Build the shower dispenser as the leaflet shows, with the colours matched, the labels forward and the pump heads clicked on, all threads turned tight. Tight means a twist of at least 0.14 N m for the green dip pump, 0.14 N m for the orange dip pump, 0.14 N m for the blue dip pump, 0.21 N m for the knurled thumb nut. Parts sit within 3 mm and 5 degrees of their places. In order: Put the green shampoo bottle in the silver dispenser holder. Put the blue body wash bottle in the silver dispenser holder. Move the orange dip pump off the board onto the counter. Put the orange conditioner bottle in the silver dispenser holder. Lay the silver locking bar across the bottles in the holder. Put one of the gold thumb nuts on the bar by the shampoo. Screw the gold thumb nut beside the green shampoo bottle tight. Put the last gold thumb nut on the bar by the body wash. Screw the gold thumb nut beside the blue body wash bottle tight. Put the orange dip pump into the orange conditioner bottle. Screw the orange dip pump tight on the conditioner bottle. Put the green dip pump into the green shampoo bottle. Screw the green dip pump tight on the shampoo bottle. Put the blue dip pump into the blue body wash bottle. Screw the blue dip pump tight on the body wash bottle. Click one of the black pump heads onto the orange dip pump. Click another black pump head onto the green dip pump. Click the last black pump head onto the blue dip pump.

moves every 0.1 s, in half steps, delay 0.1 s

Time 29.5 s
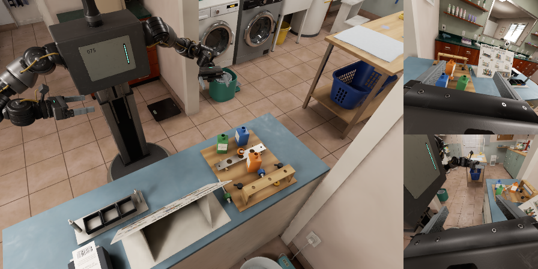C549 R389658427577529556562481424110e275663396 L517677480525507403404493474110e478697600

hold
R500496500 L500496500
R500484500e500484500 L500484500e500484500
R500468500e500468500 L500468500e498468500
R500454500e500454500 L500452500e500454500
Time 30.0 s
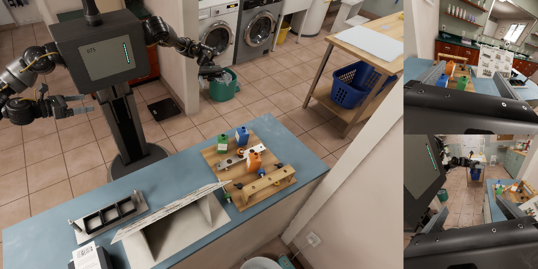C549 R389655427577529556562481424110e275660396 L517674480525507403404494474110e478694600

R500444500e502450498 L500444502e506446502
R500444500e502450498 L500444500e508446502
R500446500e500450498 L500448500e504450502
R500454500e500454500 L500454500e500456500
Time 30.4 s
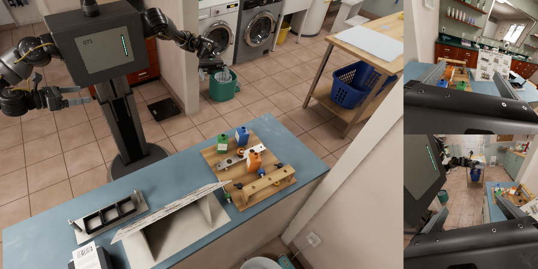C549 R389644427577529556562482424110e276650395 L517663480525507403404493474110e479684601

R500456500e500456500 L500456500e500456500
R500458500e500458500 L498456500e500456500
R500456500e500456500 L500456500e500456500
R500458500e500456502 L500458500e498458500
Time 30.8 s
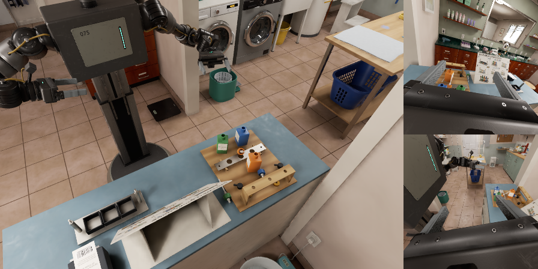C549 R389635427577529556562482424110e276641395 L517654480525507403404493474110e479675601

R500466500e498460504 L500466500e490464498
R500480500e496472504 L500480500e488476498
hold
hold
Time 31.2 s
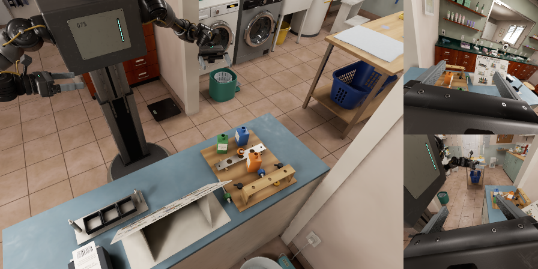C549 R389631427577529556562481424110e275635396 L517650480525507403404493474110e478670600

R500500500
hold
hold
hold
B500500505
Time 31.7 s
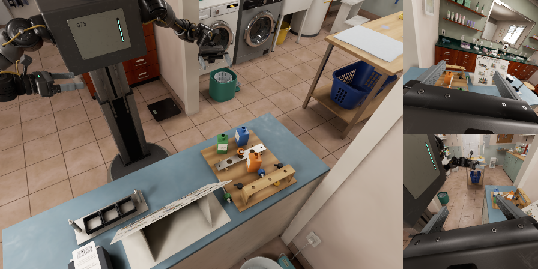C549 R389631427577529556562482424110e275635396 L517650480525507403404493474110e478670600

B501500513
B502500523
B502500532
R504500500 L502502502 B502500540
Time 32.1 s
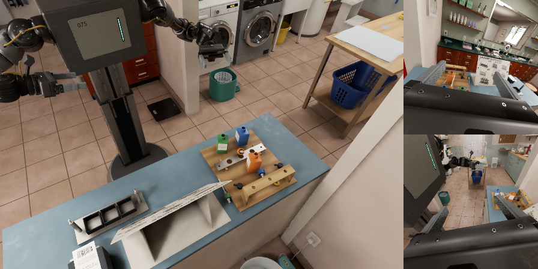C549 R392631428575529559565481426110e280635392 L518650484528507404404494471110e475670603

B503500548
L500500504 B504500555
B504500561
B504500567
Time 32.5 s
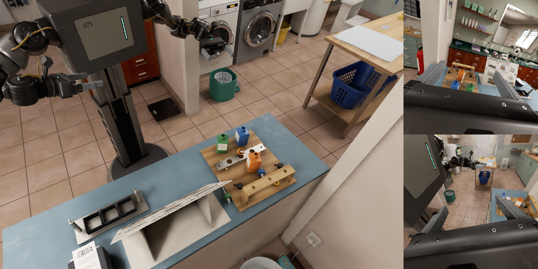C549 R405631429567529569574481436110e298635379 L522650503541507409409493458110e463669615

R502500502 B505500572
B506500578
L500500502 B506500581
B505500582
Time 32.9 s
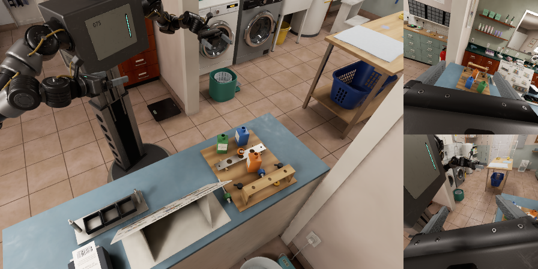C549 R424631435551529581586481453110e330636363 L523650532559507420420494440110e442669629

B505500584
L498498502 B506500585
B506500585
B505500582
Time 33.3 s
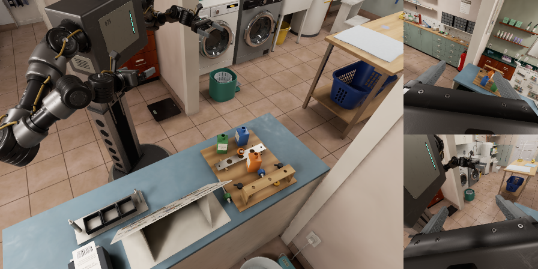C549 R443631447529529591595481475110e371636354 L516650565577507437437493423110e413669639

B505500579
B505500576
B505500572
B505500568
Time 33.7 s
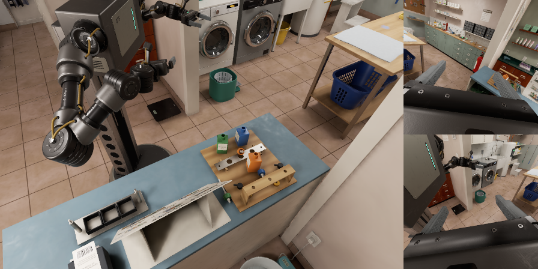C549 R459631462507529595598482498110e410636355 L502650594590507456457493410110e385669642

B505500561
L502500498 B504500554
B503500546
R498498498 B503500538
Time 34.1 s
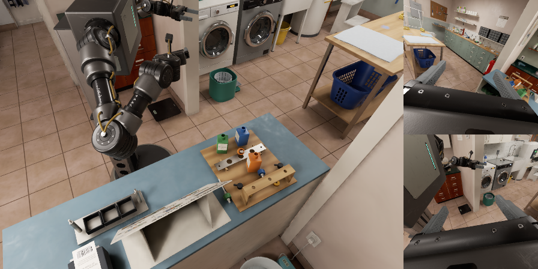C549 R470631478488529595597482518110e445636364 L486650616597507475476493403110e359669639

B502500530
L500500498 B501500522
R500500498 B501500512
L502500498 B502500504
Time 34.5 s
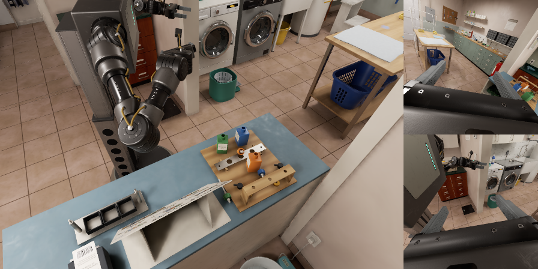C549 R473631484481529594595482525110e455635368 L478650623598507483483493402110e352669637

L502498498 B508500501
B519500501
R506502500 B531500504
B541500506
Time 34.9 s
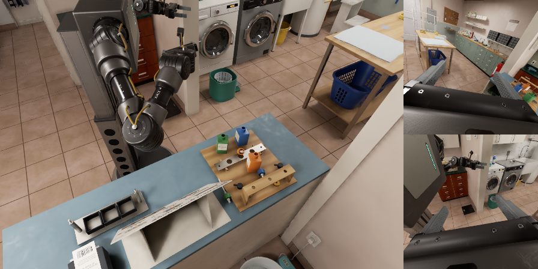C549 R476630485480529594595481526110e463635369 L481649624598506484484494402110e358670638

B549501508
B557501508
B562501508
B566500507
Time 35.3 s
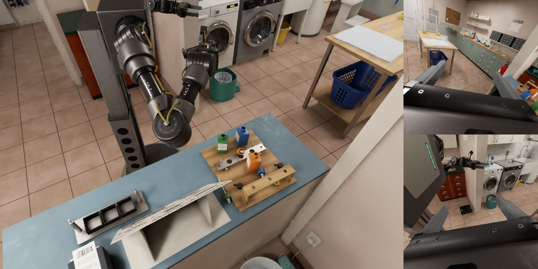C549 R500631491478529593594481528110e489635374 L502650629599507486486493401110e378670640

B569501508
B568501508
B566501508
B562500505
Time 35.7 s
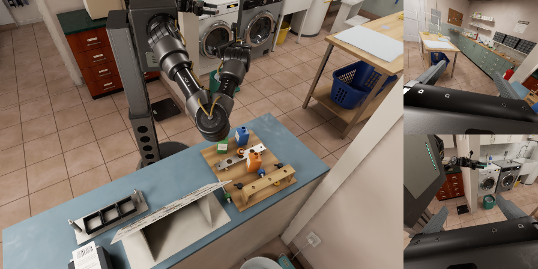C549 R529631498476529593594482530110e521635381 L527650637599507488489493401110e404670645

B555500506
B547500506
B539500506
B529500503
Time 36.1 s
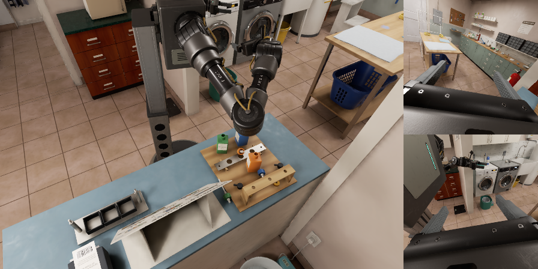C549 R552631504474529592593482532110e543635387 L548650643599507490490493401110e422669648

B517500502
hold
B500500494
B499500486
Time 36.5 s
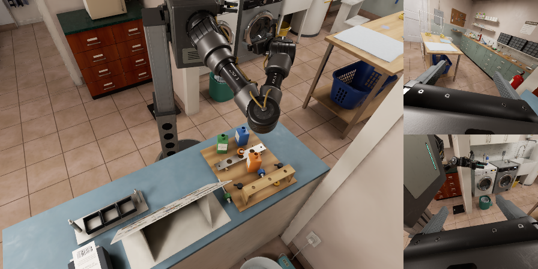C549 R559631506473529592593482533110e548635388 L553650645599507490491493401110e426670649

B500500476
Re496490494 L506502500 B500500468
B500500461
R502500498e496482492 L504500498 B500500454
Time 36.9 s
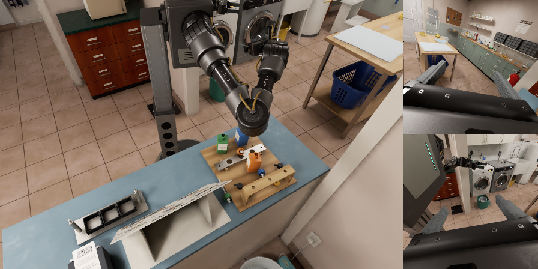C549 R556631500479529593595481527110e539635383 L559650639599507484485493401110e433670651

B499500448
R494498498 B499500440
B499500434
Re496490496 L502500498 B500500429
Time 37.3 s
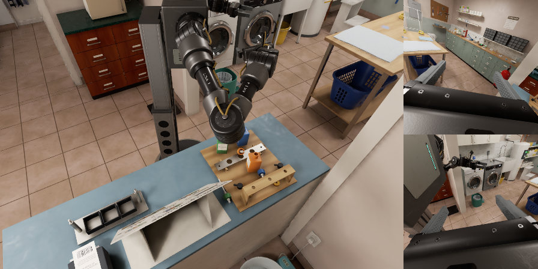C549 R549631486496529596598481510110e508632372 L577650622594507468468493406110e459670656

B500500425
B500500422
R498500498 B499500417
Re492488496 B499500417
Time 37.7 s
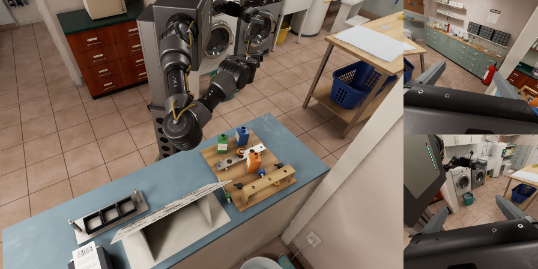C549 R540631471515529595598482491110e481631367 L594650599586507450450493414110e481670656

B499500415
L500500500 B500500414
B500500417
B499500417
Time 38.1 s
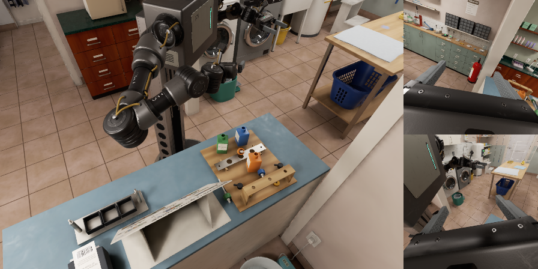C549 R524631456537529588592481467110e440629369 L607650566571507430430494429110e513670650

B499500418
B499500422
B500500425
L500500502 B500500431
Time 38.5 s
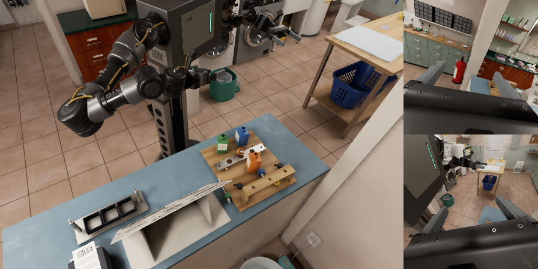C549 R503631444559529575581481444110e396629385 L613650529550507414414493449110e546670633

B500500436
Re506512500 B499500443
R502500502 B499500449
B500500456
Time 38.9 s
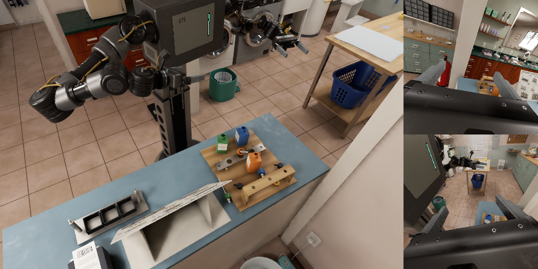C549 R487631440572529563569482430110e373631400 L611650503534507406406493466110e563670618

Re504508500 B500500465
L502500502 B500500473
Re506514500 B500500481
B500500489
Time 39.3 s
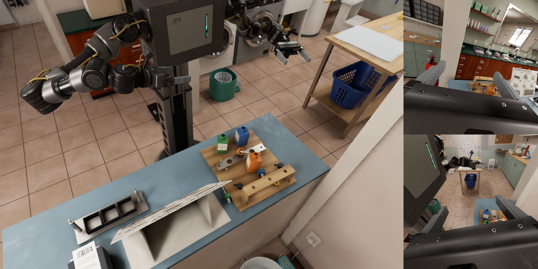C549 R479631438577529556562482424110e365632407 L608650490525507403403494475110e570670611

R502500502e510520498 L500500502
L500500502
hold
hold
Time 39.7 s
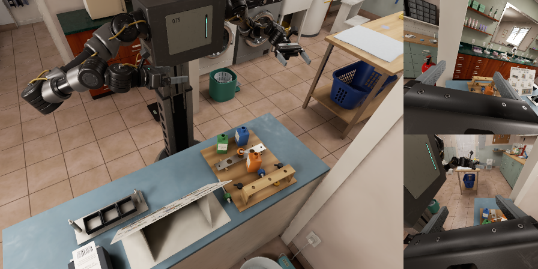C549 R478631438579529555561481423110e364635409 L608650488523507403403493477110e571670609

hold
hold
R504500500502500500500
R512502498504500500500
R522506494506502498500e518510490
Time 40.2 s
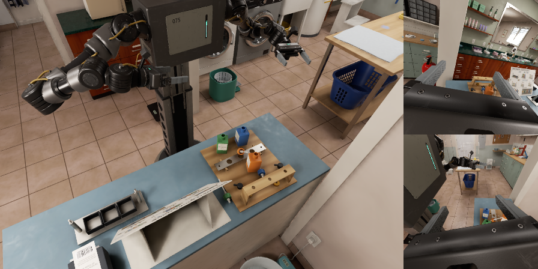C549 R478631438578529555561482423110e365636409 L608650488523507403403493477110e571670609

R532510491508502498500e524512486
R542514491512502500500e536516479
R552518493514502502500e549520473
R562524495514502502500e555520471
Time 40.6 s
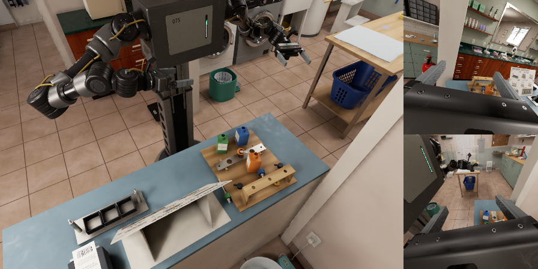C549 R485633437579525556560487421110e372639405 L608650488523507403403493476110e571670609

R570532499512500504500e561522469
R576542502512500508500e573516465
R582554508510500512500e581510462
R584564514508500516500e585502462
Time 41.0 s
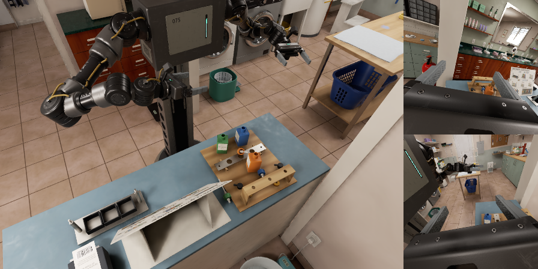C549 R497639437578522558560495420110e382642400 L608650488523507403403493476110e571670609

R582572520504498518500e591498464
R581584526498498522500e599492466
R575592529492498524500e599482468
R565600527489498526500e597474472
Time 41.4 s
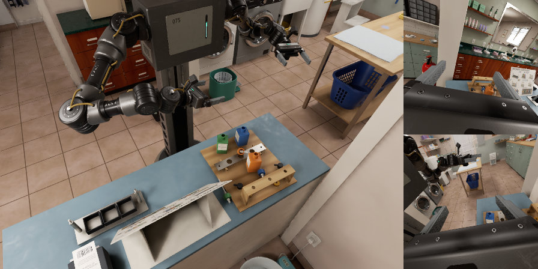C549 R516655441574531560562506421110e405642391 L608650488523507403403493476110e571670609

R552606523485496528500e596470476
R538606515481498528500e590462480
R528606505477498528500e586460484
R516602496472498525500e576458488
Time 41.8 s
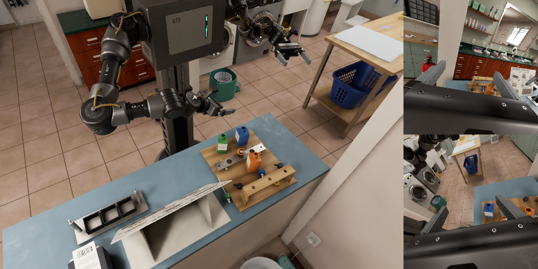C549 R525674445566547558562509422110e419637388 L608650488523507403403493476110e571670609

R510592488472498523500e572458493
R502580480474500521500e560458495
R498566476476500516500e550462497
R495552474478500512500e540470499
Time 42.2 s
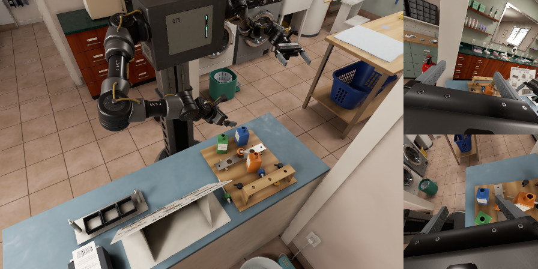C549 R528694443555569547562505421110e435628386 L608650488523507403403493476110e571670609

R496538478482498510500e534478501
R496526484488500508500e524484502
R498512492
hold
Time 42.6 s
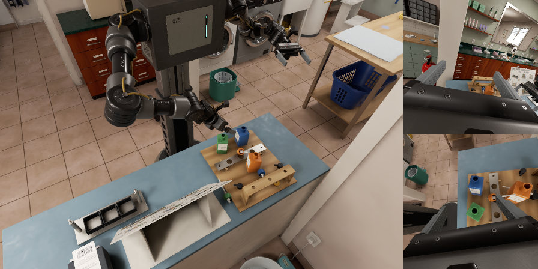C549 R527701439551576540562500422110e440625386 L608650488523507403403493477110e571670609

hold
hold
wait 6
R498516500500500500460
R498532500500500500460
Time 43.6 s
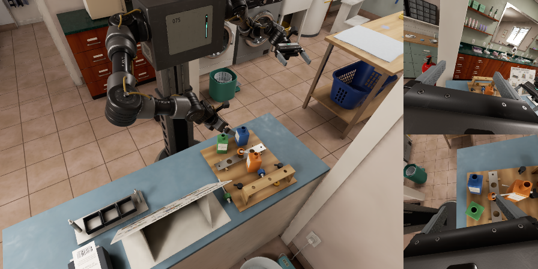C549 R527701439551577540562500421110e440625386 L608650488523507403403493477110e571670609

R498544500500500500460
R498544500500500500460
R498536500500500500460
R498524498500500500472
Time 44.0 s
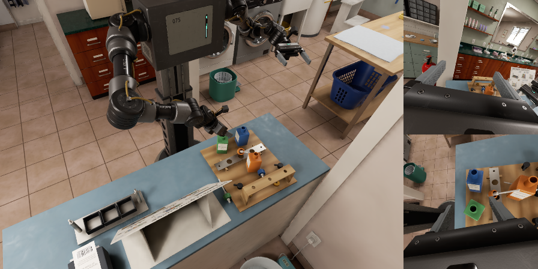C549 R527709439550577540562500421074e440630387 L608650488523507403403493477110e571670609

R500512500
R500504500
hold
hold
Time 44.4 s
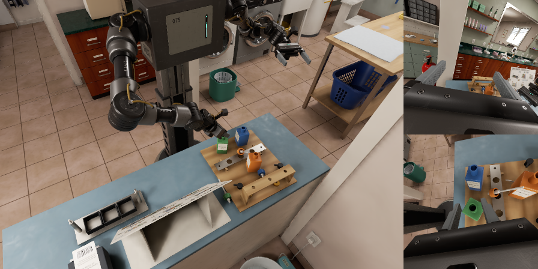C549 R527712439550577540562500421046e440632388 L608650488523507403403493477110e571670609

hold
R500512498498500498500
R500524498
R500534500
R500532500
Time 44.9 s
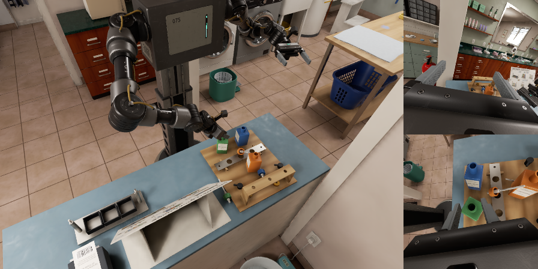C549 R527716438551576539562499422046e440635388 L608650488523507403403493477110e571670609

R500528500
R500520500
hold
R500504500
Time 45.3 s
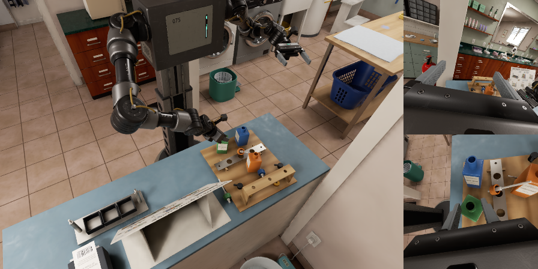C549 R527720438551577539562499422046e440638389 L608650488523507403403493477110e571670609

hold
R500500500500500500460
R500498500500500500460
R500498500500500500460
hold
R498500500500500500469
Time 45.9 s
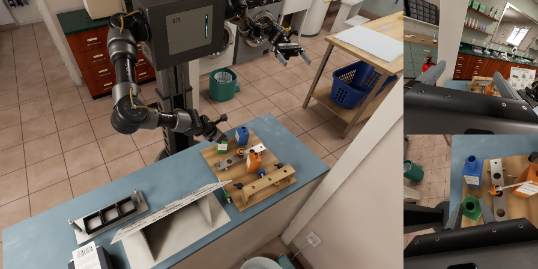C549 R527720438551577539562499422031e440638389 L608650488523507403403493477110e571670609

hold
hold
R500500500
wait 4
R498484498500506500500
R494468492500514500500
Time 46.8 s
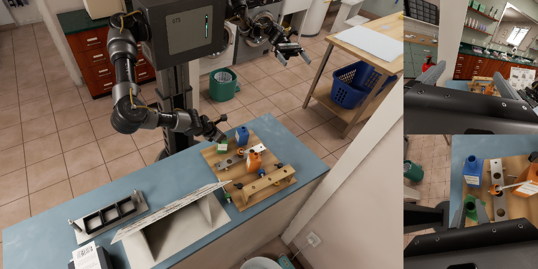C549 R527719438551577539561499421023e440637389 L608650488523507403403493477110e571670609

R482460480500524500500
R463464469500530500500e442480487
R447470455500538500500e424480488
R439472447500540500500
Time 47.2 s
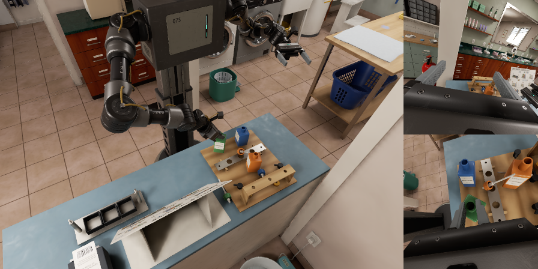C549 R522713434557577530547499412023e433635387 L608650488523507403403493477110e571670609

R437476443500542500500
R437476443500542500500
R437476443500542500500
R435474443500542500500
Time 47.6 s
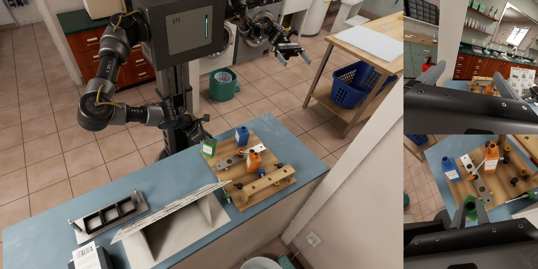C549 R508707421563577510516499401023e411631387 L608650488523507403403493477110e571670609

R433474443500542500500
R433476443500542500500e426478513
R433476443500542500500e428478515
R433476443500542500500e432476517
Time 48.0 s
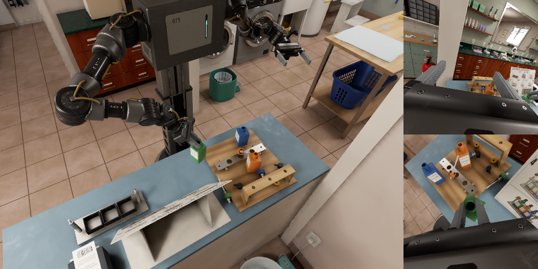C549 R494702410564577491487499401023e396627389 L608650488523507403403494477110e571670609

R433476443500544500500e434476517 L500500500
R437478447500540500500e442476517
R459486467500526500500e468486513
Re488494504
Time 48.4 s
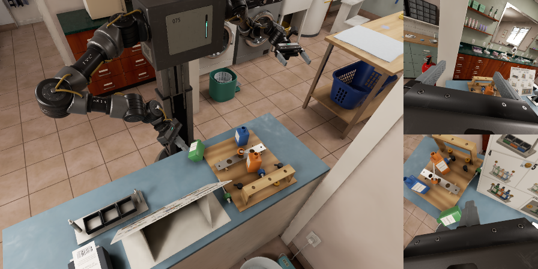C549 R483698401560577476464500407000e386623392 L608650488523507403403493477110e571670609

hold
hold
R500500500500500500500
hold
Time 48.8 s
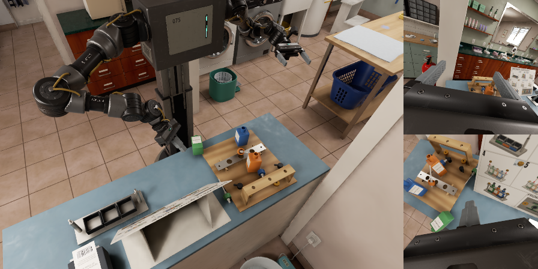C549 R483698400559577475462500408000e385622393 L608650488523507403403493477110e571670609

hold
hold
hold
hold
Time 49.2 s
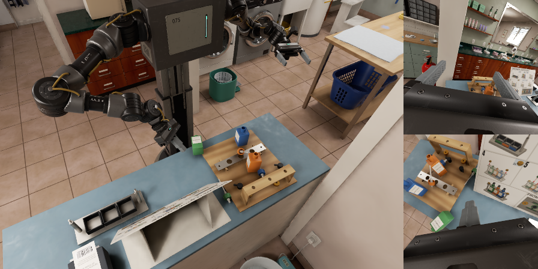C549 R482698400559577475462500408000e384622393 L607650488523507403403493477110e571670609

B498500500
B489500500
B474500500
B459500500
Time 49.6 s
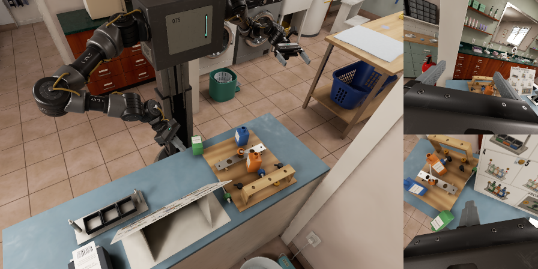C549 R482699401559577476462500408000e384622394 L607650489523507403403493476110e570670611

B448500501
B443500501
B445500501
B452500500
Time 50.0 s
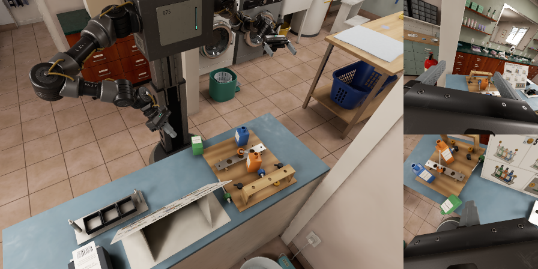C549 R468697425560576475462499408000e370622416 L593649513523506403403494476110e557670633

B462500500
B478500500
hold
hold
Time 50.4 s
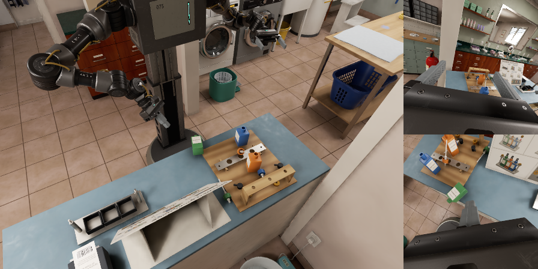C549 R462697434560576475462499408000e365622425 L587649522523506403403494476110e551670642

hold
hold
hold
hold
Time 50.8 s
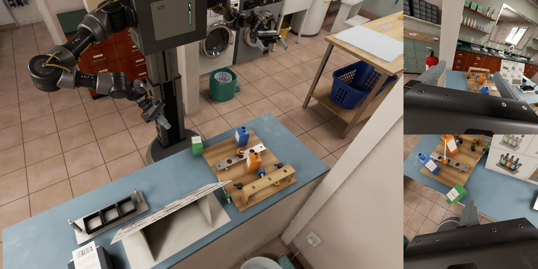C549 R463698432559577475462500408000e365622425 L588650520523507403403493476110e551670642

hold
hold
hold
hold
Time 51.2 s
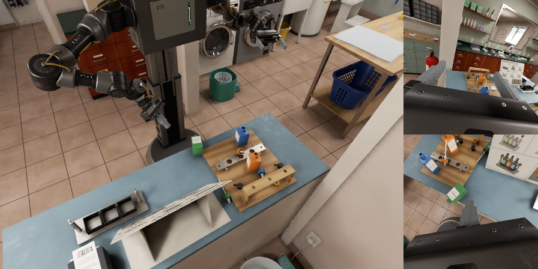C549 R463698432559577475462500408000e365622425 L588650521523507403403493476110e551670642

hold
R498480502
R502466494502502500536
R509472466508508502500
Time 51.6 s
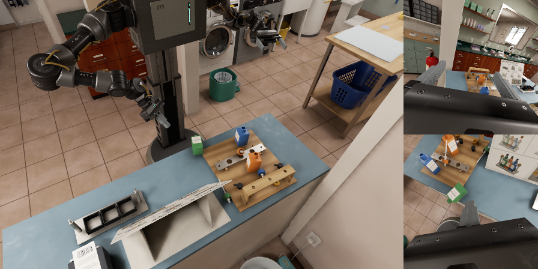C549 R463696433560576475462500408000e365622425 L588650521523507403403493476110e551670642

R519494436516516504500
R524518417522524504500
R526532417524528504500
R525546439526530503500e552502481
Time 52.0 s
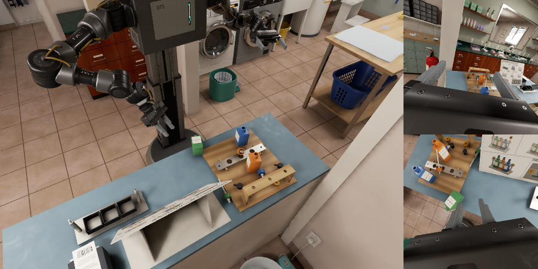C549 R467696420555580477451509413036e369617423 L588650521523507403403493476110e551670642

R521552468526532503500e556514485
R522558504524534504500e556526487
R523560532520536502500
R525556558514536498500
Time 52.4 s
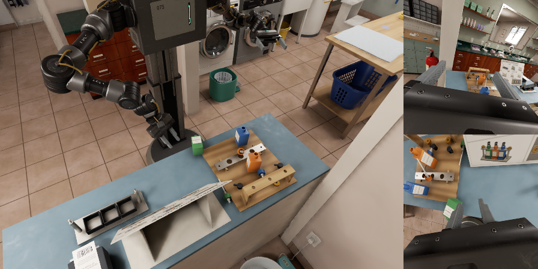C549 R472708417548585480431523432036e382622419 L588650521523507403403493476110e551670642

R530554577510538494500
R532550587502538490500
R532550589496538488500
R530548589490536488500e582584518
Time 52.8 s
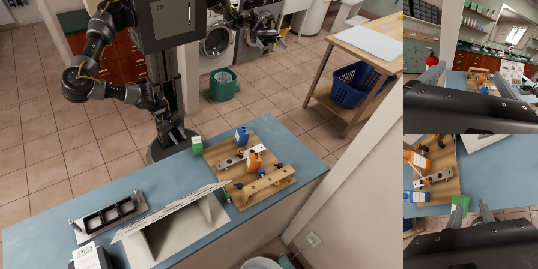C549 R478718432547583470417530452036e394635420 L588650521523507403403493476110e551670642

R530548585484536488500
R530546581480534488500
R528546579478534488500
R524544578478532488500
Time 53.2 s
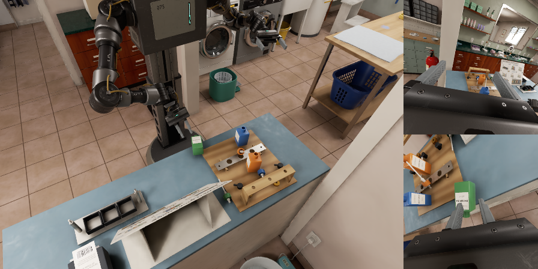C549 R483727447544576453411532468036e407650425 L588650521523507403403493476110e551670642

R521542572480530488500
R521536556482524490500
R521532538486520494500
R516524512492512496500
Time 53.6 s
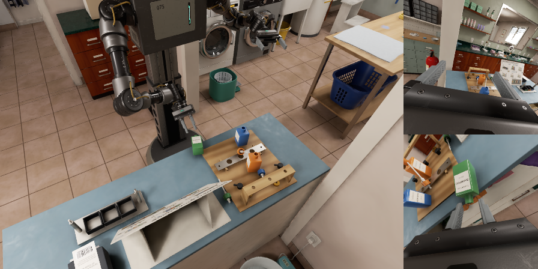C549 R488735461538565434408535481036e425670441 L588650521523507403403493476110e551670642

R512520496
R506510488
hold
hold
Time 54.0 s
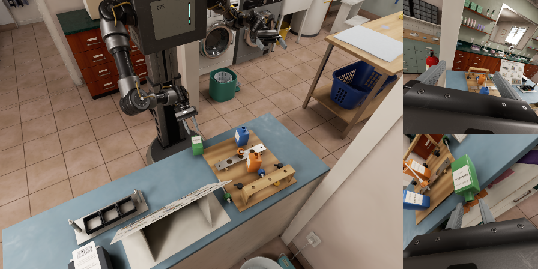C549 R490738460537564433408536483036e429670442 L588650521523507403403493476110e551670642

hold
R506506492
R510514482
R513518474
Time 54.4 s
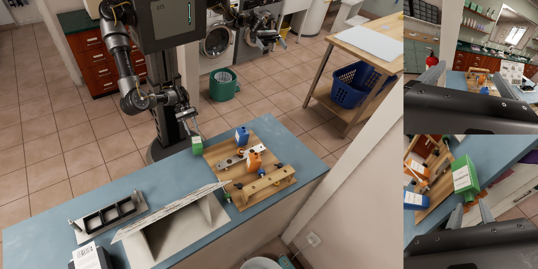C549 R491739458537564433408536483036e430669442 L588650521523507403403493476110e551670642

R513518474
R512514478
R508510484
R504506492
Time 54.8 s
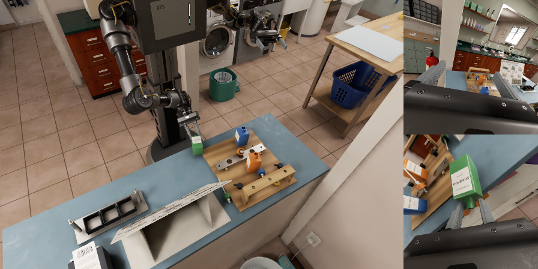C549 R493742454537564433408536483036e432667441 L588650521523507403403493476110e551670642

hold
R500500500
R500498500500500502464
hold
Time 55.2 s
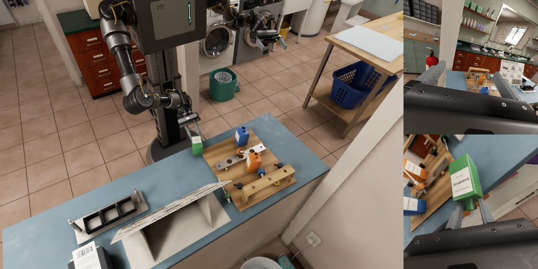C549 R493742453537564433408536483036e433666441 L588650521523507403403493476110e551670642

hold
hold
hold
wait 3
R490490512
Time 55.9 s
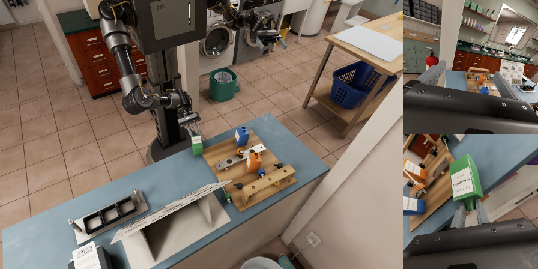C549 R493742453536564433408535483023e432666441 L588650521523507403403493476110e551670642

R484480522502502498500
R480472504506510492500
R485470474510520484500
R487470446514526480500
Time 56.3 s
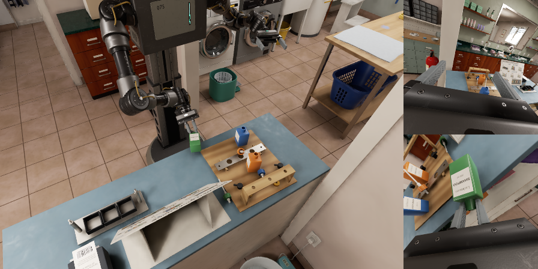C549 R490737454535565433409540491023e426668439 L588650521523507403403493476110e551670642

R489472436516530478500
R489470432516530478500
R485470434516530478500
R479472436516530476500
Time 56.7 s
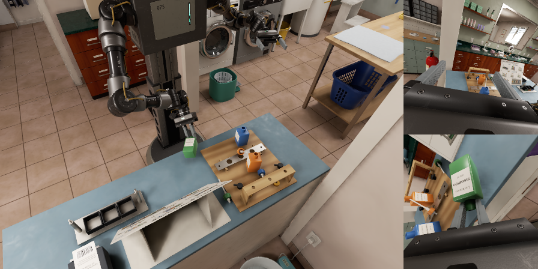C549 R488732441531568434416553514023e414665435 L588650521523507403403493476110e551670642

R471474441516530476500
R463476441516530476500
R457478445516530476500
R449478447513530474500
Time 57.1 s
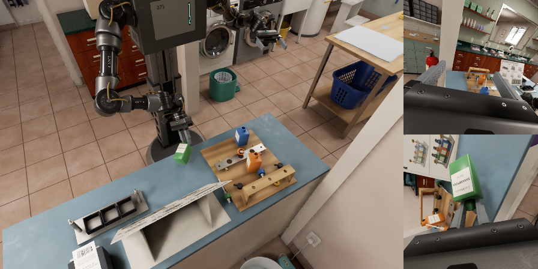C549 R481727429529570435431563537023e400663433 L588650521523507403403493476110e551670642

R441478447513530474500
R437480449513528474500
R431482451513530474500e414468498
R427482453511530472500e416464502
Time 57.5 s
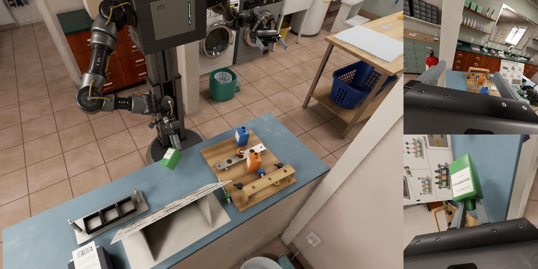C549 R470724420529571436450568553023e388660432 L588650521523507403403493476110e551670642

R427482453511528472500e412468510
R429480453511528474500e416470514
R431476451513528474500e420468518
R431476453513528474500e424466518
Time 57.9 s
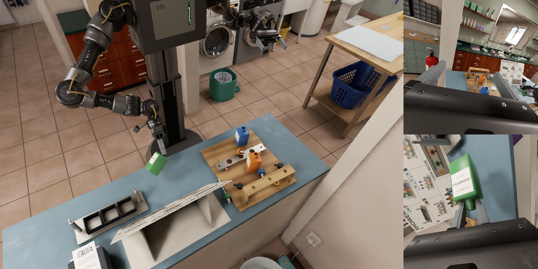C549 R454719410529571436479570568023e367652434 L588650521523507403403494476110e551670642

R429476451511528472500e426458517
R429474451511528472500e430456519
R431472451511528472500e436454519
R433474453511528472500
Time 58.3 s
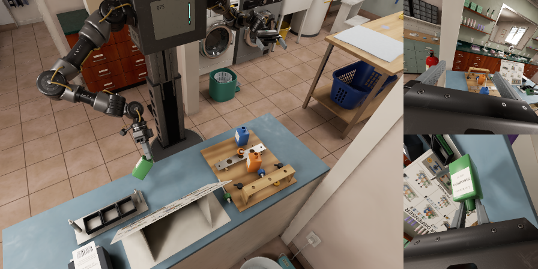C549 R440714400531571436507565576023e353643438 L588650521523507403403493476110e551670642

R437474455511526474500
R459482471508516482500
hold
R500498500
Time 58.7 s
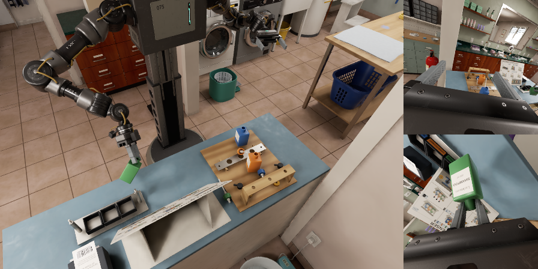C549 R432711394533570437524559577023e346637441 L588650521523507403403494476110e551670642

hold
hold
hold
R474488483504512488500
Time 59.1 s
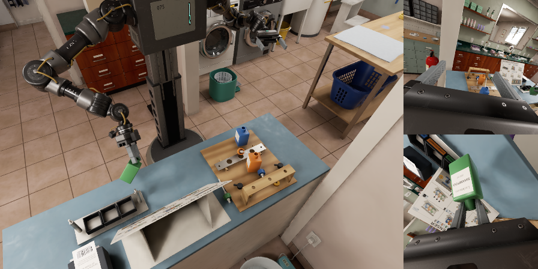C549 R432711394532570436524559577023e346637441 L588650521523507403403493476110e551670642

R449476463508522478500
R437470451509528472500
R443472453509528472500
R453474453509530470500
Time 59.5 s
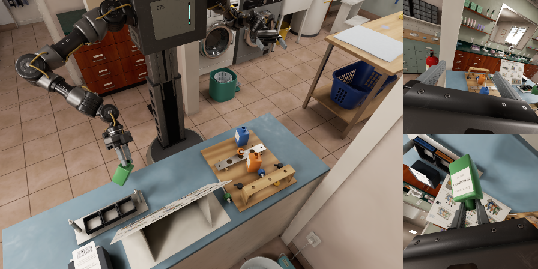C549 R422706386534568435546548574023e339631444 L588650521523507403403494476110e551670642

R463478451509530472500
R475482450507530472500
R481486450505532474500
R491490452506532476500
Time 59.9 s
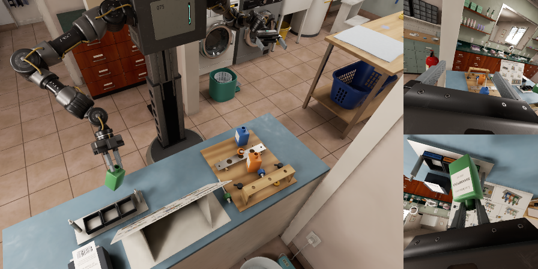C549 R416702376533565432569533565023e338629445 L588650521523507403403493476110e551670642

R501492452506534476500
R511494452506534476500
R519498452504534478500
R521500454504534478500e541524473
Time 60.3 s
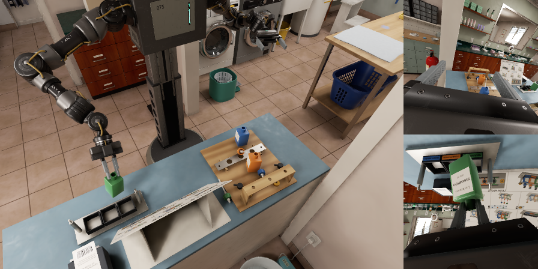C549 R417702366527563427586518547023e343633442 L588650521523507403403493476110e551670642

R521500454504534478500
R519502460504532480500
R517506466502526484500
R514518476502518488500
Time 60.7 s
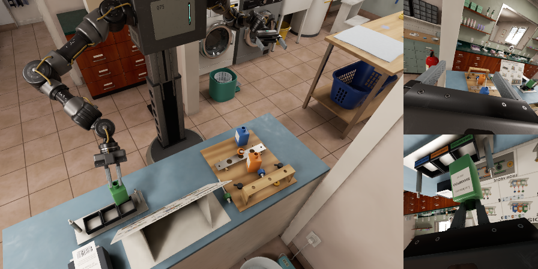C549 R421702359520562424595505530023e349636438 L588650521523507403403493476110e551670642

R508530486502512492500
R502534494
R500528498
R500516500
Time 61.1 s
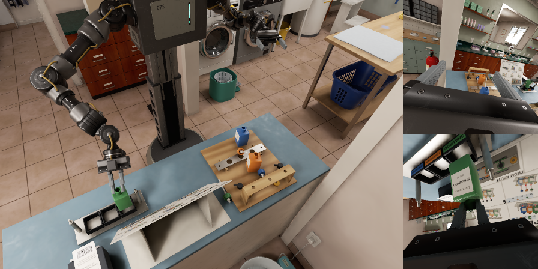C549 R422708356517562423597501523023e354642437 L588650521523507403403493476110e551670642

hold
hold
R500500502
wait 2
R500510500
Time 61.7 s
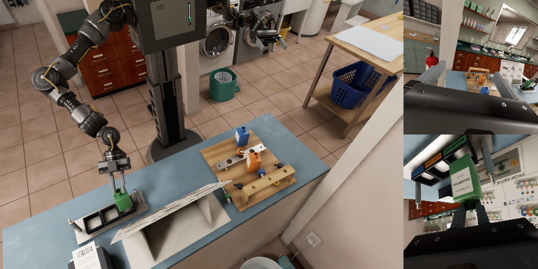C549 R422709356517562423597501523023e354642437 L588650521523507403403493476110e551670642

R500520502
R502526502
R500524500
R500526500
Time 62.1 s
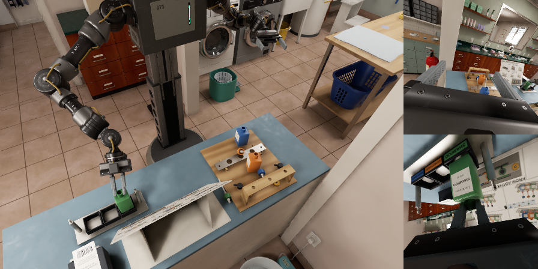C549 R422713356517562423597501523023e355644437 L588650521523507403403493476110e551670642

R500528502
R500524502
R500518500
hold
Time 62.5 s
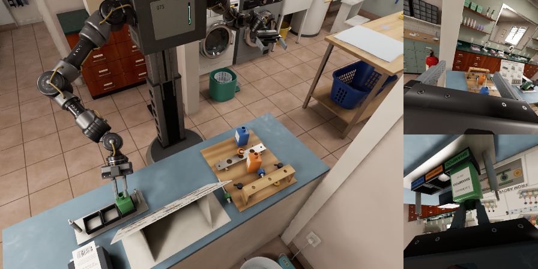C549 R422718356517562423597501523023e357647438 L588650521523507403403493476110e551670642

R500504500500500500517
hold
hold
hold
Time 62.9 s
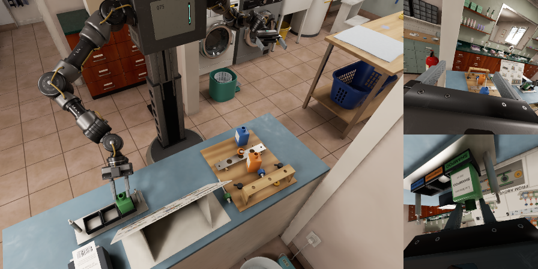C549 R422719356517562423597501523040e357648438 L588650521523507403403493476110e551670642

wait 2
R502488500502494500500e494482494
R502474502506488502500
R504460504508478504500
R512458510510472506506
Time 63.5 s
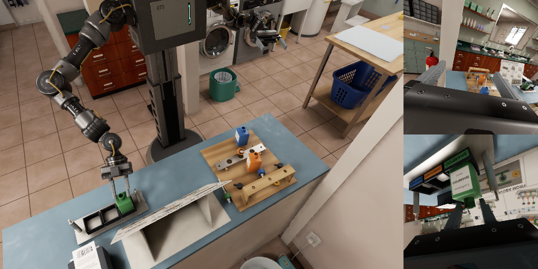C549 R423717356520563425596501526040e356645437 L588650521523507403403493476110e551670642

R522464518510466510500
R535474525508462514500
R541488531506462518500
R547496533506462518500
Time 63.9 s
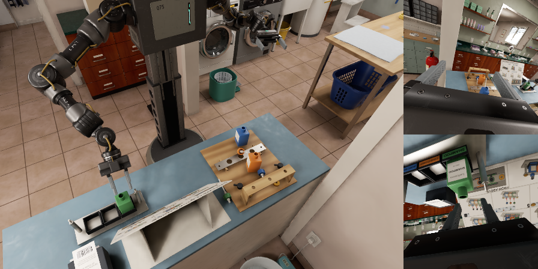C549 R428709360532570436586506550046e354638435 L588650521523507403403494476110e551670642

R551500537504462518500
R549500537504462520500
R547502539504462520500
R547500537504462520500
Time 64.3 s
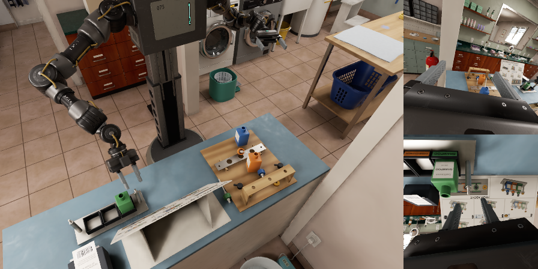C549 R436709367538575446572513569046e357637433 L588650521523507403403493476110e551670642

R547502537504462520500
R549500537504464518500e542488475
R547500535504464518500
R545500537504462520500
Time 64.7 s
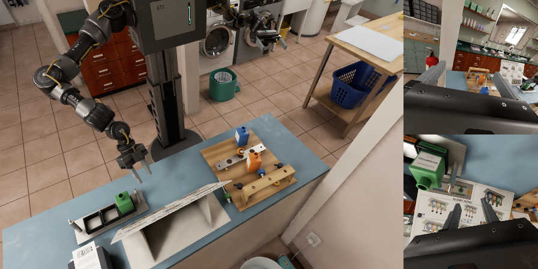C549 R445710374540582458549519585046e363636429 L588650521523507403403493476110e551670642

R543500537504462520500
R545500537504462520500
R545500537504464520500
R545500537504464520500
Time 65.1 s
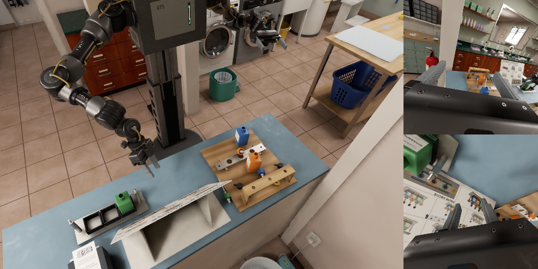C549 R454710381538588471523522595046e372634425 L588650521523507403403493476110e551670642

R545500537504462518500
R545500537502462518500
R545500537500462518500
R545498537500462520500
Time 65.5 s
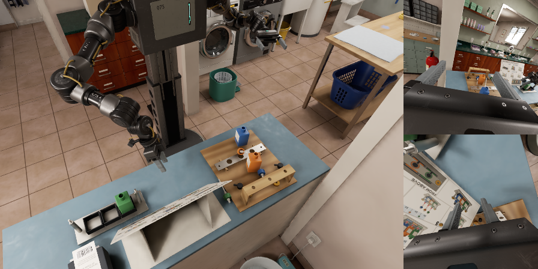C549 R464710390531593483492521597046e387632420 L588650521523507403403493476110e551670642

R545498537500462518500
R547498537498462518500
R547500537496462516500
R547498537494460516500e572482495
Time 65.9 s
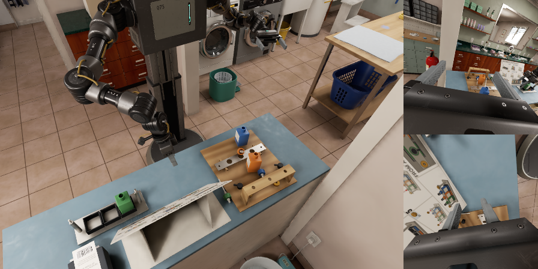C549 R472709396524596489467519593046e398631418 L588650521523507403403493476110e551670642

R547498537492460514500
R547496535492462514500
R549498535492462514500e572474503
R545498531490464512500e564468503
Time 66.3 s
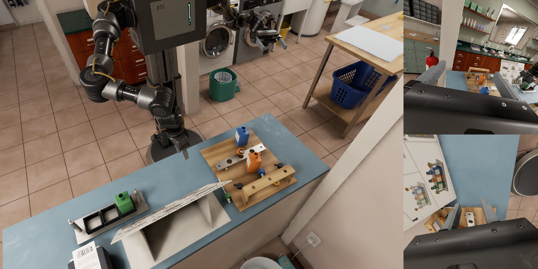C549 R483709404516598490439518577046e415626418 L588650521523507403403493476110e551670642

R530498519492474506500
R510500510
hold
hold
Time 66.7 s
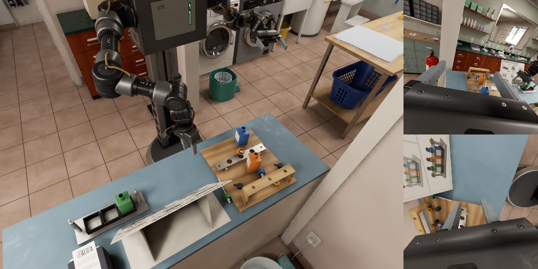C549 R488709408514598488427518566046e420624418 L588650521523507403403493476110e551670642

hold
hold
hold
R502498500
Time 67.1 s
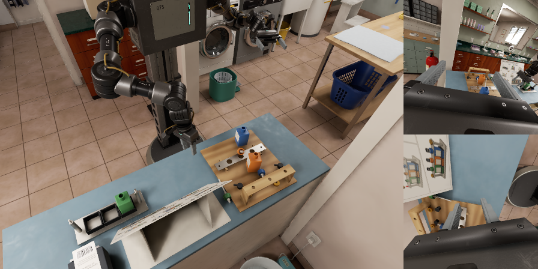C549 R488709408514598488428518567046e420624418 L588650521523507403403494476110e551670642

R502500500
R500500500
hold
hold
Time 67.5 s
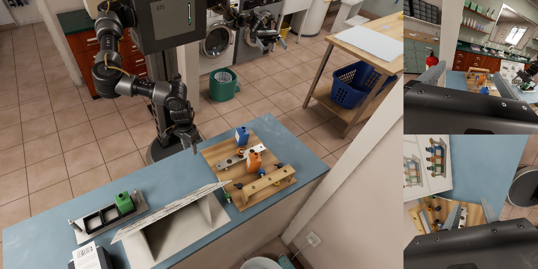C549 R488709408514598488428518567046e420624418 L588650521523507403403493476110e551670642

hold
R518498514496486504500
R539498525490470508500
R551496533486462508500
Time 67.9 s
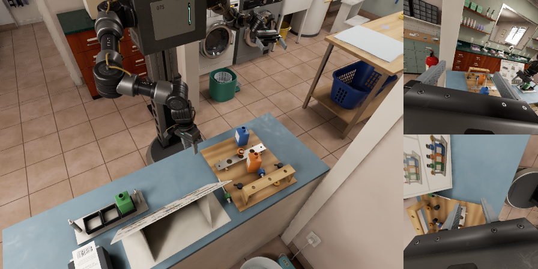C549 R491709410513598487422518559046e425623419 L588650521523507403403494476110e551670642

R551498533484460508500
R551496533484460506500
R549496533484460504500
R549496533484462502500
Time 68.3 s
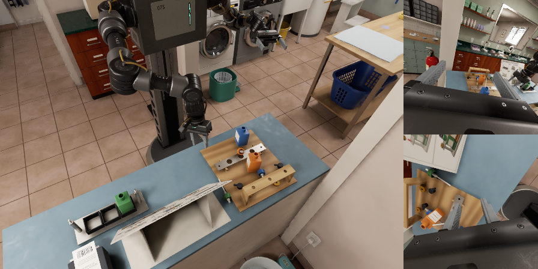C549 R500708416512597481409519537046e433622421 L588650521523507403403493476110e551670642

R549498531482462502500
R551498531482462502500
R551496531482462500500
R551496531482462498500
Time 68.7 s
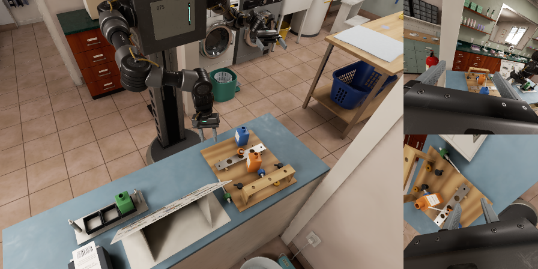C549 R511708423518594472402520506046e444621426 L588650521523507403403493476110e551670642

R549496531480462496500
R549496529480462496500
R549496531482464496500e530490515
R551496531482462496500
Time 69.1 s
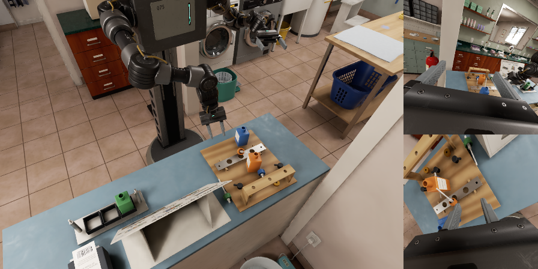C549 R521707429528590466405521478046e451621429 L588650521523507403403494476110e551670642

R551496531480462496500
R551496533480462496500
R549496533480462496500
R549494533482462496500
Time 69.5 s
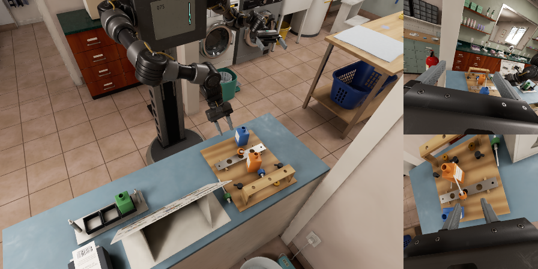C549 R531706435539584463415518451046e456620432 L588650521523507403403493476110e551670642

R549496533482462496500
R551494533482464496500
R549496533480464496500
R551494533480462496500
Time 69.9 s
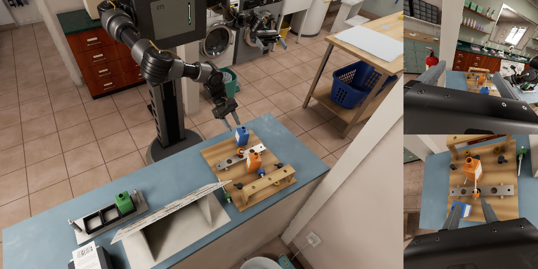C549 R541705442550579463430511429046e461619436 L588650521523507403403493476110e551670642

R549496533482462496500
R547496533482464496500e522490516
R543500531484466496500e522490518
R532516523488472496500
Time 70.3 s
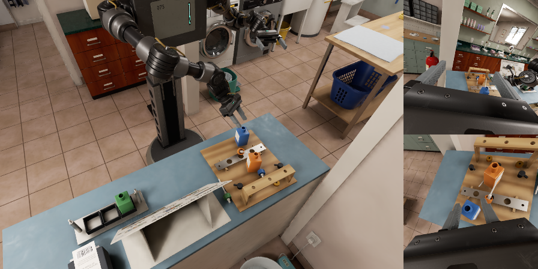C549 R551705448560573468450502413046e466618439 L588650521523507403403493476110e551670642

R518530514492480496500
R506536506496488496500
R500530500e492532498
R498518498
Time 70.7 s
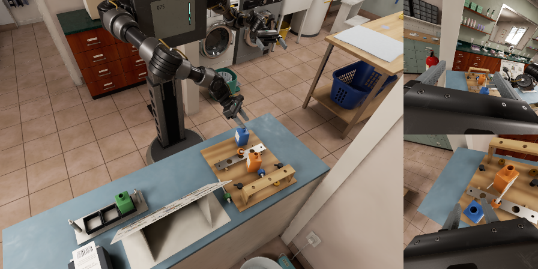C549 R553711450565571471459500409046e466622440 L588650521523507403403493476110e551670642

hold
hold
hold
hold
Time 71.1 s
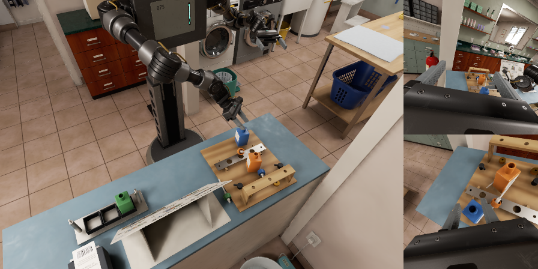C549 R553712450565571471459500409046e466623440 L588650521523507403403493476110e551670642

hold
R498500498
hold
R498500500
hold
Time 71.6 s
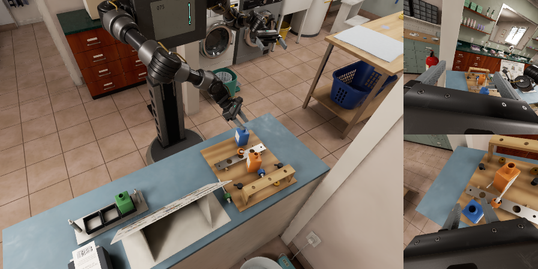C549 R553712450565571471459500409046e465623440 L588650521523507403403493476110e551670642

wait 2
R498512500
R498524502500502500500
R500534502
R500534502e496536506
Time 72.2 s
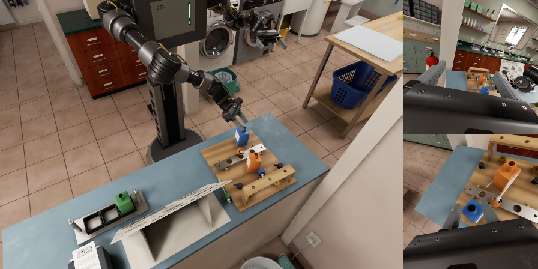C549 R553715450565571471459500409046e466627441 L588650521523507403403493476110e551670642

R500528500e490536502
R498520500e490528500
Re494516500
R498504500
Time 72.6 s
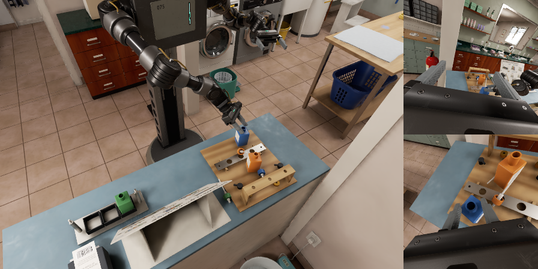C549 R553720450564571471458500409046e464631441 L588650521523507403403493476110e551670642

hold
R500500502500500500460
R500500500500500500460
R500500500500500500460
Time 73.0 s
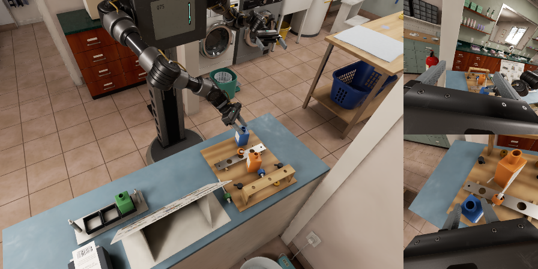C549 R553720450564571470458500409042e464632441 L588650521523507403403493476110e551670642

R500500500500500500473
hold
hold
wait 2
R500484500
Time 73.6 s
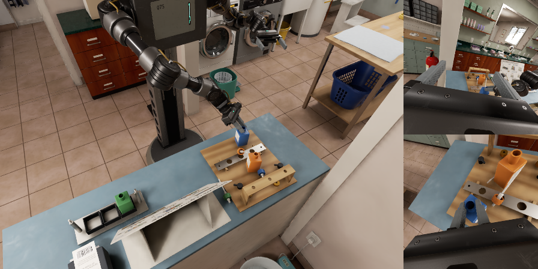C549 R553720450564571470458500409023e464632441 L588650521523507403403493476110e551670642

R500466500500500498500
R502450498496500490500
R502444498494500482500
R504438498489500472500
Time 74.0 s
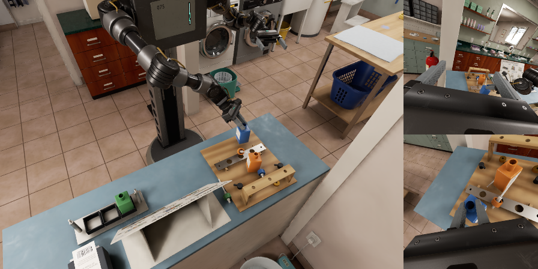C549 R553714450567568469458500409023e463629440 L588650521523507403403493476110e551670642

R504434498487500468500
R504438498487500468500e484486484
R504442498487500470500e490492490
R502454498489500474500e494498494
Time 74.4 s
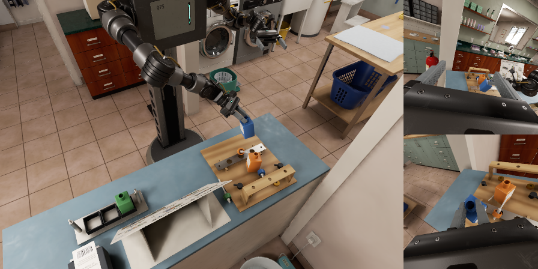C549 R554700450580548464459501409023e459625435 L588650521523507403403493476110e551670642

R502464498492500480500e494498496
R500480498
R500492500
hold
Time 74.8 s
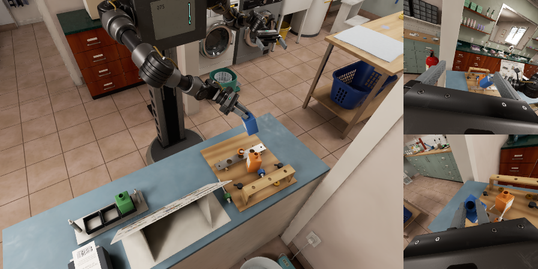C549 R554695449584539463459502409023e459625435 L588650521523507403403493476110e551670642

hold
B504500500
B515500500
B530500499
B544500499
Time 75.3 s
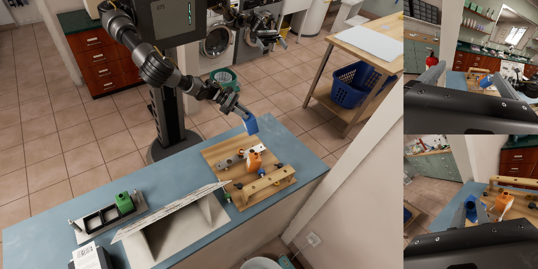C549 R556694447584539462459501409023e462625430 L589649519523506403403494476110e554670637

R508508488502500500500 B553500499
R506506490 B557500499
B555500499
B547500499
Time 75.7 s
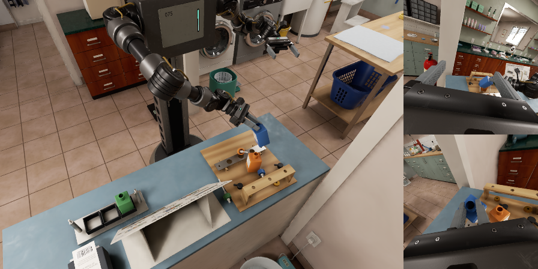C549 R568695426584540462458502409023e473625410 L602650497523507403403493477110e567670617

B533500500
B519500500
hold
hold
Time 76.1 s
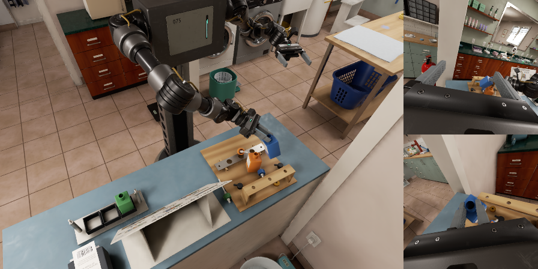C549 R574696415584540462458502409023e478625402 L608650486523507403403493477110e571670609

hold
hold
hold
hold
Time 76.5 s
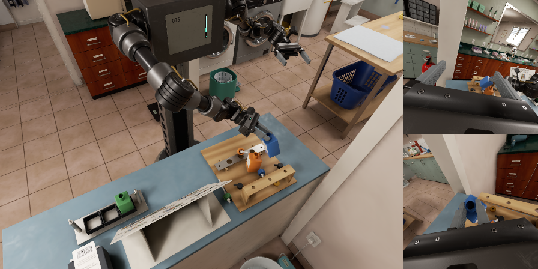C549 R574695416584539462458502409023e478625402 L607650488523507403403493477110e571670609

hold
hold
hold
hold
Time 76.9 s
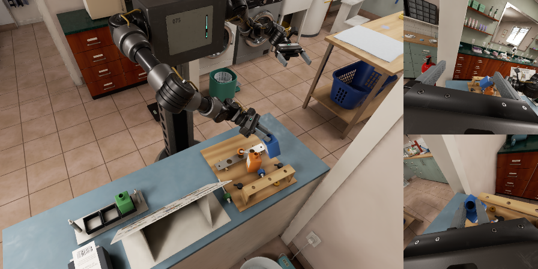C549 R574695416584539462458502409023e478625402 L608650488523507403403493477110e571670609

R500498498
R500482498e486502490
R494464496502500500500e468502479
R472454483508504500500
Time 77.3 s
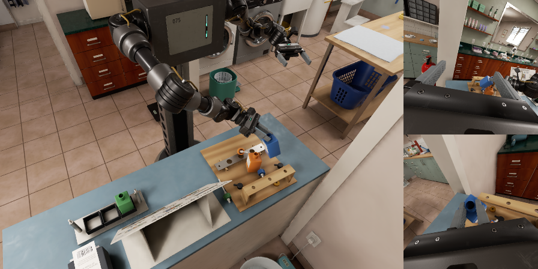C549 R574694416584539462458502409023e477625402 L608650487523507403403493477110e571670609

R445454467516506498500
R423456452524508498500
R411458442528510497500
R405458438528512499500
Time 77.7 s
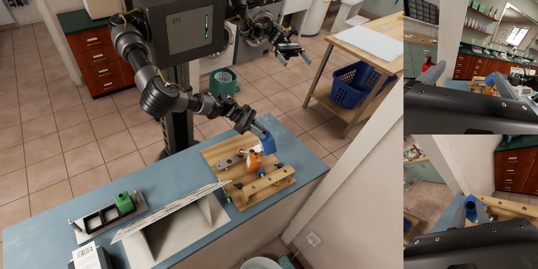C549 R562684409582543464454513412023e458621390 L608650488523507403403493477110e571670609

R405462440528512499500e389458462
R403462438528514499500
R405468438526516501500
R403474434524518506500
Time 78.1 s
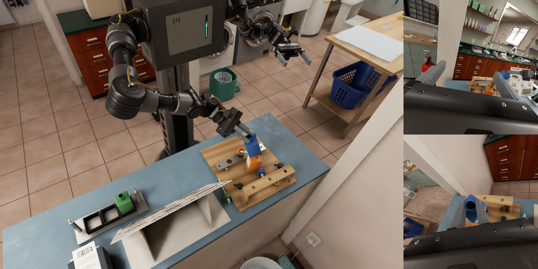C549 R546677398580549465448528419023e441615385 L608650487523507403403493477110e571670609

R401480432522522506500e410446494
R399486430520526508500e420448498
R399492428516528512500e428452503
R396496424514530514500e436456505
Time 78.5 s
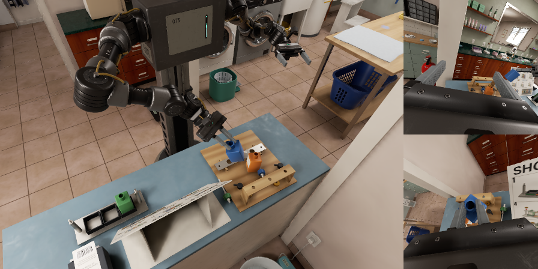C549 R526673386573557463437537432023e422606383 L608650487523507403403493477110e571670609

R396504424512532516500e446456509
R394508424510536518500
R394510424510536518500
R392512426508538520500
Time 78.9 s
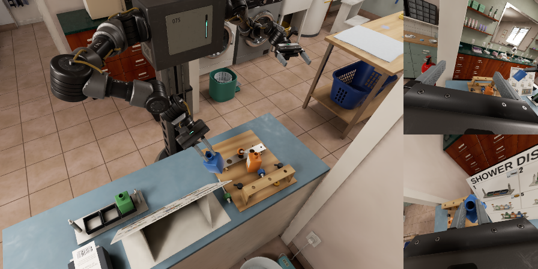C549 R503673369556568453419535453023e408596385 L608650487523507403403493477110e571670609

R391516430506538520500e474476509
R387514436504538518500e478476508
R383516440504538518500
R383516446504538518500e472500507
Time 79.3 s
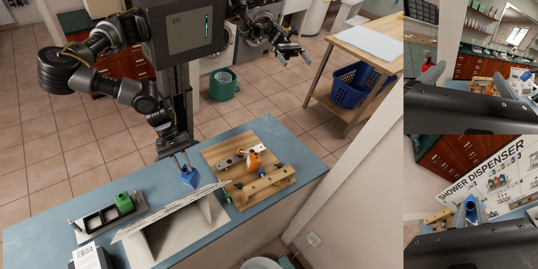C549 R482676356535576445406526477023e402593387 L608650487523507403403493477110e571670609

R381516448502538518500e472514505
R379520454500538518500
R377520458500536518500
R379524464498534516500
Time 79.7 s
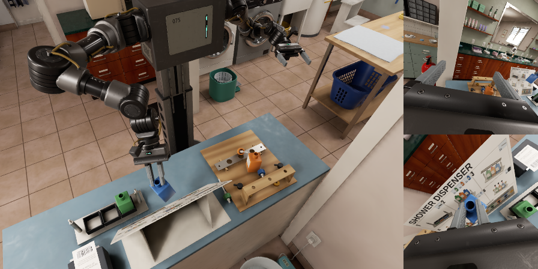C549 R458679347511579440401515501023e395595389 L608650487523507403403493477110e571670609

R379528468498530514500e456530511
R379534474496522512500
R382536478494516512500
R384542484492510510500
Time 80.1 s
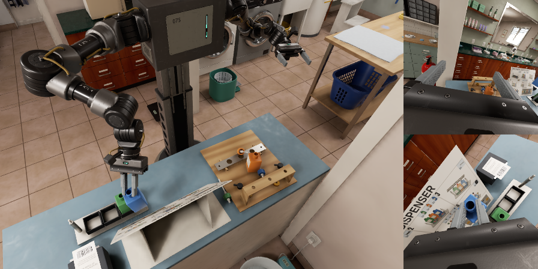C549 R438684341494579439402507518023e388600391 L608650487523507403403493477110e571670609

R388546490492506508500e419544542
R390548496492500506500e403550554
R394550498492496504500e405540562
R396550500490494504500e409536568
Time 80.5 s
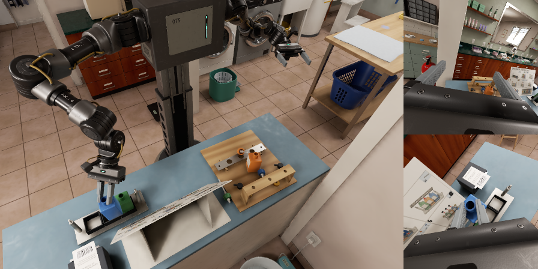C549 R413695339486575435402501522023e368610401 L608650487523507403403493477110e571670609

R406548500490492502500e423532568
R424544502492494502500
R446536499494496502500
R472530501
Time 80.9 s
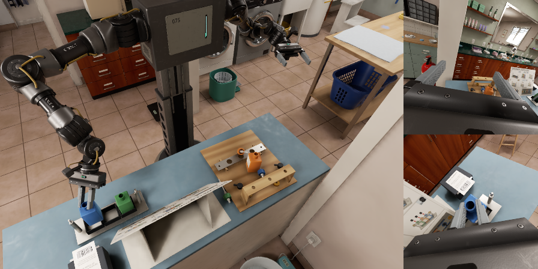C549 R396703339487572431402500519023e358614410 L607650487523507403403494477110e571670609

R488526500498498500500
R496516500
hold
R500500502
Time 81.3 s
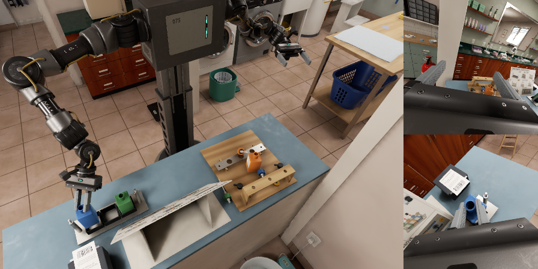C549 R392708339488570430402500517023e356616411 L608650487523507403403493477110e571670609

hold
hold
hold
hold
R500510500
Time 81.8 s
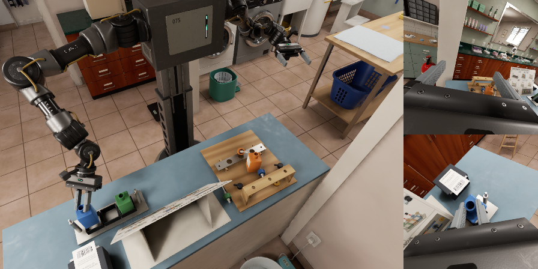C549 R392709339488570430402500517023e356616411 L608650487523507403403493477110e571670609

R500520500
R500526500502500502500
R502526500e508516494
R502528500e506518496
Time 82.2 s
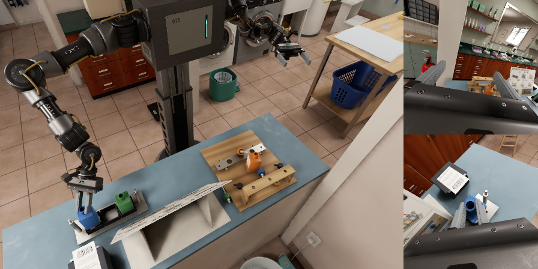C549 R393713339487571430402499517023e358618410 L608650487523507403403493477110e571670609

R500530502
R500524500
R500518500
R500510500
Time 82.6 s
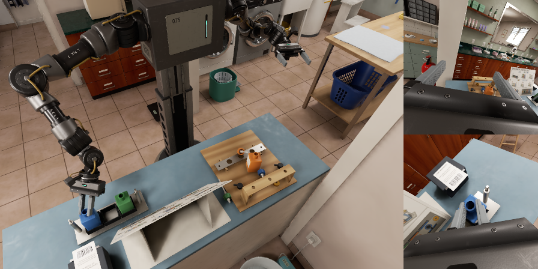C549 R392718339487571431402499517023e360621408 L607650487523507403403493477110e571670609

R500504502500500500517
R500502502
hold
hold
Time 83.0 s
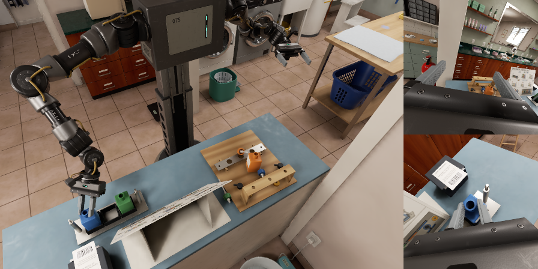C549 R392719339487571430402499517037e360621408 L608650487523507403403493477110e571670609

hold
hold
R502480500
R506462502500500498508
R530452509502502498500
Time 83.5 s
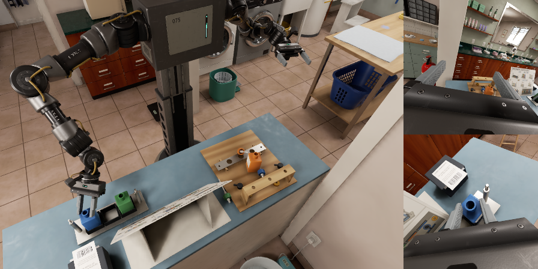C549 R393717339487571431402499517040e359619409 L608650487523507403403493477110e571670609

R558452519506502496500
R587456526510504496500
R601460532514506496500
R611464534514504496500e577490440
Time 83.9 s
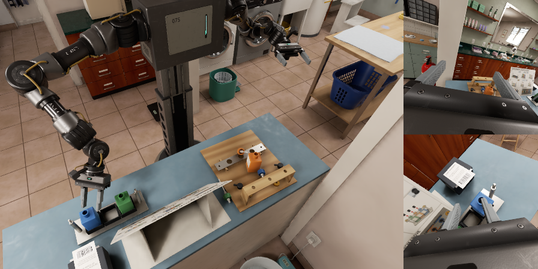C549 R402709342488573433402501519048e361618408 L607650488523507403403494477110e571670609

R611466534512504496500e587486434
R613472536510502496500e597490436
R615480536508498494500e599494446
R615492536504492494500e597500454
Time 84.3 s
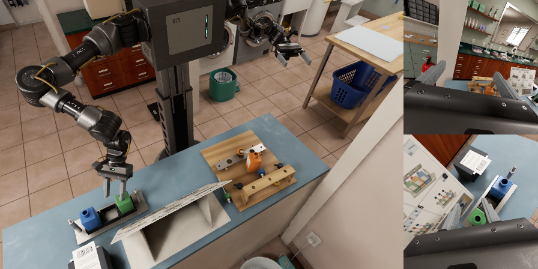C549 R424702349490579439402503521048e376616396 L608650487523507403403493477110e571670609

R617502536500488494500
R617512536496484494500
R619518536494480494500
R615528538492478494500
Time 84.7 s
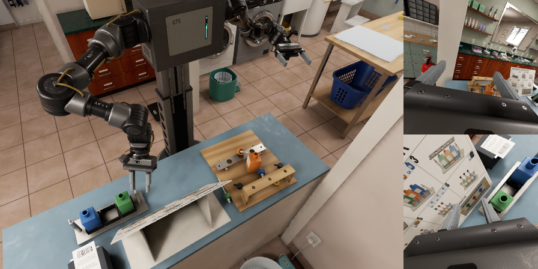C549 R450702357499579439401508512048e399618387 L608650487523507403403493477110e572670609

R615530538490476492500
R613530542488474492500e578538494
R611528546486474492500e576536496
R609526552486474490500e570538503
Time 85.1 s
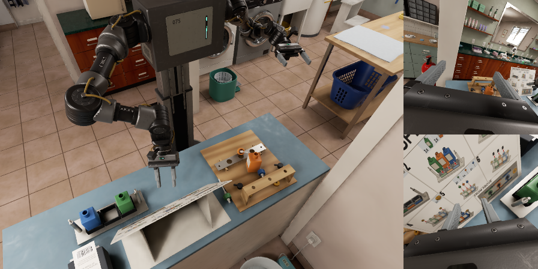C549 R470707363512575435401512497048e412624385 L608650487523507403403493477110e572670609

R607524556486474490500e568540505
R605522560486474490500e570532507
R603520564486474488500e578514508
R601516568486476488500e598500508
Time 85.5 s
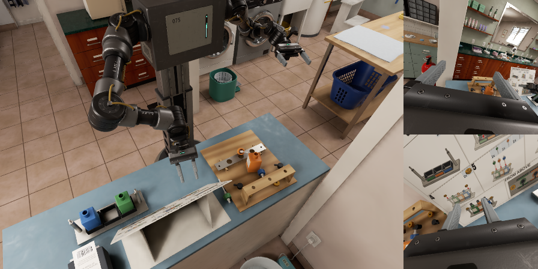C549 R491712374528567431404517478048e427632386 L608650487523507403403493477110e571670609

R599514570484476488500e620488518
R600512574484478490500
R596514576486480490500
R592516580488484492500
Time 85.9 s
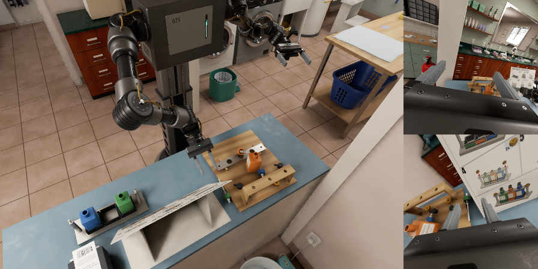C549 R511716388543557430410520461048e448632389 L608650487523507403403493477110e571670609

R588514582490490496500
R582514584492496498500
R578512584494500500500
R576512588494504502500
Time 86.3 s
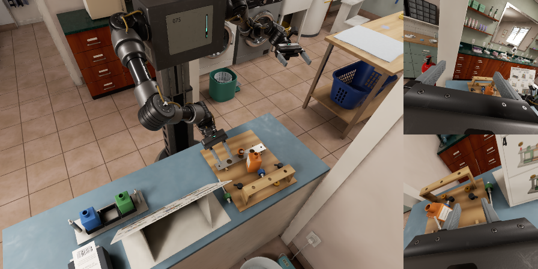C549 R529719404550551430414520453048e462644399 L608650487523507403403493477110e571670609

R572512589494508504500
R564510583494508504500
R553510571496508502500
R539518549498506502500
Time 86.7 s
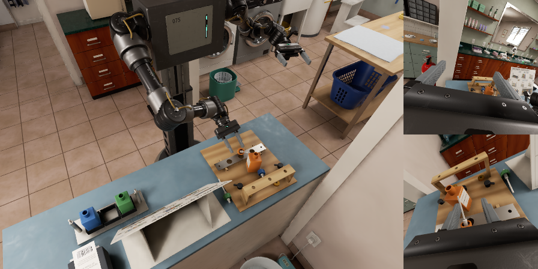C549 R545721423545549425411516457048e473664419 L608650488523507403403493477110e571670609

R525528532
R510532514498502500500
R502528506
R500518502500500500500
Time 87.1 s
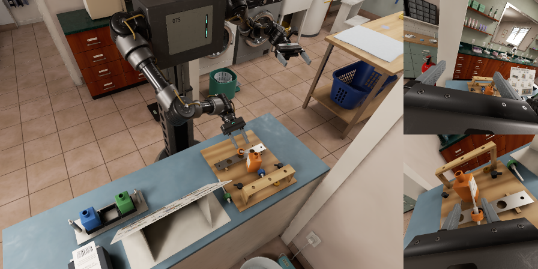C549 R550726428543548424410515459048e478665425 L608650488523507403403493477110e571670609

R500506500
hold
hold
R498514500
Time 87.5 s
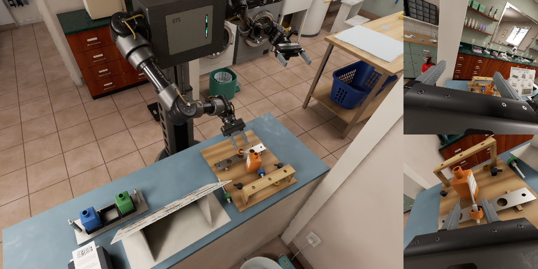C549 R550728429543548424410515459048e479665426 L608650487523507403403493477110e571670609

R498530500
R498540500
R500540500502498500500
R500534500
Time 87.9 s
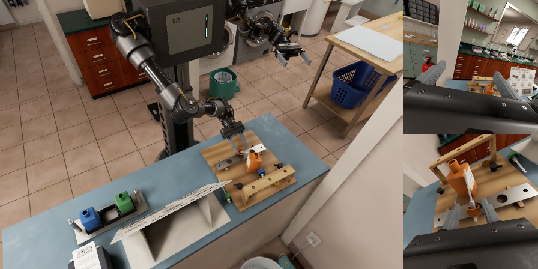C549 R549734429543548424410515459048e481665427 L608650487523507403403493477110e571670609

R500526500
hold
hold
hold
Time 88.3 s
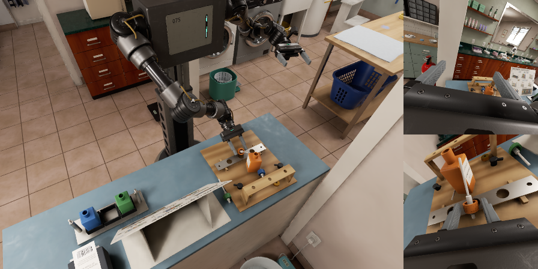C549 R550738429543549424410515458048e483665429 L608650487523507403403493477110e571670609

R498500498500500500460
R498500498500500500460
R500500500500500500460
R500500500500500500460
hold
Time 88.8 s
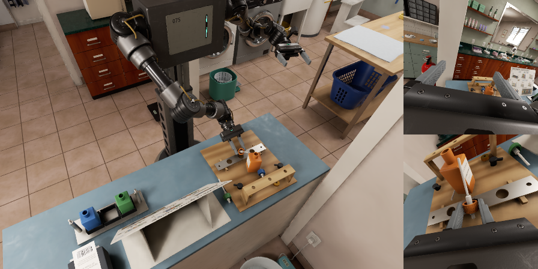C549 R549738428543549424410515458032e483665429 L608650487523507403403493477110e571670609

hold
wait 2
R496484500504500502500
R488468498508498504500
R462466493516496508500
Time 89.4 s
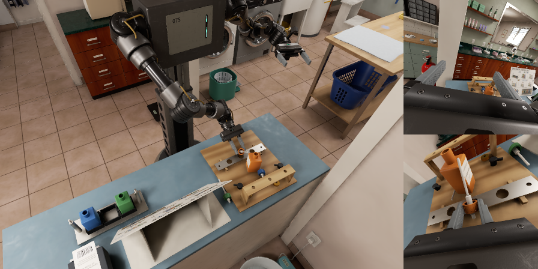C549 R549738429543550425410515458032e482665429 L608650488523507403403493477110e571670609

R436476485524492512500
R412486480532490513500
R402494478534488515500
R396498478536488515500
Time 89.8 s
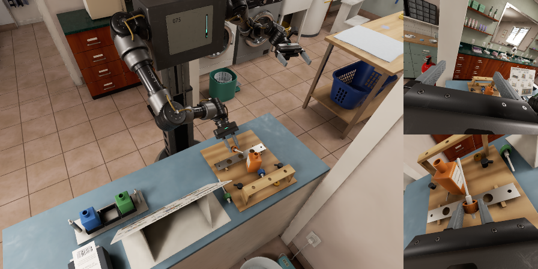C549 R538732427542564436411515456032e465667416 L608650488523507403403493477110e571670609

R396496480536488515500
R398494480536488515500e366564525
R396496478536488517500e408524504
R394496478536488517500e429464455
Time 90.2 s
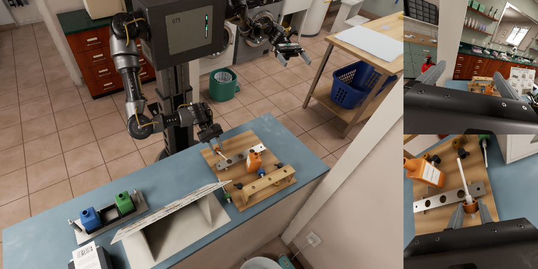C549 R516731422539583461414518452032e432678413 L607650487523507403403494477110e571670609

R392498478536488519500e426422423
R394500480536488519500e422404420
R404500482536488517500e425404434
R428514489528492513500e441434459
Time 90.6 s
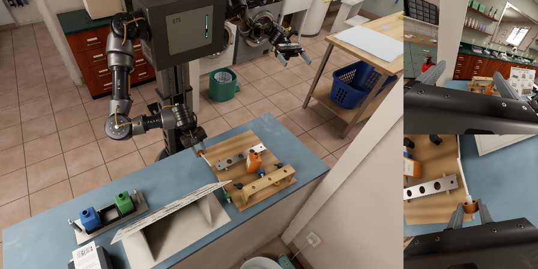C549 R497730418532593481416519450032e420666402 L608650487523507403403493477110e571670609

R456530495518494508500e460470487
R480538500510498504500
R494530500
R500518500
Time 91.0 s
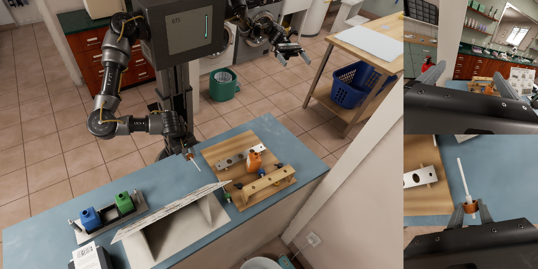C549 R487735417527596496416521449032e411659398 L608650487523507403403493477110e571670609

hold
hold
hold
R500500500
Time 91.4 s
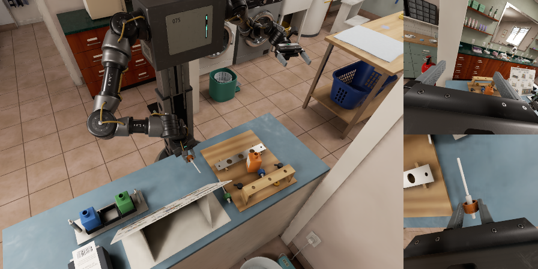C549 R487737417527596497416521449032e411660399 L608650487523507403403493477110e571670609

hold
hold
R500516500500498500500
R500530500
R500532500
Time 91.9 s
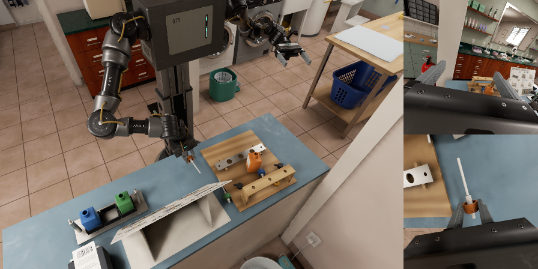C549 R487740416526596497417521449032e411661400 L608650487523507403403493477110e571670609

R500524500
R500518500
R500514500
hold
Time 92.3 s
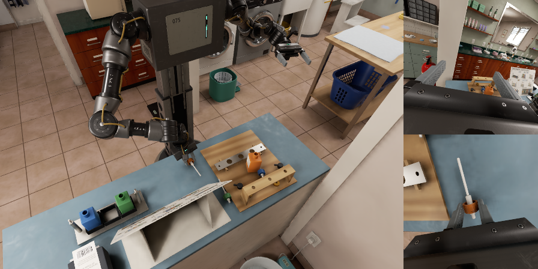C549 R487744416527596497417521449032e410663401 L608650487523507403403493477110e571670609

R500502500500500500510
hold
hold
hold
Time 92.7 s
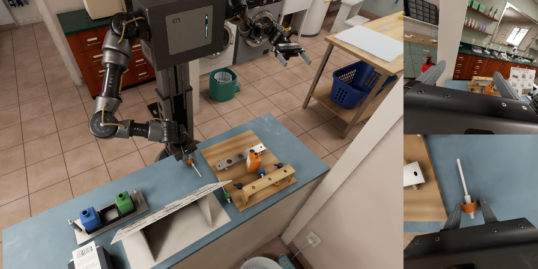C549 R487744416527596497417521449042e410663401 L608650487523507403403493477110e571670609

hold
hold
hold
hold
R500482500498500500500
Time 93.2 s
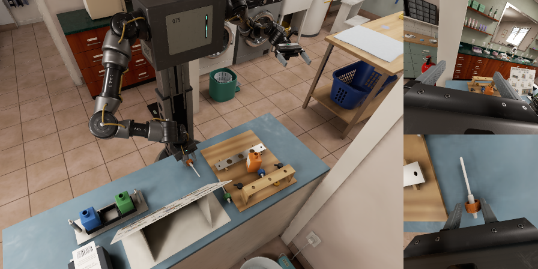C549 R487744416527596497417521449042e410663401 L608650487523507403403493477110e571670609

R506462500496498498504
R528444497490494496500
R552438495486492494500
R582442492480490492500
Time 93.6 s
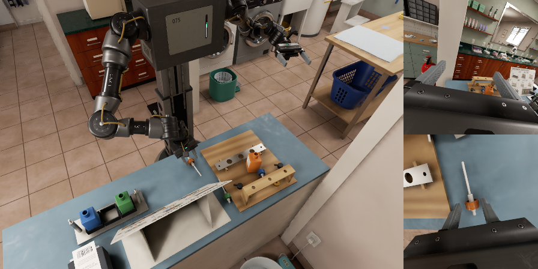C549 R489738416528596494418521447046e412661399 L607650487523507403403494477110e571670609

R602450490478488490500
R614454490476486490500
R614454490476488488500
R612454492476488488500
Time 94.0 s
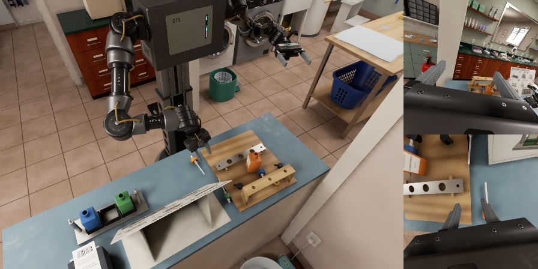C549 R507727414535592483424517438046e428659397 L608650487523507403403493477110e571670609

R612452490476486488500
R612452490476486488500
R612454492476488488500
R614452492474488489500
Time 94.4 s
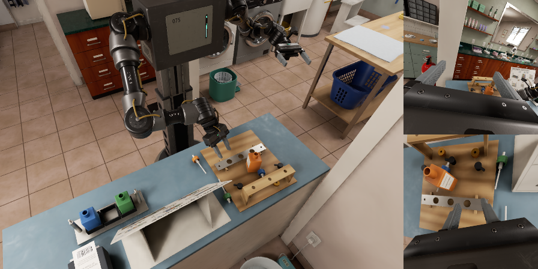C549 R532717412544585471432511428046e450655399 L608650487523507403403493477110e571670609

R612452492476486488500
R608454492476486488500
R596464492480488488500
R570488495484492490500
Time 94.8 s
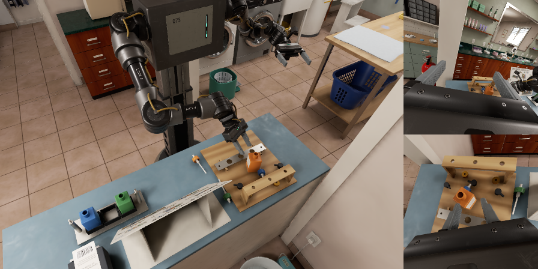C549 R552709411552577463438504421046e461651402 L608650487523507403403493477110e571670609

R542514495490494492500
R516530498
R504528498
hold
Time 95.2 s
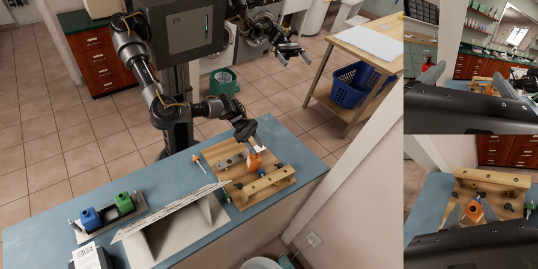C549 R563710410557571459442500419046e467649403 L608650488523507403403493477110e571670609

R498508500
hold
R498502500498500500500
hold
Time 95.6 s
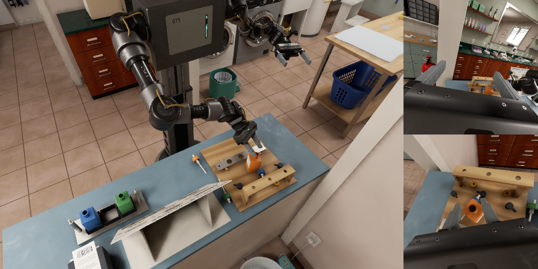C549 R563712410558571459442500419046e466649403 L608650487523507403403493477110e571670609

hold
R500498500
R500506500
R500518500502500500500
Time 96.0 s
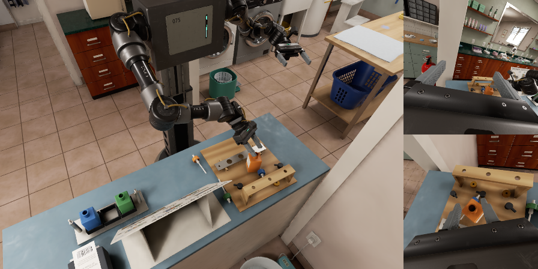C549 R562712410558570459442499419046e466649404 L608650487523507403403493477110e571670609

R500528500
R500532500
R500530500
R498524500
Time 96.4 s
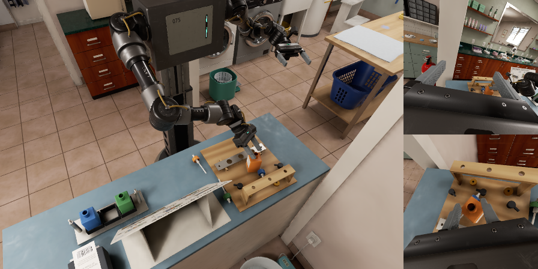C549 R562718410557571459442500419046e466651405 L608650487523507403403493477110e571670609

R500516500
hold
hold
hold
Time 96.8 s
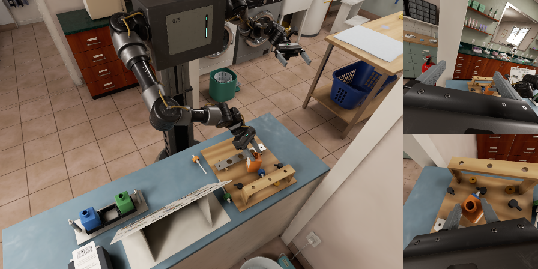C549 R563720410558571459442500418046e467652405 L608650487523507403403493477110e571670609

R498500500500500500460
R498500500500500500460
R500500500500500500460
R500498500500500500468
hold
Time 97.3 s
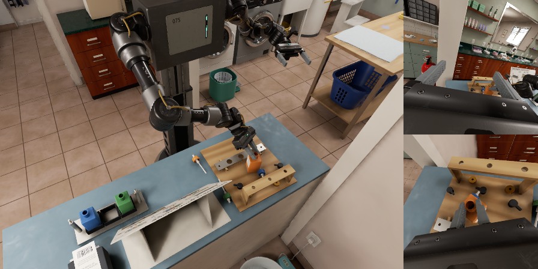C549 R562720410558571459442500418023e467652405 L608650487523507403403493477110e571670609

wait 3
R500500500
hold
hold
R494482498500502500500
R484464496500506500500
R458458489500512500500
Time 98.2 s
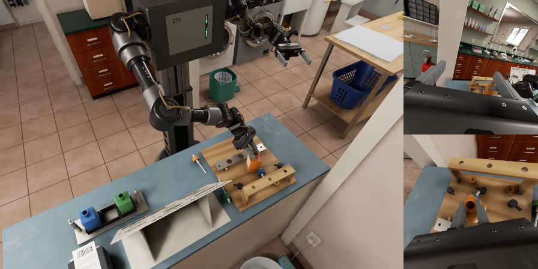C549 R562718410557571459441500419023e465651404 L608650487523507403403493477110e571670609

R428464481500516500500
R399470474500518500500
R385472470500520500500
R381474470500522500500e422536492
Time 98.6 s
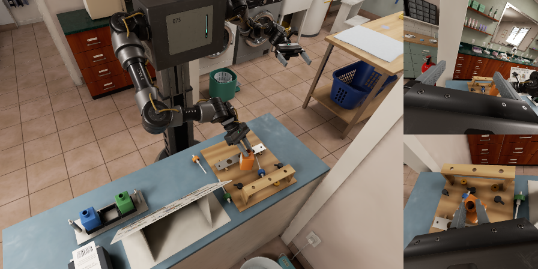C549 R550712407553571454434500424023e457653401 L608650488523507403403493477110e571670609

R383476470500522500500e434542505
R405480476498516500500e462520503
R428484483498514500500e507454474
R442486483500512502500e543376449
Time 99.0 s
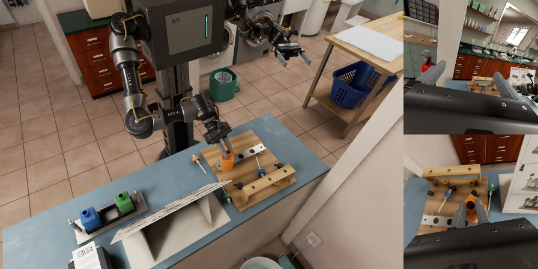C549 R526706401548570447425501434023e444656398 L607650487523507403403494477110e571670609

R436486479500514502500e555344443
R411486470500516504500e553332459
R391480466500520504500e552342475
R379474460500522504500e538362487
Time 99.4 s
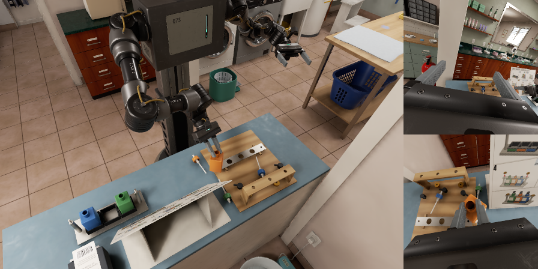C549 R512703397543570443420501441023e453625389 L608650487523507403403493477110e571670609

R377472458500524502500e524386496
R379472454500522502500e508398498 Le502500500
R383474452500522502500e496410498
R383476452500522502500e464428493
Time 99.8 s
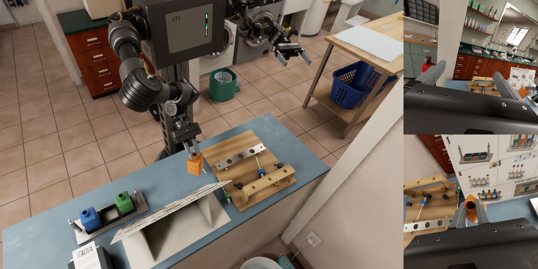C549 R491698391536570438413501451023e455609389 L608650488523507403403494477110e570669608

R385470450500522502500e416448480
R383472448500522502500e359466473
R383474446500522500500
R387474446500522500500
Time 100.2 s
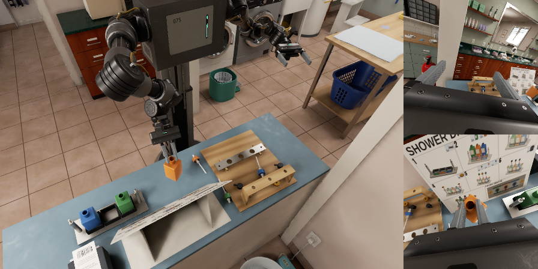C549 R466692380524570433406500466023e430598384 L608650488523507403403493477110e571670609

R391472444500520500500e252524523
R395472444500520500500e253548551
R393472440500520500500e275554575
R391470440498520500500e320538584
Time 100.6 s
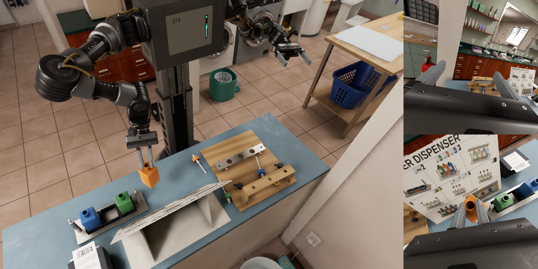C549 R448688370515571431402500478023e394601388 L608650487523507403403493477110e571670609

R391474440498520500500e358524583
R393480440498522500500
R397498440500522498500
R405526446500524500500
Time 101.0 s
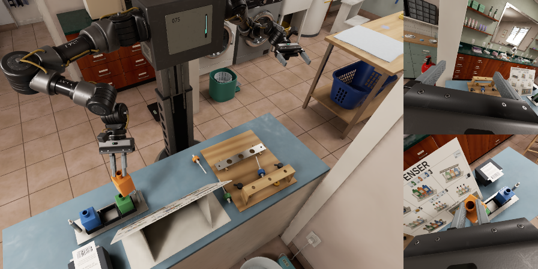C549 R423683357504571429400500495023e360608407 L607650487523507403403493477110e571670609

R415558454500526500500
R439584467498524500500
R466594481498520500500
R486586494500514500500
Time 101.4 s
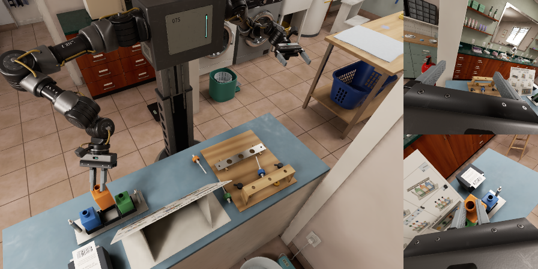C549 R408695348492570429401501512023e358613409 L607650487523507403403494477110e571670609

R498568500500508500500
R502548504500504500500
R502532504
R502516502
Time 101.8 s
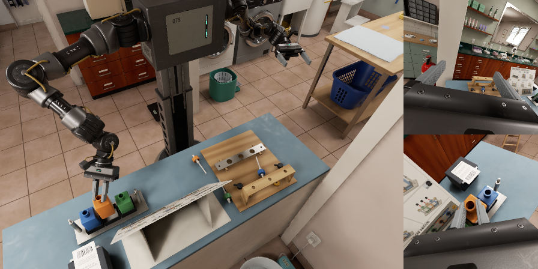C549 R407707348488570430401500517023e363617406 L608650487523507403403493477110e571670609

hold
hold
hold
hold
hold
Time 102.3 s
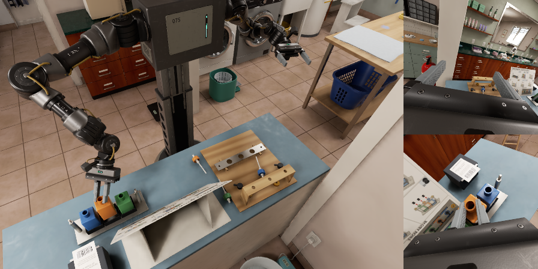C549 R407709348488570430401500517023e363617406 L608650487523507403403493477110e571670609

hold
R500510500
R500520500500502502500
R500526502
R502526500
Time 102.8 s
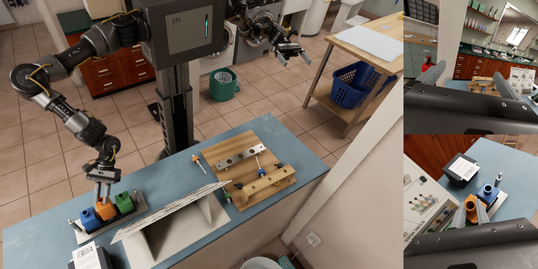C549 R407712348487570430402500518023e365619404 L608650487523507403403493477110e571670609

R500528500
R500528502
R500524502
R500518500
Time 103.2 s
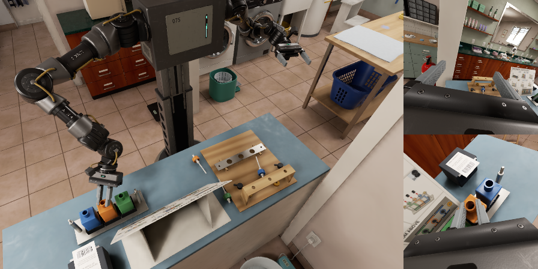C549 R407717348487570430402499518023e367621403 L608650487523507403403493477110e571670609

R500510500
R500504500502500500517
hold
hold
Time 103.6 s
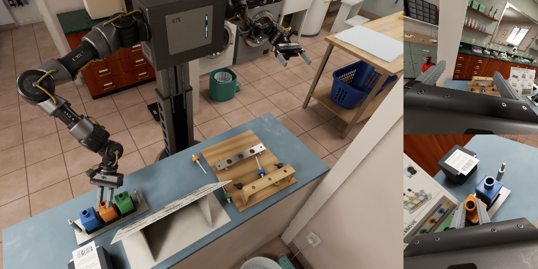C549 R407719348487571431402499518039e367622403 L608650487523507403403493477110e571670609

hold
hold
hold
R500482502500502500500
R504464504504504498520
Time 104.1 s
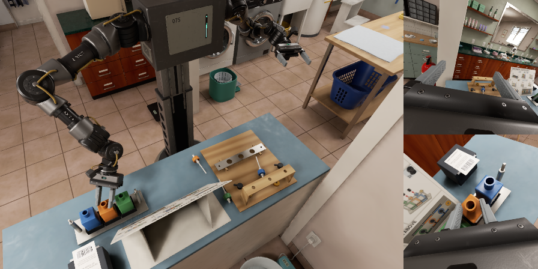C549 R407719348487571431402499518040e367622403 L608650487523507403403493477110e571670609

R522446514508510496500
R543444525512514494500
R571464541514518494500
R591490550514520492500
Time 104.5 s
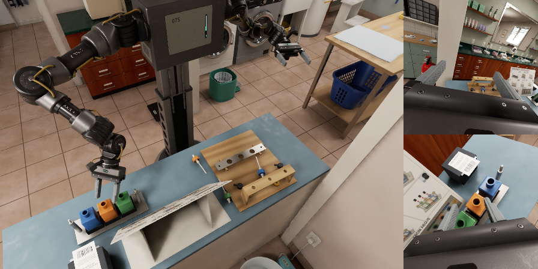C549 R414708352485576437403502526060e372618399 L607650488523507403403494477110e571670609

R605508554514518492500e637506431
R607514556514518492500e653490435
R605514558514518492500e665474447
R603514560514520492500e667466461
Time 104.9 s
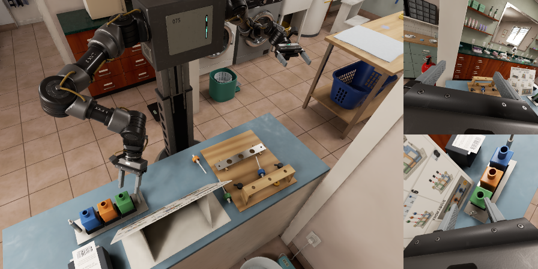C549 R435710363483582446408506538060e400617387 L608650487523507403403494477110e571670609

R605514560514518492500e658474477
R607514560514518492500e644480487
R605516560514518492500e632488499
R603516558514518492500e614498506
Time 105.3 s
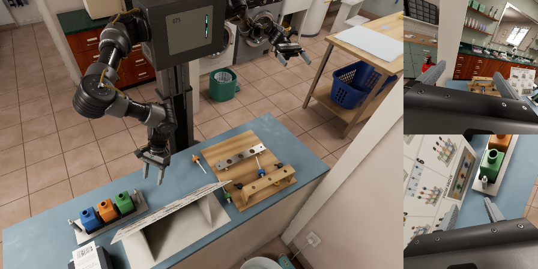C549 R453713374482587454413507548060e422613383 L608650487523507403403493477110e571670609

R603516558514516490500e604500514
R605514560514516490500e600498518
R607514560514516490500e599500524
R607514558514518490500
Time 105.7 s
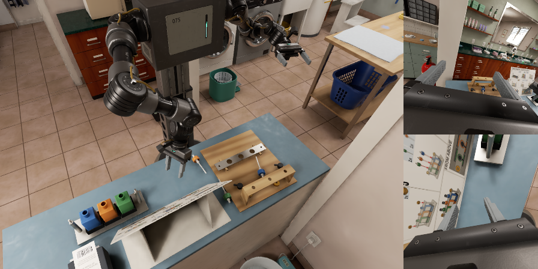C549 R477716386483592466420508560060e449613387 L608650487523507403403493477110e571670609

R607514558514518490500
R605514558514516490500
R605514558514516490500
R605514558512516490500
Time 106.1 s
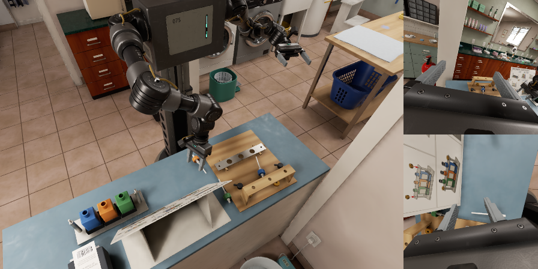C549 R498719398486596476429507570060e464617393 L608650487523507403403493477110e571670609

R605514558512516490500e567520539
R605514558512518490500e567520543
R605512556512518490500e567520547
R607514558514516488500e563524549
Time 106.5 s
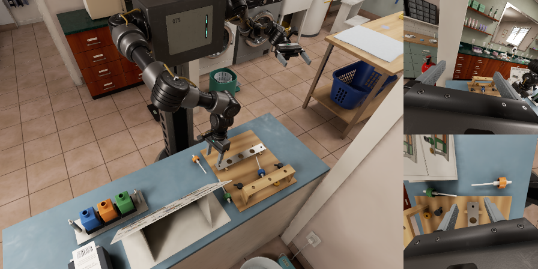C549 R519722409490598486438505578060e478622401 L608650487523507403403493477110e571670609

R605514558514516488500
R605512558512516490500
R601514556512516490500
R593516550510514490500
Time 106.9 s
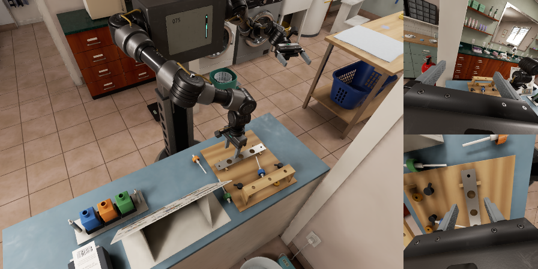C549 R540725421496600495447502585060e490627413 L608650487523507403403493477110e571670609

R565528535508512492500
R536538519504508494500
R512538506
R502530500
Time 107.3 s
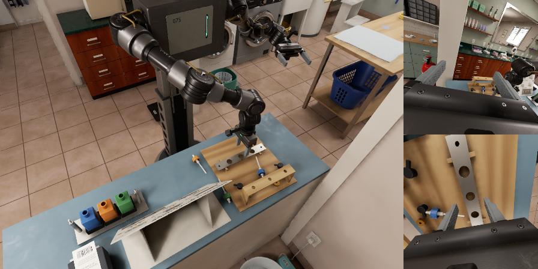C549 R549731426499600499453500588060e496633422 L608650488523507403403493477110e571670609

R500516498
hold
hold
hold
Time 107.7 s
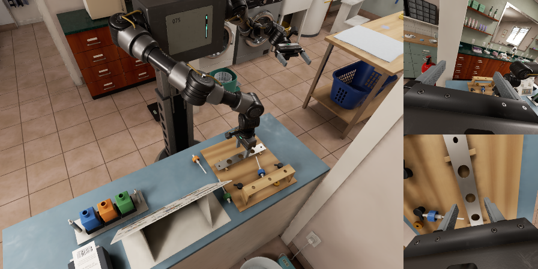C549 R549733426500600499453501588060e496635422 L608650487523507403403493477110e571670609

hold
hold
R498514498502500500500
R500528498
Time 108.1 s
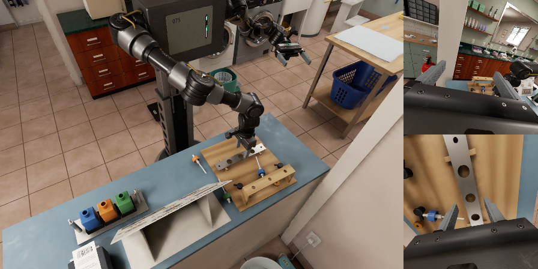C549 R549734426500600499453500588060e496635423 L608650487523507403403493477110e571670609

R500540500502500500500
R500540500
R498534500
R500524500
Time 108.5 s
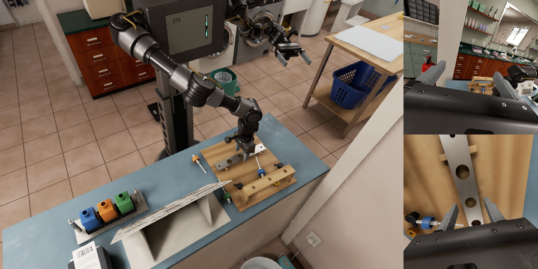C549 R549741425500600501453499588060e497639426 L608650487523507403403493477110e571670609

R500512500
hold
hold
R500500500500500500460
R500500498500500500460
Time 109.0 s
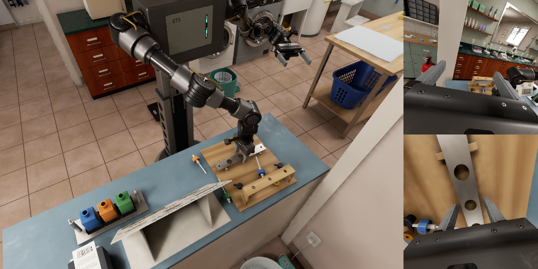C549 R549743426500600500453500588060e497642428 L608650487523507403403493477110e571670609

R498500500500500500460
R498500500
R500500500500500500460
R500500500500500500490
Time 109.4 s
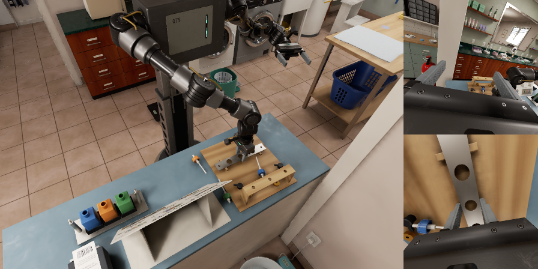C549 R549743425500600500453500588041e497642428 L608650487523507403403493477110e571670609

R500500500500500500490
R500500500500500500490
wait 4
R494482498
R484466496
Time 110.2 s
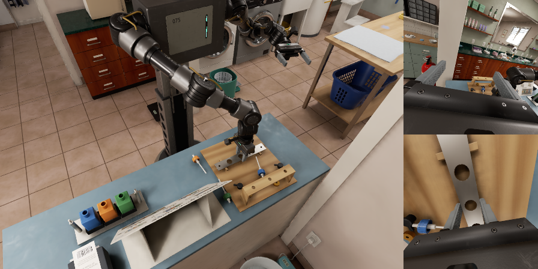C549 R549742426500600500453500588041e497641427 L608650488523507403403493477110e571670609

R456458491
R426464485
R400470478
R387476476e402478408
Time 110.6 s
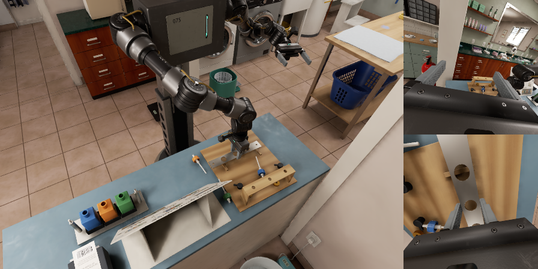C549 R536735423500600500453500588041e484636411 L608650488523507403403493477110e571670609

R384478476502498500500
R380476476
R382476478
R382478476500500502500
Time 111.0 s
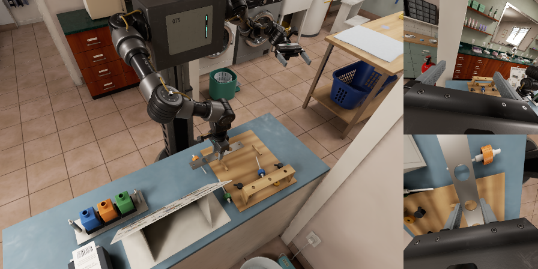C549 R516731419501600500452500588041e469633399 L608650487523507403403493477110e571670609

R381478474e397476452
R383478470e397474460
R385476466e391472466
R387476462500498502500e385474472
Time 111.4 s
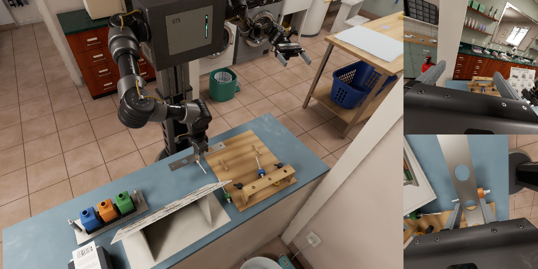C549 R493726413500600500452500588041e448629389 L608650487523507403403493477110e571670609

R389478456e382470478
R389478450
R393476446
R395476442
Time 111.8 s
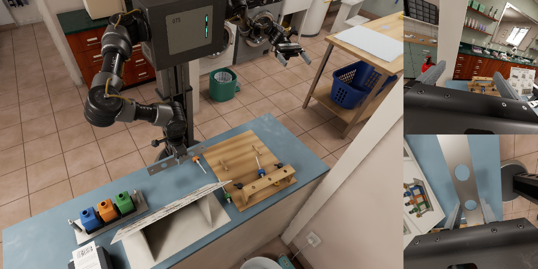C549 R471722404500600500451500587041e425624384 L608650487523507403403493477110e571670609

R401476436
R401476432e390464516
R407476428500498500500
R408476424
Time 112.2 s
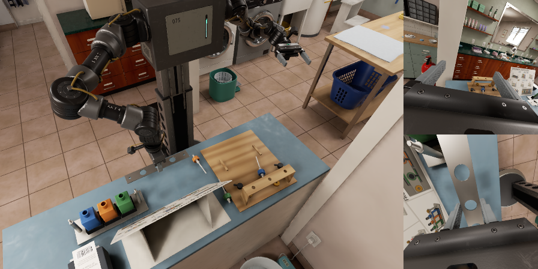C549 R448717390500600500451500587041e396616387 L608650487523507403403493477110e572670609

R412476422
R414476418
R416476416
R416476414e460480517
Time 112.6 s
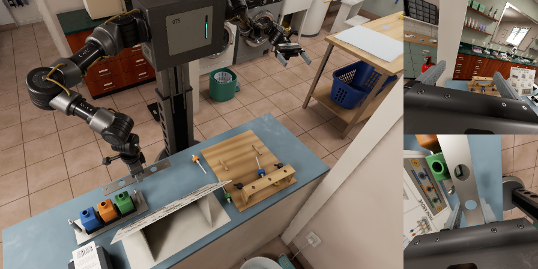C549 R431712374500600501450500587041e383613393 L607650487523507403403494477110e572670609

R416476414e470478513
R418476416
R420478420
R426484425
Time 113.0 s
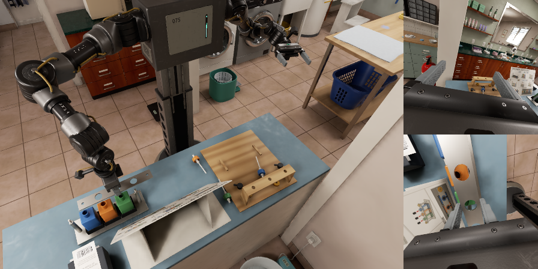C549 R417708359500600501450500587041e378610395 L608650487523507403403493477110e571670609

R445504445
R467526467
R488534486500498502500
R498528496
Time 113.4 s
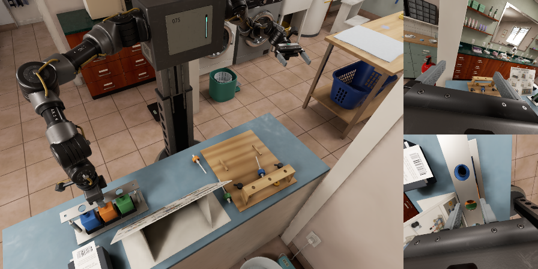C549 R407711348500600501450499586041e380611394 L607650487523507403403493477110e571670609

R502516502
hold
hold
hold
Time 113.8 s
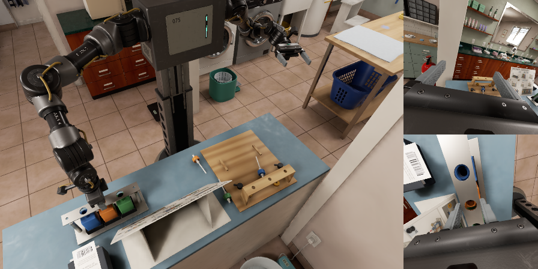C549 R407713349500600501449499586041e380613394 L608650487523507403403493477110e571670609

hold
R500506500498502500500
R500512500
R500516502
R500512500
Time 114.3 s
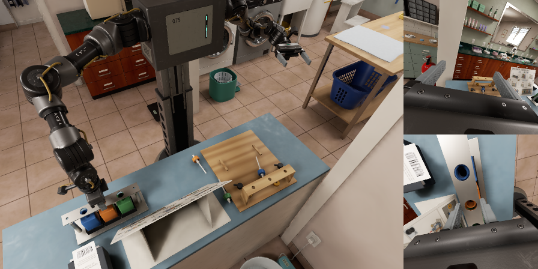C549 R407715349499600500450500587041e380614394 L608650487523507403403493477110e571670609

R500510500
R500508500
hold
hold
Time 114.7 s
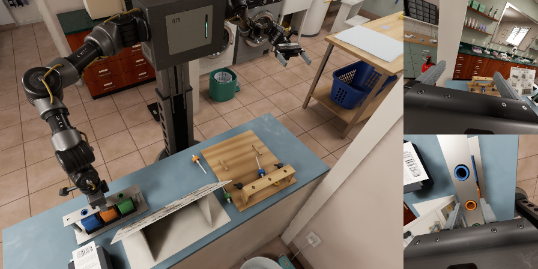C549 R407717349500600500450500587041e381615394 L608650487523507403403493477110e571670609

R500500500
hold
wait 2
R500508500
R500516502
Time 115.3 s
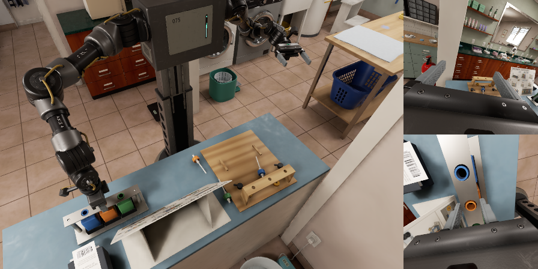C549 R407717349500600500450500587041e381615393 L608650487523507403403493477110e571670609

R500518502
R500514500
R500508500
R500504500500500498511
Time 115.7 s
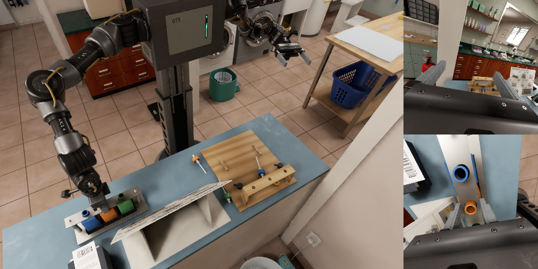C549 R407721349500600500450500587041e382616393 L608650487523507403403493477110e571670609

hold
R500498500500500500500
hold
hold
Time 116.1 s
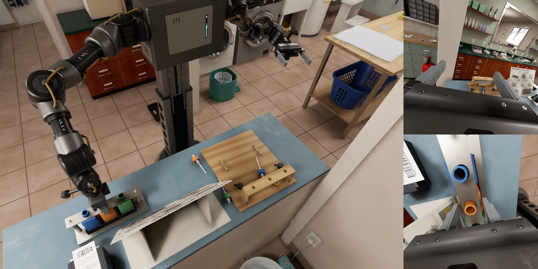C549 R407721349500600500450500587052e382617393 L608650488523507403403493477110e571670609

hold
R500482502498496502500
R504462504496490504486
R518442510494482506500
R536440519492476510500e496462500
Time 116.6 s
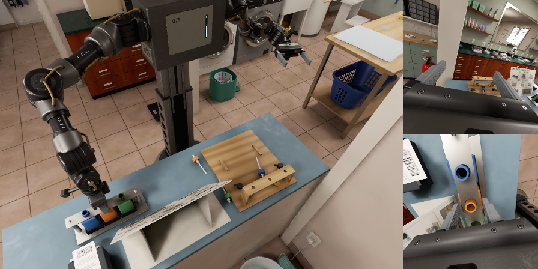C549 R407717349499600499447501585052e380615394 L608650487523507403403493477110e571670609

R565462535488470512500e512468494
R589492546486466512500
R603512554486466510500
R605520554488468510500
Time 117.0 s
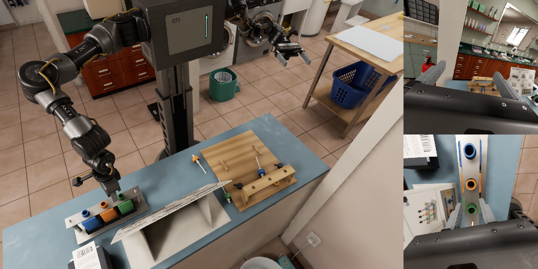C549 R421710356492599489430503571038e385610391 L608650488523507403403493477110e571670609

R603522554488468510500
R603522552486468508500e591512470
R605520552486468508500
R609520550486466508500
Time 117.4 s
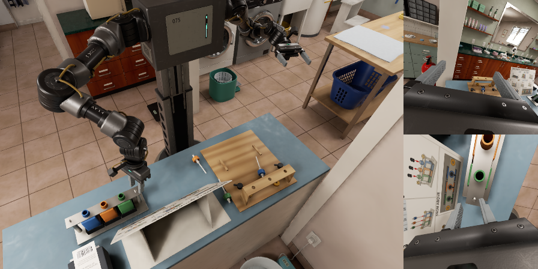C549 R439714365489597479417503556038e397612387 L608650487523507403403493477110e571670609

R611520546484466508500
R611522544484468506500
R613522540484468504500e634522501
R615520538484468504500e632524509
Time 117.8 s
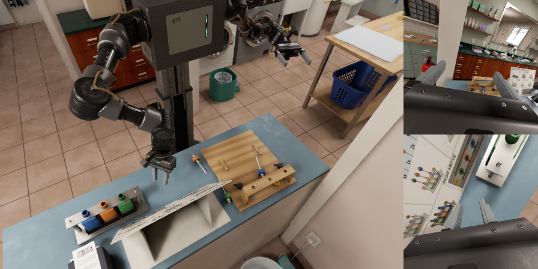C549 R464718376491593465406503533038e428618384 L608650487523507403403493477110e571670609

R617520534484466504500e626526517
R617520532484466502500e617532528
R619520526482468502500e615528534
R618520524482468500500
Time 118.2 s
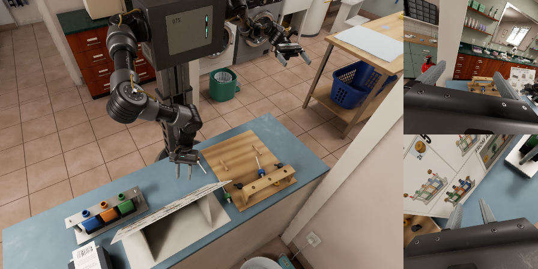C549 R484722381497589455401503513038e446622387 L608650487523507403403493477110e571670609

R620520522482466498500
R622518520482466498500
R620518518484468498500
R624518518484468498500
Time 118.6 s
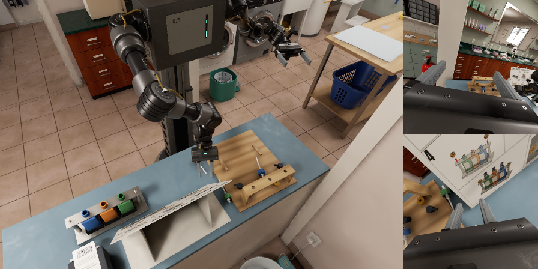C549 R508726386508583445401503490038e466628395 L608650487523507403403493477110e571670609

R622518516482468496500e561532549
R622520514482466496500e551534547
R612528500484468496500e535542541
R598532480486472496500e521540532
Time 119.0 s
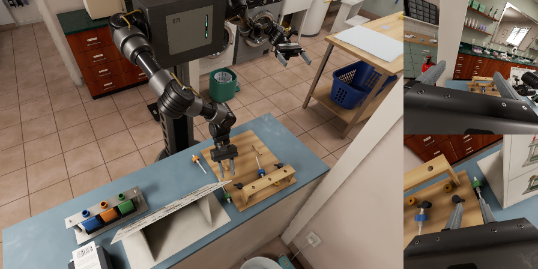C549 R536731390523575439406501465038e481636408 L608650488523507403403493477110e571670609

R571532465490478496500e504538520
R545528459494484496500e496530510
R523522464e490526504
R511516472498496498500e490522502
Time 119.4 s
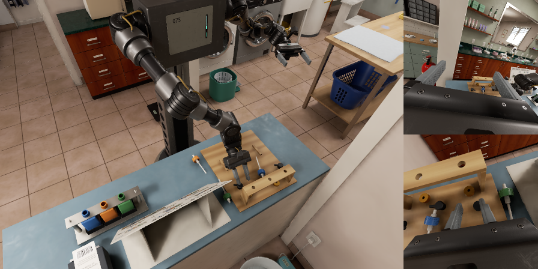C549 R548736384532571438411500454038e482641411 L608650487523507403403493477110e571670609

R504508482
hold
hold
hold
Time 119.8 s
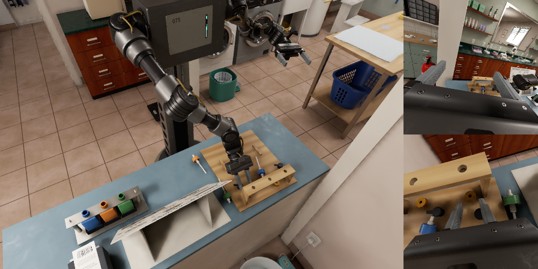C549 R550738381533571438412500453038e481644412 L608650487523507403403493477110e571670609

R504506488e496512502
R510512478e494522506
R511518472
R513516472
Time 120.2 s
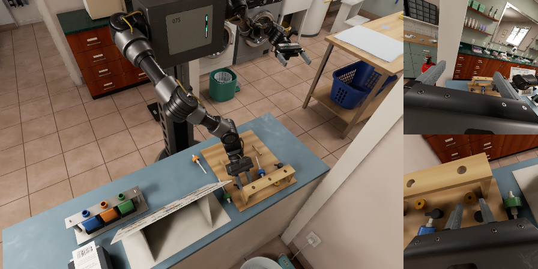C549 R551740379533571438412500453038e481646412 L608650488523507403403493477110e571670609

R512514480
R508510486
R504504490
hold
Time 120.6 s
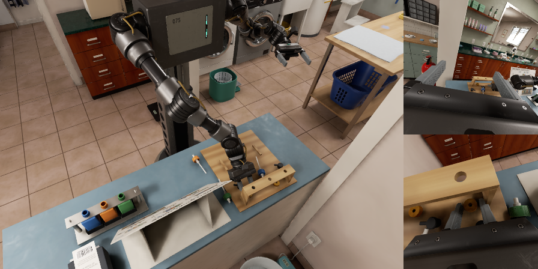C549 R553743374533571438412500453038e482650415 L608650487523507403403493477110e571670609

hold
R500500500500500500492
hold
hold
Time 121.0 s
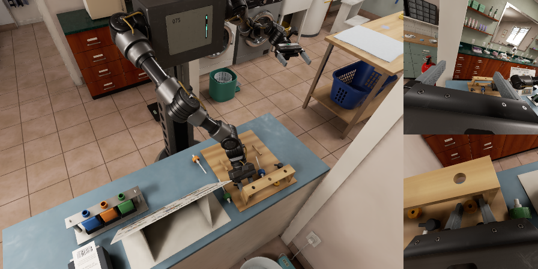C549 R553743374533571438412500453032e482650416 L608650487523507403403493477110e571670609

R500500500500500500492
hold
R500500500500500500492
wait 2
R494486508
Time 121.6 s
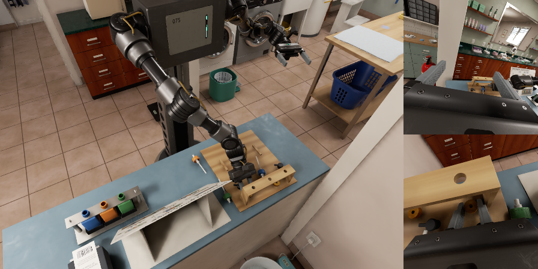C549 R554743374533571438412500453029e482650416 L608650487523507403403493477110e571670609

R490468518
R483446528
R473432537500498500500
R453426537500492500500
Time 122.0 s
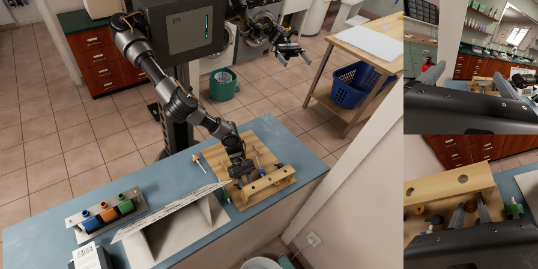C549 R552737377533571438412500453029e480645411 L608650487523507403403493477110e571670609

R431430531500482500500
R408448518500472500500
R396468508502466500500e380446424
R388478502502464500500e357464433
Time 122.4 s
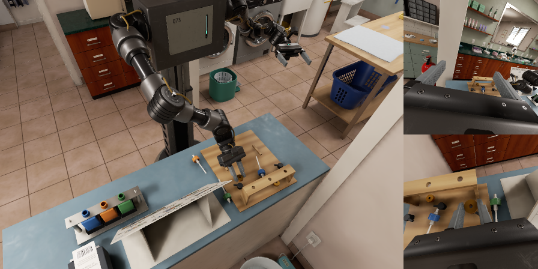C549 R537724384542570443420500441029e461631394 L608650488523507403403493477110e571670609

R386478502502462500500e333480443
R388476504500462500500e325494462
R388476502500460500500e312506480
R388476498500460498500e308510500
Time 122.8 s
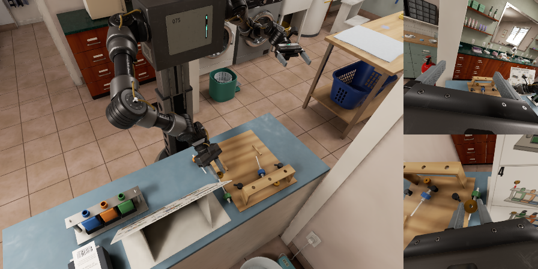C549 R515719384554571456437500422029e428629385 L608650487523507403403493477110e571670609

R390476494500460498500e314508518
R390476488500462498500e331490527
R390476484500462498500e347482537
R390476480500460498500
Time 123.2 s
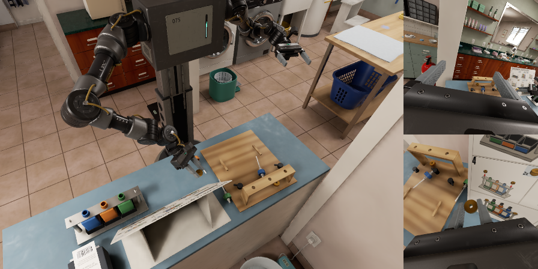C549 R493715383564571471459500409029e394627390 L607650487523507403403493477110e571670609

R390478478500460500500
R391476470500460500500
R393478468500462500500
R391478464500462500500e431474539
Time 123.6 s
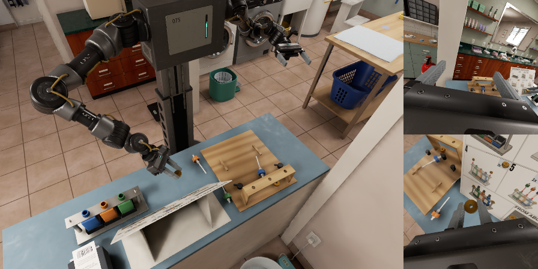C549 R475711379569571487482500402029e378622396 L608650487523507403403493477110e571670609

R393478462500462500500
R395478460502462500500
R395476458502462500500
R401478462500464502500
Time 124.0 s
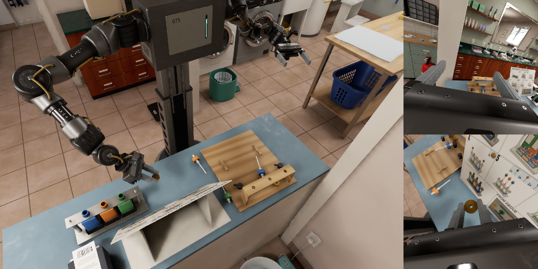C549 R454706372571571505508500400029e367617402 L607650487523507403403494477110e571670609

R411484466500468502500
R438508477500478502500
R468530487500488500500
R488538496
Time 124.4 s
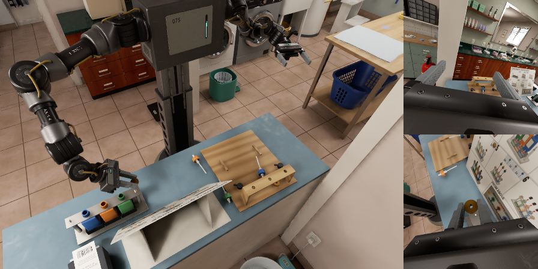C549 R437704365568571520528500404029e367614402 L607650487523507403403493477110e571670609

R498530498
R500516500
hold
hold
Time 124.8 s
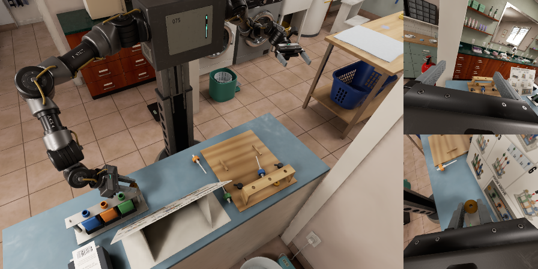C549 R435710365567571521530500405029e370617400 L608650487523507403403493477110e571670609

hold
hold
R500510500
R502518500
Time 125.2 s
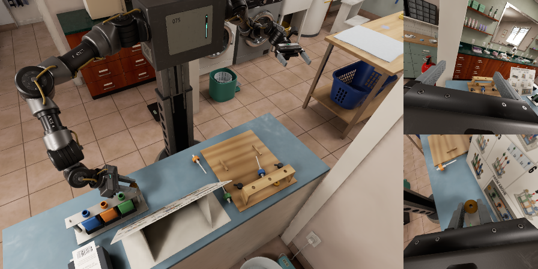C549 R435710365567571521530500405029e370617400 L608650487523507403403493477110e571670609

R502518500
R502514498
R500512500
R500512500
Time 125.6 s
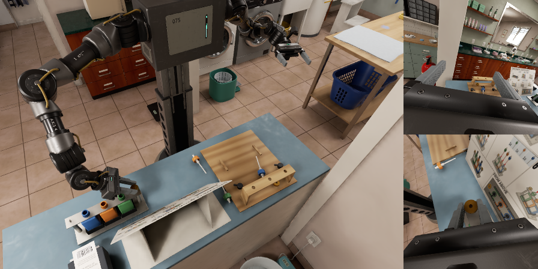C549 R435714365567571521530500405029e372620399 L608650487523507403403493477110e571670609

R500510500
R500510500
R500506500
hold
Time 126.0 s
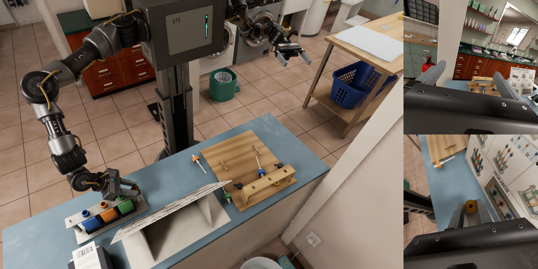C549 R435716365567571521530500405029e373621399 L608650487523507403403493477110e571670609

R500500500
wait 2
R500500500500500500514
R500498500
hold
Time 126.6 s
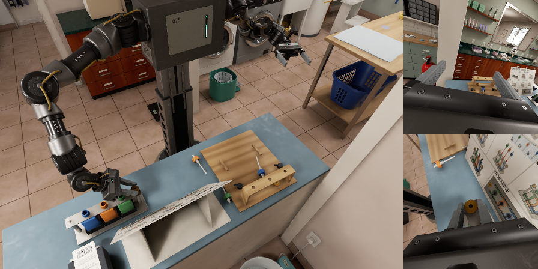C549 R435716365567571521530500405043e373621399 L608650487523507403403493477110e571670609

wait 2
R500498500
R500498500498498508500
R500502500494496522500
R502504500489494532500
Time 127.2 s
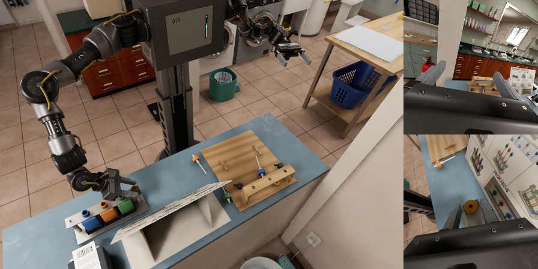C549 R435716365566572521530500405043e373620399 L608650487523507403403493477110e571670609

R502504502487494536500
R500504502489494536500e522478488
R498504500489494536500
R498504500487494536500e526490485
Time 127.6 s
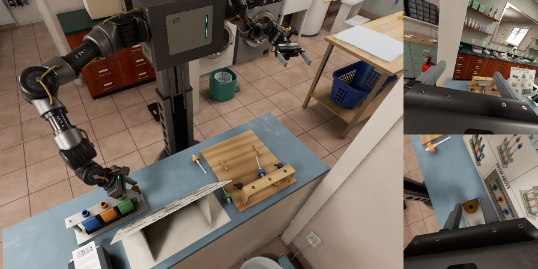C549 R435717365545588517534500406043e377614395 L608650488523507403403493477110e571670609

R498502498487494536500
R496504500487494534500
R498502498487494534500
R498502500485494536500e546496479
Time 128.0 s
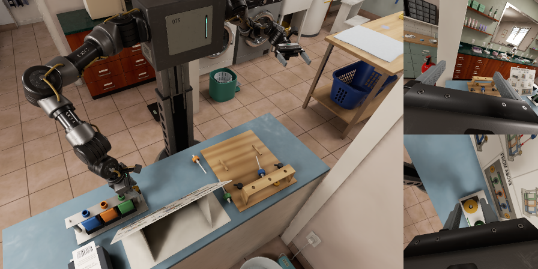C549 R435717365525596510537500407043e382612393 L607650487523507403403494477110e572670609

R496502500485494536500
R496502500489496528500
hold
hold
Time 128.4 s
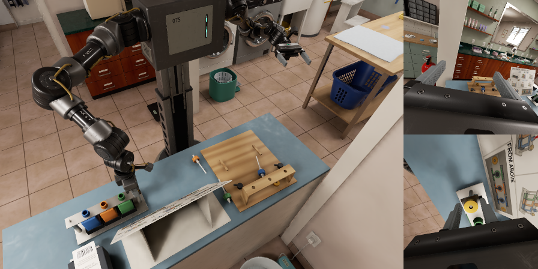C549 R434718365502600501541500409043e391611389 L608650487523507403403493477110e571670609

hold
R498500500500500500500
R500500500500496500500
R502500500500476500500
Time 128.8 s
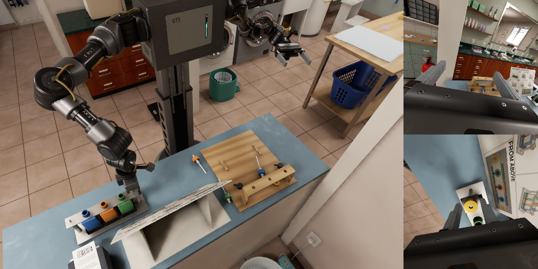C549 R434718365500600501541500409043e392611389 L607650487523507403403493477110e571670609

R502500500500452500500
R500500500500438500500
R500500500500438500460
R500500500498446500460
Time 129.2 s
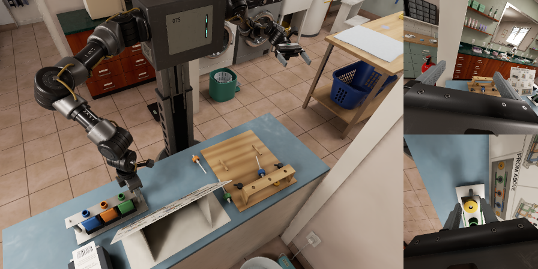C549 R434718365500600501568501427043e393610388 L608650487523507403403493477110e571670609

R500500500498456500460
R500500500500474500470
hold
hold
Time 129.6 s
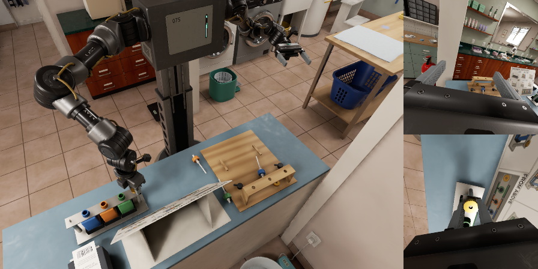C549 R434718364500600500584500445029e393610388 L608650487523507403403493477110e571670609

R500500500500498500500
hold
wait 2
R500500500500546500500
R500502500500592500500
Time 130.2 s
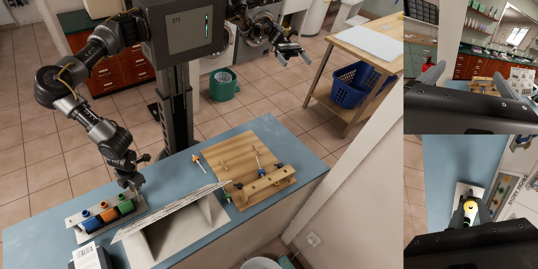C549 R434718364500600500583500445029e393610388 L608650487523507403403493477110e571670609

R500502500500620500500
R500502500500622500500
R500502500500622500500
R500502500500622500500e494514502
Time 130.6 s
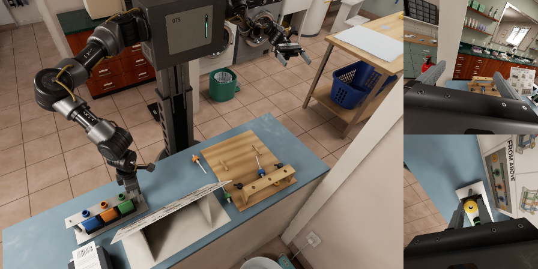C549 R434718364500600500519500402029e391614389 L608650487523507403403493477110e571670609

R500502500500620500500
R500502500500622500500
R500502500500622500500
R500502500500622500500
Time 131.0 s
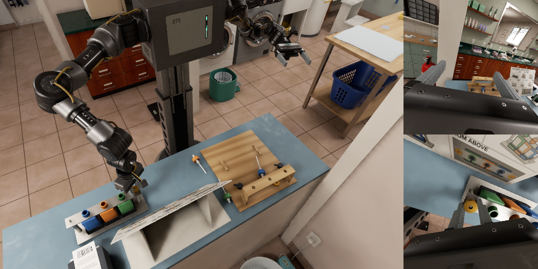C549 R434718364500600500449500414029e390616390 L608650487523507403403493477110e572670609

R500502500500620500500e500510500
R500502500500620500500
R500502500500620500500
R500502500500620500500
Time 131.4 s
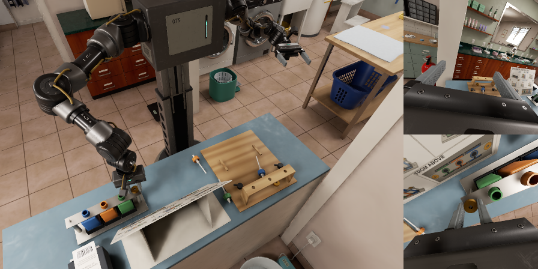C549 R434718364500600500400500490029e388619391 L608650488523507403403493477110e572670609

R500502500500624500500
R500502500500624500500
R500502500500620500500e498508502
R500502500500622500500
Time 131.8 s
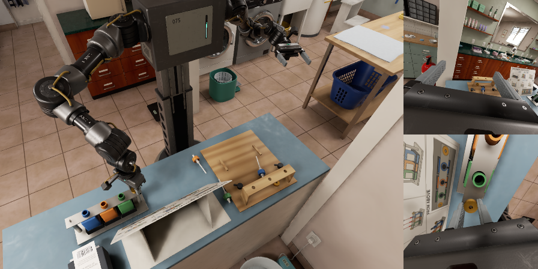C549 R434718364500600500419500559029e387621391 L608650487523507403403493477110e572670609

R500502500500620500500
R500502500500622500500
R500502500500622500500
R500502500500622500500
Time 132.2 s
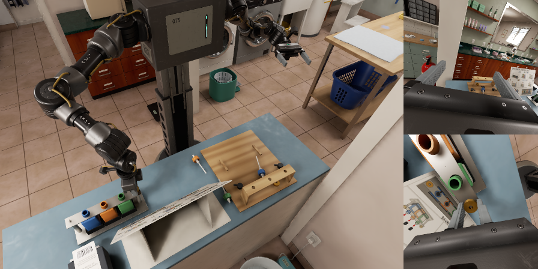C549 R434718364500600500500500600029e387624392 L608650487523507403403493477110e571670609

R500502500500622500500e500510502
R500502500500624500500
R500502500500622500500
R500502500500620500500
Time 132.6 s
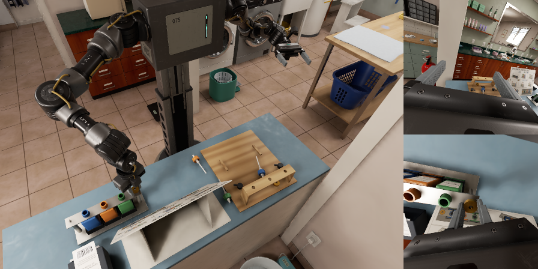C549 R434718364500600500574500567029e386627393 L608650488523507403403493477110e571670609

R500502500500622500500e500510502
R500502500500616500510
R500502500500590500509
R500502500500560500500
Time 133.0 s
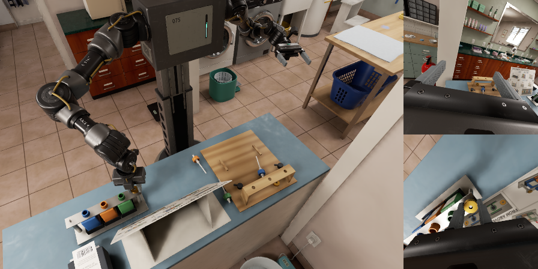C549 R434718364500600500600500493029e386629393 L608650488523507403403493477110e571670609

R500502500500530500500
hold
hold
hold
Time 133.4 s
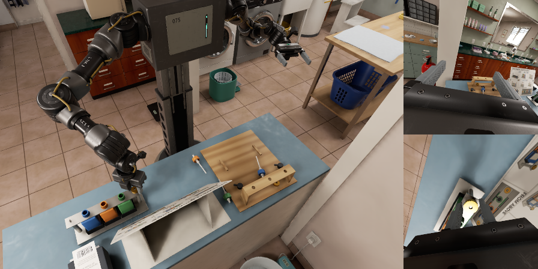C549 R434718364500600500597500474038e386629393 L608650487523507403403493477110e571670609

hold
hold
R500500500500454500500
R500498500500408500500
R500498500500380500500e500482496
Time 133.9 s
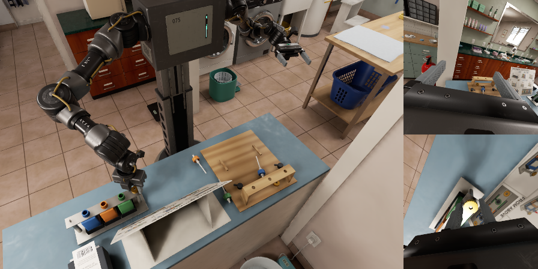C549 R434718364500600500600500493038e386629393 L608650487523507403403493477110e571670609

R500498500500378500500
R500500500500380500500
R500500500500380500500
R500500500500380500500
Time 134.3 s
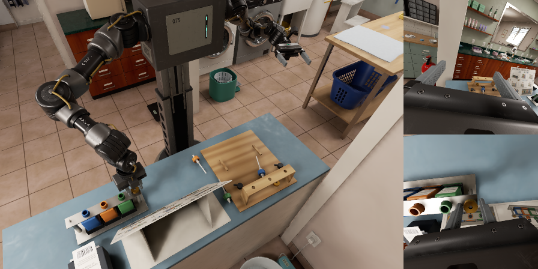C549 R434718364500600500573500569038e386626392 L608650487523507403403493477110e571670609

R500498500500378500500e506484494
R500500500500378500500
R500500500500380500500
R500500502500380500500
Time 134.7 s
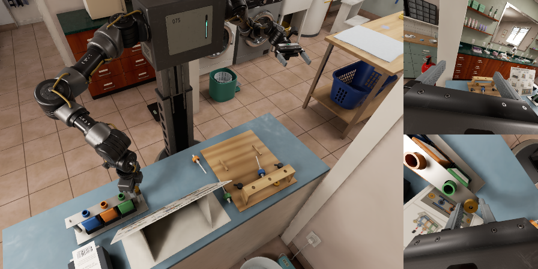C549 R434718365500600500487500599038e387623392 L608650487523507403403493477110e571670609

R500498500500380500500
R500500500500378500500e508484494
R500500500500378500500
R500498500500378500500
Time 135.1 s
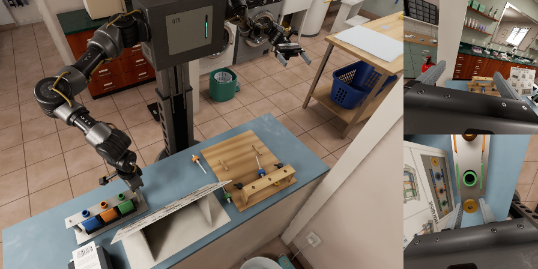C549 R434718364500600500425500566038e387622391 L607650487523507403403493477110e571670609

R500498500500378500500
R500500500500378500500
R500500500500380500500
R500500500500378500500e510482494
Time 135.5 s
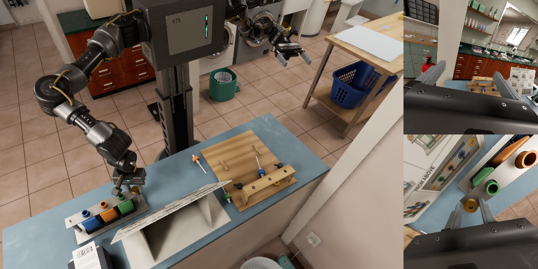C549 R434718365500600500401500489038e388619391 L608650487523507403403493477110e571670609

R500500500500378500500
R500498500500380500500
R500498500500380500500
R500498500500378500500
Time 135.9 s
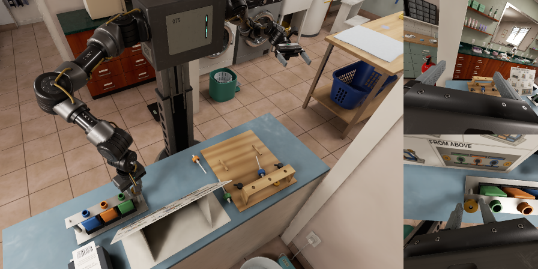C549 R434718364500600500450500413038e390616390 L608650487523507403403493477110e571670609

R498500500500378500500
R500500500500378500500e508482496
R500500500502378500500
R502500500502380500500
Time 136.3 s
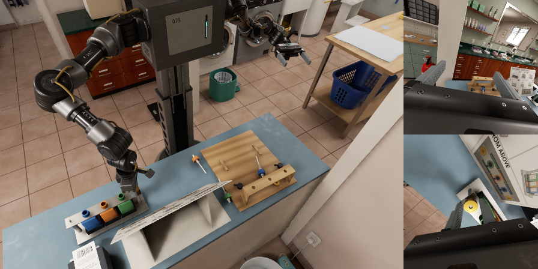C549 R434718365500600500531500405038e391613389 L607650487523507403403493477110e571670609

R500500500500384500462
R500500500500410500500
R498500500500440500500
R500500500500472500500
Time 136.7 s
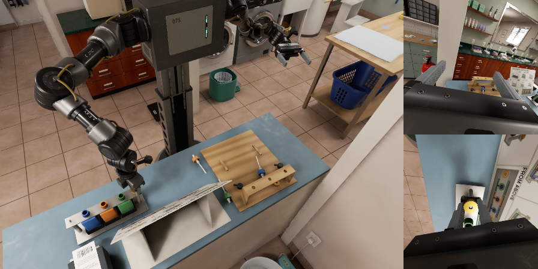C549 R434718365500600500581500442029e392611388 L608650488523507403403493477110e571670609

R500500500500490500500
hold
hold
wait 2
R500500500500546500500e500500500
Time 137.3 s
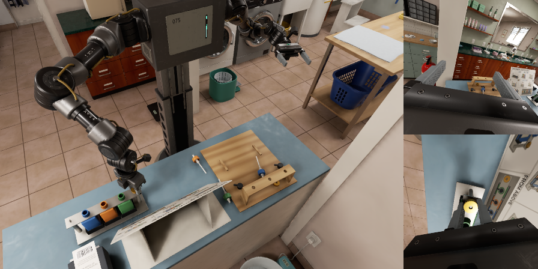C549 R434718365500600500584500446029e392611388 L608650487523507403403493477110e571670609

R500500500500592500500
R500500500500620500500
R498500500500622500500
R498500500500622500500
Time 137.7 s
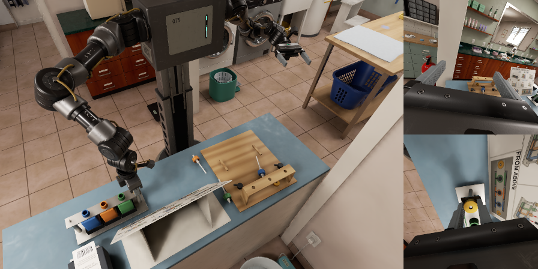C549 R434718365500600500539500408029e391613389 L608650487523507403403493477110e571670609

R498500500500622500500
R498500500500622500500e492510504
R498500500500622500500
R500500500500622500500
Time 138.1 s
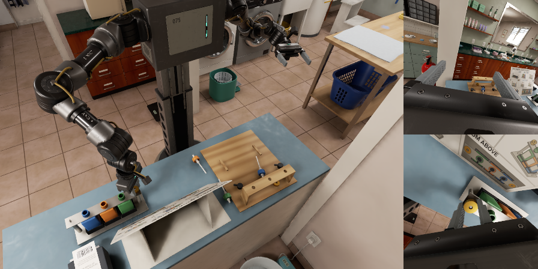C549 R434718364500600500467500406029e390615390 L608650487523507403403493477110e571670609

R500500500500622500500
R500500500500622500500
R500500502500622500500e496510502
R500500502500622500500
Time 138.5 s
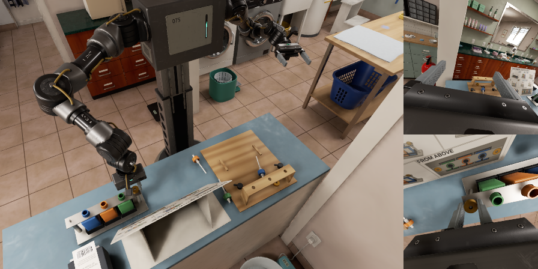C549 R434718364500600500408500461029e389618390 L608650487523507403403493477110e571670609

R500500502500622500500
R500500502500620500500
R500500502500620500500
R500500502500622502500e500512502
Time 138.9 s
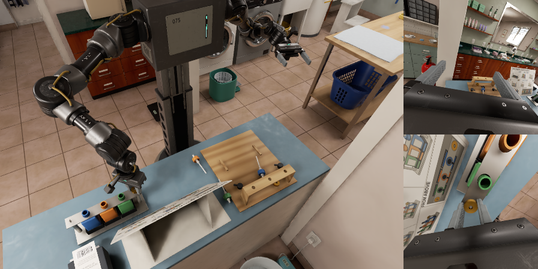C549 R434718364500600500409500542029e387621391 L608650487523507403403493477110e571670609

R500500502500622502500
R500500502500620500500
R502500500500622500500e498508502
R502500500500620500500
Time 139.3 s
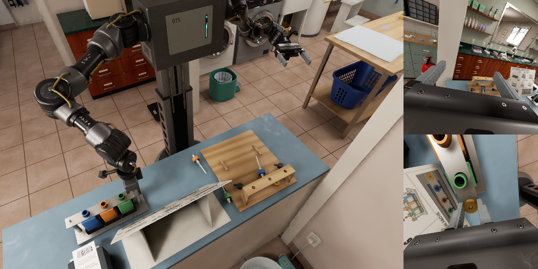C549 R434718364500600500481500598029e387624392 L608650487523507403403493477110e571670609

R502500500500620500500
R502500500500622500500
R500500500500622500500
R500500500500622500500e500510502
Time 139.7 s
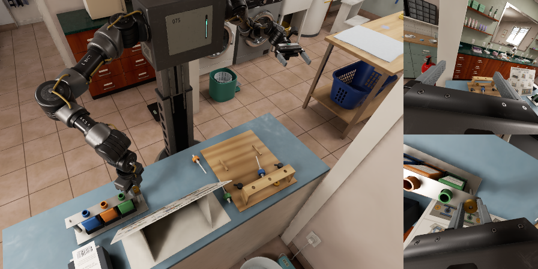C549 R434718365500600500550500586029e387626392 L607650487523507403403494477110e571670609

R500500500500624500500
R500500500498622500500
R500500500498616500510
R500500498500590500509
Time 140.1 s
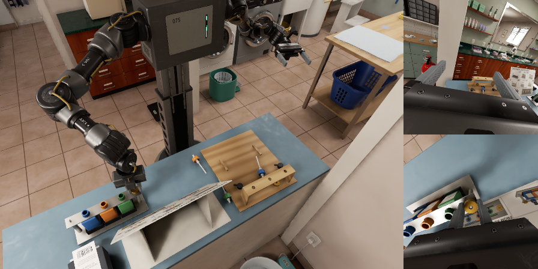C549 R434718365500600500599500511029e386629393 L608650487523507403403493477110e571670609

R500500498500562500500
R500500500500530500500e502496498
R500500502
hold
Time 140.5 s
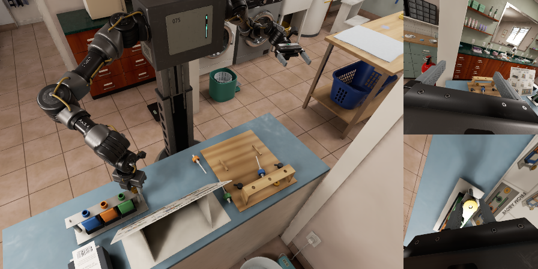C549 R434718364500600500596500473038e386629393 L608650487523507403403493477110e571670609

R500500500500500500500
R500500500
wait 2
R500500500500454500500
R500500500500408500500
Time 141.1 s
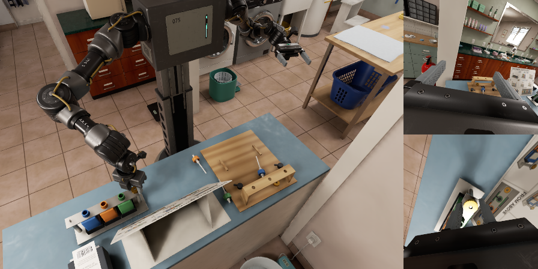C549 R434718364500600500597500475038e386629393 L608650487523507403403493477110e571670609

R500500500500382500500
R500500500500380500500
R500500500500376500500e502484496
R500498500500378500500
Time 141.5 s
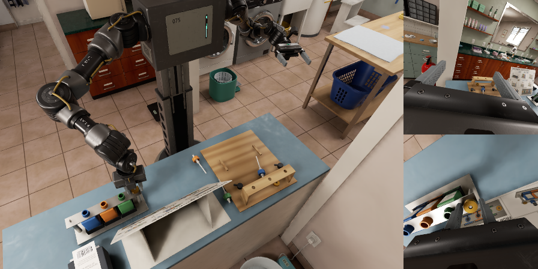C549 R434718364500600500591500542038e386628393 L608650487523507403403493477110e571670609

R500498500500380500500
R500500500500380500500
R500500500500378500500
R500500500500376500500e504484496
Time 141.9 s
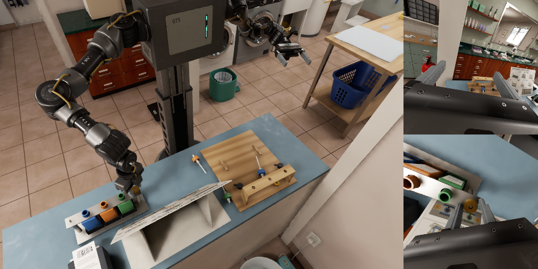C549 R434718364500600500530500595038e387625392 L608650487523507403403493477110e571670609

R500500502500378500500
R500500500500380500500
R500500500500378500500
R500500500500378500500
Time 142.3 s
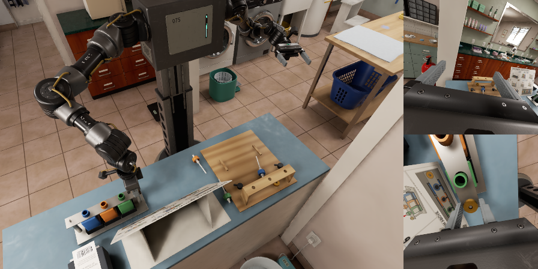C549 R434718364500600500441500581038e387622391 L608650487523507403403493477110e571670609

R500500500500378500500e508484494
R500498500500378500500
R500498500500378500500
R500500500500378500500
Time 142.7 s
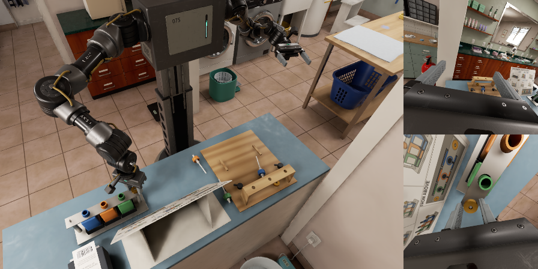C549 R434718364500600500400500510038e388619390 L608650487523507403403493477110e571670609

R500500500500378500500
R500500500500378500500
R498500500500380500500e506482496
R500500500500378500500
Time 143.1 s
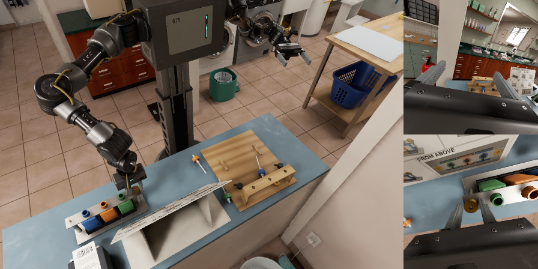C549 R434718364500600500426500433038e390617390 L608650487523507403403493477110e571670609

R500498500500378500500
R500498502500378500500
R500500500500380500500
R500500500502378500500e510484496
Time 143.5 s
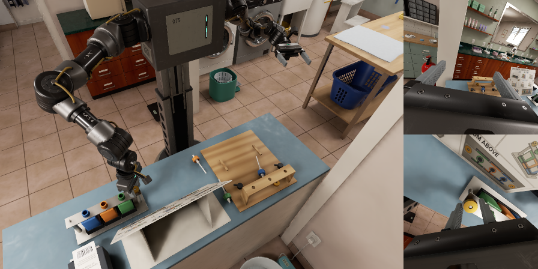C549 R434718364500600500500500400038e391614389 L608650487523507403403493477110e571670609

R500500500502380500500
R500500500500384500462
R500500500500408500500e510484496
R498500500500440500500
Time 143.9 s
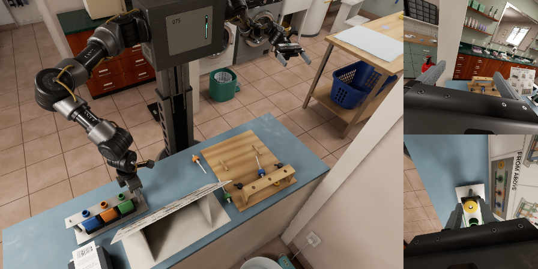C549 R434718364500600500566500425038e392612389 L608650487523507403403493477110e572670609

R500498500500472500500
R500500500500490500500
hold
hold
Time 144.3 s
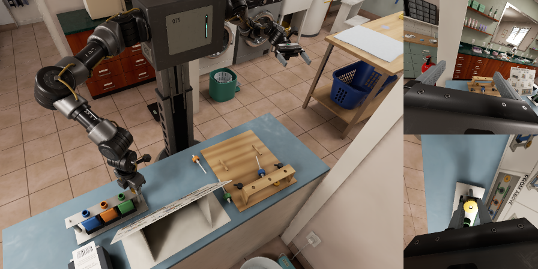C549 R434718364500600500584500446029e393610388 L608650487523507403403493477110e571670609

hold
hold
R500500500500546500500
R500500500500592500500
R500500500500618500500
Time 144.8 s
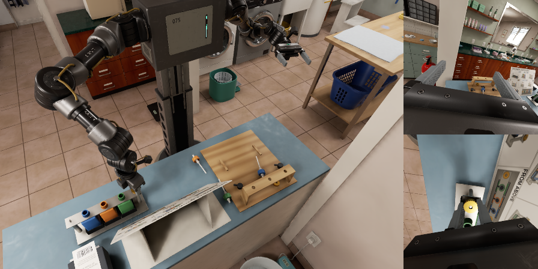C549 R434718364500600500565500424028e392611389 L608650487523507403403493477110e571670609

R500500500500622500500
R500500500500622500500
R500500500500620500500e492510504
R500500500500622500500
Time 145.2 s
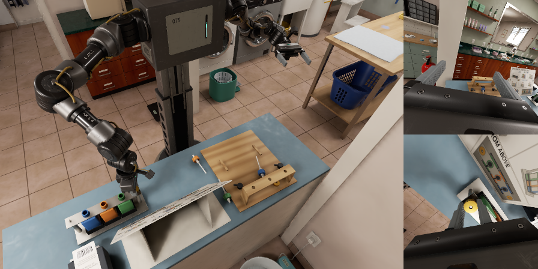C549 R434718364500600500488500401028e390615389 L608650487523507403403493477110e571670609

R500500500500622500500
R500500500500622500500
R500500500498622500500
R500500500498622500500e496510502
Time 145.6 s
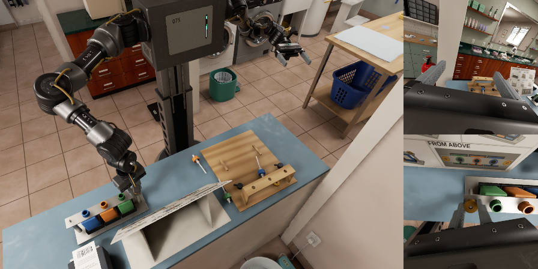C549 R434718364500600500418500443028e389618390 L608650487523507403403493477110e571670609

R500500500500622500500
R500500500500620500500
R500500500500622500500
R500500500500622500500
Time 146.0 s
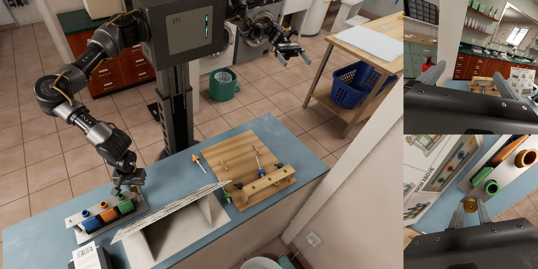C549 R434719364500600500402500522028e388620391 L608650487523507403403493477110e571670609

R500500500500622500500
R500500500500622500500e498508502
R500500500500622500500
R500500500500620500500
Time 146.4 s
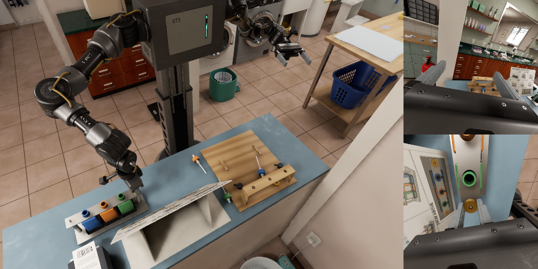C549 R434719364500600500442500582028e387622391 L608650487523507403403493477110e571670609

R500500500500622500500
R500500500500622500500
R500500500500622500500e498508502
R500500500500622500500
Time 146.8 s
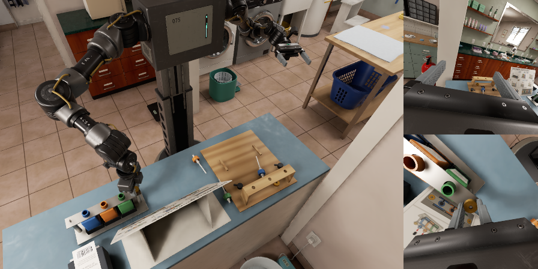C549 R434719364500600500521500598028e387625392 L608650487523507403403493477110e571670609

R500500500500622500500
R500500500500622500500
R500500500500622500500
R500500500500620500500e500508502
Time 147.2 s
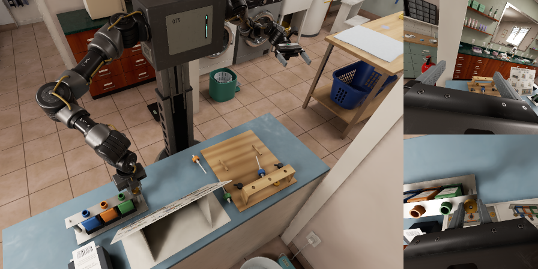C549 R434719364500600500592500540028e386628393 L608650487523507403403493477110e571670609

R500500500500616500510
R500500500500592500500
R500500500500562500500
R500500500500530500500
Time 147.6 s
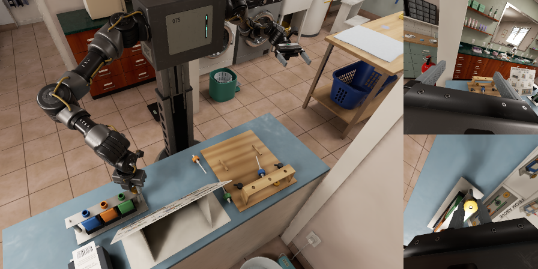C549 R434719364500600500598500481028e386629393 L608650487523507403403493477110e571670609

hold
hold
hold
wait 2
R500500500500454500500
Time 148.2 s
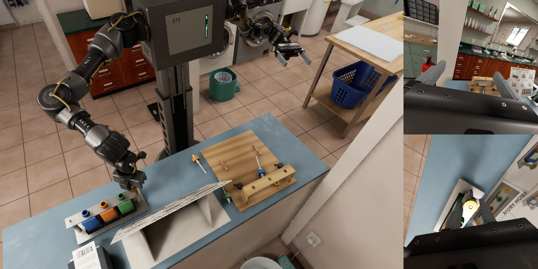C549 R434719364500600500596500473038e386630393 L608650487523507403403493477110e571670609

R500500500500408500500
R500500500500380500500e502486496
R500500500500378500500
R500498500500380500500
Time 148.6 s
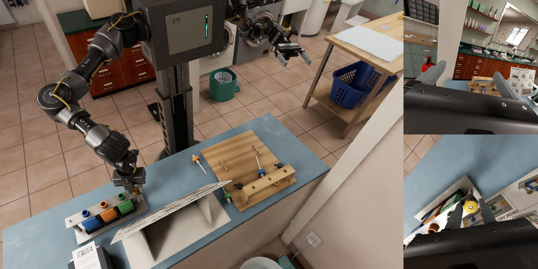C549 R434719364500600500597500523038e386628393 L608650487523507403403493477110e571670609

R500498500500380500500
R500500500500378500500e502484496
R500500500500378500500
R500500500500378500500
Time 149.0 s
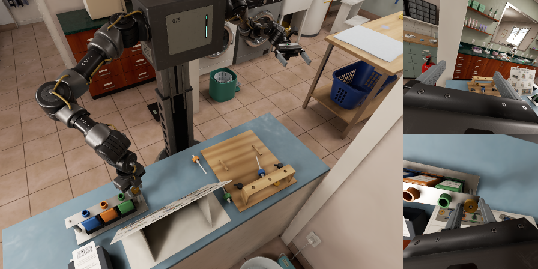C549 R434719364500600500549500587038e387626392 L608650487523507403403493477110e571670609

R500500500500380500500
R500500500500378500500
R500500502500380500500e504484496
R500498500500380500500
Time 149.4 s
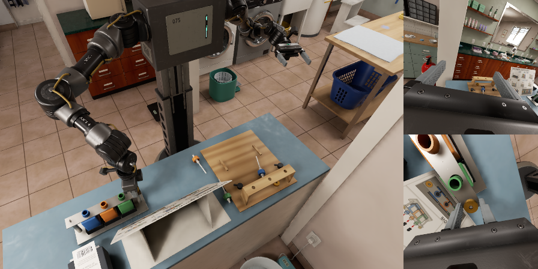C549 R434719364500600500458500591038e387623391 L608650487523507403403493477110e571670609

R500498500500378500500
R500500500500380500500
R500500500500380500500
R500500500500378500500e506484496
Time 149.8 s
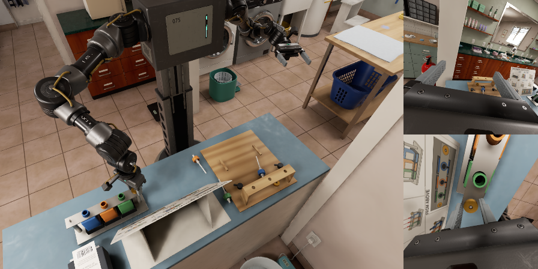C549 R434719364500600500405500531038e388621391 L608650487523507403403493477110e571670609

R500500500500378500500
R500500500500378500500
R500500500500380500500
R498500500500380500500e506480496
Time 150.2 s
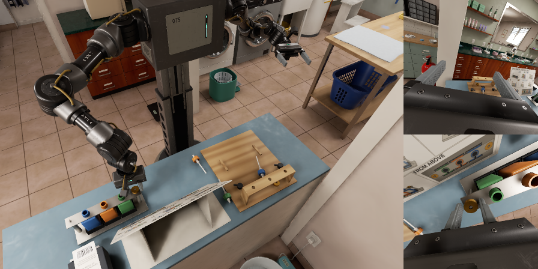C549 R434719364500600500413500450038e389618390 L608650487523507403403493477110e571670609

R500498500500378500500
R500498500500378500500
R500500500500378500500
R500500500502380500500
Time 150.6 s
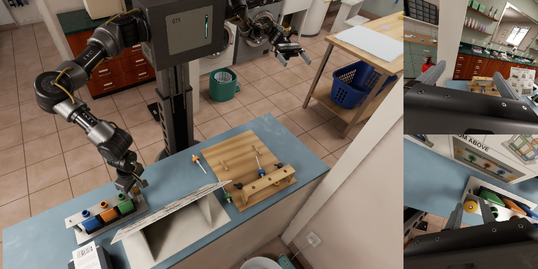C549 R434719364500600500479500402038e391614389 L608650487523507403403493477110e571670609

R500500500502380500500
R500500500500380500500
R500500500500384500462e512478496
R500500502500408500500
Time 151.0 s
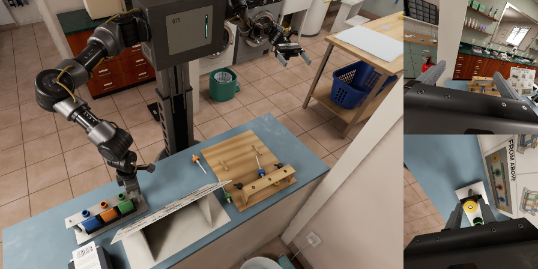C549 R434719364500600500558500418038e392612388 L608650487523507403403493477110e571670609

R500498500500440500500
R500500500500472500500
R500500500500490500500
hold
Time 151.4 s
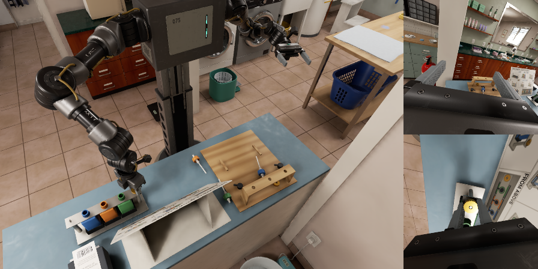C549 R434719365500600500584500445029e393610388 L608650487523507403403493477110e571670609

hold
hold
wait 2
R500500500500546500500
R500500500500592500500
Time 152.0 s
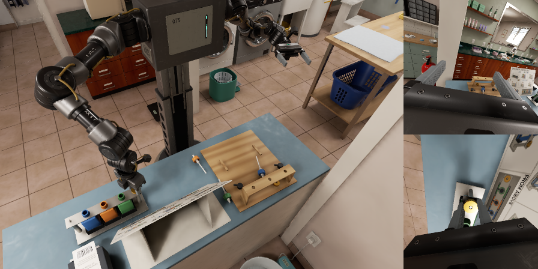C549 R434719365500600500584500445029e393610388 L608650487523507403403493477110e571670609

R500500500500618500500
R500500500500620500500
R500500500500622500500
R500500500500622500500
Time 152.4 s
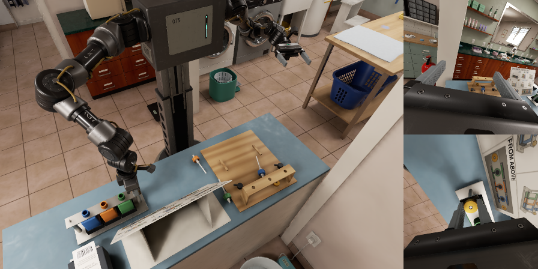C549 R434719364500600500518500402029e391614389 L608650487523507403403493477110e571670609

R500500500500622500500e492512504
R500500500500622500500
R500500500500620500500
R500500500498622500500
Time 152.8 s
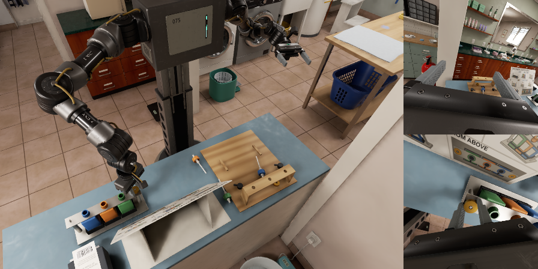C549 R434719364500600500439500421029e389617390 L608650487523507403403493477110e571670609

R500500500498620500500e496510502
R500500500500622500500
R500500500500622500500
R500500500500622500500
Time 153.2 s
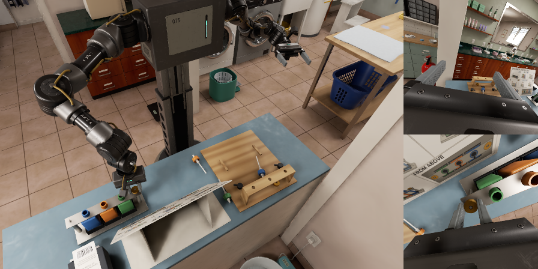C549 R434719364500600500402500481029e389619390 L608650487523507403403493477110e571670609

R500500500500620500500
R500500500500622500500
R500500500500624500500e498508502
R500500500500622500500
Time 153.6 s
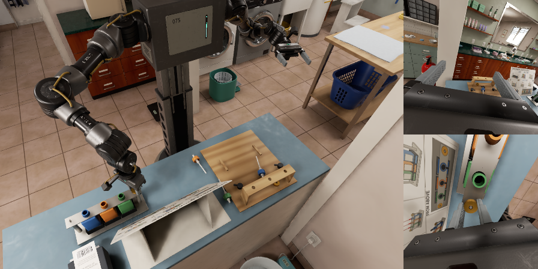C549 R434719364500600500427500568028e387623391 L608650487523507403403493477110e571670609

R500500500500622500500
R500500500500620500500
R500500500500620500500
R502500500500622500500e500510502
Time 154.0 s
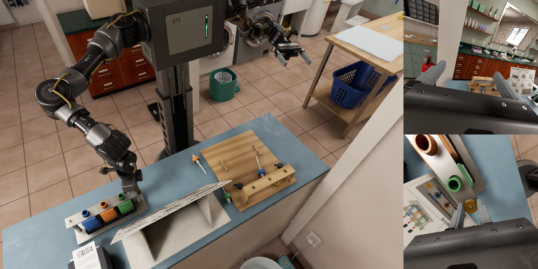C549 R434719364500600500491500600028e387624392 L608650487523507403403493477110e571670609

R502500500500624500500
R502500500500622500500
R500500500500622500500
R500500500500622500500e498508502
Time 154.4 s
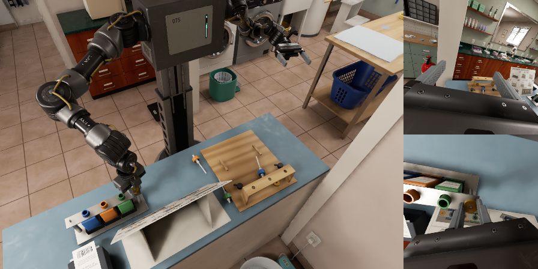C549 R434719364500600500568500573027e387627392 L608650487523507403403493477110e571670609

R500500500500622500500
R500500500500618500511
R500500500500590500500
R500500500500560500500
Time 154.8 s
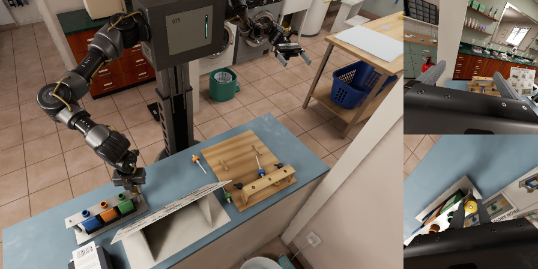C549 R434719364500600500600500500027e386629393 L608650487523507403403493477110e571670609

R500500500500530500500
hold
R500500502
hold
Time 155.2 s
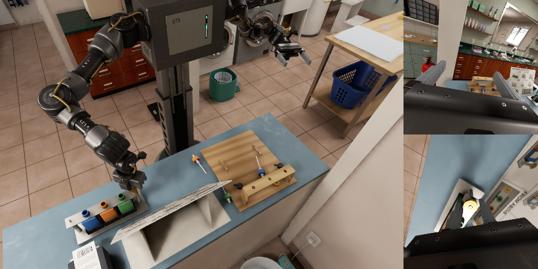C549 R434719364500600500596500472038e386630393 L608650487523507403403493477110e571670609

hold
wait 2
R500500500500456500500
R500500500500412500500e504490496
R500500500500388500500
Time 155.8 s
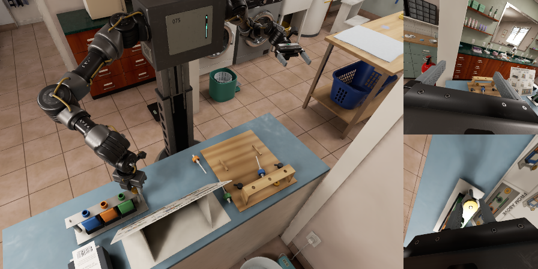C549 R434719364500600500598500481038e386630393 L608650487523507403403493477110e571670609

R500500500500386500500
R500500500500386500500
R500500500500386500500e502484496
R500500500500386500500
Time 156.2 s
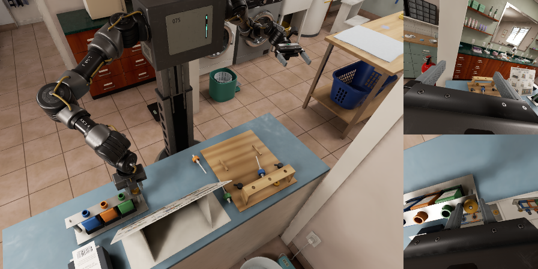C549 R434719365500600500578500563038e386627393 L608650487523507403403493477110e571670609

R500498500500386500500
R500500500500386500500
R500500500500386500500
R500500500500386500500e504486496
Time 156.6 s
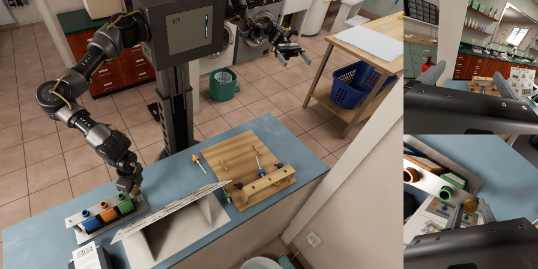C549 R434719364500600500510500599038e387625392 L608650487523507403403493477110e571670609

R500498500500386500500
R500498500500386500500
R500500500500386500500
R500500500500386500500
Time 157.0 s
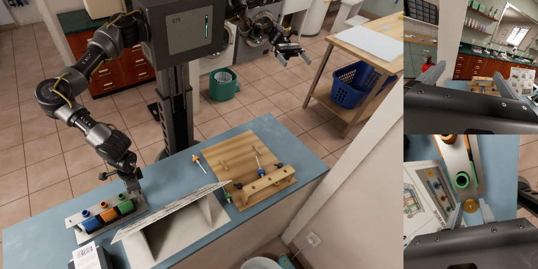C549 R434719364500600500437500578038e387622391 L608650487523507403403493477110e571670609

R500500500500386500500e508484494
R500500500500386500500
R500500500500388500500
R500500500500386500500
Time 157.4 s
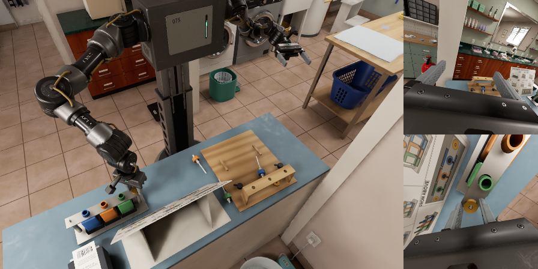C549 R434719364500600500402500520038e388620391 L608650487523507403403493477110e571670609

R500498500500386500500
R500500500500386500500
R498500500500386500500e506484496
R500500500500388500500
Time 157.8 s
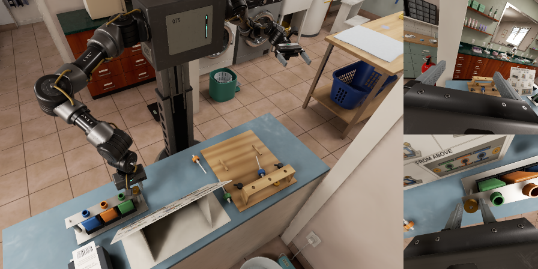C549 R434719364500600500422500437038e389618390 L608650487523507403403493477110e571670609

R500498500500386500500
R500500500502384500500
R500500500502390500462
R500500500500414500500e508486496
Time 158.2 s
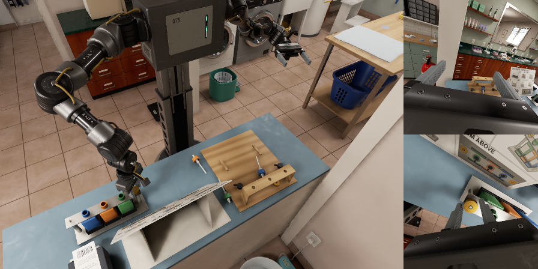C549 R434719364500600500489500401038e391615389 L608650487523507403403493477110e571670609

R500498500500442500500
R500500502500472500500
R500500500500490500500
hold
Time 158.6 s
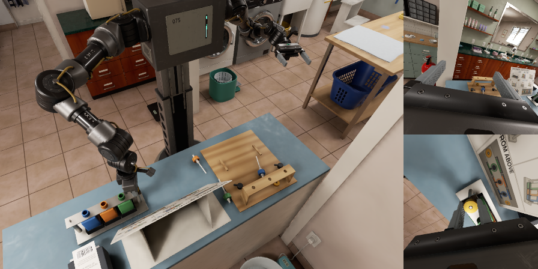C549 R434719364499600500523500403029e391614389 L608650487523507403403493477110e571670609

hold
hold
hold
R500500500500546500500
R500500500500592500500
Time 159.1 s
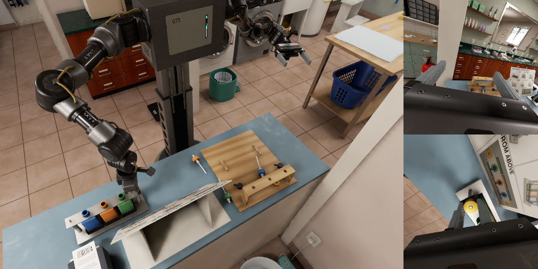C549 R434719364500600500523500403029e391614389 L608650487523507403403493477110e571670609

R500500500500620500500
R500500500500620500500
R500500500500620500500e496508502
R500500500500620500500
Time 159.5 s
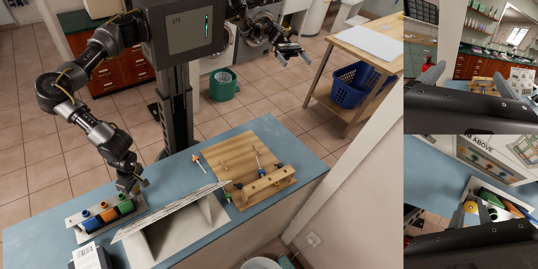C549 R434719364500600500456500410029e390617390 L608650487523507403403493477110e571670609

R500500500498620500500
R500500500498620500500
R500500500500622500500
R500500500500620500500
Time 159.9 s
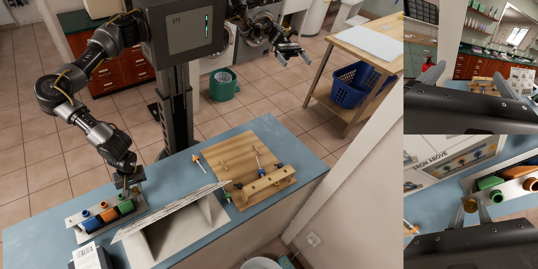C549 R434719364500600500404500472029e389619390 L608650487523507403403493477110e571670609

R500500500500620500500
R500500500500618500500e498510502
R500500500500620500500
R500500500500620500500
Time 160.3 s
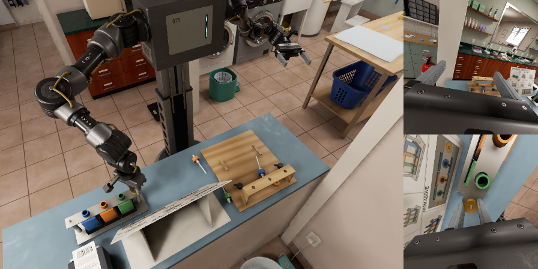C549 R434719364500600500420500560029e388622391 L608650487523507403403493477110e571670609

R500500500500620500500
R500500500500620500500e498508502
R500500500500620500500
R500500500500622500500
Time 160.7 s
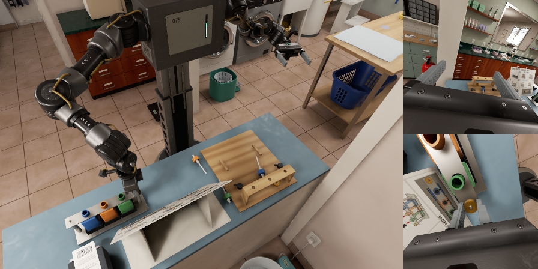C549 R434719364500600500489500599028e387625392 L608650487523507403403493477110e571670609

R502500500500622500500
R500500500500618500500
R500500500500592500500
R500500500500562500500
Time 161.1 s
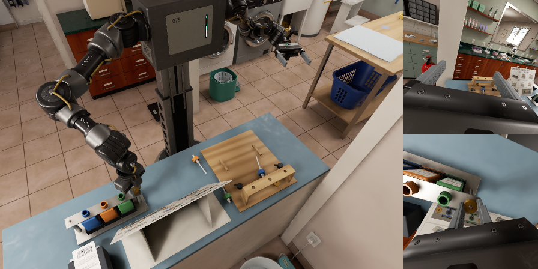C549 R434719364500600500556500583028e386627393 L608650487523507403403493477110e571670609

R500500500500530500500
R500500500500512500500
hold
hold
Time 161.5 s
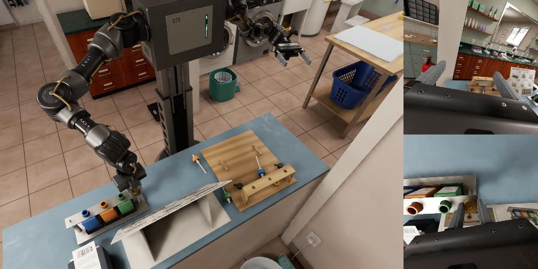C549 R434719364500600500577500564029e386628393 L608650487523507403403493477110e571670609

R500500500500542500500e502496498
R500500500500576500500
R500500500500566500500
hold
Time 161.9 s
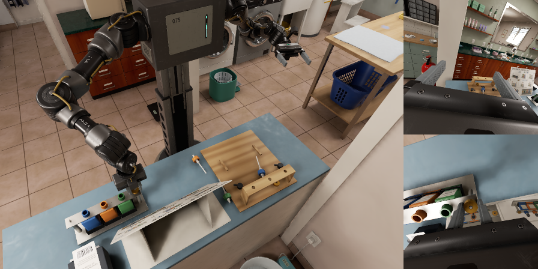C549 R434719364500600500593500537029e386628393 L608650487523507403403493477110e571670609

hold
hold
R500500500500516500510
R500500500500528500500
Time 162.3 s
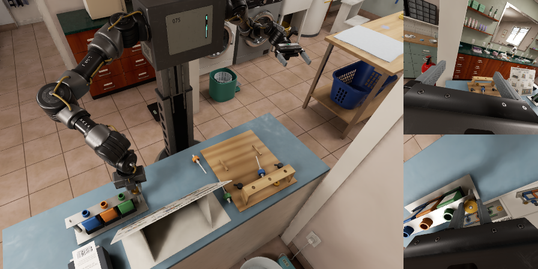C549 R434719364500600500595500531028e386628393 L608650487523507403403493477110e571670609

R500500500500524500500
hold
R500500500
hold
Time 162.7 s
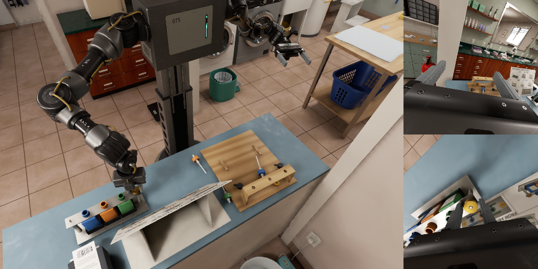C549 R434719364500600500598500518038e386629393 L608650487523507403403493477110e571670609

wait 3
R500500500500458500500
R500500500500416500500
R500500500500390500500
R500500502500390500500e502486496
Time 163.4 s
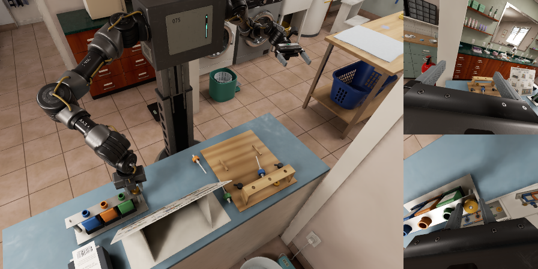C549 R434719364500600500586500552038e386628393 L608650487523507403403493477110e571670609

R500498500500390500500
R500498500500390500500
R500500500500390500500
R500500500500390500500
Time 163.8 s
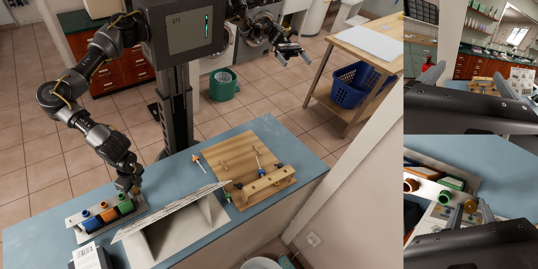C549 R434719364500600500536500593038e387626392 L608650487523507403403493477110e571670609

R500500500500390500500e504484496
R500500500500392500500
R500498500500390500500
R500498500500394500462
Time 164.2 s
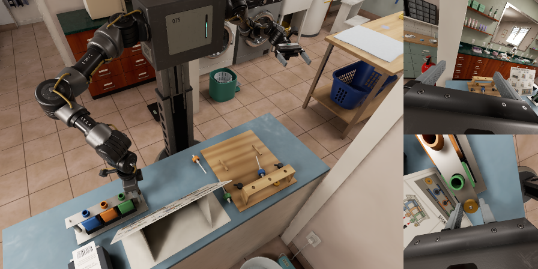C549 R434719364500600500462500592038e387623391 L608650487523507403403493477110e571670609

R500500500500418500500
R500500500500444500500
R500500500500470500500
hold
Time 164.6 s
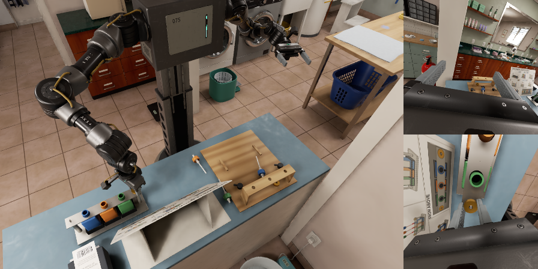C549 R434719364500600500417500556028e388622391 L608650487523507403403493477110e571670609

hold
hold
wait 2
R500500502500538500500
R500500502500578500500
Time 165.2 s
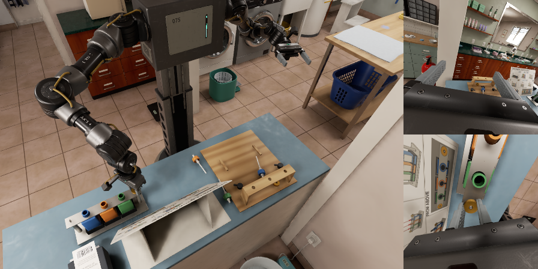C549 R434719364500600500415500553027e388622391 L608650487523507403403493477110e571670609

R500500500500604500500e498508502
R500500500500608500500
R500500500500606500500
R500500500500604500500
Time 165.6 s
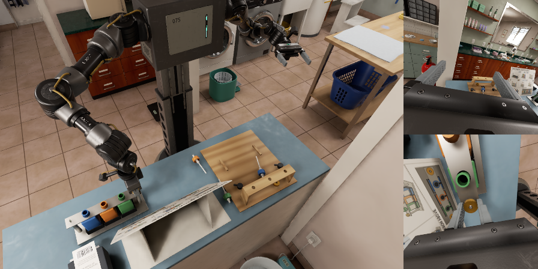C549 R434719364500600500459500591030e387624392 L608650487523507403403493477110e571670609

R500500500500604500500
R498500500500604500500e500504500
R498500500500604500500
R500500500500600500500
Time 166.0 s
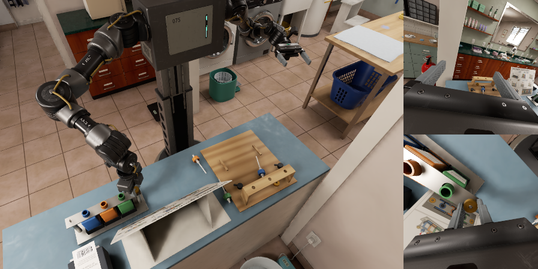C549 R434719364500600500536500593029e387626392 L608650487523507403403493477110e571670609

R500500500500582500500
R500500500500558500500
R500500500500530500500
R500500500500512500500
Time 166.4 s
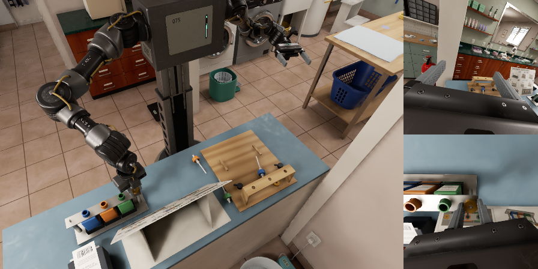C549 R434719364500600500574500567029e386627393 L608650487523507403403493477110e571670609

hold
hold
R500500500500542500500
R500500500500576500500
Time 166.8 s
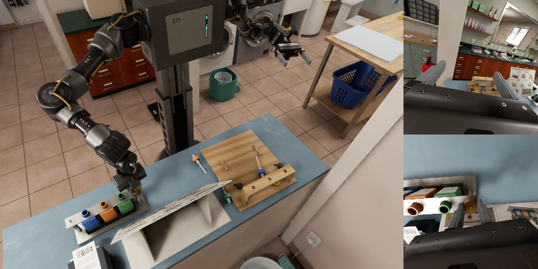C549 R434719364500600500578500562029e386628393 L608650487523507403403493477110e571670609

R500500500500566500500
R500500500500530500500
hold
hold
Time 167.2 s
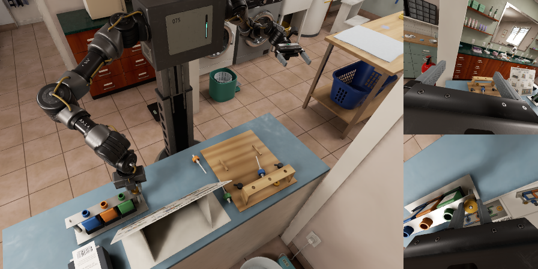C549 R434719364500600500595500530028e386629393 L608650487523507403403493477110e571670609

R500500500500498500510
hold
hold
hold
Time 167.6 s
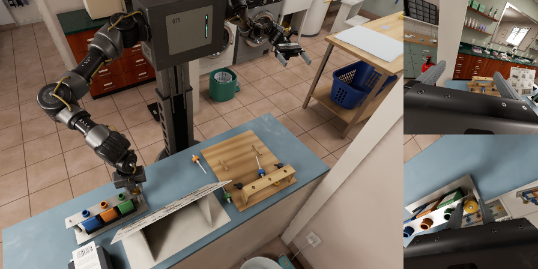C549 R434719364500600500595500531038e386629393 L608650487523507403403493477110e571670609

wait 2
R500486500
R500472500e496472496
R500458500e496460494
R500450502e496456494
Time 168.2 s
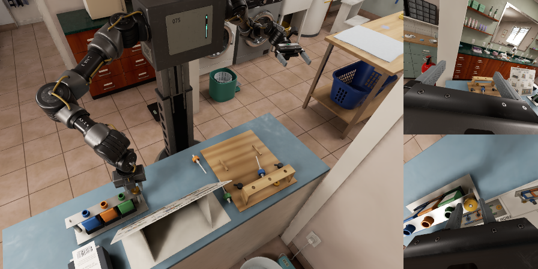C549 R434717364500600500595500531038e386627393 L608650487523507403403493477110e571670609

R498450500e498458494
R500458500e498462496
R500474500e496476500
Re502490498
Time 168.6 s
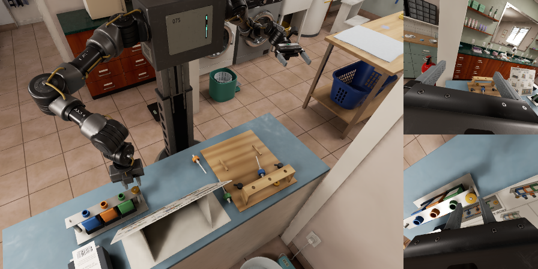C549 R434707364500600500595500531038e385618392 L608650488523507403403493477110e571670609

hold
hold
hold
B500500505
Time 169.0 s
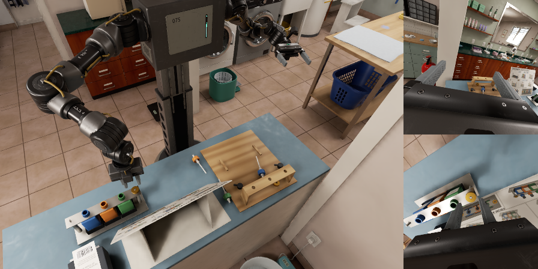C549 R434706364500600500595500531038e385617392 L608650487523507403403493477110e571670609

B500500518
R502500500 L500500502 B500500537
B500500553
R506498500 L504502504 B500500560
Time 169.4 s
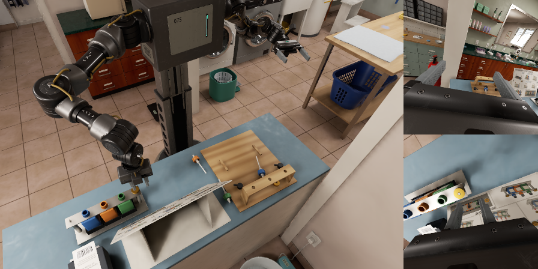C549 R450706362500600500592500540038e398617384 L610650500532507405406494468110e563670618

B500500560
B500500553
L498498500 B500500539
B500500519
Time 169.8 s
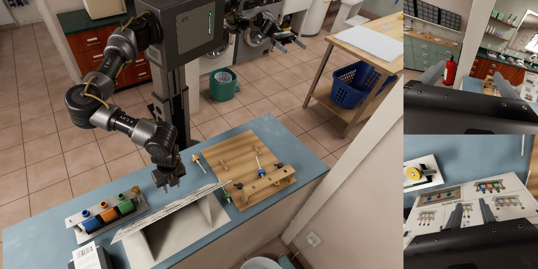C549 R476706361500600500585500553038e421617375 L613650523546507411412493454110e547670631

R494502500 L498498496
hold
hold
R500498500 L500500500
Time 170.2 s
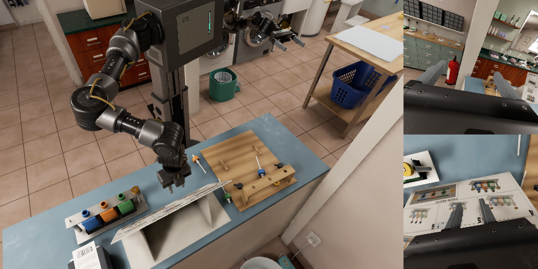C549 R477706361500600500584500554038e422617375 L613650524547507412412494453110e547670632

hold
hold
hold
hold
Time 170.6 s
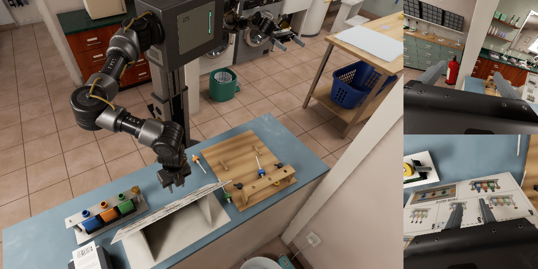C549 R476706361500600500584500554038e422617375 L613650524547507412412493453110e547670631

R506502506500494502506
R512504514500486504500e524496496
R521506526502476506500e538488493
R527508531502470508500e548482493
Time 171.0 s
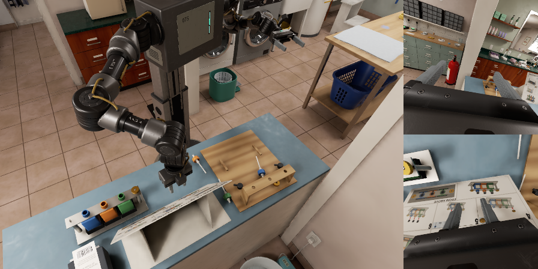C549 R478707363497600500579502561044e425616374 L613650523547507412412494453110e547670631

R533510537502466510500e564480493
R535512539502462510500e570478495
R535512541502460510500e574484497
R535512541504460510500
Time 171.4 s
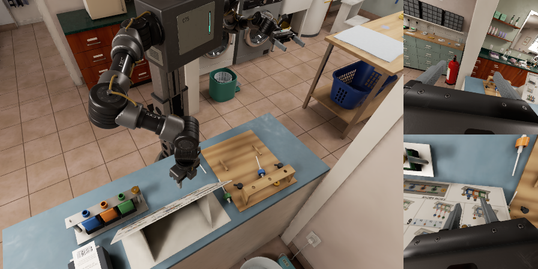C549 R485709371491600500561505579044e438612373 L613650524547507412412493453110e547670632

R537512541504460512500
R535514541502460512500e574496509
R537512541502460510500e578486510
R537510539502460510500e580490512
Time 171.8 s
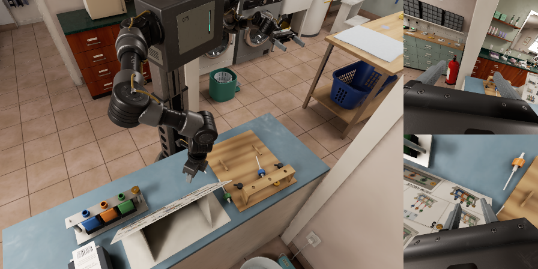C549 R492712379483599499536507593044e453611374 L613650523547507412412494453110e547669631

R535512539502460512500
R539510537502458512500
R539514537502458510500
R539512533502460510500
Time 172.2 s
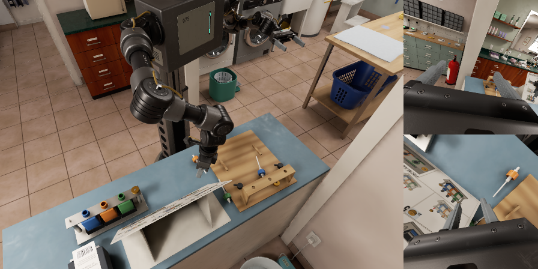C549 R500714387477597494508508599044e468612378 L613650524547507412412493453110e547670632

R539512531500460510500
R541512531498460510500
R543512529498460510500
R545512525498460510500
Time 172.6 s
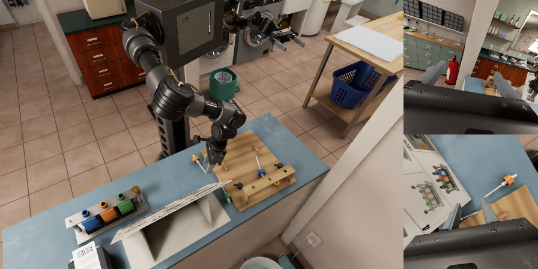C549 R508717393472595487480507598044e482614385 L613650524547507412412493453110e547670632

R544512523498460510500e573504545
R546512521496458508500
R548510517496460508500
R548512515494460508500
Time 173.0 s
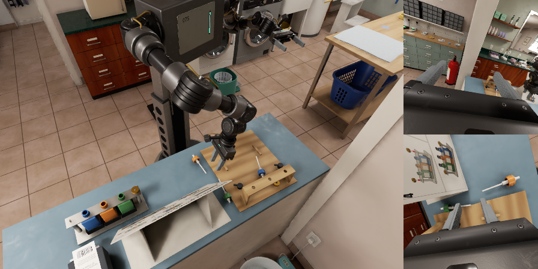C549 R517719397471593477453507588044e496615393 L613650524547507412412493453110e547670631

R548512513494460508500
R546512513494460506500
R532506507496474504500
hold
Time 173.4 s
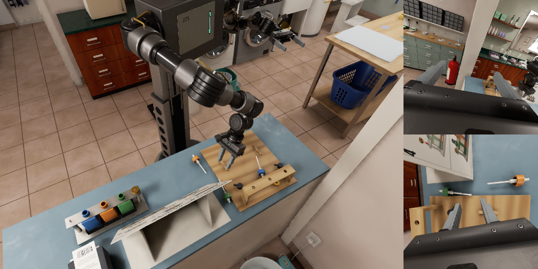C549 R525721399473591468434507574044e503617400 L613650524547507412412493453110e547670631

hold
hold
hold
R522506504496484502500
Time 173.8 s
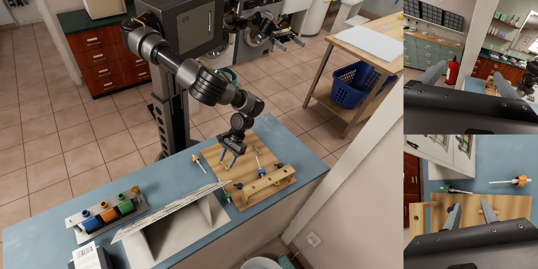C549 R526721399474591467432507573044e505617402 L613650523547507412412494453110e547670631

R544510505494468504500
R556512507492460506500
R556510505492460506500
R556512503490460504500
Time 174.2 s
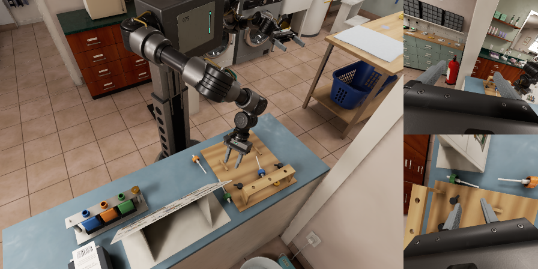C549 R534723400478588459419507558044e510619408 L613650524547507412412493453110e547670631

R556512499490460504500
R558512497490458504500
R560510495490458504500e517522532
R562510497490458502500e508530522
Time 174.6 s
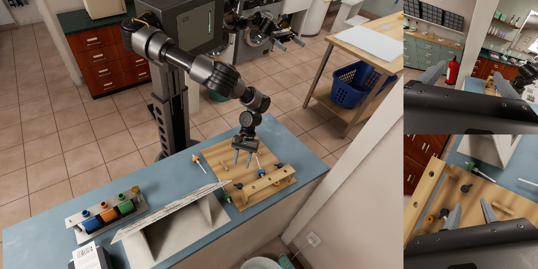C549 R546725400489585448405507532044e516622417 L613650524547507412412493453110e547670631

R560510497488460502500e502534516
R562510495488460500500e498536510
R560512495490460502500e498534510
R562512495490460502500e494532506
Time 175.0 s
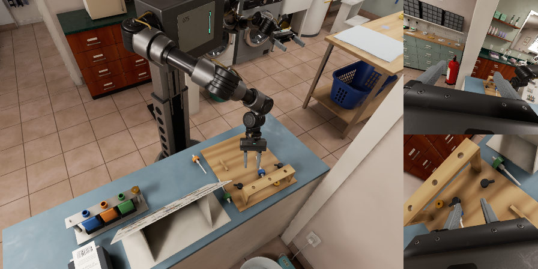C549 R560728399504580440400506501044e517630422 L613650524547507412412493453110e547670632

R562512497488460502500e494532508
R562512497488460502500e492530504
R562510497490458500500e492524498
R560510497490460500500e492520496
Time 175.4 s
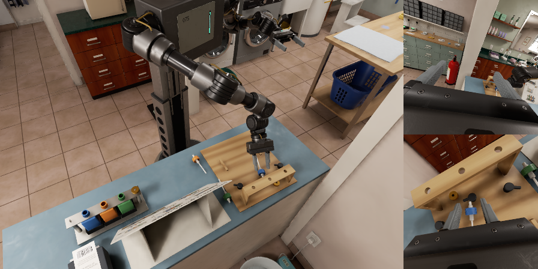C549 R572730398520576438404503473044e517636423 L613650524547507412412493453110e547670631

R554512495492464500500e492518496
R546522487494472500500e490528500
R534528477494480500500e486532500
R522528478e486534504
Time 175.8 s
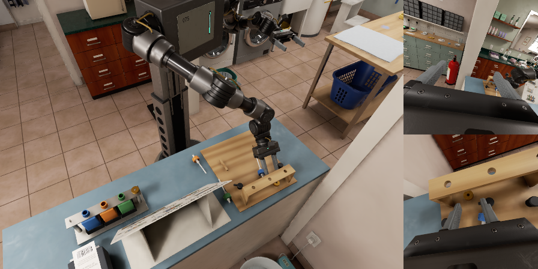C549 R582734396531573439411499454044e515641424 L613650524547507412412493453110e547670631

R512522480500496498500
R506512488
hold
R500500500
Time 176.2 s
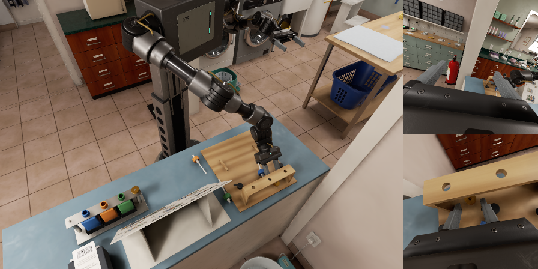C549 R583737393533573440412500453044e514644425 L613650524547507412412493453110e547670631

hold
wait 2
R504508492500498500500
R510516484e494526510
R512522482e490536514
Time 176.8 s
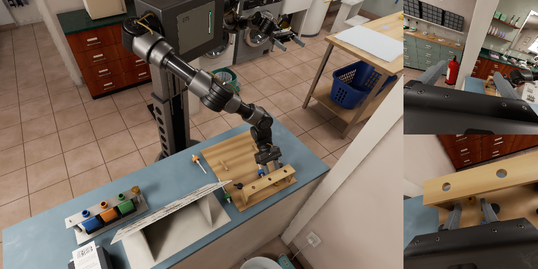C549 R584737393533573440412500452044e514645425 L613650524547507412412493453110e547670631

R512522480e492536520
R510520482e496530524
R506516488e498524522
R504508494e500514514
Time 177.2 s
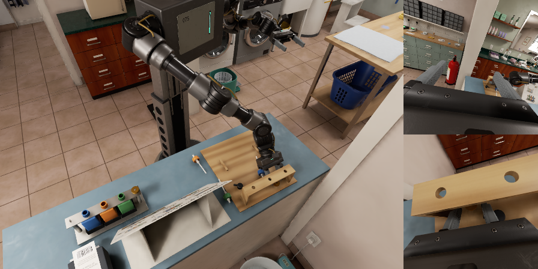C549 R586742388533573440412500452044e512653430 L613650524547507412412493453110e547670631

hold
hold
R498500500498500500492
hold
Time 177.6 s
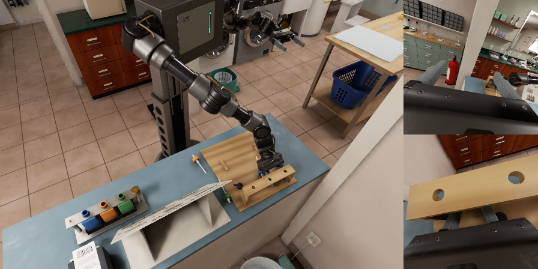C549 R586742388533572440412500452044e513653431 L613650524547507412412493453110e547670631

R498500500500500500500
R500500500500500500492
hold
R500500500500500500492
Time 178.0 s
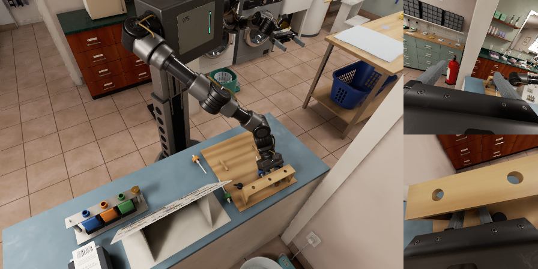C549 R586743388533572439412499452030e512653431 L613650524547507412412493453110e547670631

hold
hold
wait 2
R496490510
R490478520
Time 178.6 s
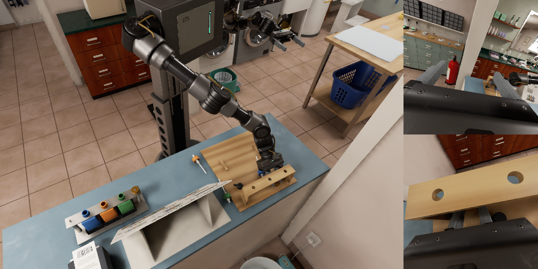C549 R586743388533572439412500452029e512653430 L613650524547507412412493453110e547670631

R483464530
R475454539
R467444547
R457442547
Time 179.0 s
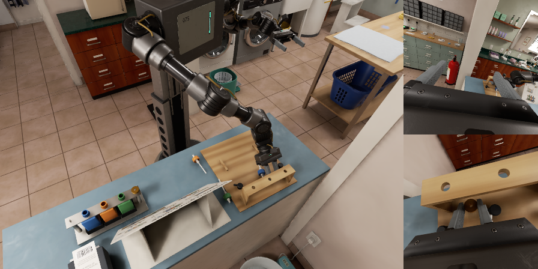C549 R583737393533572439412500452029e511647421 L613650524547507412412493453110e547670631

R443456531
R434476511
R438498493
R452506487
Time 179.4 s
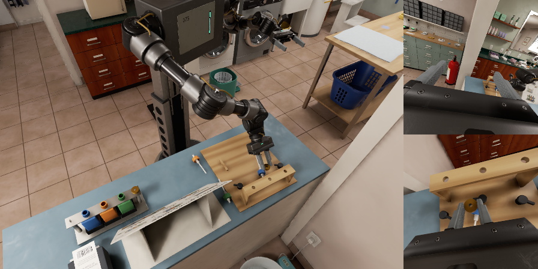C549 R571728400533572440412500452029e504642409 L613650524547507412412493453110e547670631

R472508489
hold
hold
hold
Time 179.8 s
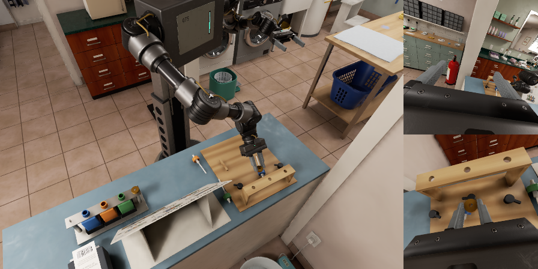C549 R566729398533572439412500452029e502643407 L613650523547507412412493453110e547670631

hold
hold
B500500499
B500500490
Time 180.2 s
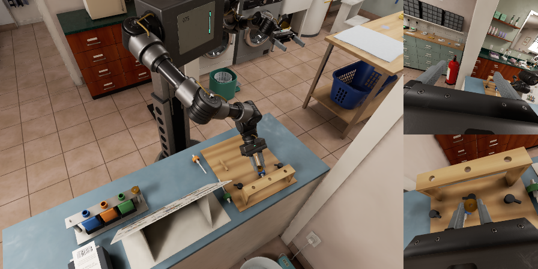C549 R566729398533572439412500452029e501643407 L613650524547507412412493453110e547670631

B500500473
R496500498 L500500498 B500500455
B500500443
L496498492 B500500439
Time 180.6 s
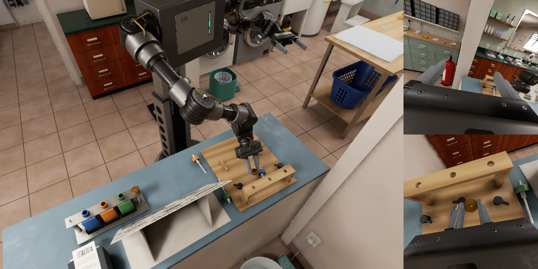C549 R554729390527572436408499460029e487643404 L613650511538507408408493461110e558670622

B500500441
B500500451
B500500469
L502500506 B500500486
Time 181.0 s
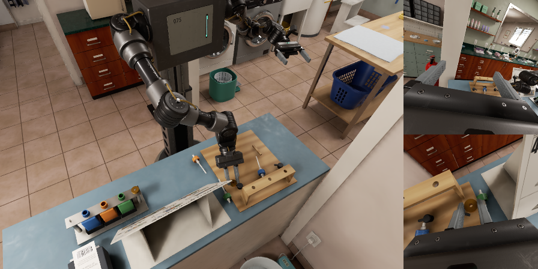C549 R533729379518573434403500474029e472643403 L608650489525507403403494475110e570670610

R504498502 L502500506
hold
hold
hold
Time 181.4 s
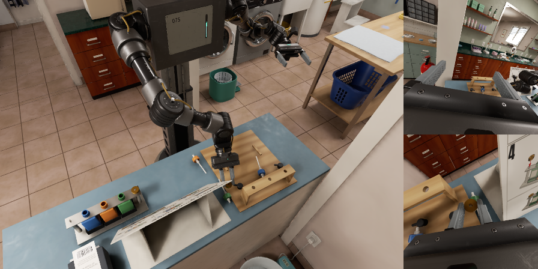C549 R530729378516572433403499476029e469643403 L607650487522507403403493477110e572670608

R498496500
R498480500500498500500
R498458500500496500500
R490434498500494500500
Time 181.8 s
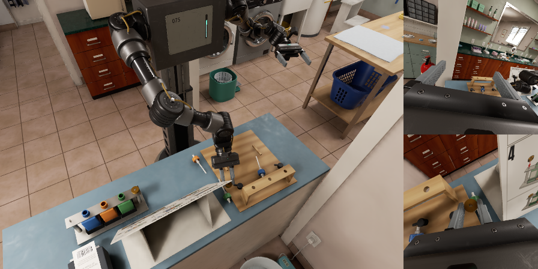C549 R529727378517572433403500475029e468641401 L607650487522507403403493477110e571670608

R476418496500492500500
R448418491500490500500
R420430488500488500500
R396452484500488500500
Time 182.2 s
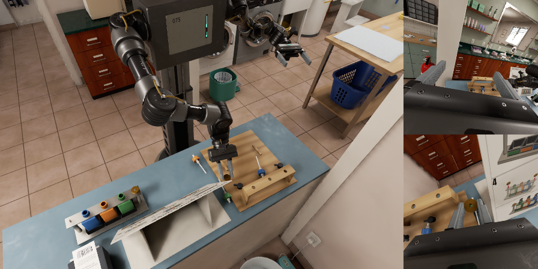C549 R525713377520572434405500470029e462634396 L608650487522507403403493477110e571670608

R386474482500488500500e379468456
R380492482500488502500e367474465
R380496482500488502500e355476475
R380496482500488500500e336480487
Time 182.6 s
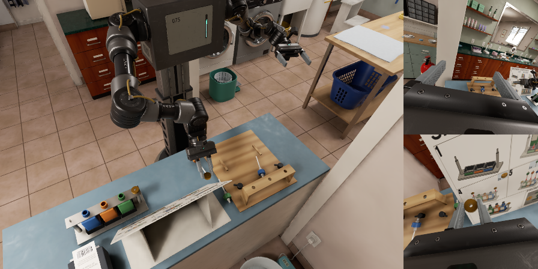C549 R503707374526572436407500462029e439628387 L607650487522507403403493477110e571670608

R380496482500488500500e324480502
R380496480500488500500e316480520
R382496478502488500500e319482538
R381494474500488498500e323484554
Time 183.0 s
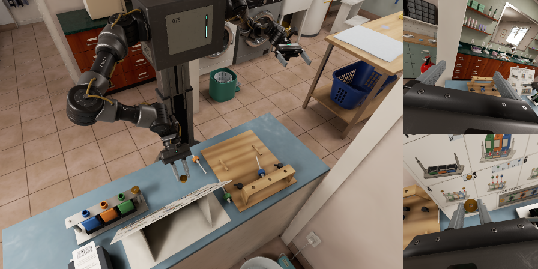C549 R477706370530573439411499454029e397623388 L607650487522507403403493477110e571670608

R383494472500488498500
R383494468498488498500
R385494466500488498500
R383496462500488500500
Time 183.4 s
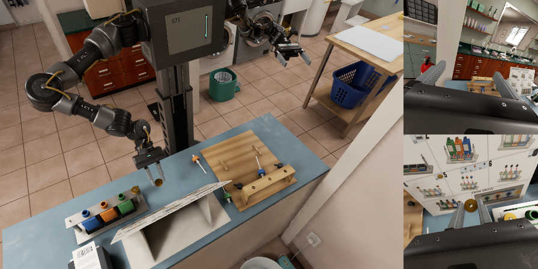C549 R457705365535573441414499448029e375621398 L607650487522507403403493477110e572670608

R385496460500488500500
R387496458500488500500
R387496454500488500500
R389496452500488500500
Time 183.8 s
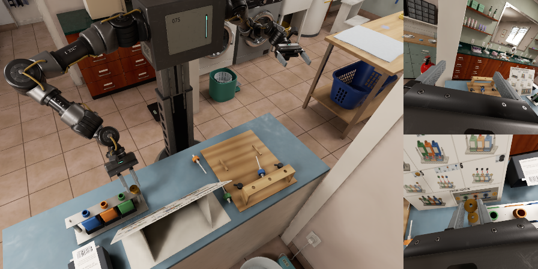C549 R434705357540573444419500441029e356617412 L607650487522507403403493477110e572670608

R391496450498488500500
R391496448498490500500
R393494448500490500500
R393496448500490500500
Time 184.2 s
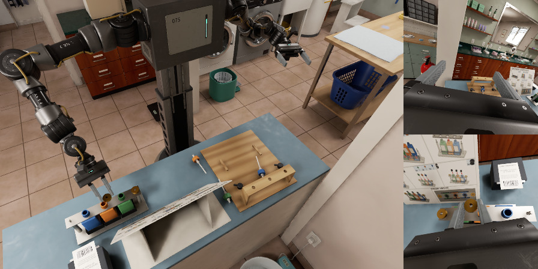C549 R409704346545572448425499434029e347614422 L607650487522507403403493477110e572670608

R393496448500488500500
R397496450500490500500
R405500454500490500500
R431516467500492502500
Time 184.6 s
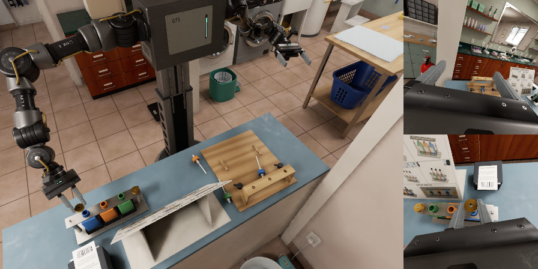C549 R391703337549572451429500429029e347614422 L607650487522507403403493477110e572670608

R458534481e523514470
R484538492e522514476
R496528496498500500500e516514482
R500516502e508508490
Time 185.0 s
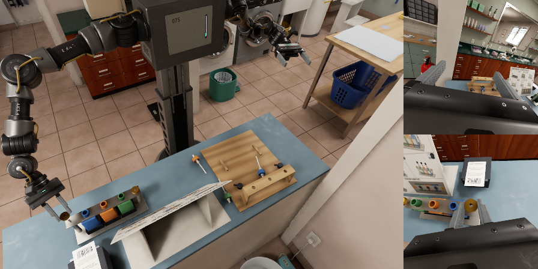C549 R380709332550573453432499427029e352618416 L607650486522507403403493477110e571670608

hold
hold
R500500502
hold
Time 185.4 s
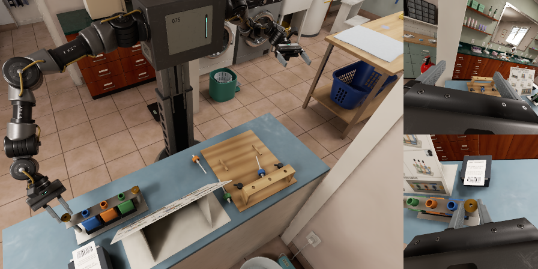C549 R381710332550572453432499426029e352618416 L607650487522507403403493477110e572670608

hold
R502508500502500498500
R502516500
R502518500
R500514500
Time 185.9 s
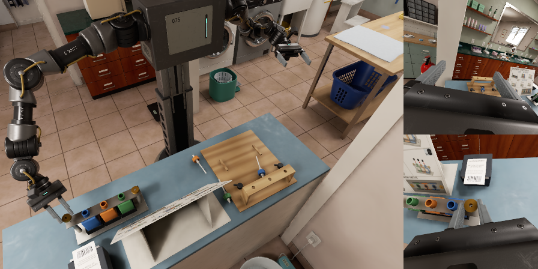C549 R381712332551572453432500426029e354619415 L607650487522507403403493477110e572670608

R500512500
R500512502
R500510502
R500510500
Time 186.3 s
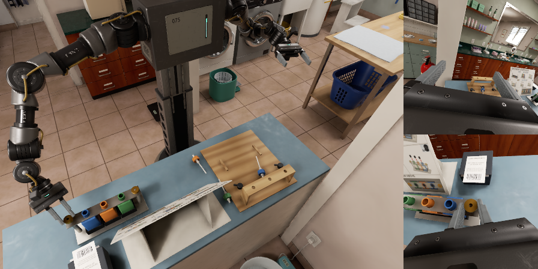C549 R381715333551572453432500426029e355621414 L607650487522507403403493477110e572670608

hold
hold
hold
R500500500500500500514
hold
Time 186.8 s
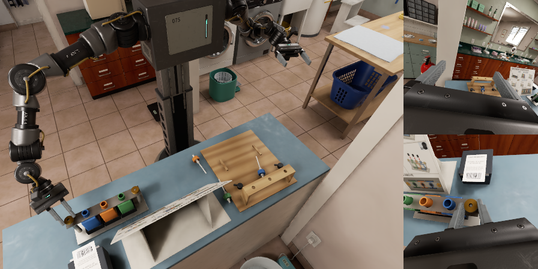C549 R381716332551572453432500426029e355622413 L607650487522507403403493477110e572670608

hold
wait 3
R500498500
hold
R500498500504494506500
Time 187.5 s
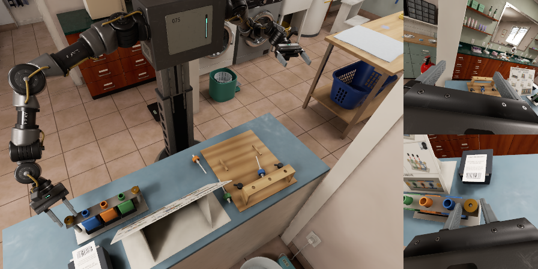C549 R381716332551572453432500426043e355622413 L607650487522507403403493477110e572670608

R502500500510482514500
R504502500514474520500
R502504500516472522500e533498467
R500504500516472524500
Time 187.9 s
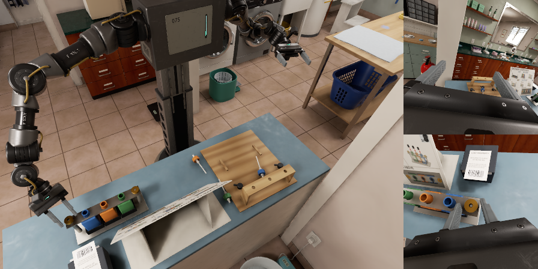C549 R381716333549578462440499420043e358620410 L607650487522507403403494477110e572670608

R500502502516470524500
R500502502515470526500e553500457
R500502502513472526500
R500504502511472526500
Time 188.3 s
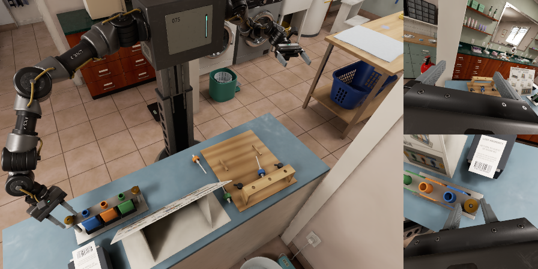C549 R381716333542589480457500410043e366620403 L607650487522507403403493477110e571670608

R500502500509470528500
R498504500509470528500e563506465
R498502500507472528500
R498504502507472528500e555506473
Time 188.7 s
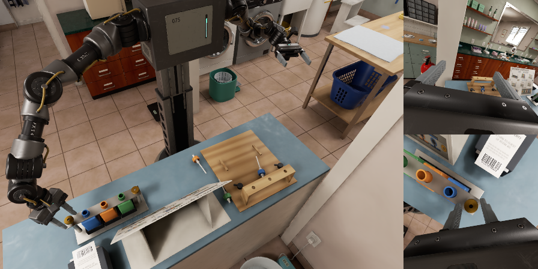C549 R381717333526596494478500402043e380620395 L607650487522507403403493477110e572670608

R498502502505470528500
R498502502503470528500
R498502500501472530500e534498485
R498502500500478524500
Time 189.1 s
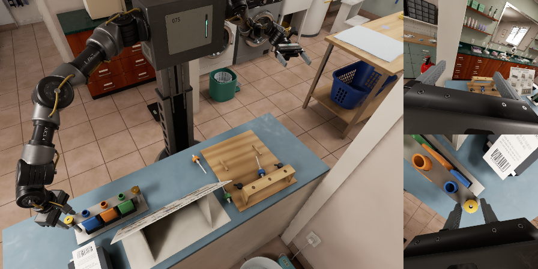C549 R380717333510599499496500400043e386619392 L607650487522507403403493477110e571670608

hold
R498500502
hold
R498500500500500500500
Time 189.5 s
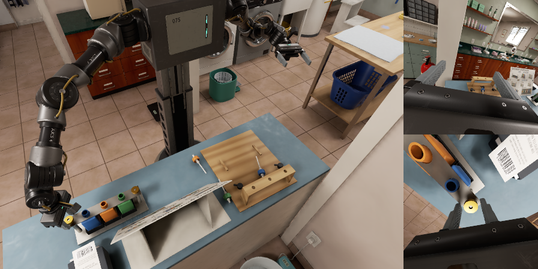C549 R380718333500600500506500400043e390619390 L607650487522507403403493477110e572670608

hold
hold
R502500500500484500500
R500500500500470500460
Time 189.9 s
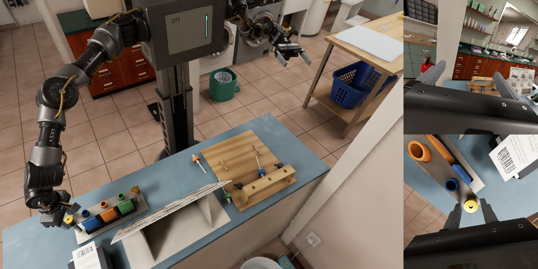C549 R380718333500600500506500400043e390619390 L607650487522507403403493477110e572670608

R500500502500460500460
R500500502500462500460
R500500500500474500500
R500500502500490500471
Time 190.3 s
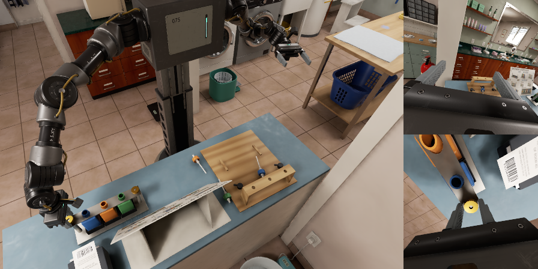C549 R380718333500600500529500404029e389618390 L607650487522507403403493477110e572670608

hold
hold
hold
hold
hold
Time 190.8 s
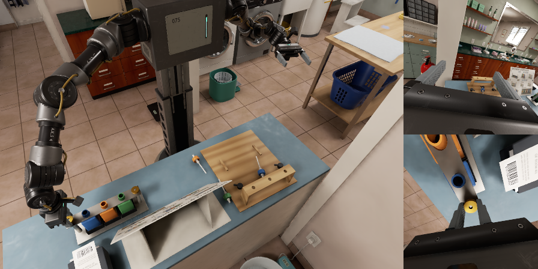C549 R380718333500600500533500406027e389618390 L607650487522507403403493477110e572670608

R500500502500546500500
R500502502500594500500
R500502502500620500500
R500502502500622500500
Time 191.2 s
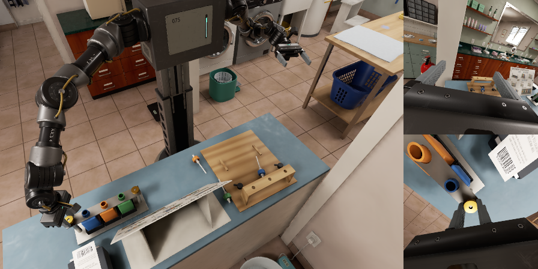C549 R380718333500600500494500400027e389619390 L607650487522507403403493477110e572670608

R500502502500622500500
R500502502500624500500
R500502500498622500500
R500502500498622500500
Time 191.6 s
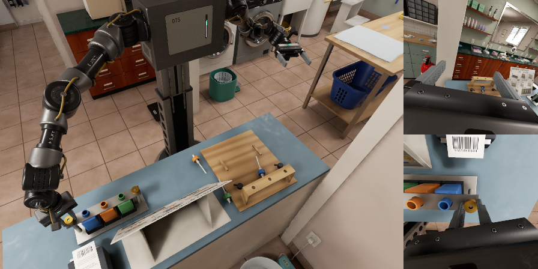C549 R380718333500600500416500445027e392625390 L607650487522507403403493477110e572670608

R500502500498622500500
R500502500500620500500
R500502502500620500500e522518498
R500502502498620500500e508512500
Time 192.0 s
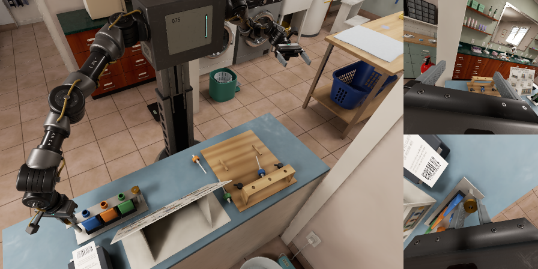C549 R380718333500600500403500525027e396628390 L607650487522507403403493477110e572670608

R500502502498622500500e500506500
R498502502500620500500e500500500
R498502502500620498500e500500500
R498502502500620498500e498500500
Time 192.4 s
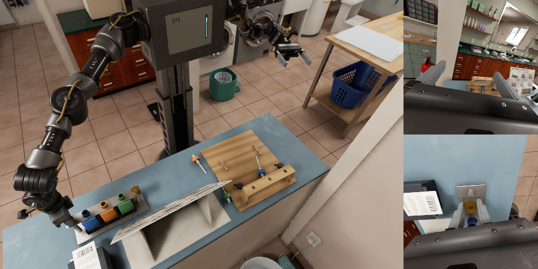C549 R380718333499600499453500588027e396629390 L607650487522507403403493477110e571670608

R498502502500622500500e498500500
R498502502500622500500e500502500
R498502502500622500500e504502500
R498502502500622500500e500500500
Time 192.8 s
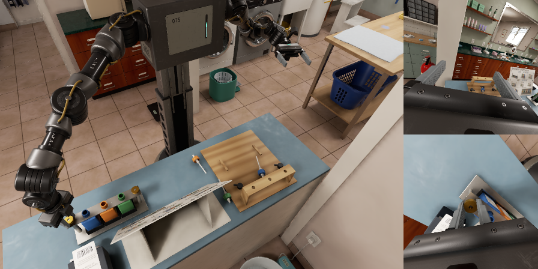C549 R380718333499600500524501597027e396629390 L607650487522507403403493477110e572670608

R498502502500622500500e500500500
R498502502500622500500e502502500
R498502502500622500500e502502500
R498502502498622500500e502504500
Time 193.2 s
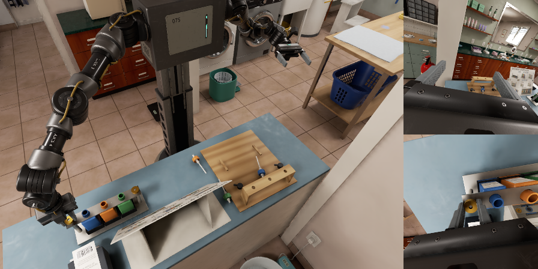C549 R380718333499600500588501548027e397629389 L607650487522507403403493477110e572670608

R500502502498622500500e498502498
R500502502500620500500e500500500
R500502502500620500500e502502500
R500502502500616500511e506504500
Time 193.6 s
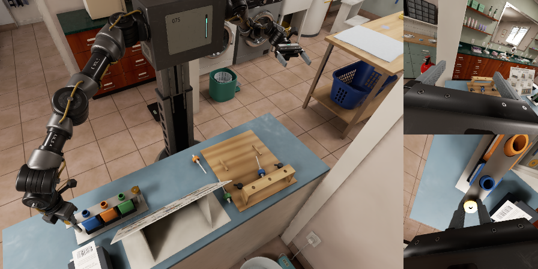C549 R380718333499600500594501467027e397629389 L607650487522507403403493477110e571670608

R500502502500590500500
R500502502500560500500
R500500502500530500500
hold
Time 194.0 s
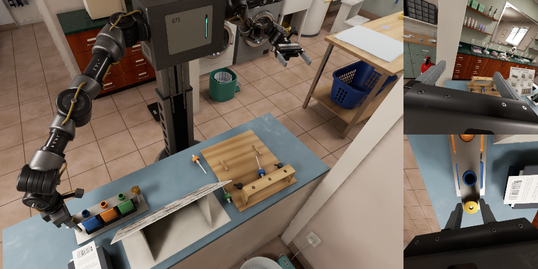C549 R380718333499600500561501421038e400631389 L607650487522507403403493477110e571670608

hold
hold
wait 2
R500500498500456500500
R500500498500412500500
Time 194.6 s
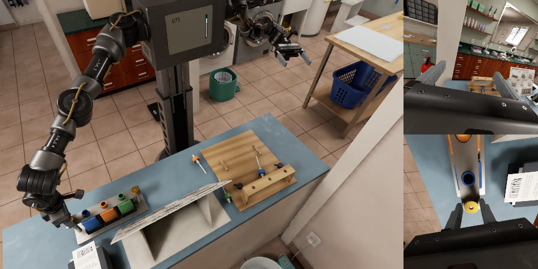C549 R380718333499600500562501422038e399630389 L607650487522507403403493477110e571670608

R498500500500388500500
R498500502500388500500
R498498502500386500500
R500498500502386500500
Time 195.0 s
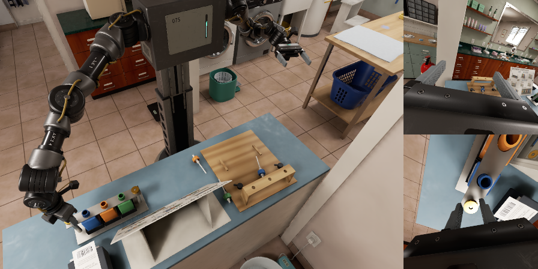C549 R380718333499600500597501475038e393627390 L607650487522507403403493477110e571670608

R500498500502386500500
R502500500500386500500
R500500500500388500500
R500500500500386500500e494492500
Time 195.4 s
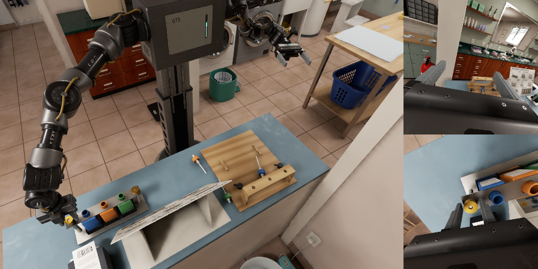C549 R380718333499600500580501559038e390622390 L608650486522507403403493477110e571670608

R500500500500386500500
R500500500500388500500e498502502
R500498500500388500500
R500500500500386500500e500502500
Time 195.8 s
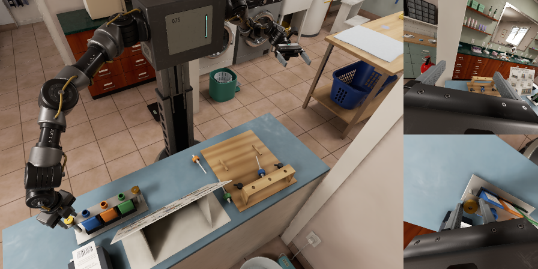C549 R380718333500600499525501597038e390622391 L607650487522507403403494477110e572670608

R498500500500384500500e500504498
R500500500500386500500
R500500500500386502500e500500500
R500498500500386502500
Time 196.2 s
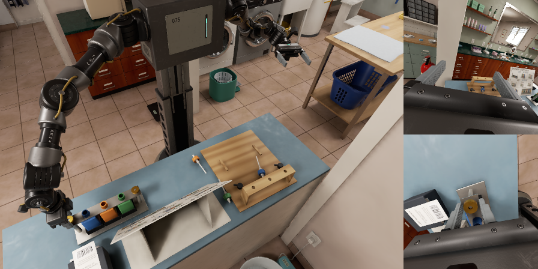C549 R380718333500600499440500580038e389622391 L607650487522507403403493477110e571670608

R500498500500388500500e500502500
R500498500500386500500
R498500502500388500500e500506500
R500500500500386500500
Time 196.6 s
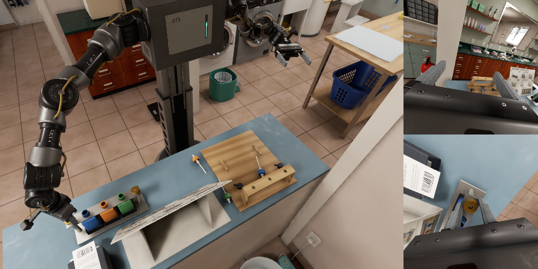C549 R380718333500600499403500525038e389622391 L607650487522507403403493477110e571670608

R500502502502386500500e506504500
R502500500502386500500e506500498
R500498500500386500500e502506500
R500498500500386500500
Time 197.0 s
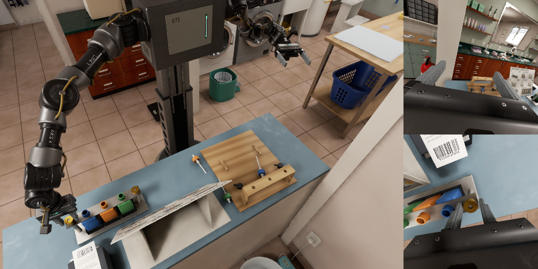C549 R380718333500600500419500441038e390622390 L607650487522507403403493477110e572670608

R500500502500386500500e500500500
R500500502500390500462
R500500500500414500500
R500500500500444500500
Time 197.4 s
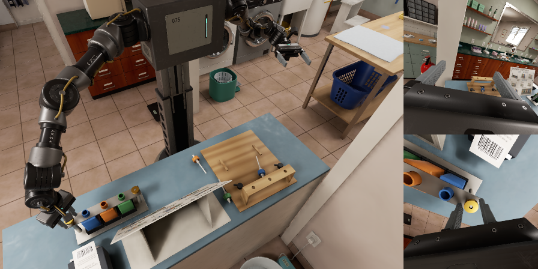C549 R380718333500600500474500403034e390622390 L607650487522507403403493477110e571670608

R502500502500472500500
hold
hold
hold
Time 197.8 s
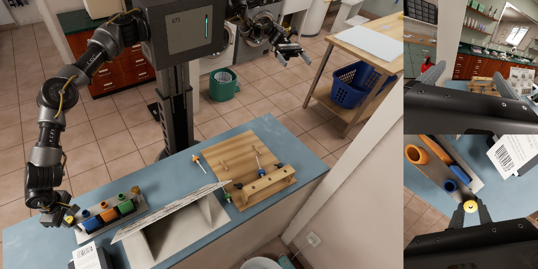C549 R380718333500600500501500400029e389620390 L607650486522507403403493477110e571670608

hold
hold
R502500502500544500500
R502500502500590500500
R502500502500616500500
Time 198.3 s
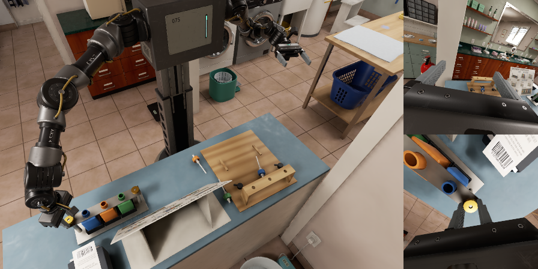C549 R380718333500600500473500404029e390621390 L607650486522507403403494477110e571670608

R502500500500618500500
R502500500500616500500
R502500500500616500500e520524498
R500500500498618500500
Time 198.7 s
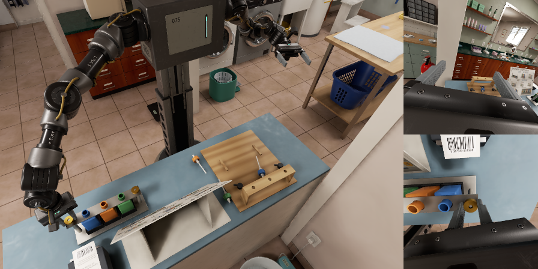C549 R380718333500600500413500452029e392626390 L607650487522507403403493477110e572670608

R500500500498618500500
R500500500500616500500
R500500500500616500500e522512496
R500500500498614500500e500504500
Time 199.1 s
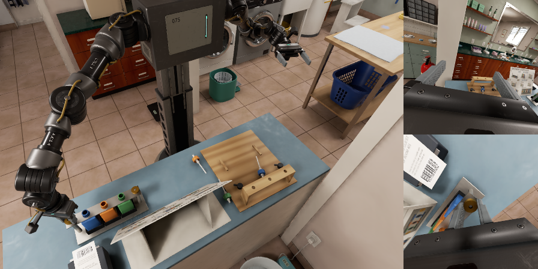C549 R380718333500600500404500529029e397629390 L607650487522507403403493477110e572670608

R498500500498616500500e486496502
R498500500500616498500e498498500
R498500500500616498500e500498500
R498500500500616500500e500500500
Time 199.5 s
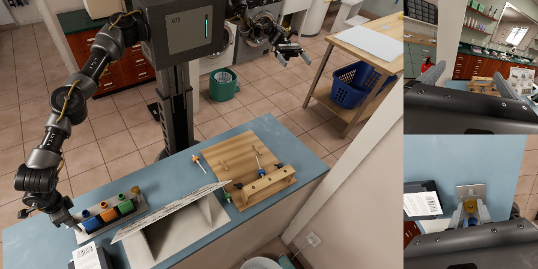C549 R380718333500600500445500584029e396629390 L607650487522507403403493477110e571670608

R496500500500616500500e498500500
R496500502500616500500e500502500
R496500502500616500500e502502500
R496500502500616502500e502500500
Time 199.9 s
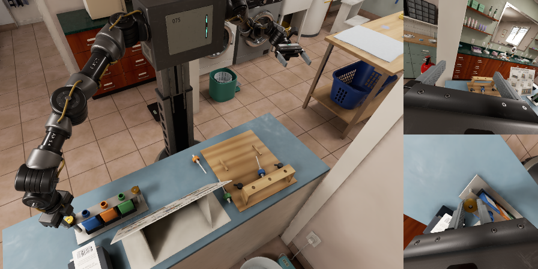C549 R380718333500600499532500595029e396629390 L607650486522507403403493477110e572670608

R496500502500616502500e502500502 L498500500
R496500504500618500500e500500500
R496500504500618500500e500500500
R496500504500616500500e500502500
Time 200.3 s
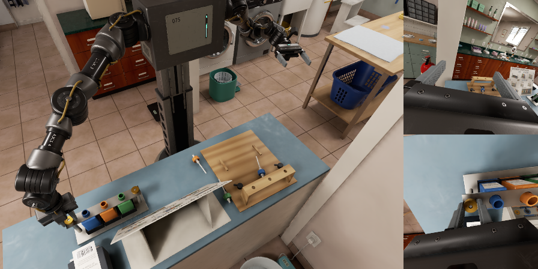C549 R380718333500600499590501544029e396629390 L607650486522507403403493477110e571670608

R496500504500616500500e504504498
R498500504500616500500e506504498 L500498504
R500500504502616500500e502498502
R500500504500616500500e500500500
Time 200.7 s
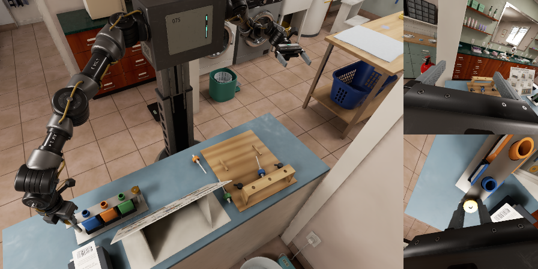C549 R380718333499600500594501466029e397629389 L607650486522507403403493477110e571670608

R500500504500610500510
R500500504500588498509
R500500504500558498500
R500500500500530500500
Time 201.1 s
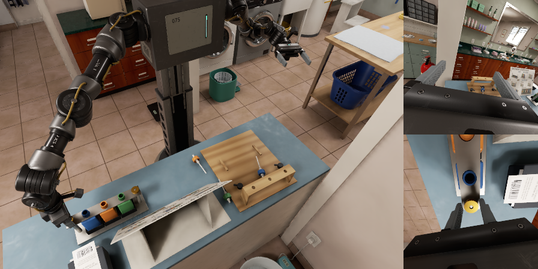C549 R380718333500600500558500418038e400631389 L607650487522507403403493477110e572670608

hold
R500500500
hold
hold
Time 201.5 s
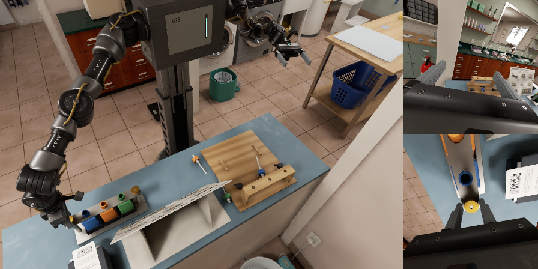C549 R380718333500600500554500416038e401631389 L607650487522507403403493477110e572670608

hold
hold
R500500500500456500500
R500500500500412500500e458480507
R500498500500386500500
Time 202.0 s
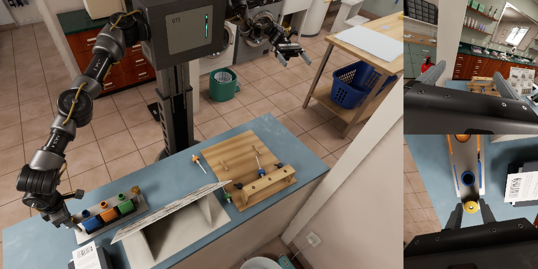C549 R380718333499600500568500427038e400631389 L607650487522507403403493477110e571670608

R498498500500386500500e464474503
R500500500500384500500
R502500500502384500500
R500500500502386500500
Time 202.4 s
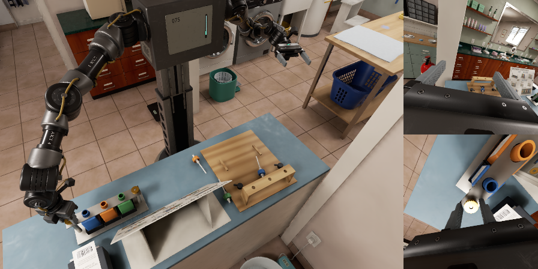C549 R380718333499600500600501507038e392625390 L607650487522507403403493477110e571670608

R500500500500386500500
R500500500500386500500
R500500502500386500500e492490502
R500498500500384500500e498498500
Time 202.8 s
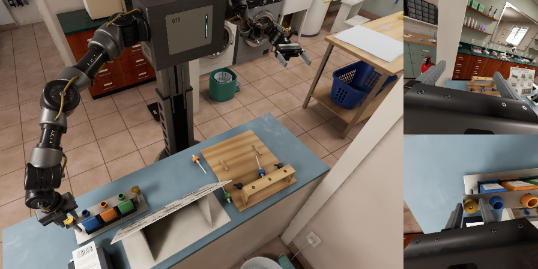C549 R380718333499600500565500576038e390622390 L607650487522507403403493477110e571670608

R500498500500384500500
R500500498500384500500e500498500
R500500500500384500500e500502500
R500500500500386500500e502506500
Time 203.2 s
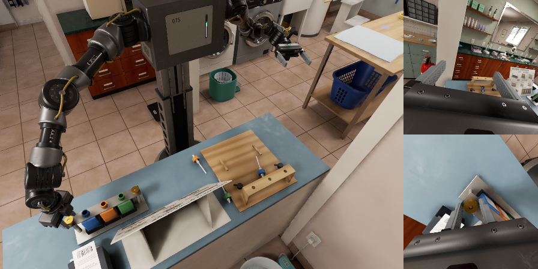C549 R380718333500600500491500600038e390622390 L607650487522507403403493477110e572670608

R500500500500386500500e500500502
R500500500500384500500e500500500
R500500500500384500500e500500502
R500500500500384500500e500500502
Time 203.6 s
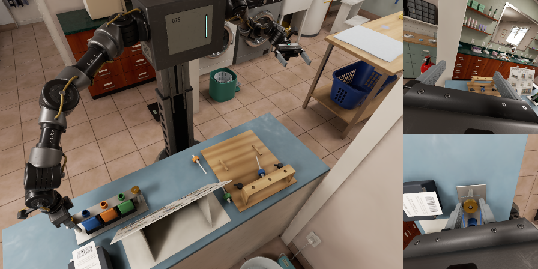C549 R380718333500600500430500571038e390622390 L607650487522507403403493477110e571670608

R500500500500384500500e500498500
R500500500500384500500e500498500
R500498500500384500500e500500500
R500498500500384500500e500500500
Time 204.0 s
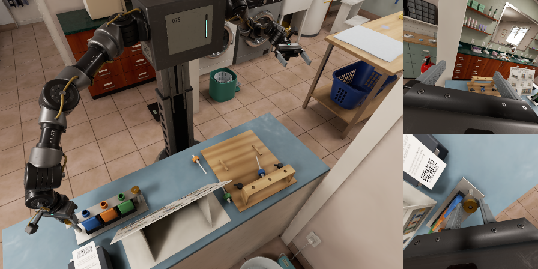C549 R380718333500600500401500489038e390622390 L607650487522507403403493477110e572670608

R500500500500386500500e500500500
R500500502500386500500e500502500 L500500500
R500500502500386500500e500504500
R500500500500384500500e502502502
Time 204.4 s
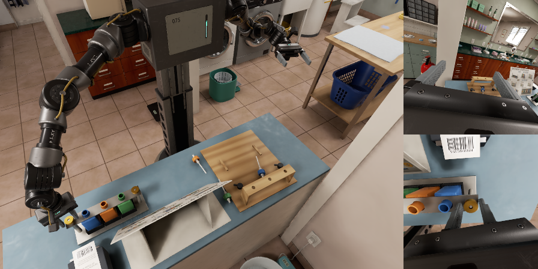C549 R380718333500600500430500429038e390622390 L607650487522507403403493477110e572670608

R500500500500388500462
R500500500500414500500
R500500502500442500500
R500500500500470500500
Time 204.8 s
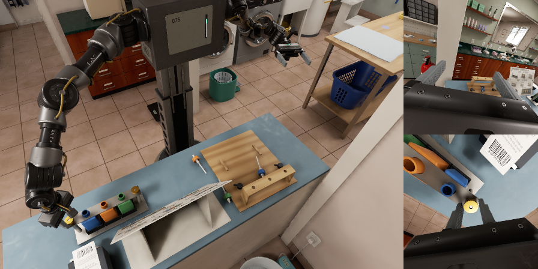C549 R380718333500600500490500400030e390621390 L607650487522507403403493477110e571670608

R500500502
hold
hold
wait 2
R500500502500544500500
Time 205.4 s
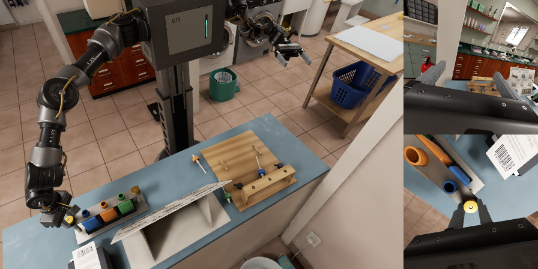C549 R380718333500600500499500400029e390620390 L607650487522507403403493477110e571670608

R500500502500588500500
R500500502500616500500
R500500502500618500500
R500500500500616500500
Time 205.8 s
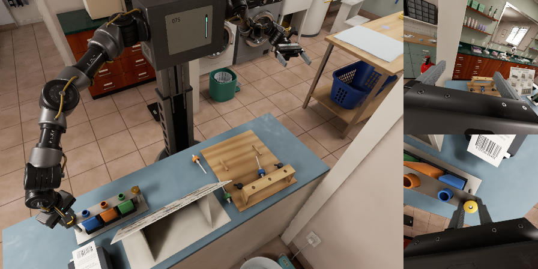C549 R380718333500600500444500417029e391624390 L607650486522507403403493477110e571670608

R500500500500614500500
R500500500500614500500e522522500
R500500500498616500500e526526497
R500500500498616500500e520518498
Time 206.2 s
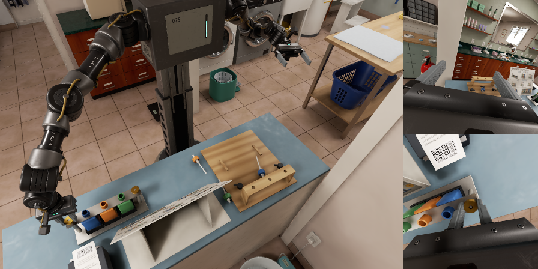C549 R380718333500600500404500471029e394627390 L607650487522507403403493477110e571670608

R500500500500614500500e508504500
R500500500500614500500
R498500500500616500500e500500502
R498500500500618500500e496498504
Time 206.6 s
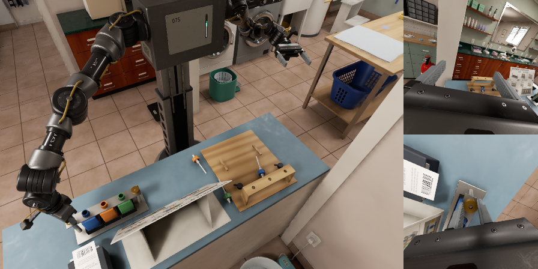C549 R380719333500600500418500557029e397629390 L607650487522507403403493477110e571670608

R498500500500614500500
R498500502498614500500e500504498
R498500502498614500500e490500502
R498500502500616500500e488494502
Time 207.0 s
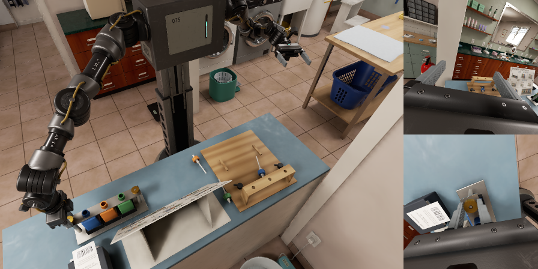C549 R380719333499600500473500596029e398630389 L607650487522507403403493477110e571670608

R498500502500614498500e498498500
R498500502500616500500e500498500
R498500502500616500500e504502500
R498500502500616500500e504502500
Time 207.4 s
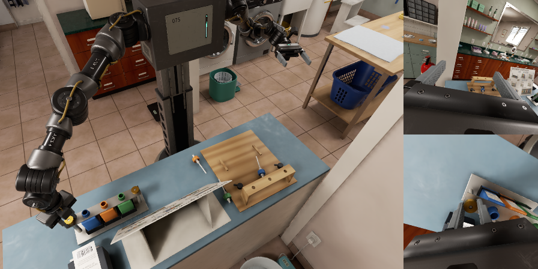C549 R380719333500600499549501587029e396629390 L607650487522507403403493477110e571670608

R498500502500616500500e500500500
R498500502500616500500e498498498
R498500502500616500500e500500500
R498500502500616500500e504502500
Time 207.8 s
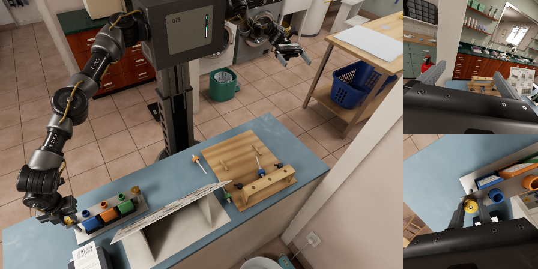C549 R380719333499600500599501515029e397629390 L607650487522507403403493477110e571670608

R500500502500616500500e504502500
R500500502500614500500
R500500502500610500510e524512498
R500500502500588500509
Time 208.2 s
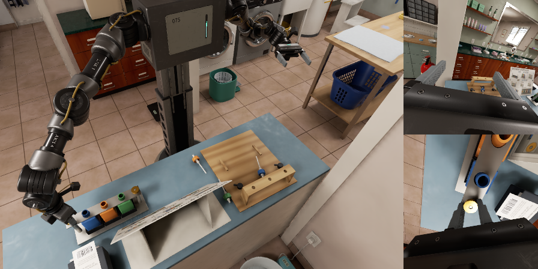C549 R380719333499600500586501449029e398630389 L607650486522507403403493477110e571670608

R500500502500558500500e504504500
R500500502500528500500
hold
hold
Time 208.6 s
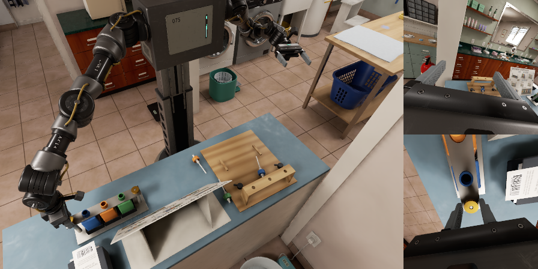C549 R380719333500600500554501416038e400631389 L607650487522507403403493477110e572670608

hold
hold
hold
hold
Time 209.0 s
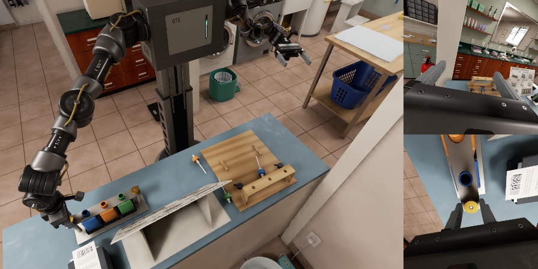C549 R380719333499600500554501416038e401631389 L607650487522507403403493477110e572670608

R500500500500456500500
R500500500500412500500
R498498500500388500500
R498498500500384500500
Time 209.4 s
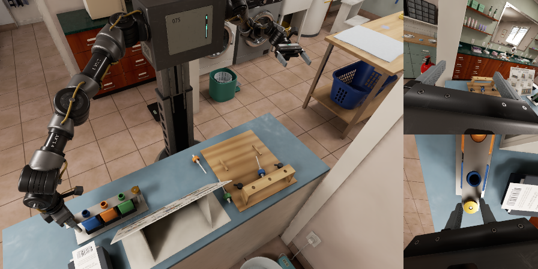C549 R380719333499600500587501450038e395628390 L607650487522507403403493477110e572670608

R500498500500384500500
R500500500500384500500
R500500500500386500500
R500500500500386500500
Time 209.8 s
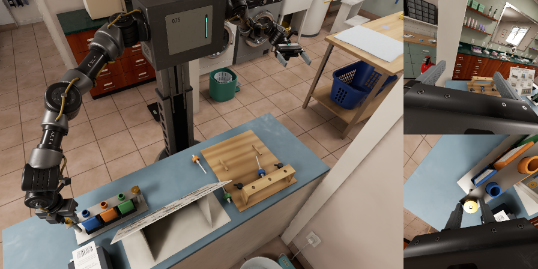C549 R380719333499600500596501527038e391624390 L607650487522507403403493477110e572670608

R502498500502384500500
R500500500502382500500e500490500
R500500500500384500500e498498500
R500500500500386500500
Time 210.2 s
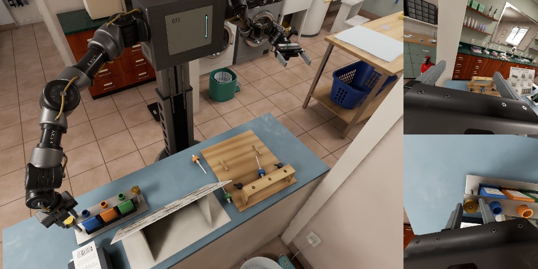C549 R380719333499600500555500583038e390622390 L607650487522507403403493477110e572670608

R500498500500386500500e500500500
R500500502500384500500e496502504
R500500500500384500500
R500500500500384500500e500500500
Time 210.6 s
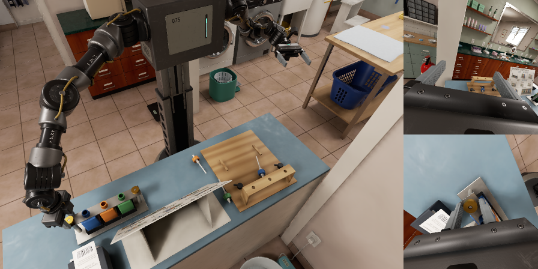C549 R380719333500600500479500598038e390622391 L607650487522507403403493477110e571670608

R500498500500386500500e500502500
R500498500500386500500e500504502
R498500500500384500500
R500500500500384500500e502502500
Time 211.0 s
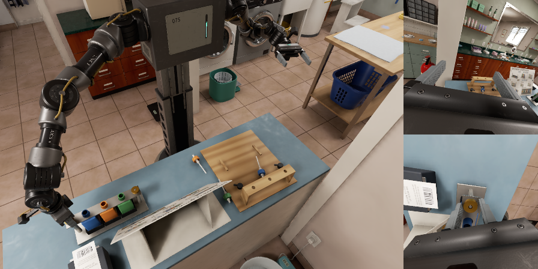C549 R380718333500600500416500554038e390622391 L607650487522507403403493477110e571670608

R500500500500382500500
R500500500500384500500e500498502
R500500500500384500500e500498502
R502498500500384500500e502504502
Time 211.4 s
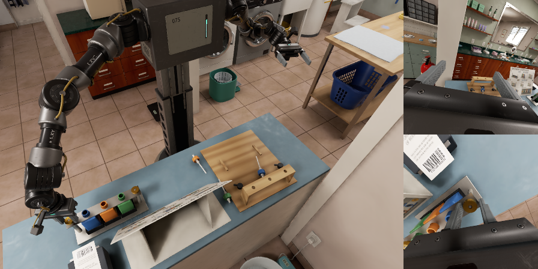C549 R380719333500600500405500468038e390622390 L607650487522507403403493477110e571670608

R500498500500384500500e502504500
R500500500500384500500
R500500500500384500500e500500500
R500498502500390500462
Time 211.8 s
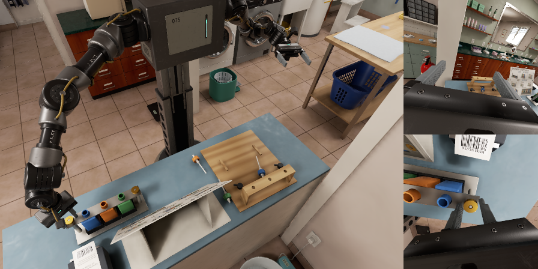C549 R380719333500600500449500414038e390622390 L607650487522507403403493477110e572670608

R500500502500414500500
R500500502500442500500
R500500502500472500500
hold
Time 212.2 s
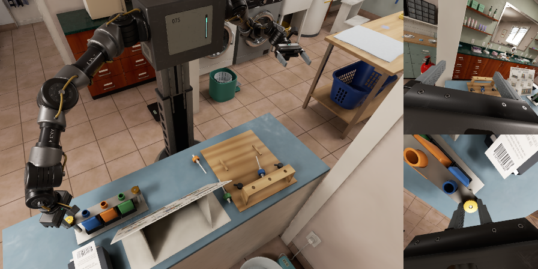C549 R380718333500600500501500400029e389620390 L607650487522507403403494477110e572670608

hold
hold
hold
R500500502500544500500
R500500502500588500500
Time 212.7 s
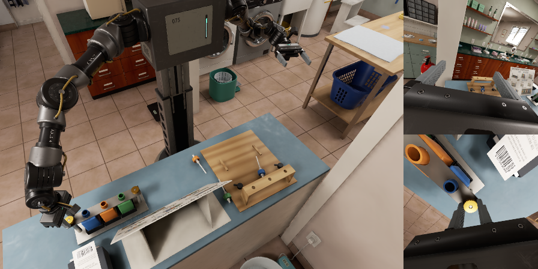C549 R380718333500600500493500400029e389621390 L607650487522507403403493477110e572670608

R500500502500614500500
R500500500500616500500
R500500500500618500500
R500500500500616500500
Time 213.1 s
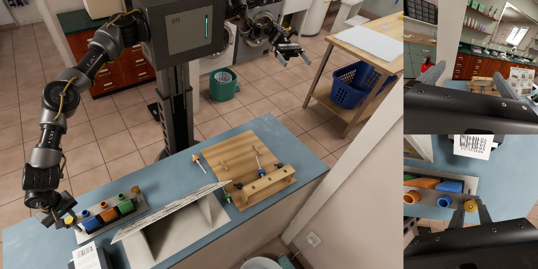C549 R380718333500600500431500428029e390624390 L607650487522507403403493477110e572670608

R500500500500616500500
R500500500500616500500e528522497
R500500500500616500500
R500500500498616500500e512510500
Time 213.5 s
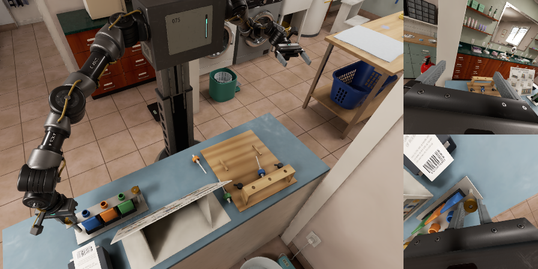C549 R380718333500600500400500499029e395628390 L607650487522507403403493477110e572670608

R500500500498614500500e492500502
R500502502500614500500e490496502
R498500502500614498500e498500498
R498500502500616500500e500500500
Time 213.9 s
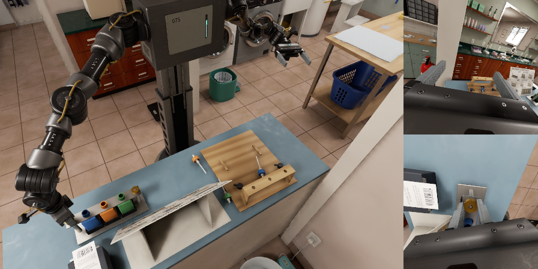C549 R380718333500600499437500578029e396629390 L607650487522507403403493477110e571670608

R498500500500616500500e500500500
R498500502500616500500e500500500
R498500502500616500500e502502500
R498500502500616500500e504502500
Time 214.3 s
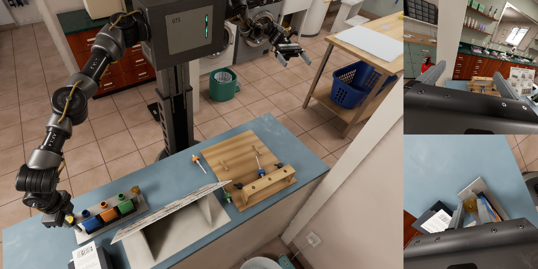C549 R380718333499600500511501599029e396629390 L607650487522507403403493477110e572670608

R498500502500616500500e504502500
R500500502500616500500e502500500
R498502502500616500500e498500500 L500500500
R498502502500616500500e500500500
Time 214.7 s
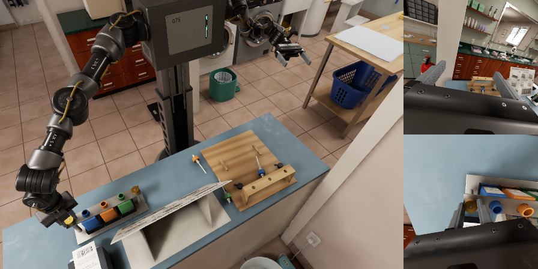C549 R380718333499600500572501569029e397629390 L607650487522507403403493477110e572670608

R500502502500618500500e504502500
R500500498500616500500e506500500
R500500498500614500500e506502500 L500500500
R500500498498616500500e500502500
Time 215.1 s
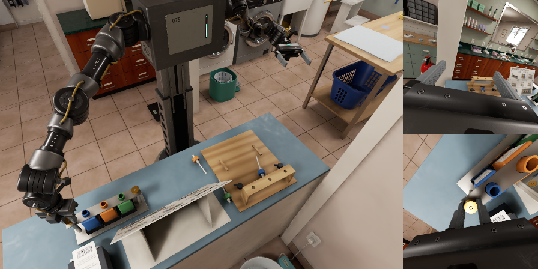C549 R380719333500600500600500496027e397629389 L607650487522507403403493477110e572670608

R498500498498616500500e508506500
R498500498500612500511
R498500498500588500500
R498500498500558500500e510506500
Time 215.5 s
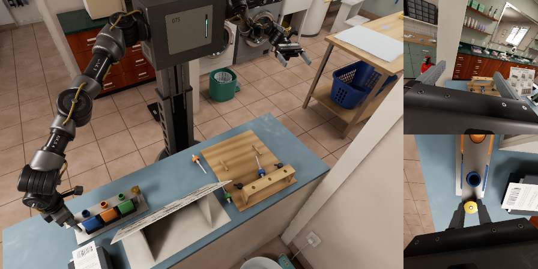C549 R380718333500600500564501423038e401631389 L608650487522507403403493477110e571670608

R500502500500528500500
hold
hold
hold
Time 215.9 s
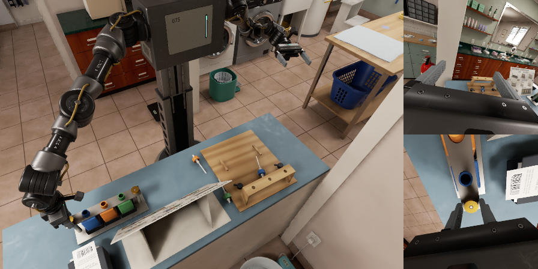C549 R380719333500600501554501416038e401631389 L607650487522507403403493477110e571670608

hold
hold
hold
R498500500500456500500
R500500500500412500500
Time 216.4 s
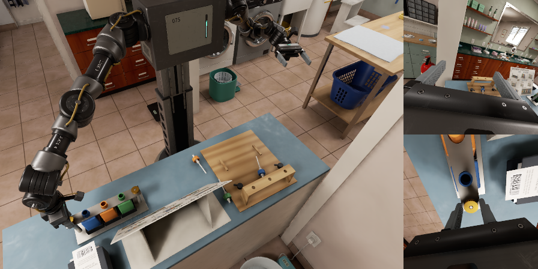C549 R380719333500600501562501421038e400631389 L607650487522507403403493477110e571670608

R498498500500388500500
R500498500500384500500
R500498500500384500500
R500500500500384500500 L500500500
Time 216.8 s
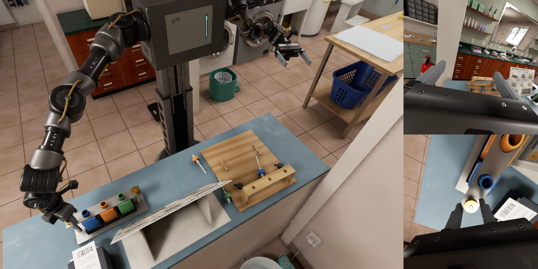C549 R380719333499600500598501478038e394627390 L607650487522507403403493477110e571670608

R502500500500384500500
R500500500500384500500
R500500500500386500500
R500500500500386500500e496496498
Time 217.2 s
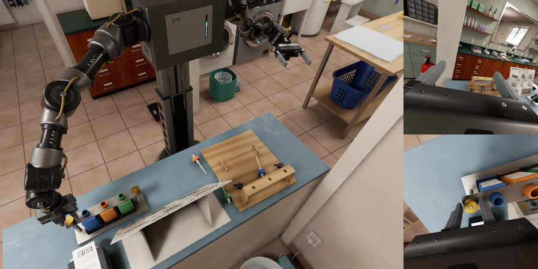C549 R380719333499600500583501555038e391623390 L607650487522507403403493477110e571670608

R500500500500384500500
R500500500500384500500e498502500
R500500500500384500500e498502502
R500500500500384500500
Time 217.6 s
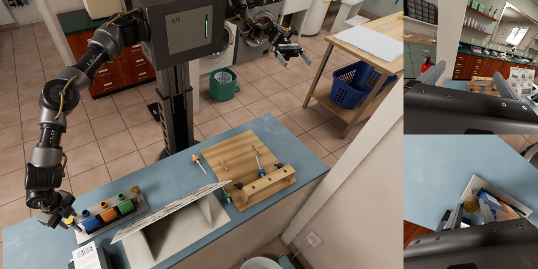C549 R380719333500600499519501598038e390622391 L607650487522507403403493477110e571670608

R498500500500384500500e500500500
R500498500500384500500e500500500
R502500500500384500500e502504500
R500500500500384502500e500502500
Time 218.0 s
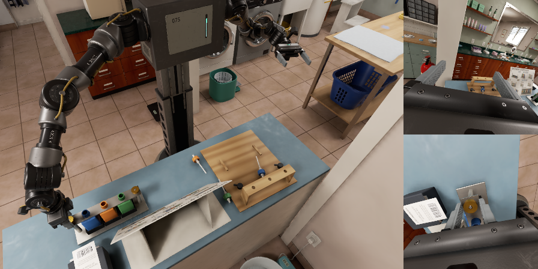C549 R380719333500600499443501582038e390622391 L607650487522507403403493477110e571670608

R500500500500384502500
R500500500500384500500e500500500
R500498502500384500500e500506500
R500500502500384500500
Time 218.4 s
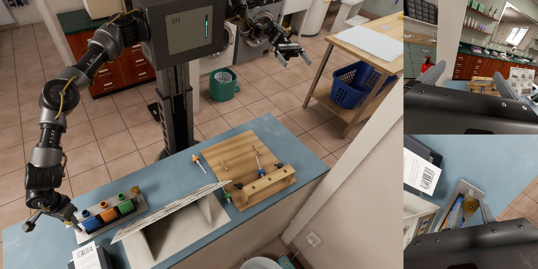C549 R380719333500600500400500507038e390623391 L607650487522507403403493477110e572670608

R498500500500382500500e500498498
R500500500502382500500e506498498
R500500500500386500500e502504498
R502498500500384500500e502502500
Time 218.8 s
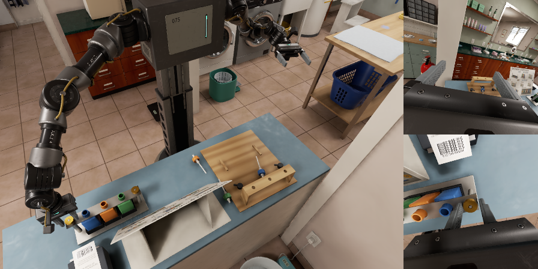C549 R380719333500600500426500433038e390622390 L607650487522507403403493477110e571670608

R500500500500384500500
R500500500500388500462e500494498
R500500502500412500500
R500498500500442500500
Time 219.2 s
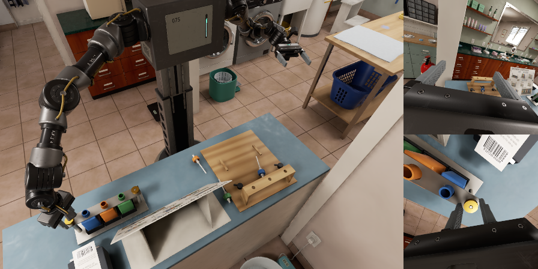C549 R380719333500600500484500401038e390622390 L607650487522507403403493477110e571670608

R500500500500472500500
R500500502500490500500
hold
hold
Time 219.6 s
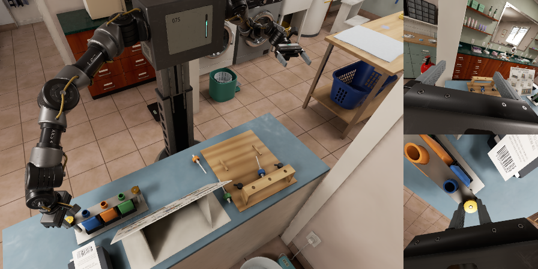C549 R380719333500600500503500400027e390621390 L607650486522507403403493477110e571670608

hold
hold
R500500502500546500500
R500500502500592500500
R500500500500620500500
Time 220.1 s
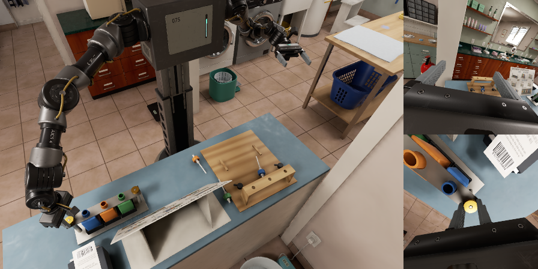C549 R380719333500600500474500403027e390622390 L607650486522507403403493477110e571670608

R500500500500622500500
R500500500500622500500
R500500500500620500500
R500500500500620500500
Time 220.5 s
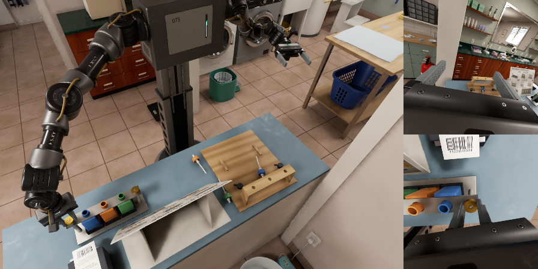C549 R380719333500600500417500445027e392626390 L607650487522507403403493477110e571670608

R500500500500620500500
R500500500500620500500e520514498
R500500500498620500500e500504500
R500500500498620500500e492500502
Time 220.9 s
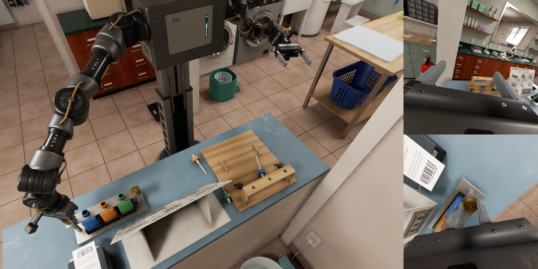C549 R380719333500600500406500535027e397629390 L607650487522507403403493477110e571670608

R498500500500618500500e498498500
R498500500500620500500e498498502
R498500500500620500500e502500500
R498500500500620500500e498498502
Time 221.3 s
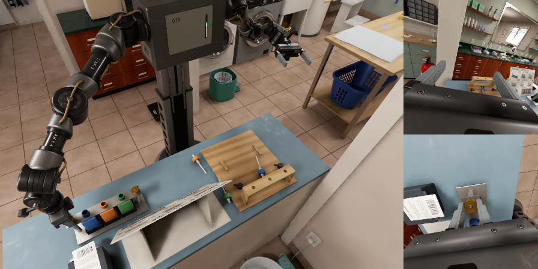C549 R380719333499600500462500592027e397629390 L607650487522507403403493477110e571670608

R498500500498618500500
R498500502498620500500e500504500
R498500502498620500500e498502500
R498500502500620500500e496496500
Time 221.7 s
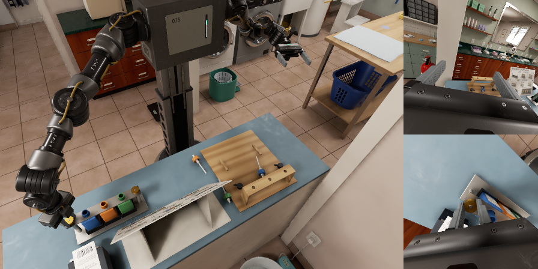C549 R380719333499600500531501595027e397630390 L607650486522507403403494477110e572670608

R498500502500622500500e500498500
R498500502500620500500e502500500
R498500502500622500500e502502500
R500500500498624500500e504504498
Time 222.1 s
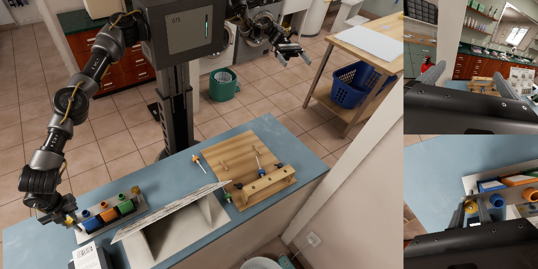C549 R380719333499600500595501532030e397629390 L607650487522507403403493477110e572670608

R500500498498616500500e506504498
R500500498500590500500
R498500500500560500500
R498500500500532500500
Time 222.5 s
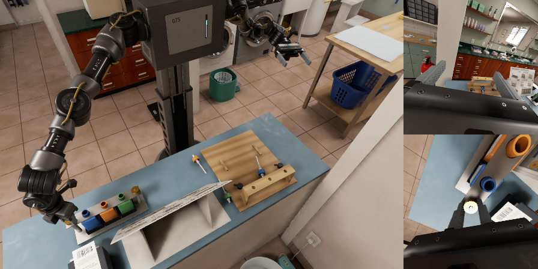C549 R380719333500600500595500470029e400631389 L607650487522507403403493477110e571670608

hold
hold
hold
R498500500500542502500e498498500
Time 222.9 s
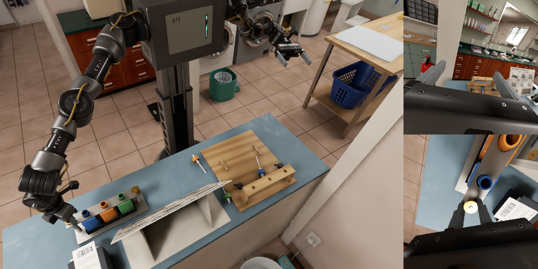C549 R380719333500600500594500466029e400631389 L607650487522507403403493477110e571670608

R498500500500576502500
R498500500500566500500
hold
hold
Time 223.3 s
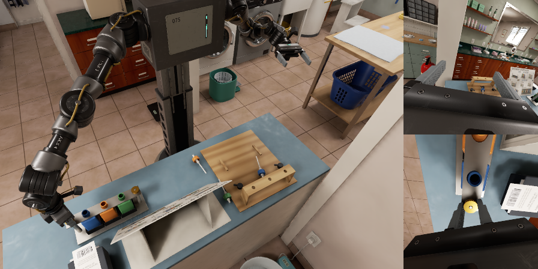C549 R380719333500600500575500434029e401632389 L607650487522507403403493477110e571670608

hold
R500500500500500500510
hold
hold
hold
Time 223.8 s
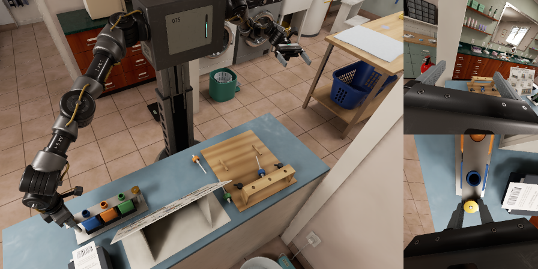C549 R380719333500600500575500434038e401632389 L607650487522507403403493477110e571670608

R500500500
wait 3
R500480502e476478500
R500464504500498500510e444458507
R504446514500494496500e401446526
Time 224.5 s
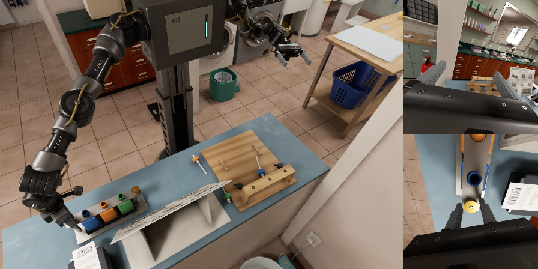C549 R380717333500600500575500434038e396628389 L607650486522507403403493477110e571670608

R509440526500486494500e385448538
R511428538498478490500e381444548
R517424556498470488500e387440556
R521418566498464484500e397440562
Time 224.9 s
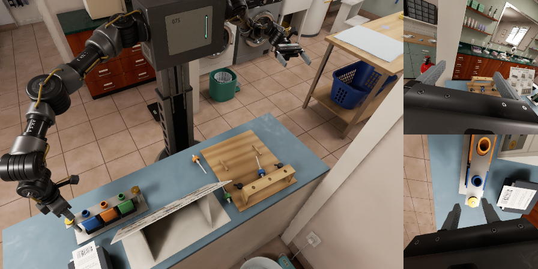C549 R382705338504600499582496443048e373617398 L607650487522507403403494477110e572670608

R526420576500460482500e411452562
R530426575498460482500e423468560
R538442575496460484500e435482559
R548462575492462486500
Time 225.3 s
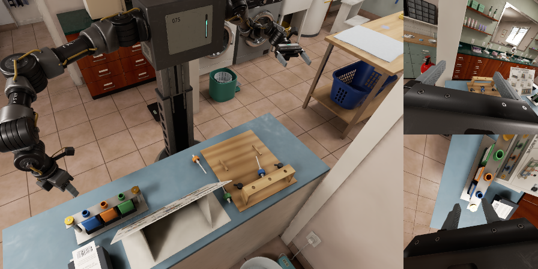C549 R386691350513599499592487463048e360610407 L607650487522507403403493477110e571670608

R564490575488462488500
R573518571482466492500
R581546560478472494500
R583566552478478496500
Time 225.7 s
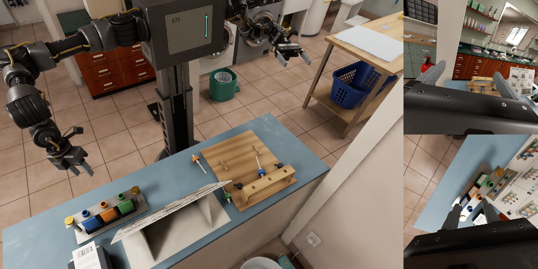C549 R397687365521598494597479489048e350609418 L607650487522507403403493477110e571670608

R585576548478482498500
R585580544476484498500
R585580542476484500500
R585578542476486500500
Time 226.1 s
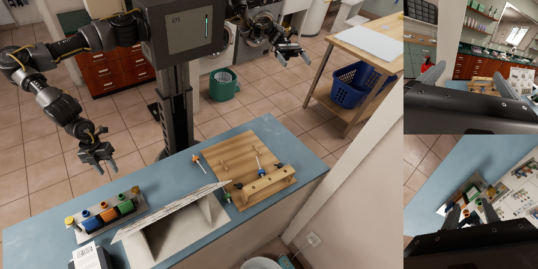C549 R416703375523595479597478508048e351614417 L607650487522507403403493477110e571670608

R585576542476488502500
R585576544476488502500
R587576542476488504500
R587574542478490504500e581572450
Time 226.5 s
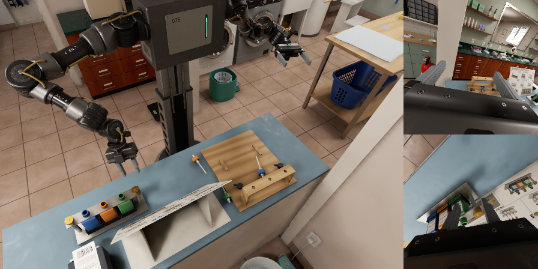C549 R430715382523591467597482518048e359621410 L607650487522507403403493477110e571670608

R589570544478492506500
R591564546476490506500
R595556552478488506500
R597540558480486508500e602588482
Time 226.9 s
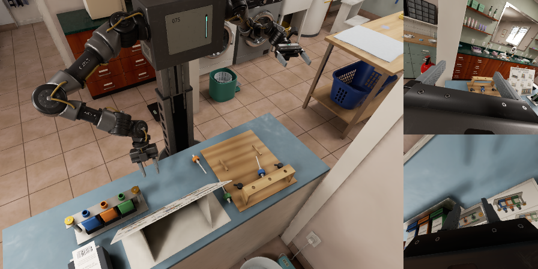C549 R448729390522586454596489527048e375636401 L607650487522507403403493477110e571670608

R601522562482484508500
R599506564484484508500
R589490560488484508500
R579480556490486506500
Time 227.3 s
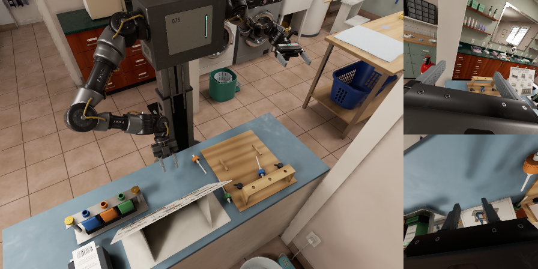C549 R467734402523581446593499537048e394654400 L607650487522507403403493477110e572670608

R575472558492484506500
R581466558492484506500
R577474556494484508500
R567484547494488506500
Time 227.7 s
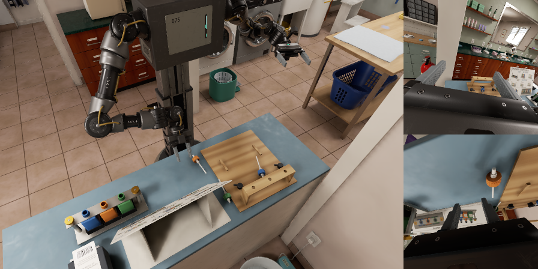C549 R483730413524579444588506547048e401673412 L607650487522507403403494477110e572670608

R545506531496492504500
R526524517498494502500
R510534508
R502532502
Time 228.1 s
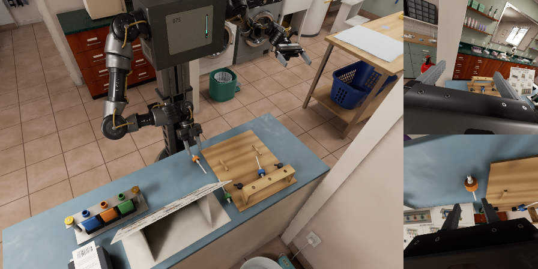C549 R493731421525579444585510552048e413678414 L608650487522507403403493477110e572670608

R500520500500500500500
hold
R500502502
hold
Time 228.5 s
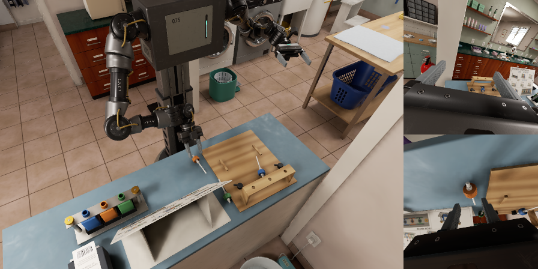C549 R493734421525578443584510552048e415677412 L607650487522507403403493477110e572670608

hold
hold
hold
R500514500
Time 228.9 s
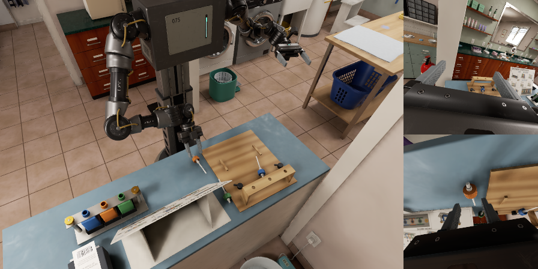C549 R493734421525579444585510552048e415677412 L607650487522507403403493477110e572670608

R500528500498498500500
R500538498
R500540498
R500534500
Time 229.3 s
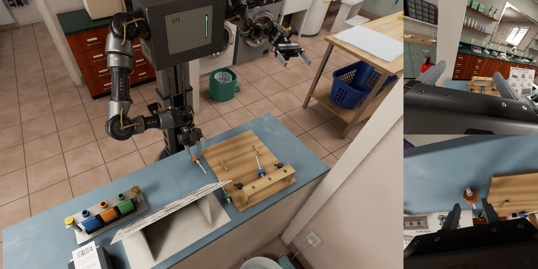C549 R493739421526578443584511553048e420673409 L607650487522507403403493477110e572670608

R498526500
hold
hold
hold
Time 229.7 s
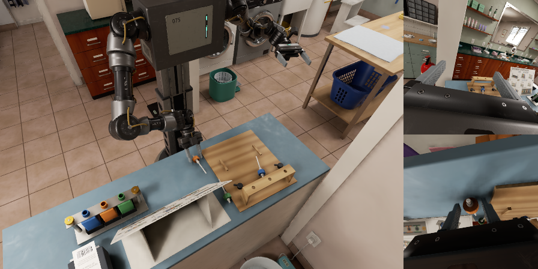C549 R493744421526578443584511553048e425671406 L607650487522507403403493477110e572670608

R500502500502500500460
R500502500500500500460
R500500500500500500460
R500498500500500500468
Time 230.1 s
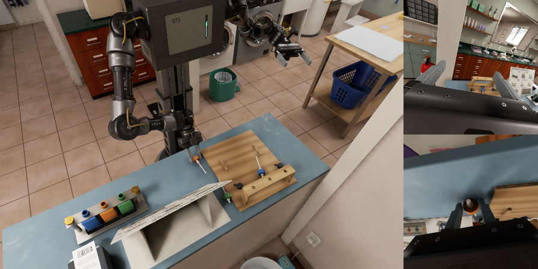C549 R493744421526578443584510553032e425671407 L607650487522507403403493477110e572670608

hold
hold
hold
hold
R500482502
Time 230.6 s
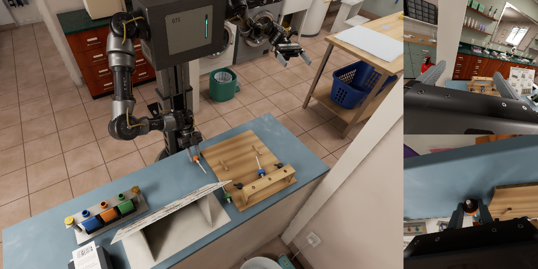C549 R493744421526578443584510553032e425671407 L607650487522507403403493477110e572670608

R498462498498498502500
R486446484494492506500
R473442469488486510500
R465442453482480516500
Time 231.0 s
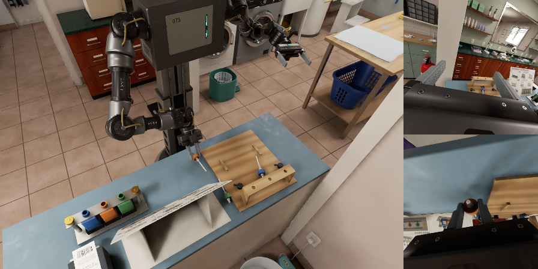C549 R491737419526578443582514556032e415673409 L607650487522507403403493477110e572670608

R459448445480476520500
R455450439478474522500
R455450439478472522500
R453452439478472524500
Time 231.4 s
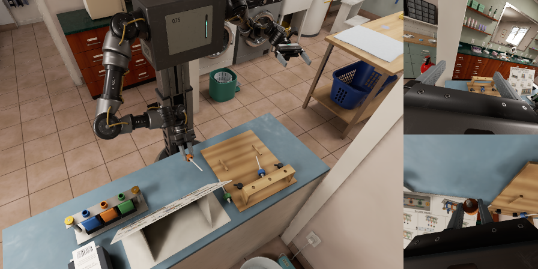C549 R483726408526573437568533565032e405665404 L607650487522507403403493477110e572670608

R453454439480474524500
R451456439481474526500
R451458439481474526500
R449462439483476528500
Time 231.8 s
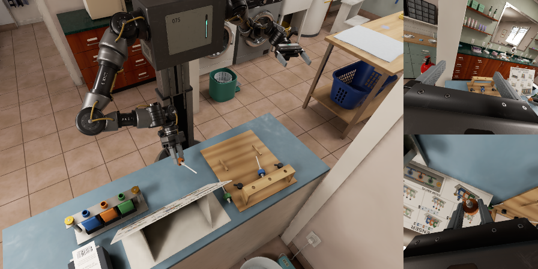C549 R475718397526569433551550570032e398657401 L607650487522507403403493477110e572670608

R449464437485476530500
R447468439487478532500
R451470443487478530500e501426468
R461482457490484524500e533422457
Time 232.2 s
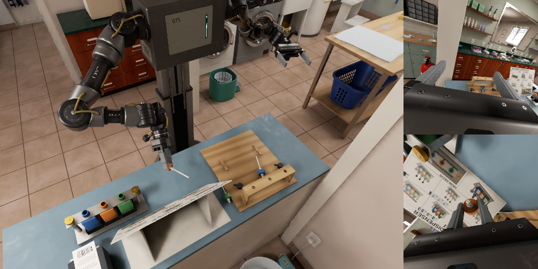C549 R464710384523566429523567570032e389642396 L607650487522507403403493477110e572670608

R477486466494490516500e553424455
R490502480498494512500e563424461
R488498482498494510500e583396458
R478494476496496512500e581390462
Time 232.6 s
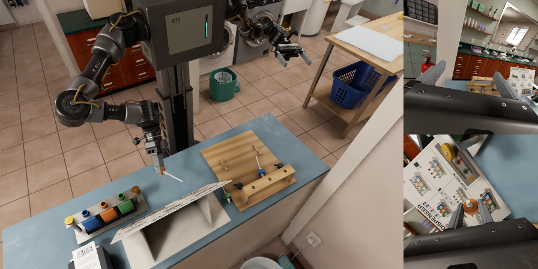C549 R460707379522566428511571569032e398630389 L607650487522507403403493477110e571670608

R473490473496496512500e556396479
R471490473496496514500e506430496
R467486469494492518500e446462509
R463484467494488520500e414480520
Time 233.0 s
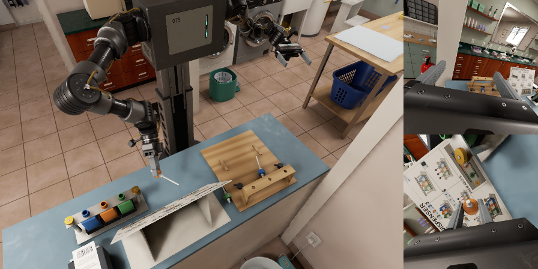C549 R455706374519565427503574567032e409611385 L608650487522507403403493477110e571670608

R461482463494486522500e416490522
R457478459495482528500e422488526
R453474453495480534500e423488530
R445474453497480538500e423494532
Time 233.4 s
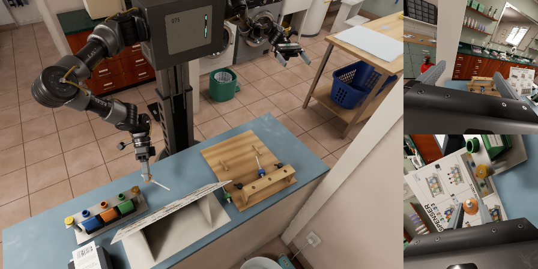C549 R447702367515566426484575564032e393608389 L607650486522507403403494477110e572670608

R443474455497482538500e431502531
R439476459499482536500e435500531
R439478463501482536500e445500529
R441476465501484538500e457506527
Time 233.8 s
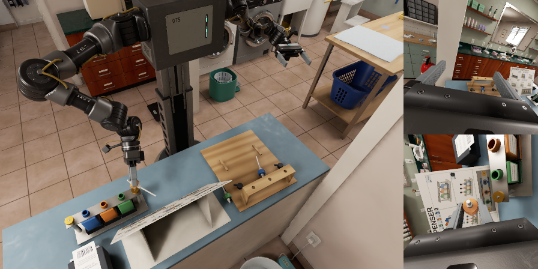C549 R435697357507568427454567558032e375607396 L607650487522507403403493477110e572670608

R443476469503484538500e462506525
R445476471503484538500e466508521
R445480473503482538500e470510523
R450480479501482538500e480508516
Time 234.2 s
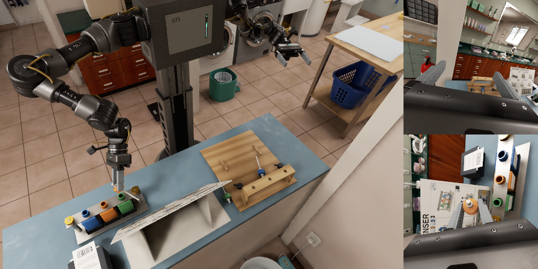C549 R424692351498570428432552552032e368609401 L607650487522507403403493477110e571670608

R454482483499482538500
R460484487499482536500
R466486491499480536500
R470488495499478536500
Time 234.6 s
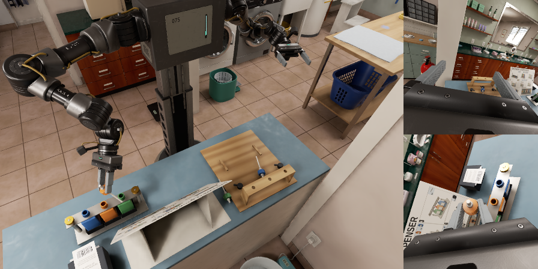C549 R415689348491568428417535543032e366609403 L607650487522507403403494477110e572670608

R472488499497478536500
R474488501497480534500
R478492502497482530500
R482500500498484524500
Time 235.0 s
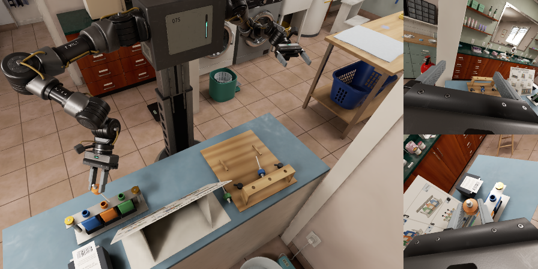C549 R410687347485564425405513530032e364609404 L607650487522507403403493477110e572670608

R488510500498488518500
R494518500498494510500
R498520500
R500514500
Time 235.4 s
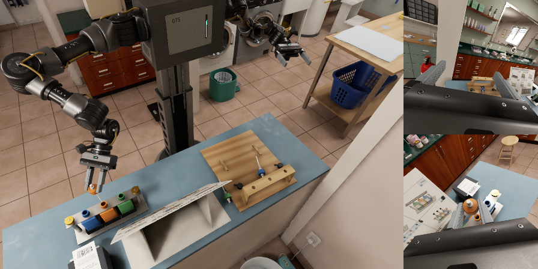C549 R407689347483561423402500522032e363610405 L607650487522507403403493477110e572670608

hold
hold
hold
hold
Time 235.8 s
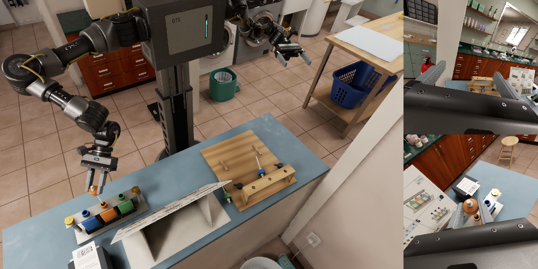C549 R407690347483561423402500521032e363611405 L607650487522507403403493477110e572670608

hold
R498516500502500500500
R498536498506500500500
R498558496510498500500e502520500
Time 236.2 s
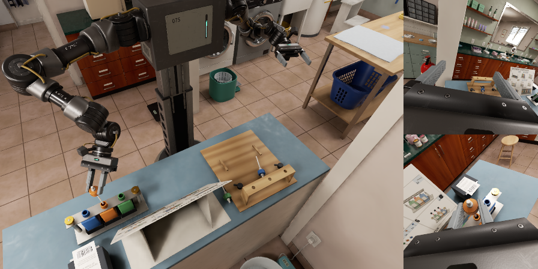C549 R407693347483562424402500522032e363612405 L607650487522507403403493477110e572670608

R500572496516498498500e502526496
R500574498520500496500
R500568500522500494500
R500554502520500494500
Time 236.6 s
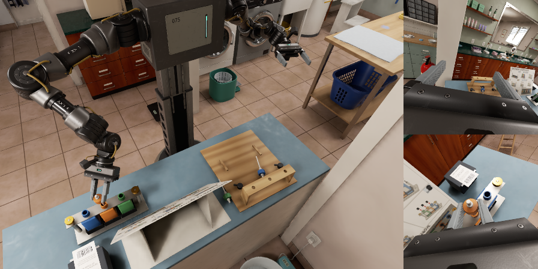C549 R407707346485571432402500522032e365616403 L607650487522507403403493477110e571670608

R500542504516498496500
R502526504510500498500
R500518504508500498500
R500512504
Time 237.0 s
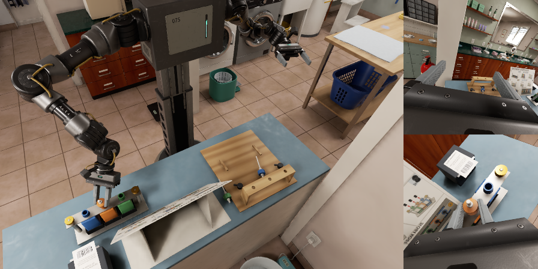C549 R407714347487577438402500521032e367617402 L607650487522507403403493477110e571670608

R500508504
R500502506496500502500
R502500506492500502500
R502500506484500504500
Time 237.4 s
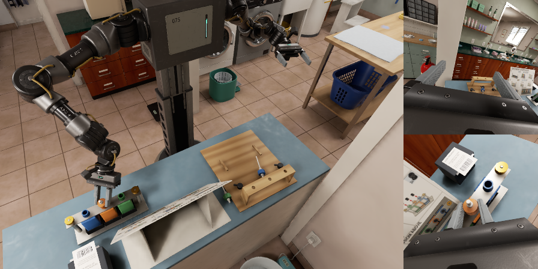C549 R407715347486576436402500521032e367618402 L607650486522507403403493477110e571670608

R502500506480500504500
R502500506478500504500e494522508
R502500504478500504500
R500500500484500504500
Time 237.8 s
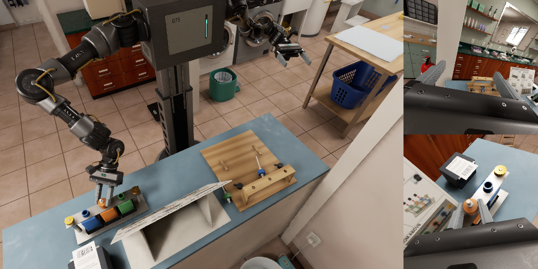C549 R407715348484567427402500522032e367621403 L607650486522507403403493477110e571670608

R500500498490498502500e498510504
R500502496
hold
Re496504504
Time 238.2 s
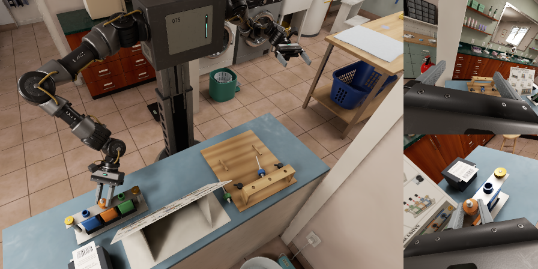C549 R407715347483562423402500521032e367623404 L607650487522507403403493477110e572670608

R500500500
hold
hold
hold
hold
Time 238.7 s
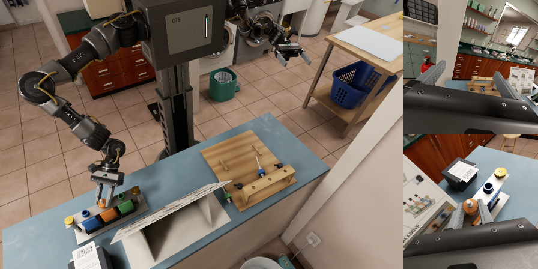C549 R407715347483562423402500521032e366624404 L607650487522507403403493477110e572670608

R500500500500500500514
R500498500
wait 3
R500498500
R500498500506494500500
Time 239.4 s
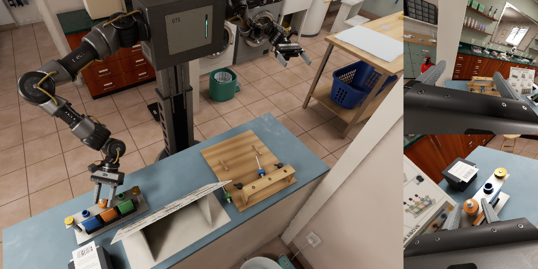C549 R407715347483562423402500521046e366624404 L607650487522507403403493477110e572670608

R500500500514484498500
R500500500522474496500
R502502502526470497500
R502502500528470499500
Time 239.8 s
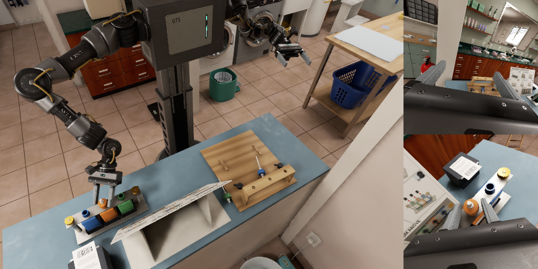C549 R407715347493570429400500509046e361620408 L607650487522507403403493477110e572670608

R502502500526470499500
R502502502526470499500
R500502502526470501500
R502502502526470505500
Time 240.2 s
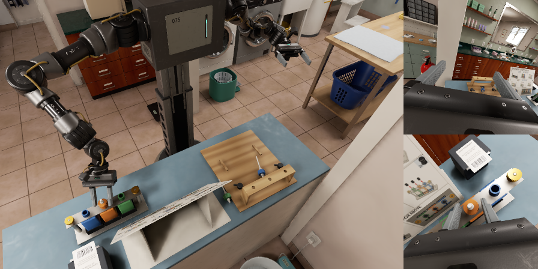C549 R407716347507581442401500488046e358617410 L607650487522507403403493477110e571670608

R500500502526470505500
R502500502526470507500
R500502502526470507500
R502502502524470510500
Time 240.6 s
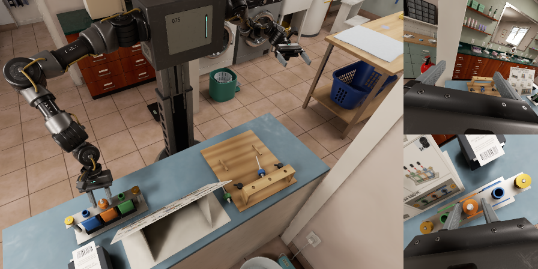C549 R407716348513590458405499470046e359615409 L607650487522507403403493477110e572670608

R500502502524470512500
R500500502524470514500
R498500502522470514500
R500502502522470514500
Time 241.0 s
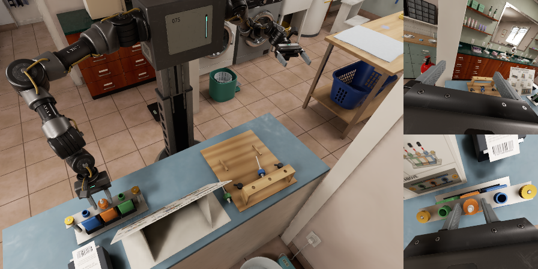C549 R408716348513596476413499450046e365614403 L607650487522507403403493477110e572670608

R500502502522470516500e557488461
R500502502520470518500
R500498500518470520500
R498498502514476516500
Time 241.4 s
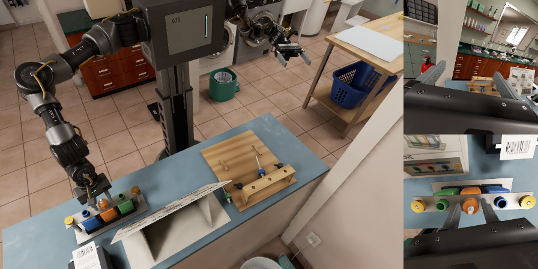C549 R407716348507600493425500433046e375612397 L607650487522507403403493477110e572670608

hold
hold
R500500502502500500500
hold
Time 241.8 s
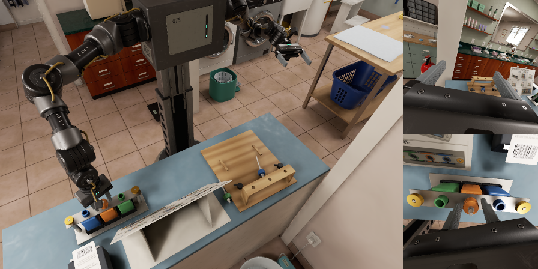C549 R407716349500600499433500426046e382612393 L607650487522507403403493477110e572670608

R500502500
hold
R500500500500494500500
R500498500500466500500e498506500
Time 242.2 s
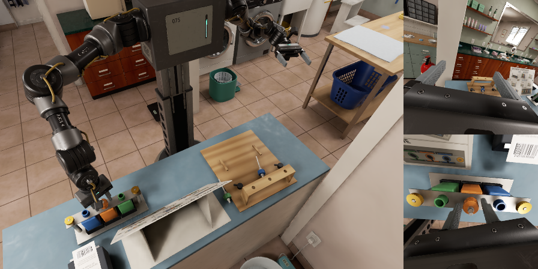C549 R407716349500600500433500426046e382612393 L607650487522507403403493477110e572670608

R500498500498432500500
R498500500498412500500e496502500
R500500500500410500500
R500500500500410500500
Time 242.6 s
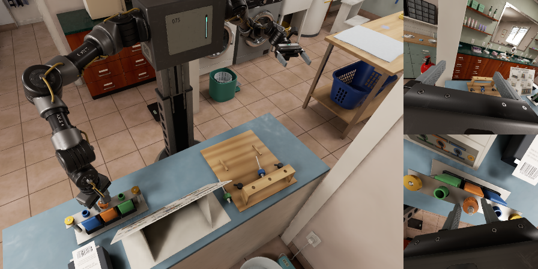C549 R407716349500600499473500404046e382612393 L607650487522507403403493477110e571670608

R502500500500410500500
R502498500500408500500
R500500500500412500492
R498500500500428500500
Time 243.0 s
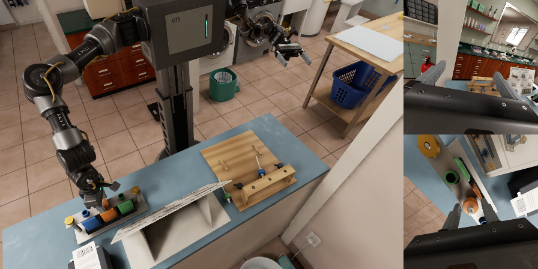C549 R407716349500600500527500404046e382611393 L607650487522507403403493477110e571670608

R500500500500450500492
R500500500500472500492
hold
R500500500500498500492
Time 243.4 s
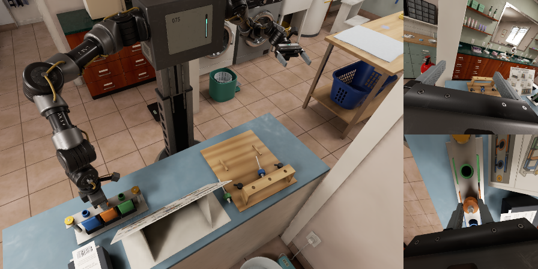C549 R407716349500600500562500421032e383609392 L607650487522507403403493477110e571670608

hold
R500500500500502500492
hold
hold
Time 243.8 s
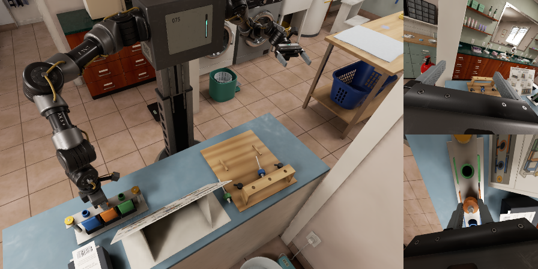C549 R407716349500600500561499421032e383609392 L607650487522507403403493477110e571670608

R500500500500546500500
R500502500500592500500
R500502502500618500500
R500502502500622500500
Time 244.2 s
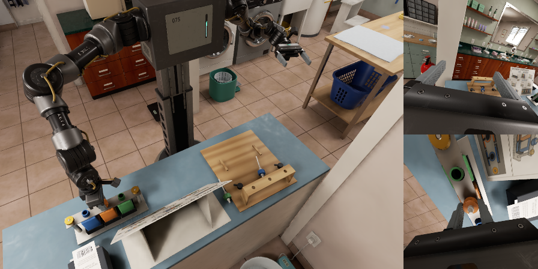C549 R407716349500600499516499401032e382612393 L607650487522507403403493477110e571670608

R500502500502622498500
R502502500502620498500
R502502500500620498500
R502502502500622500500
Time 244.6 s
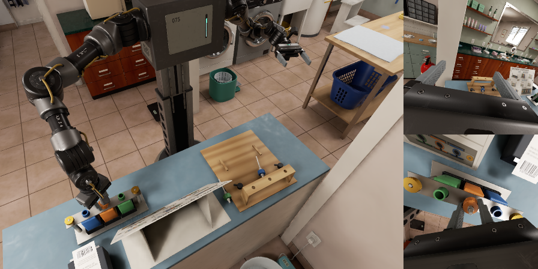C549 R407716349500600500447500415032e381614394 L607650487522507403403493477110e571670608

R500502500500622498500
R500502500502620498500
R502502500502622498500e498512502
R502502500500622500500
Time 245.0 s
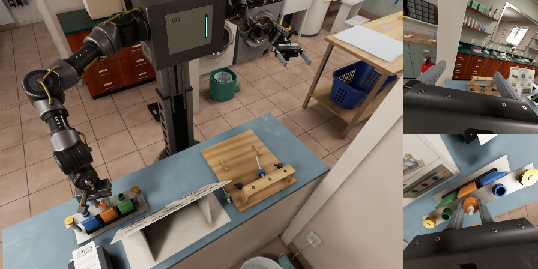C549 R407717349500600500401500483032e379618395 L607650487522507403403493477110e571670608

R502502500500620500500
R502502500500622498500
R502502500500622498500
R502502500500622498500e498510502
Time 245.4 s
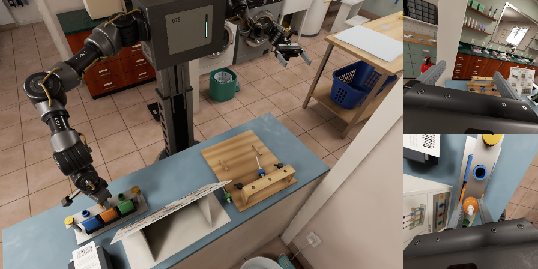C549 R407717349500600499421500562032e379620395 L607650487522507403403493477110e571670608

R502502500500622498500
R502502500500622498500
R502502500500620498500
R500502500500622498500
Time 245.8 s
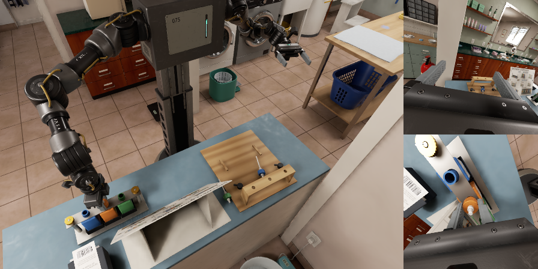C549 R407717349500600499492501600032e378623396 L607650487522507403403493477110e571670608

R500502500500622498500
R500502500500622500500e500508502
R500502500500622500500
R502502502500622500500
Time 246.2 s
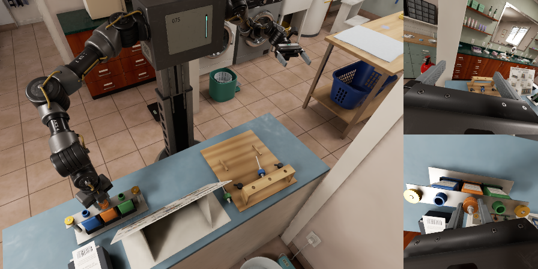C549 R407717349500600499569501572032e378625397 L607650487522507403403493477110e571670608

R500502502500622498500
R500502502502620498500
R500502502502622498500
R502502502502616498510e502508500
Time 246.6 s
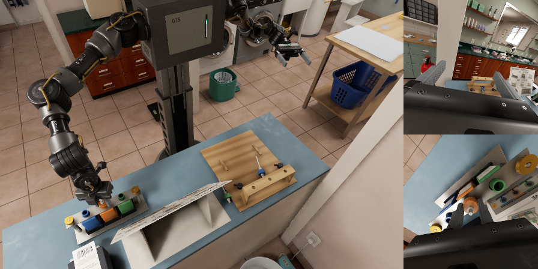C549 R407717349500600499600500497032e378628397 L607650487522507403403493477110e572670608

R502502500500590498500
R502502502500560498500
R500502500500530500500
hold
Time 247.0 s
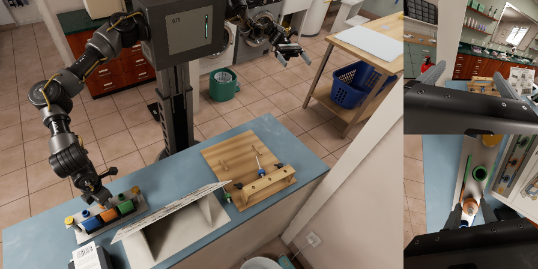C549 R408717349500600499583500444042e378629398 L607650487522507403403493477110e572670608

hold
R500498500
hold
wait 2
R500500500500454500500
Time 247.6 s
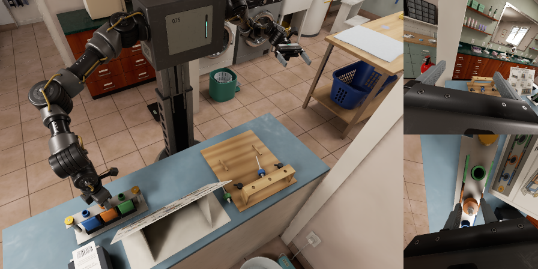C549 R408717349500600499582500443042e378629397 L607650487522507403403493477110e572670608

R500500500500410500500
R500500500500384500500
R500500500500382500500
R500498500500380500500e502482496
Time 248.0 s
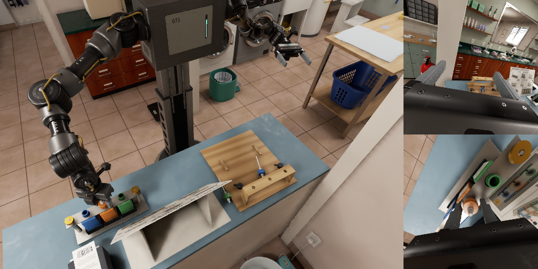C549 R407717349500600500600500498042e378628397 L607650487522507403403493477110e572670608

R500498500500380502500
R498500500498382502500
R500502500500380500500
R500500500500382500500
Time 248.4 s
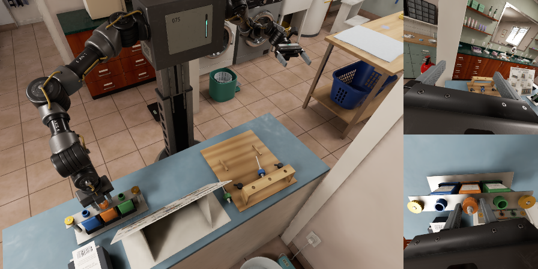C549 R407717349500600499569501572042e378625397 L607650487522507403403493477110e571670608

R502498500500382500500
R500498500498382500500
R500500500500380500500e502482496
R500500500500380500500
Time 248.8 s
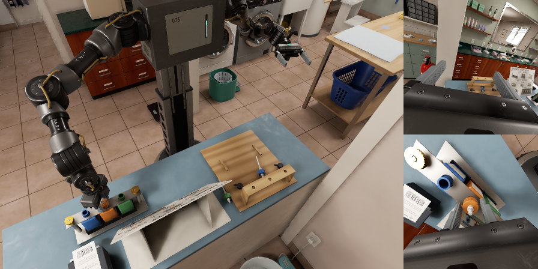C549 R407717349501600499495501600042e378624396 L607650487522507403403493477110e571670608

R500498500498382500500
R500498500498382500500
R498500502500380502500
R500500500500380502500
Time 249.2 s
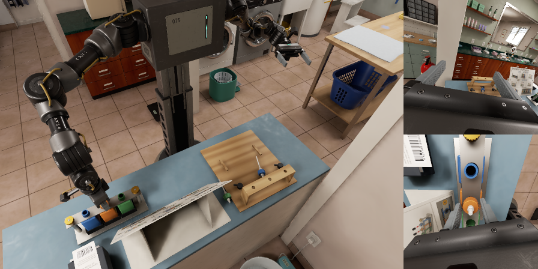C549 R407717349501600500424501564042e378621396 L607650487522507403403494477110e572670608

R500500498500382500500
R500500500500382500500e504484498
R500498500498382500500
R500498500498380500500
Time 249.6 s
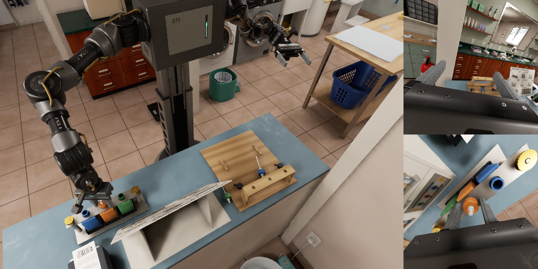C549 R408717349500600500403500478042e380618394 L607650487522507403403493477110e571670608

R498500500500382500500
R500500500500380500500
R500500500500382500500e508482494
R500500500500380500500
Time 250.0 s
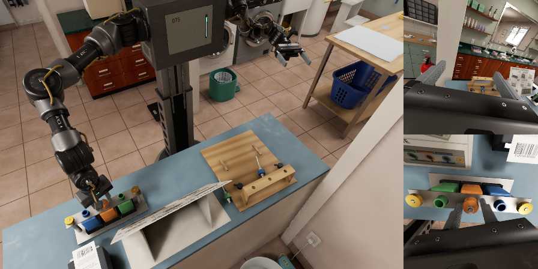C549 R407717349501600500441500419042e380616394 L607650487522507403403493477110e571670608

R500498500500382500500
R500498500500382500500
R500498500498386500492
R500500500500410500500
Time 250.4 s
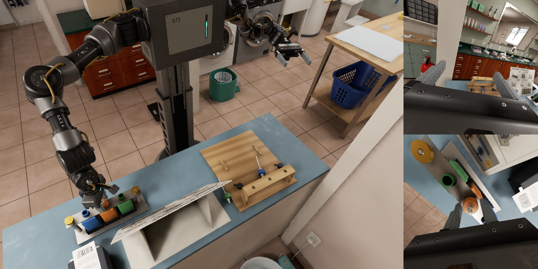C549 R407717349500600500518500402042e382613393 L607650487522507403403493477110e571670608

R500500500500442500492
R500500500500472500492
hold
hold
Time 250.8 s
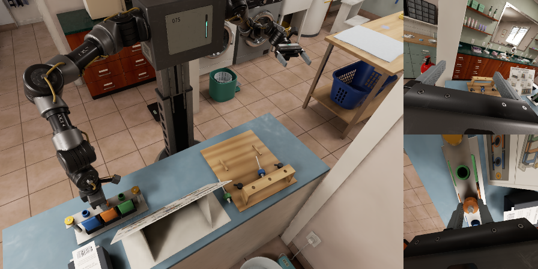C549 R407717349500600500552500415032e382611393 L607650487522507403403493477110e571670608

hold
R500500500500500500492
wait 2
R500500500500546500500
R500500500500592500500
R500500500500616500500e494512502
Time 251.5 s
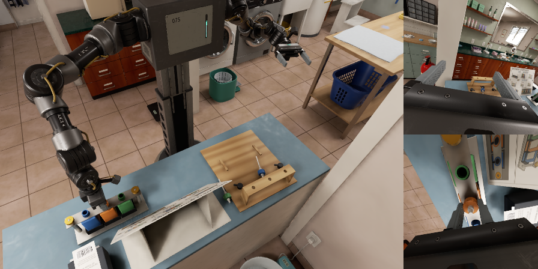C549 R407717349500600500535500406032e382612393 L607650487522507403403493477110e571670608

R500500500500620500500
R500500500500620500500
R500500500500620500500
R500502500500620498500
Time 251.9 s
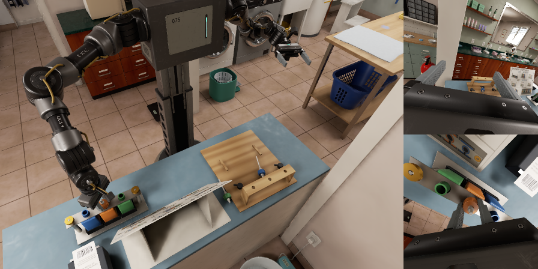C549 R407717349500600500456500410032e381615394 L607650487522507403403493477110e572670608

R500500500500620498500
R500500500500622498500
R500500500500622500500e498506502
R502500500500618500500
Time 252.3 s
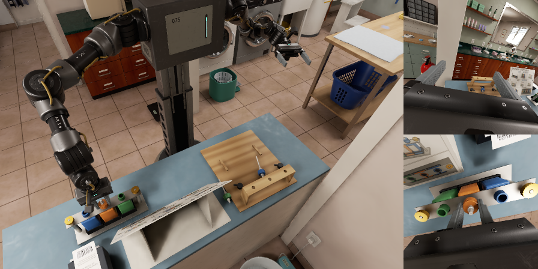C549 R407717349501600499407500463032e379618395 L607650487522507403403493477110e572670608

R502502500500618500500
R502500500500620498500
R500500500500622498500
R500502500500622498500
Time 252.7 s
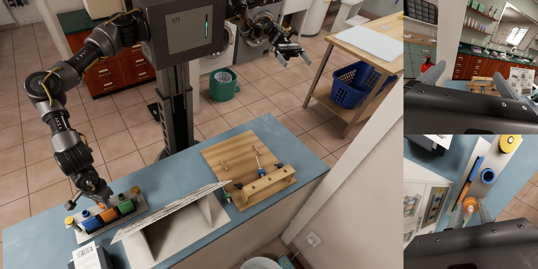C549 R407717349500600499409500542032e379620395 L607650487522507403403493477110e571670608

R500502500500622498500
R500502500500620498500
R500502500500620498500
R500502500500618500500e500506500
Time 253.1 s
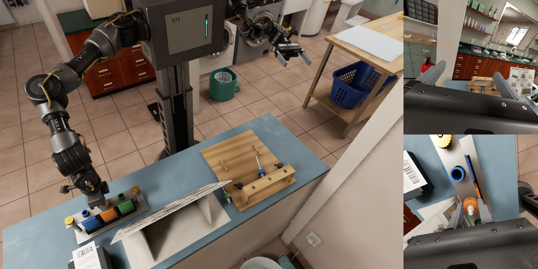C549 R407717349500600499480501598032e378624396 L607650487522507403403493477110e571670608

R500502498500618500500
R502502498500620500500
R500500500500620500500
R500500500500620500500
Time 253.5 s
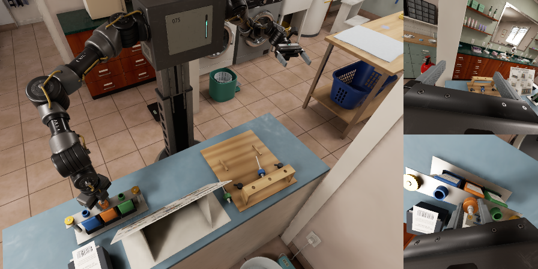C549 R407717349500600500558500581032e378625396 L607650487522507403403493477110e572670608

R500502500500620498500
R500502500500622500500
R500500500500620500500
R500500500500622500500e500506502
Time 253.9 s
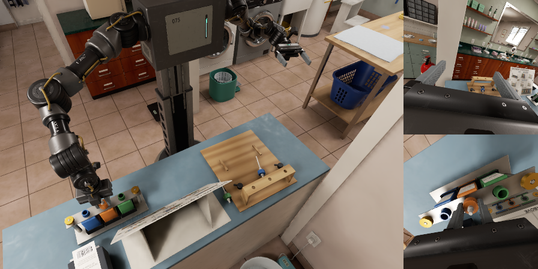C549 R407718349500600500597500523032e378628397 L607650487522507403403493477110e572670608

R500500500500614500510
R500500500500588500500
R500500500500558500500
R500500500500530500500
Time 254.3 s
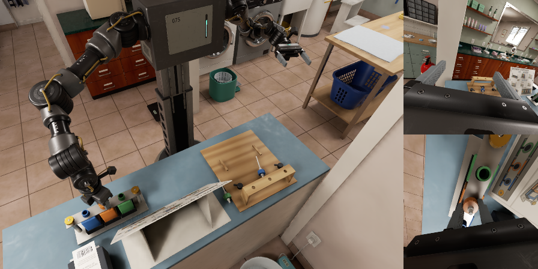C549 R407718349500600500587500450034e378629397 L607650487522507403403493477110e571670608

hold
hold
hold
hold
hold
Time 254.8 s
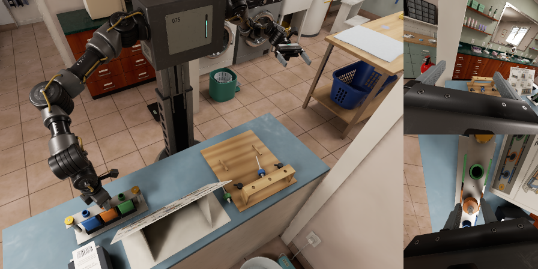C549 R407718349500600500579500439042e379630397 L607650487522507403403493477110e571670608

R500500500500454500500
R500500500500410500500
R500500500498384500500
R500500500500382500500
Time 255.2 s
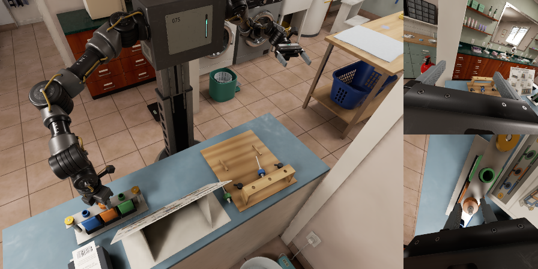C549 R407718349500600500599500484042e378629397 L607650487522507403403493477110e571670608

R500500502500382500500e500484496
R500500500500380500500
R500498500500380500500
R500500500500378500500
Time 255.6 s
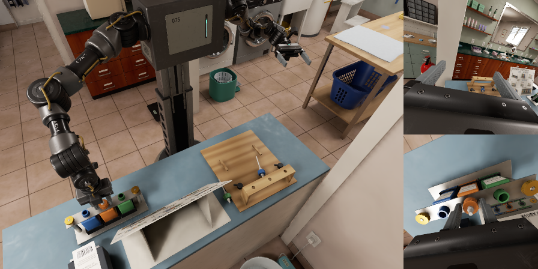C549 R407718349500600499586500552042e378626397 L607650487522507403403493477110e571670608

R500500500500380500500
R500500500498380500500
R500500500498380500500e500484496
R500500500500380500500
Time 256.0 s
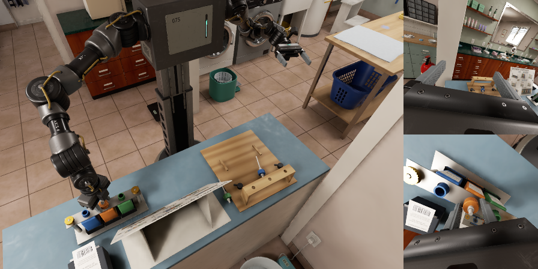C549 R407718349501600499520501598042e378625396 L607650487522507403403493477110e571670608

R500498500500382502500
R502498500500382500500
R502500500498380500500
R500500500498386500492
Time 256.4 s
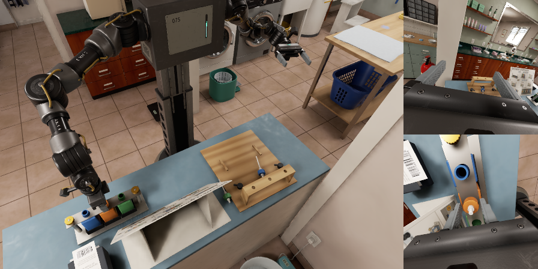C549 R407718349501600500434501575042e379622395 L607650487522507403403493477110e571670608

R498500500500410500500
R500500500500442500492
R500500500500472500492
hold
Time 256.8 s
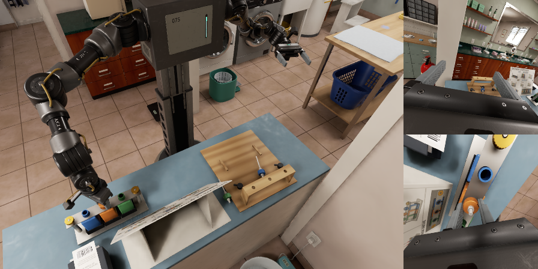C549 R407718349501600500408501539032e379621395 L607650487522507403403493477110e571670608

R500498500500498500492
hold
R500500500500500500492
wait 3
R500498500500544500500e498498502
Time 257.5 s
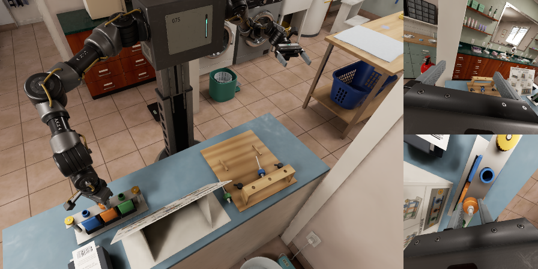C549 R407718349501600500407501537032e379621395 L607650487522507403403493477110e571670608

R500500500500590500500
R500500500500614500500
R500500500500614500500
R500500500500616500500
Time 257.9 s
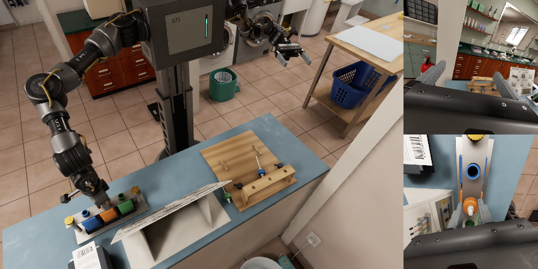C549 R407718349500600500442501582032e379622396 L607650487522507403403493477110e571670608

R500500500500616500500
R500500500500616500500e498506504
R500500500500618500500
R500500500500618498500
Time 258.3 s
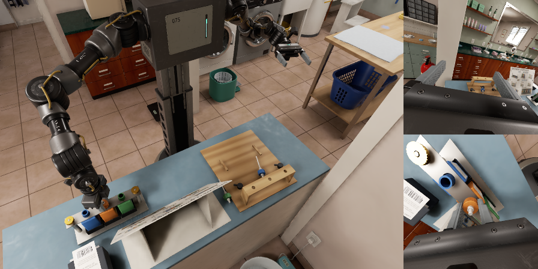C549 R407718349500600499517501598032e378624396 L607650487522507403403493477110e571670608

R500500500500620498500
R498500500500620500500
R500500500500616500500
R500500500500590500500
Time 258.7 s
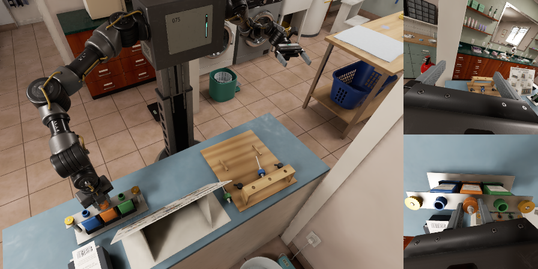C549 R407718349500600499577500564033e378626397 L607650487522507403403493477110e571670608

R500500500500558500500
R500500500500532500500
R500500500
hold
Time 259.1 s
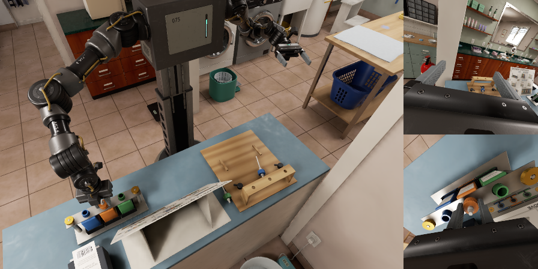C549 R407718349500600499597500523033e378628397 L607650487522507403403493477110e571670608

hold
R500500500500542500500e500498500
R500500500500576498500
R500500500500566498500
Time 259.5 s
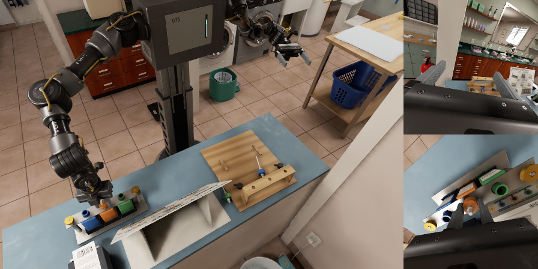C549 R407718349500600499599500515033e378628397 L607650487522507403403493477110e571670608

hold
hold
hold
R500500500502502500510
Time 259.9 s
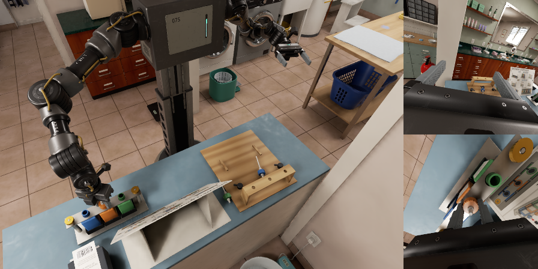C549 R407718349500600499599500487032e378628397 L607650487522507403403493477110e571670608

hold
hold
hold
hold
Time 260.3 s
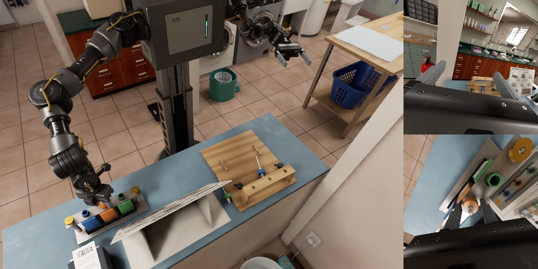C549 R407718349500600500599500486042e378628397 L607650487522507403403493477110e571670608

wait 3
R500486500500494500500
R500468500500486502500e496476496
R502450502500476502500e494458494
R504440504502468502492e494448496
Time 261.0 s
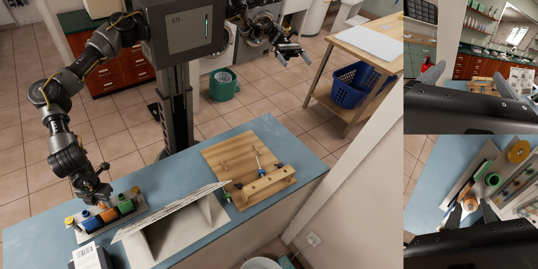C549 R407714348500600500600500492042e377624397 L607650486522507403403494477110e572670608

R512442506502462502500e502448490
R518452508504460502492e510454488
R530470511502458502492e514460488
R538488515502458504500e520468490
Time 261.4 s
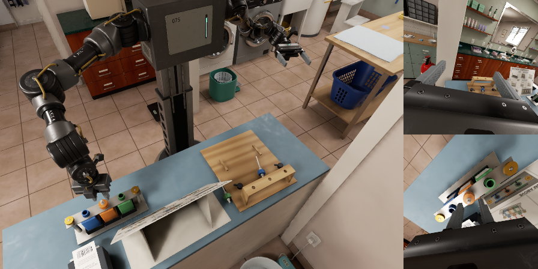C549 R409704350499600501599501514034e378617395 L607650487522507403403493477110e572670608

R544502519502458504492e528476483
R548508519502456504495e532486483
R550510517500456504500e532490485
R550512519500458504500
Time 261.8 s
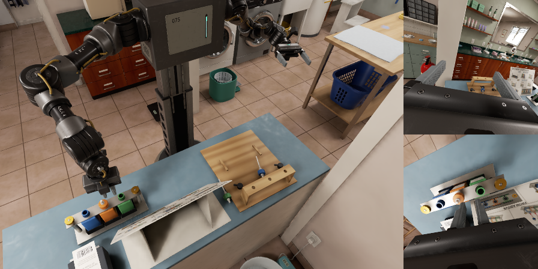C549 R419704353495600501589504546022e384611392 L607650487522507403403493477110e571670608

R548512519500458504500
R548512519502458504500
R548512519502458504500
R548510519500458504500
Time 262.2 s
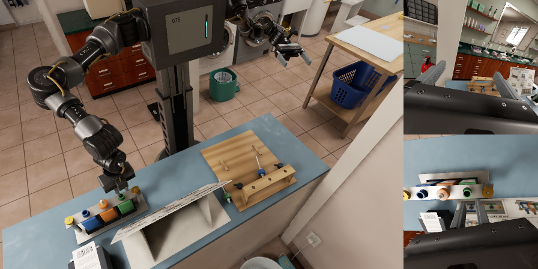C549 R429706357492600500571506570022e391612389 L607650487522507403403493477110e571670608

R550510519500458502500
R550510519500458502500
R548512517500458504500
R550512517500458504500
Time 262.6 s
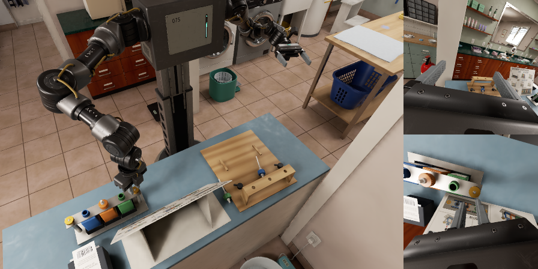C549 R437708360491600498551507586022e396613388 L607650487522507403403493477110e571670608

R550512517500458504500
R550512519500458504500e544498491
R550512519500456504500e548496491
R550510517500458502500
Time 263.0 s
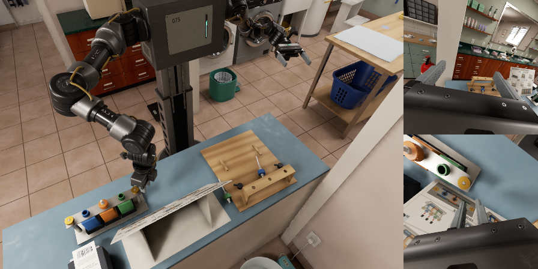C549 R447711364489599495524508597022e405613385 L607650487522507403403493477110e571670608

R550510517498458502500
R548512519498458502500
R550512519498458502500
R548510517498460502500
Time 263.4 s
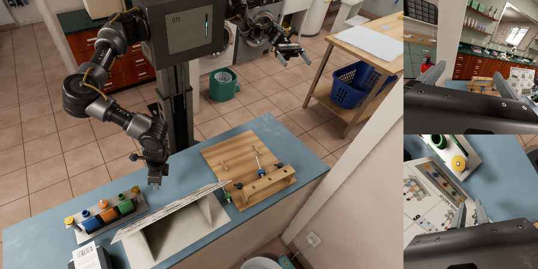C549 R458713368489599490491509599022e416614384 L607650487522507403403493477110e571670608

R532506511500474502500
hold
hold
hold
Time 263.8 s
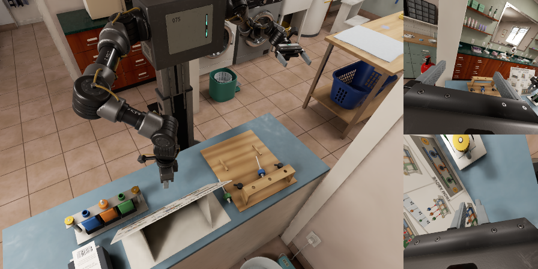C549 R464714370490599489476509597022e419615384 L608650487522507403403493477110e571670608

hold
hold
R522504506498484500500
R540508513498468502500
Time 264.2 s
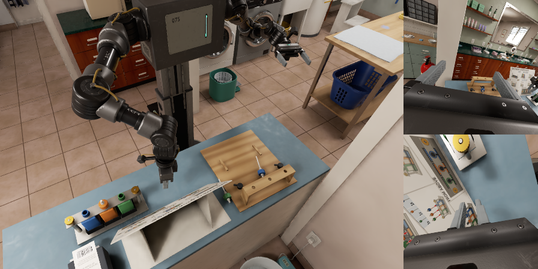C549 R464714369490599488475509597022e420615384 L607650487522507403403493477110e571670608

R552512519498458502500
R554512519496456502500
R552512519496456502500e544498501
R550512519496458502500
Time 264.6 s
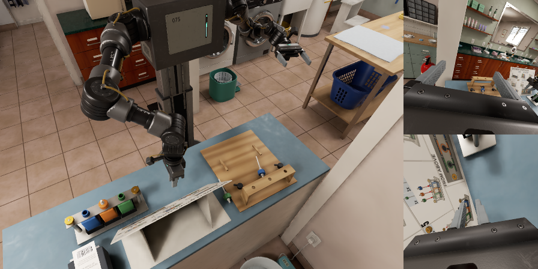C549 R473716372492598485452510587022e427616384 L607650487522507403403493477110e571670608

R552510517498458500500
R552510517498458500500
R552512517496458500500
R552512519496458500500
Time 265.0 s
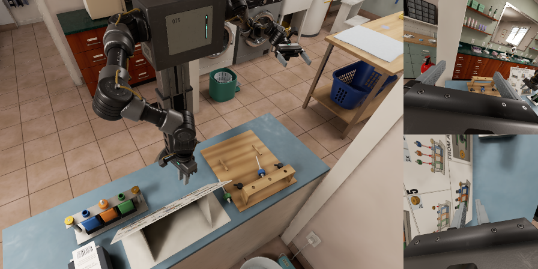C549 R484719376497598481427511567022e437617385 L607650487522507403403494477110e572670608

R552512519496458500500
R552510519496456500500
R552512519496456500500
R552510519496458500500
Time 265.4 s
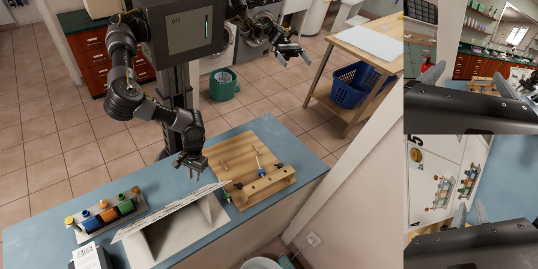C549 R493721380502598478412512546022e443618386 L607650487522507403403493477110e572670608

R552512519496458500500e540500511
R552510519496458500500
R554510519496458500500
R552512519496458500500
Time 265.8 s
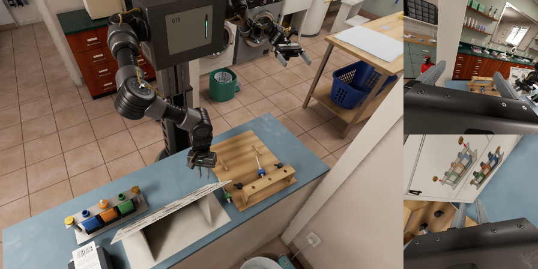C549 R505723384509597477402513514022e453619389 L607650487522507403403493477110e571670608

R552512519496458500500
R550510521496458498500
R550510519496460498500
R546512517496462500500
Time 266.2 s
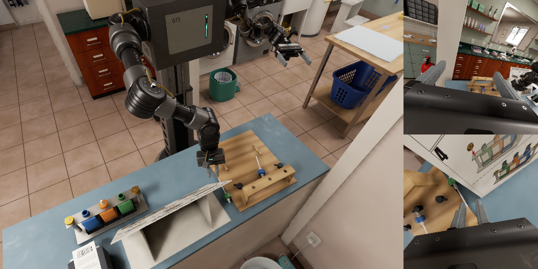C549 R516726388516596478402513485022e459620391 L607650487522507403403493477110e571670608

R534526513498470500500
R520538508500478500500
R506540504500488498500e500538506
R502530500e490534502
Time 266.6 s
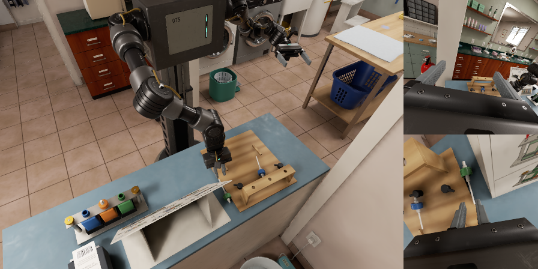C549 R522731390519596480407512466022e462625393 L608650487522507403403493477110e571670608

R498518500e490522500
R498506498500500500500e496510500
hold
hold
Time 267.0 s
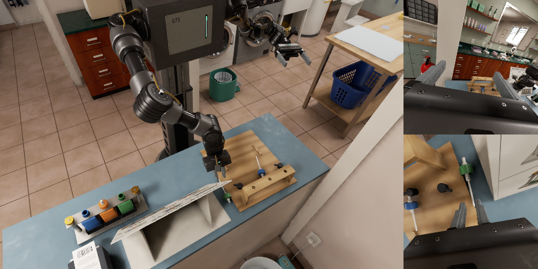C549 R522735390520596480407513465022e461628393 L607650487522507403403494477110e572670608

hold
hold
hold
R502514500498500500500
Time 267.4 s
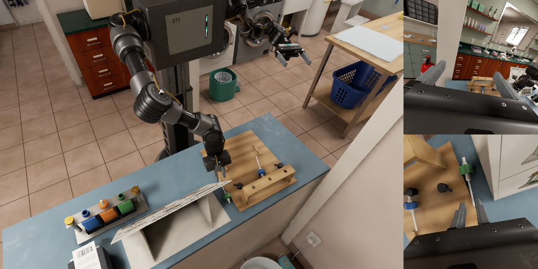C549 R522734390520596480407512465022e461628393 L607650487522507403403493477110e572670608

R502528500
R502540500
R500540498
R500534500
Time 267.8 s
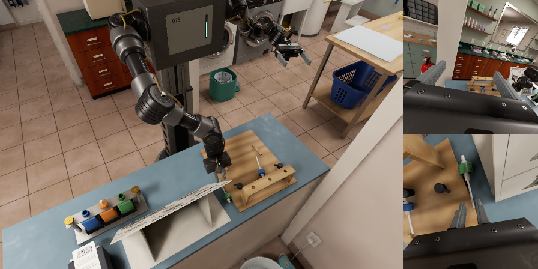C549 R522740390520596480407512465022e462633395 L607650487522507403403493477110e572670608

R498524500
hold
R500504500
hold
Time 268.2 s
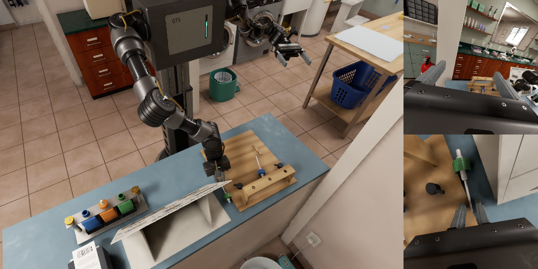C549 R522744390520596480407512465022e463636396 L607650487522507403403493477110e572670608

R500500500500500500492
hold
hold
R500500500500500500494
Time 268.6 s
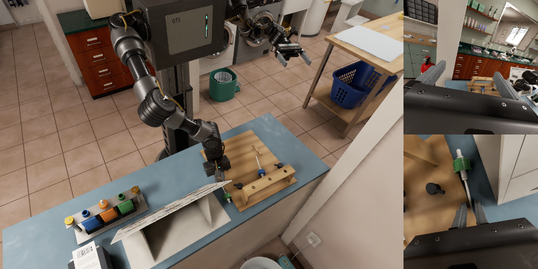C549 R522744390520596480407512465014e463636396 L607650487522507403403493477110e572670608

hold
R500500500500500500497
hold
hold
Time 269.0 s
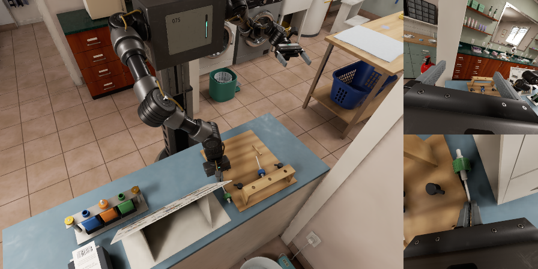C549 R522744390520596480407512465004e463636396 L607650487522507403403493477110e572670608

hold
R500500500500500500497
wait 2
R500480500
R500458500
R500428500
R498410502e492432480
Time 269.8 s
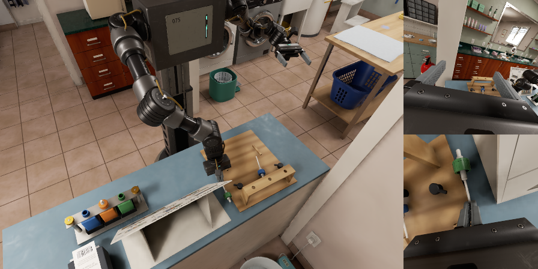C549 R522741390520596479407512465004e462633395 L607650487522507403403493477110e572670608

R500392500e492414480
R500384500
R496378502500502500500
R492380506500508500500
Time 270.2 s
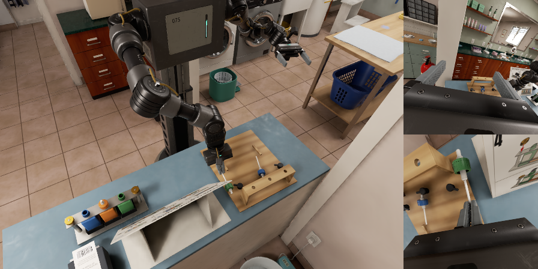C549 R522718390520596479407512465004e459614391 L607650487522507403403493477110e571670608

R484394520500520500500
R475420533502532502500
R469458543500540502500
R467490545500542502500e522490510
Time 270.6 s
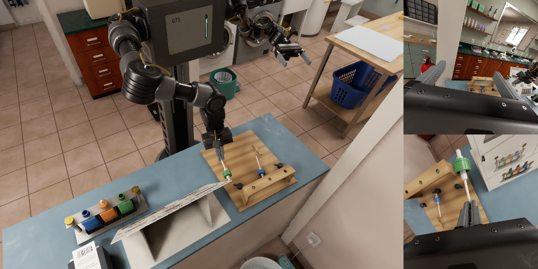C549 R519699394517596477403513480004e458603390 L607650487522507403403493477110e571670608

R465512547500542502500e528506511
R465520545500544502500e532512513
R465522545500544500500e534508515
R465522545500544500500e542494521
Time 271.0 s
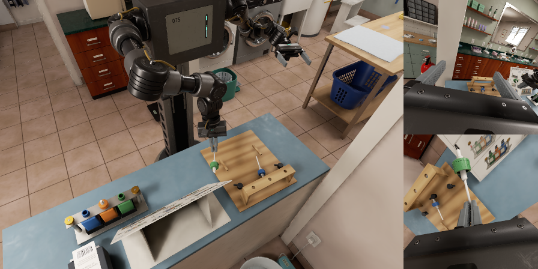C549 R513700402510596473401512506004e462604392 L607650487522507403403493477110e571670608

R465522545500542500500e540498521
R467522543500542502500e542494523
R467522535502542502500e536496521
R467520529500544500500
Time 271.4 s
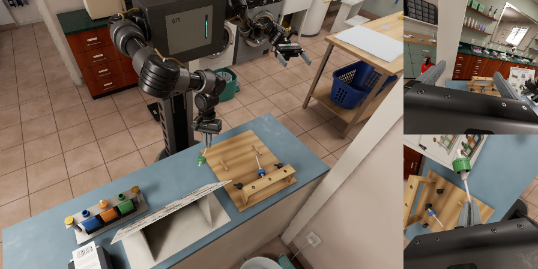C549 R506705411502596471407512534004e470604396 L607650487522507403403493477110e572670608

R466522523500544500500
R468522519500542500500
R472522511500542500500e510516506
R472520505500542500500e512502508
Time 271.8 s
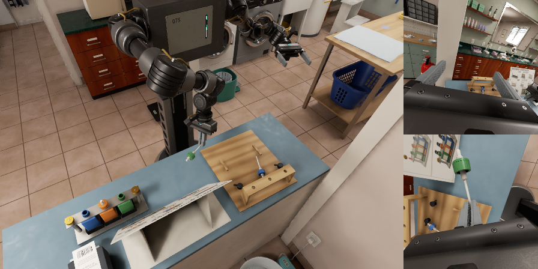C549 R499710416493596472423512563004e474607398 L607650487522507403403493477110e572670608

R474520499500544500500e506502504
R474522495502544500500e494510496
R474522487502542500500
R476522480500542500500
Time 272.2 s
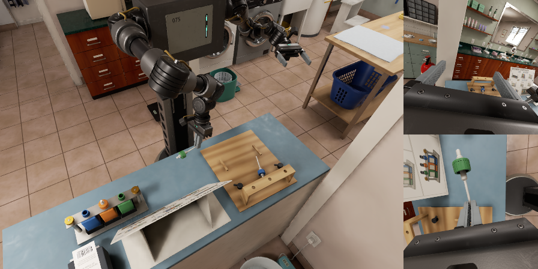C549 R494713416486596475442512581004e475607399 L607650487522507403403493477110e571670608

R477520474500542500500
R479520470500542500500
R481520464500542500500
R483522458500542500500
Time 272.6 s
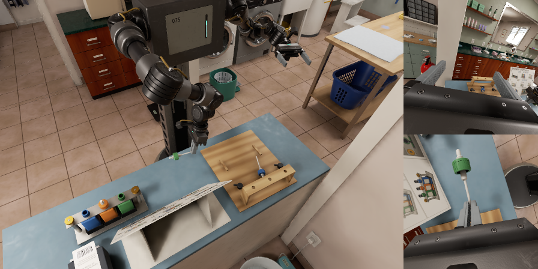C549 R489718411478596481472512595004e468613395 L607650487522507403403493477110e571670608

R483522452500542500500
R481522448500544500500
R483520446500544500500
R483520448500542500500
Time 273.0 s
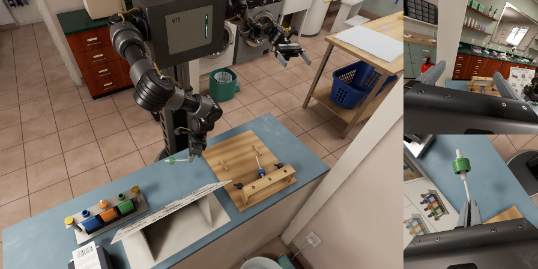C549 R486723401474596489501512599004e461617392 L607650487522507403403493477110e571670608

R483520450500542500500
R483520450498542500500
R485520452498540500500
R485522454500536500500
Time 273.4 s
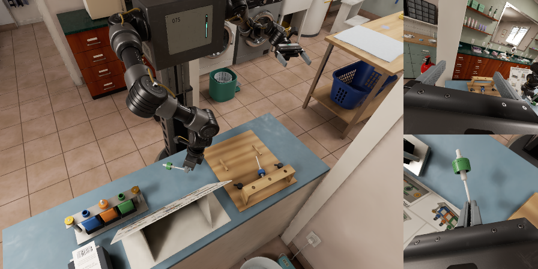C549 R483726392472596496526512596004e457620391 L607650487522507403403493477110e571670608

R489532466500526500500
R496542482500516500500
R500540494
R500532498
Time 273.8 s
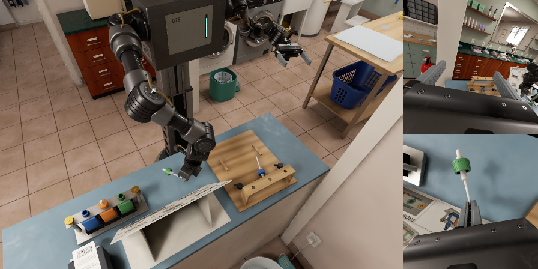C549 R481734385471596502545512589004e457627391 L607650486522507403403493477110e571670608

R500518500
hold
hold
hold
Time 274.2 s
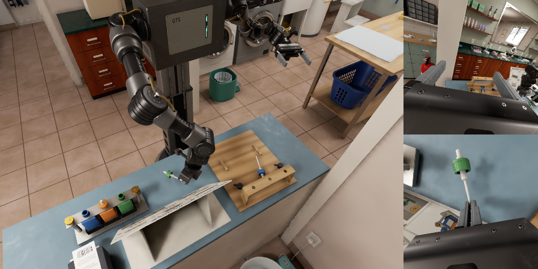C549 R481737385471596502545512589004e457629392 L607650487522507403403493477110e571670608

hold
R500514500
R500530500498502498500
R500534502
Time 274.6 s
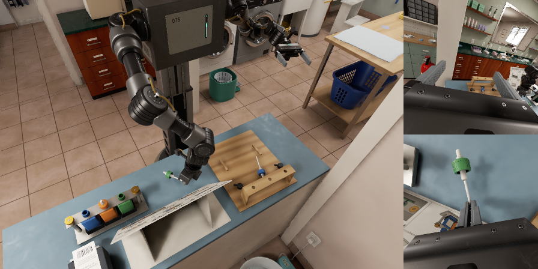C549 R481738385471596502545512588004e457630392 L607650487522507403403493477110e571670608

R500526502
R500518500500500500500
R500514500
R500508500
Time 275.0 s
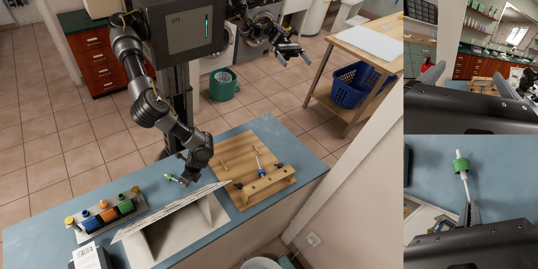C549 R481744385472596501546512588004e458635394 L607650487522507403403493477110e571670608

R500502500500500500516
hold
hold
hold
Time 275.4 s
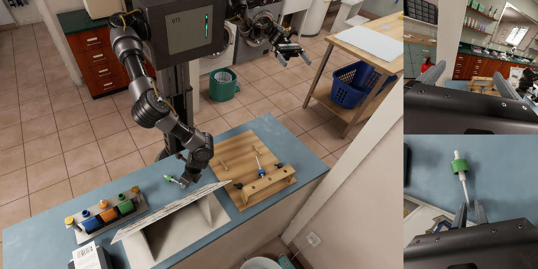C549 R481744385472596501546512588020e458635394 L607650487522507403403493477110e571670608

hold
hold
hold
hold
R500482500500500498500
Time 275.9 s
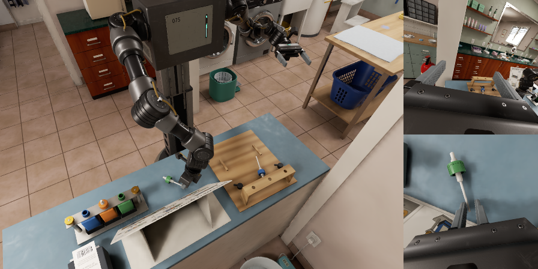C549 R481744385472596501546512588020e458635394 L607650487522507403403493477110e571670608

R498464500498498494528
R490452502492498484500
R480456506488496476500e399464462
R474466509485494468500e381476466
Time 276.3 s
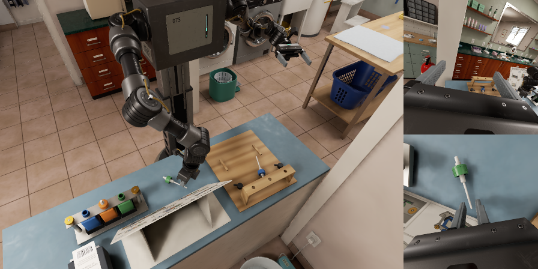C549 R479736386481598496545512588037e447628389 L608650487522507403403493477110e571670608

R470478509485492464500
R468486511485492462500
R468488511483492462500
R470486513483494462500
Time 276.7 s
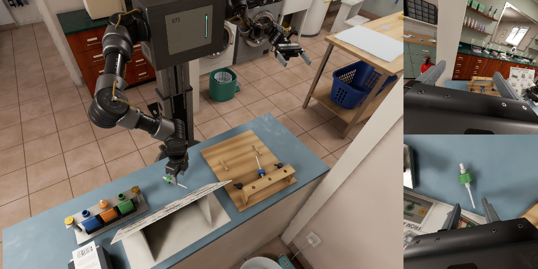C549 R473733388506599485543511589048e422626385 L607650487522507403403493477110e571670608

R470484513483494460500
R468484513483492460500
R466486513483492462500
R466486513485492462500
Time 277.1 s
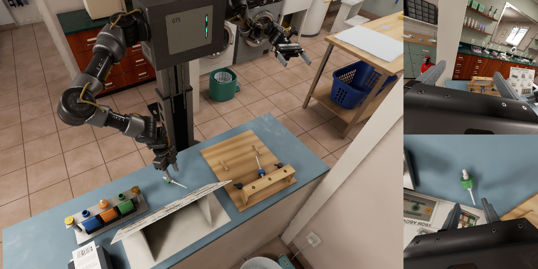C549 R468730390529593476542511590048e402628388 L607650487522507403403493477110e571670608

R470488511485494466500
R480506504487496474500
R490526502492496482500
R496536500e492526512
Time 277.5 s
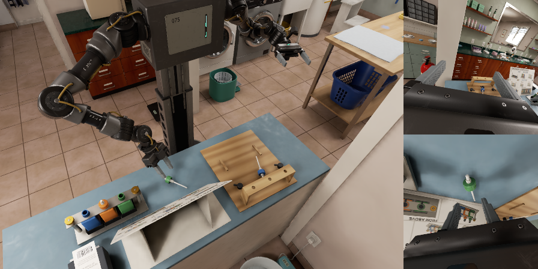C549 R463729392547583469541510590048e380633397 L607650487522507403403494477110e571670608

R498532500498498496500e506520504
hold
R500508502
hold
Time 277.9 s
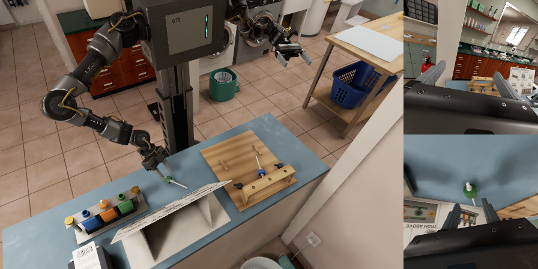C549 R463734392550581469541510591048e379637399 L607650486522507403403493477110e571670608

hold
hold
hold
R500514498
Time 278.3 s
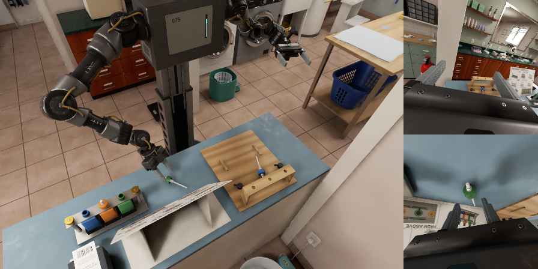C549 R463734392550581469541510591048e379637399 L607650487522507403403493477110e571670608

R500530498498500498500
R500540500
R500540500
R500532500
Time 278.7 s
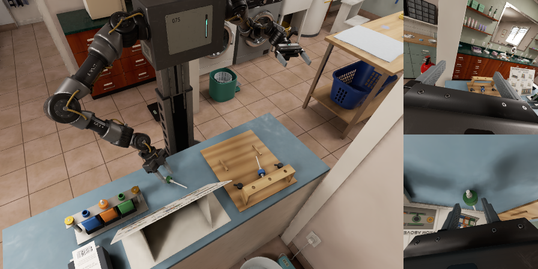C549 R463740392550580468541511591048e381640400 L607650487522507403403493477110e571670608

R500524500
R500512500
R500504500
hold
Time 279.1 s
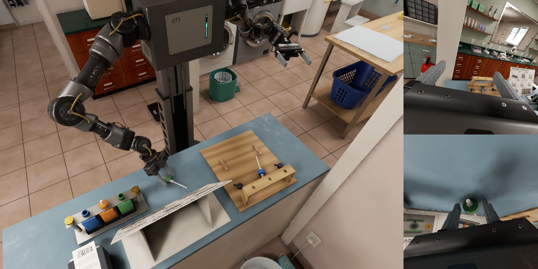C549 R463744392550580468541511591048e382644400 L607650487522507403403493477110e571670608

R500500500500500500460
R500500500500500500460
R500500500500500500460
hold
R500500500500500500467
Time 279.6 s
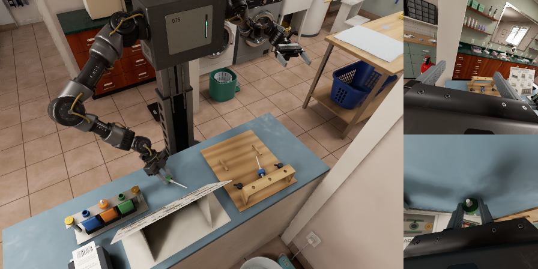C549 R463744392550580468541511591032e382644400 L607650487522507403403493477110e571670608

hold
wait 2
R498482502502496504500
R498460502502492508500e494460486
R498434500502484512500e494438480
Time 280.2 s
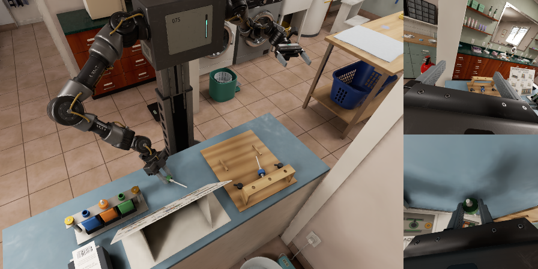C549 R462741392549582470538511592032e382641399 L607650487522507403403493477110e571670608

R496420500502478518500
R490410498502474522500
R486408494499470526500
R480418490495470528500
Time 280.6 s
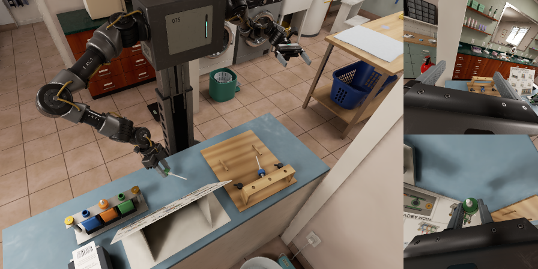C549 R461726392544587477524514596032e380629396 L607650487522507403403493477110e571670608

R478432486493470528500
R476448480489470528500
R474460479487470528500e522452484
R472470477485470526500e518462488
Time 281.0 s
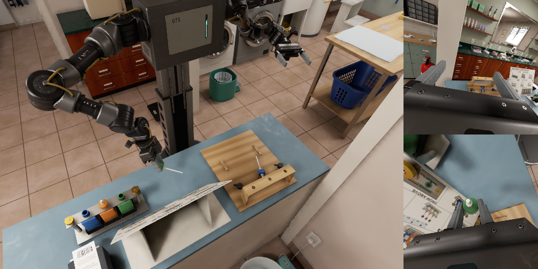C549 R457714389532592479500522598032e381617394 L607650487522507403403493477110e571670608

R469474475483470526500e508482494
R469478475480472524500
R469478475480472524500
R469478475482472524500
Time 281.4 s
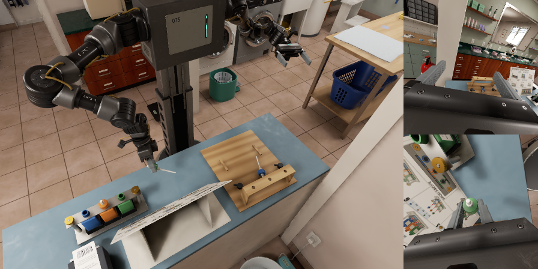C549 R451708384521594473476532592032e383612393 L607650487522507403403493477110e571670608

R471476473482472524500
R471478473482472524500
R471478473481472526500
R471478475480472524500
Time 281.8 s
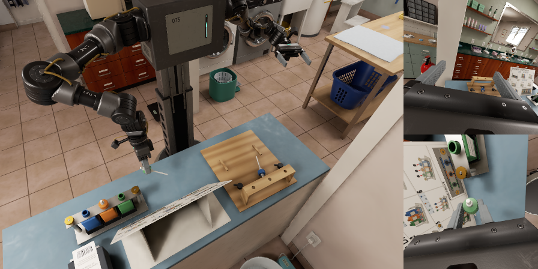C549 R444703378510593463451537579032e385608392 L607650487522507403403493477110e571670608

R471476475480472524500
R469476475482472524500
R471474473482472524500
R471476473480474524500
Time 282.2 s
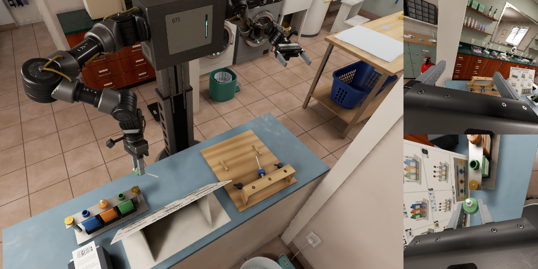C549 R439698373503588453430536562032e385605392 L607650487522507403403493477110e571670608

R471476473480472524500e498486502
R473476475482472524500
R473474475482472524500
R473474475480472524500
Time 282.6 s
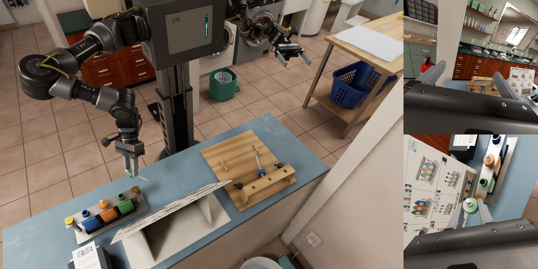C549 R434694368500583444416530546032e384603392 L607650487522507403403493477110e571670608

R471474473480472524500
R471476473480472524500
R473476475482472524500
R475474474480472522500e449516529
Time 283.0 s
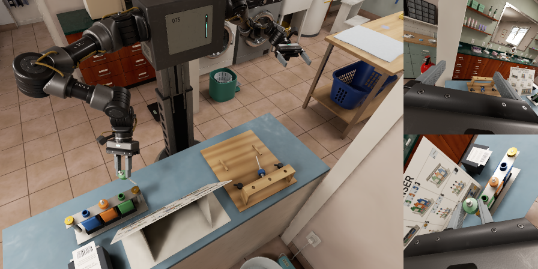C549 R429689363498575434405520525032e380603394 L607650487522507403403493477110e571670608

R475474474480472522500e435526537
R476476476482472522500e429524547
R478482478484474520500
R486502484486480514500
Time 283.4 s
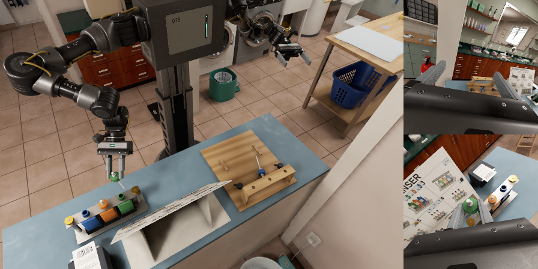C549 R423684357501565424400504502032e365608403 L607650487522507403403493477110e572670608

R492524492490486508500
R498530496494492504500
R500524498
R504514500
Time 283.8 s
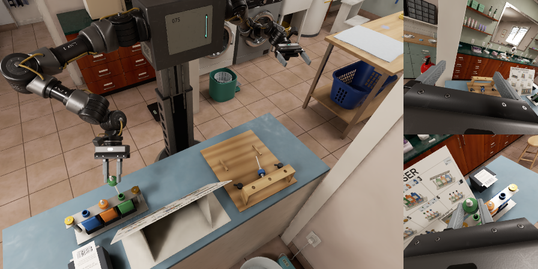C549 R422689356503562421400500496032e359613409 L607650487522507403403494477110e572670608

hold
hold
R500500502
hold
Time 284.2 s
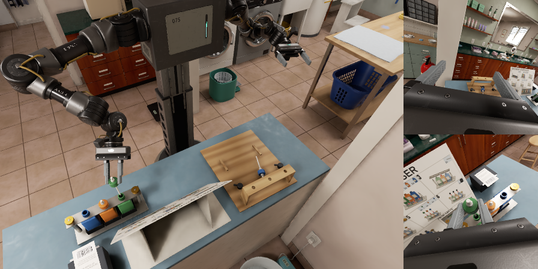C549 R422690356503562421400500496032e358613409 L607650487522507403403493477110e572670608

hold
hold
R500518500
R500536500502500500500
R500558498508500500500
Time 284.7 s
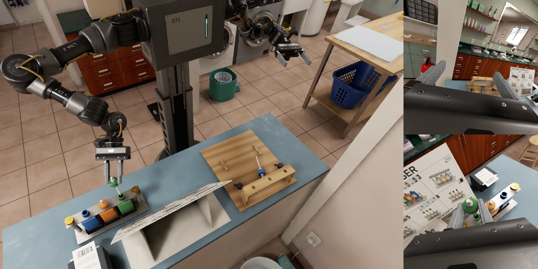C549 R422691356503562421400500496032e358613409 L607650487522507403403493477110e572670608

R500570494514500500500
R500576496522500500500
R500572500524500502500
R500558502522500502500
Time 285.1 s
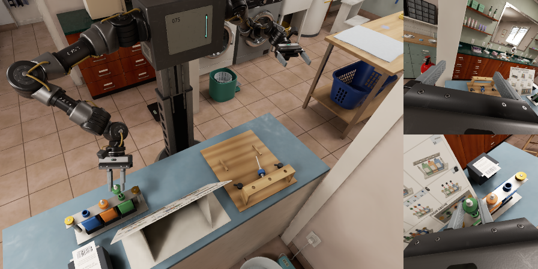C549 R422706355503570428400501496032e364617405 L607650487522507403403493477110e572670608

R500544504518500502500
R500528502512500500500
R498518502508500500500
R500512504
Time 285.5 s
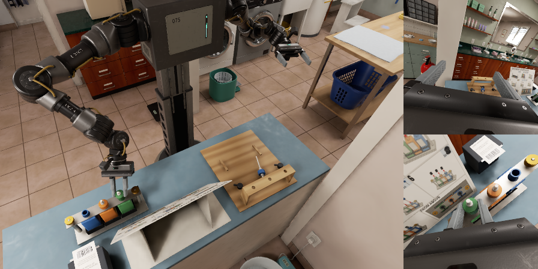C549 R422714355503577437400500496032e367619402 L607650487522507403403493477110e572670608

R500506504500500500500
R500502506496500500500
R500500506492500500500
R500500506484498498500
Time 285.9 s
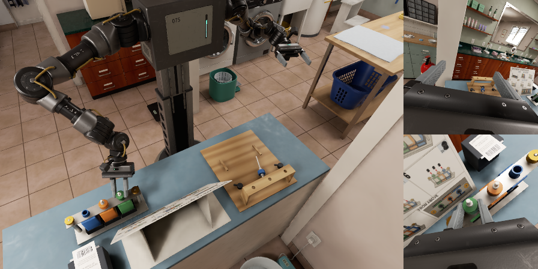C549 R422715356503577436400500496032e367620403 L607650487522507403403493477110e572670608

R502500508478498498500e480526518
R500500506476500498500e482536520
R500500504478500498500
R500500500484500498500e496530510
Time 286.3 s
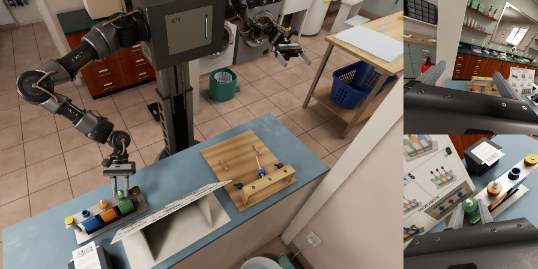C549 R422715356503567425400500496032e365626405 L607650486522507403403494477110e571670608

R500500498490500500500
R500500496
R500502496
hold
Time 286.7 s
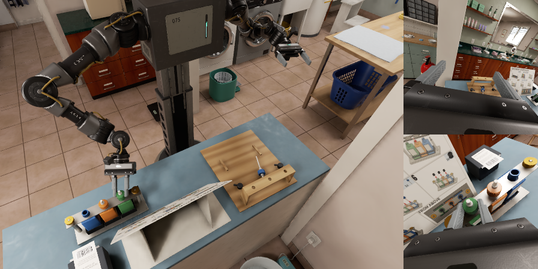C549 R422715356503562422400500496032e365628406 L607650487522507403403493477110e572670608

hold
R500502498498500500514
R500500500
hold
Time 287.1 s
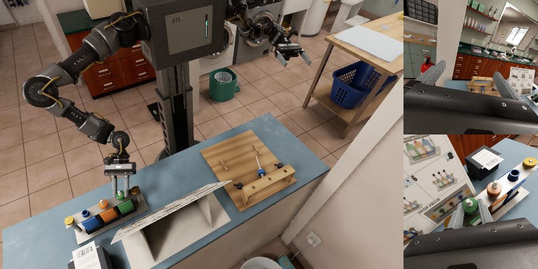C549 R422716356503562421400500496039e365628406 L607650487522507403403493477110e571670608

hold
hold
R500498500
R500498500502498500500
R502498498510488500500
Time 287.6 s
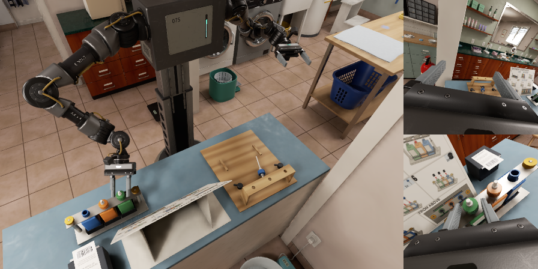C549 R422715356503562421400500496046e365628406 L607650487522507403403493477110e572670608

R502498498518476502500
R500500500524470504500
R500502504526470505500
R500502502528470505500
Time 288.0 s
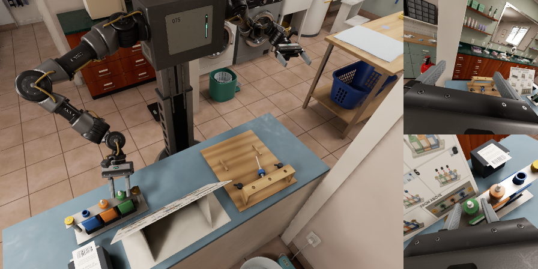C549 R422715356512569429401500483046e361624408 L607650487522507403403493477110e572670608

R500502502526470507500
R500502500526470509500
R500502502526470509500
R500500502524470512500
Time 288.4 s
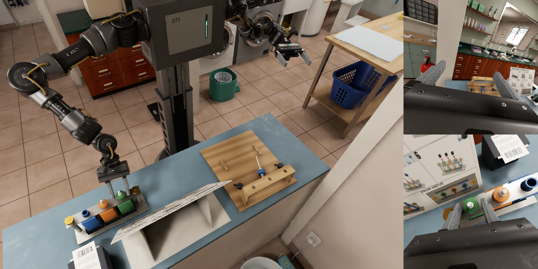C549 R423716356522582448408500460046e359618409 L607650487522507403403493477110e571670608

R500502502524470514500
R502500500522470514500
R500500500522470516500
R500502502520470516500
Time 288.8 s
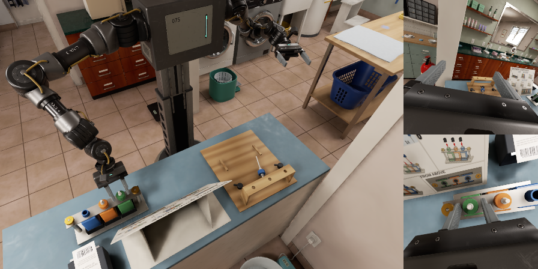C549 R422716357524590465417500444046e362617407 L607650487522507403403493477110e571670608

R500502502520470518500
R500502502520470520500
R500500500518470520500
R500500500516470520500
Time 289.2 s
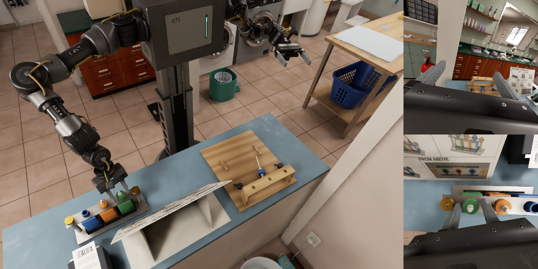C549 R422716357518597482430500428046e369615401 L607650487522507403403493477110e571670608

R498500502516470522500
R498500502514470522500
R498500502512472522500
R500502500508482514500
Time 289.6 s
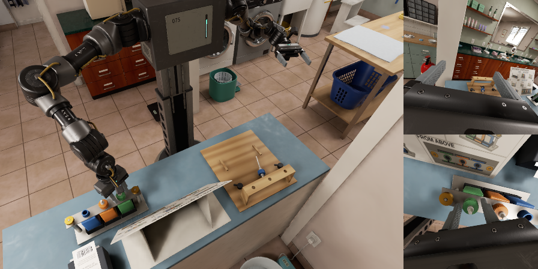C549 R422716357505600497449500414046e382614393 L607650487522507403403493477110e572670608

hold
R498500500
hold
hold
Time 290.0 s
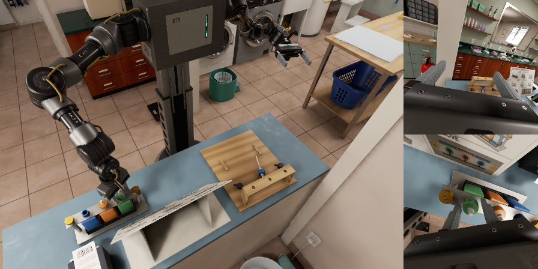C549 R422717357501600500454501411046e384613392 L607650487522507403403493477110e572670608

hold
R502500500500458500500e506488498
R502500500500414500500
R502500500500390500500
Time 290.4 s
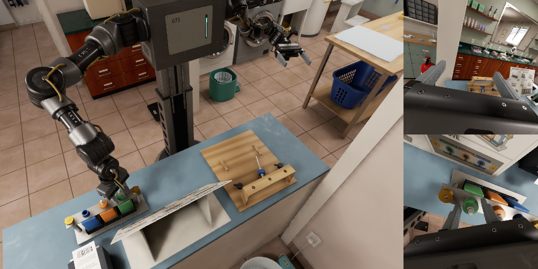C549 R422717357501600500470501405046e385612392 L607650487522507403403493477110e571670608

R498500500500388500500e504498498
R498500500500388500500
R498500500500390500492
R500500500500414500500
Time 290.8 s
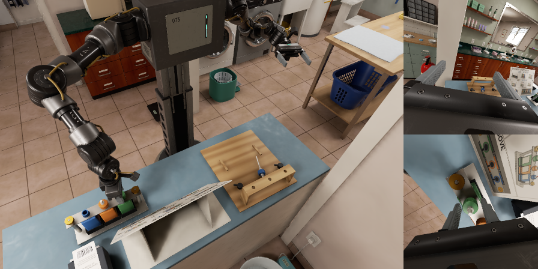C549 R422717357501600501545501411046e386611391 L607650487522507403403493477110e571670608

R500498500500442500492
R502498500500472500492
hold
R500500502500498500492
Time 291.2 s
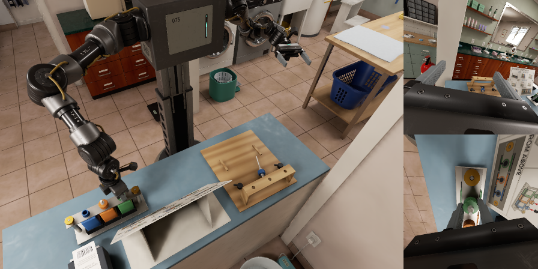C549 R422716357500600501573501432033e387610391 L607650487522507403403493477110e571670608

hold
R500500500500500500492
R500500500
hold
hold
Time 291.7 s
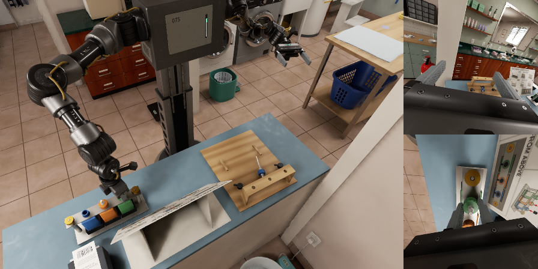C549 R422716357500600501574500432032e387610391 L607650487522507403403493477110e571670608

R500502500500546500500
R500502500500594500500
R500504500500620500500
R498504500500622502500
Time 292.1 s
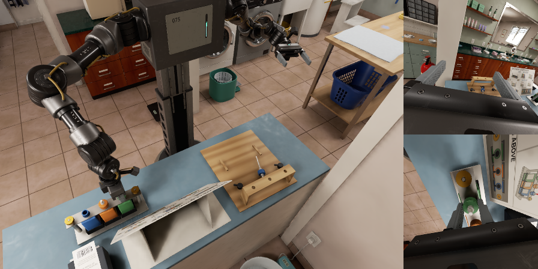C549 R422716357500600501541500409032e386611391 L607650487522507403403493477110e571670608

R500504500500622502500
R500504502500622502500e496514502
R500504502500620500500
R500504500500622500500
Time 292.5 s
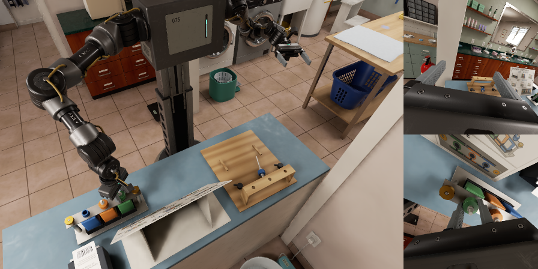C549 R422717357500600500451500413032e384615392 L607650487522507403403493477110e572670608

R500504500502622500500
R500504500502620502500
R500504500500620502500e502510500
R500504500500622502500
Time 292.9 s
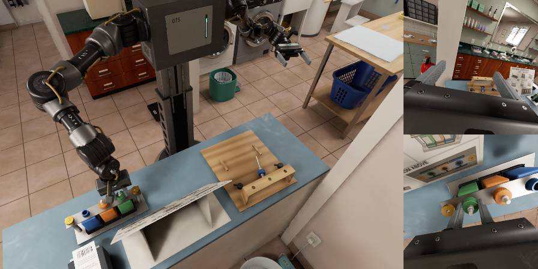C549 R422717357500600501403500477032e383618393 L607650487522507403403493477110e571670608

R498504500500622500500
R498504500500624500500
R498504500500622502500
R498504500502624502500
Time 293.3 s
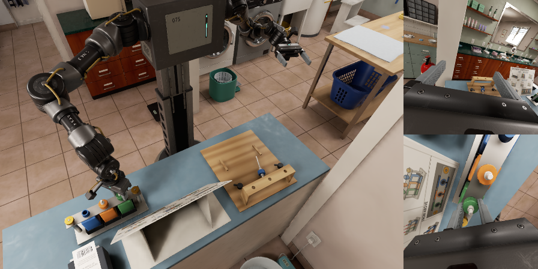C549 R422717357500600500412500548032e382620393 L607650487522507403403493477110e571670608

R498504502502622502500e502510500
R498504502502622502500
R498504502502620502500
R498504502502622502500
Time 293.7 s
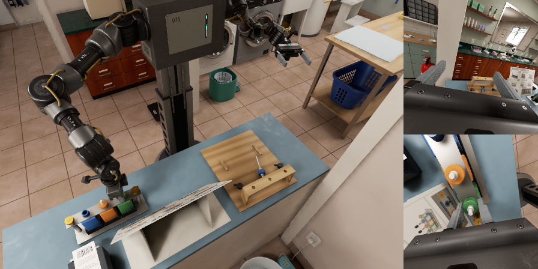C549 R422717357500600500487500599032e382623394 L607650487522507403403493477110e571670608

R498504502502622502500
R498504502502622502500
R500504502502622500500e498508502
R500504502502622500500
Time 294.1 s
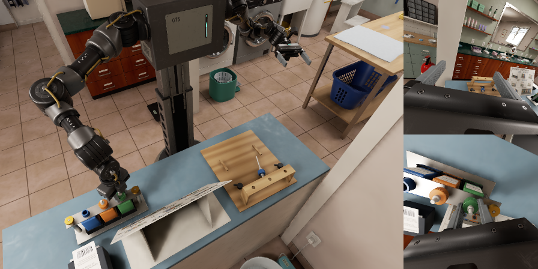C549 R422717357500600501556500583032e381625395 L607650487522507403403493477110e571670608

R500504502502622500500
R500504502502622500500
R500504502502622500500
R500504502502616502510
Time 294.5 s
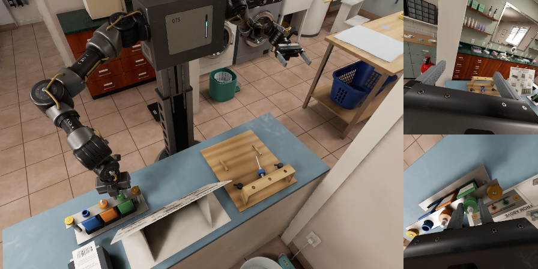C549 R422717357500600501600500504032e381628396 L607650487522507403403493477110e572670608

R500504502500592502500
R500504502500558500500
R500502502500528500500e498494500
hold
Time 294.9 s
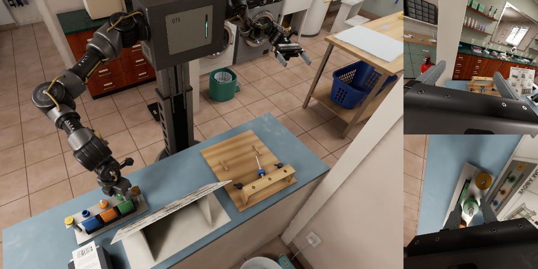C549 R422718358500600501591500458042e381629396 L607650487522507403403493477110e572670608

R500498500500502500500
hold
hold
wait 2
R500500500500454500500
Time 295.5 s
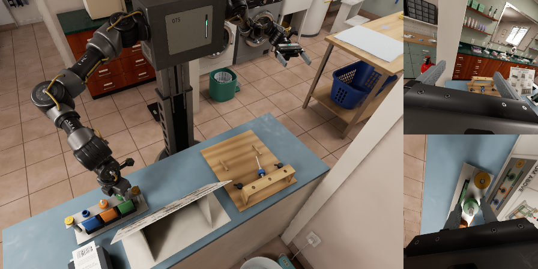C549 R422718358500600501590500457042e381628396 L607650487522507403403493477110e572670608

R500500500500408498500
R500500500500382498500
R500500500500380498500
R500500502500378500500
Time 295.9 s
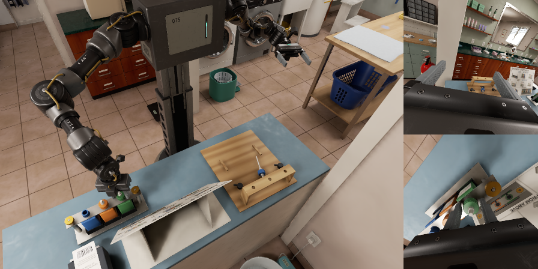C549 R422718358501600501596499526042e381627395 L607650487522507403403493477110e572670608

R500498500500380500500
R500498500500380500500e506486494
R500500500500380500500
R500500500500378498500
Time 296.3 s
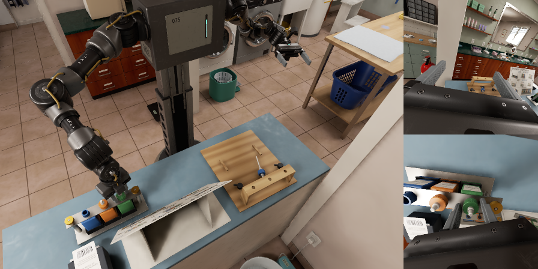C549 R422718357500600501546499589042e382625395 L607650487522507403403493477110e571670608

R500500500500380498500
R500500500500380498500e500484498
R500500500500380500500
R500498500500378500500
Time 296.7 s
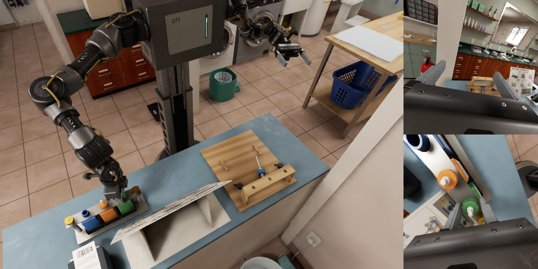C549 R422718358500600501475499597042e382623394 L607650487522507403403493477110e571670608

R500498500500378498500
R500500500500380498500
R498500500498380498500e502484496
R500500500498378498500
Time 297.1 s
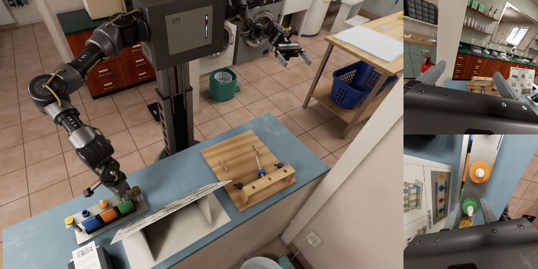C549 R422718357500600501408500538042e383620393 L607650487522507403403493477110e572670608

R500500502500378500500
R500500500500378500500
R500498500500380498500
R500498500500378498500
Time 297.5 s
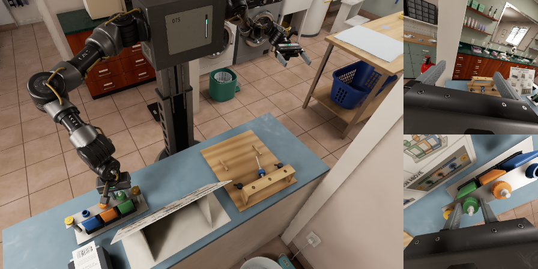C549 R422718358500600501410500456042e383618393 L607650487522507403403493477110e572670608

R500500500500380498500e506482496
R500500500500380500500
R500500500500380500500
R502498500500380498500
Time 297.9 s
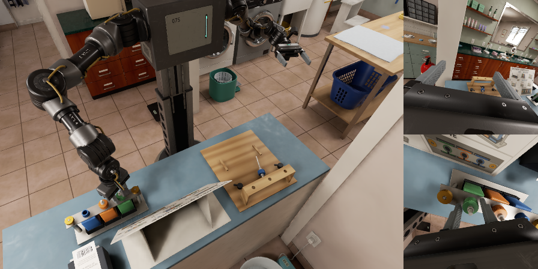C549 R422718358500600501462501408042e384615392 L607650487522507403403493477110e572670608

R500498500500380498500
R498500500500378498500
R500500500500384498492e510482494
R500500500500412500500
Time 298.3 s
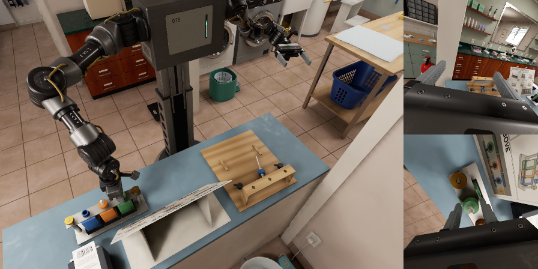C549 R422718358500600501551501414042e386612391 L607650487522507403403493477110e572670608

R502498500500442500492
R500500500500470500492
R500500500
R500500500500498500492
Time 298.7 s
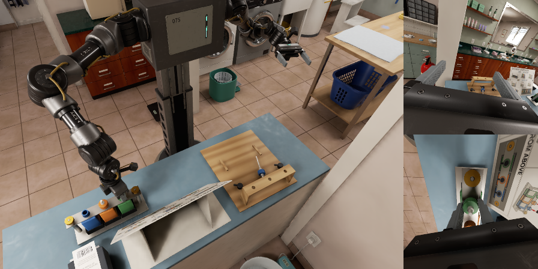C549 R422717357500600501572500431032e386610391 L607650487522507403403493477110e572670608

hold
R500500500500502500492
hold
hold
R500500500500546500500
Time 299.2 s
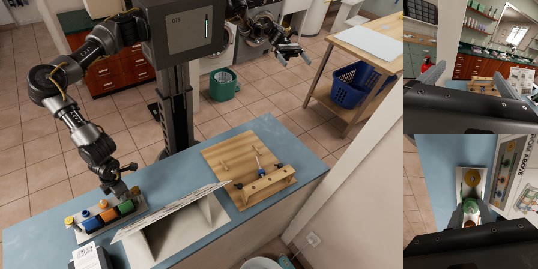C549 R422717357500600501572501431032e387610391 L607650487522507403403493477110e572670608

R500500500500592500500
R500500500500618500500
R500500502500620502500
R498500502500622502500
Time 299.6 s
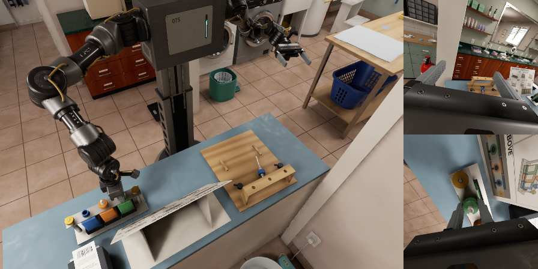C549 R422717357500600501530501405032e385613391 L607650487522507403403493477110e572670608

R498500500500620502500e496512502
R498500502500622502500
R500500502500620502500
R500500502500622502500
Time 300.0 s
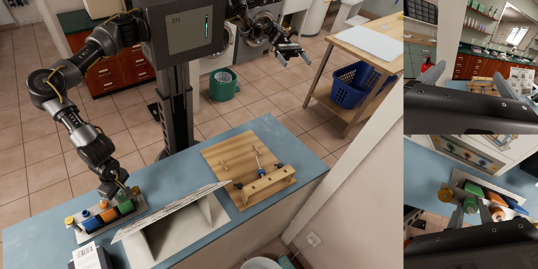C549 R422718357500600500441500419032e384616392 L607650487522507403403493477110e572670608

R500500500500622500500
R500500500500622500500e500506500
R498500500500620502500
R500500500502622502500
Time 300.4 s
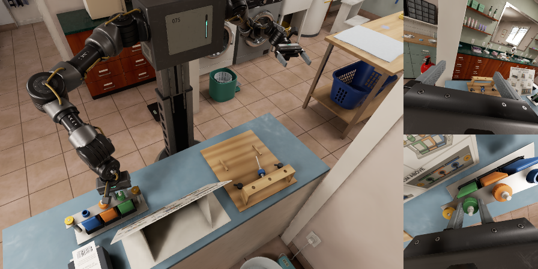C549 R422718357500600500402500479032e383618393 L607650487522507403403493477110e572670608

R498500502502622502500
R498500502500622502500
R498500502500622502500
R498500502502622502500
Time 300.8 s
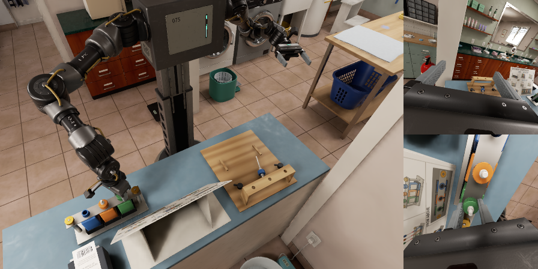C549 R422718357500600500419500558032e382621394 L607650486522507403403493477110e571670608

R500500502502622502500
R500500502502622502500e502508500
R500500502502622502500
R500500502502622500500
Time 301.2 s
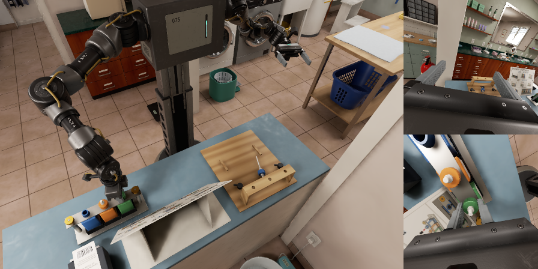C549 R422718357500600500489500599032e382624394 L607650486522507403403493477110e571670608

R500500502502620500500
R500500502502622500500
R500500502502620502500
R500500502502622502500e502506500
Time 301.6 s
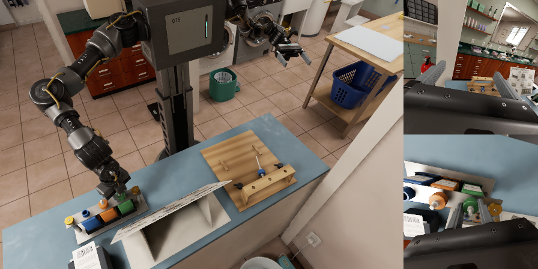C549 R422718357501600501566499575032e381626395 L607650487522507403403493477110e572670608

R500500500500622502500
R500500500500622500500
R500500502500614500510
R500500502500592500500
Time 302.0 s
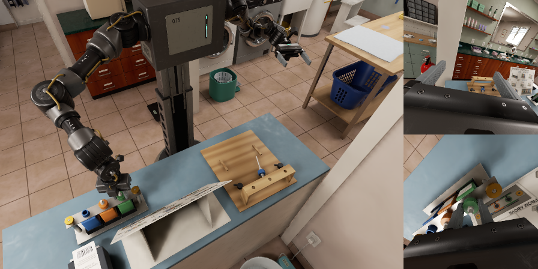C549 R422718357500600501600500491032e381629396 L607650487522507403403493477110e572670608

R500500500500560500500
R500500500502530500500
hold
hold
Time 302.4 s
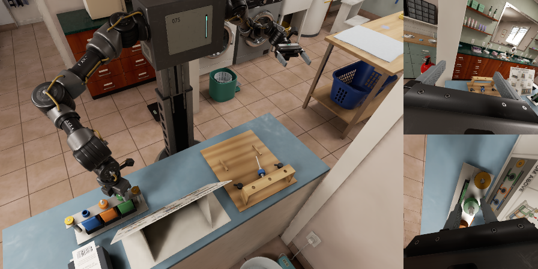C549 R422718358500600501590500456042e381630396 L607650487522507403403493477110e572670608

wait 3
R500500500
hold
hold
R500500500500454500500
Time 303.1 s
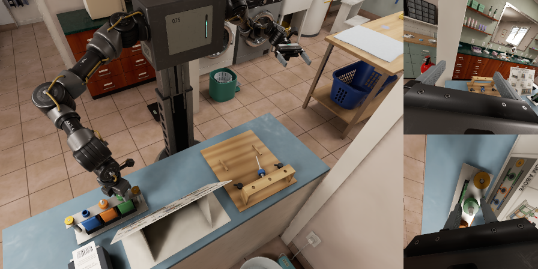C549 R422718358500600501590500455042e381630396 L607650487522507403403493477110e572670608

R500500500500410500500e500484498
R500500500498384498500
R500500500500382498500
R500500502500380500500
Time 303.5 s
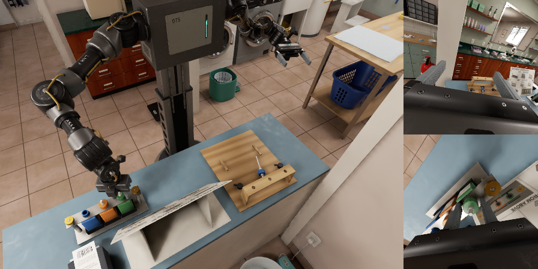C549 R422718357501600501599499513042e381628395 L607650487522507403403493477110e572670608

R502498500500380500500
R500500500500380500500
R500500500500382498500
R500500500500382498500e502484496
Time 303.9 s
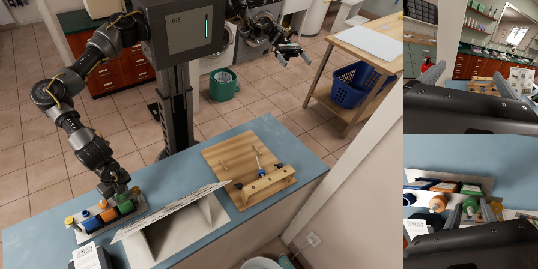C549 R422718358500600501558499581042e382626395 L607650487522507403403493477110e572670608

R498498500500380498500
R500500500500380500500
R500500500500380500500
R502500500500382498500
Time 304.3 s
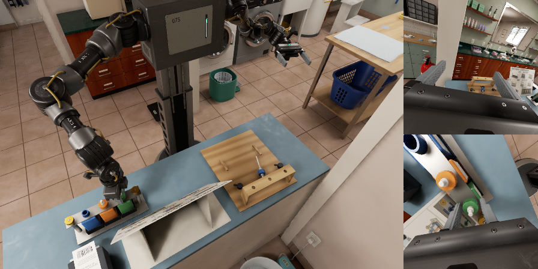C549 R422718358500600501480499598042e382623394 L607650487522507403403493477110e571670608

R500500500500382498500
R498500500498382498500e504482494
R500498498498384498492
R500498500500410500500
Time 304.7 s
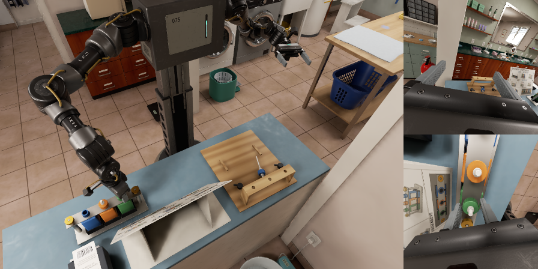C549 R422718357500600501415500553042e383621394 L607650487522507403403493477110e571670608

R500500502500442500492
R500500500500470500492
hold
hold
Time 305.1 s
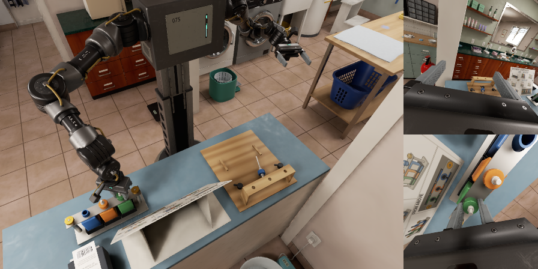C549 R422718357500600501402500518032e383619393 L607650487522507403403493477110e571670608

hold
R500500500500502500492
hold
R500500500500500500500
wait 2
R500500500500544500500
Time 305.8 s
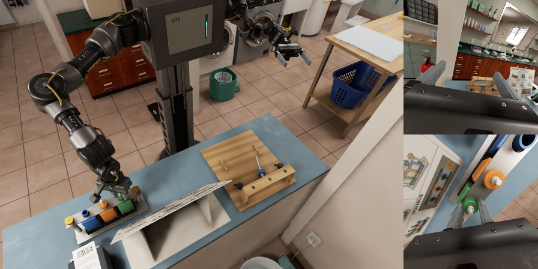C549 R422718357500600501402500519032e383619393 L607650487522507403403493477110e571670608

R500500500500586500500
R500500500500610500500
R500500500500612502500
R500500500500614502500
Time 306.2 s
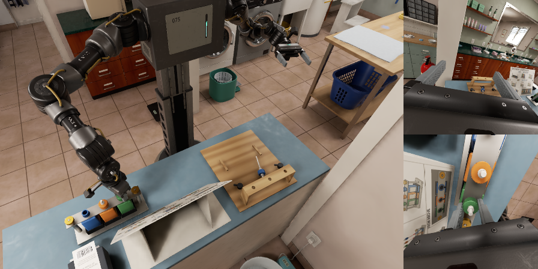C549 R422718357500600501427499568032e382622394 L607650487522507403403493477110e571670608

R500500500500612502500e498506502
R498500500500612502500
R498500500500614502500
R500500502500616500500
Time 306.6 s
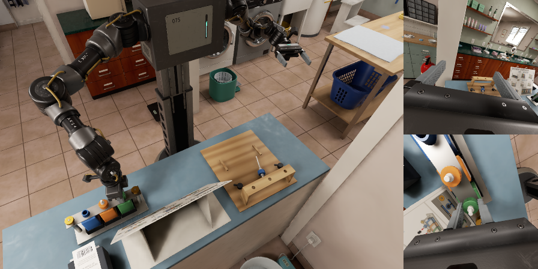C549 R422718357500600501485499599033e382623394 L607650487522507403403493477110e572670608

R500500502500616500500
R500500502502616500500
R500502500502612500500
R502502500502588500500e502504500
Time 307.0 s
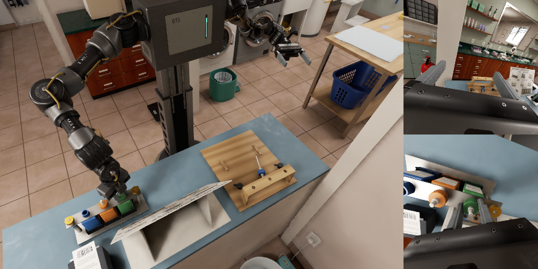C549 R422718357500600501566499575032e381627395 L607650487522507403403494477110e572670608

R502500500500560500500
R502500500500530500500
hold
hold
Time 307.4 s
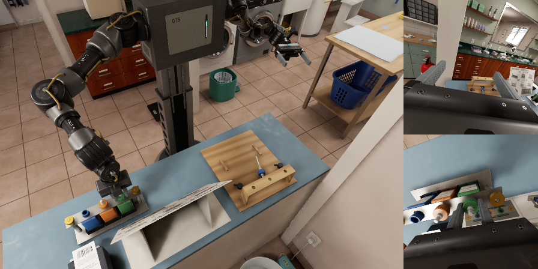C549 R422718357500600501589500546032e381627395 L607650487522507403403493477110e572670608

hold
R500500502502542500500
R500500502502576500500
R500500500500566500500
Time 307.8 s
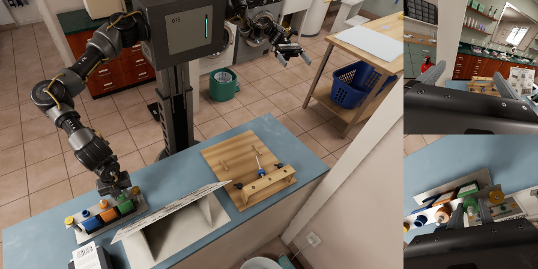C549 R422718357500600501597500524032e381628395 L607650487522507403403493477110e572670608

hold
hold
hold
R500500500500516500510
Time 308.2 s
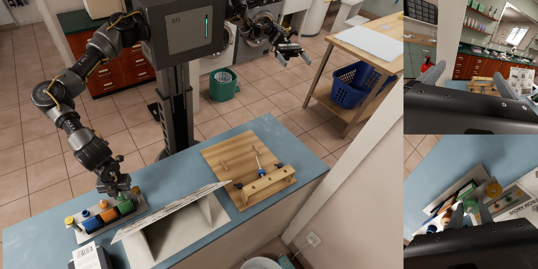C549 R422718357500600501599500512032e381628395 L607650487522507403403493477110e572670608

R500500500500530500500
R500500500500526500500
R500500500500512500500
hold
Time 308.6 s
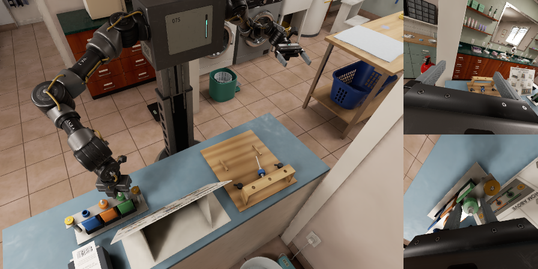C549 R422718357500600501600500498042e381628396 L607650487522507403403493477110e572670608

hold
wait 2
R500500500500458500500
R500500500500416500500
R500500500500392498500e502486496
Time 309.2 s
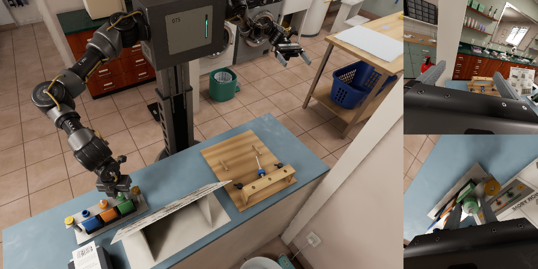C549 R422718357500600501600500506042e381628396 L607650487522507403403493477110e572670608

R502500500500390498500
R500500502500390500500
R500500500500388500500
R500500500500388500500
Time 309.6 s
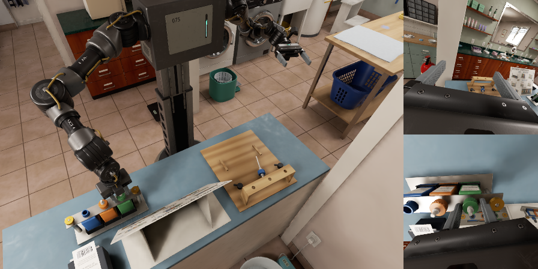C549 R422718357500600501562499578042e382626395 L607650487522507403403493477110e571670608

R500498500500388498500
R500500500500388498500e502484496
R498500500500390500500
R500500500500388500500
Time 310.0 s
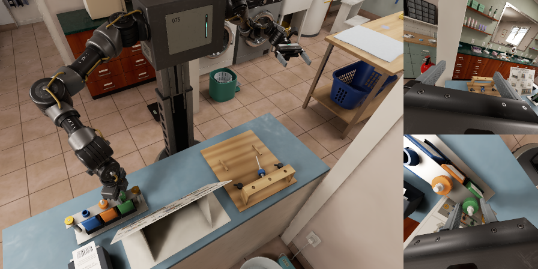C549 R422718357500600501490499599042e382623394 L607650487522507403403493477110e571670608

R502500500500394498492
R500500500500416498500
R500498500500444500492
R498498500500472500500
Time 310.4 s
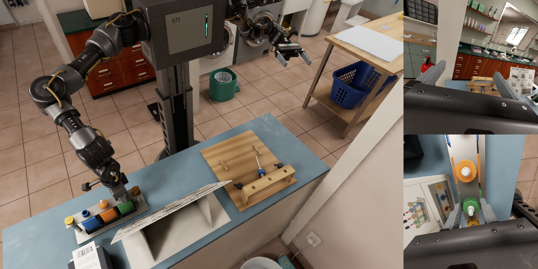C549 R422718357500600501432499573036e383622394 L607650487522507403403493477110e571670608

R500500500500490500492
hold
hold
hold
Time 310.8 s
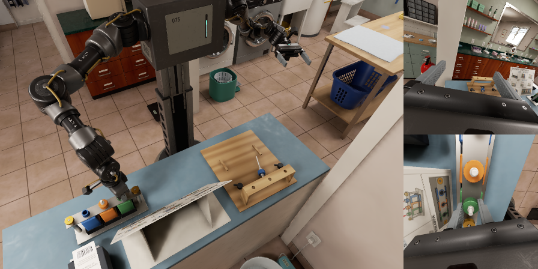C549 R422718357500600501426499568032e383622394 L607650487522507403403493477110e571670608

R500500500500500500492
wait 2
R500500500500540500500
R500500500500580500500
R500500500500604502500e496506504
R500500502500604502500
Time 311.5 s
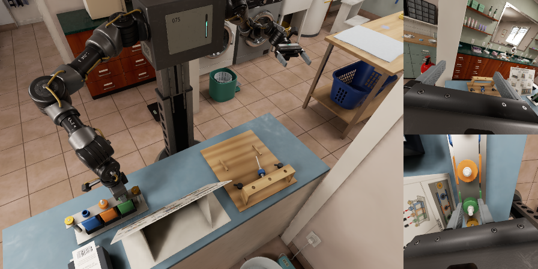C549 R422718357501600501445500583032e382623394 L607650487522507403403493477110e571670608

R500500500500604502500
R500500500500604500500
R500500502502606500500
R498500502502608502500e500504502
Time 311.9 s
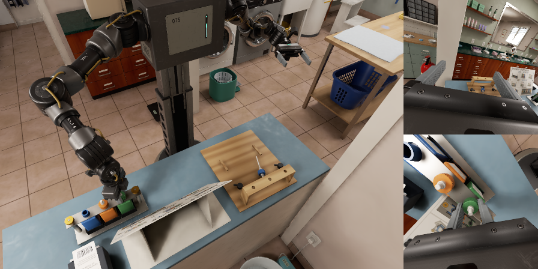C549 R422718357500600500520500598033e381625395 L607650487522507403403493477110e572670608

R500502502502606500500
R500500500500602500500
R500500500500580500500
R500500500502556500500
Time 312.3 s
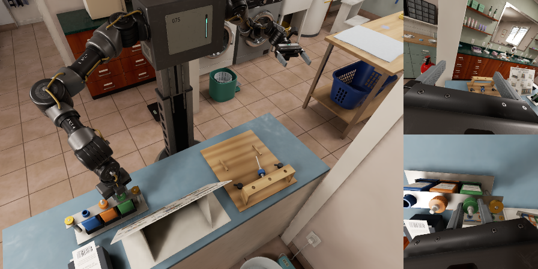C549 R422718357500600500579500562033e381626395 L607650487522507403403493477110e571670608

R502500502502530500500
R502500500
hold
hold
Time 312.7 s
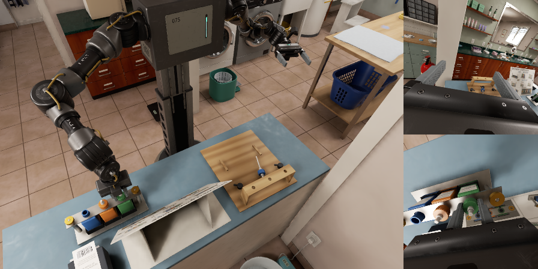C549 R422718357500600501589500547032e381627395 L607650487522507403403493477110e571670608

R500500500500542500500
R500500500500576500500
R500500502500566500500
R500500502500530500500
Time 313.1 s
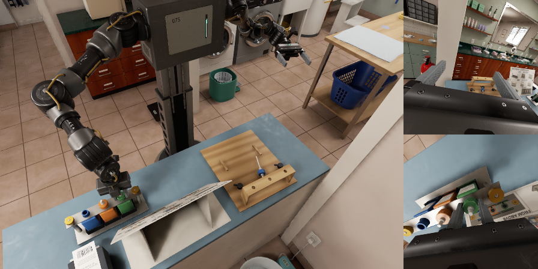C549 R422718357500600501597500524033e381628395 L607650487522507403403493477110e571670608

hold
hold
R500500500500500500510
hold
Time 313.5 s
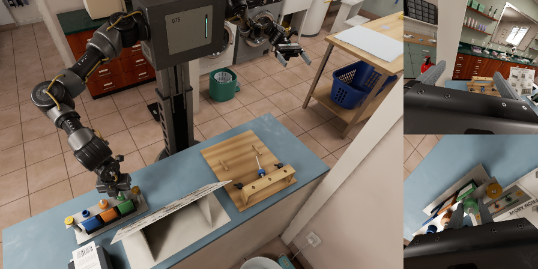C549 R422718358500600501599500512032e381628396 L607650487522507403403493477110e571670608

hold
hold
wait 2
R500482500e498478496
R500464500e496464494
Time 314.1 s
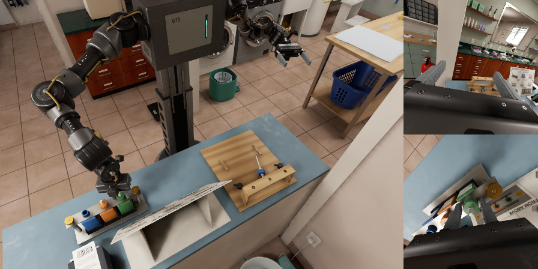C549 R422718357500600501599500512042e381628396 L607650487522507403403493477110e571670608

R502440500e494452494
R500428500e492446496
R500428500e492444498
R498442500e496456496
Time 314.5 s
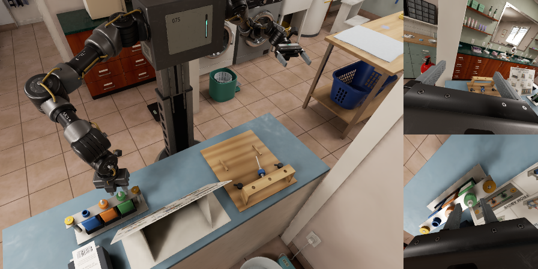C549 R422708357500600500599500512042e380620395 L607650487522507403403493477110e571670608

R500466500e500474496
R500488500
hold
hold
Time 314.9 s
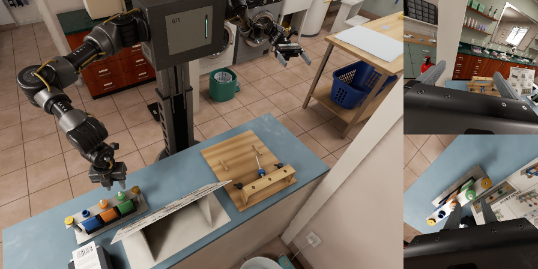C549 R422700357500600500599500512042e379613395 L607650487522507403403493477110e572670608

hold
B500500504
B500500517
B500500535
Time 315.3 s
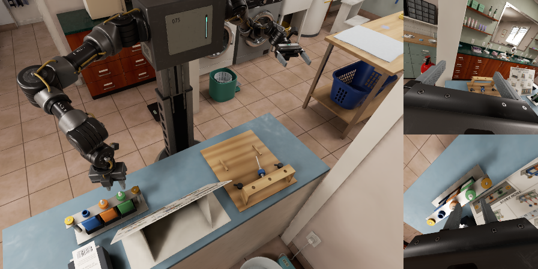C549 R422700357500600501599500512042e379613394 L607650487523507403403494477110e571670608

R506498500 L502500504 B500500552
B500500561
R506498502 B500500565
B500500561
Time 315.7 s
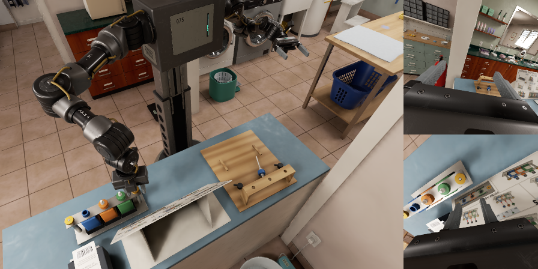C549 R450700352500600501596500528042e405613380 L612650510538507408408493462110e555670626

L498500500 B500500553
B500500537
R496502498 B500500519
R496500498
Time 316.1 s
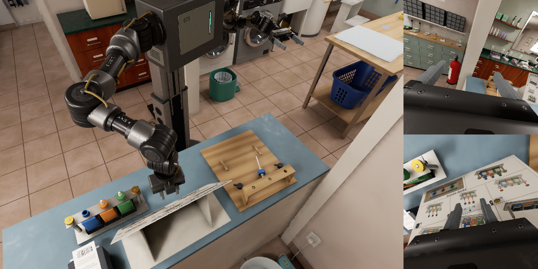C549 R474700351500600501592500540042e421614374 L613650529549507413414493450110e543670634

R494500498 L500498496
hold
L500500498
hold
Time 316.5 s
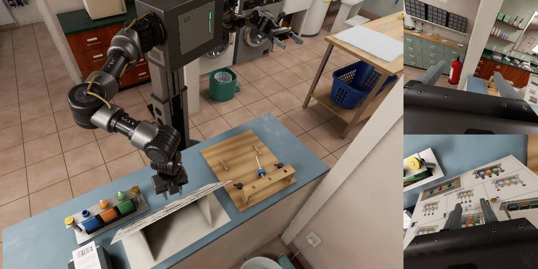C549 R474700351500600501591500541042e422613373 L613650529550507414414494449110e543670635

hold
hold
hold
R506502508500494500506
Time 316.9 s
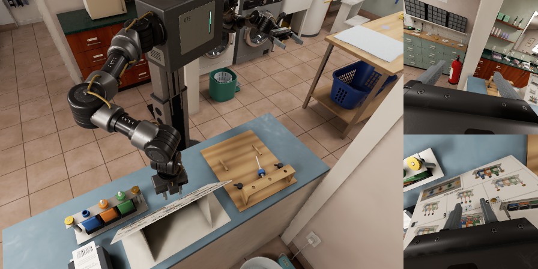C549 R474700351500600501591500541042e422613373 L613650529550507414414493450110e543670634

R512504516498486500500e504494500
R523506528498476500500e512490498
R529508535496468500500e512492500
R533510543496462500500e518498498
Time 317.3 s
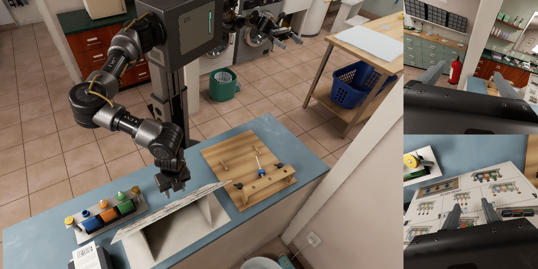C549 R478701355500600499585501553048e424612373 L613650529550507414414493449110e543670634

R535514547496460500500
R537514547496458500500
R539514547496458498500
R537512547496458498500
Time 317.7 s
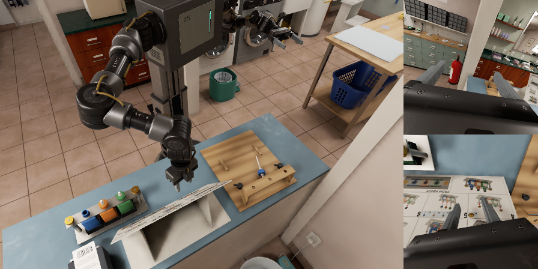C549 R485704365501600496566502575048e429613372 L613650529550507414414493449110e542670634

R537512547496458498500
R537512547496458500500
R539512547496458500500
R539514547496458500500
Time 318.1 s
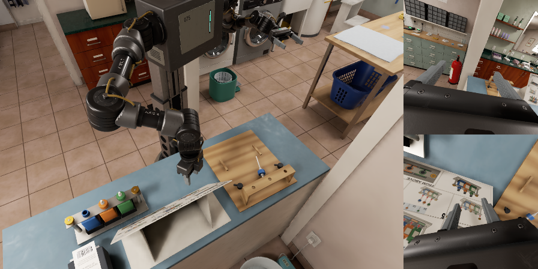C549 R493707374503600493541505591048e436615372 L613650529550507414414493449110e543670634

R541514545498458500500e544504499
R541512541498458498500e546502501
R543510539496458498500
R543512537496458498500
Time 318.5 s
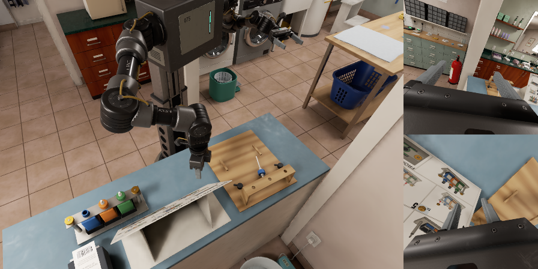C549 R501709383505600492513507599048e444616372 L613650529550507414414493450110e543670634

R545514537496458498500
R547514533498458498500
R549512531498458498500
R549512529498458496500
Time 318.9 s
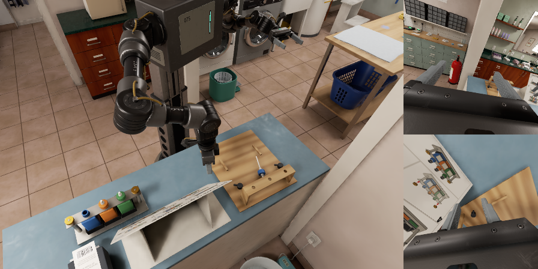C549 R510712389509599492484509598048e453619373 L613650529550507414414493449110e543670634

R551512527498458496500
R551512525498458496500
R552512523498458496500
R554512519498458496500
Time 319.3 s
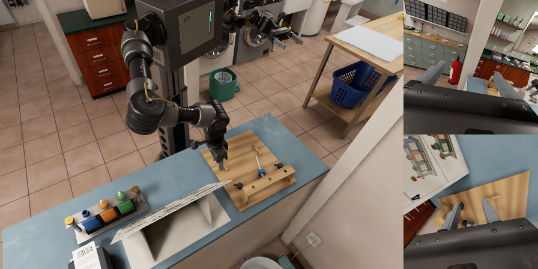C549 R519714394513599494460511591048e459621375 L613650529550507414414493449110e543670634

R556514517498458496500
R558512515498458496500
R556512515498458496500
R558512511500458494500
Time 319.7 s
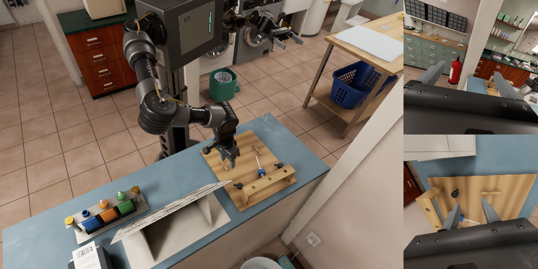C549 R531717397516599497436513575048e467623377 L613650529550507414414493449110e543670634

R558512509500458494500
R560512507500458496500
R562512507500458496500
R562512505500460494500
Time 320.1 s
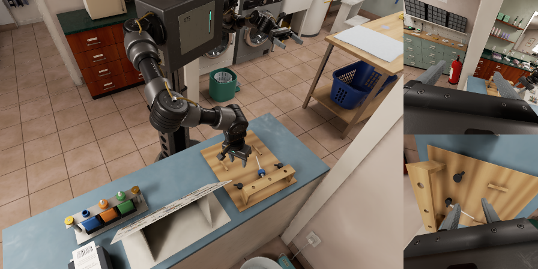C549 R542719399519598502417515554048e475624380 L613650529550507414414493449110e543670634

R562512505500460494500
R562512505498458494500
R562512505498458496500
R560512505500458496500
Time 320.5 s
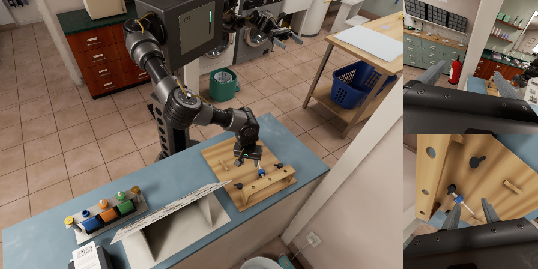C549 R555722400521597508406518528048e485626385 L613650529550507414414493449110e543670634

R560512507500458496500
R558514505500458494500
R554514505500462494500
R538526503500470496500
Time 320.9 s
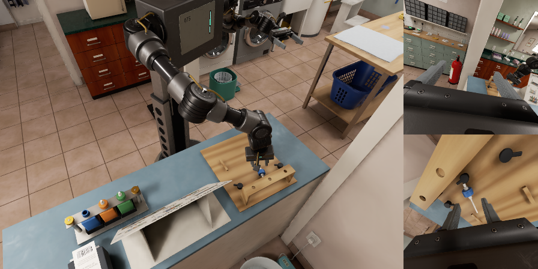C549 R568725401521597515402521497048e499627395 L613650529550507414414493449110e543670634

R522536502500480498500
R508540500
R502532500
R500518500
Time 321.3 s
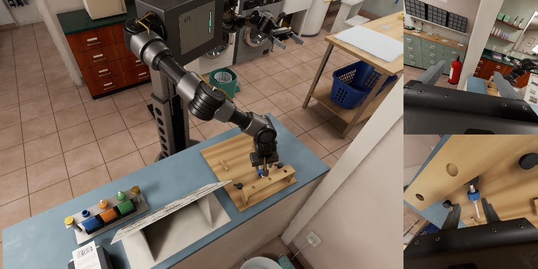C549 R571732402520597517403522488048e504632401 L613650529550507414414493449110e543670634

hold
hold
hold
R500514500502498500500
R502528498506498500500
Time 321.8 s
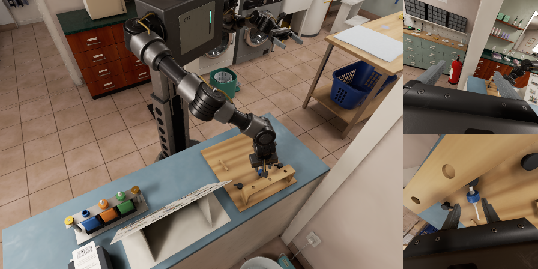C549 R571733401520596517403522488048e504634402 L613650529550507414414493450110e543670634

R500540500
R500540498
R500534502
R500524500
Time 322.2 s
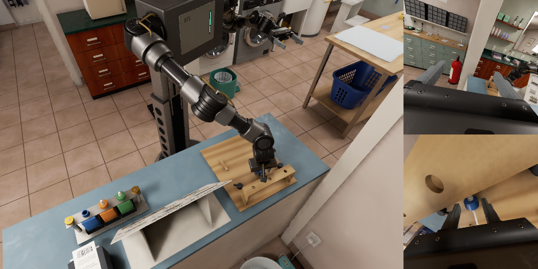C549 R571741401520596520403522488048e507640407 L613650529550507414414493449110e543670634

R500512500
hold
hold
R500500500500500500460
R500500500500500500460
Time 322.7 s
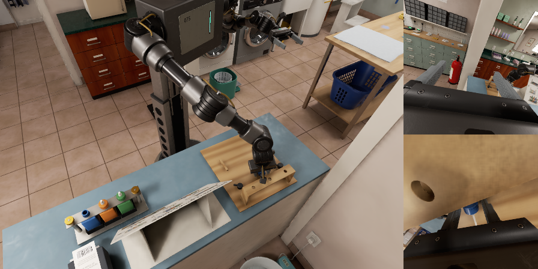C549 R571743401520596519403523488048e507642409 L613650529550507414414493450110e543670634

R500500500500500500460
R500500500500500500463
hold
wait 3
R498484500
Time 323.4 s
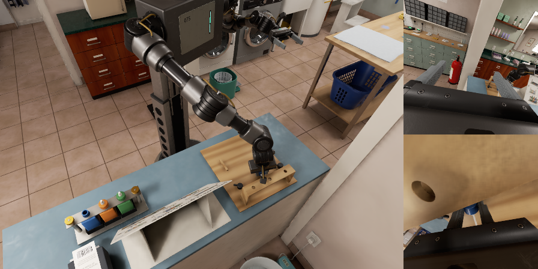C549 R571743401520596519403523488032e507642409 L613650529550507414414493450110e543670634

R496468500498500498500
R484460504496500490500e449456429
R468462515492500482500
R450464523487500474500
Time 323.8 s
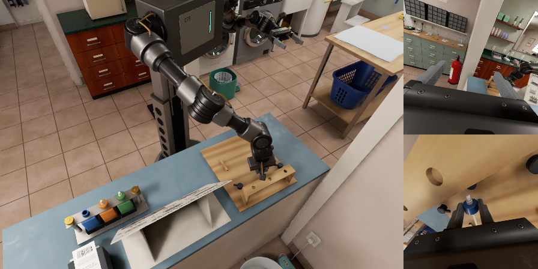C549 R568736403525595516405527487032e499635397 L613650529550507414414493450110e543670634

R445466529485500470500
R443470531487500468500
R449474529487500470500
R458480525490500476500
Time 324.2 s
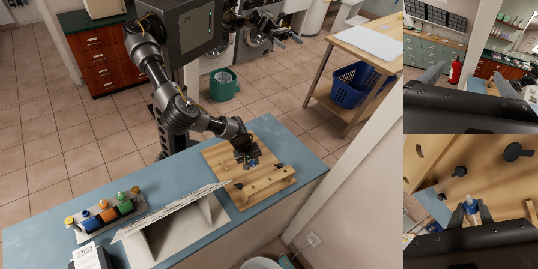C549 R559731407542590508411543484032e483633386 L613650529550507414414494450110e543670634

R468484519492500482500
R482492510
R492498504498498496500
hold
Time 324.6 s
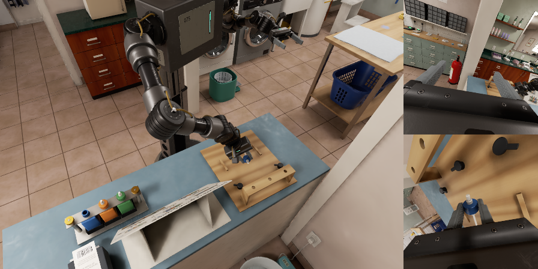C549 R553728410551586503416551482032e472634381 L613650529550507414414493450110e543670634

R500500500500500500500
hold
hold
R500500500
B500500495
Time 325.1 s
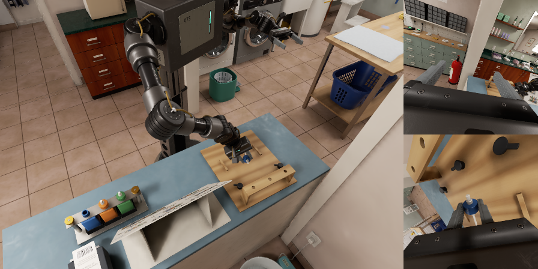C549 R553728410552586503416551482032e471634381 L613650529550507414414493450110e543670634

B500500482
L500500498 B500500463
R498500498 B500500448
R496500496 L498498494 B500500440
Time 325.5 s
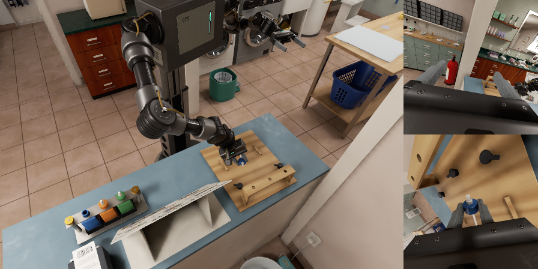C549 R542728403551586498415551489032e458634381 L613650516542507409410493458110e553670627

B500500441
B500500450
B500500466
B500500485
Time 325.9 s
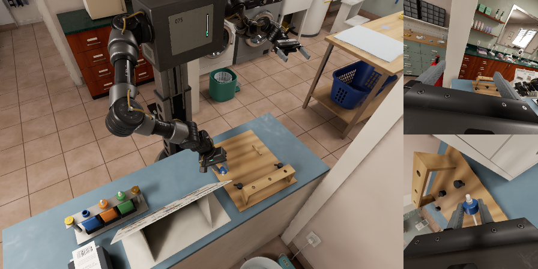C549 R524728394551586491414551501032e439634384 L609650495529507405405494471110e565670616

R504498504 L502502506
R504500502
L500500502
hold
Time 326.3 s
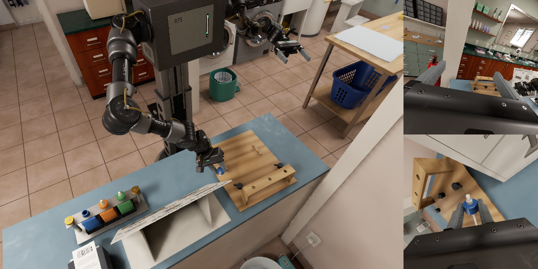C549 R523728394551586490414551503032e436634385 L609650494528507404404493472110e567670613

hold
R494482498496500500500
R484464498490500502500
R454458497484502502500
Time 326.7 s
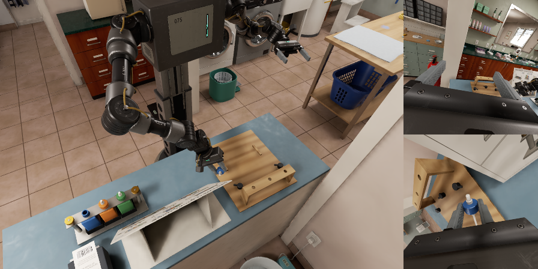C549 R522726393551585489414551502032e436634385 L609650494528507404404493472110e567670613

R422464496478502504500
R396470492474502505500
R384470490470500507500e412476496
R376472490470502507500e404480504
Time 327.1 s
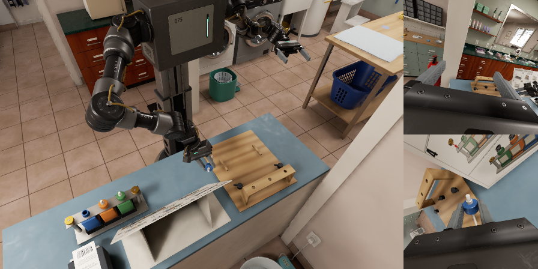C549 R506719392548584475413548495032e425629383 L609650494528507404404493472110e567670613

R380468490470502507500e396486512
R382470490470502507500e380498522
R382470488470502505500e363508539
R386470484470502505500
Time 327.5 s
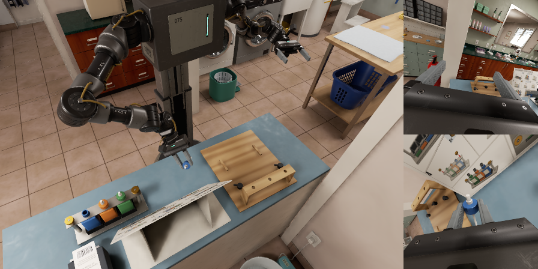C549 R483712390544579458411543486032e404626385 L610650494528507404404493472110e567670613

R388470480470502505500
R387468470470502505500
R383464460468502507500
R385460450464502507500
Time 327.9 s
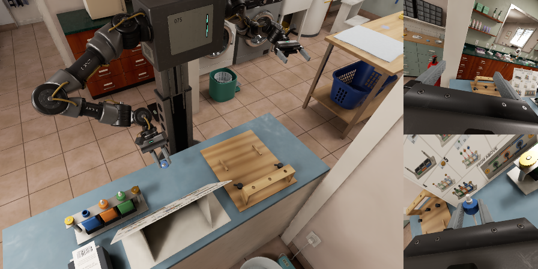C549 R457706386540570441409535479032e370630402 L609650494528507404404494472110e567670613

R385462442464502507500
R389462436464502507500
R391462430464502507500
R397464428466502507500
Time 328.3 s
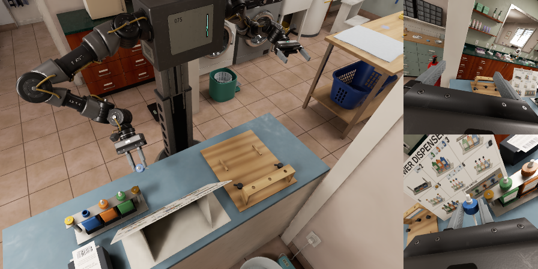C549 R438699376537558428407526474032e358627412 L609650494528507404404493472110e567670613

R400464424468502507500
R406464424470502507500
R406464420470502507500
R406464418468502507500
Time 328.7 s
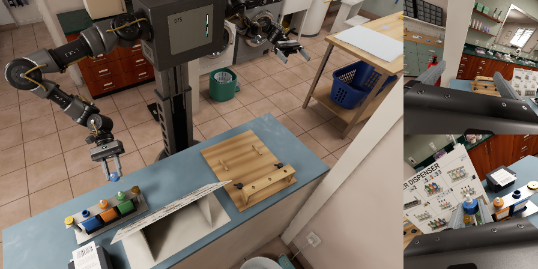C549 R416691359534541415406515470032e350617420 L609650494528507404404493472110e567670613

R408464418468504507500
R410466422470504507500
R417468428472502507500
R437488443478502506500
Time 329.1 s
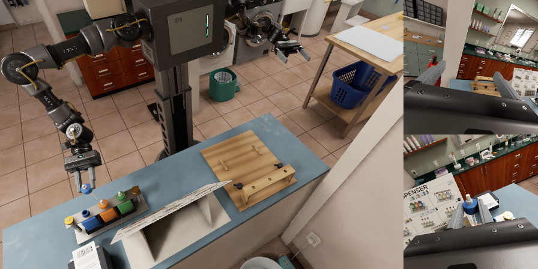C549 R400685345531526409405505469032e348615421 L609650494528507404404493472110e567670613

R459514463484502504500
R482532482492502502500
R494532494
R500520502
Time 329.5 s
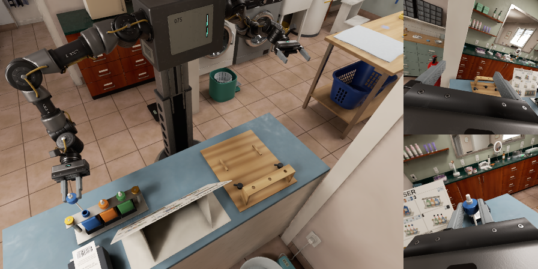C549 R393688338530518406405500469032e351620418 L609650494528507404404493472110e567670613

hold
R502502502
hold
hold
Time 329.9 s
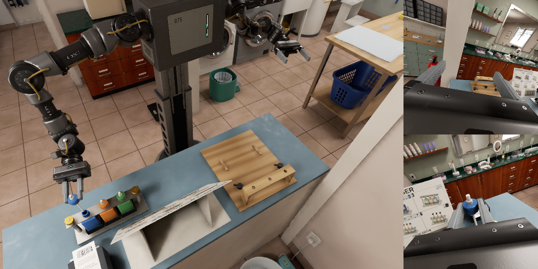C549 R393689339530518406405500470032e352621418 L609650494528507404404493472110e567670613

hold
R500516498
R500534498502500502500
R500558496508500504500
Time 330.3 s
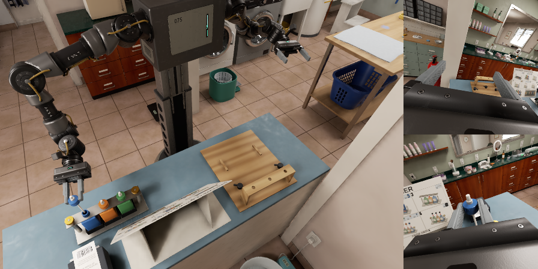C549 R393691338530518406405500470032e352622418 L609650494528507404404493472110e567670613

R500572494514500506500
R500576496520500506500
R500568500522502508500
R500554502520502506500
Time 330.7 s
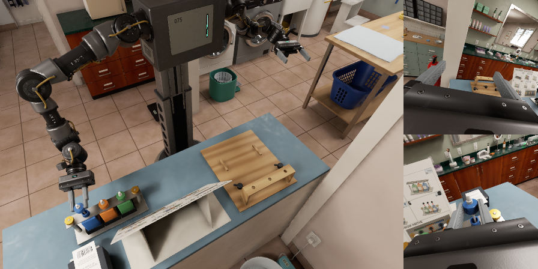C549 R393705337529529409405500469032e355628415 L609650494528507404404493472110e567670613

R500540502516500506500
R500528502510500504500
R500520504506500502500
R500512504
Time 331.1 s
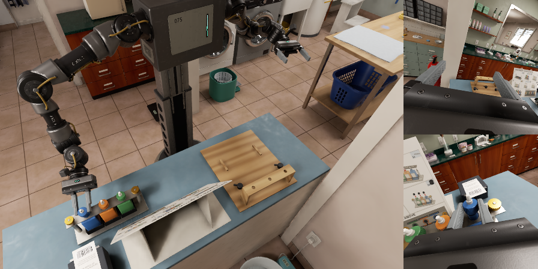C549 R393713338528538412405499470032e356629415 L609650494528507404404493472110e567670613

R498506504
R498502506498500500500
R496502508494500498500
R496502506486500496500
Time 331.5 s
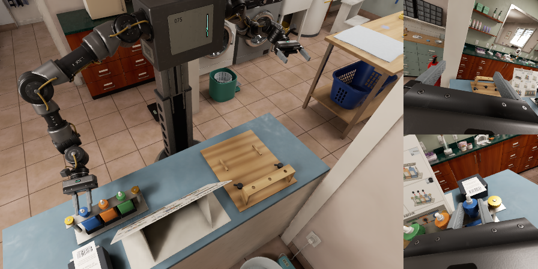C549 R393714339528537411405500470032e357630414 L609650494528507404404493472110e567670613

R498502504480500494500
R498500504476500492500
R498500502476500492500
R500500498482500494500
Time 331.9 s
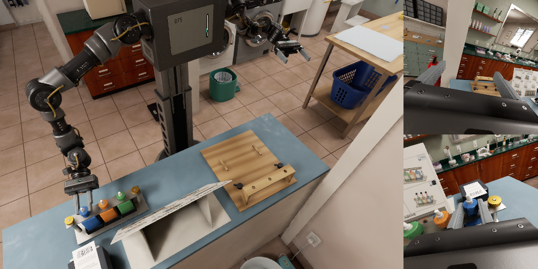C549 R393714339530524408405500469032e360637414 L609650494528507404404493472110e567670613

R502502496
R502502496496502498500
hold
R500502498
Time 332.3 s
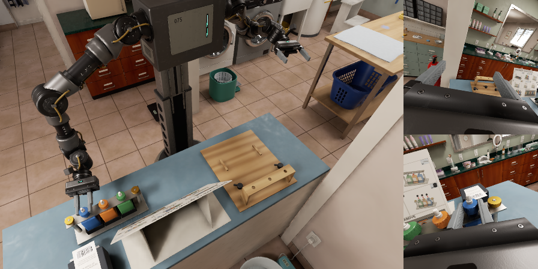C549 R393715339529517406405500470032e362644415 L609650494528507404404493472110e567670613

hold
hold
hold
R500498500500500502514
hold
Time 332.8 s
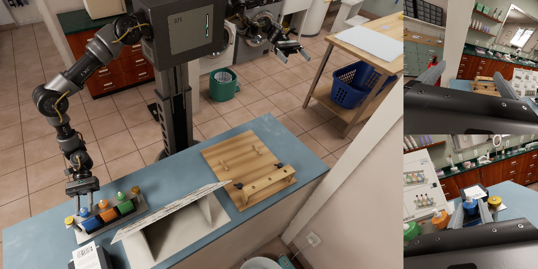C549 R393715338529518406405500470034e362644415 L609650494528507404404493472110e567670613

R500496500
R502498500502498500500
R502498500512492504500
R502500500522484508500
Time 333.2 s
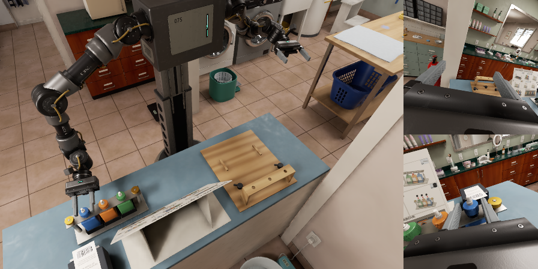C549 R393714338530519407405500469046e362643414 L609650494528507404404493472110e567670613

R500500500528480511500
R500502502532478513500
R500502502532478513500
R502502502532478515500
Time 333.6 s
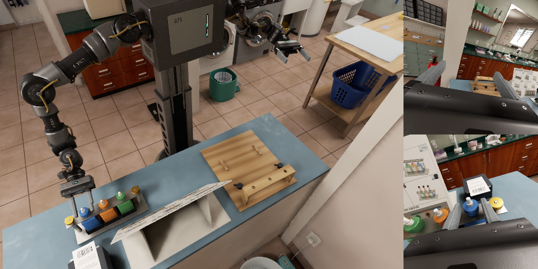C549 R393715338541541418411499455046e356628415 L609650494528507404404493472110e567670613

R502502500530478517500
R500502502530478517500
R498502502528480519500
R500502502528480519500
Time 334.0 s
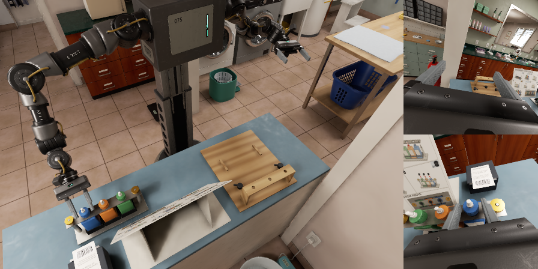C549 R394715338545559433417500444046e353621416 L609650494528507404404493472110e567670613

R502502502528478521500
R500502502528478521500
R498502502526480523500
R498502502524480524500
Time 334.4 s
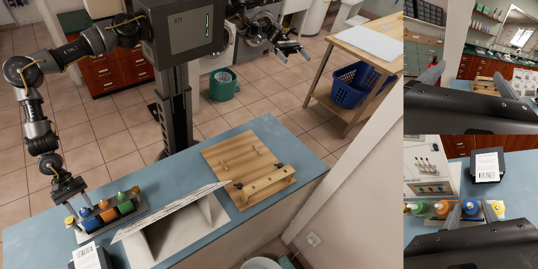C549 R393716339544576452426500432046e353617416 L609650494528507404404493472110e567670613

R498502502525480526500
R500504504525478526500
R502504502523478528500
R500504502523478528500e547502457
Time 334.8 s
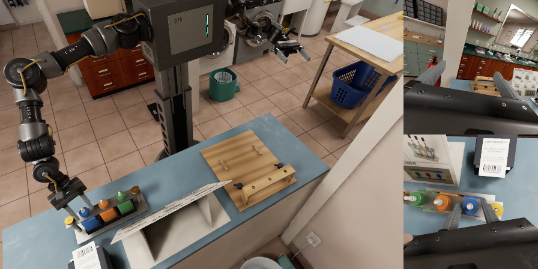C549 R393716339534590473438500421046e358618410 L609650494528507404404493472110e567670613

R500502502521480528500
R498500502519480530500
R498502502519480532500
R498502500519478532500
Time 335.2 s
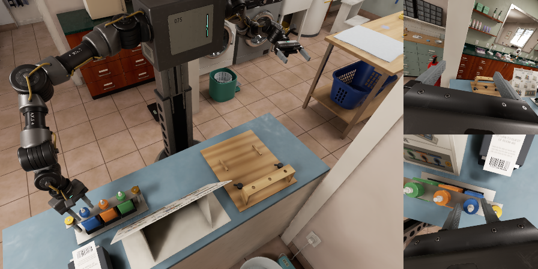C549 R393716340521597487448500414046e365618403 L609650494528507404404493472110e567670613

R498504500517478532500
R498502500515480532500
R498502500508488522500
hold
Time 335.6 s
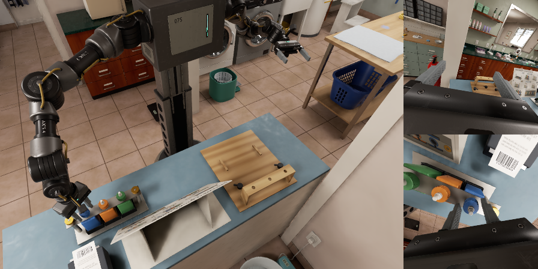C549 R393716340501600500461501408046e380619393 L609650494528507404404493472110e567670613

hold
hold
hold
R502500500500468500500
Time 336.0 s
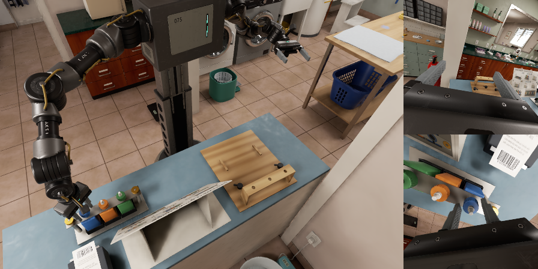C549 R392716340500600500461500408046e381619393 L609650494528507404404494472110e567670613

R502500500500436500500
R502500500500418500500
R500500502500418500492
R500500500500432500500
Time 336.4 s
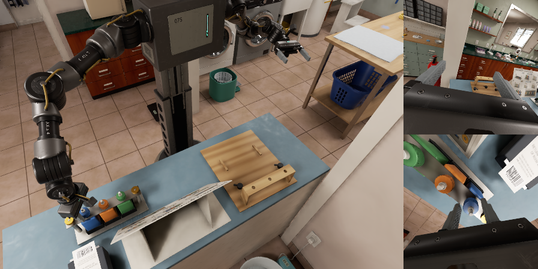C549 R393716340500600500509500400046e381618393 L609650494528507404404493472110e567670613

R498500500500450500492
R500500500500474500492
hold
R500498500500500500492
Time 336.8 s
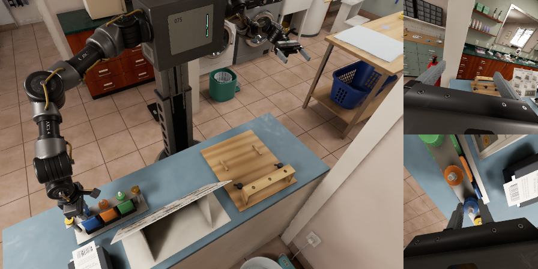C549 R393716340500600500532500405033e381617393 L609650494528507404404493472110e567670613

hold
R500500500500500500492
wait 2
R500500500500546500500
R500502500500592500500
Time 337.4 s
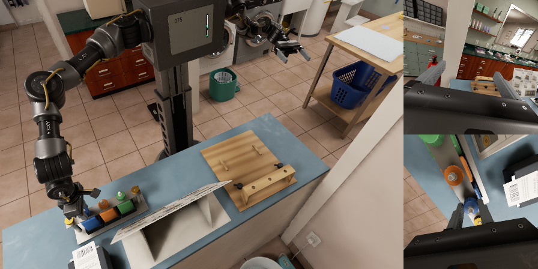C549 R393716340500600501522501403032e381617392 L609650494528507404404493472110e567670613

R500502500500620500500
R500502500500622500500
R500504500500622500500
R500504500500622502500
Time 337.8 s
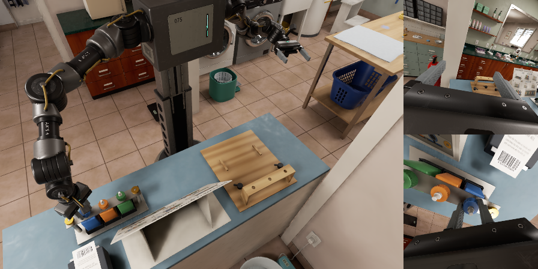C549 R393717340500600500444500417032e381620393 L609650494528507404404493472110e567670613

R500504500500620502500
R500504500500620500500e500506500
R500504500500622500500
R500504500500620500500
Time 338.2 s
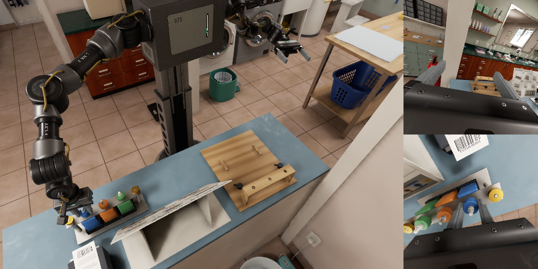C549 R393717340500600500403500476032e380622394 L609650494528507404404493472110e567670613

R500504500502622500500
R500504500502620500500
R502504500500622500500
R502504500500622502500
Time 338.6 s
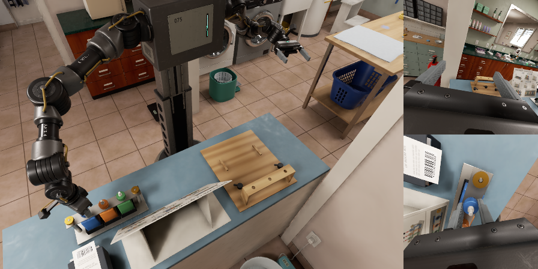C549 R392717340500600500423500564032e380625394 L609650494528507404404493472110e567670613

R502504500500622500500
R502504500500622500500
R502504500500620500500
R502504500502622500500
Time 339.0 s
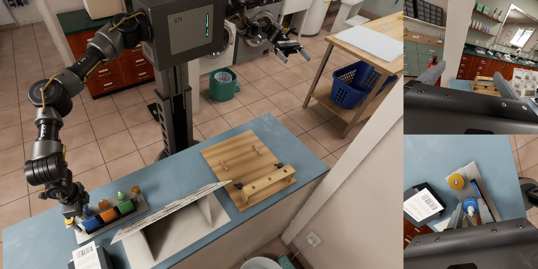C549 R392717340500600500496500600032e380627395 L609650494528507404404493472110e567670613

R502504500502620500500
R502504500500622500500
R502504500500622500500
R502504500500622500500
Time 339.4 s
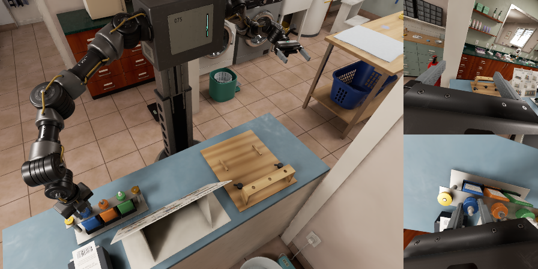C549 R393717340500600500563500577032e380629395 L609650494528507404404493472110e567670613

R502504500500622500500e502506500
R502504498500622500500
R500504498500620500500
R500504498500622500500
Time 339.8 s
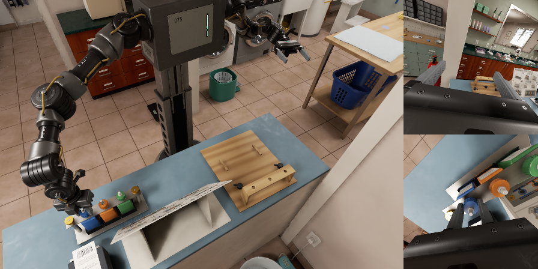C549 R393717340500600500600500494032e381631395 L609650494528507404404493472110e567670613

R500504500500620500500
R500504500500618500510
R500504500500592500500
R500504498500560500500
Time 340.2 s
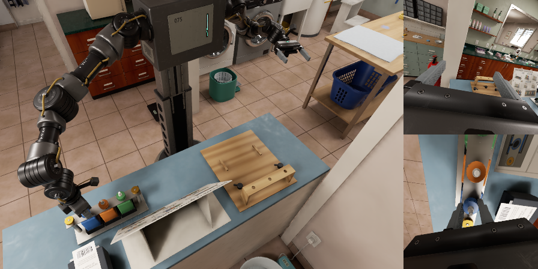C549 R393717340500600500572500431035e381633396 L609650494528507404404493472110e567670613

R502502500500528500500
R502498500
hold
hold
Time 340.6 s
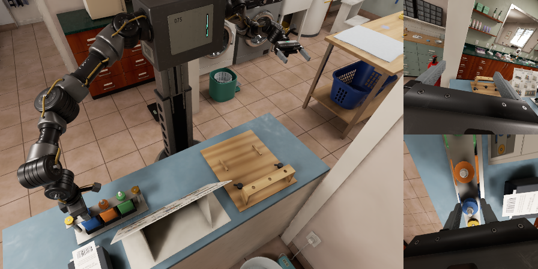C549 R393717340500600501558501419042e381634396 L609650494528507404404493472110e567670613

hold
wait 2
R500500500500456500500
R500500500500410500500
R500500500500384498500
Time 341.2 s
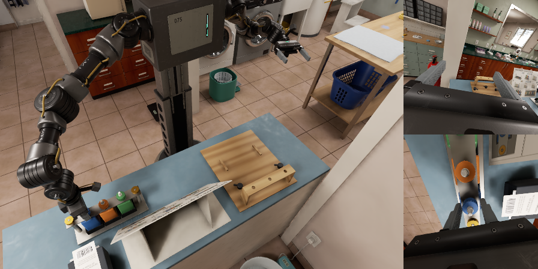C549 R393718340500600500572501431042e381633396 L609650494528507404404493472110e567670613

R500500500500382498500
R500500500500382500500
R500498500500382500500
R500498502500382500500e496482496
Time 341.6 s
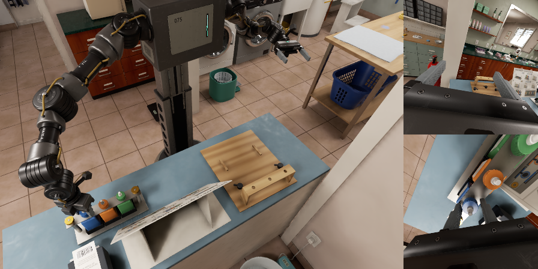C549 R393718340500600500600500494042e381632396 L609650494528507404404493472110e567670613

R500498500500382498500
R500500500500382500500
R500500500500382500500
R500500500500382500500
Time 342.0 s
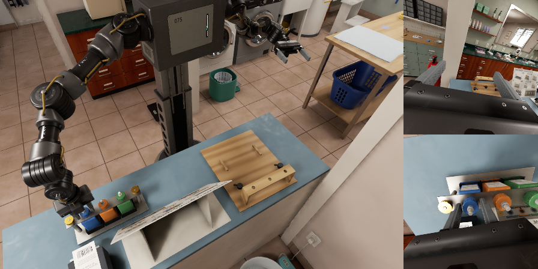C549 R393717340500600501573499568042e381629395 L609650494528507404404493472110e567670613

R500500500500382498500
R500500500500382498500
R500500500500382500500
R500498500500382500500
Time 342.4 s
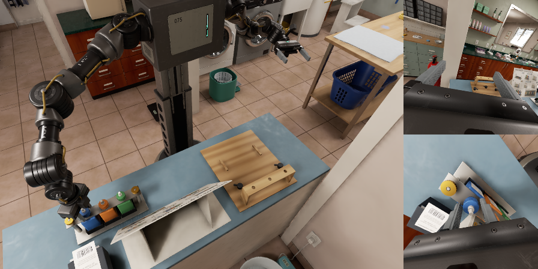C549 R393718340500600501501499600042e381627394 L609650494528507404404493472110e567670613

R500498500500382500500
R500498500498384500500
R498500500500382500500
R498500500500382500500
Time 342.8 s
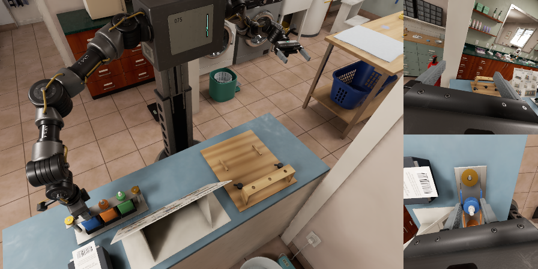C549 R393717340500600500421499562042e381625394 L609650494528507404404493472110e567670613

R500500500500382498500
R502500500500382498500e500482496
R500500500500384500500
R500498500500382500500
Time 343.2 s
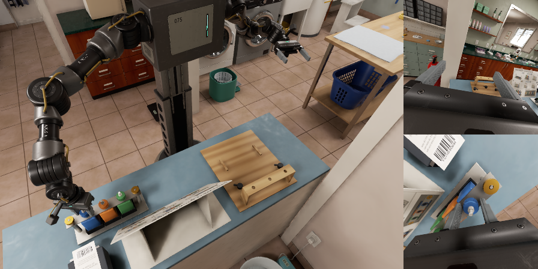C549 R393717340500600501401500486042e381622393 L609650494528507404404493472110e567670613

R500498502500382500500
R500500500500382500500
R500500500500382498500
R500500500500382498500
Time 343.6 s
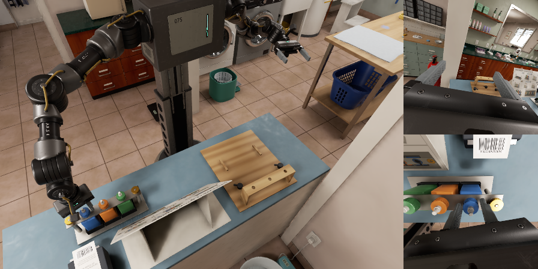C549 R393717340499600500442500418042e381620393 L609650494528507404404493472110e567670613

R500498500500386500492
R500500502500412500500
R500500500500442500492
R500500500500472500500
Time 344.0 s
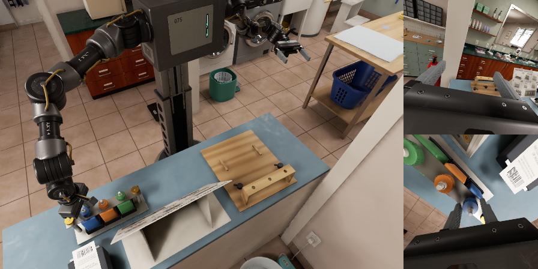C549 R393717340500600500507500400035e381618393 L609650494528507404404493472110e567670613

R500498500500490500492
R500500500
hold
R500500500500500500500
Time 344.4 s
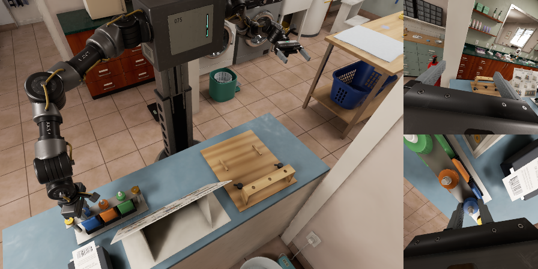C549 R393717340500600500515500401032e381618393 L609650494528507404404493472110e567670613

R500500500500500500492
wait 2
R500500500500544500500
R500500500500590500500
R500500500500616500500
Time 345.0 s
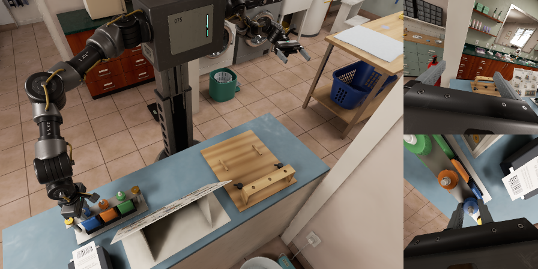C549 R393717340500600500507500400032e381618393 L609650494528507404404493472110e567670613

R500500500500618500500
R500500500500618500500
R500500502500618500500
R500500502500618500500
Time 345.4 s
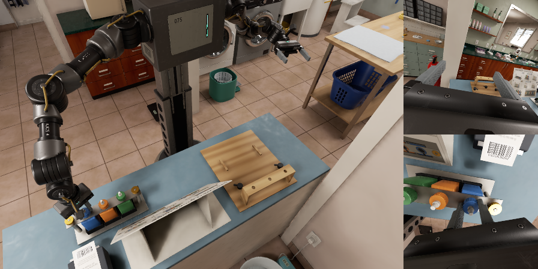C549 R393717340500600500425500434032e381622393 L609650494528507404404493472110e567670613

R500500500500618500500e502506498
R502500500500618500500
R502500500500620500500
R502500500500620500500
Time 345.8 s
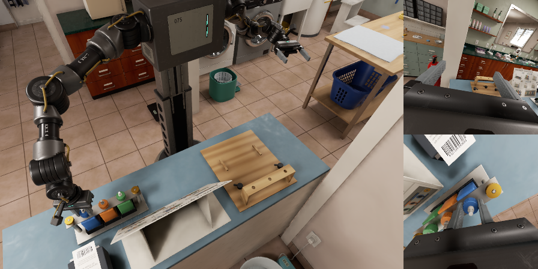C549 R392717340499600500400499508032e381623394 L609650494528507404404493472110e567670613

R502500500500618500500
R500500500500618500500
R500500500500618500500
R500500500500618500500
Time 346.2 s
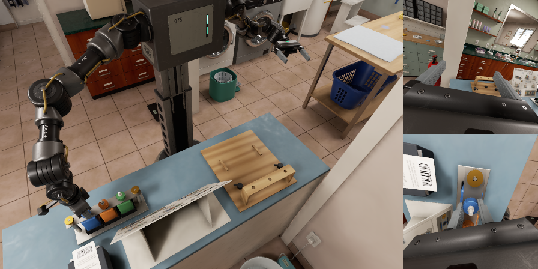C549 R393717340499600501430499571032e381625394 L609650494528507404404493472110e567670613

R500500500500618500500
R500500500498618500500
R502500500498618500500
R500500500498616500500
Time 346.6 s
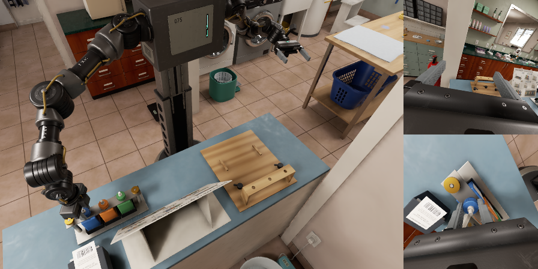C549 R393718340500600501504499600032e381628395 L609650494528507404404493472110e567670613

R500500500500618500500
R500500500500620500500
R502500498500620500500e502504500
R502500498500618500500
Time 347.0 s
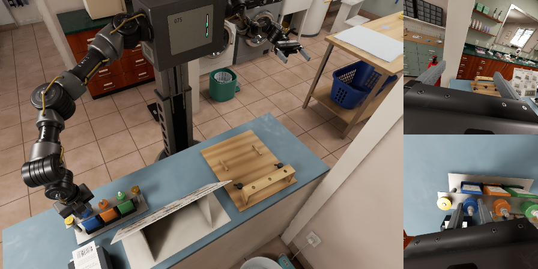C549 R393718340500600501575500566032e381630395 L609650494528507404404493472110e567670613

R500500500500618500500
R500500500498618500500
R500500500498616500500
R500500500500618500500
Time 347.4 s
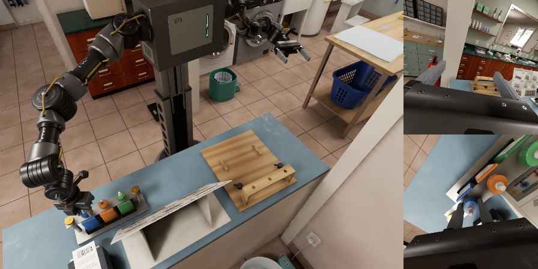C549 R393718340500600500600500491032e381632396 L609650494528507404404493472110e567670613

R500500500500614500510
R500500500500588500500
R500500500500558500500
R500500500500528500500
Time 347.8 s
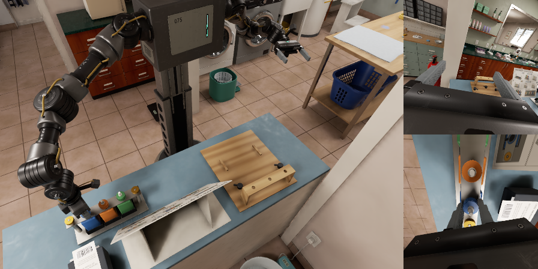C549 R393718340500600500567500426034e381634396 L609650494528507404404493472110e567670613

R500500500500512500500
hold
hold
hold
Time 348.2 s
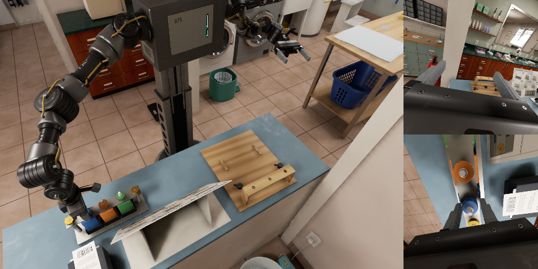C549 R393718340500600500557500418042e381634396 L609650494528507404404493472110e567670613

hold
R500500500500454500500
R500500500500408500500
R500500500500382500500
R500500500500380500500
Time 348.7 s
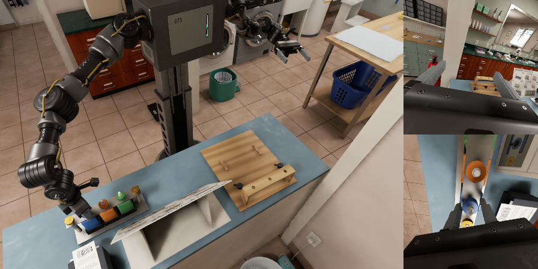C549 R393718340500600500584500446042e381634396 L609650494528507404404493472110e567670613

R500500500500380500500
R500498500500380500500
R500498502500380500500e498482494
R500500500500380498500
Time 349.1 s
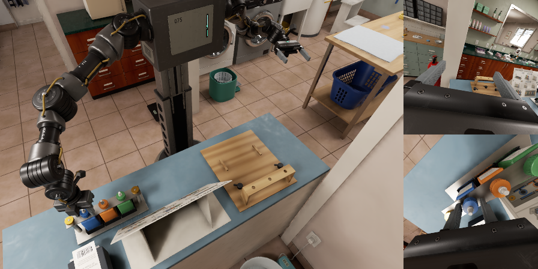C549 R393718340500600500594500535042e381631395 L609650494528507404404493472110e567670613

R500500500500380498500
R500500500500380500500
R500498500500380500500
R500500500500380500500
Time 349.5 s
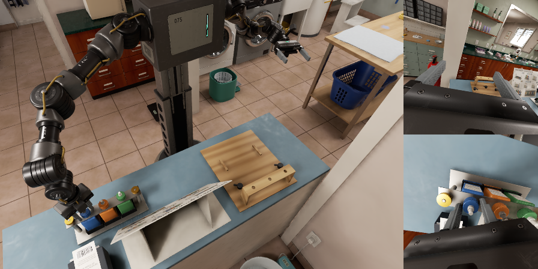C549 R393718340500600501547499588042e381629395 L609650494528507404404493472110e567670613

R500500500500382500500
R500500500500380500500
R500498500500380498500
R500500500500386498492
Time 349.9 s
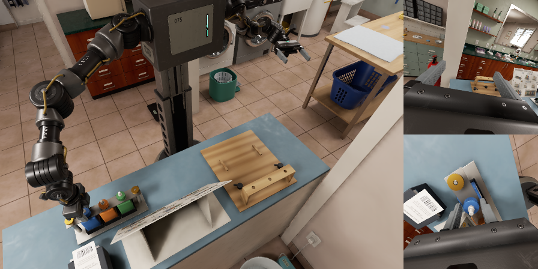C549 R393718340500600501458499591042e381627394 L609650494528507404404493472110e567670613

R500500500498410500500
R500500502500440500500
R500500500500470500492
hold
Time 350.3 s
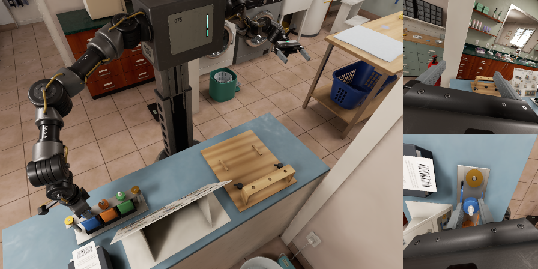C549 R393718340500600501421499562032e381626394 L609650494528507404404493472110e567670613

hold
R500500500
R500500500500500500492
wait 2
R500500500500546500500
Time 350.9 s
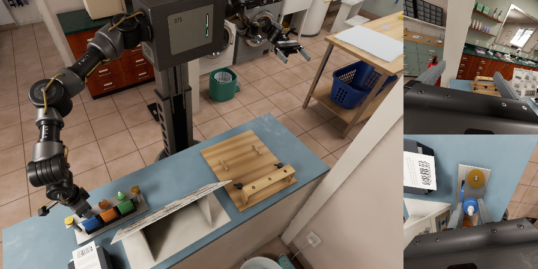C549 R393718340500600501421499561032e381626394 L609650494528507404404493472110e567670613

R500500500500592500500
R500500500500618500500
R500500500500622500500e498504502
R500500500500620502500
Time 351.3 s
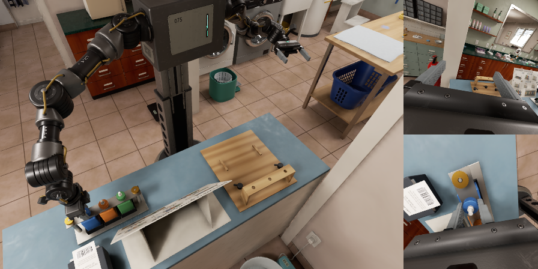C549 R393718340500600501469499595032e381627394 L609650494528507404404493472110e567670613

R500500500500622502500
R500500500500622502500
R500500500500622500500
R500500500500622500500
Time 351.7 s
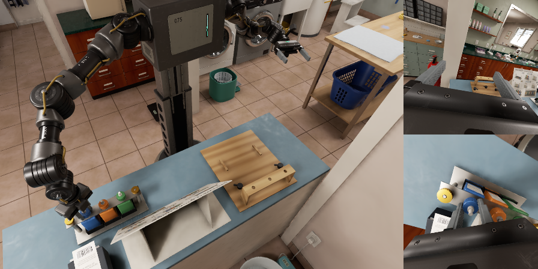C549 R393718340500600501549500587033e381628395 L609650494528507404404493472110e567670613

R500500500500624500500
R500500500500624500500
R502500500500618500500
R500500500500594500500
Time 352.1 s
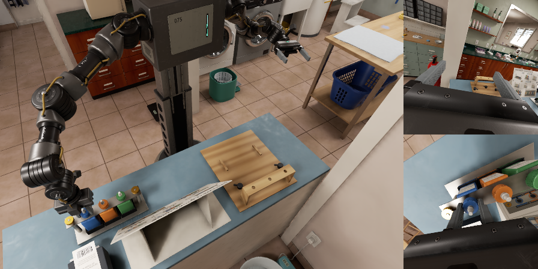C549 R393718340500600500597500524033e381631395 L609650494528507404404493472110e567670613

R502500500500562500500
R500500500500532500500
hold
hold
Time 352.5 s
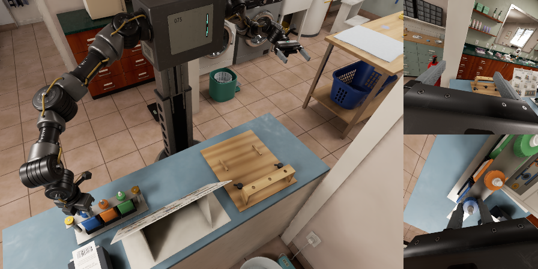C549 R393718340500600500599500486032e381632396 L609650494528507404404493472110e567670613

hold
R500500500500542500500
R500500500500576500500
R502500500500566500500
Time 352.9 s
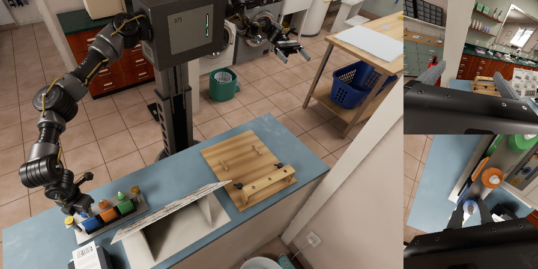C549 R392718340500600500593500463032e381633396 L609650494528507404404493472110e567670613

hold
hold
hold
R502500500500542500500
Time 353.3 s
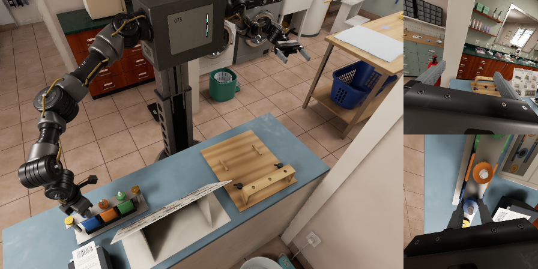C549 R392718340500600500587500452032e381633396 L609650494528507404404493472110e567670613

R502500500500576500500
R500500500500566498500
R500500500500530498500
hold
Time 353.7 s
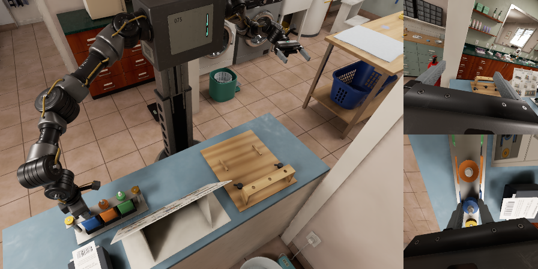C549 R393718340500600500564500423032e381634396 L609650494528507404404493472110e567670613

hold
R502500500500502500510
hold
hold
R500500500500500500500
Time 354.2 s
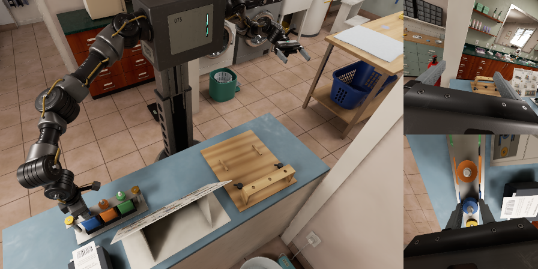C549 R393718340500600500564500423042e382634396 L609650494528507404404493472110e567670613

hold
hold
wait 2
R500482500498496502500e488484502
R504462500496490504500e480470500
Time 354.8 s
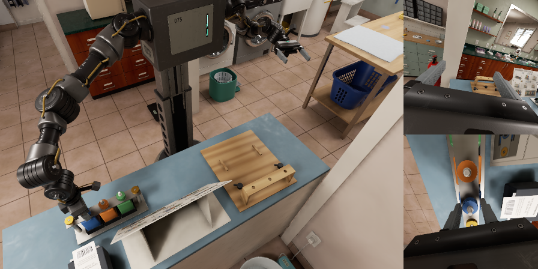C549 R393718340500600500564500423042e382634396 L609650494528507404404493472110e567670613

R514438504494482504500e470458505
R530428507490476504500e464454511
R556436515486470504500e468452509
R583456524486466504500e482462504
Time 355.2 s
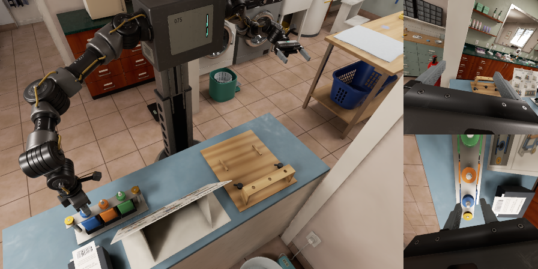C549 R398705341497600493575498434042e374625398 L609650494528507404404494472110e567670613

R603480530486464502500e498484498
R611496532486466500500e510502494
R615506532486468498500
R617506532484468498500e530510483
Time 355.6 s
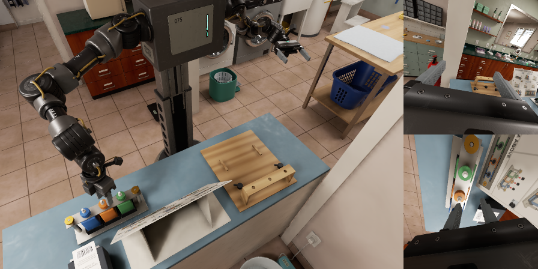C549 R420702347499598482589493455042e375624397 L609650494528507404404493472110e567670613

R615504532484470498500e538508479
R617502532484468498500e548518477
R617502532486468500500e556540479
R617504534486468500500e562556483
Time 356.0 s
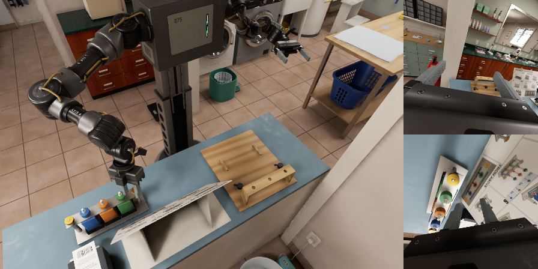C549 R443703354504596472596489476042e384628393 L609650494528507404404493472110e567670613

R617504532484468498500
R615506532484468498500
R617504534484468500500e578510474
R617502536484468500500e585492472
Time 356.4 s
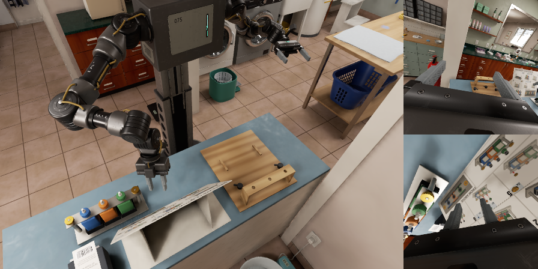C549 R463704359511593464599487496042e394635390 L609650494528507404404493472110e567670613

R619500534484470500500e585478470
R617502534484470500500e592486478
R617502534484468498500e592498488
R615504534484468498500e588512496
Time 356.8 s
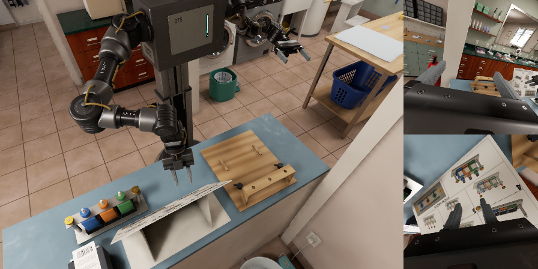C549 R486704366519588457598488519042e412632385 L609650494528507404404493472110e567670613

R617502534484468498500e586516500
R617502536484468500500
R617502536484468500500
R617504536484468500500
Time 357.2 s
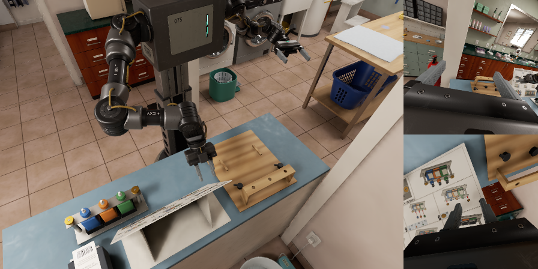C549 R512705374530583453590492543042e435636385 L609650494528507404404493472110e567670613

R615508536484468498500
R613518536484466498500
R601540532484464496500
R589562528484462494500
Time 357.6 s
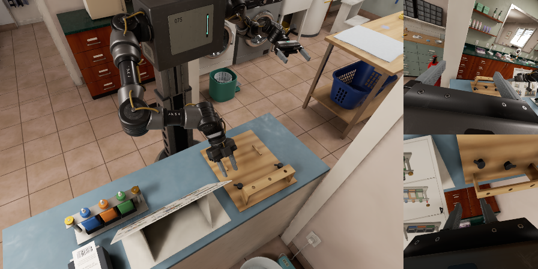C549 R535709380541578452578498563042e448641389 L609650494528507404404493472110e567670613

R562582519486466492500e510532516
R538588511490470492500e504528514
R518580506492476492500e500526512
R506566504496484492500e496526510
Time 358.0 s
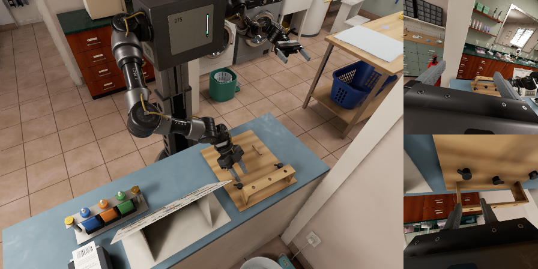C549 R545723383552573456564500577042e450646392 L609650494528507404404493472110e567670613

R500546502
R498532500500496498500
R498516500
hold
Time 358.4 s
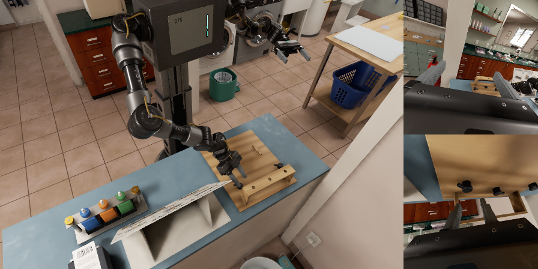C549 R545732383557571457560500580042e451650394 L609650494528507404404493472110e567670613

hold
hold
R498516500500502500500
R496530500
R496542500500502500500
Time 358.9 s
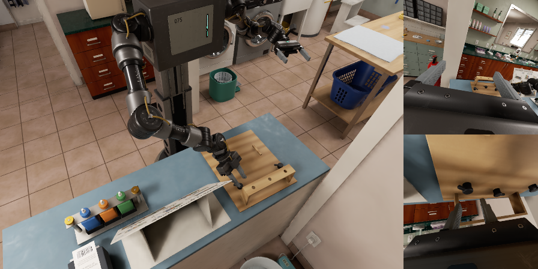C549 R545734384556571457560500580042e451653395 L609650494528507404404493472110e567670613

R498542500 L500500500
R498536500
R500524500e508510510
R500514500e508502504
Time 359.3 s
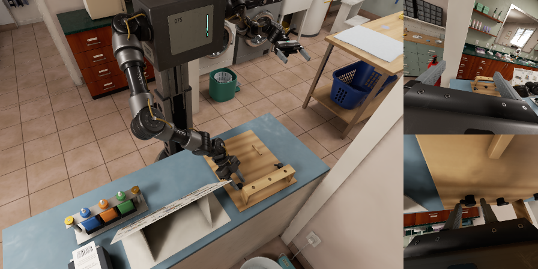C549 R544741384556571457561500579042e452656398 L609650494528507404404493472110e567670613

hold
hold
R498498500500500500460
R498500500500500500460
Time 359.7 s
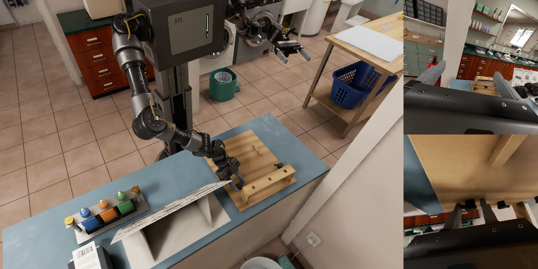C549 R544743384556571457561500579042e453657398 L609650494528507404404493472110e567670613

R498500500500500500460
hold
R500500500
hold
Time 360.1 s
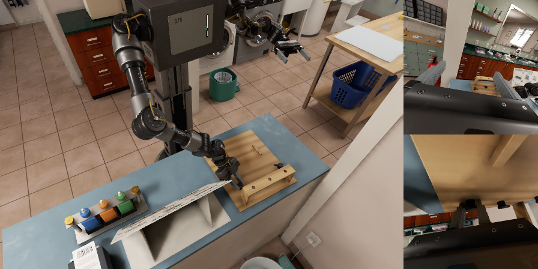C549 R544743384556571457561500579025e453656398 L609650494528507404404493472110e567670613

hold
R500482500500502500500
R498460498500504500500
R490434496500508500500
R476420496500510500500e467460471
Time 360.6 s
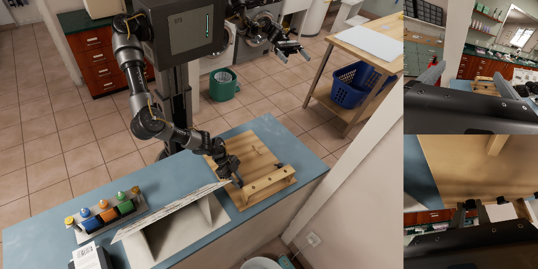C549 R544738384555571456562500578025e452655397 L609650494528507404404493472110e567670613

R452412495500512500500e449456465
R428418493500514500500e429460465
R404436490500516500500e415472472
R390454488500516500500e408478480
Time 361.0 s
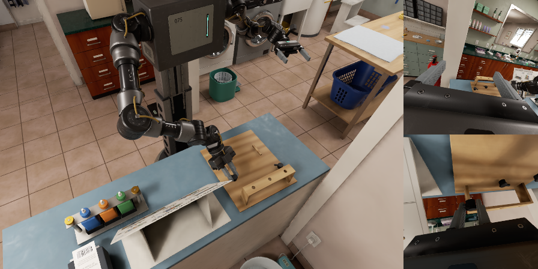C549 R531720382551570451570500572025e438646389 L609650494528507404404493472110e567670613

R382468488500516500500e402480486
R382474488500516500500e400480492
R380476488500516500500e400478498
R380476488500516500500e398474502
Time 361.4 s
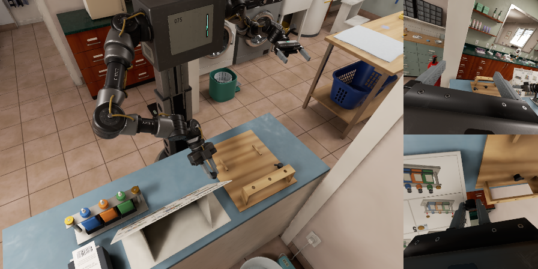C549 R507714380546570446577500564025e418642387 L609650494528507404404493472110e567670613

R380476484500516500500
R382476480500516500500
R382476478500516500500
R384476476500516500500e395462526
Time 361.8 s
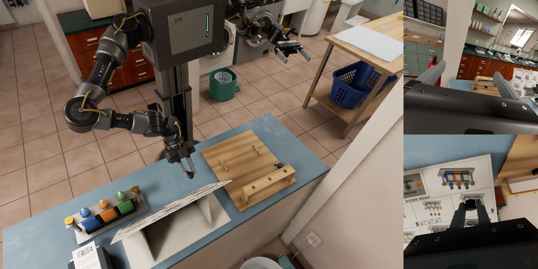C549 R484709377539570441583500555025e396636390 L609650494528507404404493472110e567670613

R383476472500516500500
R385476468500516500500
R387476464500514500500
R387474460500514500500
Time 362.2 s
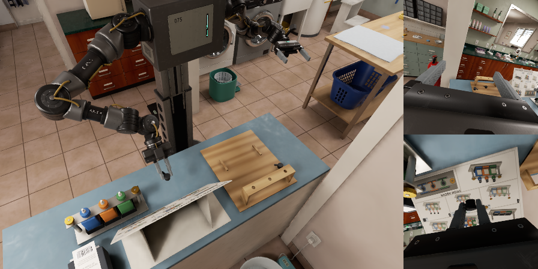C549 R464705372534571438588499547025e381630395 L609650494528507404404493472110e567670613

R389474458500514500500
R389474456500516500500
R389474452500516500500
R391474450500516500500
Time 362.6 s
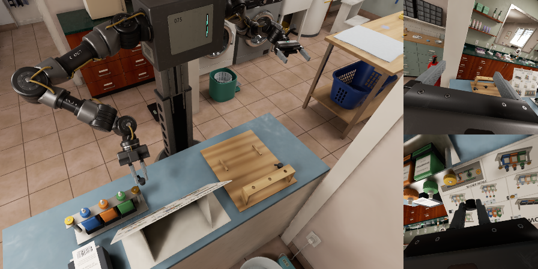C549 R441700363527571435593499538025e363622406 L609650494528507404404493472110e567670613

R391476450500516500500
R393476452500516500500
R395476452500516500500
R405482456500514500500
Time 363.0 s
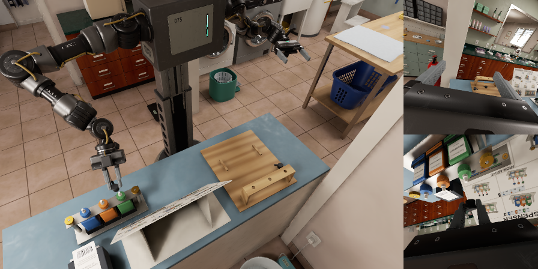C549 R417695352519571432596499526025e350612419 L609650494528507404404493472110e567670613

R431504469500510500500
R460526483500506502500
R482534492
R494530496
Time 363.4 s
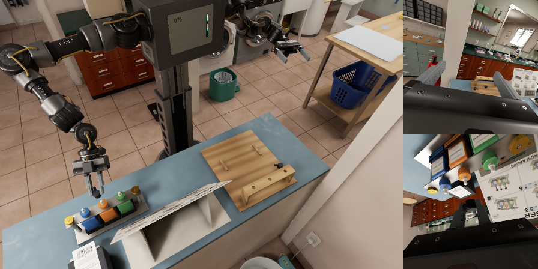C549 R408697348516571431598499522025e348611421 L609650494528507404404493472110e567670613

R500516500
R500506502
hold
hold
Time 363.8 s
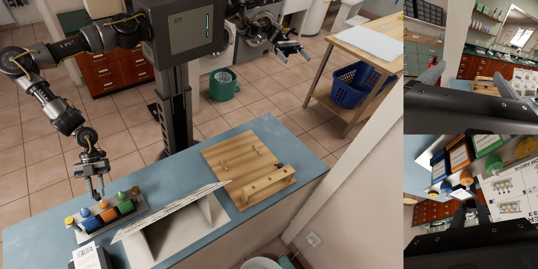C549 R407700348515571431598500522025e349612420 L609650494528507404404493472110e567670613

hold
hold
R502514500500500498500
R502528500
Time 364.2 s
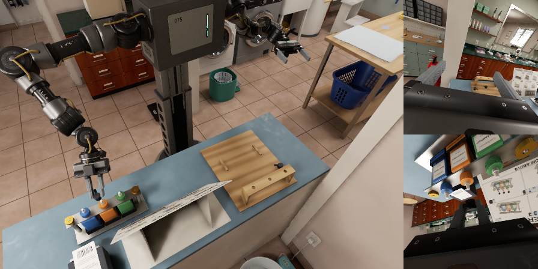C549 R407701348516571431598499521025e349612420 L609650494528507404404493472110e567670613

R502532502
R500528500498500500500
R500522500
R500516500
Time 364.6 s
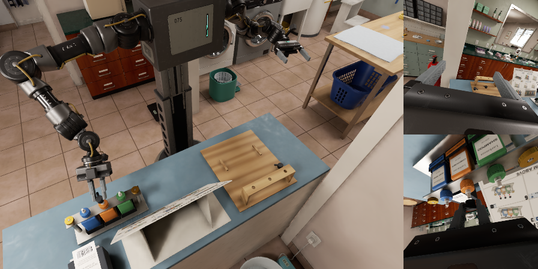C549 R408706348516570431598499522025e351615418 L609650494528507404404493472110e567670613

R500514500
R498514502
R498516502
hold
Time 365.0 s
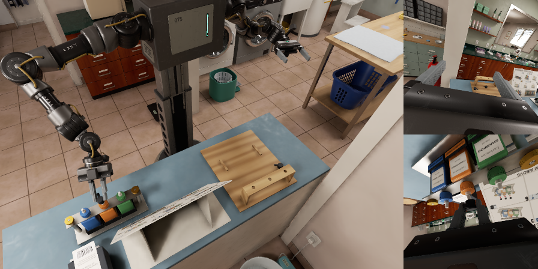C549 R408707348516569429598499521025e352616417 L609650495528507404404493472110e567670613

hold
R498498500
R498482500
R500470498
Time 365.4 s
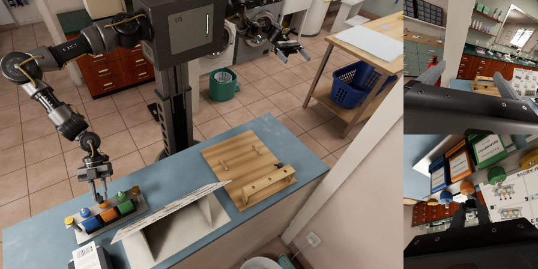C549 R407707348516570430598499522025e351615417 L609650494528507404404493472110e567670613

R500468500
R502472504
R500478502
R500488500
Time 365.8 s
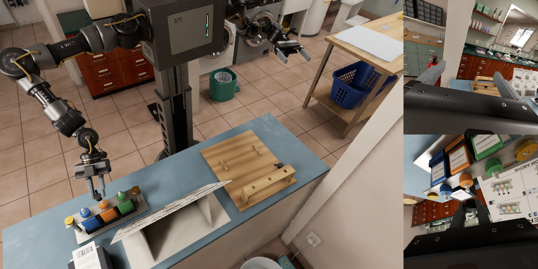C549 R408700348516570430598499522025e349612420 L609650494528507404404493472110e567670613

hold
hold
hold
hold
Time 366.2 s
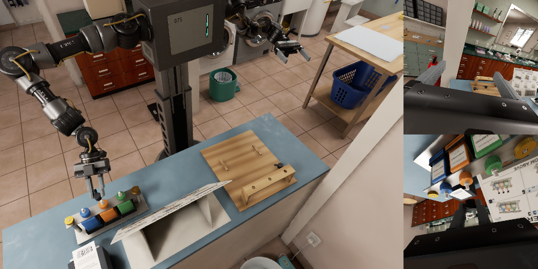C549 R407700348516570431598499522025e349612420 L609650494528507404404494472110e567670613

hold
hold
R500516498502500500500
R500530498
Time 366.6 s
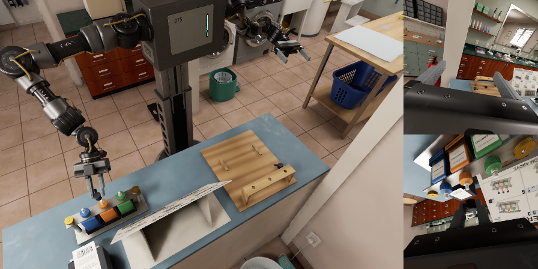C549 R407701348516570431598499522025e349612420 L609650494528507404404493472110e567670613

R500532500502498500500
R498528502
R500520502
R500516500
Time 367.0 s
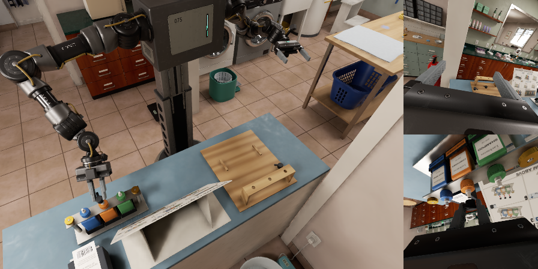C549 R407706348517571432597499522025e351615418 L609650494528507404404493472110e567670613

R500514500
R500514500
R500516500
hold
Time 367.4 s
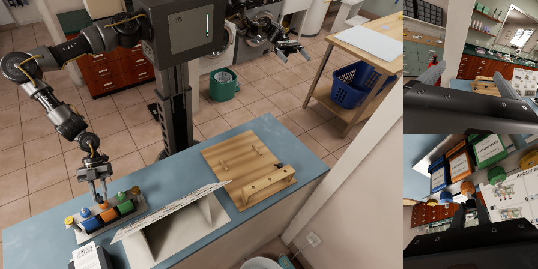C549 R408707348517570431598499522025e352615417 L609650495528507404404493472110e567670613

hold
R500512496
R502508494
R504508498
R506508502
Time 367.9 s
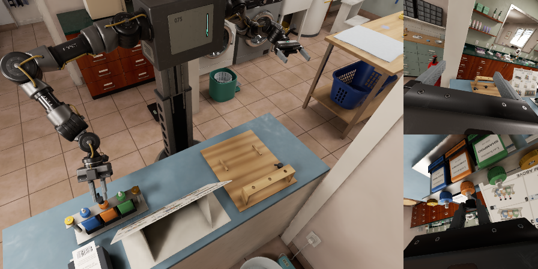C549 R408707348517570431598499522025e352615417 L609650495528507404404493472110e567670613

R504508506
R500508508
R494508506
R490508504
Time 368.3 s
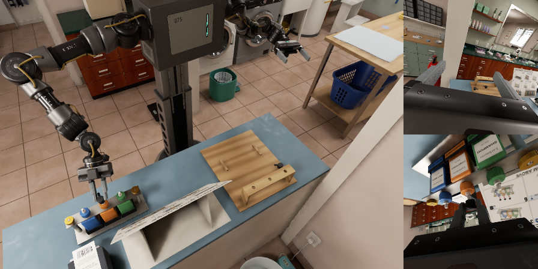C549 R408707348516570431598499522025e352615417 L609650494528507404404493472110e567670613

R490508500
R492508496
R494508492
R496508490 L498500496
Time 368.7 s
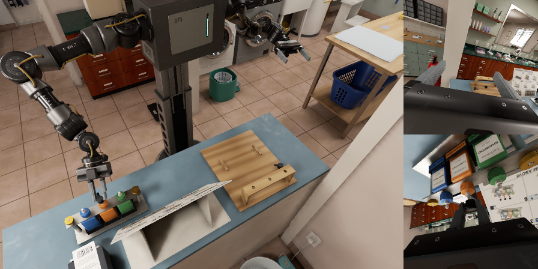C549 R407707348517570431597498523025e351615418 L610650495528507404404493472110e567670613

R502508492
R508508494
R510508500
R510508506 L500500498
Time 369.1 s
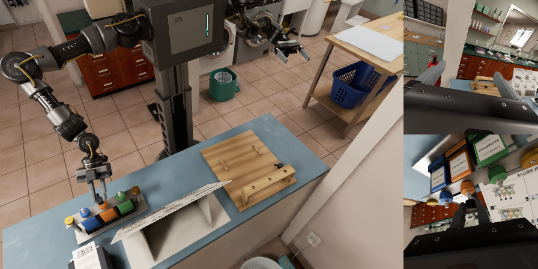C549 R408707347516571431597499522025e352615417 L609650495528507404404493472110e567670613

R506508510
R500508512
R492508510
R488508506
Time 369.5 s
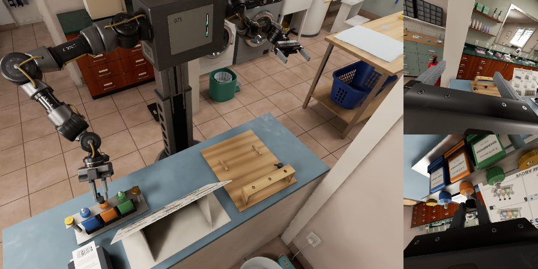C549 R408707348516570431598499522025e351615418 L609650494528507404404493472110e567670613

R486508500
R488508494
R494512492
R502514496 L498498496
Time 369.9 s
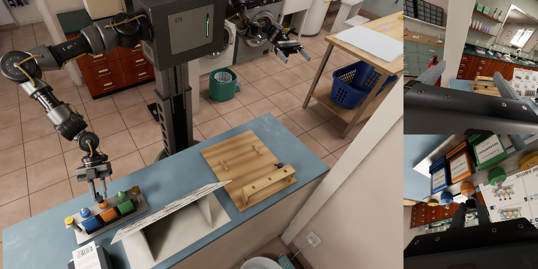C549 R407707348517571431597498522025e351615418 L610650495528507404404493472110e567670613

R504512498
hold
R502506496
L500500500
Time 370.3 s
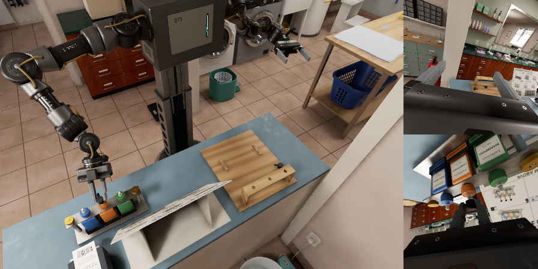C549 R407708348517571431597499522025e352616417 L609650494528507404404493472110e567670613

hold
hold
hold
R502510498
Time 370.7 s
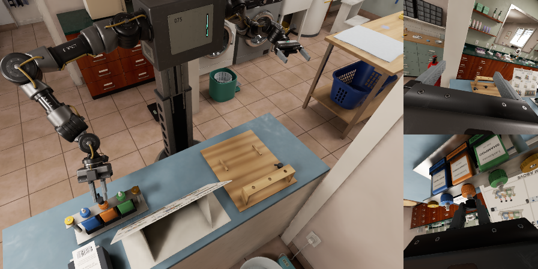C549 R407708348517571432597499522025e352616417 L609650494528507404404493472110e567670613

R502516498
R502520498
R502522498
R500522496
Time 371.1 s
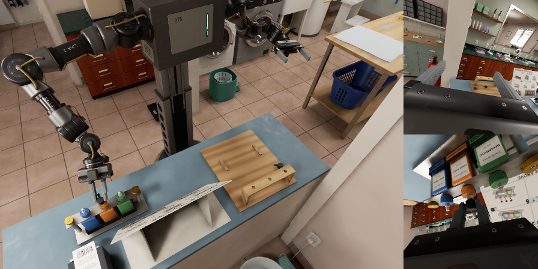C549 R407709348516570431598499522025e352616417 L609650495528507404404493472110e567670613

R502522496
hold
hold
hold
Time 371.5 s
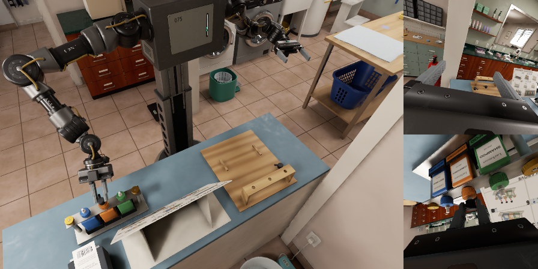C549 R407710348516570430598499522025e353617416 L609650495528507404404493472110e567670613

hold
R500512496
R500506496
R502502496502500500500
R502498498
R502496498
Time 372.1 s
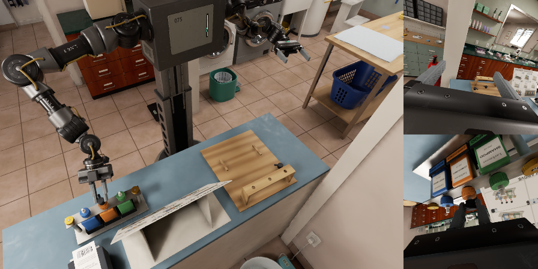C549 R407710348516571431598499522025e352616417 L609650494528507404404493472110e567670613

hold
R502496498500500500500
hold
hold
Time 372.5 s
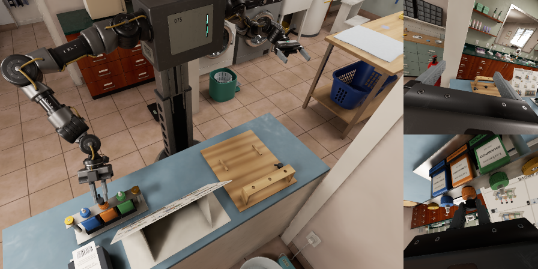C549 R407710348516571432598499522025e352616417 L609650494528507404404494472110e567670613

R502498498498500500512
R502500498
hold
hold
hold
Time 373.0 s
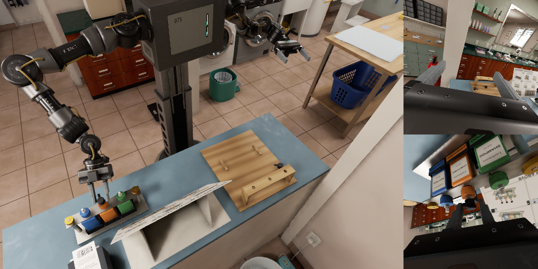C549 R408710348516571431598499522037e352617416 L609650494528507404404493472110e567670613

hold
hold
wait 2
R502488500502494500500
R502476502506486502500
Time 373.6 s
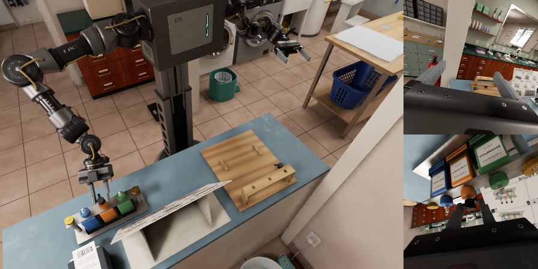C549 R408710348516571431597499522037e352616417 L609650494528507404404493472110e567670613

R504460502508478502500
R508454506510472504505
R522458512510466508500
R536468515510462512500
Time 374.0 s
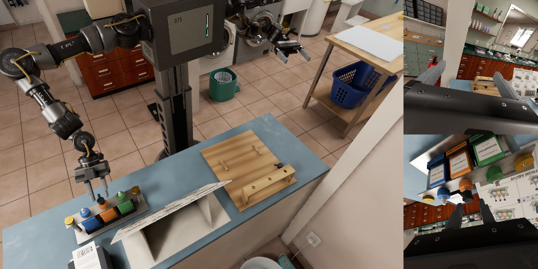C549 R408703348524574437594499535037e349612420 L609650494528507404404493472110e567670613

R552488519508460516500
R562502523506462518500
R569510525504462520500
R571512527502462520500
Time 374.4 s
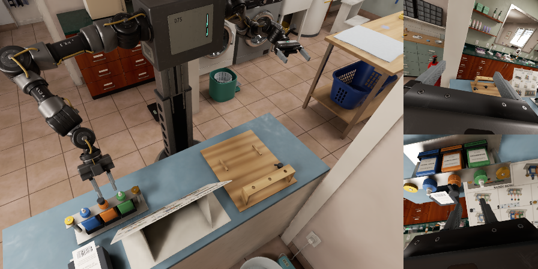C549 R419700353531581450579507561042e352613416 L609650494528507404404493472110e567670613

R569512527502462518500
R569512527504462518500
R567512527504462518500
R569512527504462520500e551514451
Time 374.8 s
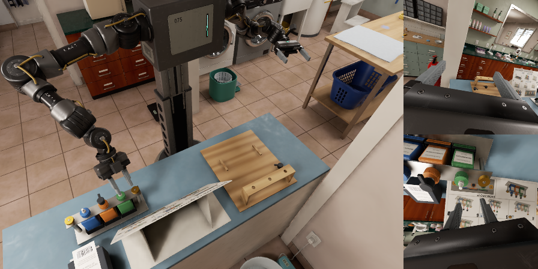C549 R431702357532585459562514577042e357617411 L609650494528507404404493472110e567670613

R567514527504462520500
R569510525502462520500
R567514527504462520500
R567512527504462518500
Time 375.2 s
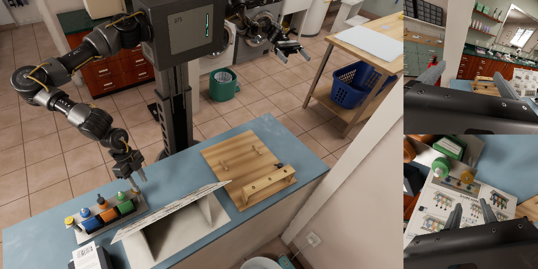C549 R445705363530590470537518591042e368620401 L609650494528507404404493472110e567670613

R565512527504462518500
R565510525502462518500
R567510525502462520500
R567512527502462520500e593506460
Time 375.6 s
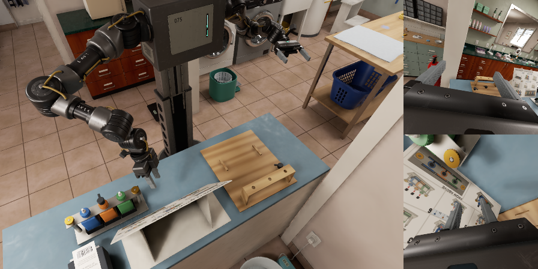C549 R459707368525595480506519598042e387623391 L609650494528507404404493472110e567670613

R567512525500462518500e595498464
R567510525498462518500e593500470
R569510525498462518500
R569510525498462516500
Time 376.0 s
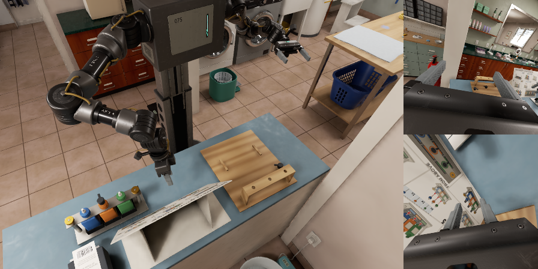C549 R473709373517598486477518596042e406624384 L609650494528507404404493472110e567670613

R569512525496460516500
R569510525494460516500e600490488
R571510525492460514500e604480492
R570510523492462514500
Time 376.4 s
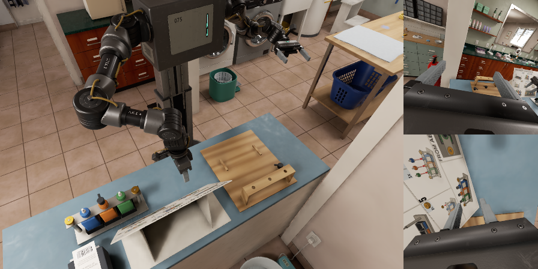C549 R486712378509599487450516585042e426623382 L609650494528507404404493472110e567670613

R570510523492462512500
R566510521490462510500
R542506513492476506500
R518502506
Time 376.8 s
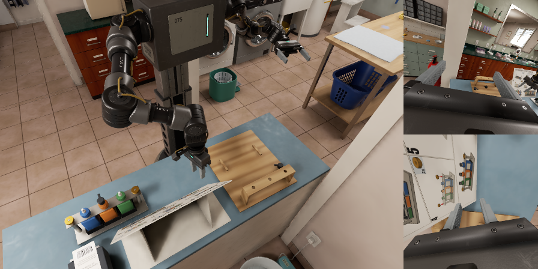C549 R499714382506598483431516571042e440623383 L610650494528507404404493472110e567670613

R502500500500498500500
hold
hold
hold
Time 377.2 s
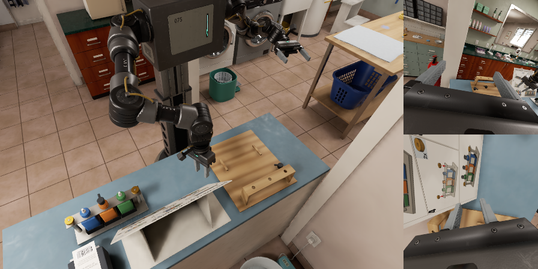C549 R501714383505598482427516567042e443623384 L609650494528507404404494472110e567670613

R528504509494486504500
R556508517490470506500
R574510523486460508500
R574508523486460508500
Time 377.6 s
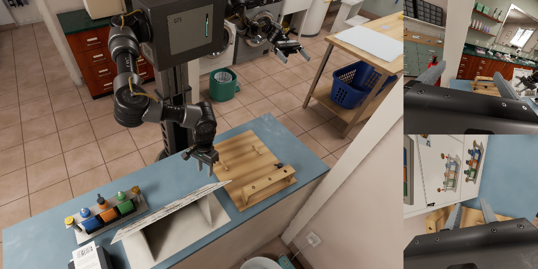C549 R508715385505598479419516556042e453624386 L609650494528507404404494472110e567670613

R574508523484462506500
R572508521484462504500e575498531
R572510521484460502500
R574508521482460500500
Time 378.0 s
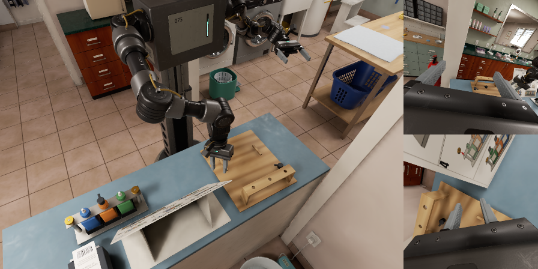C549 R523717389508595470406517531042e468624392 L609650494528507404404493472110e567670613

R572508521482462500500
R572508521482462498500
R572508521482460498500
R572508521482462496500
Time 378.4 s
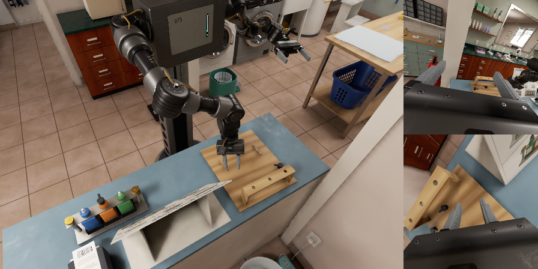C549 R535718392515592463402518506042e476625397 L609650494528507404404493472110e567670613

R572508521482462496500
R570508521482462496500e539500529
R572508521480460494500
R572506523480462494500
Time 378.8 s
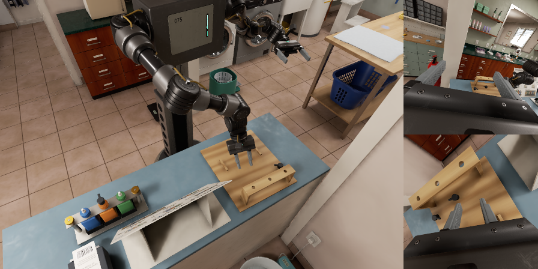C549 R552720397529586457405519474042e486626405 L609650494528507404404493472110e567670613

R572506523482462496500
R572506523482462496500
R570508523482462494500e521518526
R573508525482460494500e512530522
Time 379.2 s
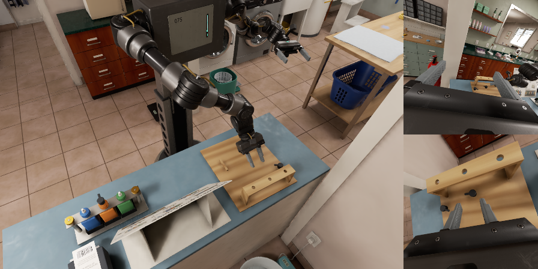C549 R565722401541580456414516451042e491627409 L609650494528507404404493472110e567670613

R573508525482460496500e508536522
R572506523480462496500e508538524
R573508525482462494500e509540526
R571508527482462494500e507540526
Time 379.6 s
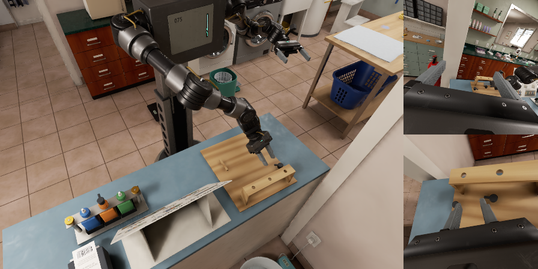C549 R581723406556572459433509426042e495635416 L609650494528507404404493472110e567670613

R567508525482462494500e511540530
R562512523484464494500e509542534
R544524515488472496500e503548532
R524536512492480496500e495552528
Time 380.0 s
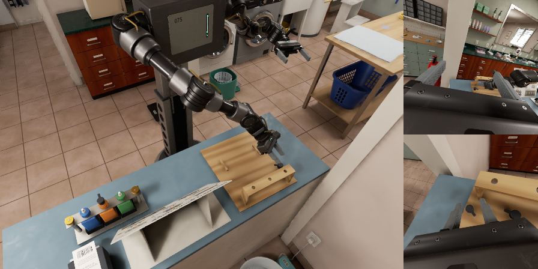C549 R593725410566567465452502413042e496641421 L609650494528507404404493472110e567670613

R508538504496488496500e492546520
R502530502e492534518
R500516500
hold
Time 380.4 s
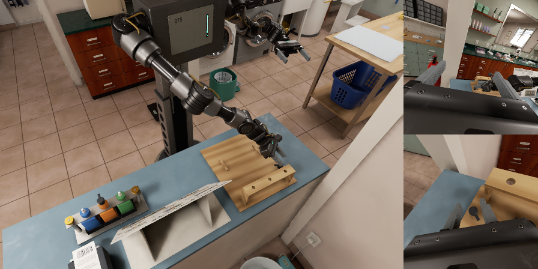C549 R596732412570564469460499408042e496650426 L609650494528507404404493472110e567670613

R498502500
hold
hold
hold
hold
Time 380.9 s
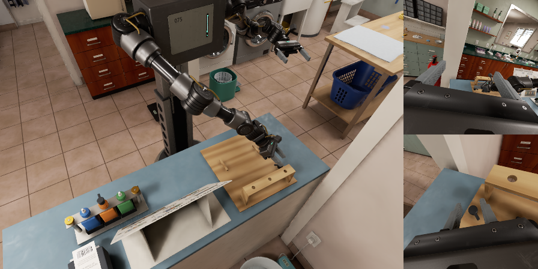C549 R596732412570564469460500408042e495651427 L609650494528507404404493472110e567670613

R500514500
R500528500502498500500e496532522
R500540502
R498540498500500500500
R498532500
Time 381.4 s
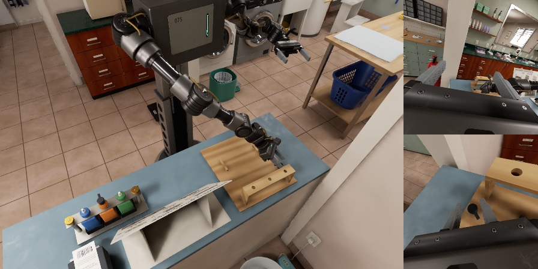C549 R596738412571564471461501408042e495657433 L609650494528507404404493472110e567670613

R500522500
R500512500
hold
hold
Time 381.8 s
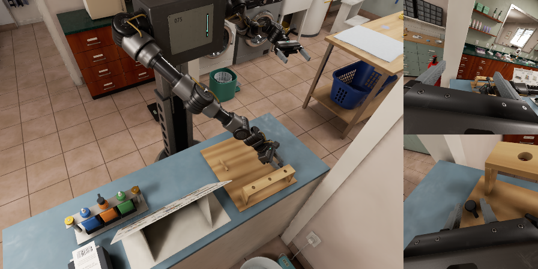C549 R596742412571564470461500408042e496660438 L609650494528507404404493472110e567670613

R498500498500500500460
R500500498500500500460
R500498500500500500460
R500498502500500500465
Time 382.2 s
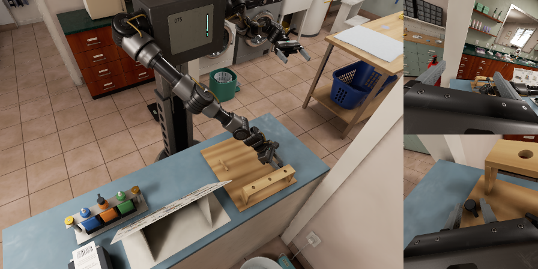C549 R596742412571564470461500408035e496660438 L609650494528507404404493472110e567670613

hold
hold
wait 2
R496484498500502500500
R490466494500506500500
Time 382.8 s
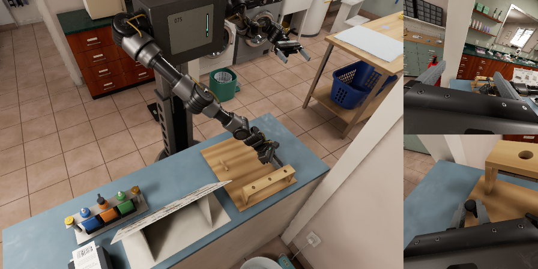C549 R596742412570564470461500408025e496660437 L609650494528507404404493472110e567670613

R468454485500510500500
R442456477500512500500
R413460468500516500500
R397466464502516500500
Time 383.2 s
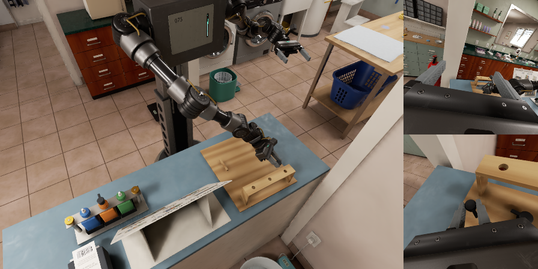C549 R590735409568564466455500411025e490653422 L610650494528507404404493472110e567670613

R389470460502518500500
R389472460500518500500
R391474460500518500500
R389474460500518500500
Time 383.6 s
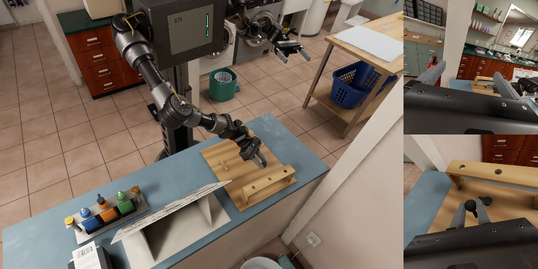C549 R567727401563564457444500417025e470647401 L609650494528507404404493472110e567670613

R389474458500518500500
R389474460500518500500
R389476460500516500500e417476460
R387474460500518500500e413472462
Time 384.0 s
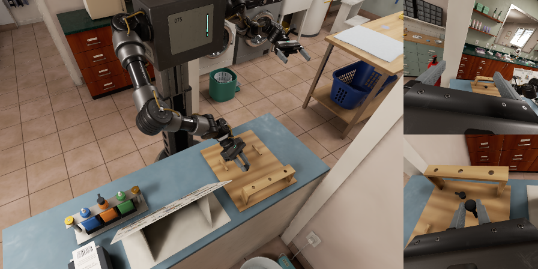C549 R545722394558564450435500424025e453643392 L609650494528507404404493472110e567670613

R387474460500518500500 L500500500
R387474460500518502500
R387474460500518502500
R387474460500518500500
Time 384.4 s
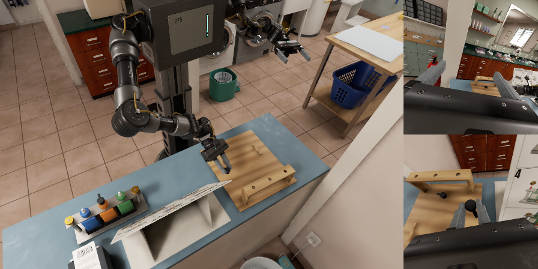C549 R523716386552564444426500432025e435638386 L609650494528507404404493472110e567670613

R387476460500518500500
R389474460500518500500
R389474462500518500500e410460496
R389474462500518500500
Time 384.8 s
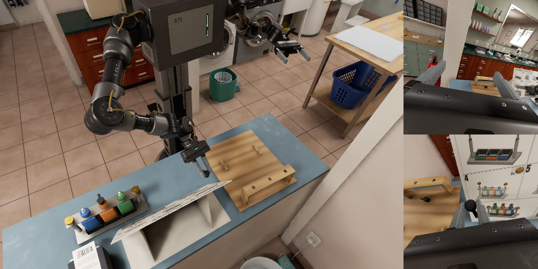C549 R503712379546564439419501441025e420633384 L609650494528507404404493472110e567670613

R389472462500518500500e396474514
R389472462500518500500e382482524
R387474462498518500500
R387472460498518500500
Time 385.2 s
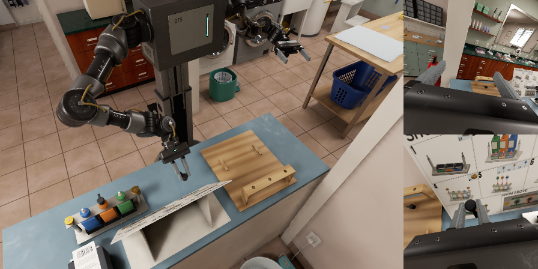C549 R479705371537565433412501452025e394626388 L609650494528507404404493472110e567670613

R389472462500516500500
R391470462500516500500
R389472464500518500500e403474554
R389472462500518500500e409474558
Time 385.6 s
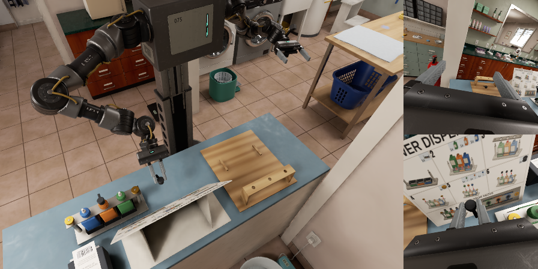C549 R459701364530564430408501461025e379622395 L609650494528507404404493472110e567670613

R387472462500518502500
R389472462500518502500
R395476466500516500500
R407482470500516500500
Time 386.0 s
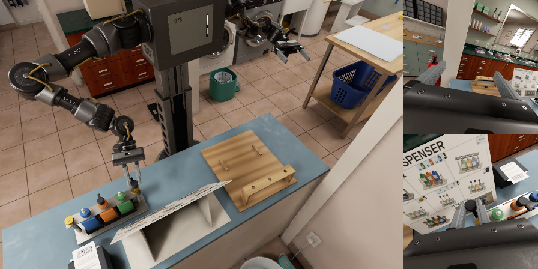C549 R434694356520564426403500474025e358615410 L609650494528507404404494472110e567670613

R432502477500512500500
R460524487500508500500
R482534494
R496528498
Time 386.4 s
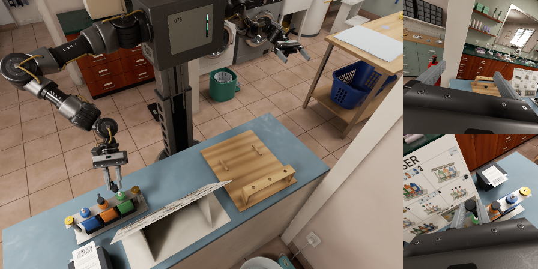C549 R422695352515565425402501481025e354615414 L609650494528507404404493472110e567670613

R500516500
hold
hold
R500500500
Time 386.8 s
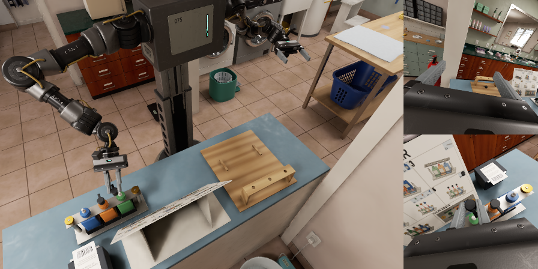C549 R422699352514564425402500482025e355616413 L609650494528507404404493472110e567670613

hold
hold
hold
R500512512
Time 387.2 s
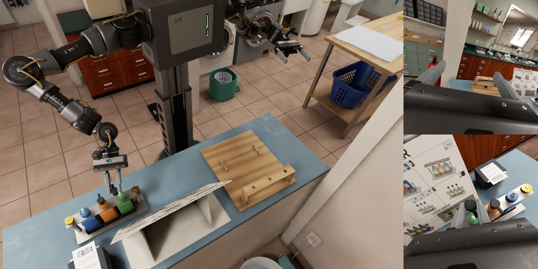C549 R422699352514564425402500481025e355616413 L609650494528507404404493472110e567670613

R502524524498502500500
R502530524
R502528516
R500524506
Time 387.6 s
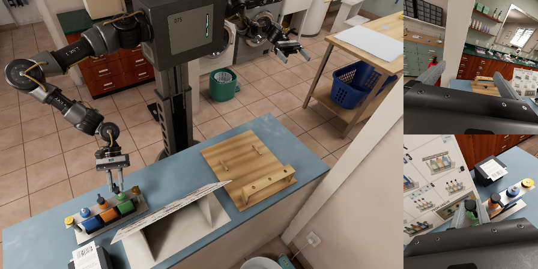C549 R422703356514564424402500482025e357618411 L609650494528507404404493472110e567670613

R500522504
R500516502
R500514500
hold
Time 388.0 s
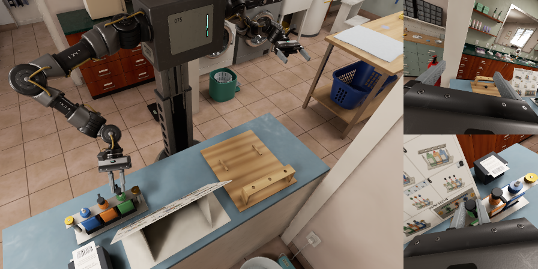C549 R422706356514564424402500482025e359620410 L609650494528507404404493472110e567670613

hold
hold
R500504500
hold
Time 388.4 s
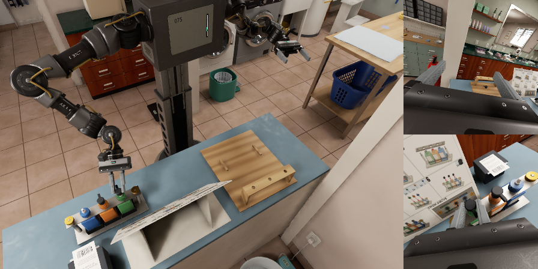C549 R422708356514564424402500482025e359620409 L609650494528507404404493472110e567670613

hold
hold
R500508498
R500514500
R500518500
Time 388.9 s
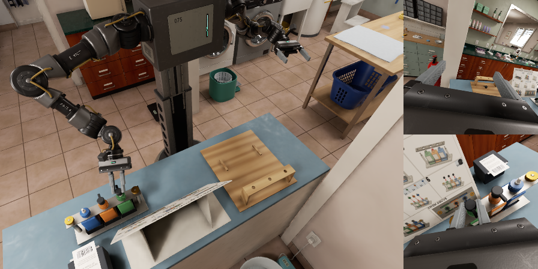C549 R422708356514563424402500483025e359621409 L609650495528507404404493472110e567670613

R500520500
R500522498
R500520498
R500516500504498502500
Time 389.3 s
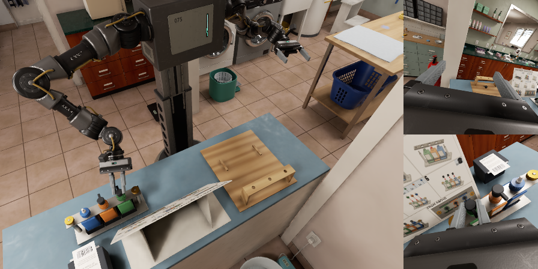C549 R422709356514563423402500483025e360622408 L609650495528507404404493472110e567670613

hold
hold
hold
R500510500
R500506500
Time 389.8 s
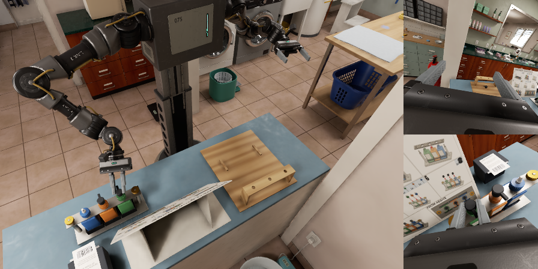C549 R422709356514563423402500482025e360622408 L609650495528507404404493472110e567670613

R500500498
R500496498
hold
R500496500
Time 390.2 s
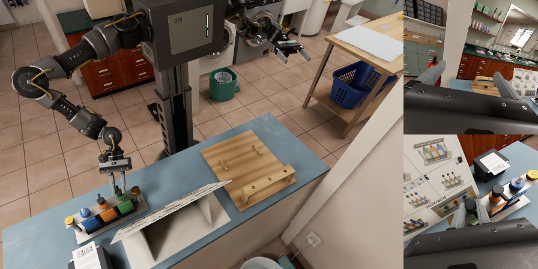C549 R422709356514564425402500482025e360621409 L609650494528507404404493472110e567670613

hold
hold
R500498500498500500512
hold
hold
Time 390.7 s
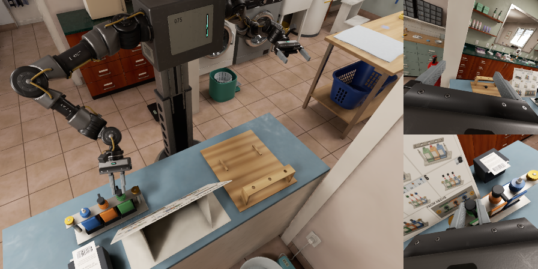C549 R422709356514564424402500482028e360621409 L609650494528507404404494472110e567670613

hold
hold
R500502500
hold
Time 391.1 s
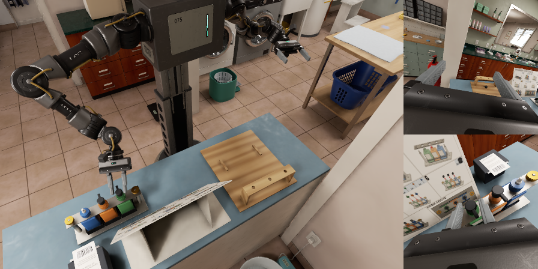C549 R422709356514564424402500482037e360621409 L609650494528507404404493472110e567670613

hold
hold
R502482502
R508464502502500500519
R534456509506498500500
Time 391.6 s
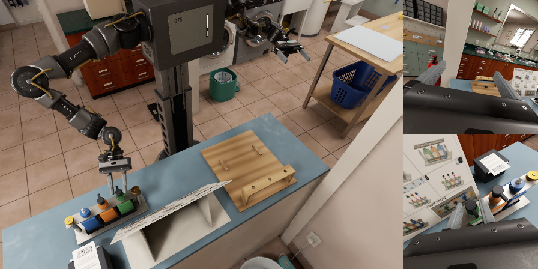C549 R422708356514564424402499482037e359621409 L609650494528507404404493472110e567670613

R564460517508494502500
R597468526512488504500
R613474528514486504500
R619484530512488504500
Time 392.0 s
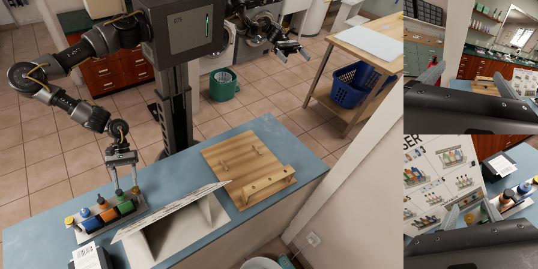C549 R436700360517569429403500476056e366618403 L609650494528507404404494472110e567670613

R617494530510488504500
R617506530508488504500e646496417
R617516530506488502500e651502433
R617528530504488502500e645512447
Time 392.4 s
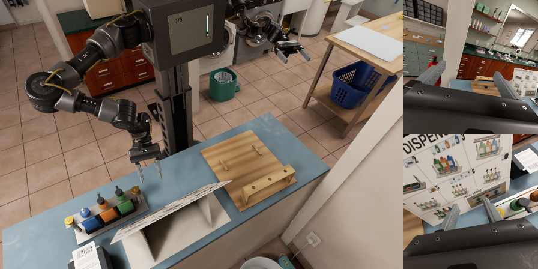C549 R456698365521573435405500469056e385618391 L609650494528507404404493472110e567670613

R615538532504486500500e631526467
R615540532502486500500e626528477
R611540534502488500500
R613534534500490500500
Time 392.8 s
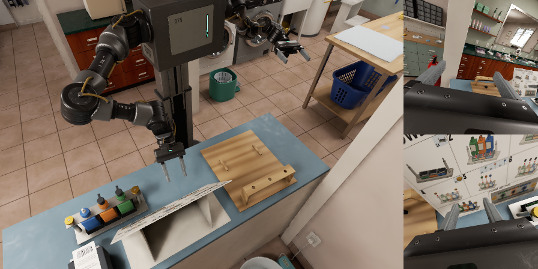C549 R479705371527574439408500460056e412622383 L609650494528507404404493472110e567670613

R611536536500490500500
R611532536500490498500
R611532538500492498500
R611530540500494498500e609532526
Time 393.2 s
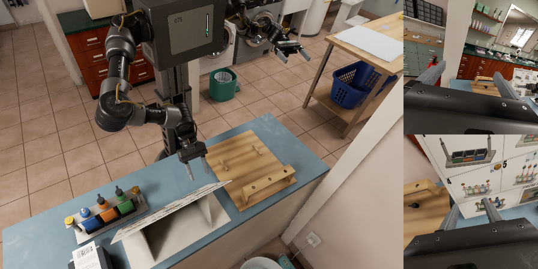C549 R505713379532574441411501453056e440631385 L609650494528507404404493472110e567670613

R611530542500494498500e607530532
R611526538498494498500e601526538
R613528538e599528544
R613524530498500498500
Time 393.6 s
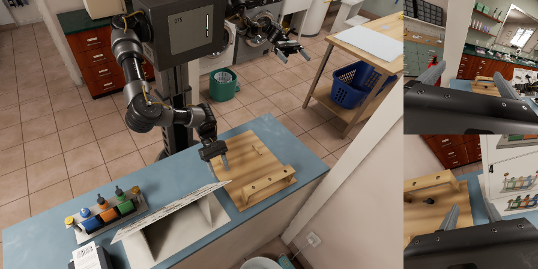C549 R527719386534573442413501450056e461637392 L609650494528507404404493472110e567670613

R613524524498504498500
R612522516496508500500
R614522510496512500500
R612520504496514500500
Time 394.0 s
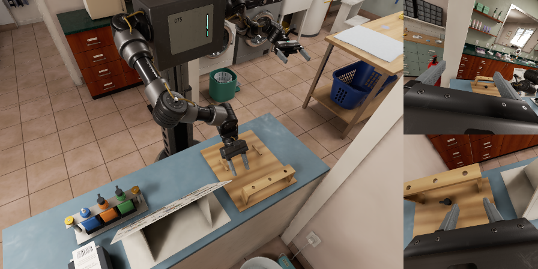C549 R549724391532572439412500453056e481642406 L609650494528507404404493472110e567670613

R604518498496516498500
R586518496498514498500
R566518497498510500500
R538520497498506500500
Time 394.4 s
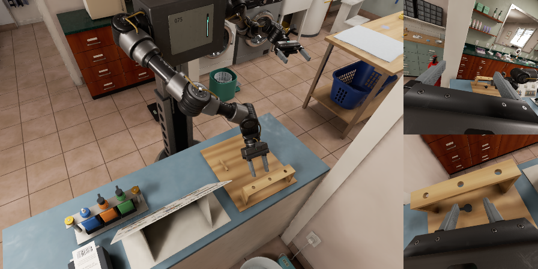C549 R568727391527571435408500462056e494645421 L610650494528507404404493472110e567670613

R516520498
R502514496
hold
R500502498
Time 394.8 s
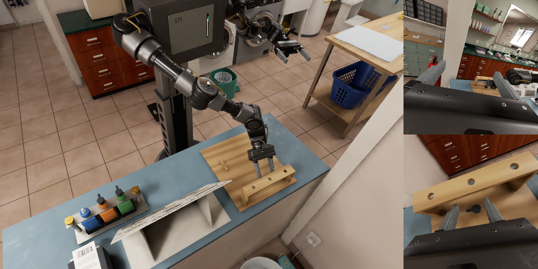C549 R573731390525571434407499464056e500648431 L609650494528507404404493472110e567670613

hold
hold
hold
hold
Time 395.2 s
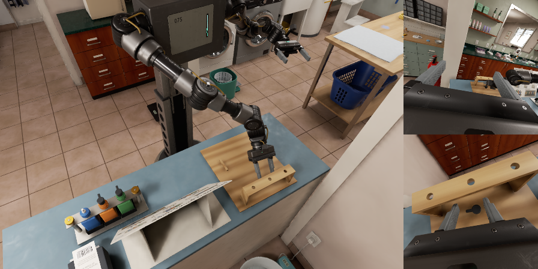C549 R573731390525571434407500464056e500648431 L609650494528507404404493472110e567670613

R498500500
Re484514486
Re472528481
Re468534481
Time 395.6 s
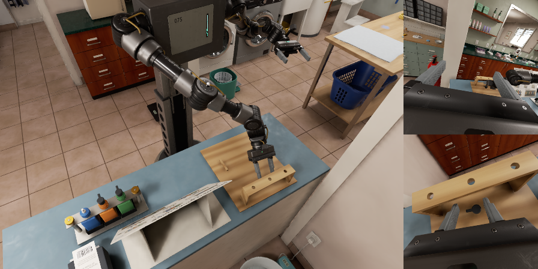C549 R573731391525571434407500464056e499649430 L609650494528507404404493472110e567670613

Re468534485
R500500498e468536489
Re468538495
Re470538499
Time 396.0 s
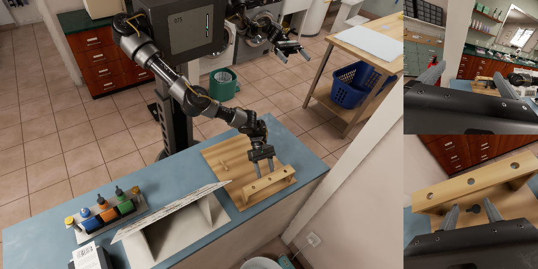C549 R573731390525571434407499464056e493656427 L609650494528507404404493472110e567670613

Re472538505
R498502498e478534508
R500514500e488522514
R498528500498498498500
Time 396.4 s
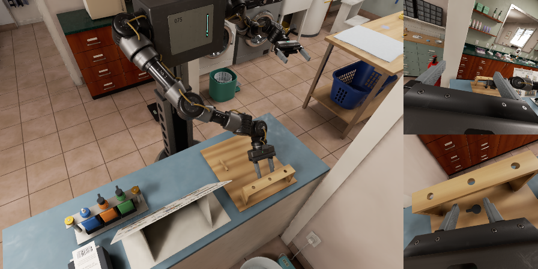C549 R573732390525571434407499464056e487664429 L609650494528507404404493472110e567670613

R500538502
R502540500
R502534502
R500524500
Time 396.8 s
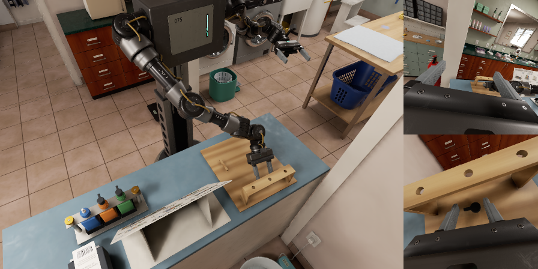C549 R573739390526570434407500464056e490665434 L609650494528507404404493472110e567670613

R498512500
R498506500
hold
R500500502500500500460
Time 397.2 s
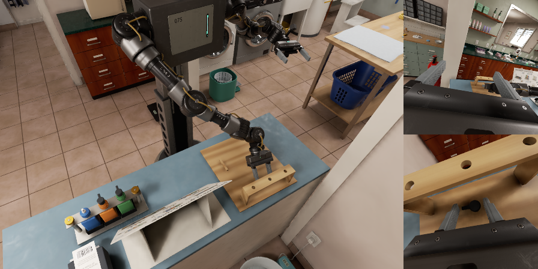C549 R573741390526570434407500464056e491665436 L609650494528507404404493472110e567670613

R500500500500500500460
R500500500500500500460
R500500500500500500460
R500500500500500500490
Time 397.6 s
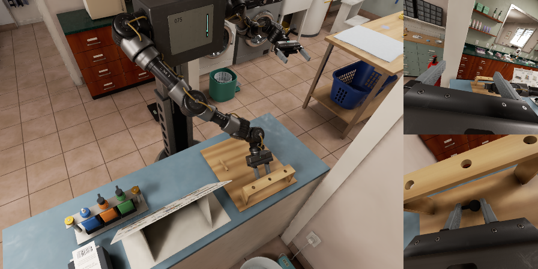C549 R573741390526570434407500464042e491665436 L609650494528507404404493472110e567670613

R498500500500500500490
R498500500500500500490
hold
R500500500
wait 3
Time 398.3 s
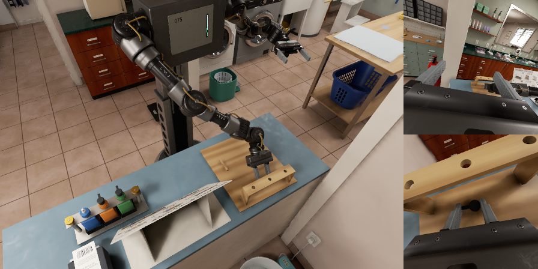C549 R572741390526570434407500464042e491665436 L609650494528507404404493472110e567670613

R500482500502494500500
R500466502502488500500
R492460504500480500500
R486466512500472500500
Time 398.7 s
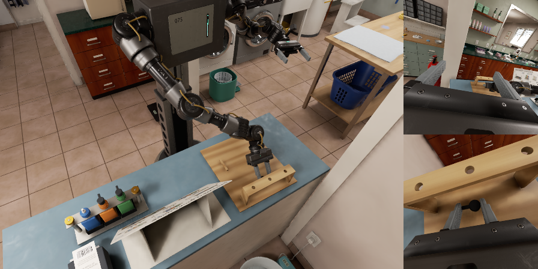C549 R572736391531571436410500457042e485666428 L610650494528507404404493472110e567670613

R478478518500464500500
R474486523500460500500
R472494525500458500500
R473494527500458500500
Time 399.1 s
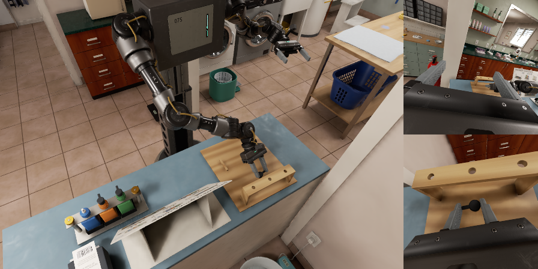C549 R568733395544570444422500438042e475666418 L609650494528507404404493472110e567670613

R473494527500458500500
R473494527502458500500
R471494529502458500500
R471494529500458500500
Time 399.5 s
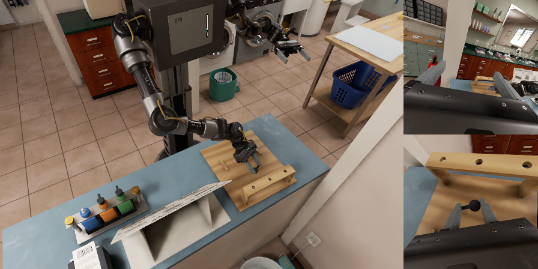C549 R563732400558571459442500419042e463664408 L609650494528507404404493472110e567670613

R471494529500458500500
R471494529500456500500
R469492529502458500500
R469492529502458500500
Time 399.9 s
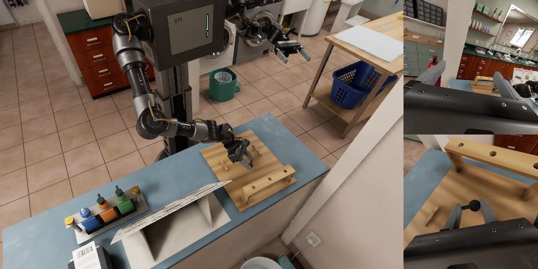C549 R557731406567570477468499405042e454660401 L609650494528507404404493472110e567670613

R469494529500458500500
R469494529500458500500
R469494529500458500500
R469492529502458500500
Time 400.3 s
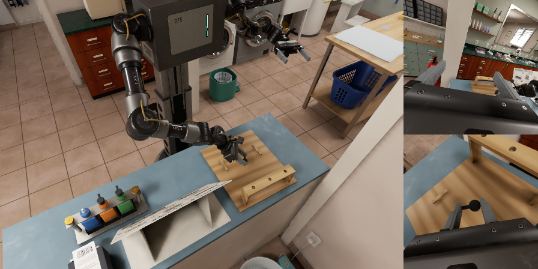C549 R550729413571571499499500400042e446654395 L609650494528507404404493472110e567670613

R467494529502458500500
R467494529500458500500
R467492529500458500500
R465494531500458500500
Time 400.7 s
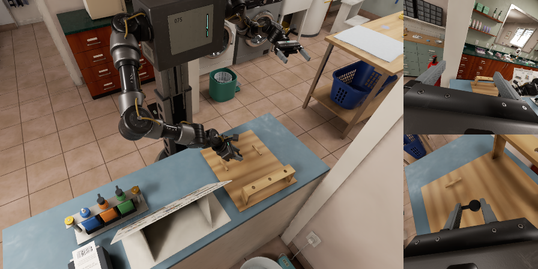C549 R544728418568571519528500404042e442649391 L609650494528507404404493472110e567670613

R467494529500460500500
R468498525500464500500
R476514516500472500500
R486532510502482500500
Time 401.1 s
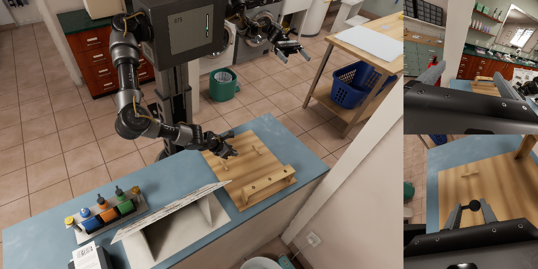C549 R538728423562570535550499414042e442646390 L609650494528507404404493472110e567670613

R494538506
R498530502500496500500
R500516500
hold
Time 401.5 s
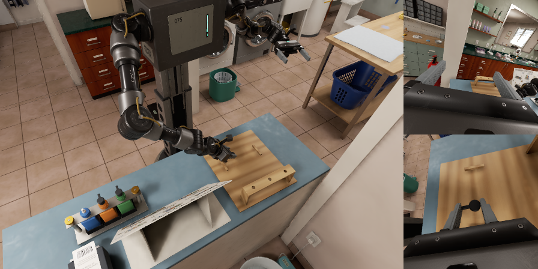C549 R537734424560570538554500416042e443649392 L609650494528507404404493472110e567670613

hold
hold
R500500500
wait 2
R500516502
R500530502500502500500
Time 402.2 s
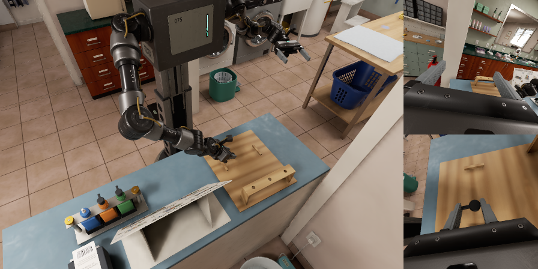C549 R537734424560570538554500416042e443649392 L609650494528507404404493472110e567670613

R498534502
R500524498
R500518500
R500514500
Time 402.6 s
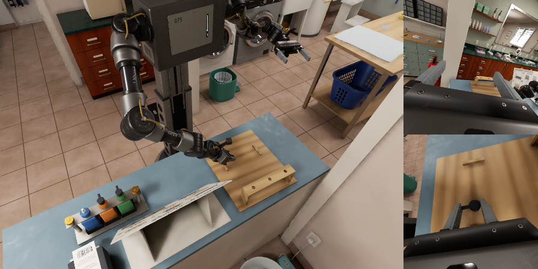C549 R537740424560570538553500415042e445653394 L609650494528507404404493472110e567670613

hold
R500504500500500500510
R500500500
hold
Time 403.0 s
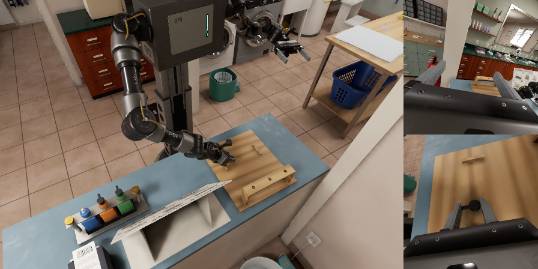C549 R537741424560570538553500415042e445654394 L609650494528507404404493472110e567670613

hold
hold
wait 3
R500480500500504500500
R500460498500508500490
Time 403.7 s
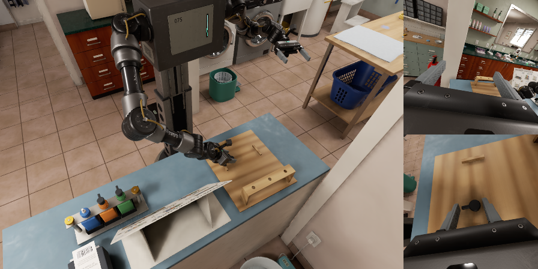C549 R537741424560570538553500415052e444653394 L609650494528507404404493472110e567670613

R502442496500518500500
R504440498500528500500
R504456498500536500500
R504476498500540500500
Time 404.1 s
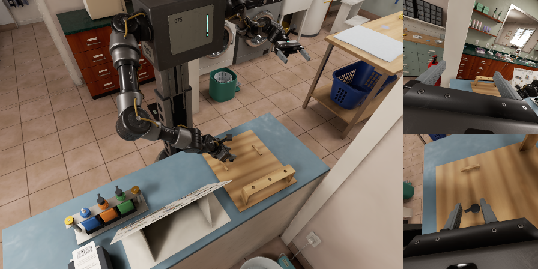C549 R537731424565570529540500409042e438650391 L609650494528507404404493472110e567670613

R504490498500542500500
R504494496500544500500
R502494496500544500500
R502494496500542500500
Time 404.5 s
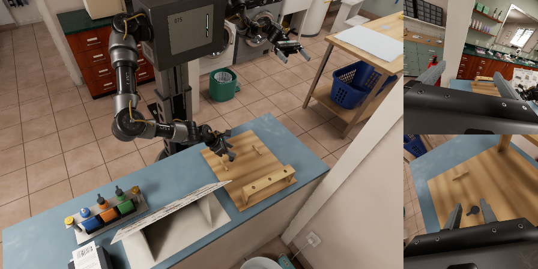C549 R538728423570571511516500401042e436653393 L609650494528507404404493472110e567670613

R502492496500542500500
R502494496500542500500
R500494498500544500500
R500494498500544500500
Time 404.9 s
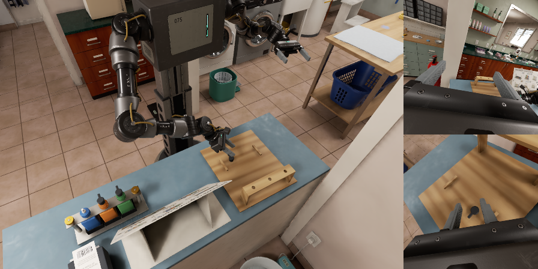C549 R538727422570571491487500401042e435659396 L609650494528507404404493472110e567670613

R500494498500542500500
R500494496500542500500
R498494498498542500500
R498496498498540500500
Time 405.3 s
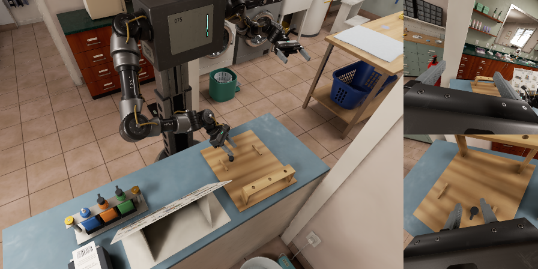C549 R538726422563571469456500410042e440666402 L609650494528507404404493472110e567670613

R498514498500530500500
R498532498500520500500
R498536498
R500528498
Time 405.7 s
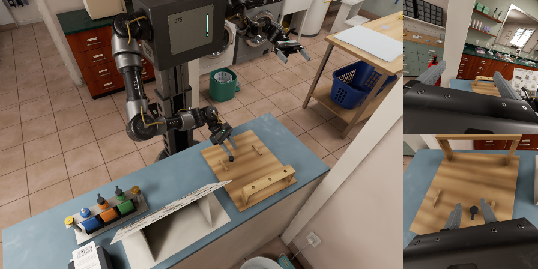C549 R538729421556571457439500420042e444669404 L609650494528507404404493472110e567670613

R500518500
R500508502500500500500
hold
hold
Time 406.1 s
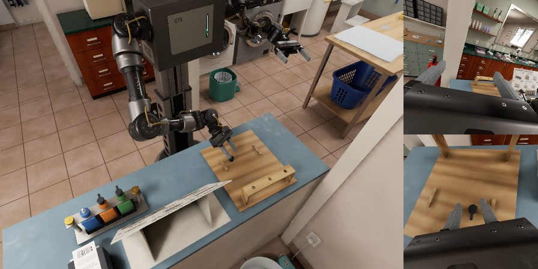C549 R538732421556571457439500421042e445669405 L609650494528507404404493472110e567670613

hold
R498514500
R498530500
R500540500
R500538500
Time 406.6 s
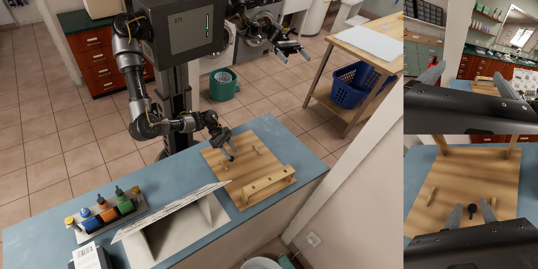C549 R538735421556571457439500421042e446669405 L609650494528507404404493472110e567670613

R500532500
R500524500
R500514500
hold
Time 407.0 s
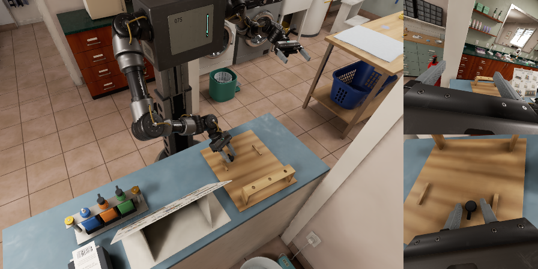C549 R538742421556571457439500421042e448670407 L609650494528507404404493472110e567670613

hold
R500500500500502500460
R498500500500502500460
R500500500500500500460
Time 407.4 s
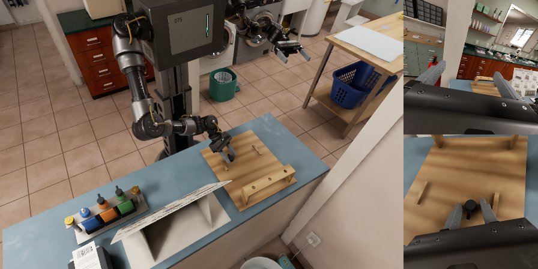C549 R538742421556571456438500421031e448670407 L609650494528507404404493472110e567670613

R500498500500500500469
hold
hold
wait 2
R498482500
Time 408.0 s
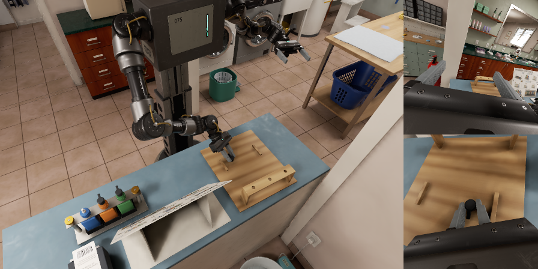C549 R538742421556571456438500421025e448670407 L609650494528507404404493472110e567670613

R496462498
R484440490
R468432479
R441436463
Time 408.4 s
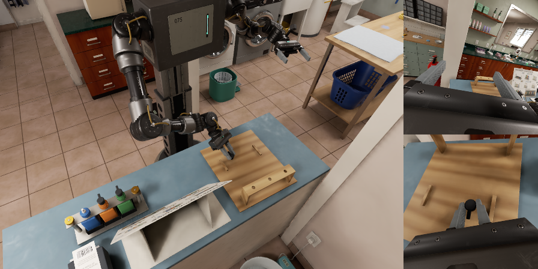C549 R536734420556571457438500421025e443667403 L610650494528507404404493472110e567670613

R419450452
R405464444
R401472442
R401474440500502500500
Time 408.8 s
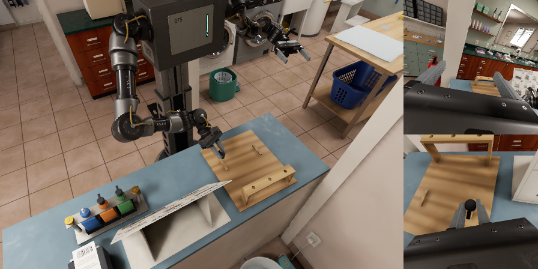C549 R522725412556571456438500421025e430661397 L609650494528507404404493472110e567670613

R399474440
R403474442
R401474442
R401476442
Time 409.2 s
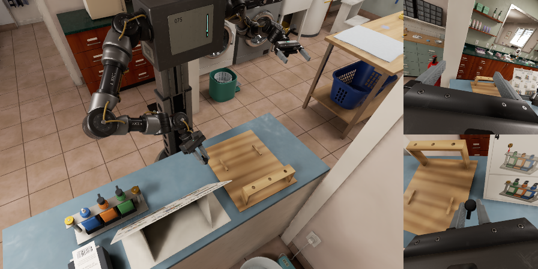C549 R500719399555571456438500422025e403648392 L609650494528507404404493472110e567670613

R399474440
R401474442e400434518
R403474442500502500500
R401474440
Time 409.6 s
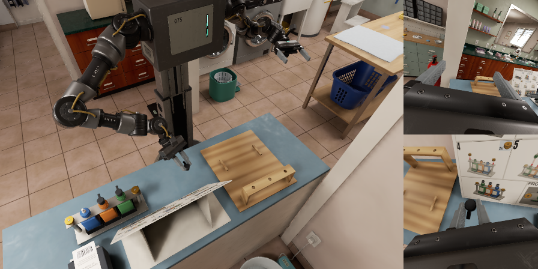C549 R483715389555571456438500422025e387639395 L609650494528507404404493472110e567670613

R401476442
R401474442
R401474440
R403474442
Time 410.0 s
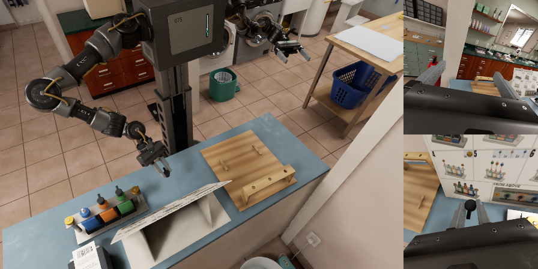C549 R461709376555571456437500422025e365624405 L609650494528507404404493472110e567670613

R403474442
R401474442500502500500
R399474440
R399476440
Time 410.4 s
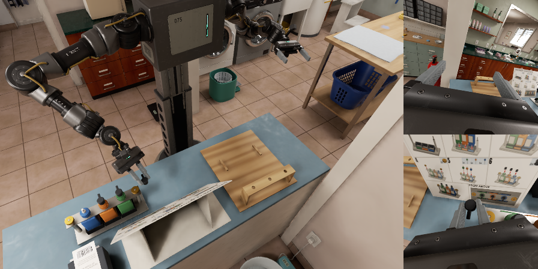C549 R441704364555571455437500423025e354616415 L609650494528507404404493472110e567670613

R401474440
R403474442
R403474442500502502500
R403474442
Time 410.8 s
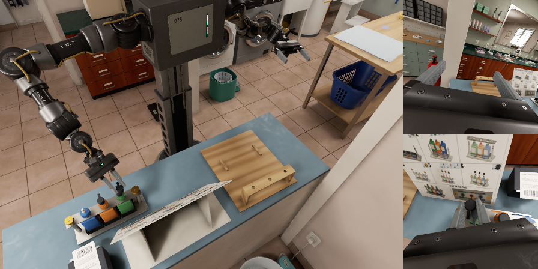C549 R421699353555571455437500423025e348611421 L609650494528507404404493472110e567670613

R401474442
R407476444
R413482448
R439504463
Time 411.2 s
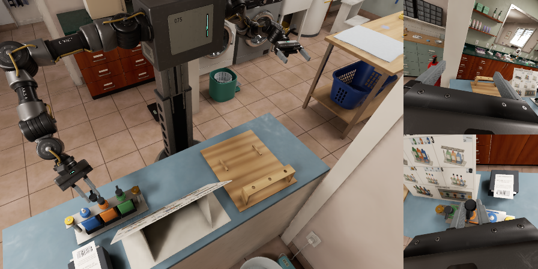C549 R402694341554571455436500423025e347610423 L609650494528507404404493472110e567670613

R464526479
R486534492
R496528498498502500500
R500516500
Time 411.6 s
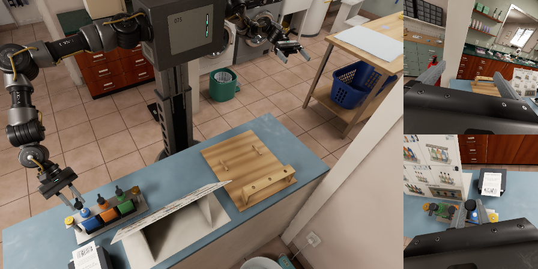C549 R395697337554571455436500423025e348611421 L609650494528507404404493472110e567670613

R500506502
R500500500500500500500
hold
hold
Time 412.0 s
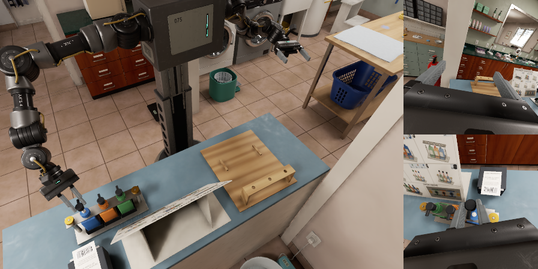C549 R395700337554571454436500423025e349612421 L609650494528507404404493472110e567670613

hold
R494512506
R488524514
R486530514
R492526508
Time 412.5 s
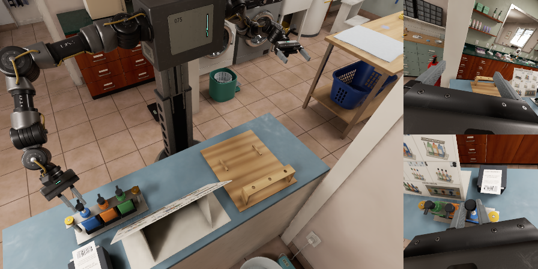C549 R394703339554571454436500423025e349613420 L609650494528507404404493472110e567670613

R498522502
R500518502
R500516500
R500512500
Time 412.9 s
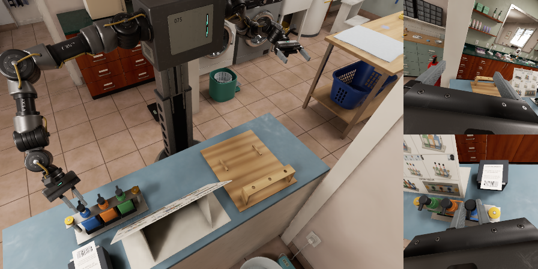C549 R393706339554571454436500423025e350614419 L609650494528507404404493472110e567670613

hold
hold
R500508500502500500500
hold
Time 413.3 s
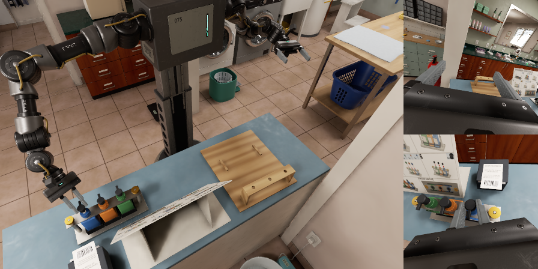C549 R393707339554570454436499423025e350614419 L609650494528507404404493472110e567670613

hold
R500510500
R500514500
R500518500
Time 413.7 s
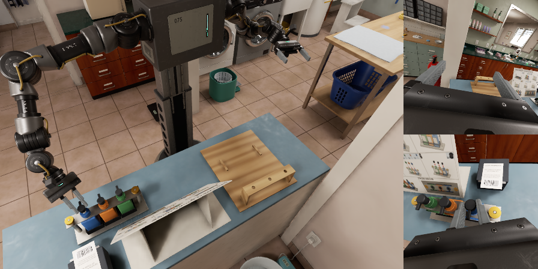C549 R393708339554570454436500423025e351615418 L609650494528507404404493472110e567670613

R500520500
R500522500
R500524500
hold
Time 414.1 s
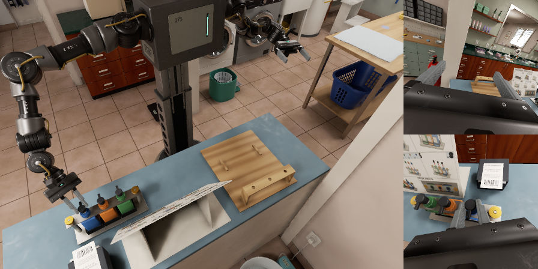C549 R393709340554570453436499424025e351616418 L609650495528507404404493472110e567670613

hold
hold
hold
R500510500
R500506500
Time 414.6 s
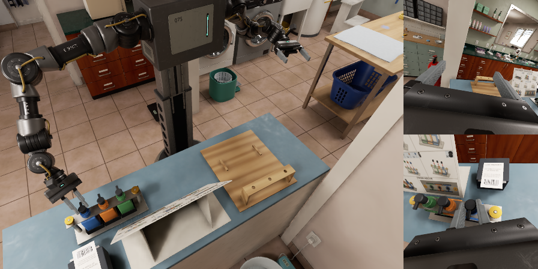C549 R393709340555570453436499424025e351616418 L610650495528507404404493472110e567670613

R500500500
R500496500
hold
hold
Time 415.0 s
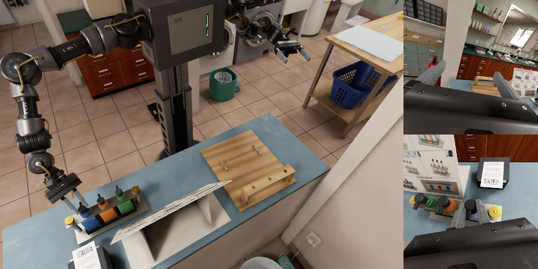C549 R393709340554571454436500423025e351615418 L609650494528507404404493472110e567670613

hold
R500498500500500498512
hold
R500500500
hold
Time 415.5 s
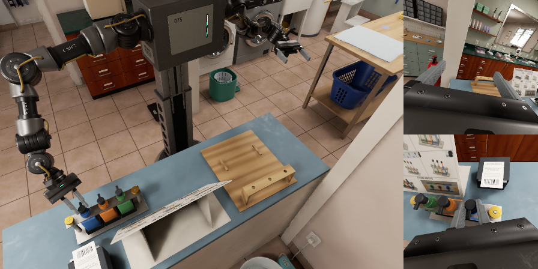C549 R393709339555570455436501423036e351615418 L609650494528507404404494472110e567670613

hold
hold
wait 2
R500482502
R500460502
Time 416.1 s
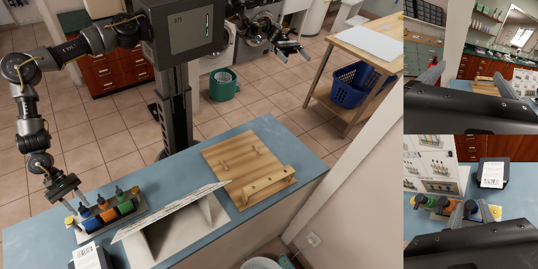C549 R393709339555570455436501423037e351615418 L609650494528507404404493472110e567670613

R500436500
R506422504
R526416513
R551422529
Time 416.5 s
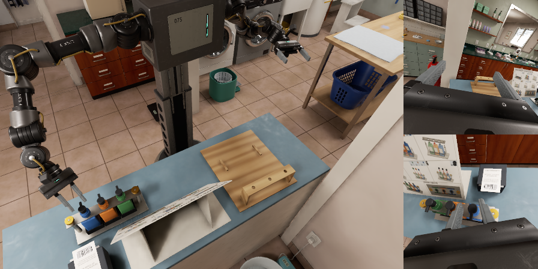C549 R394696340554570454435500424037e346609424 L609650494528507404404493472110e567670613

R571434539
R583446546
R587452548e490496516
R585456548
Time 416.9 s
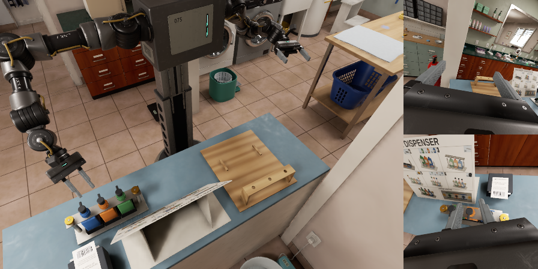C549 R406685347554570454435500424037e344606429 L609650494528507404404493472110e567670613

R577458542
R565466537
R551474527
R536482519
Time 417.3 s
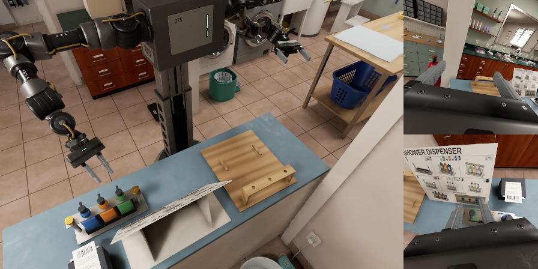C549 R422676356554570454435500424037e343605429 L609650494528507404404493472110e567670613

R520490512
hold
hold
hold
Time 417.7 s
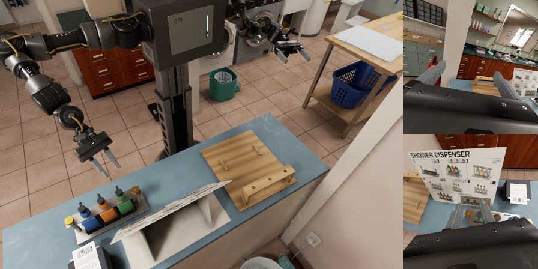C549 R426674358554570454436500424037e343605429 L609650494528507404404493472110e567670613

hold
hold
hold
hold
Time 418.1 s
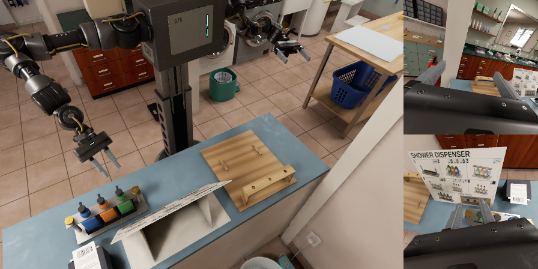C549 R426674358555570455436501423037e343605429 L609650494528507404404493472110e567670613

hold
hold
hold
hold
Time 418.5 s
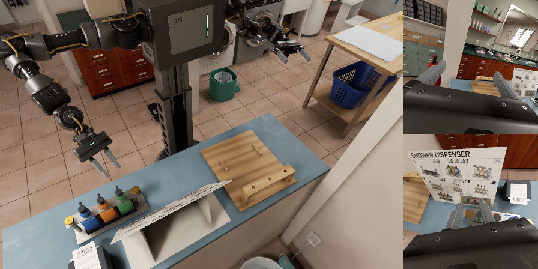C549 R426674358555570455436501423037e343605429 L609650494528507404404493472110e567670613

done
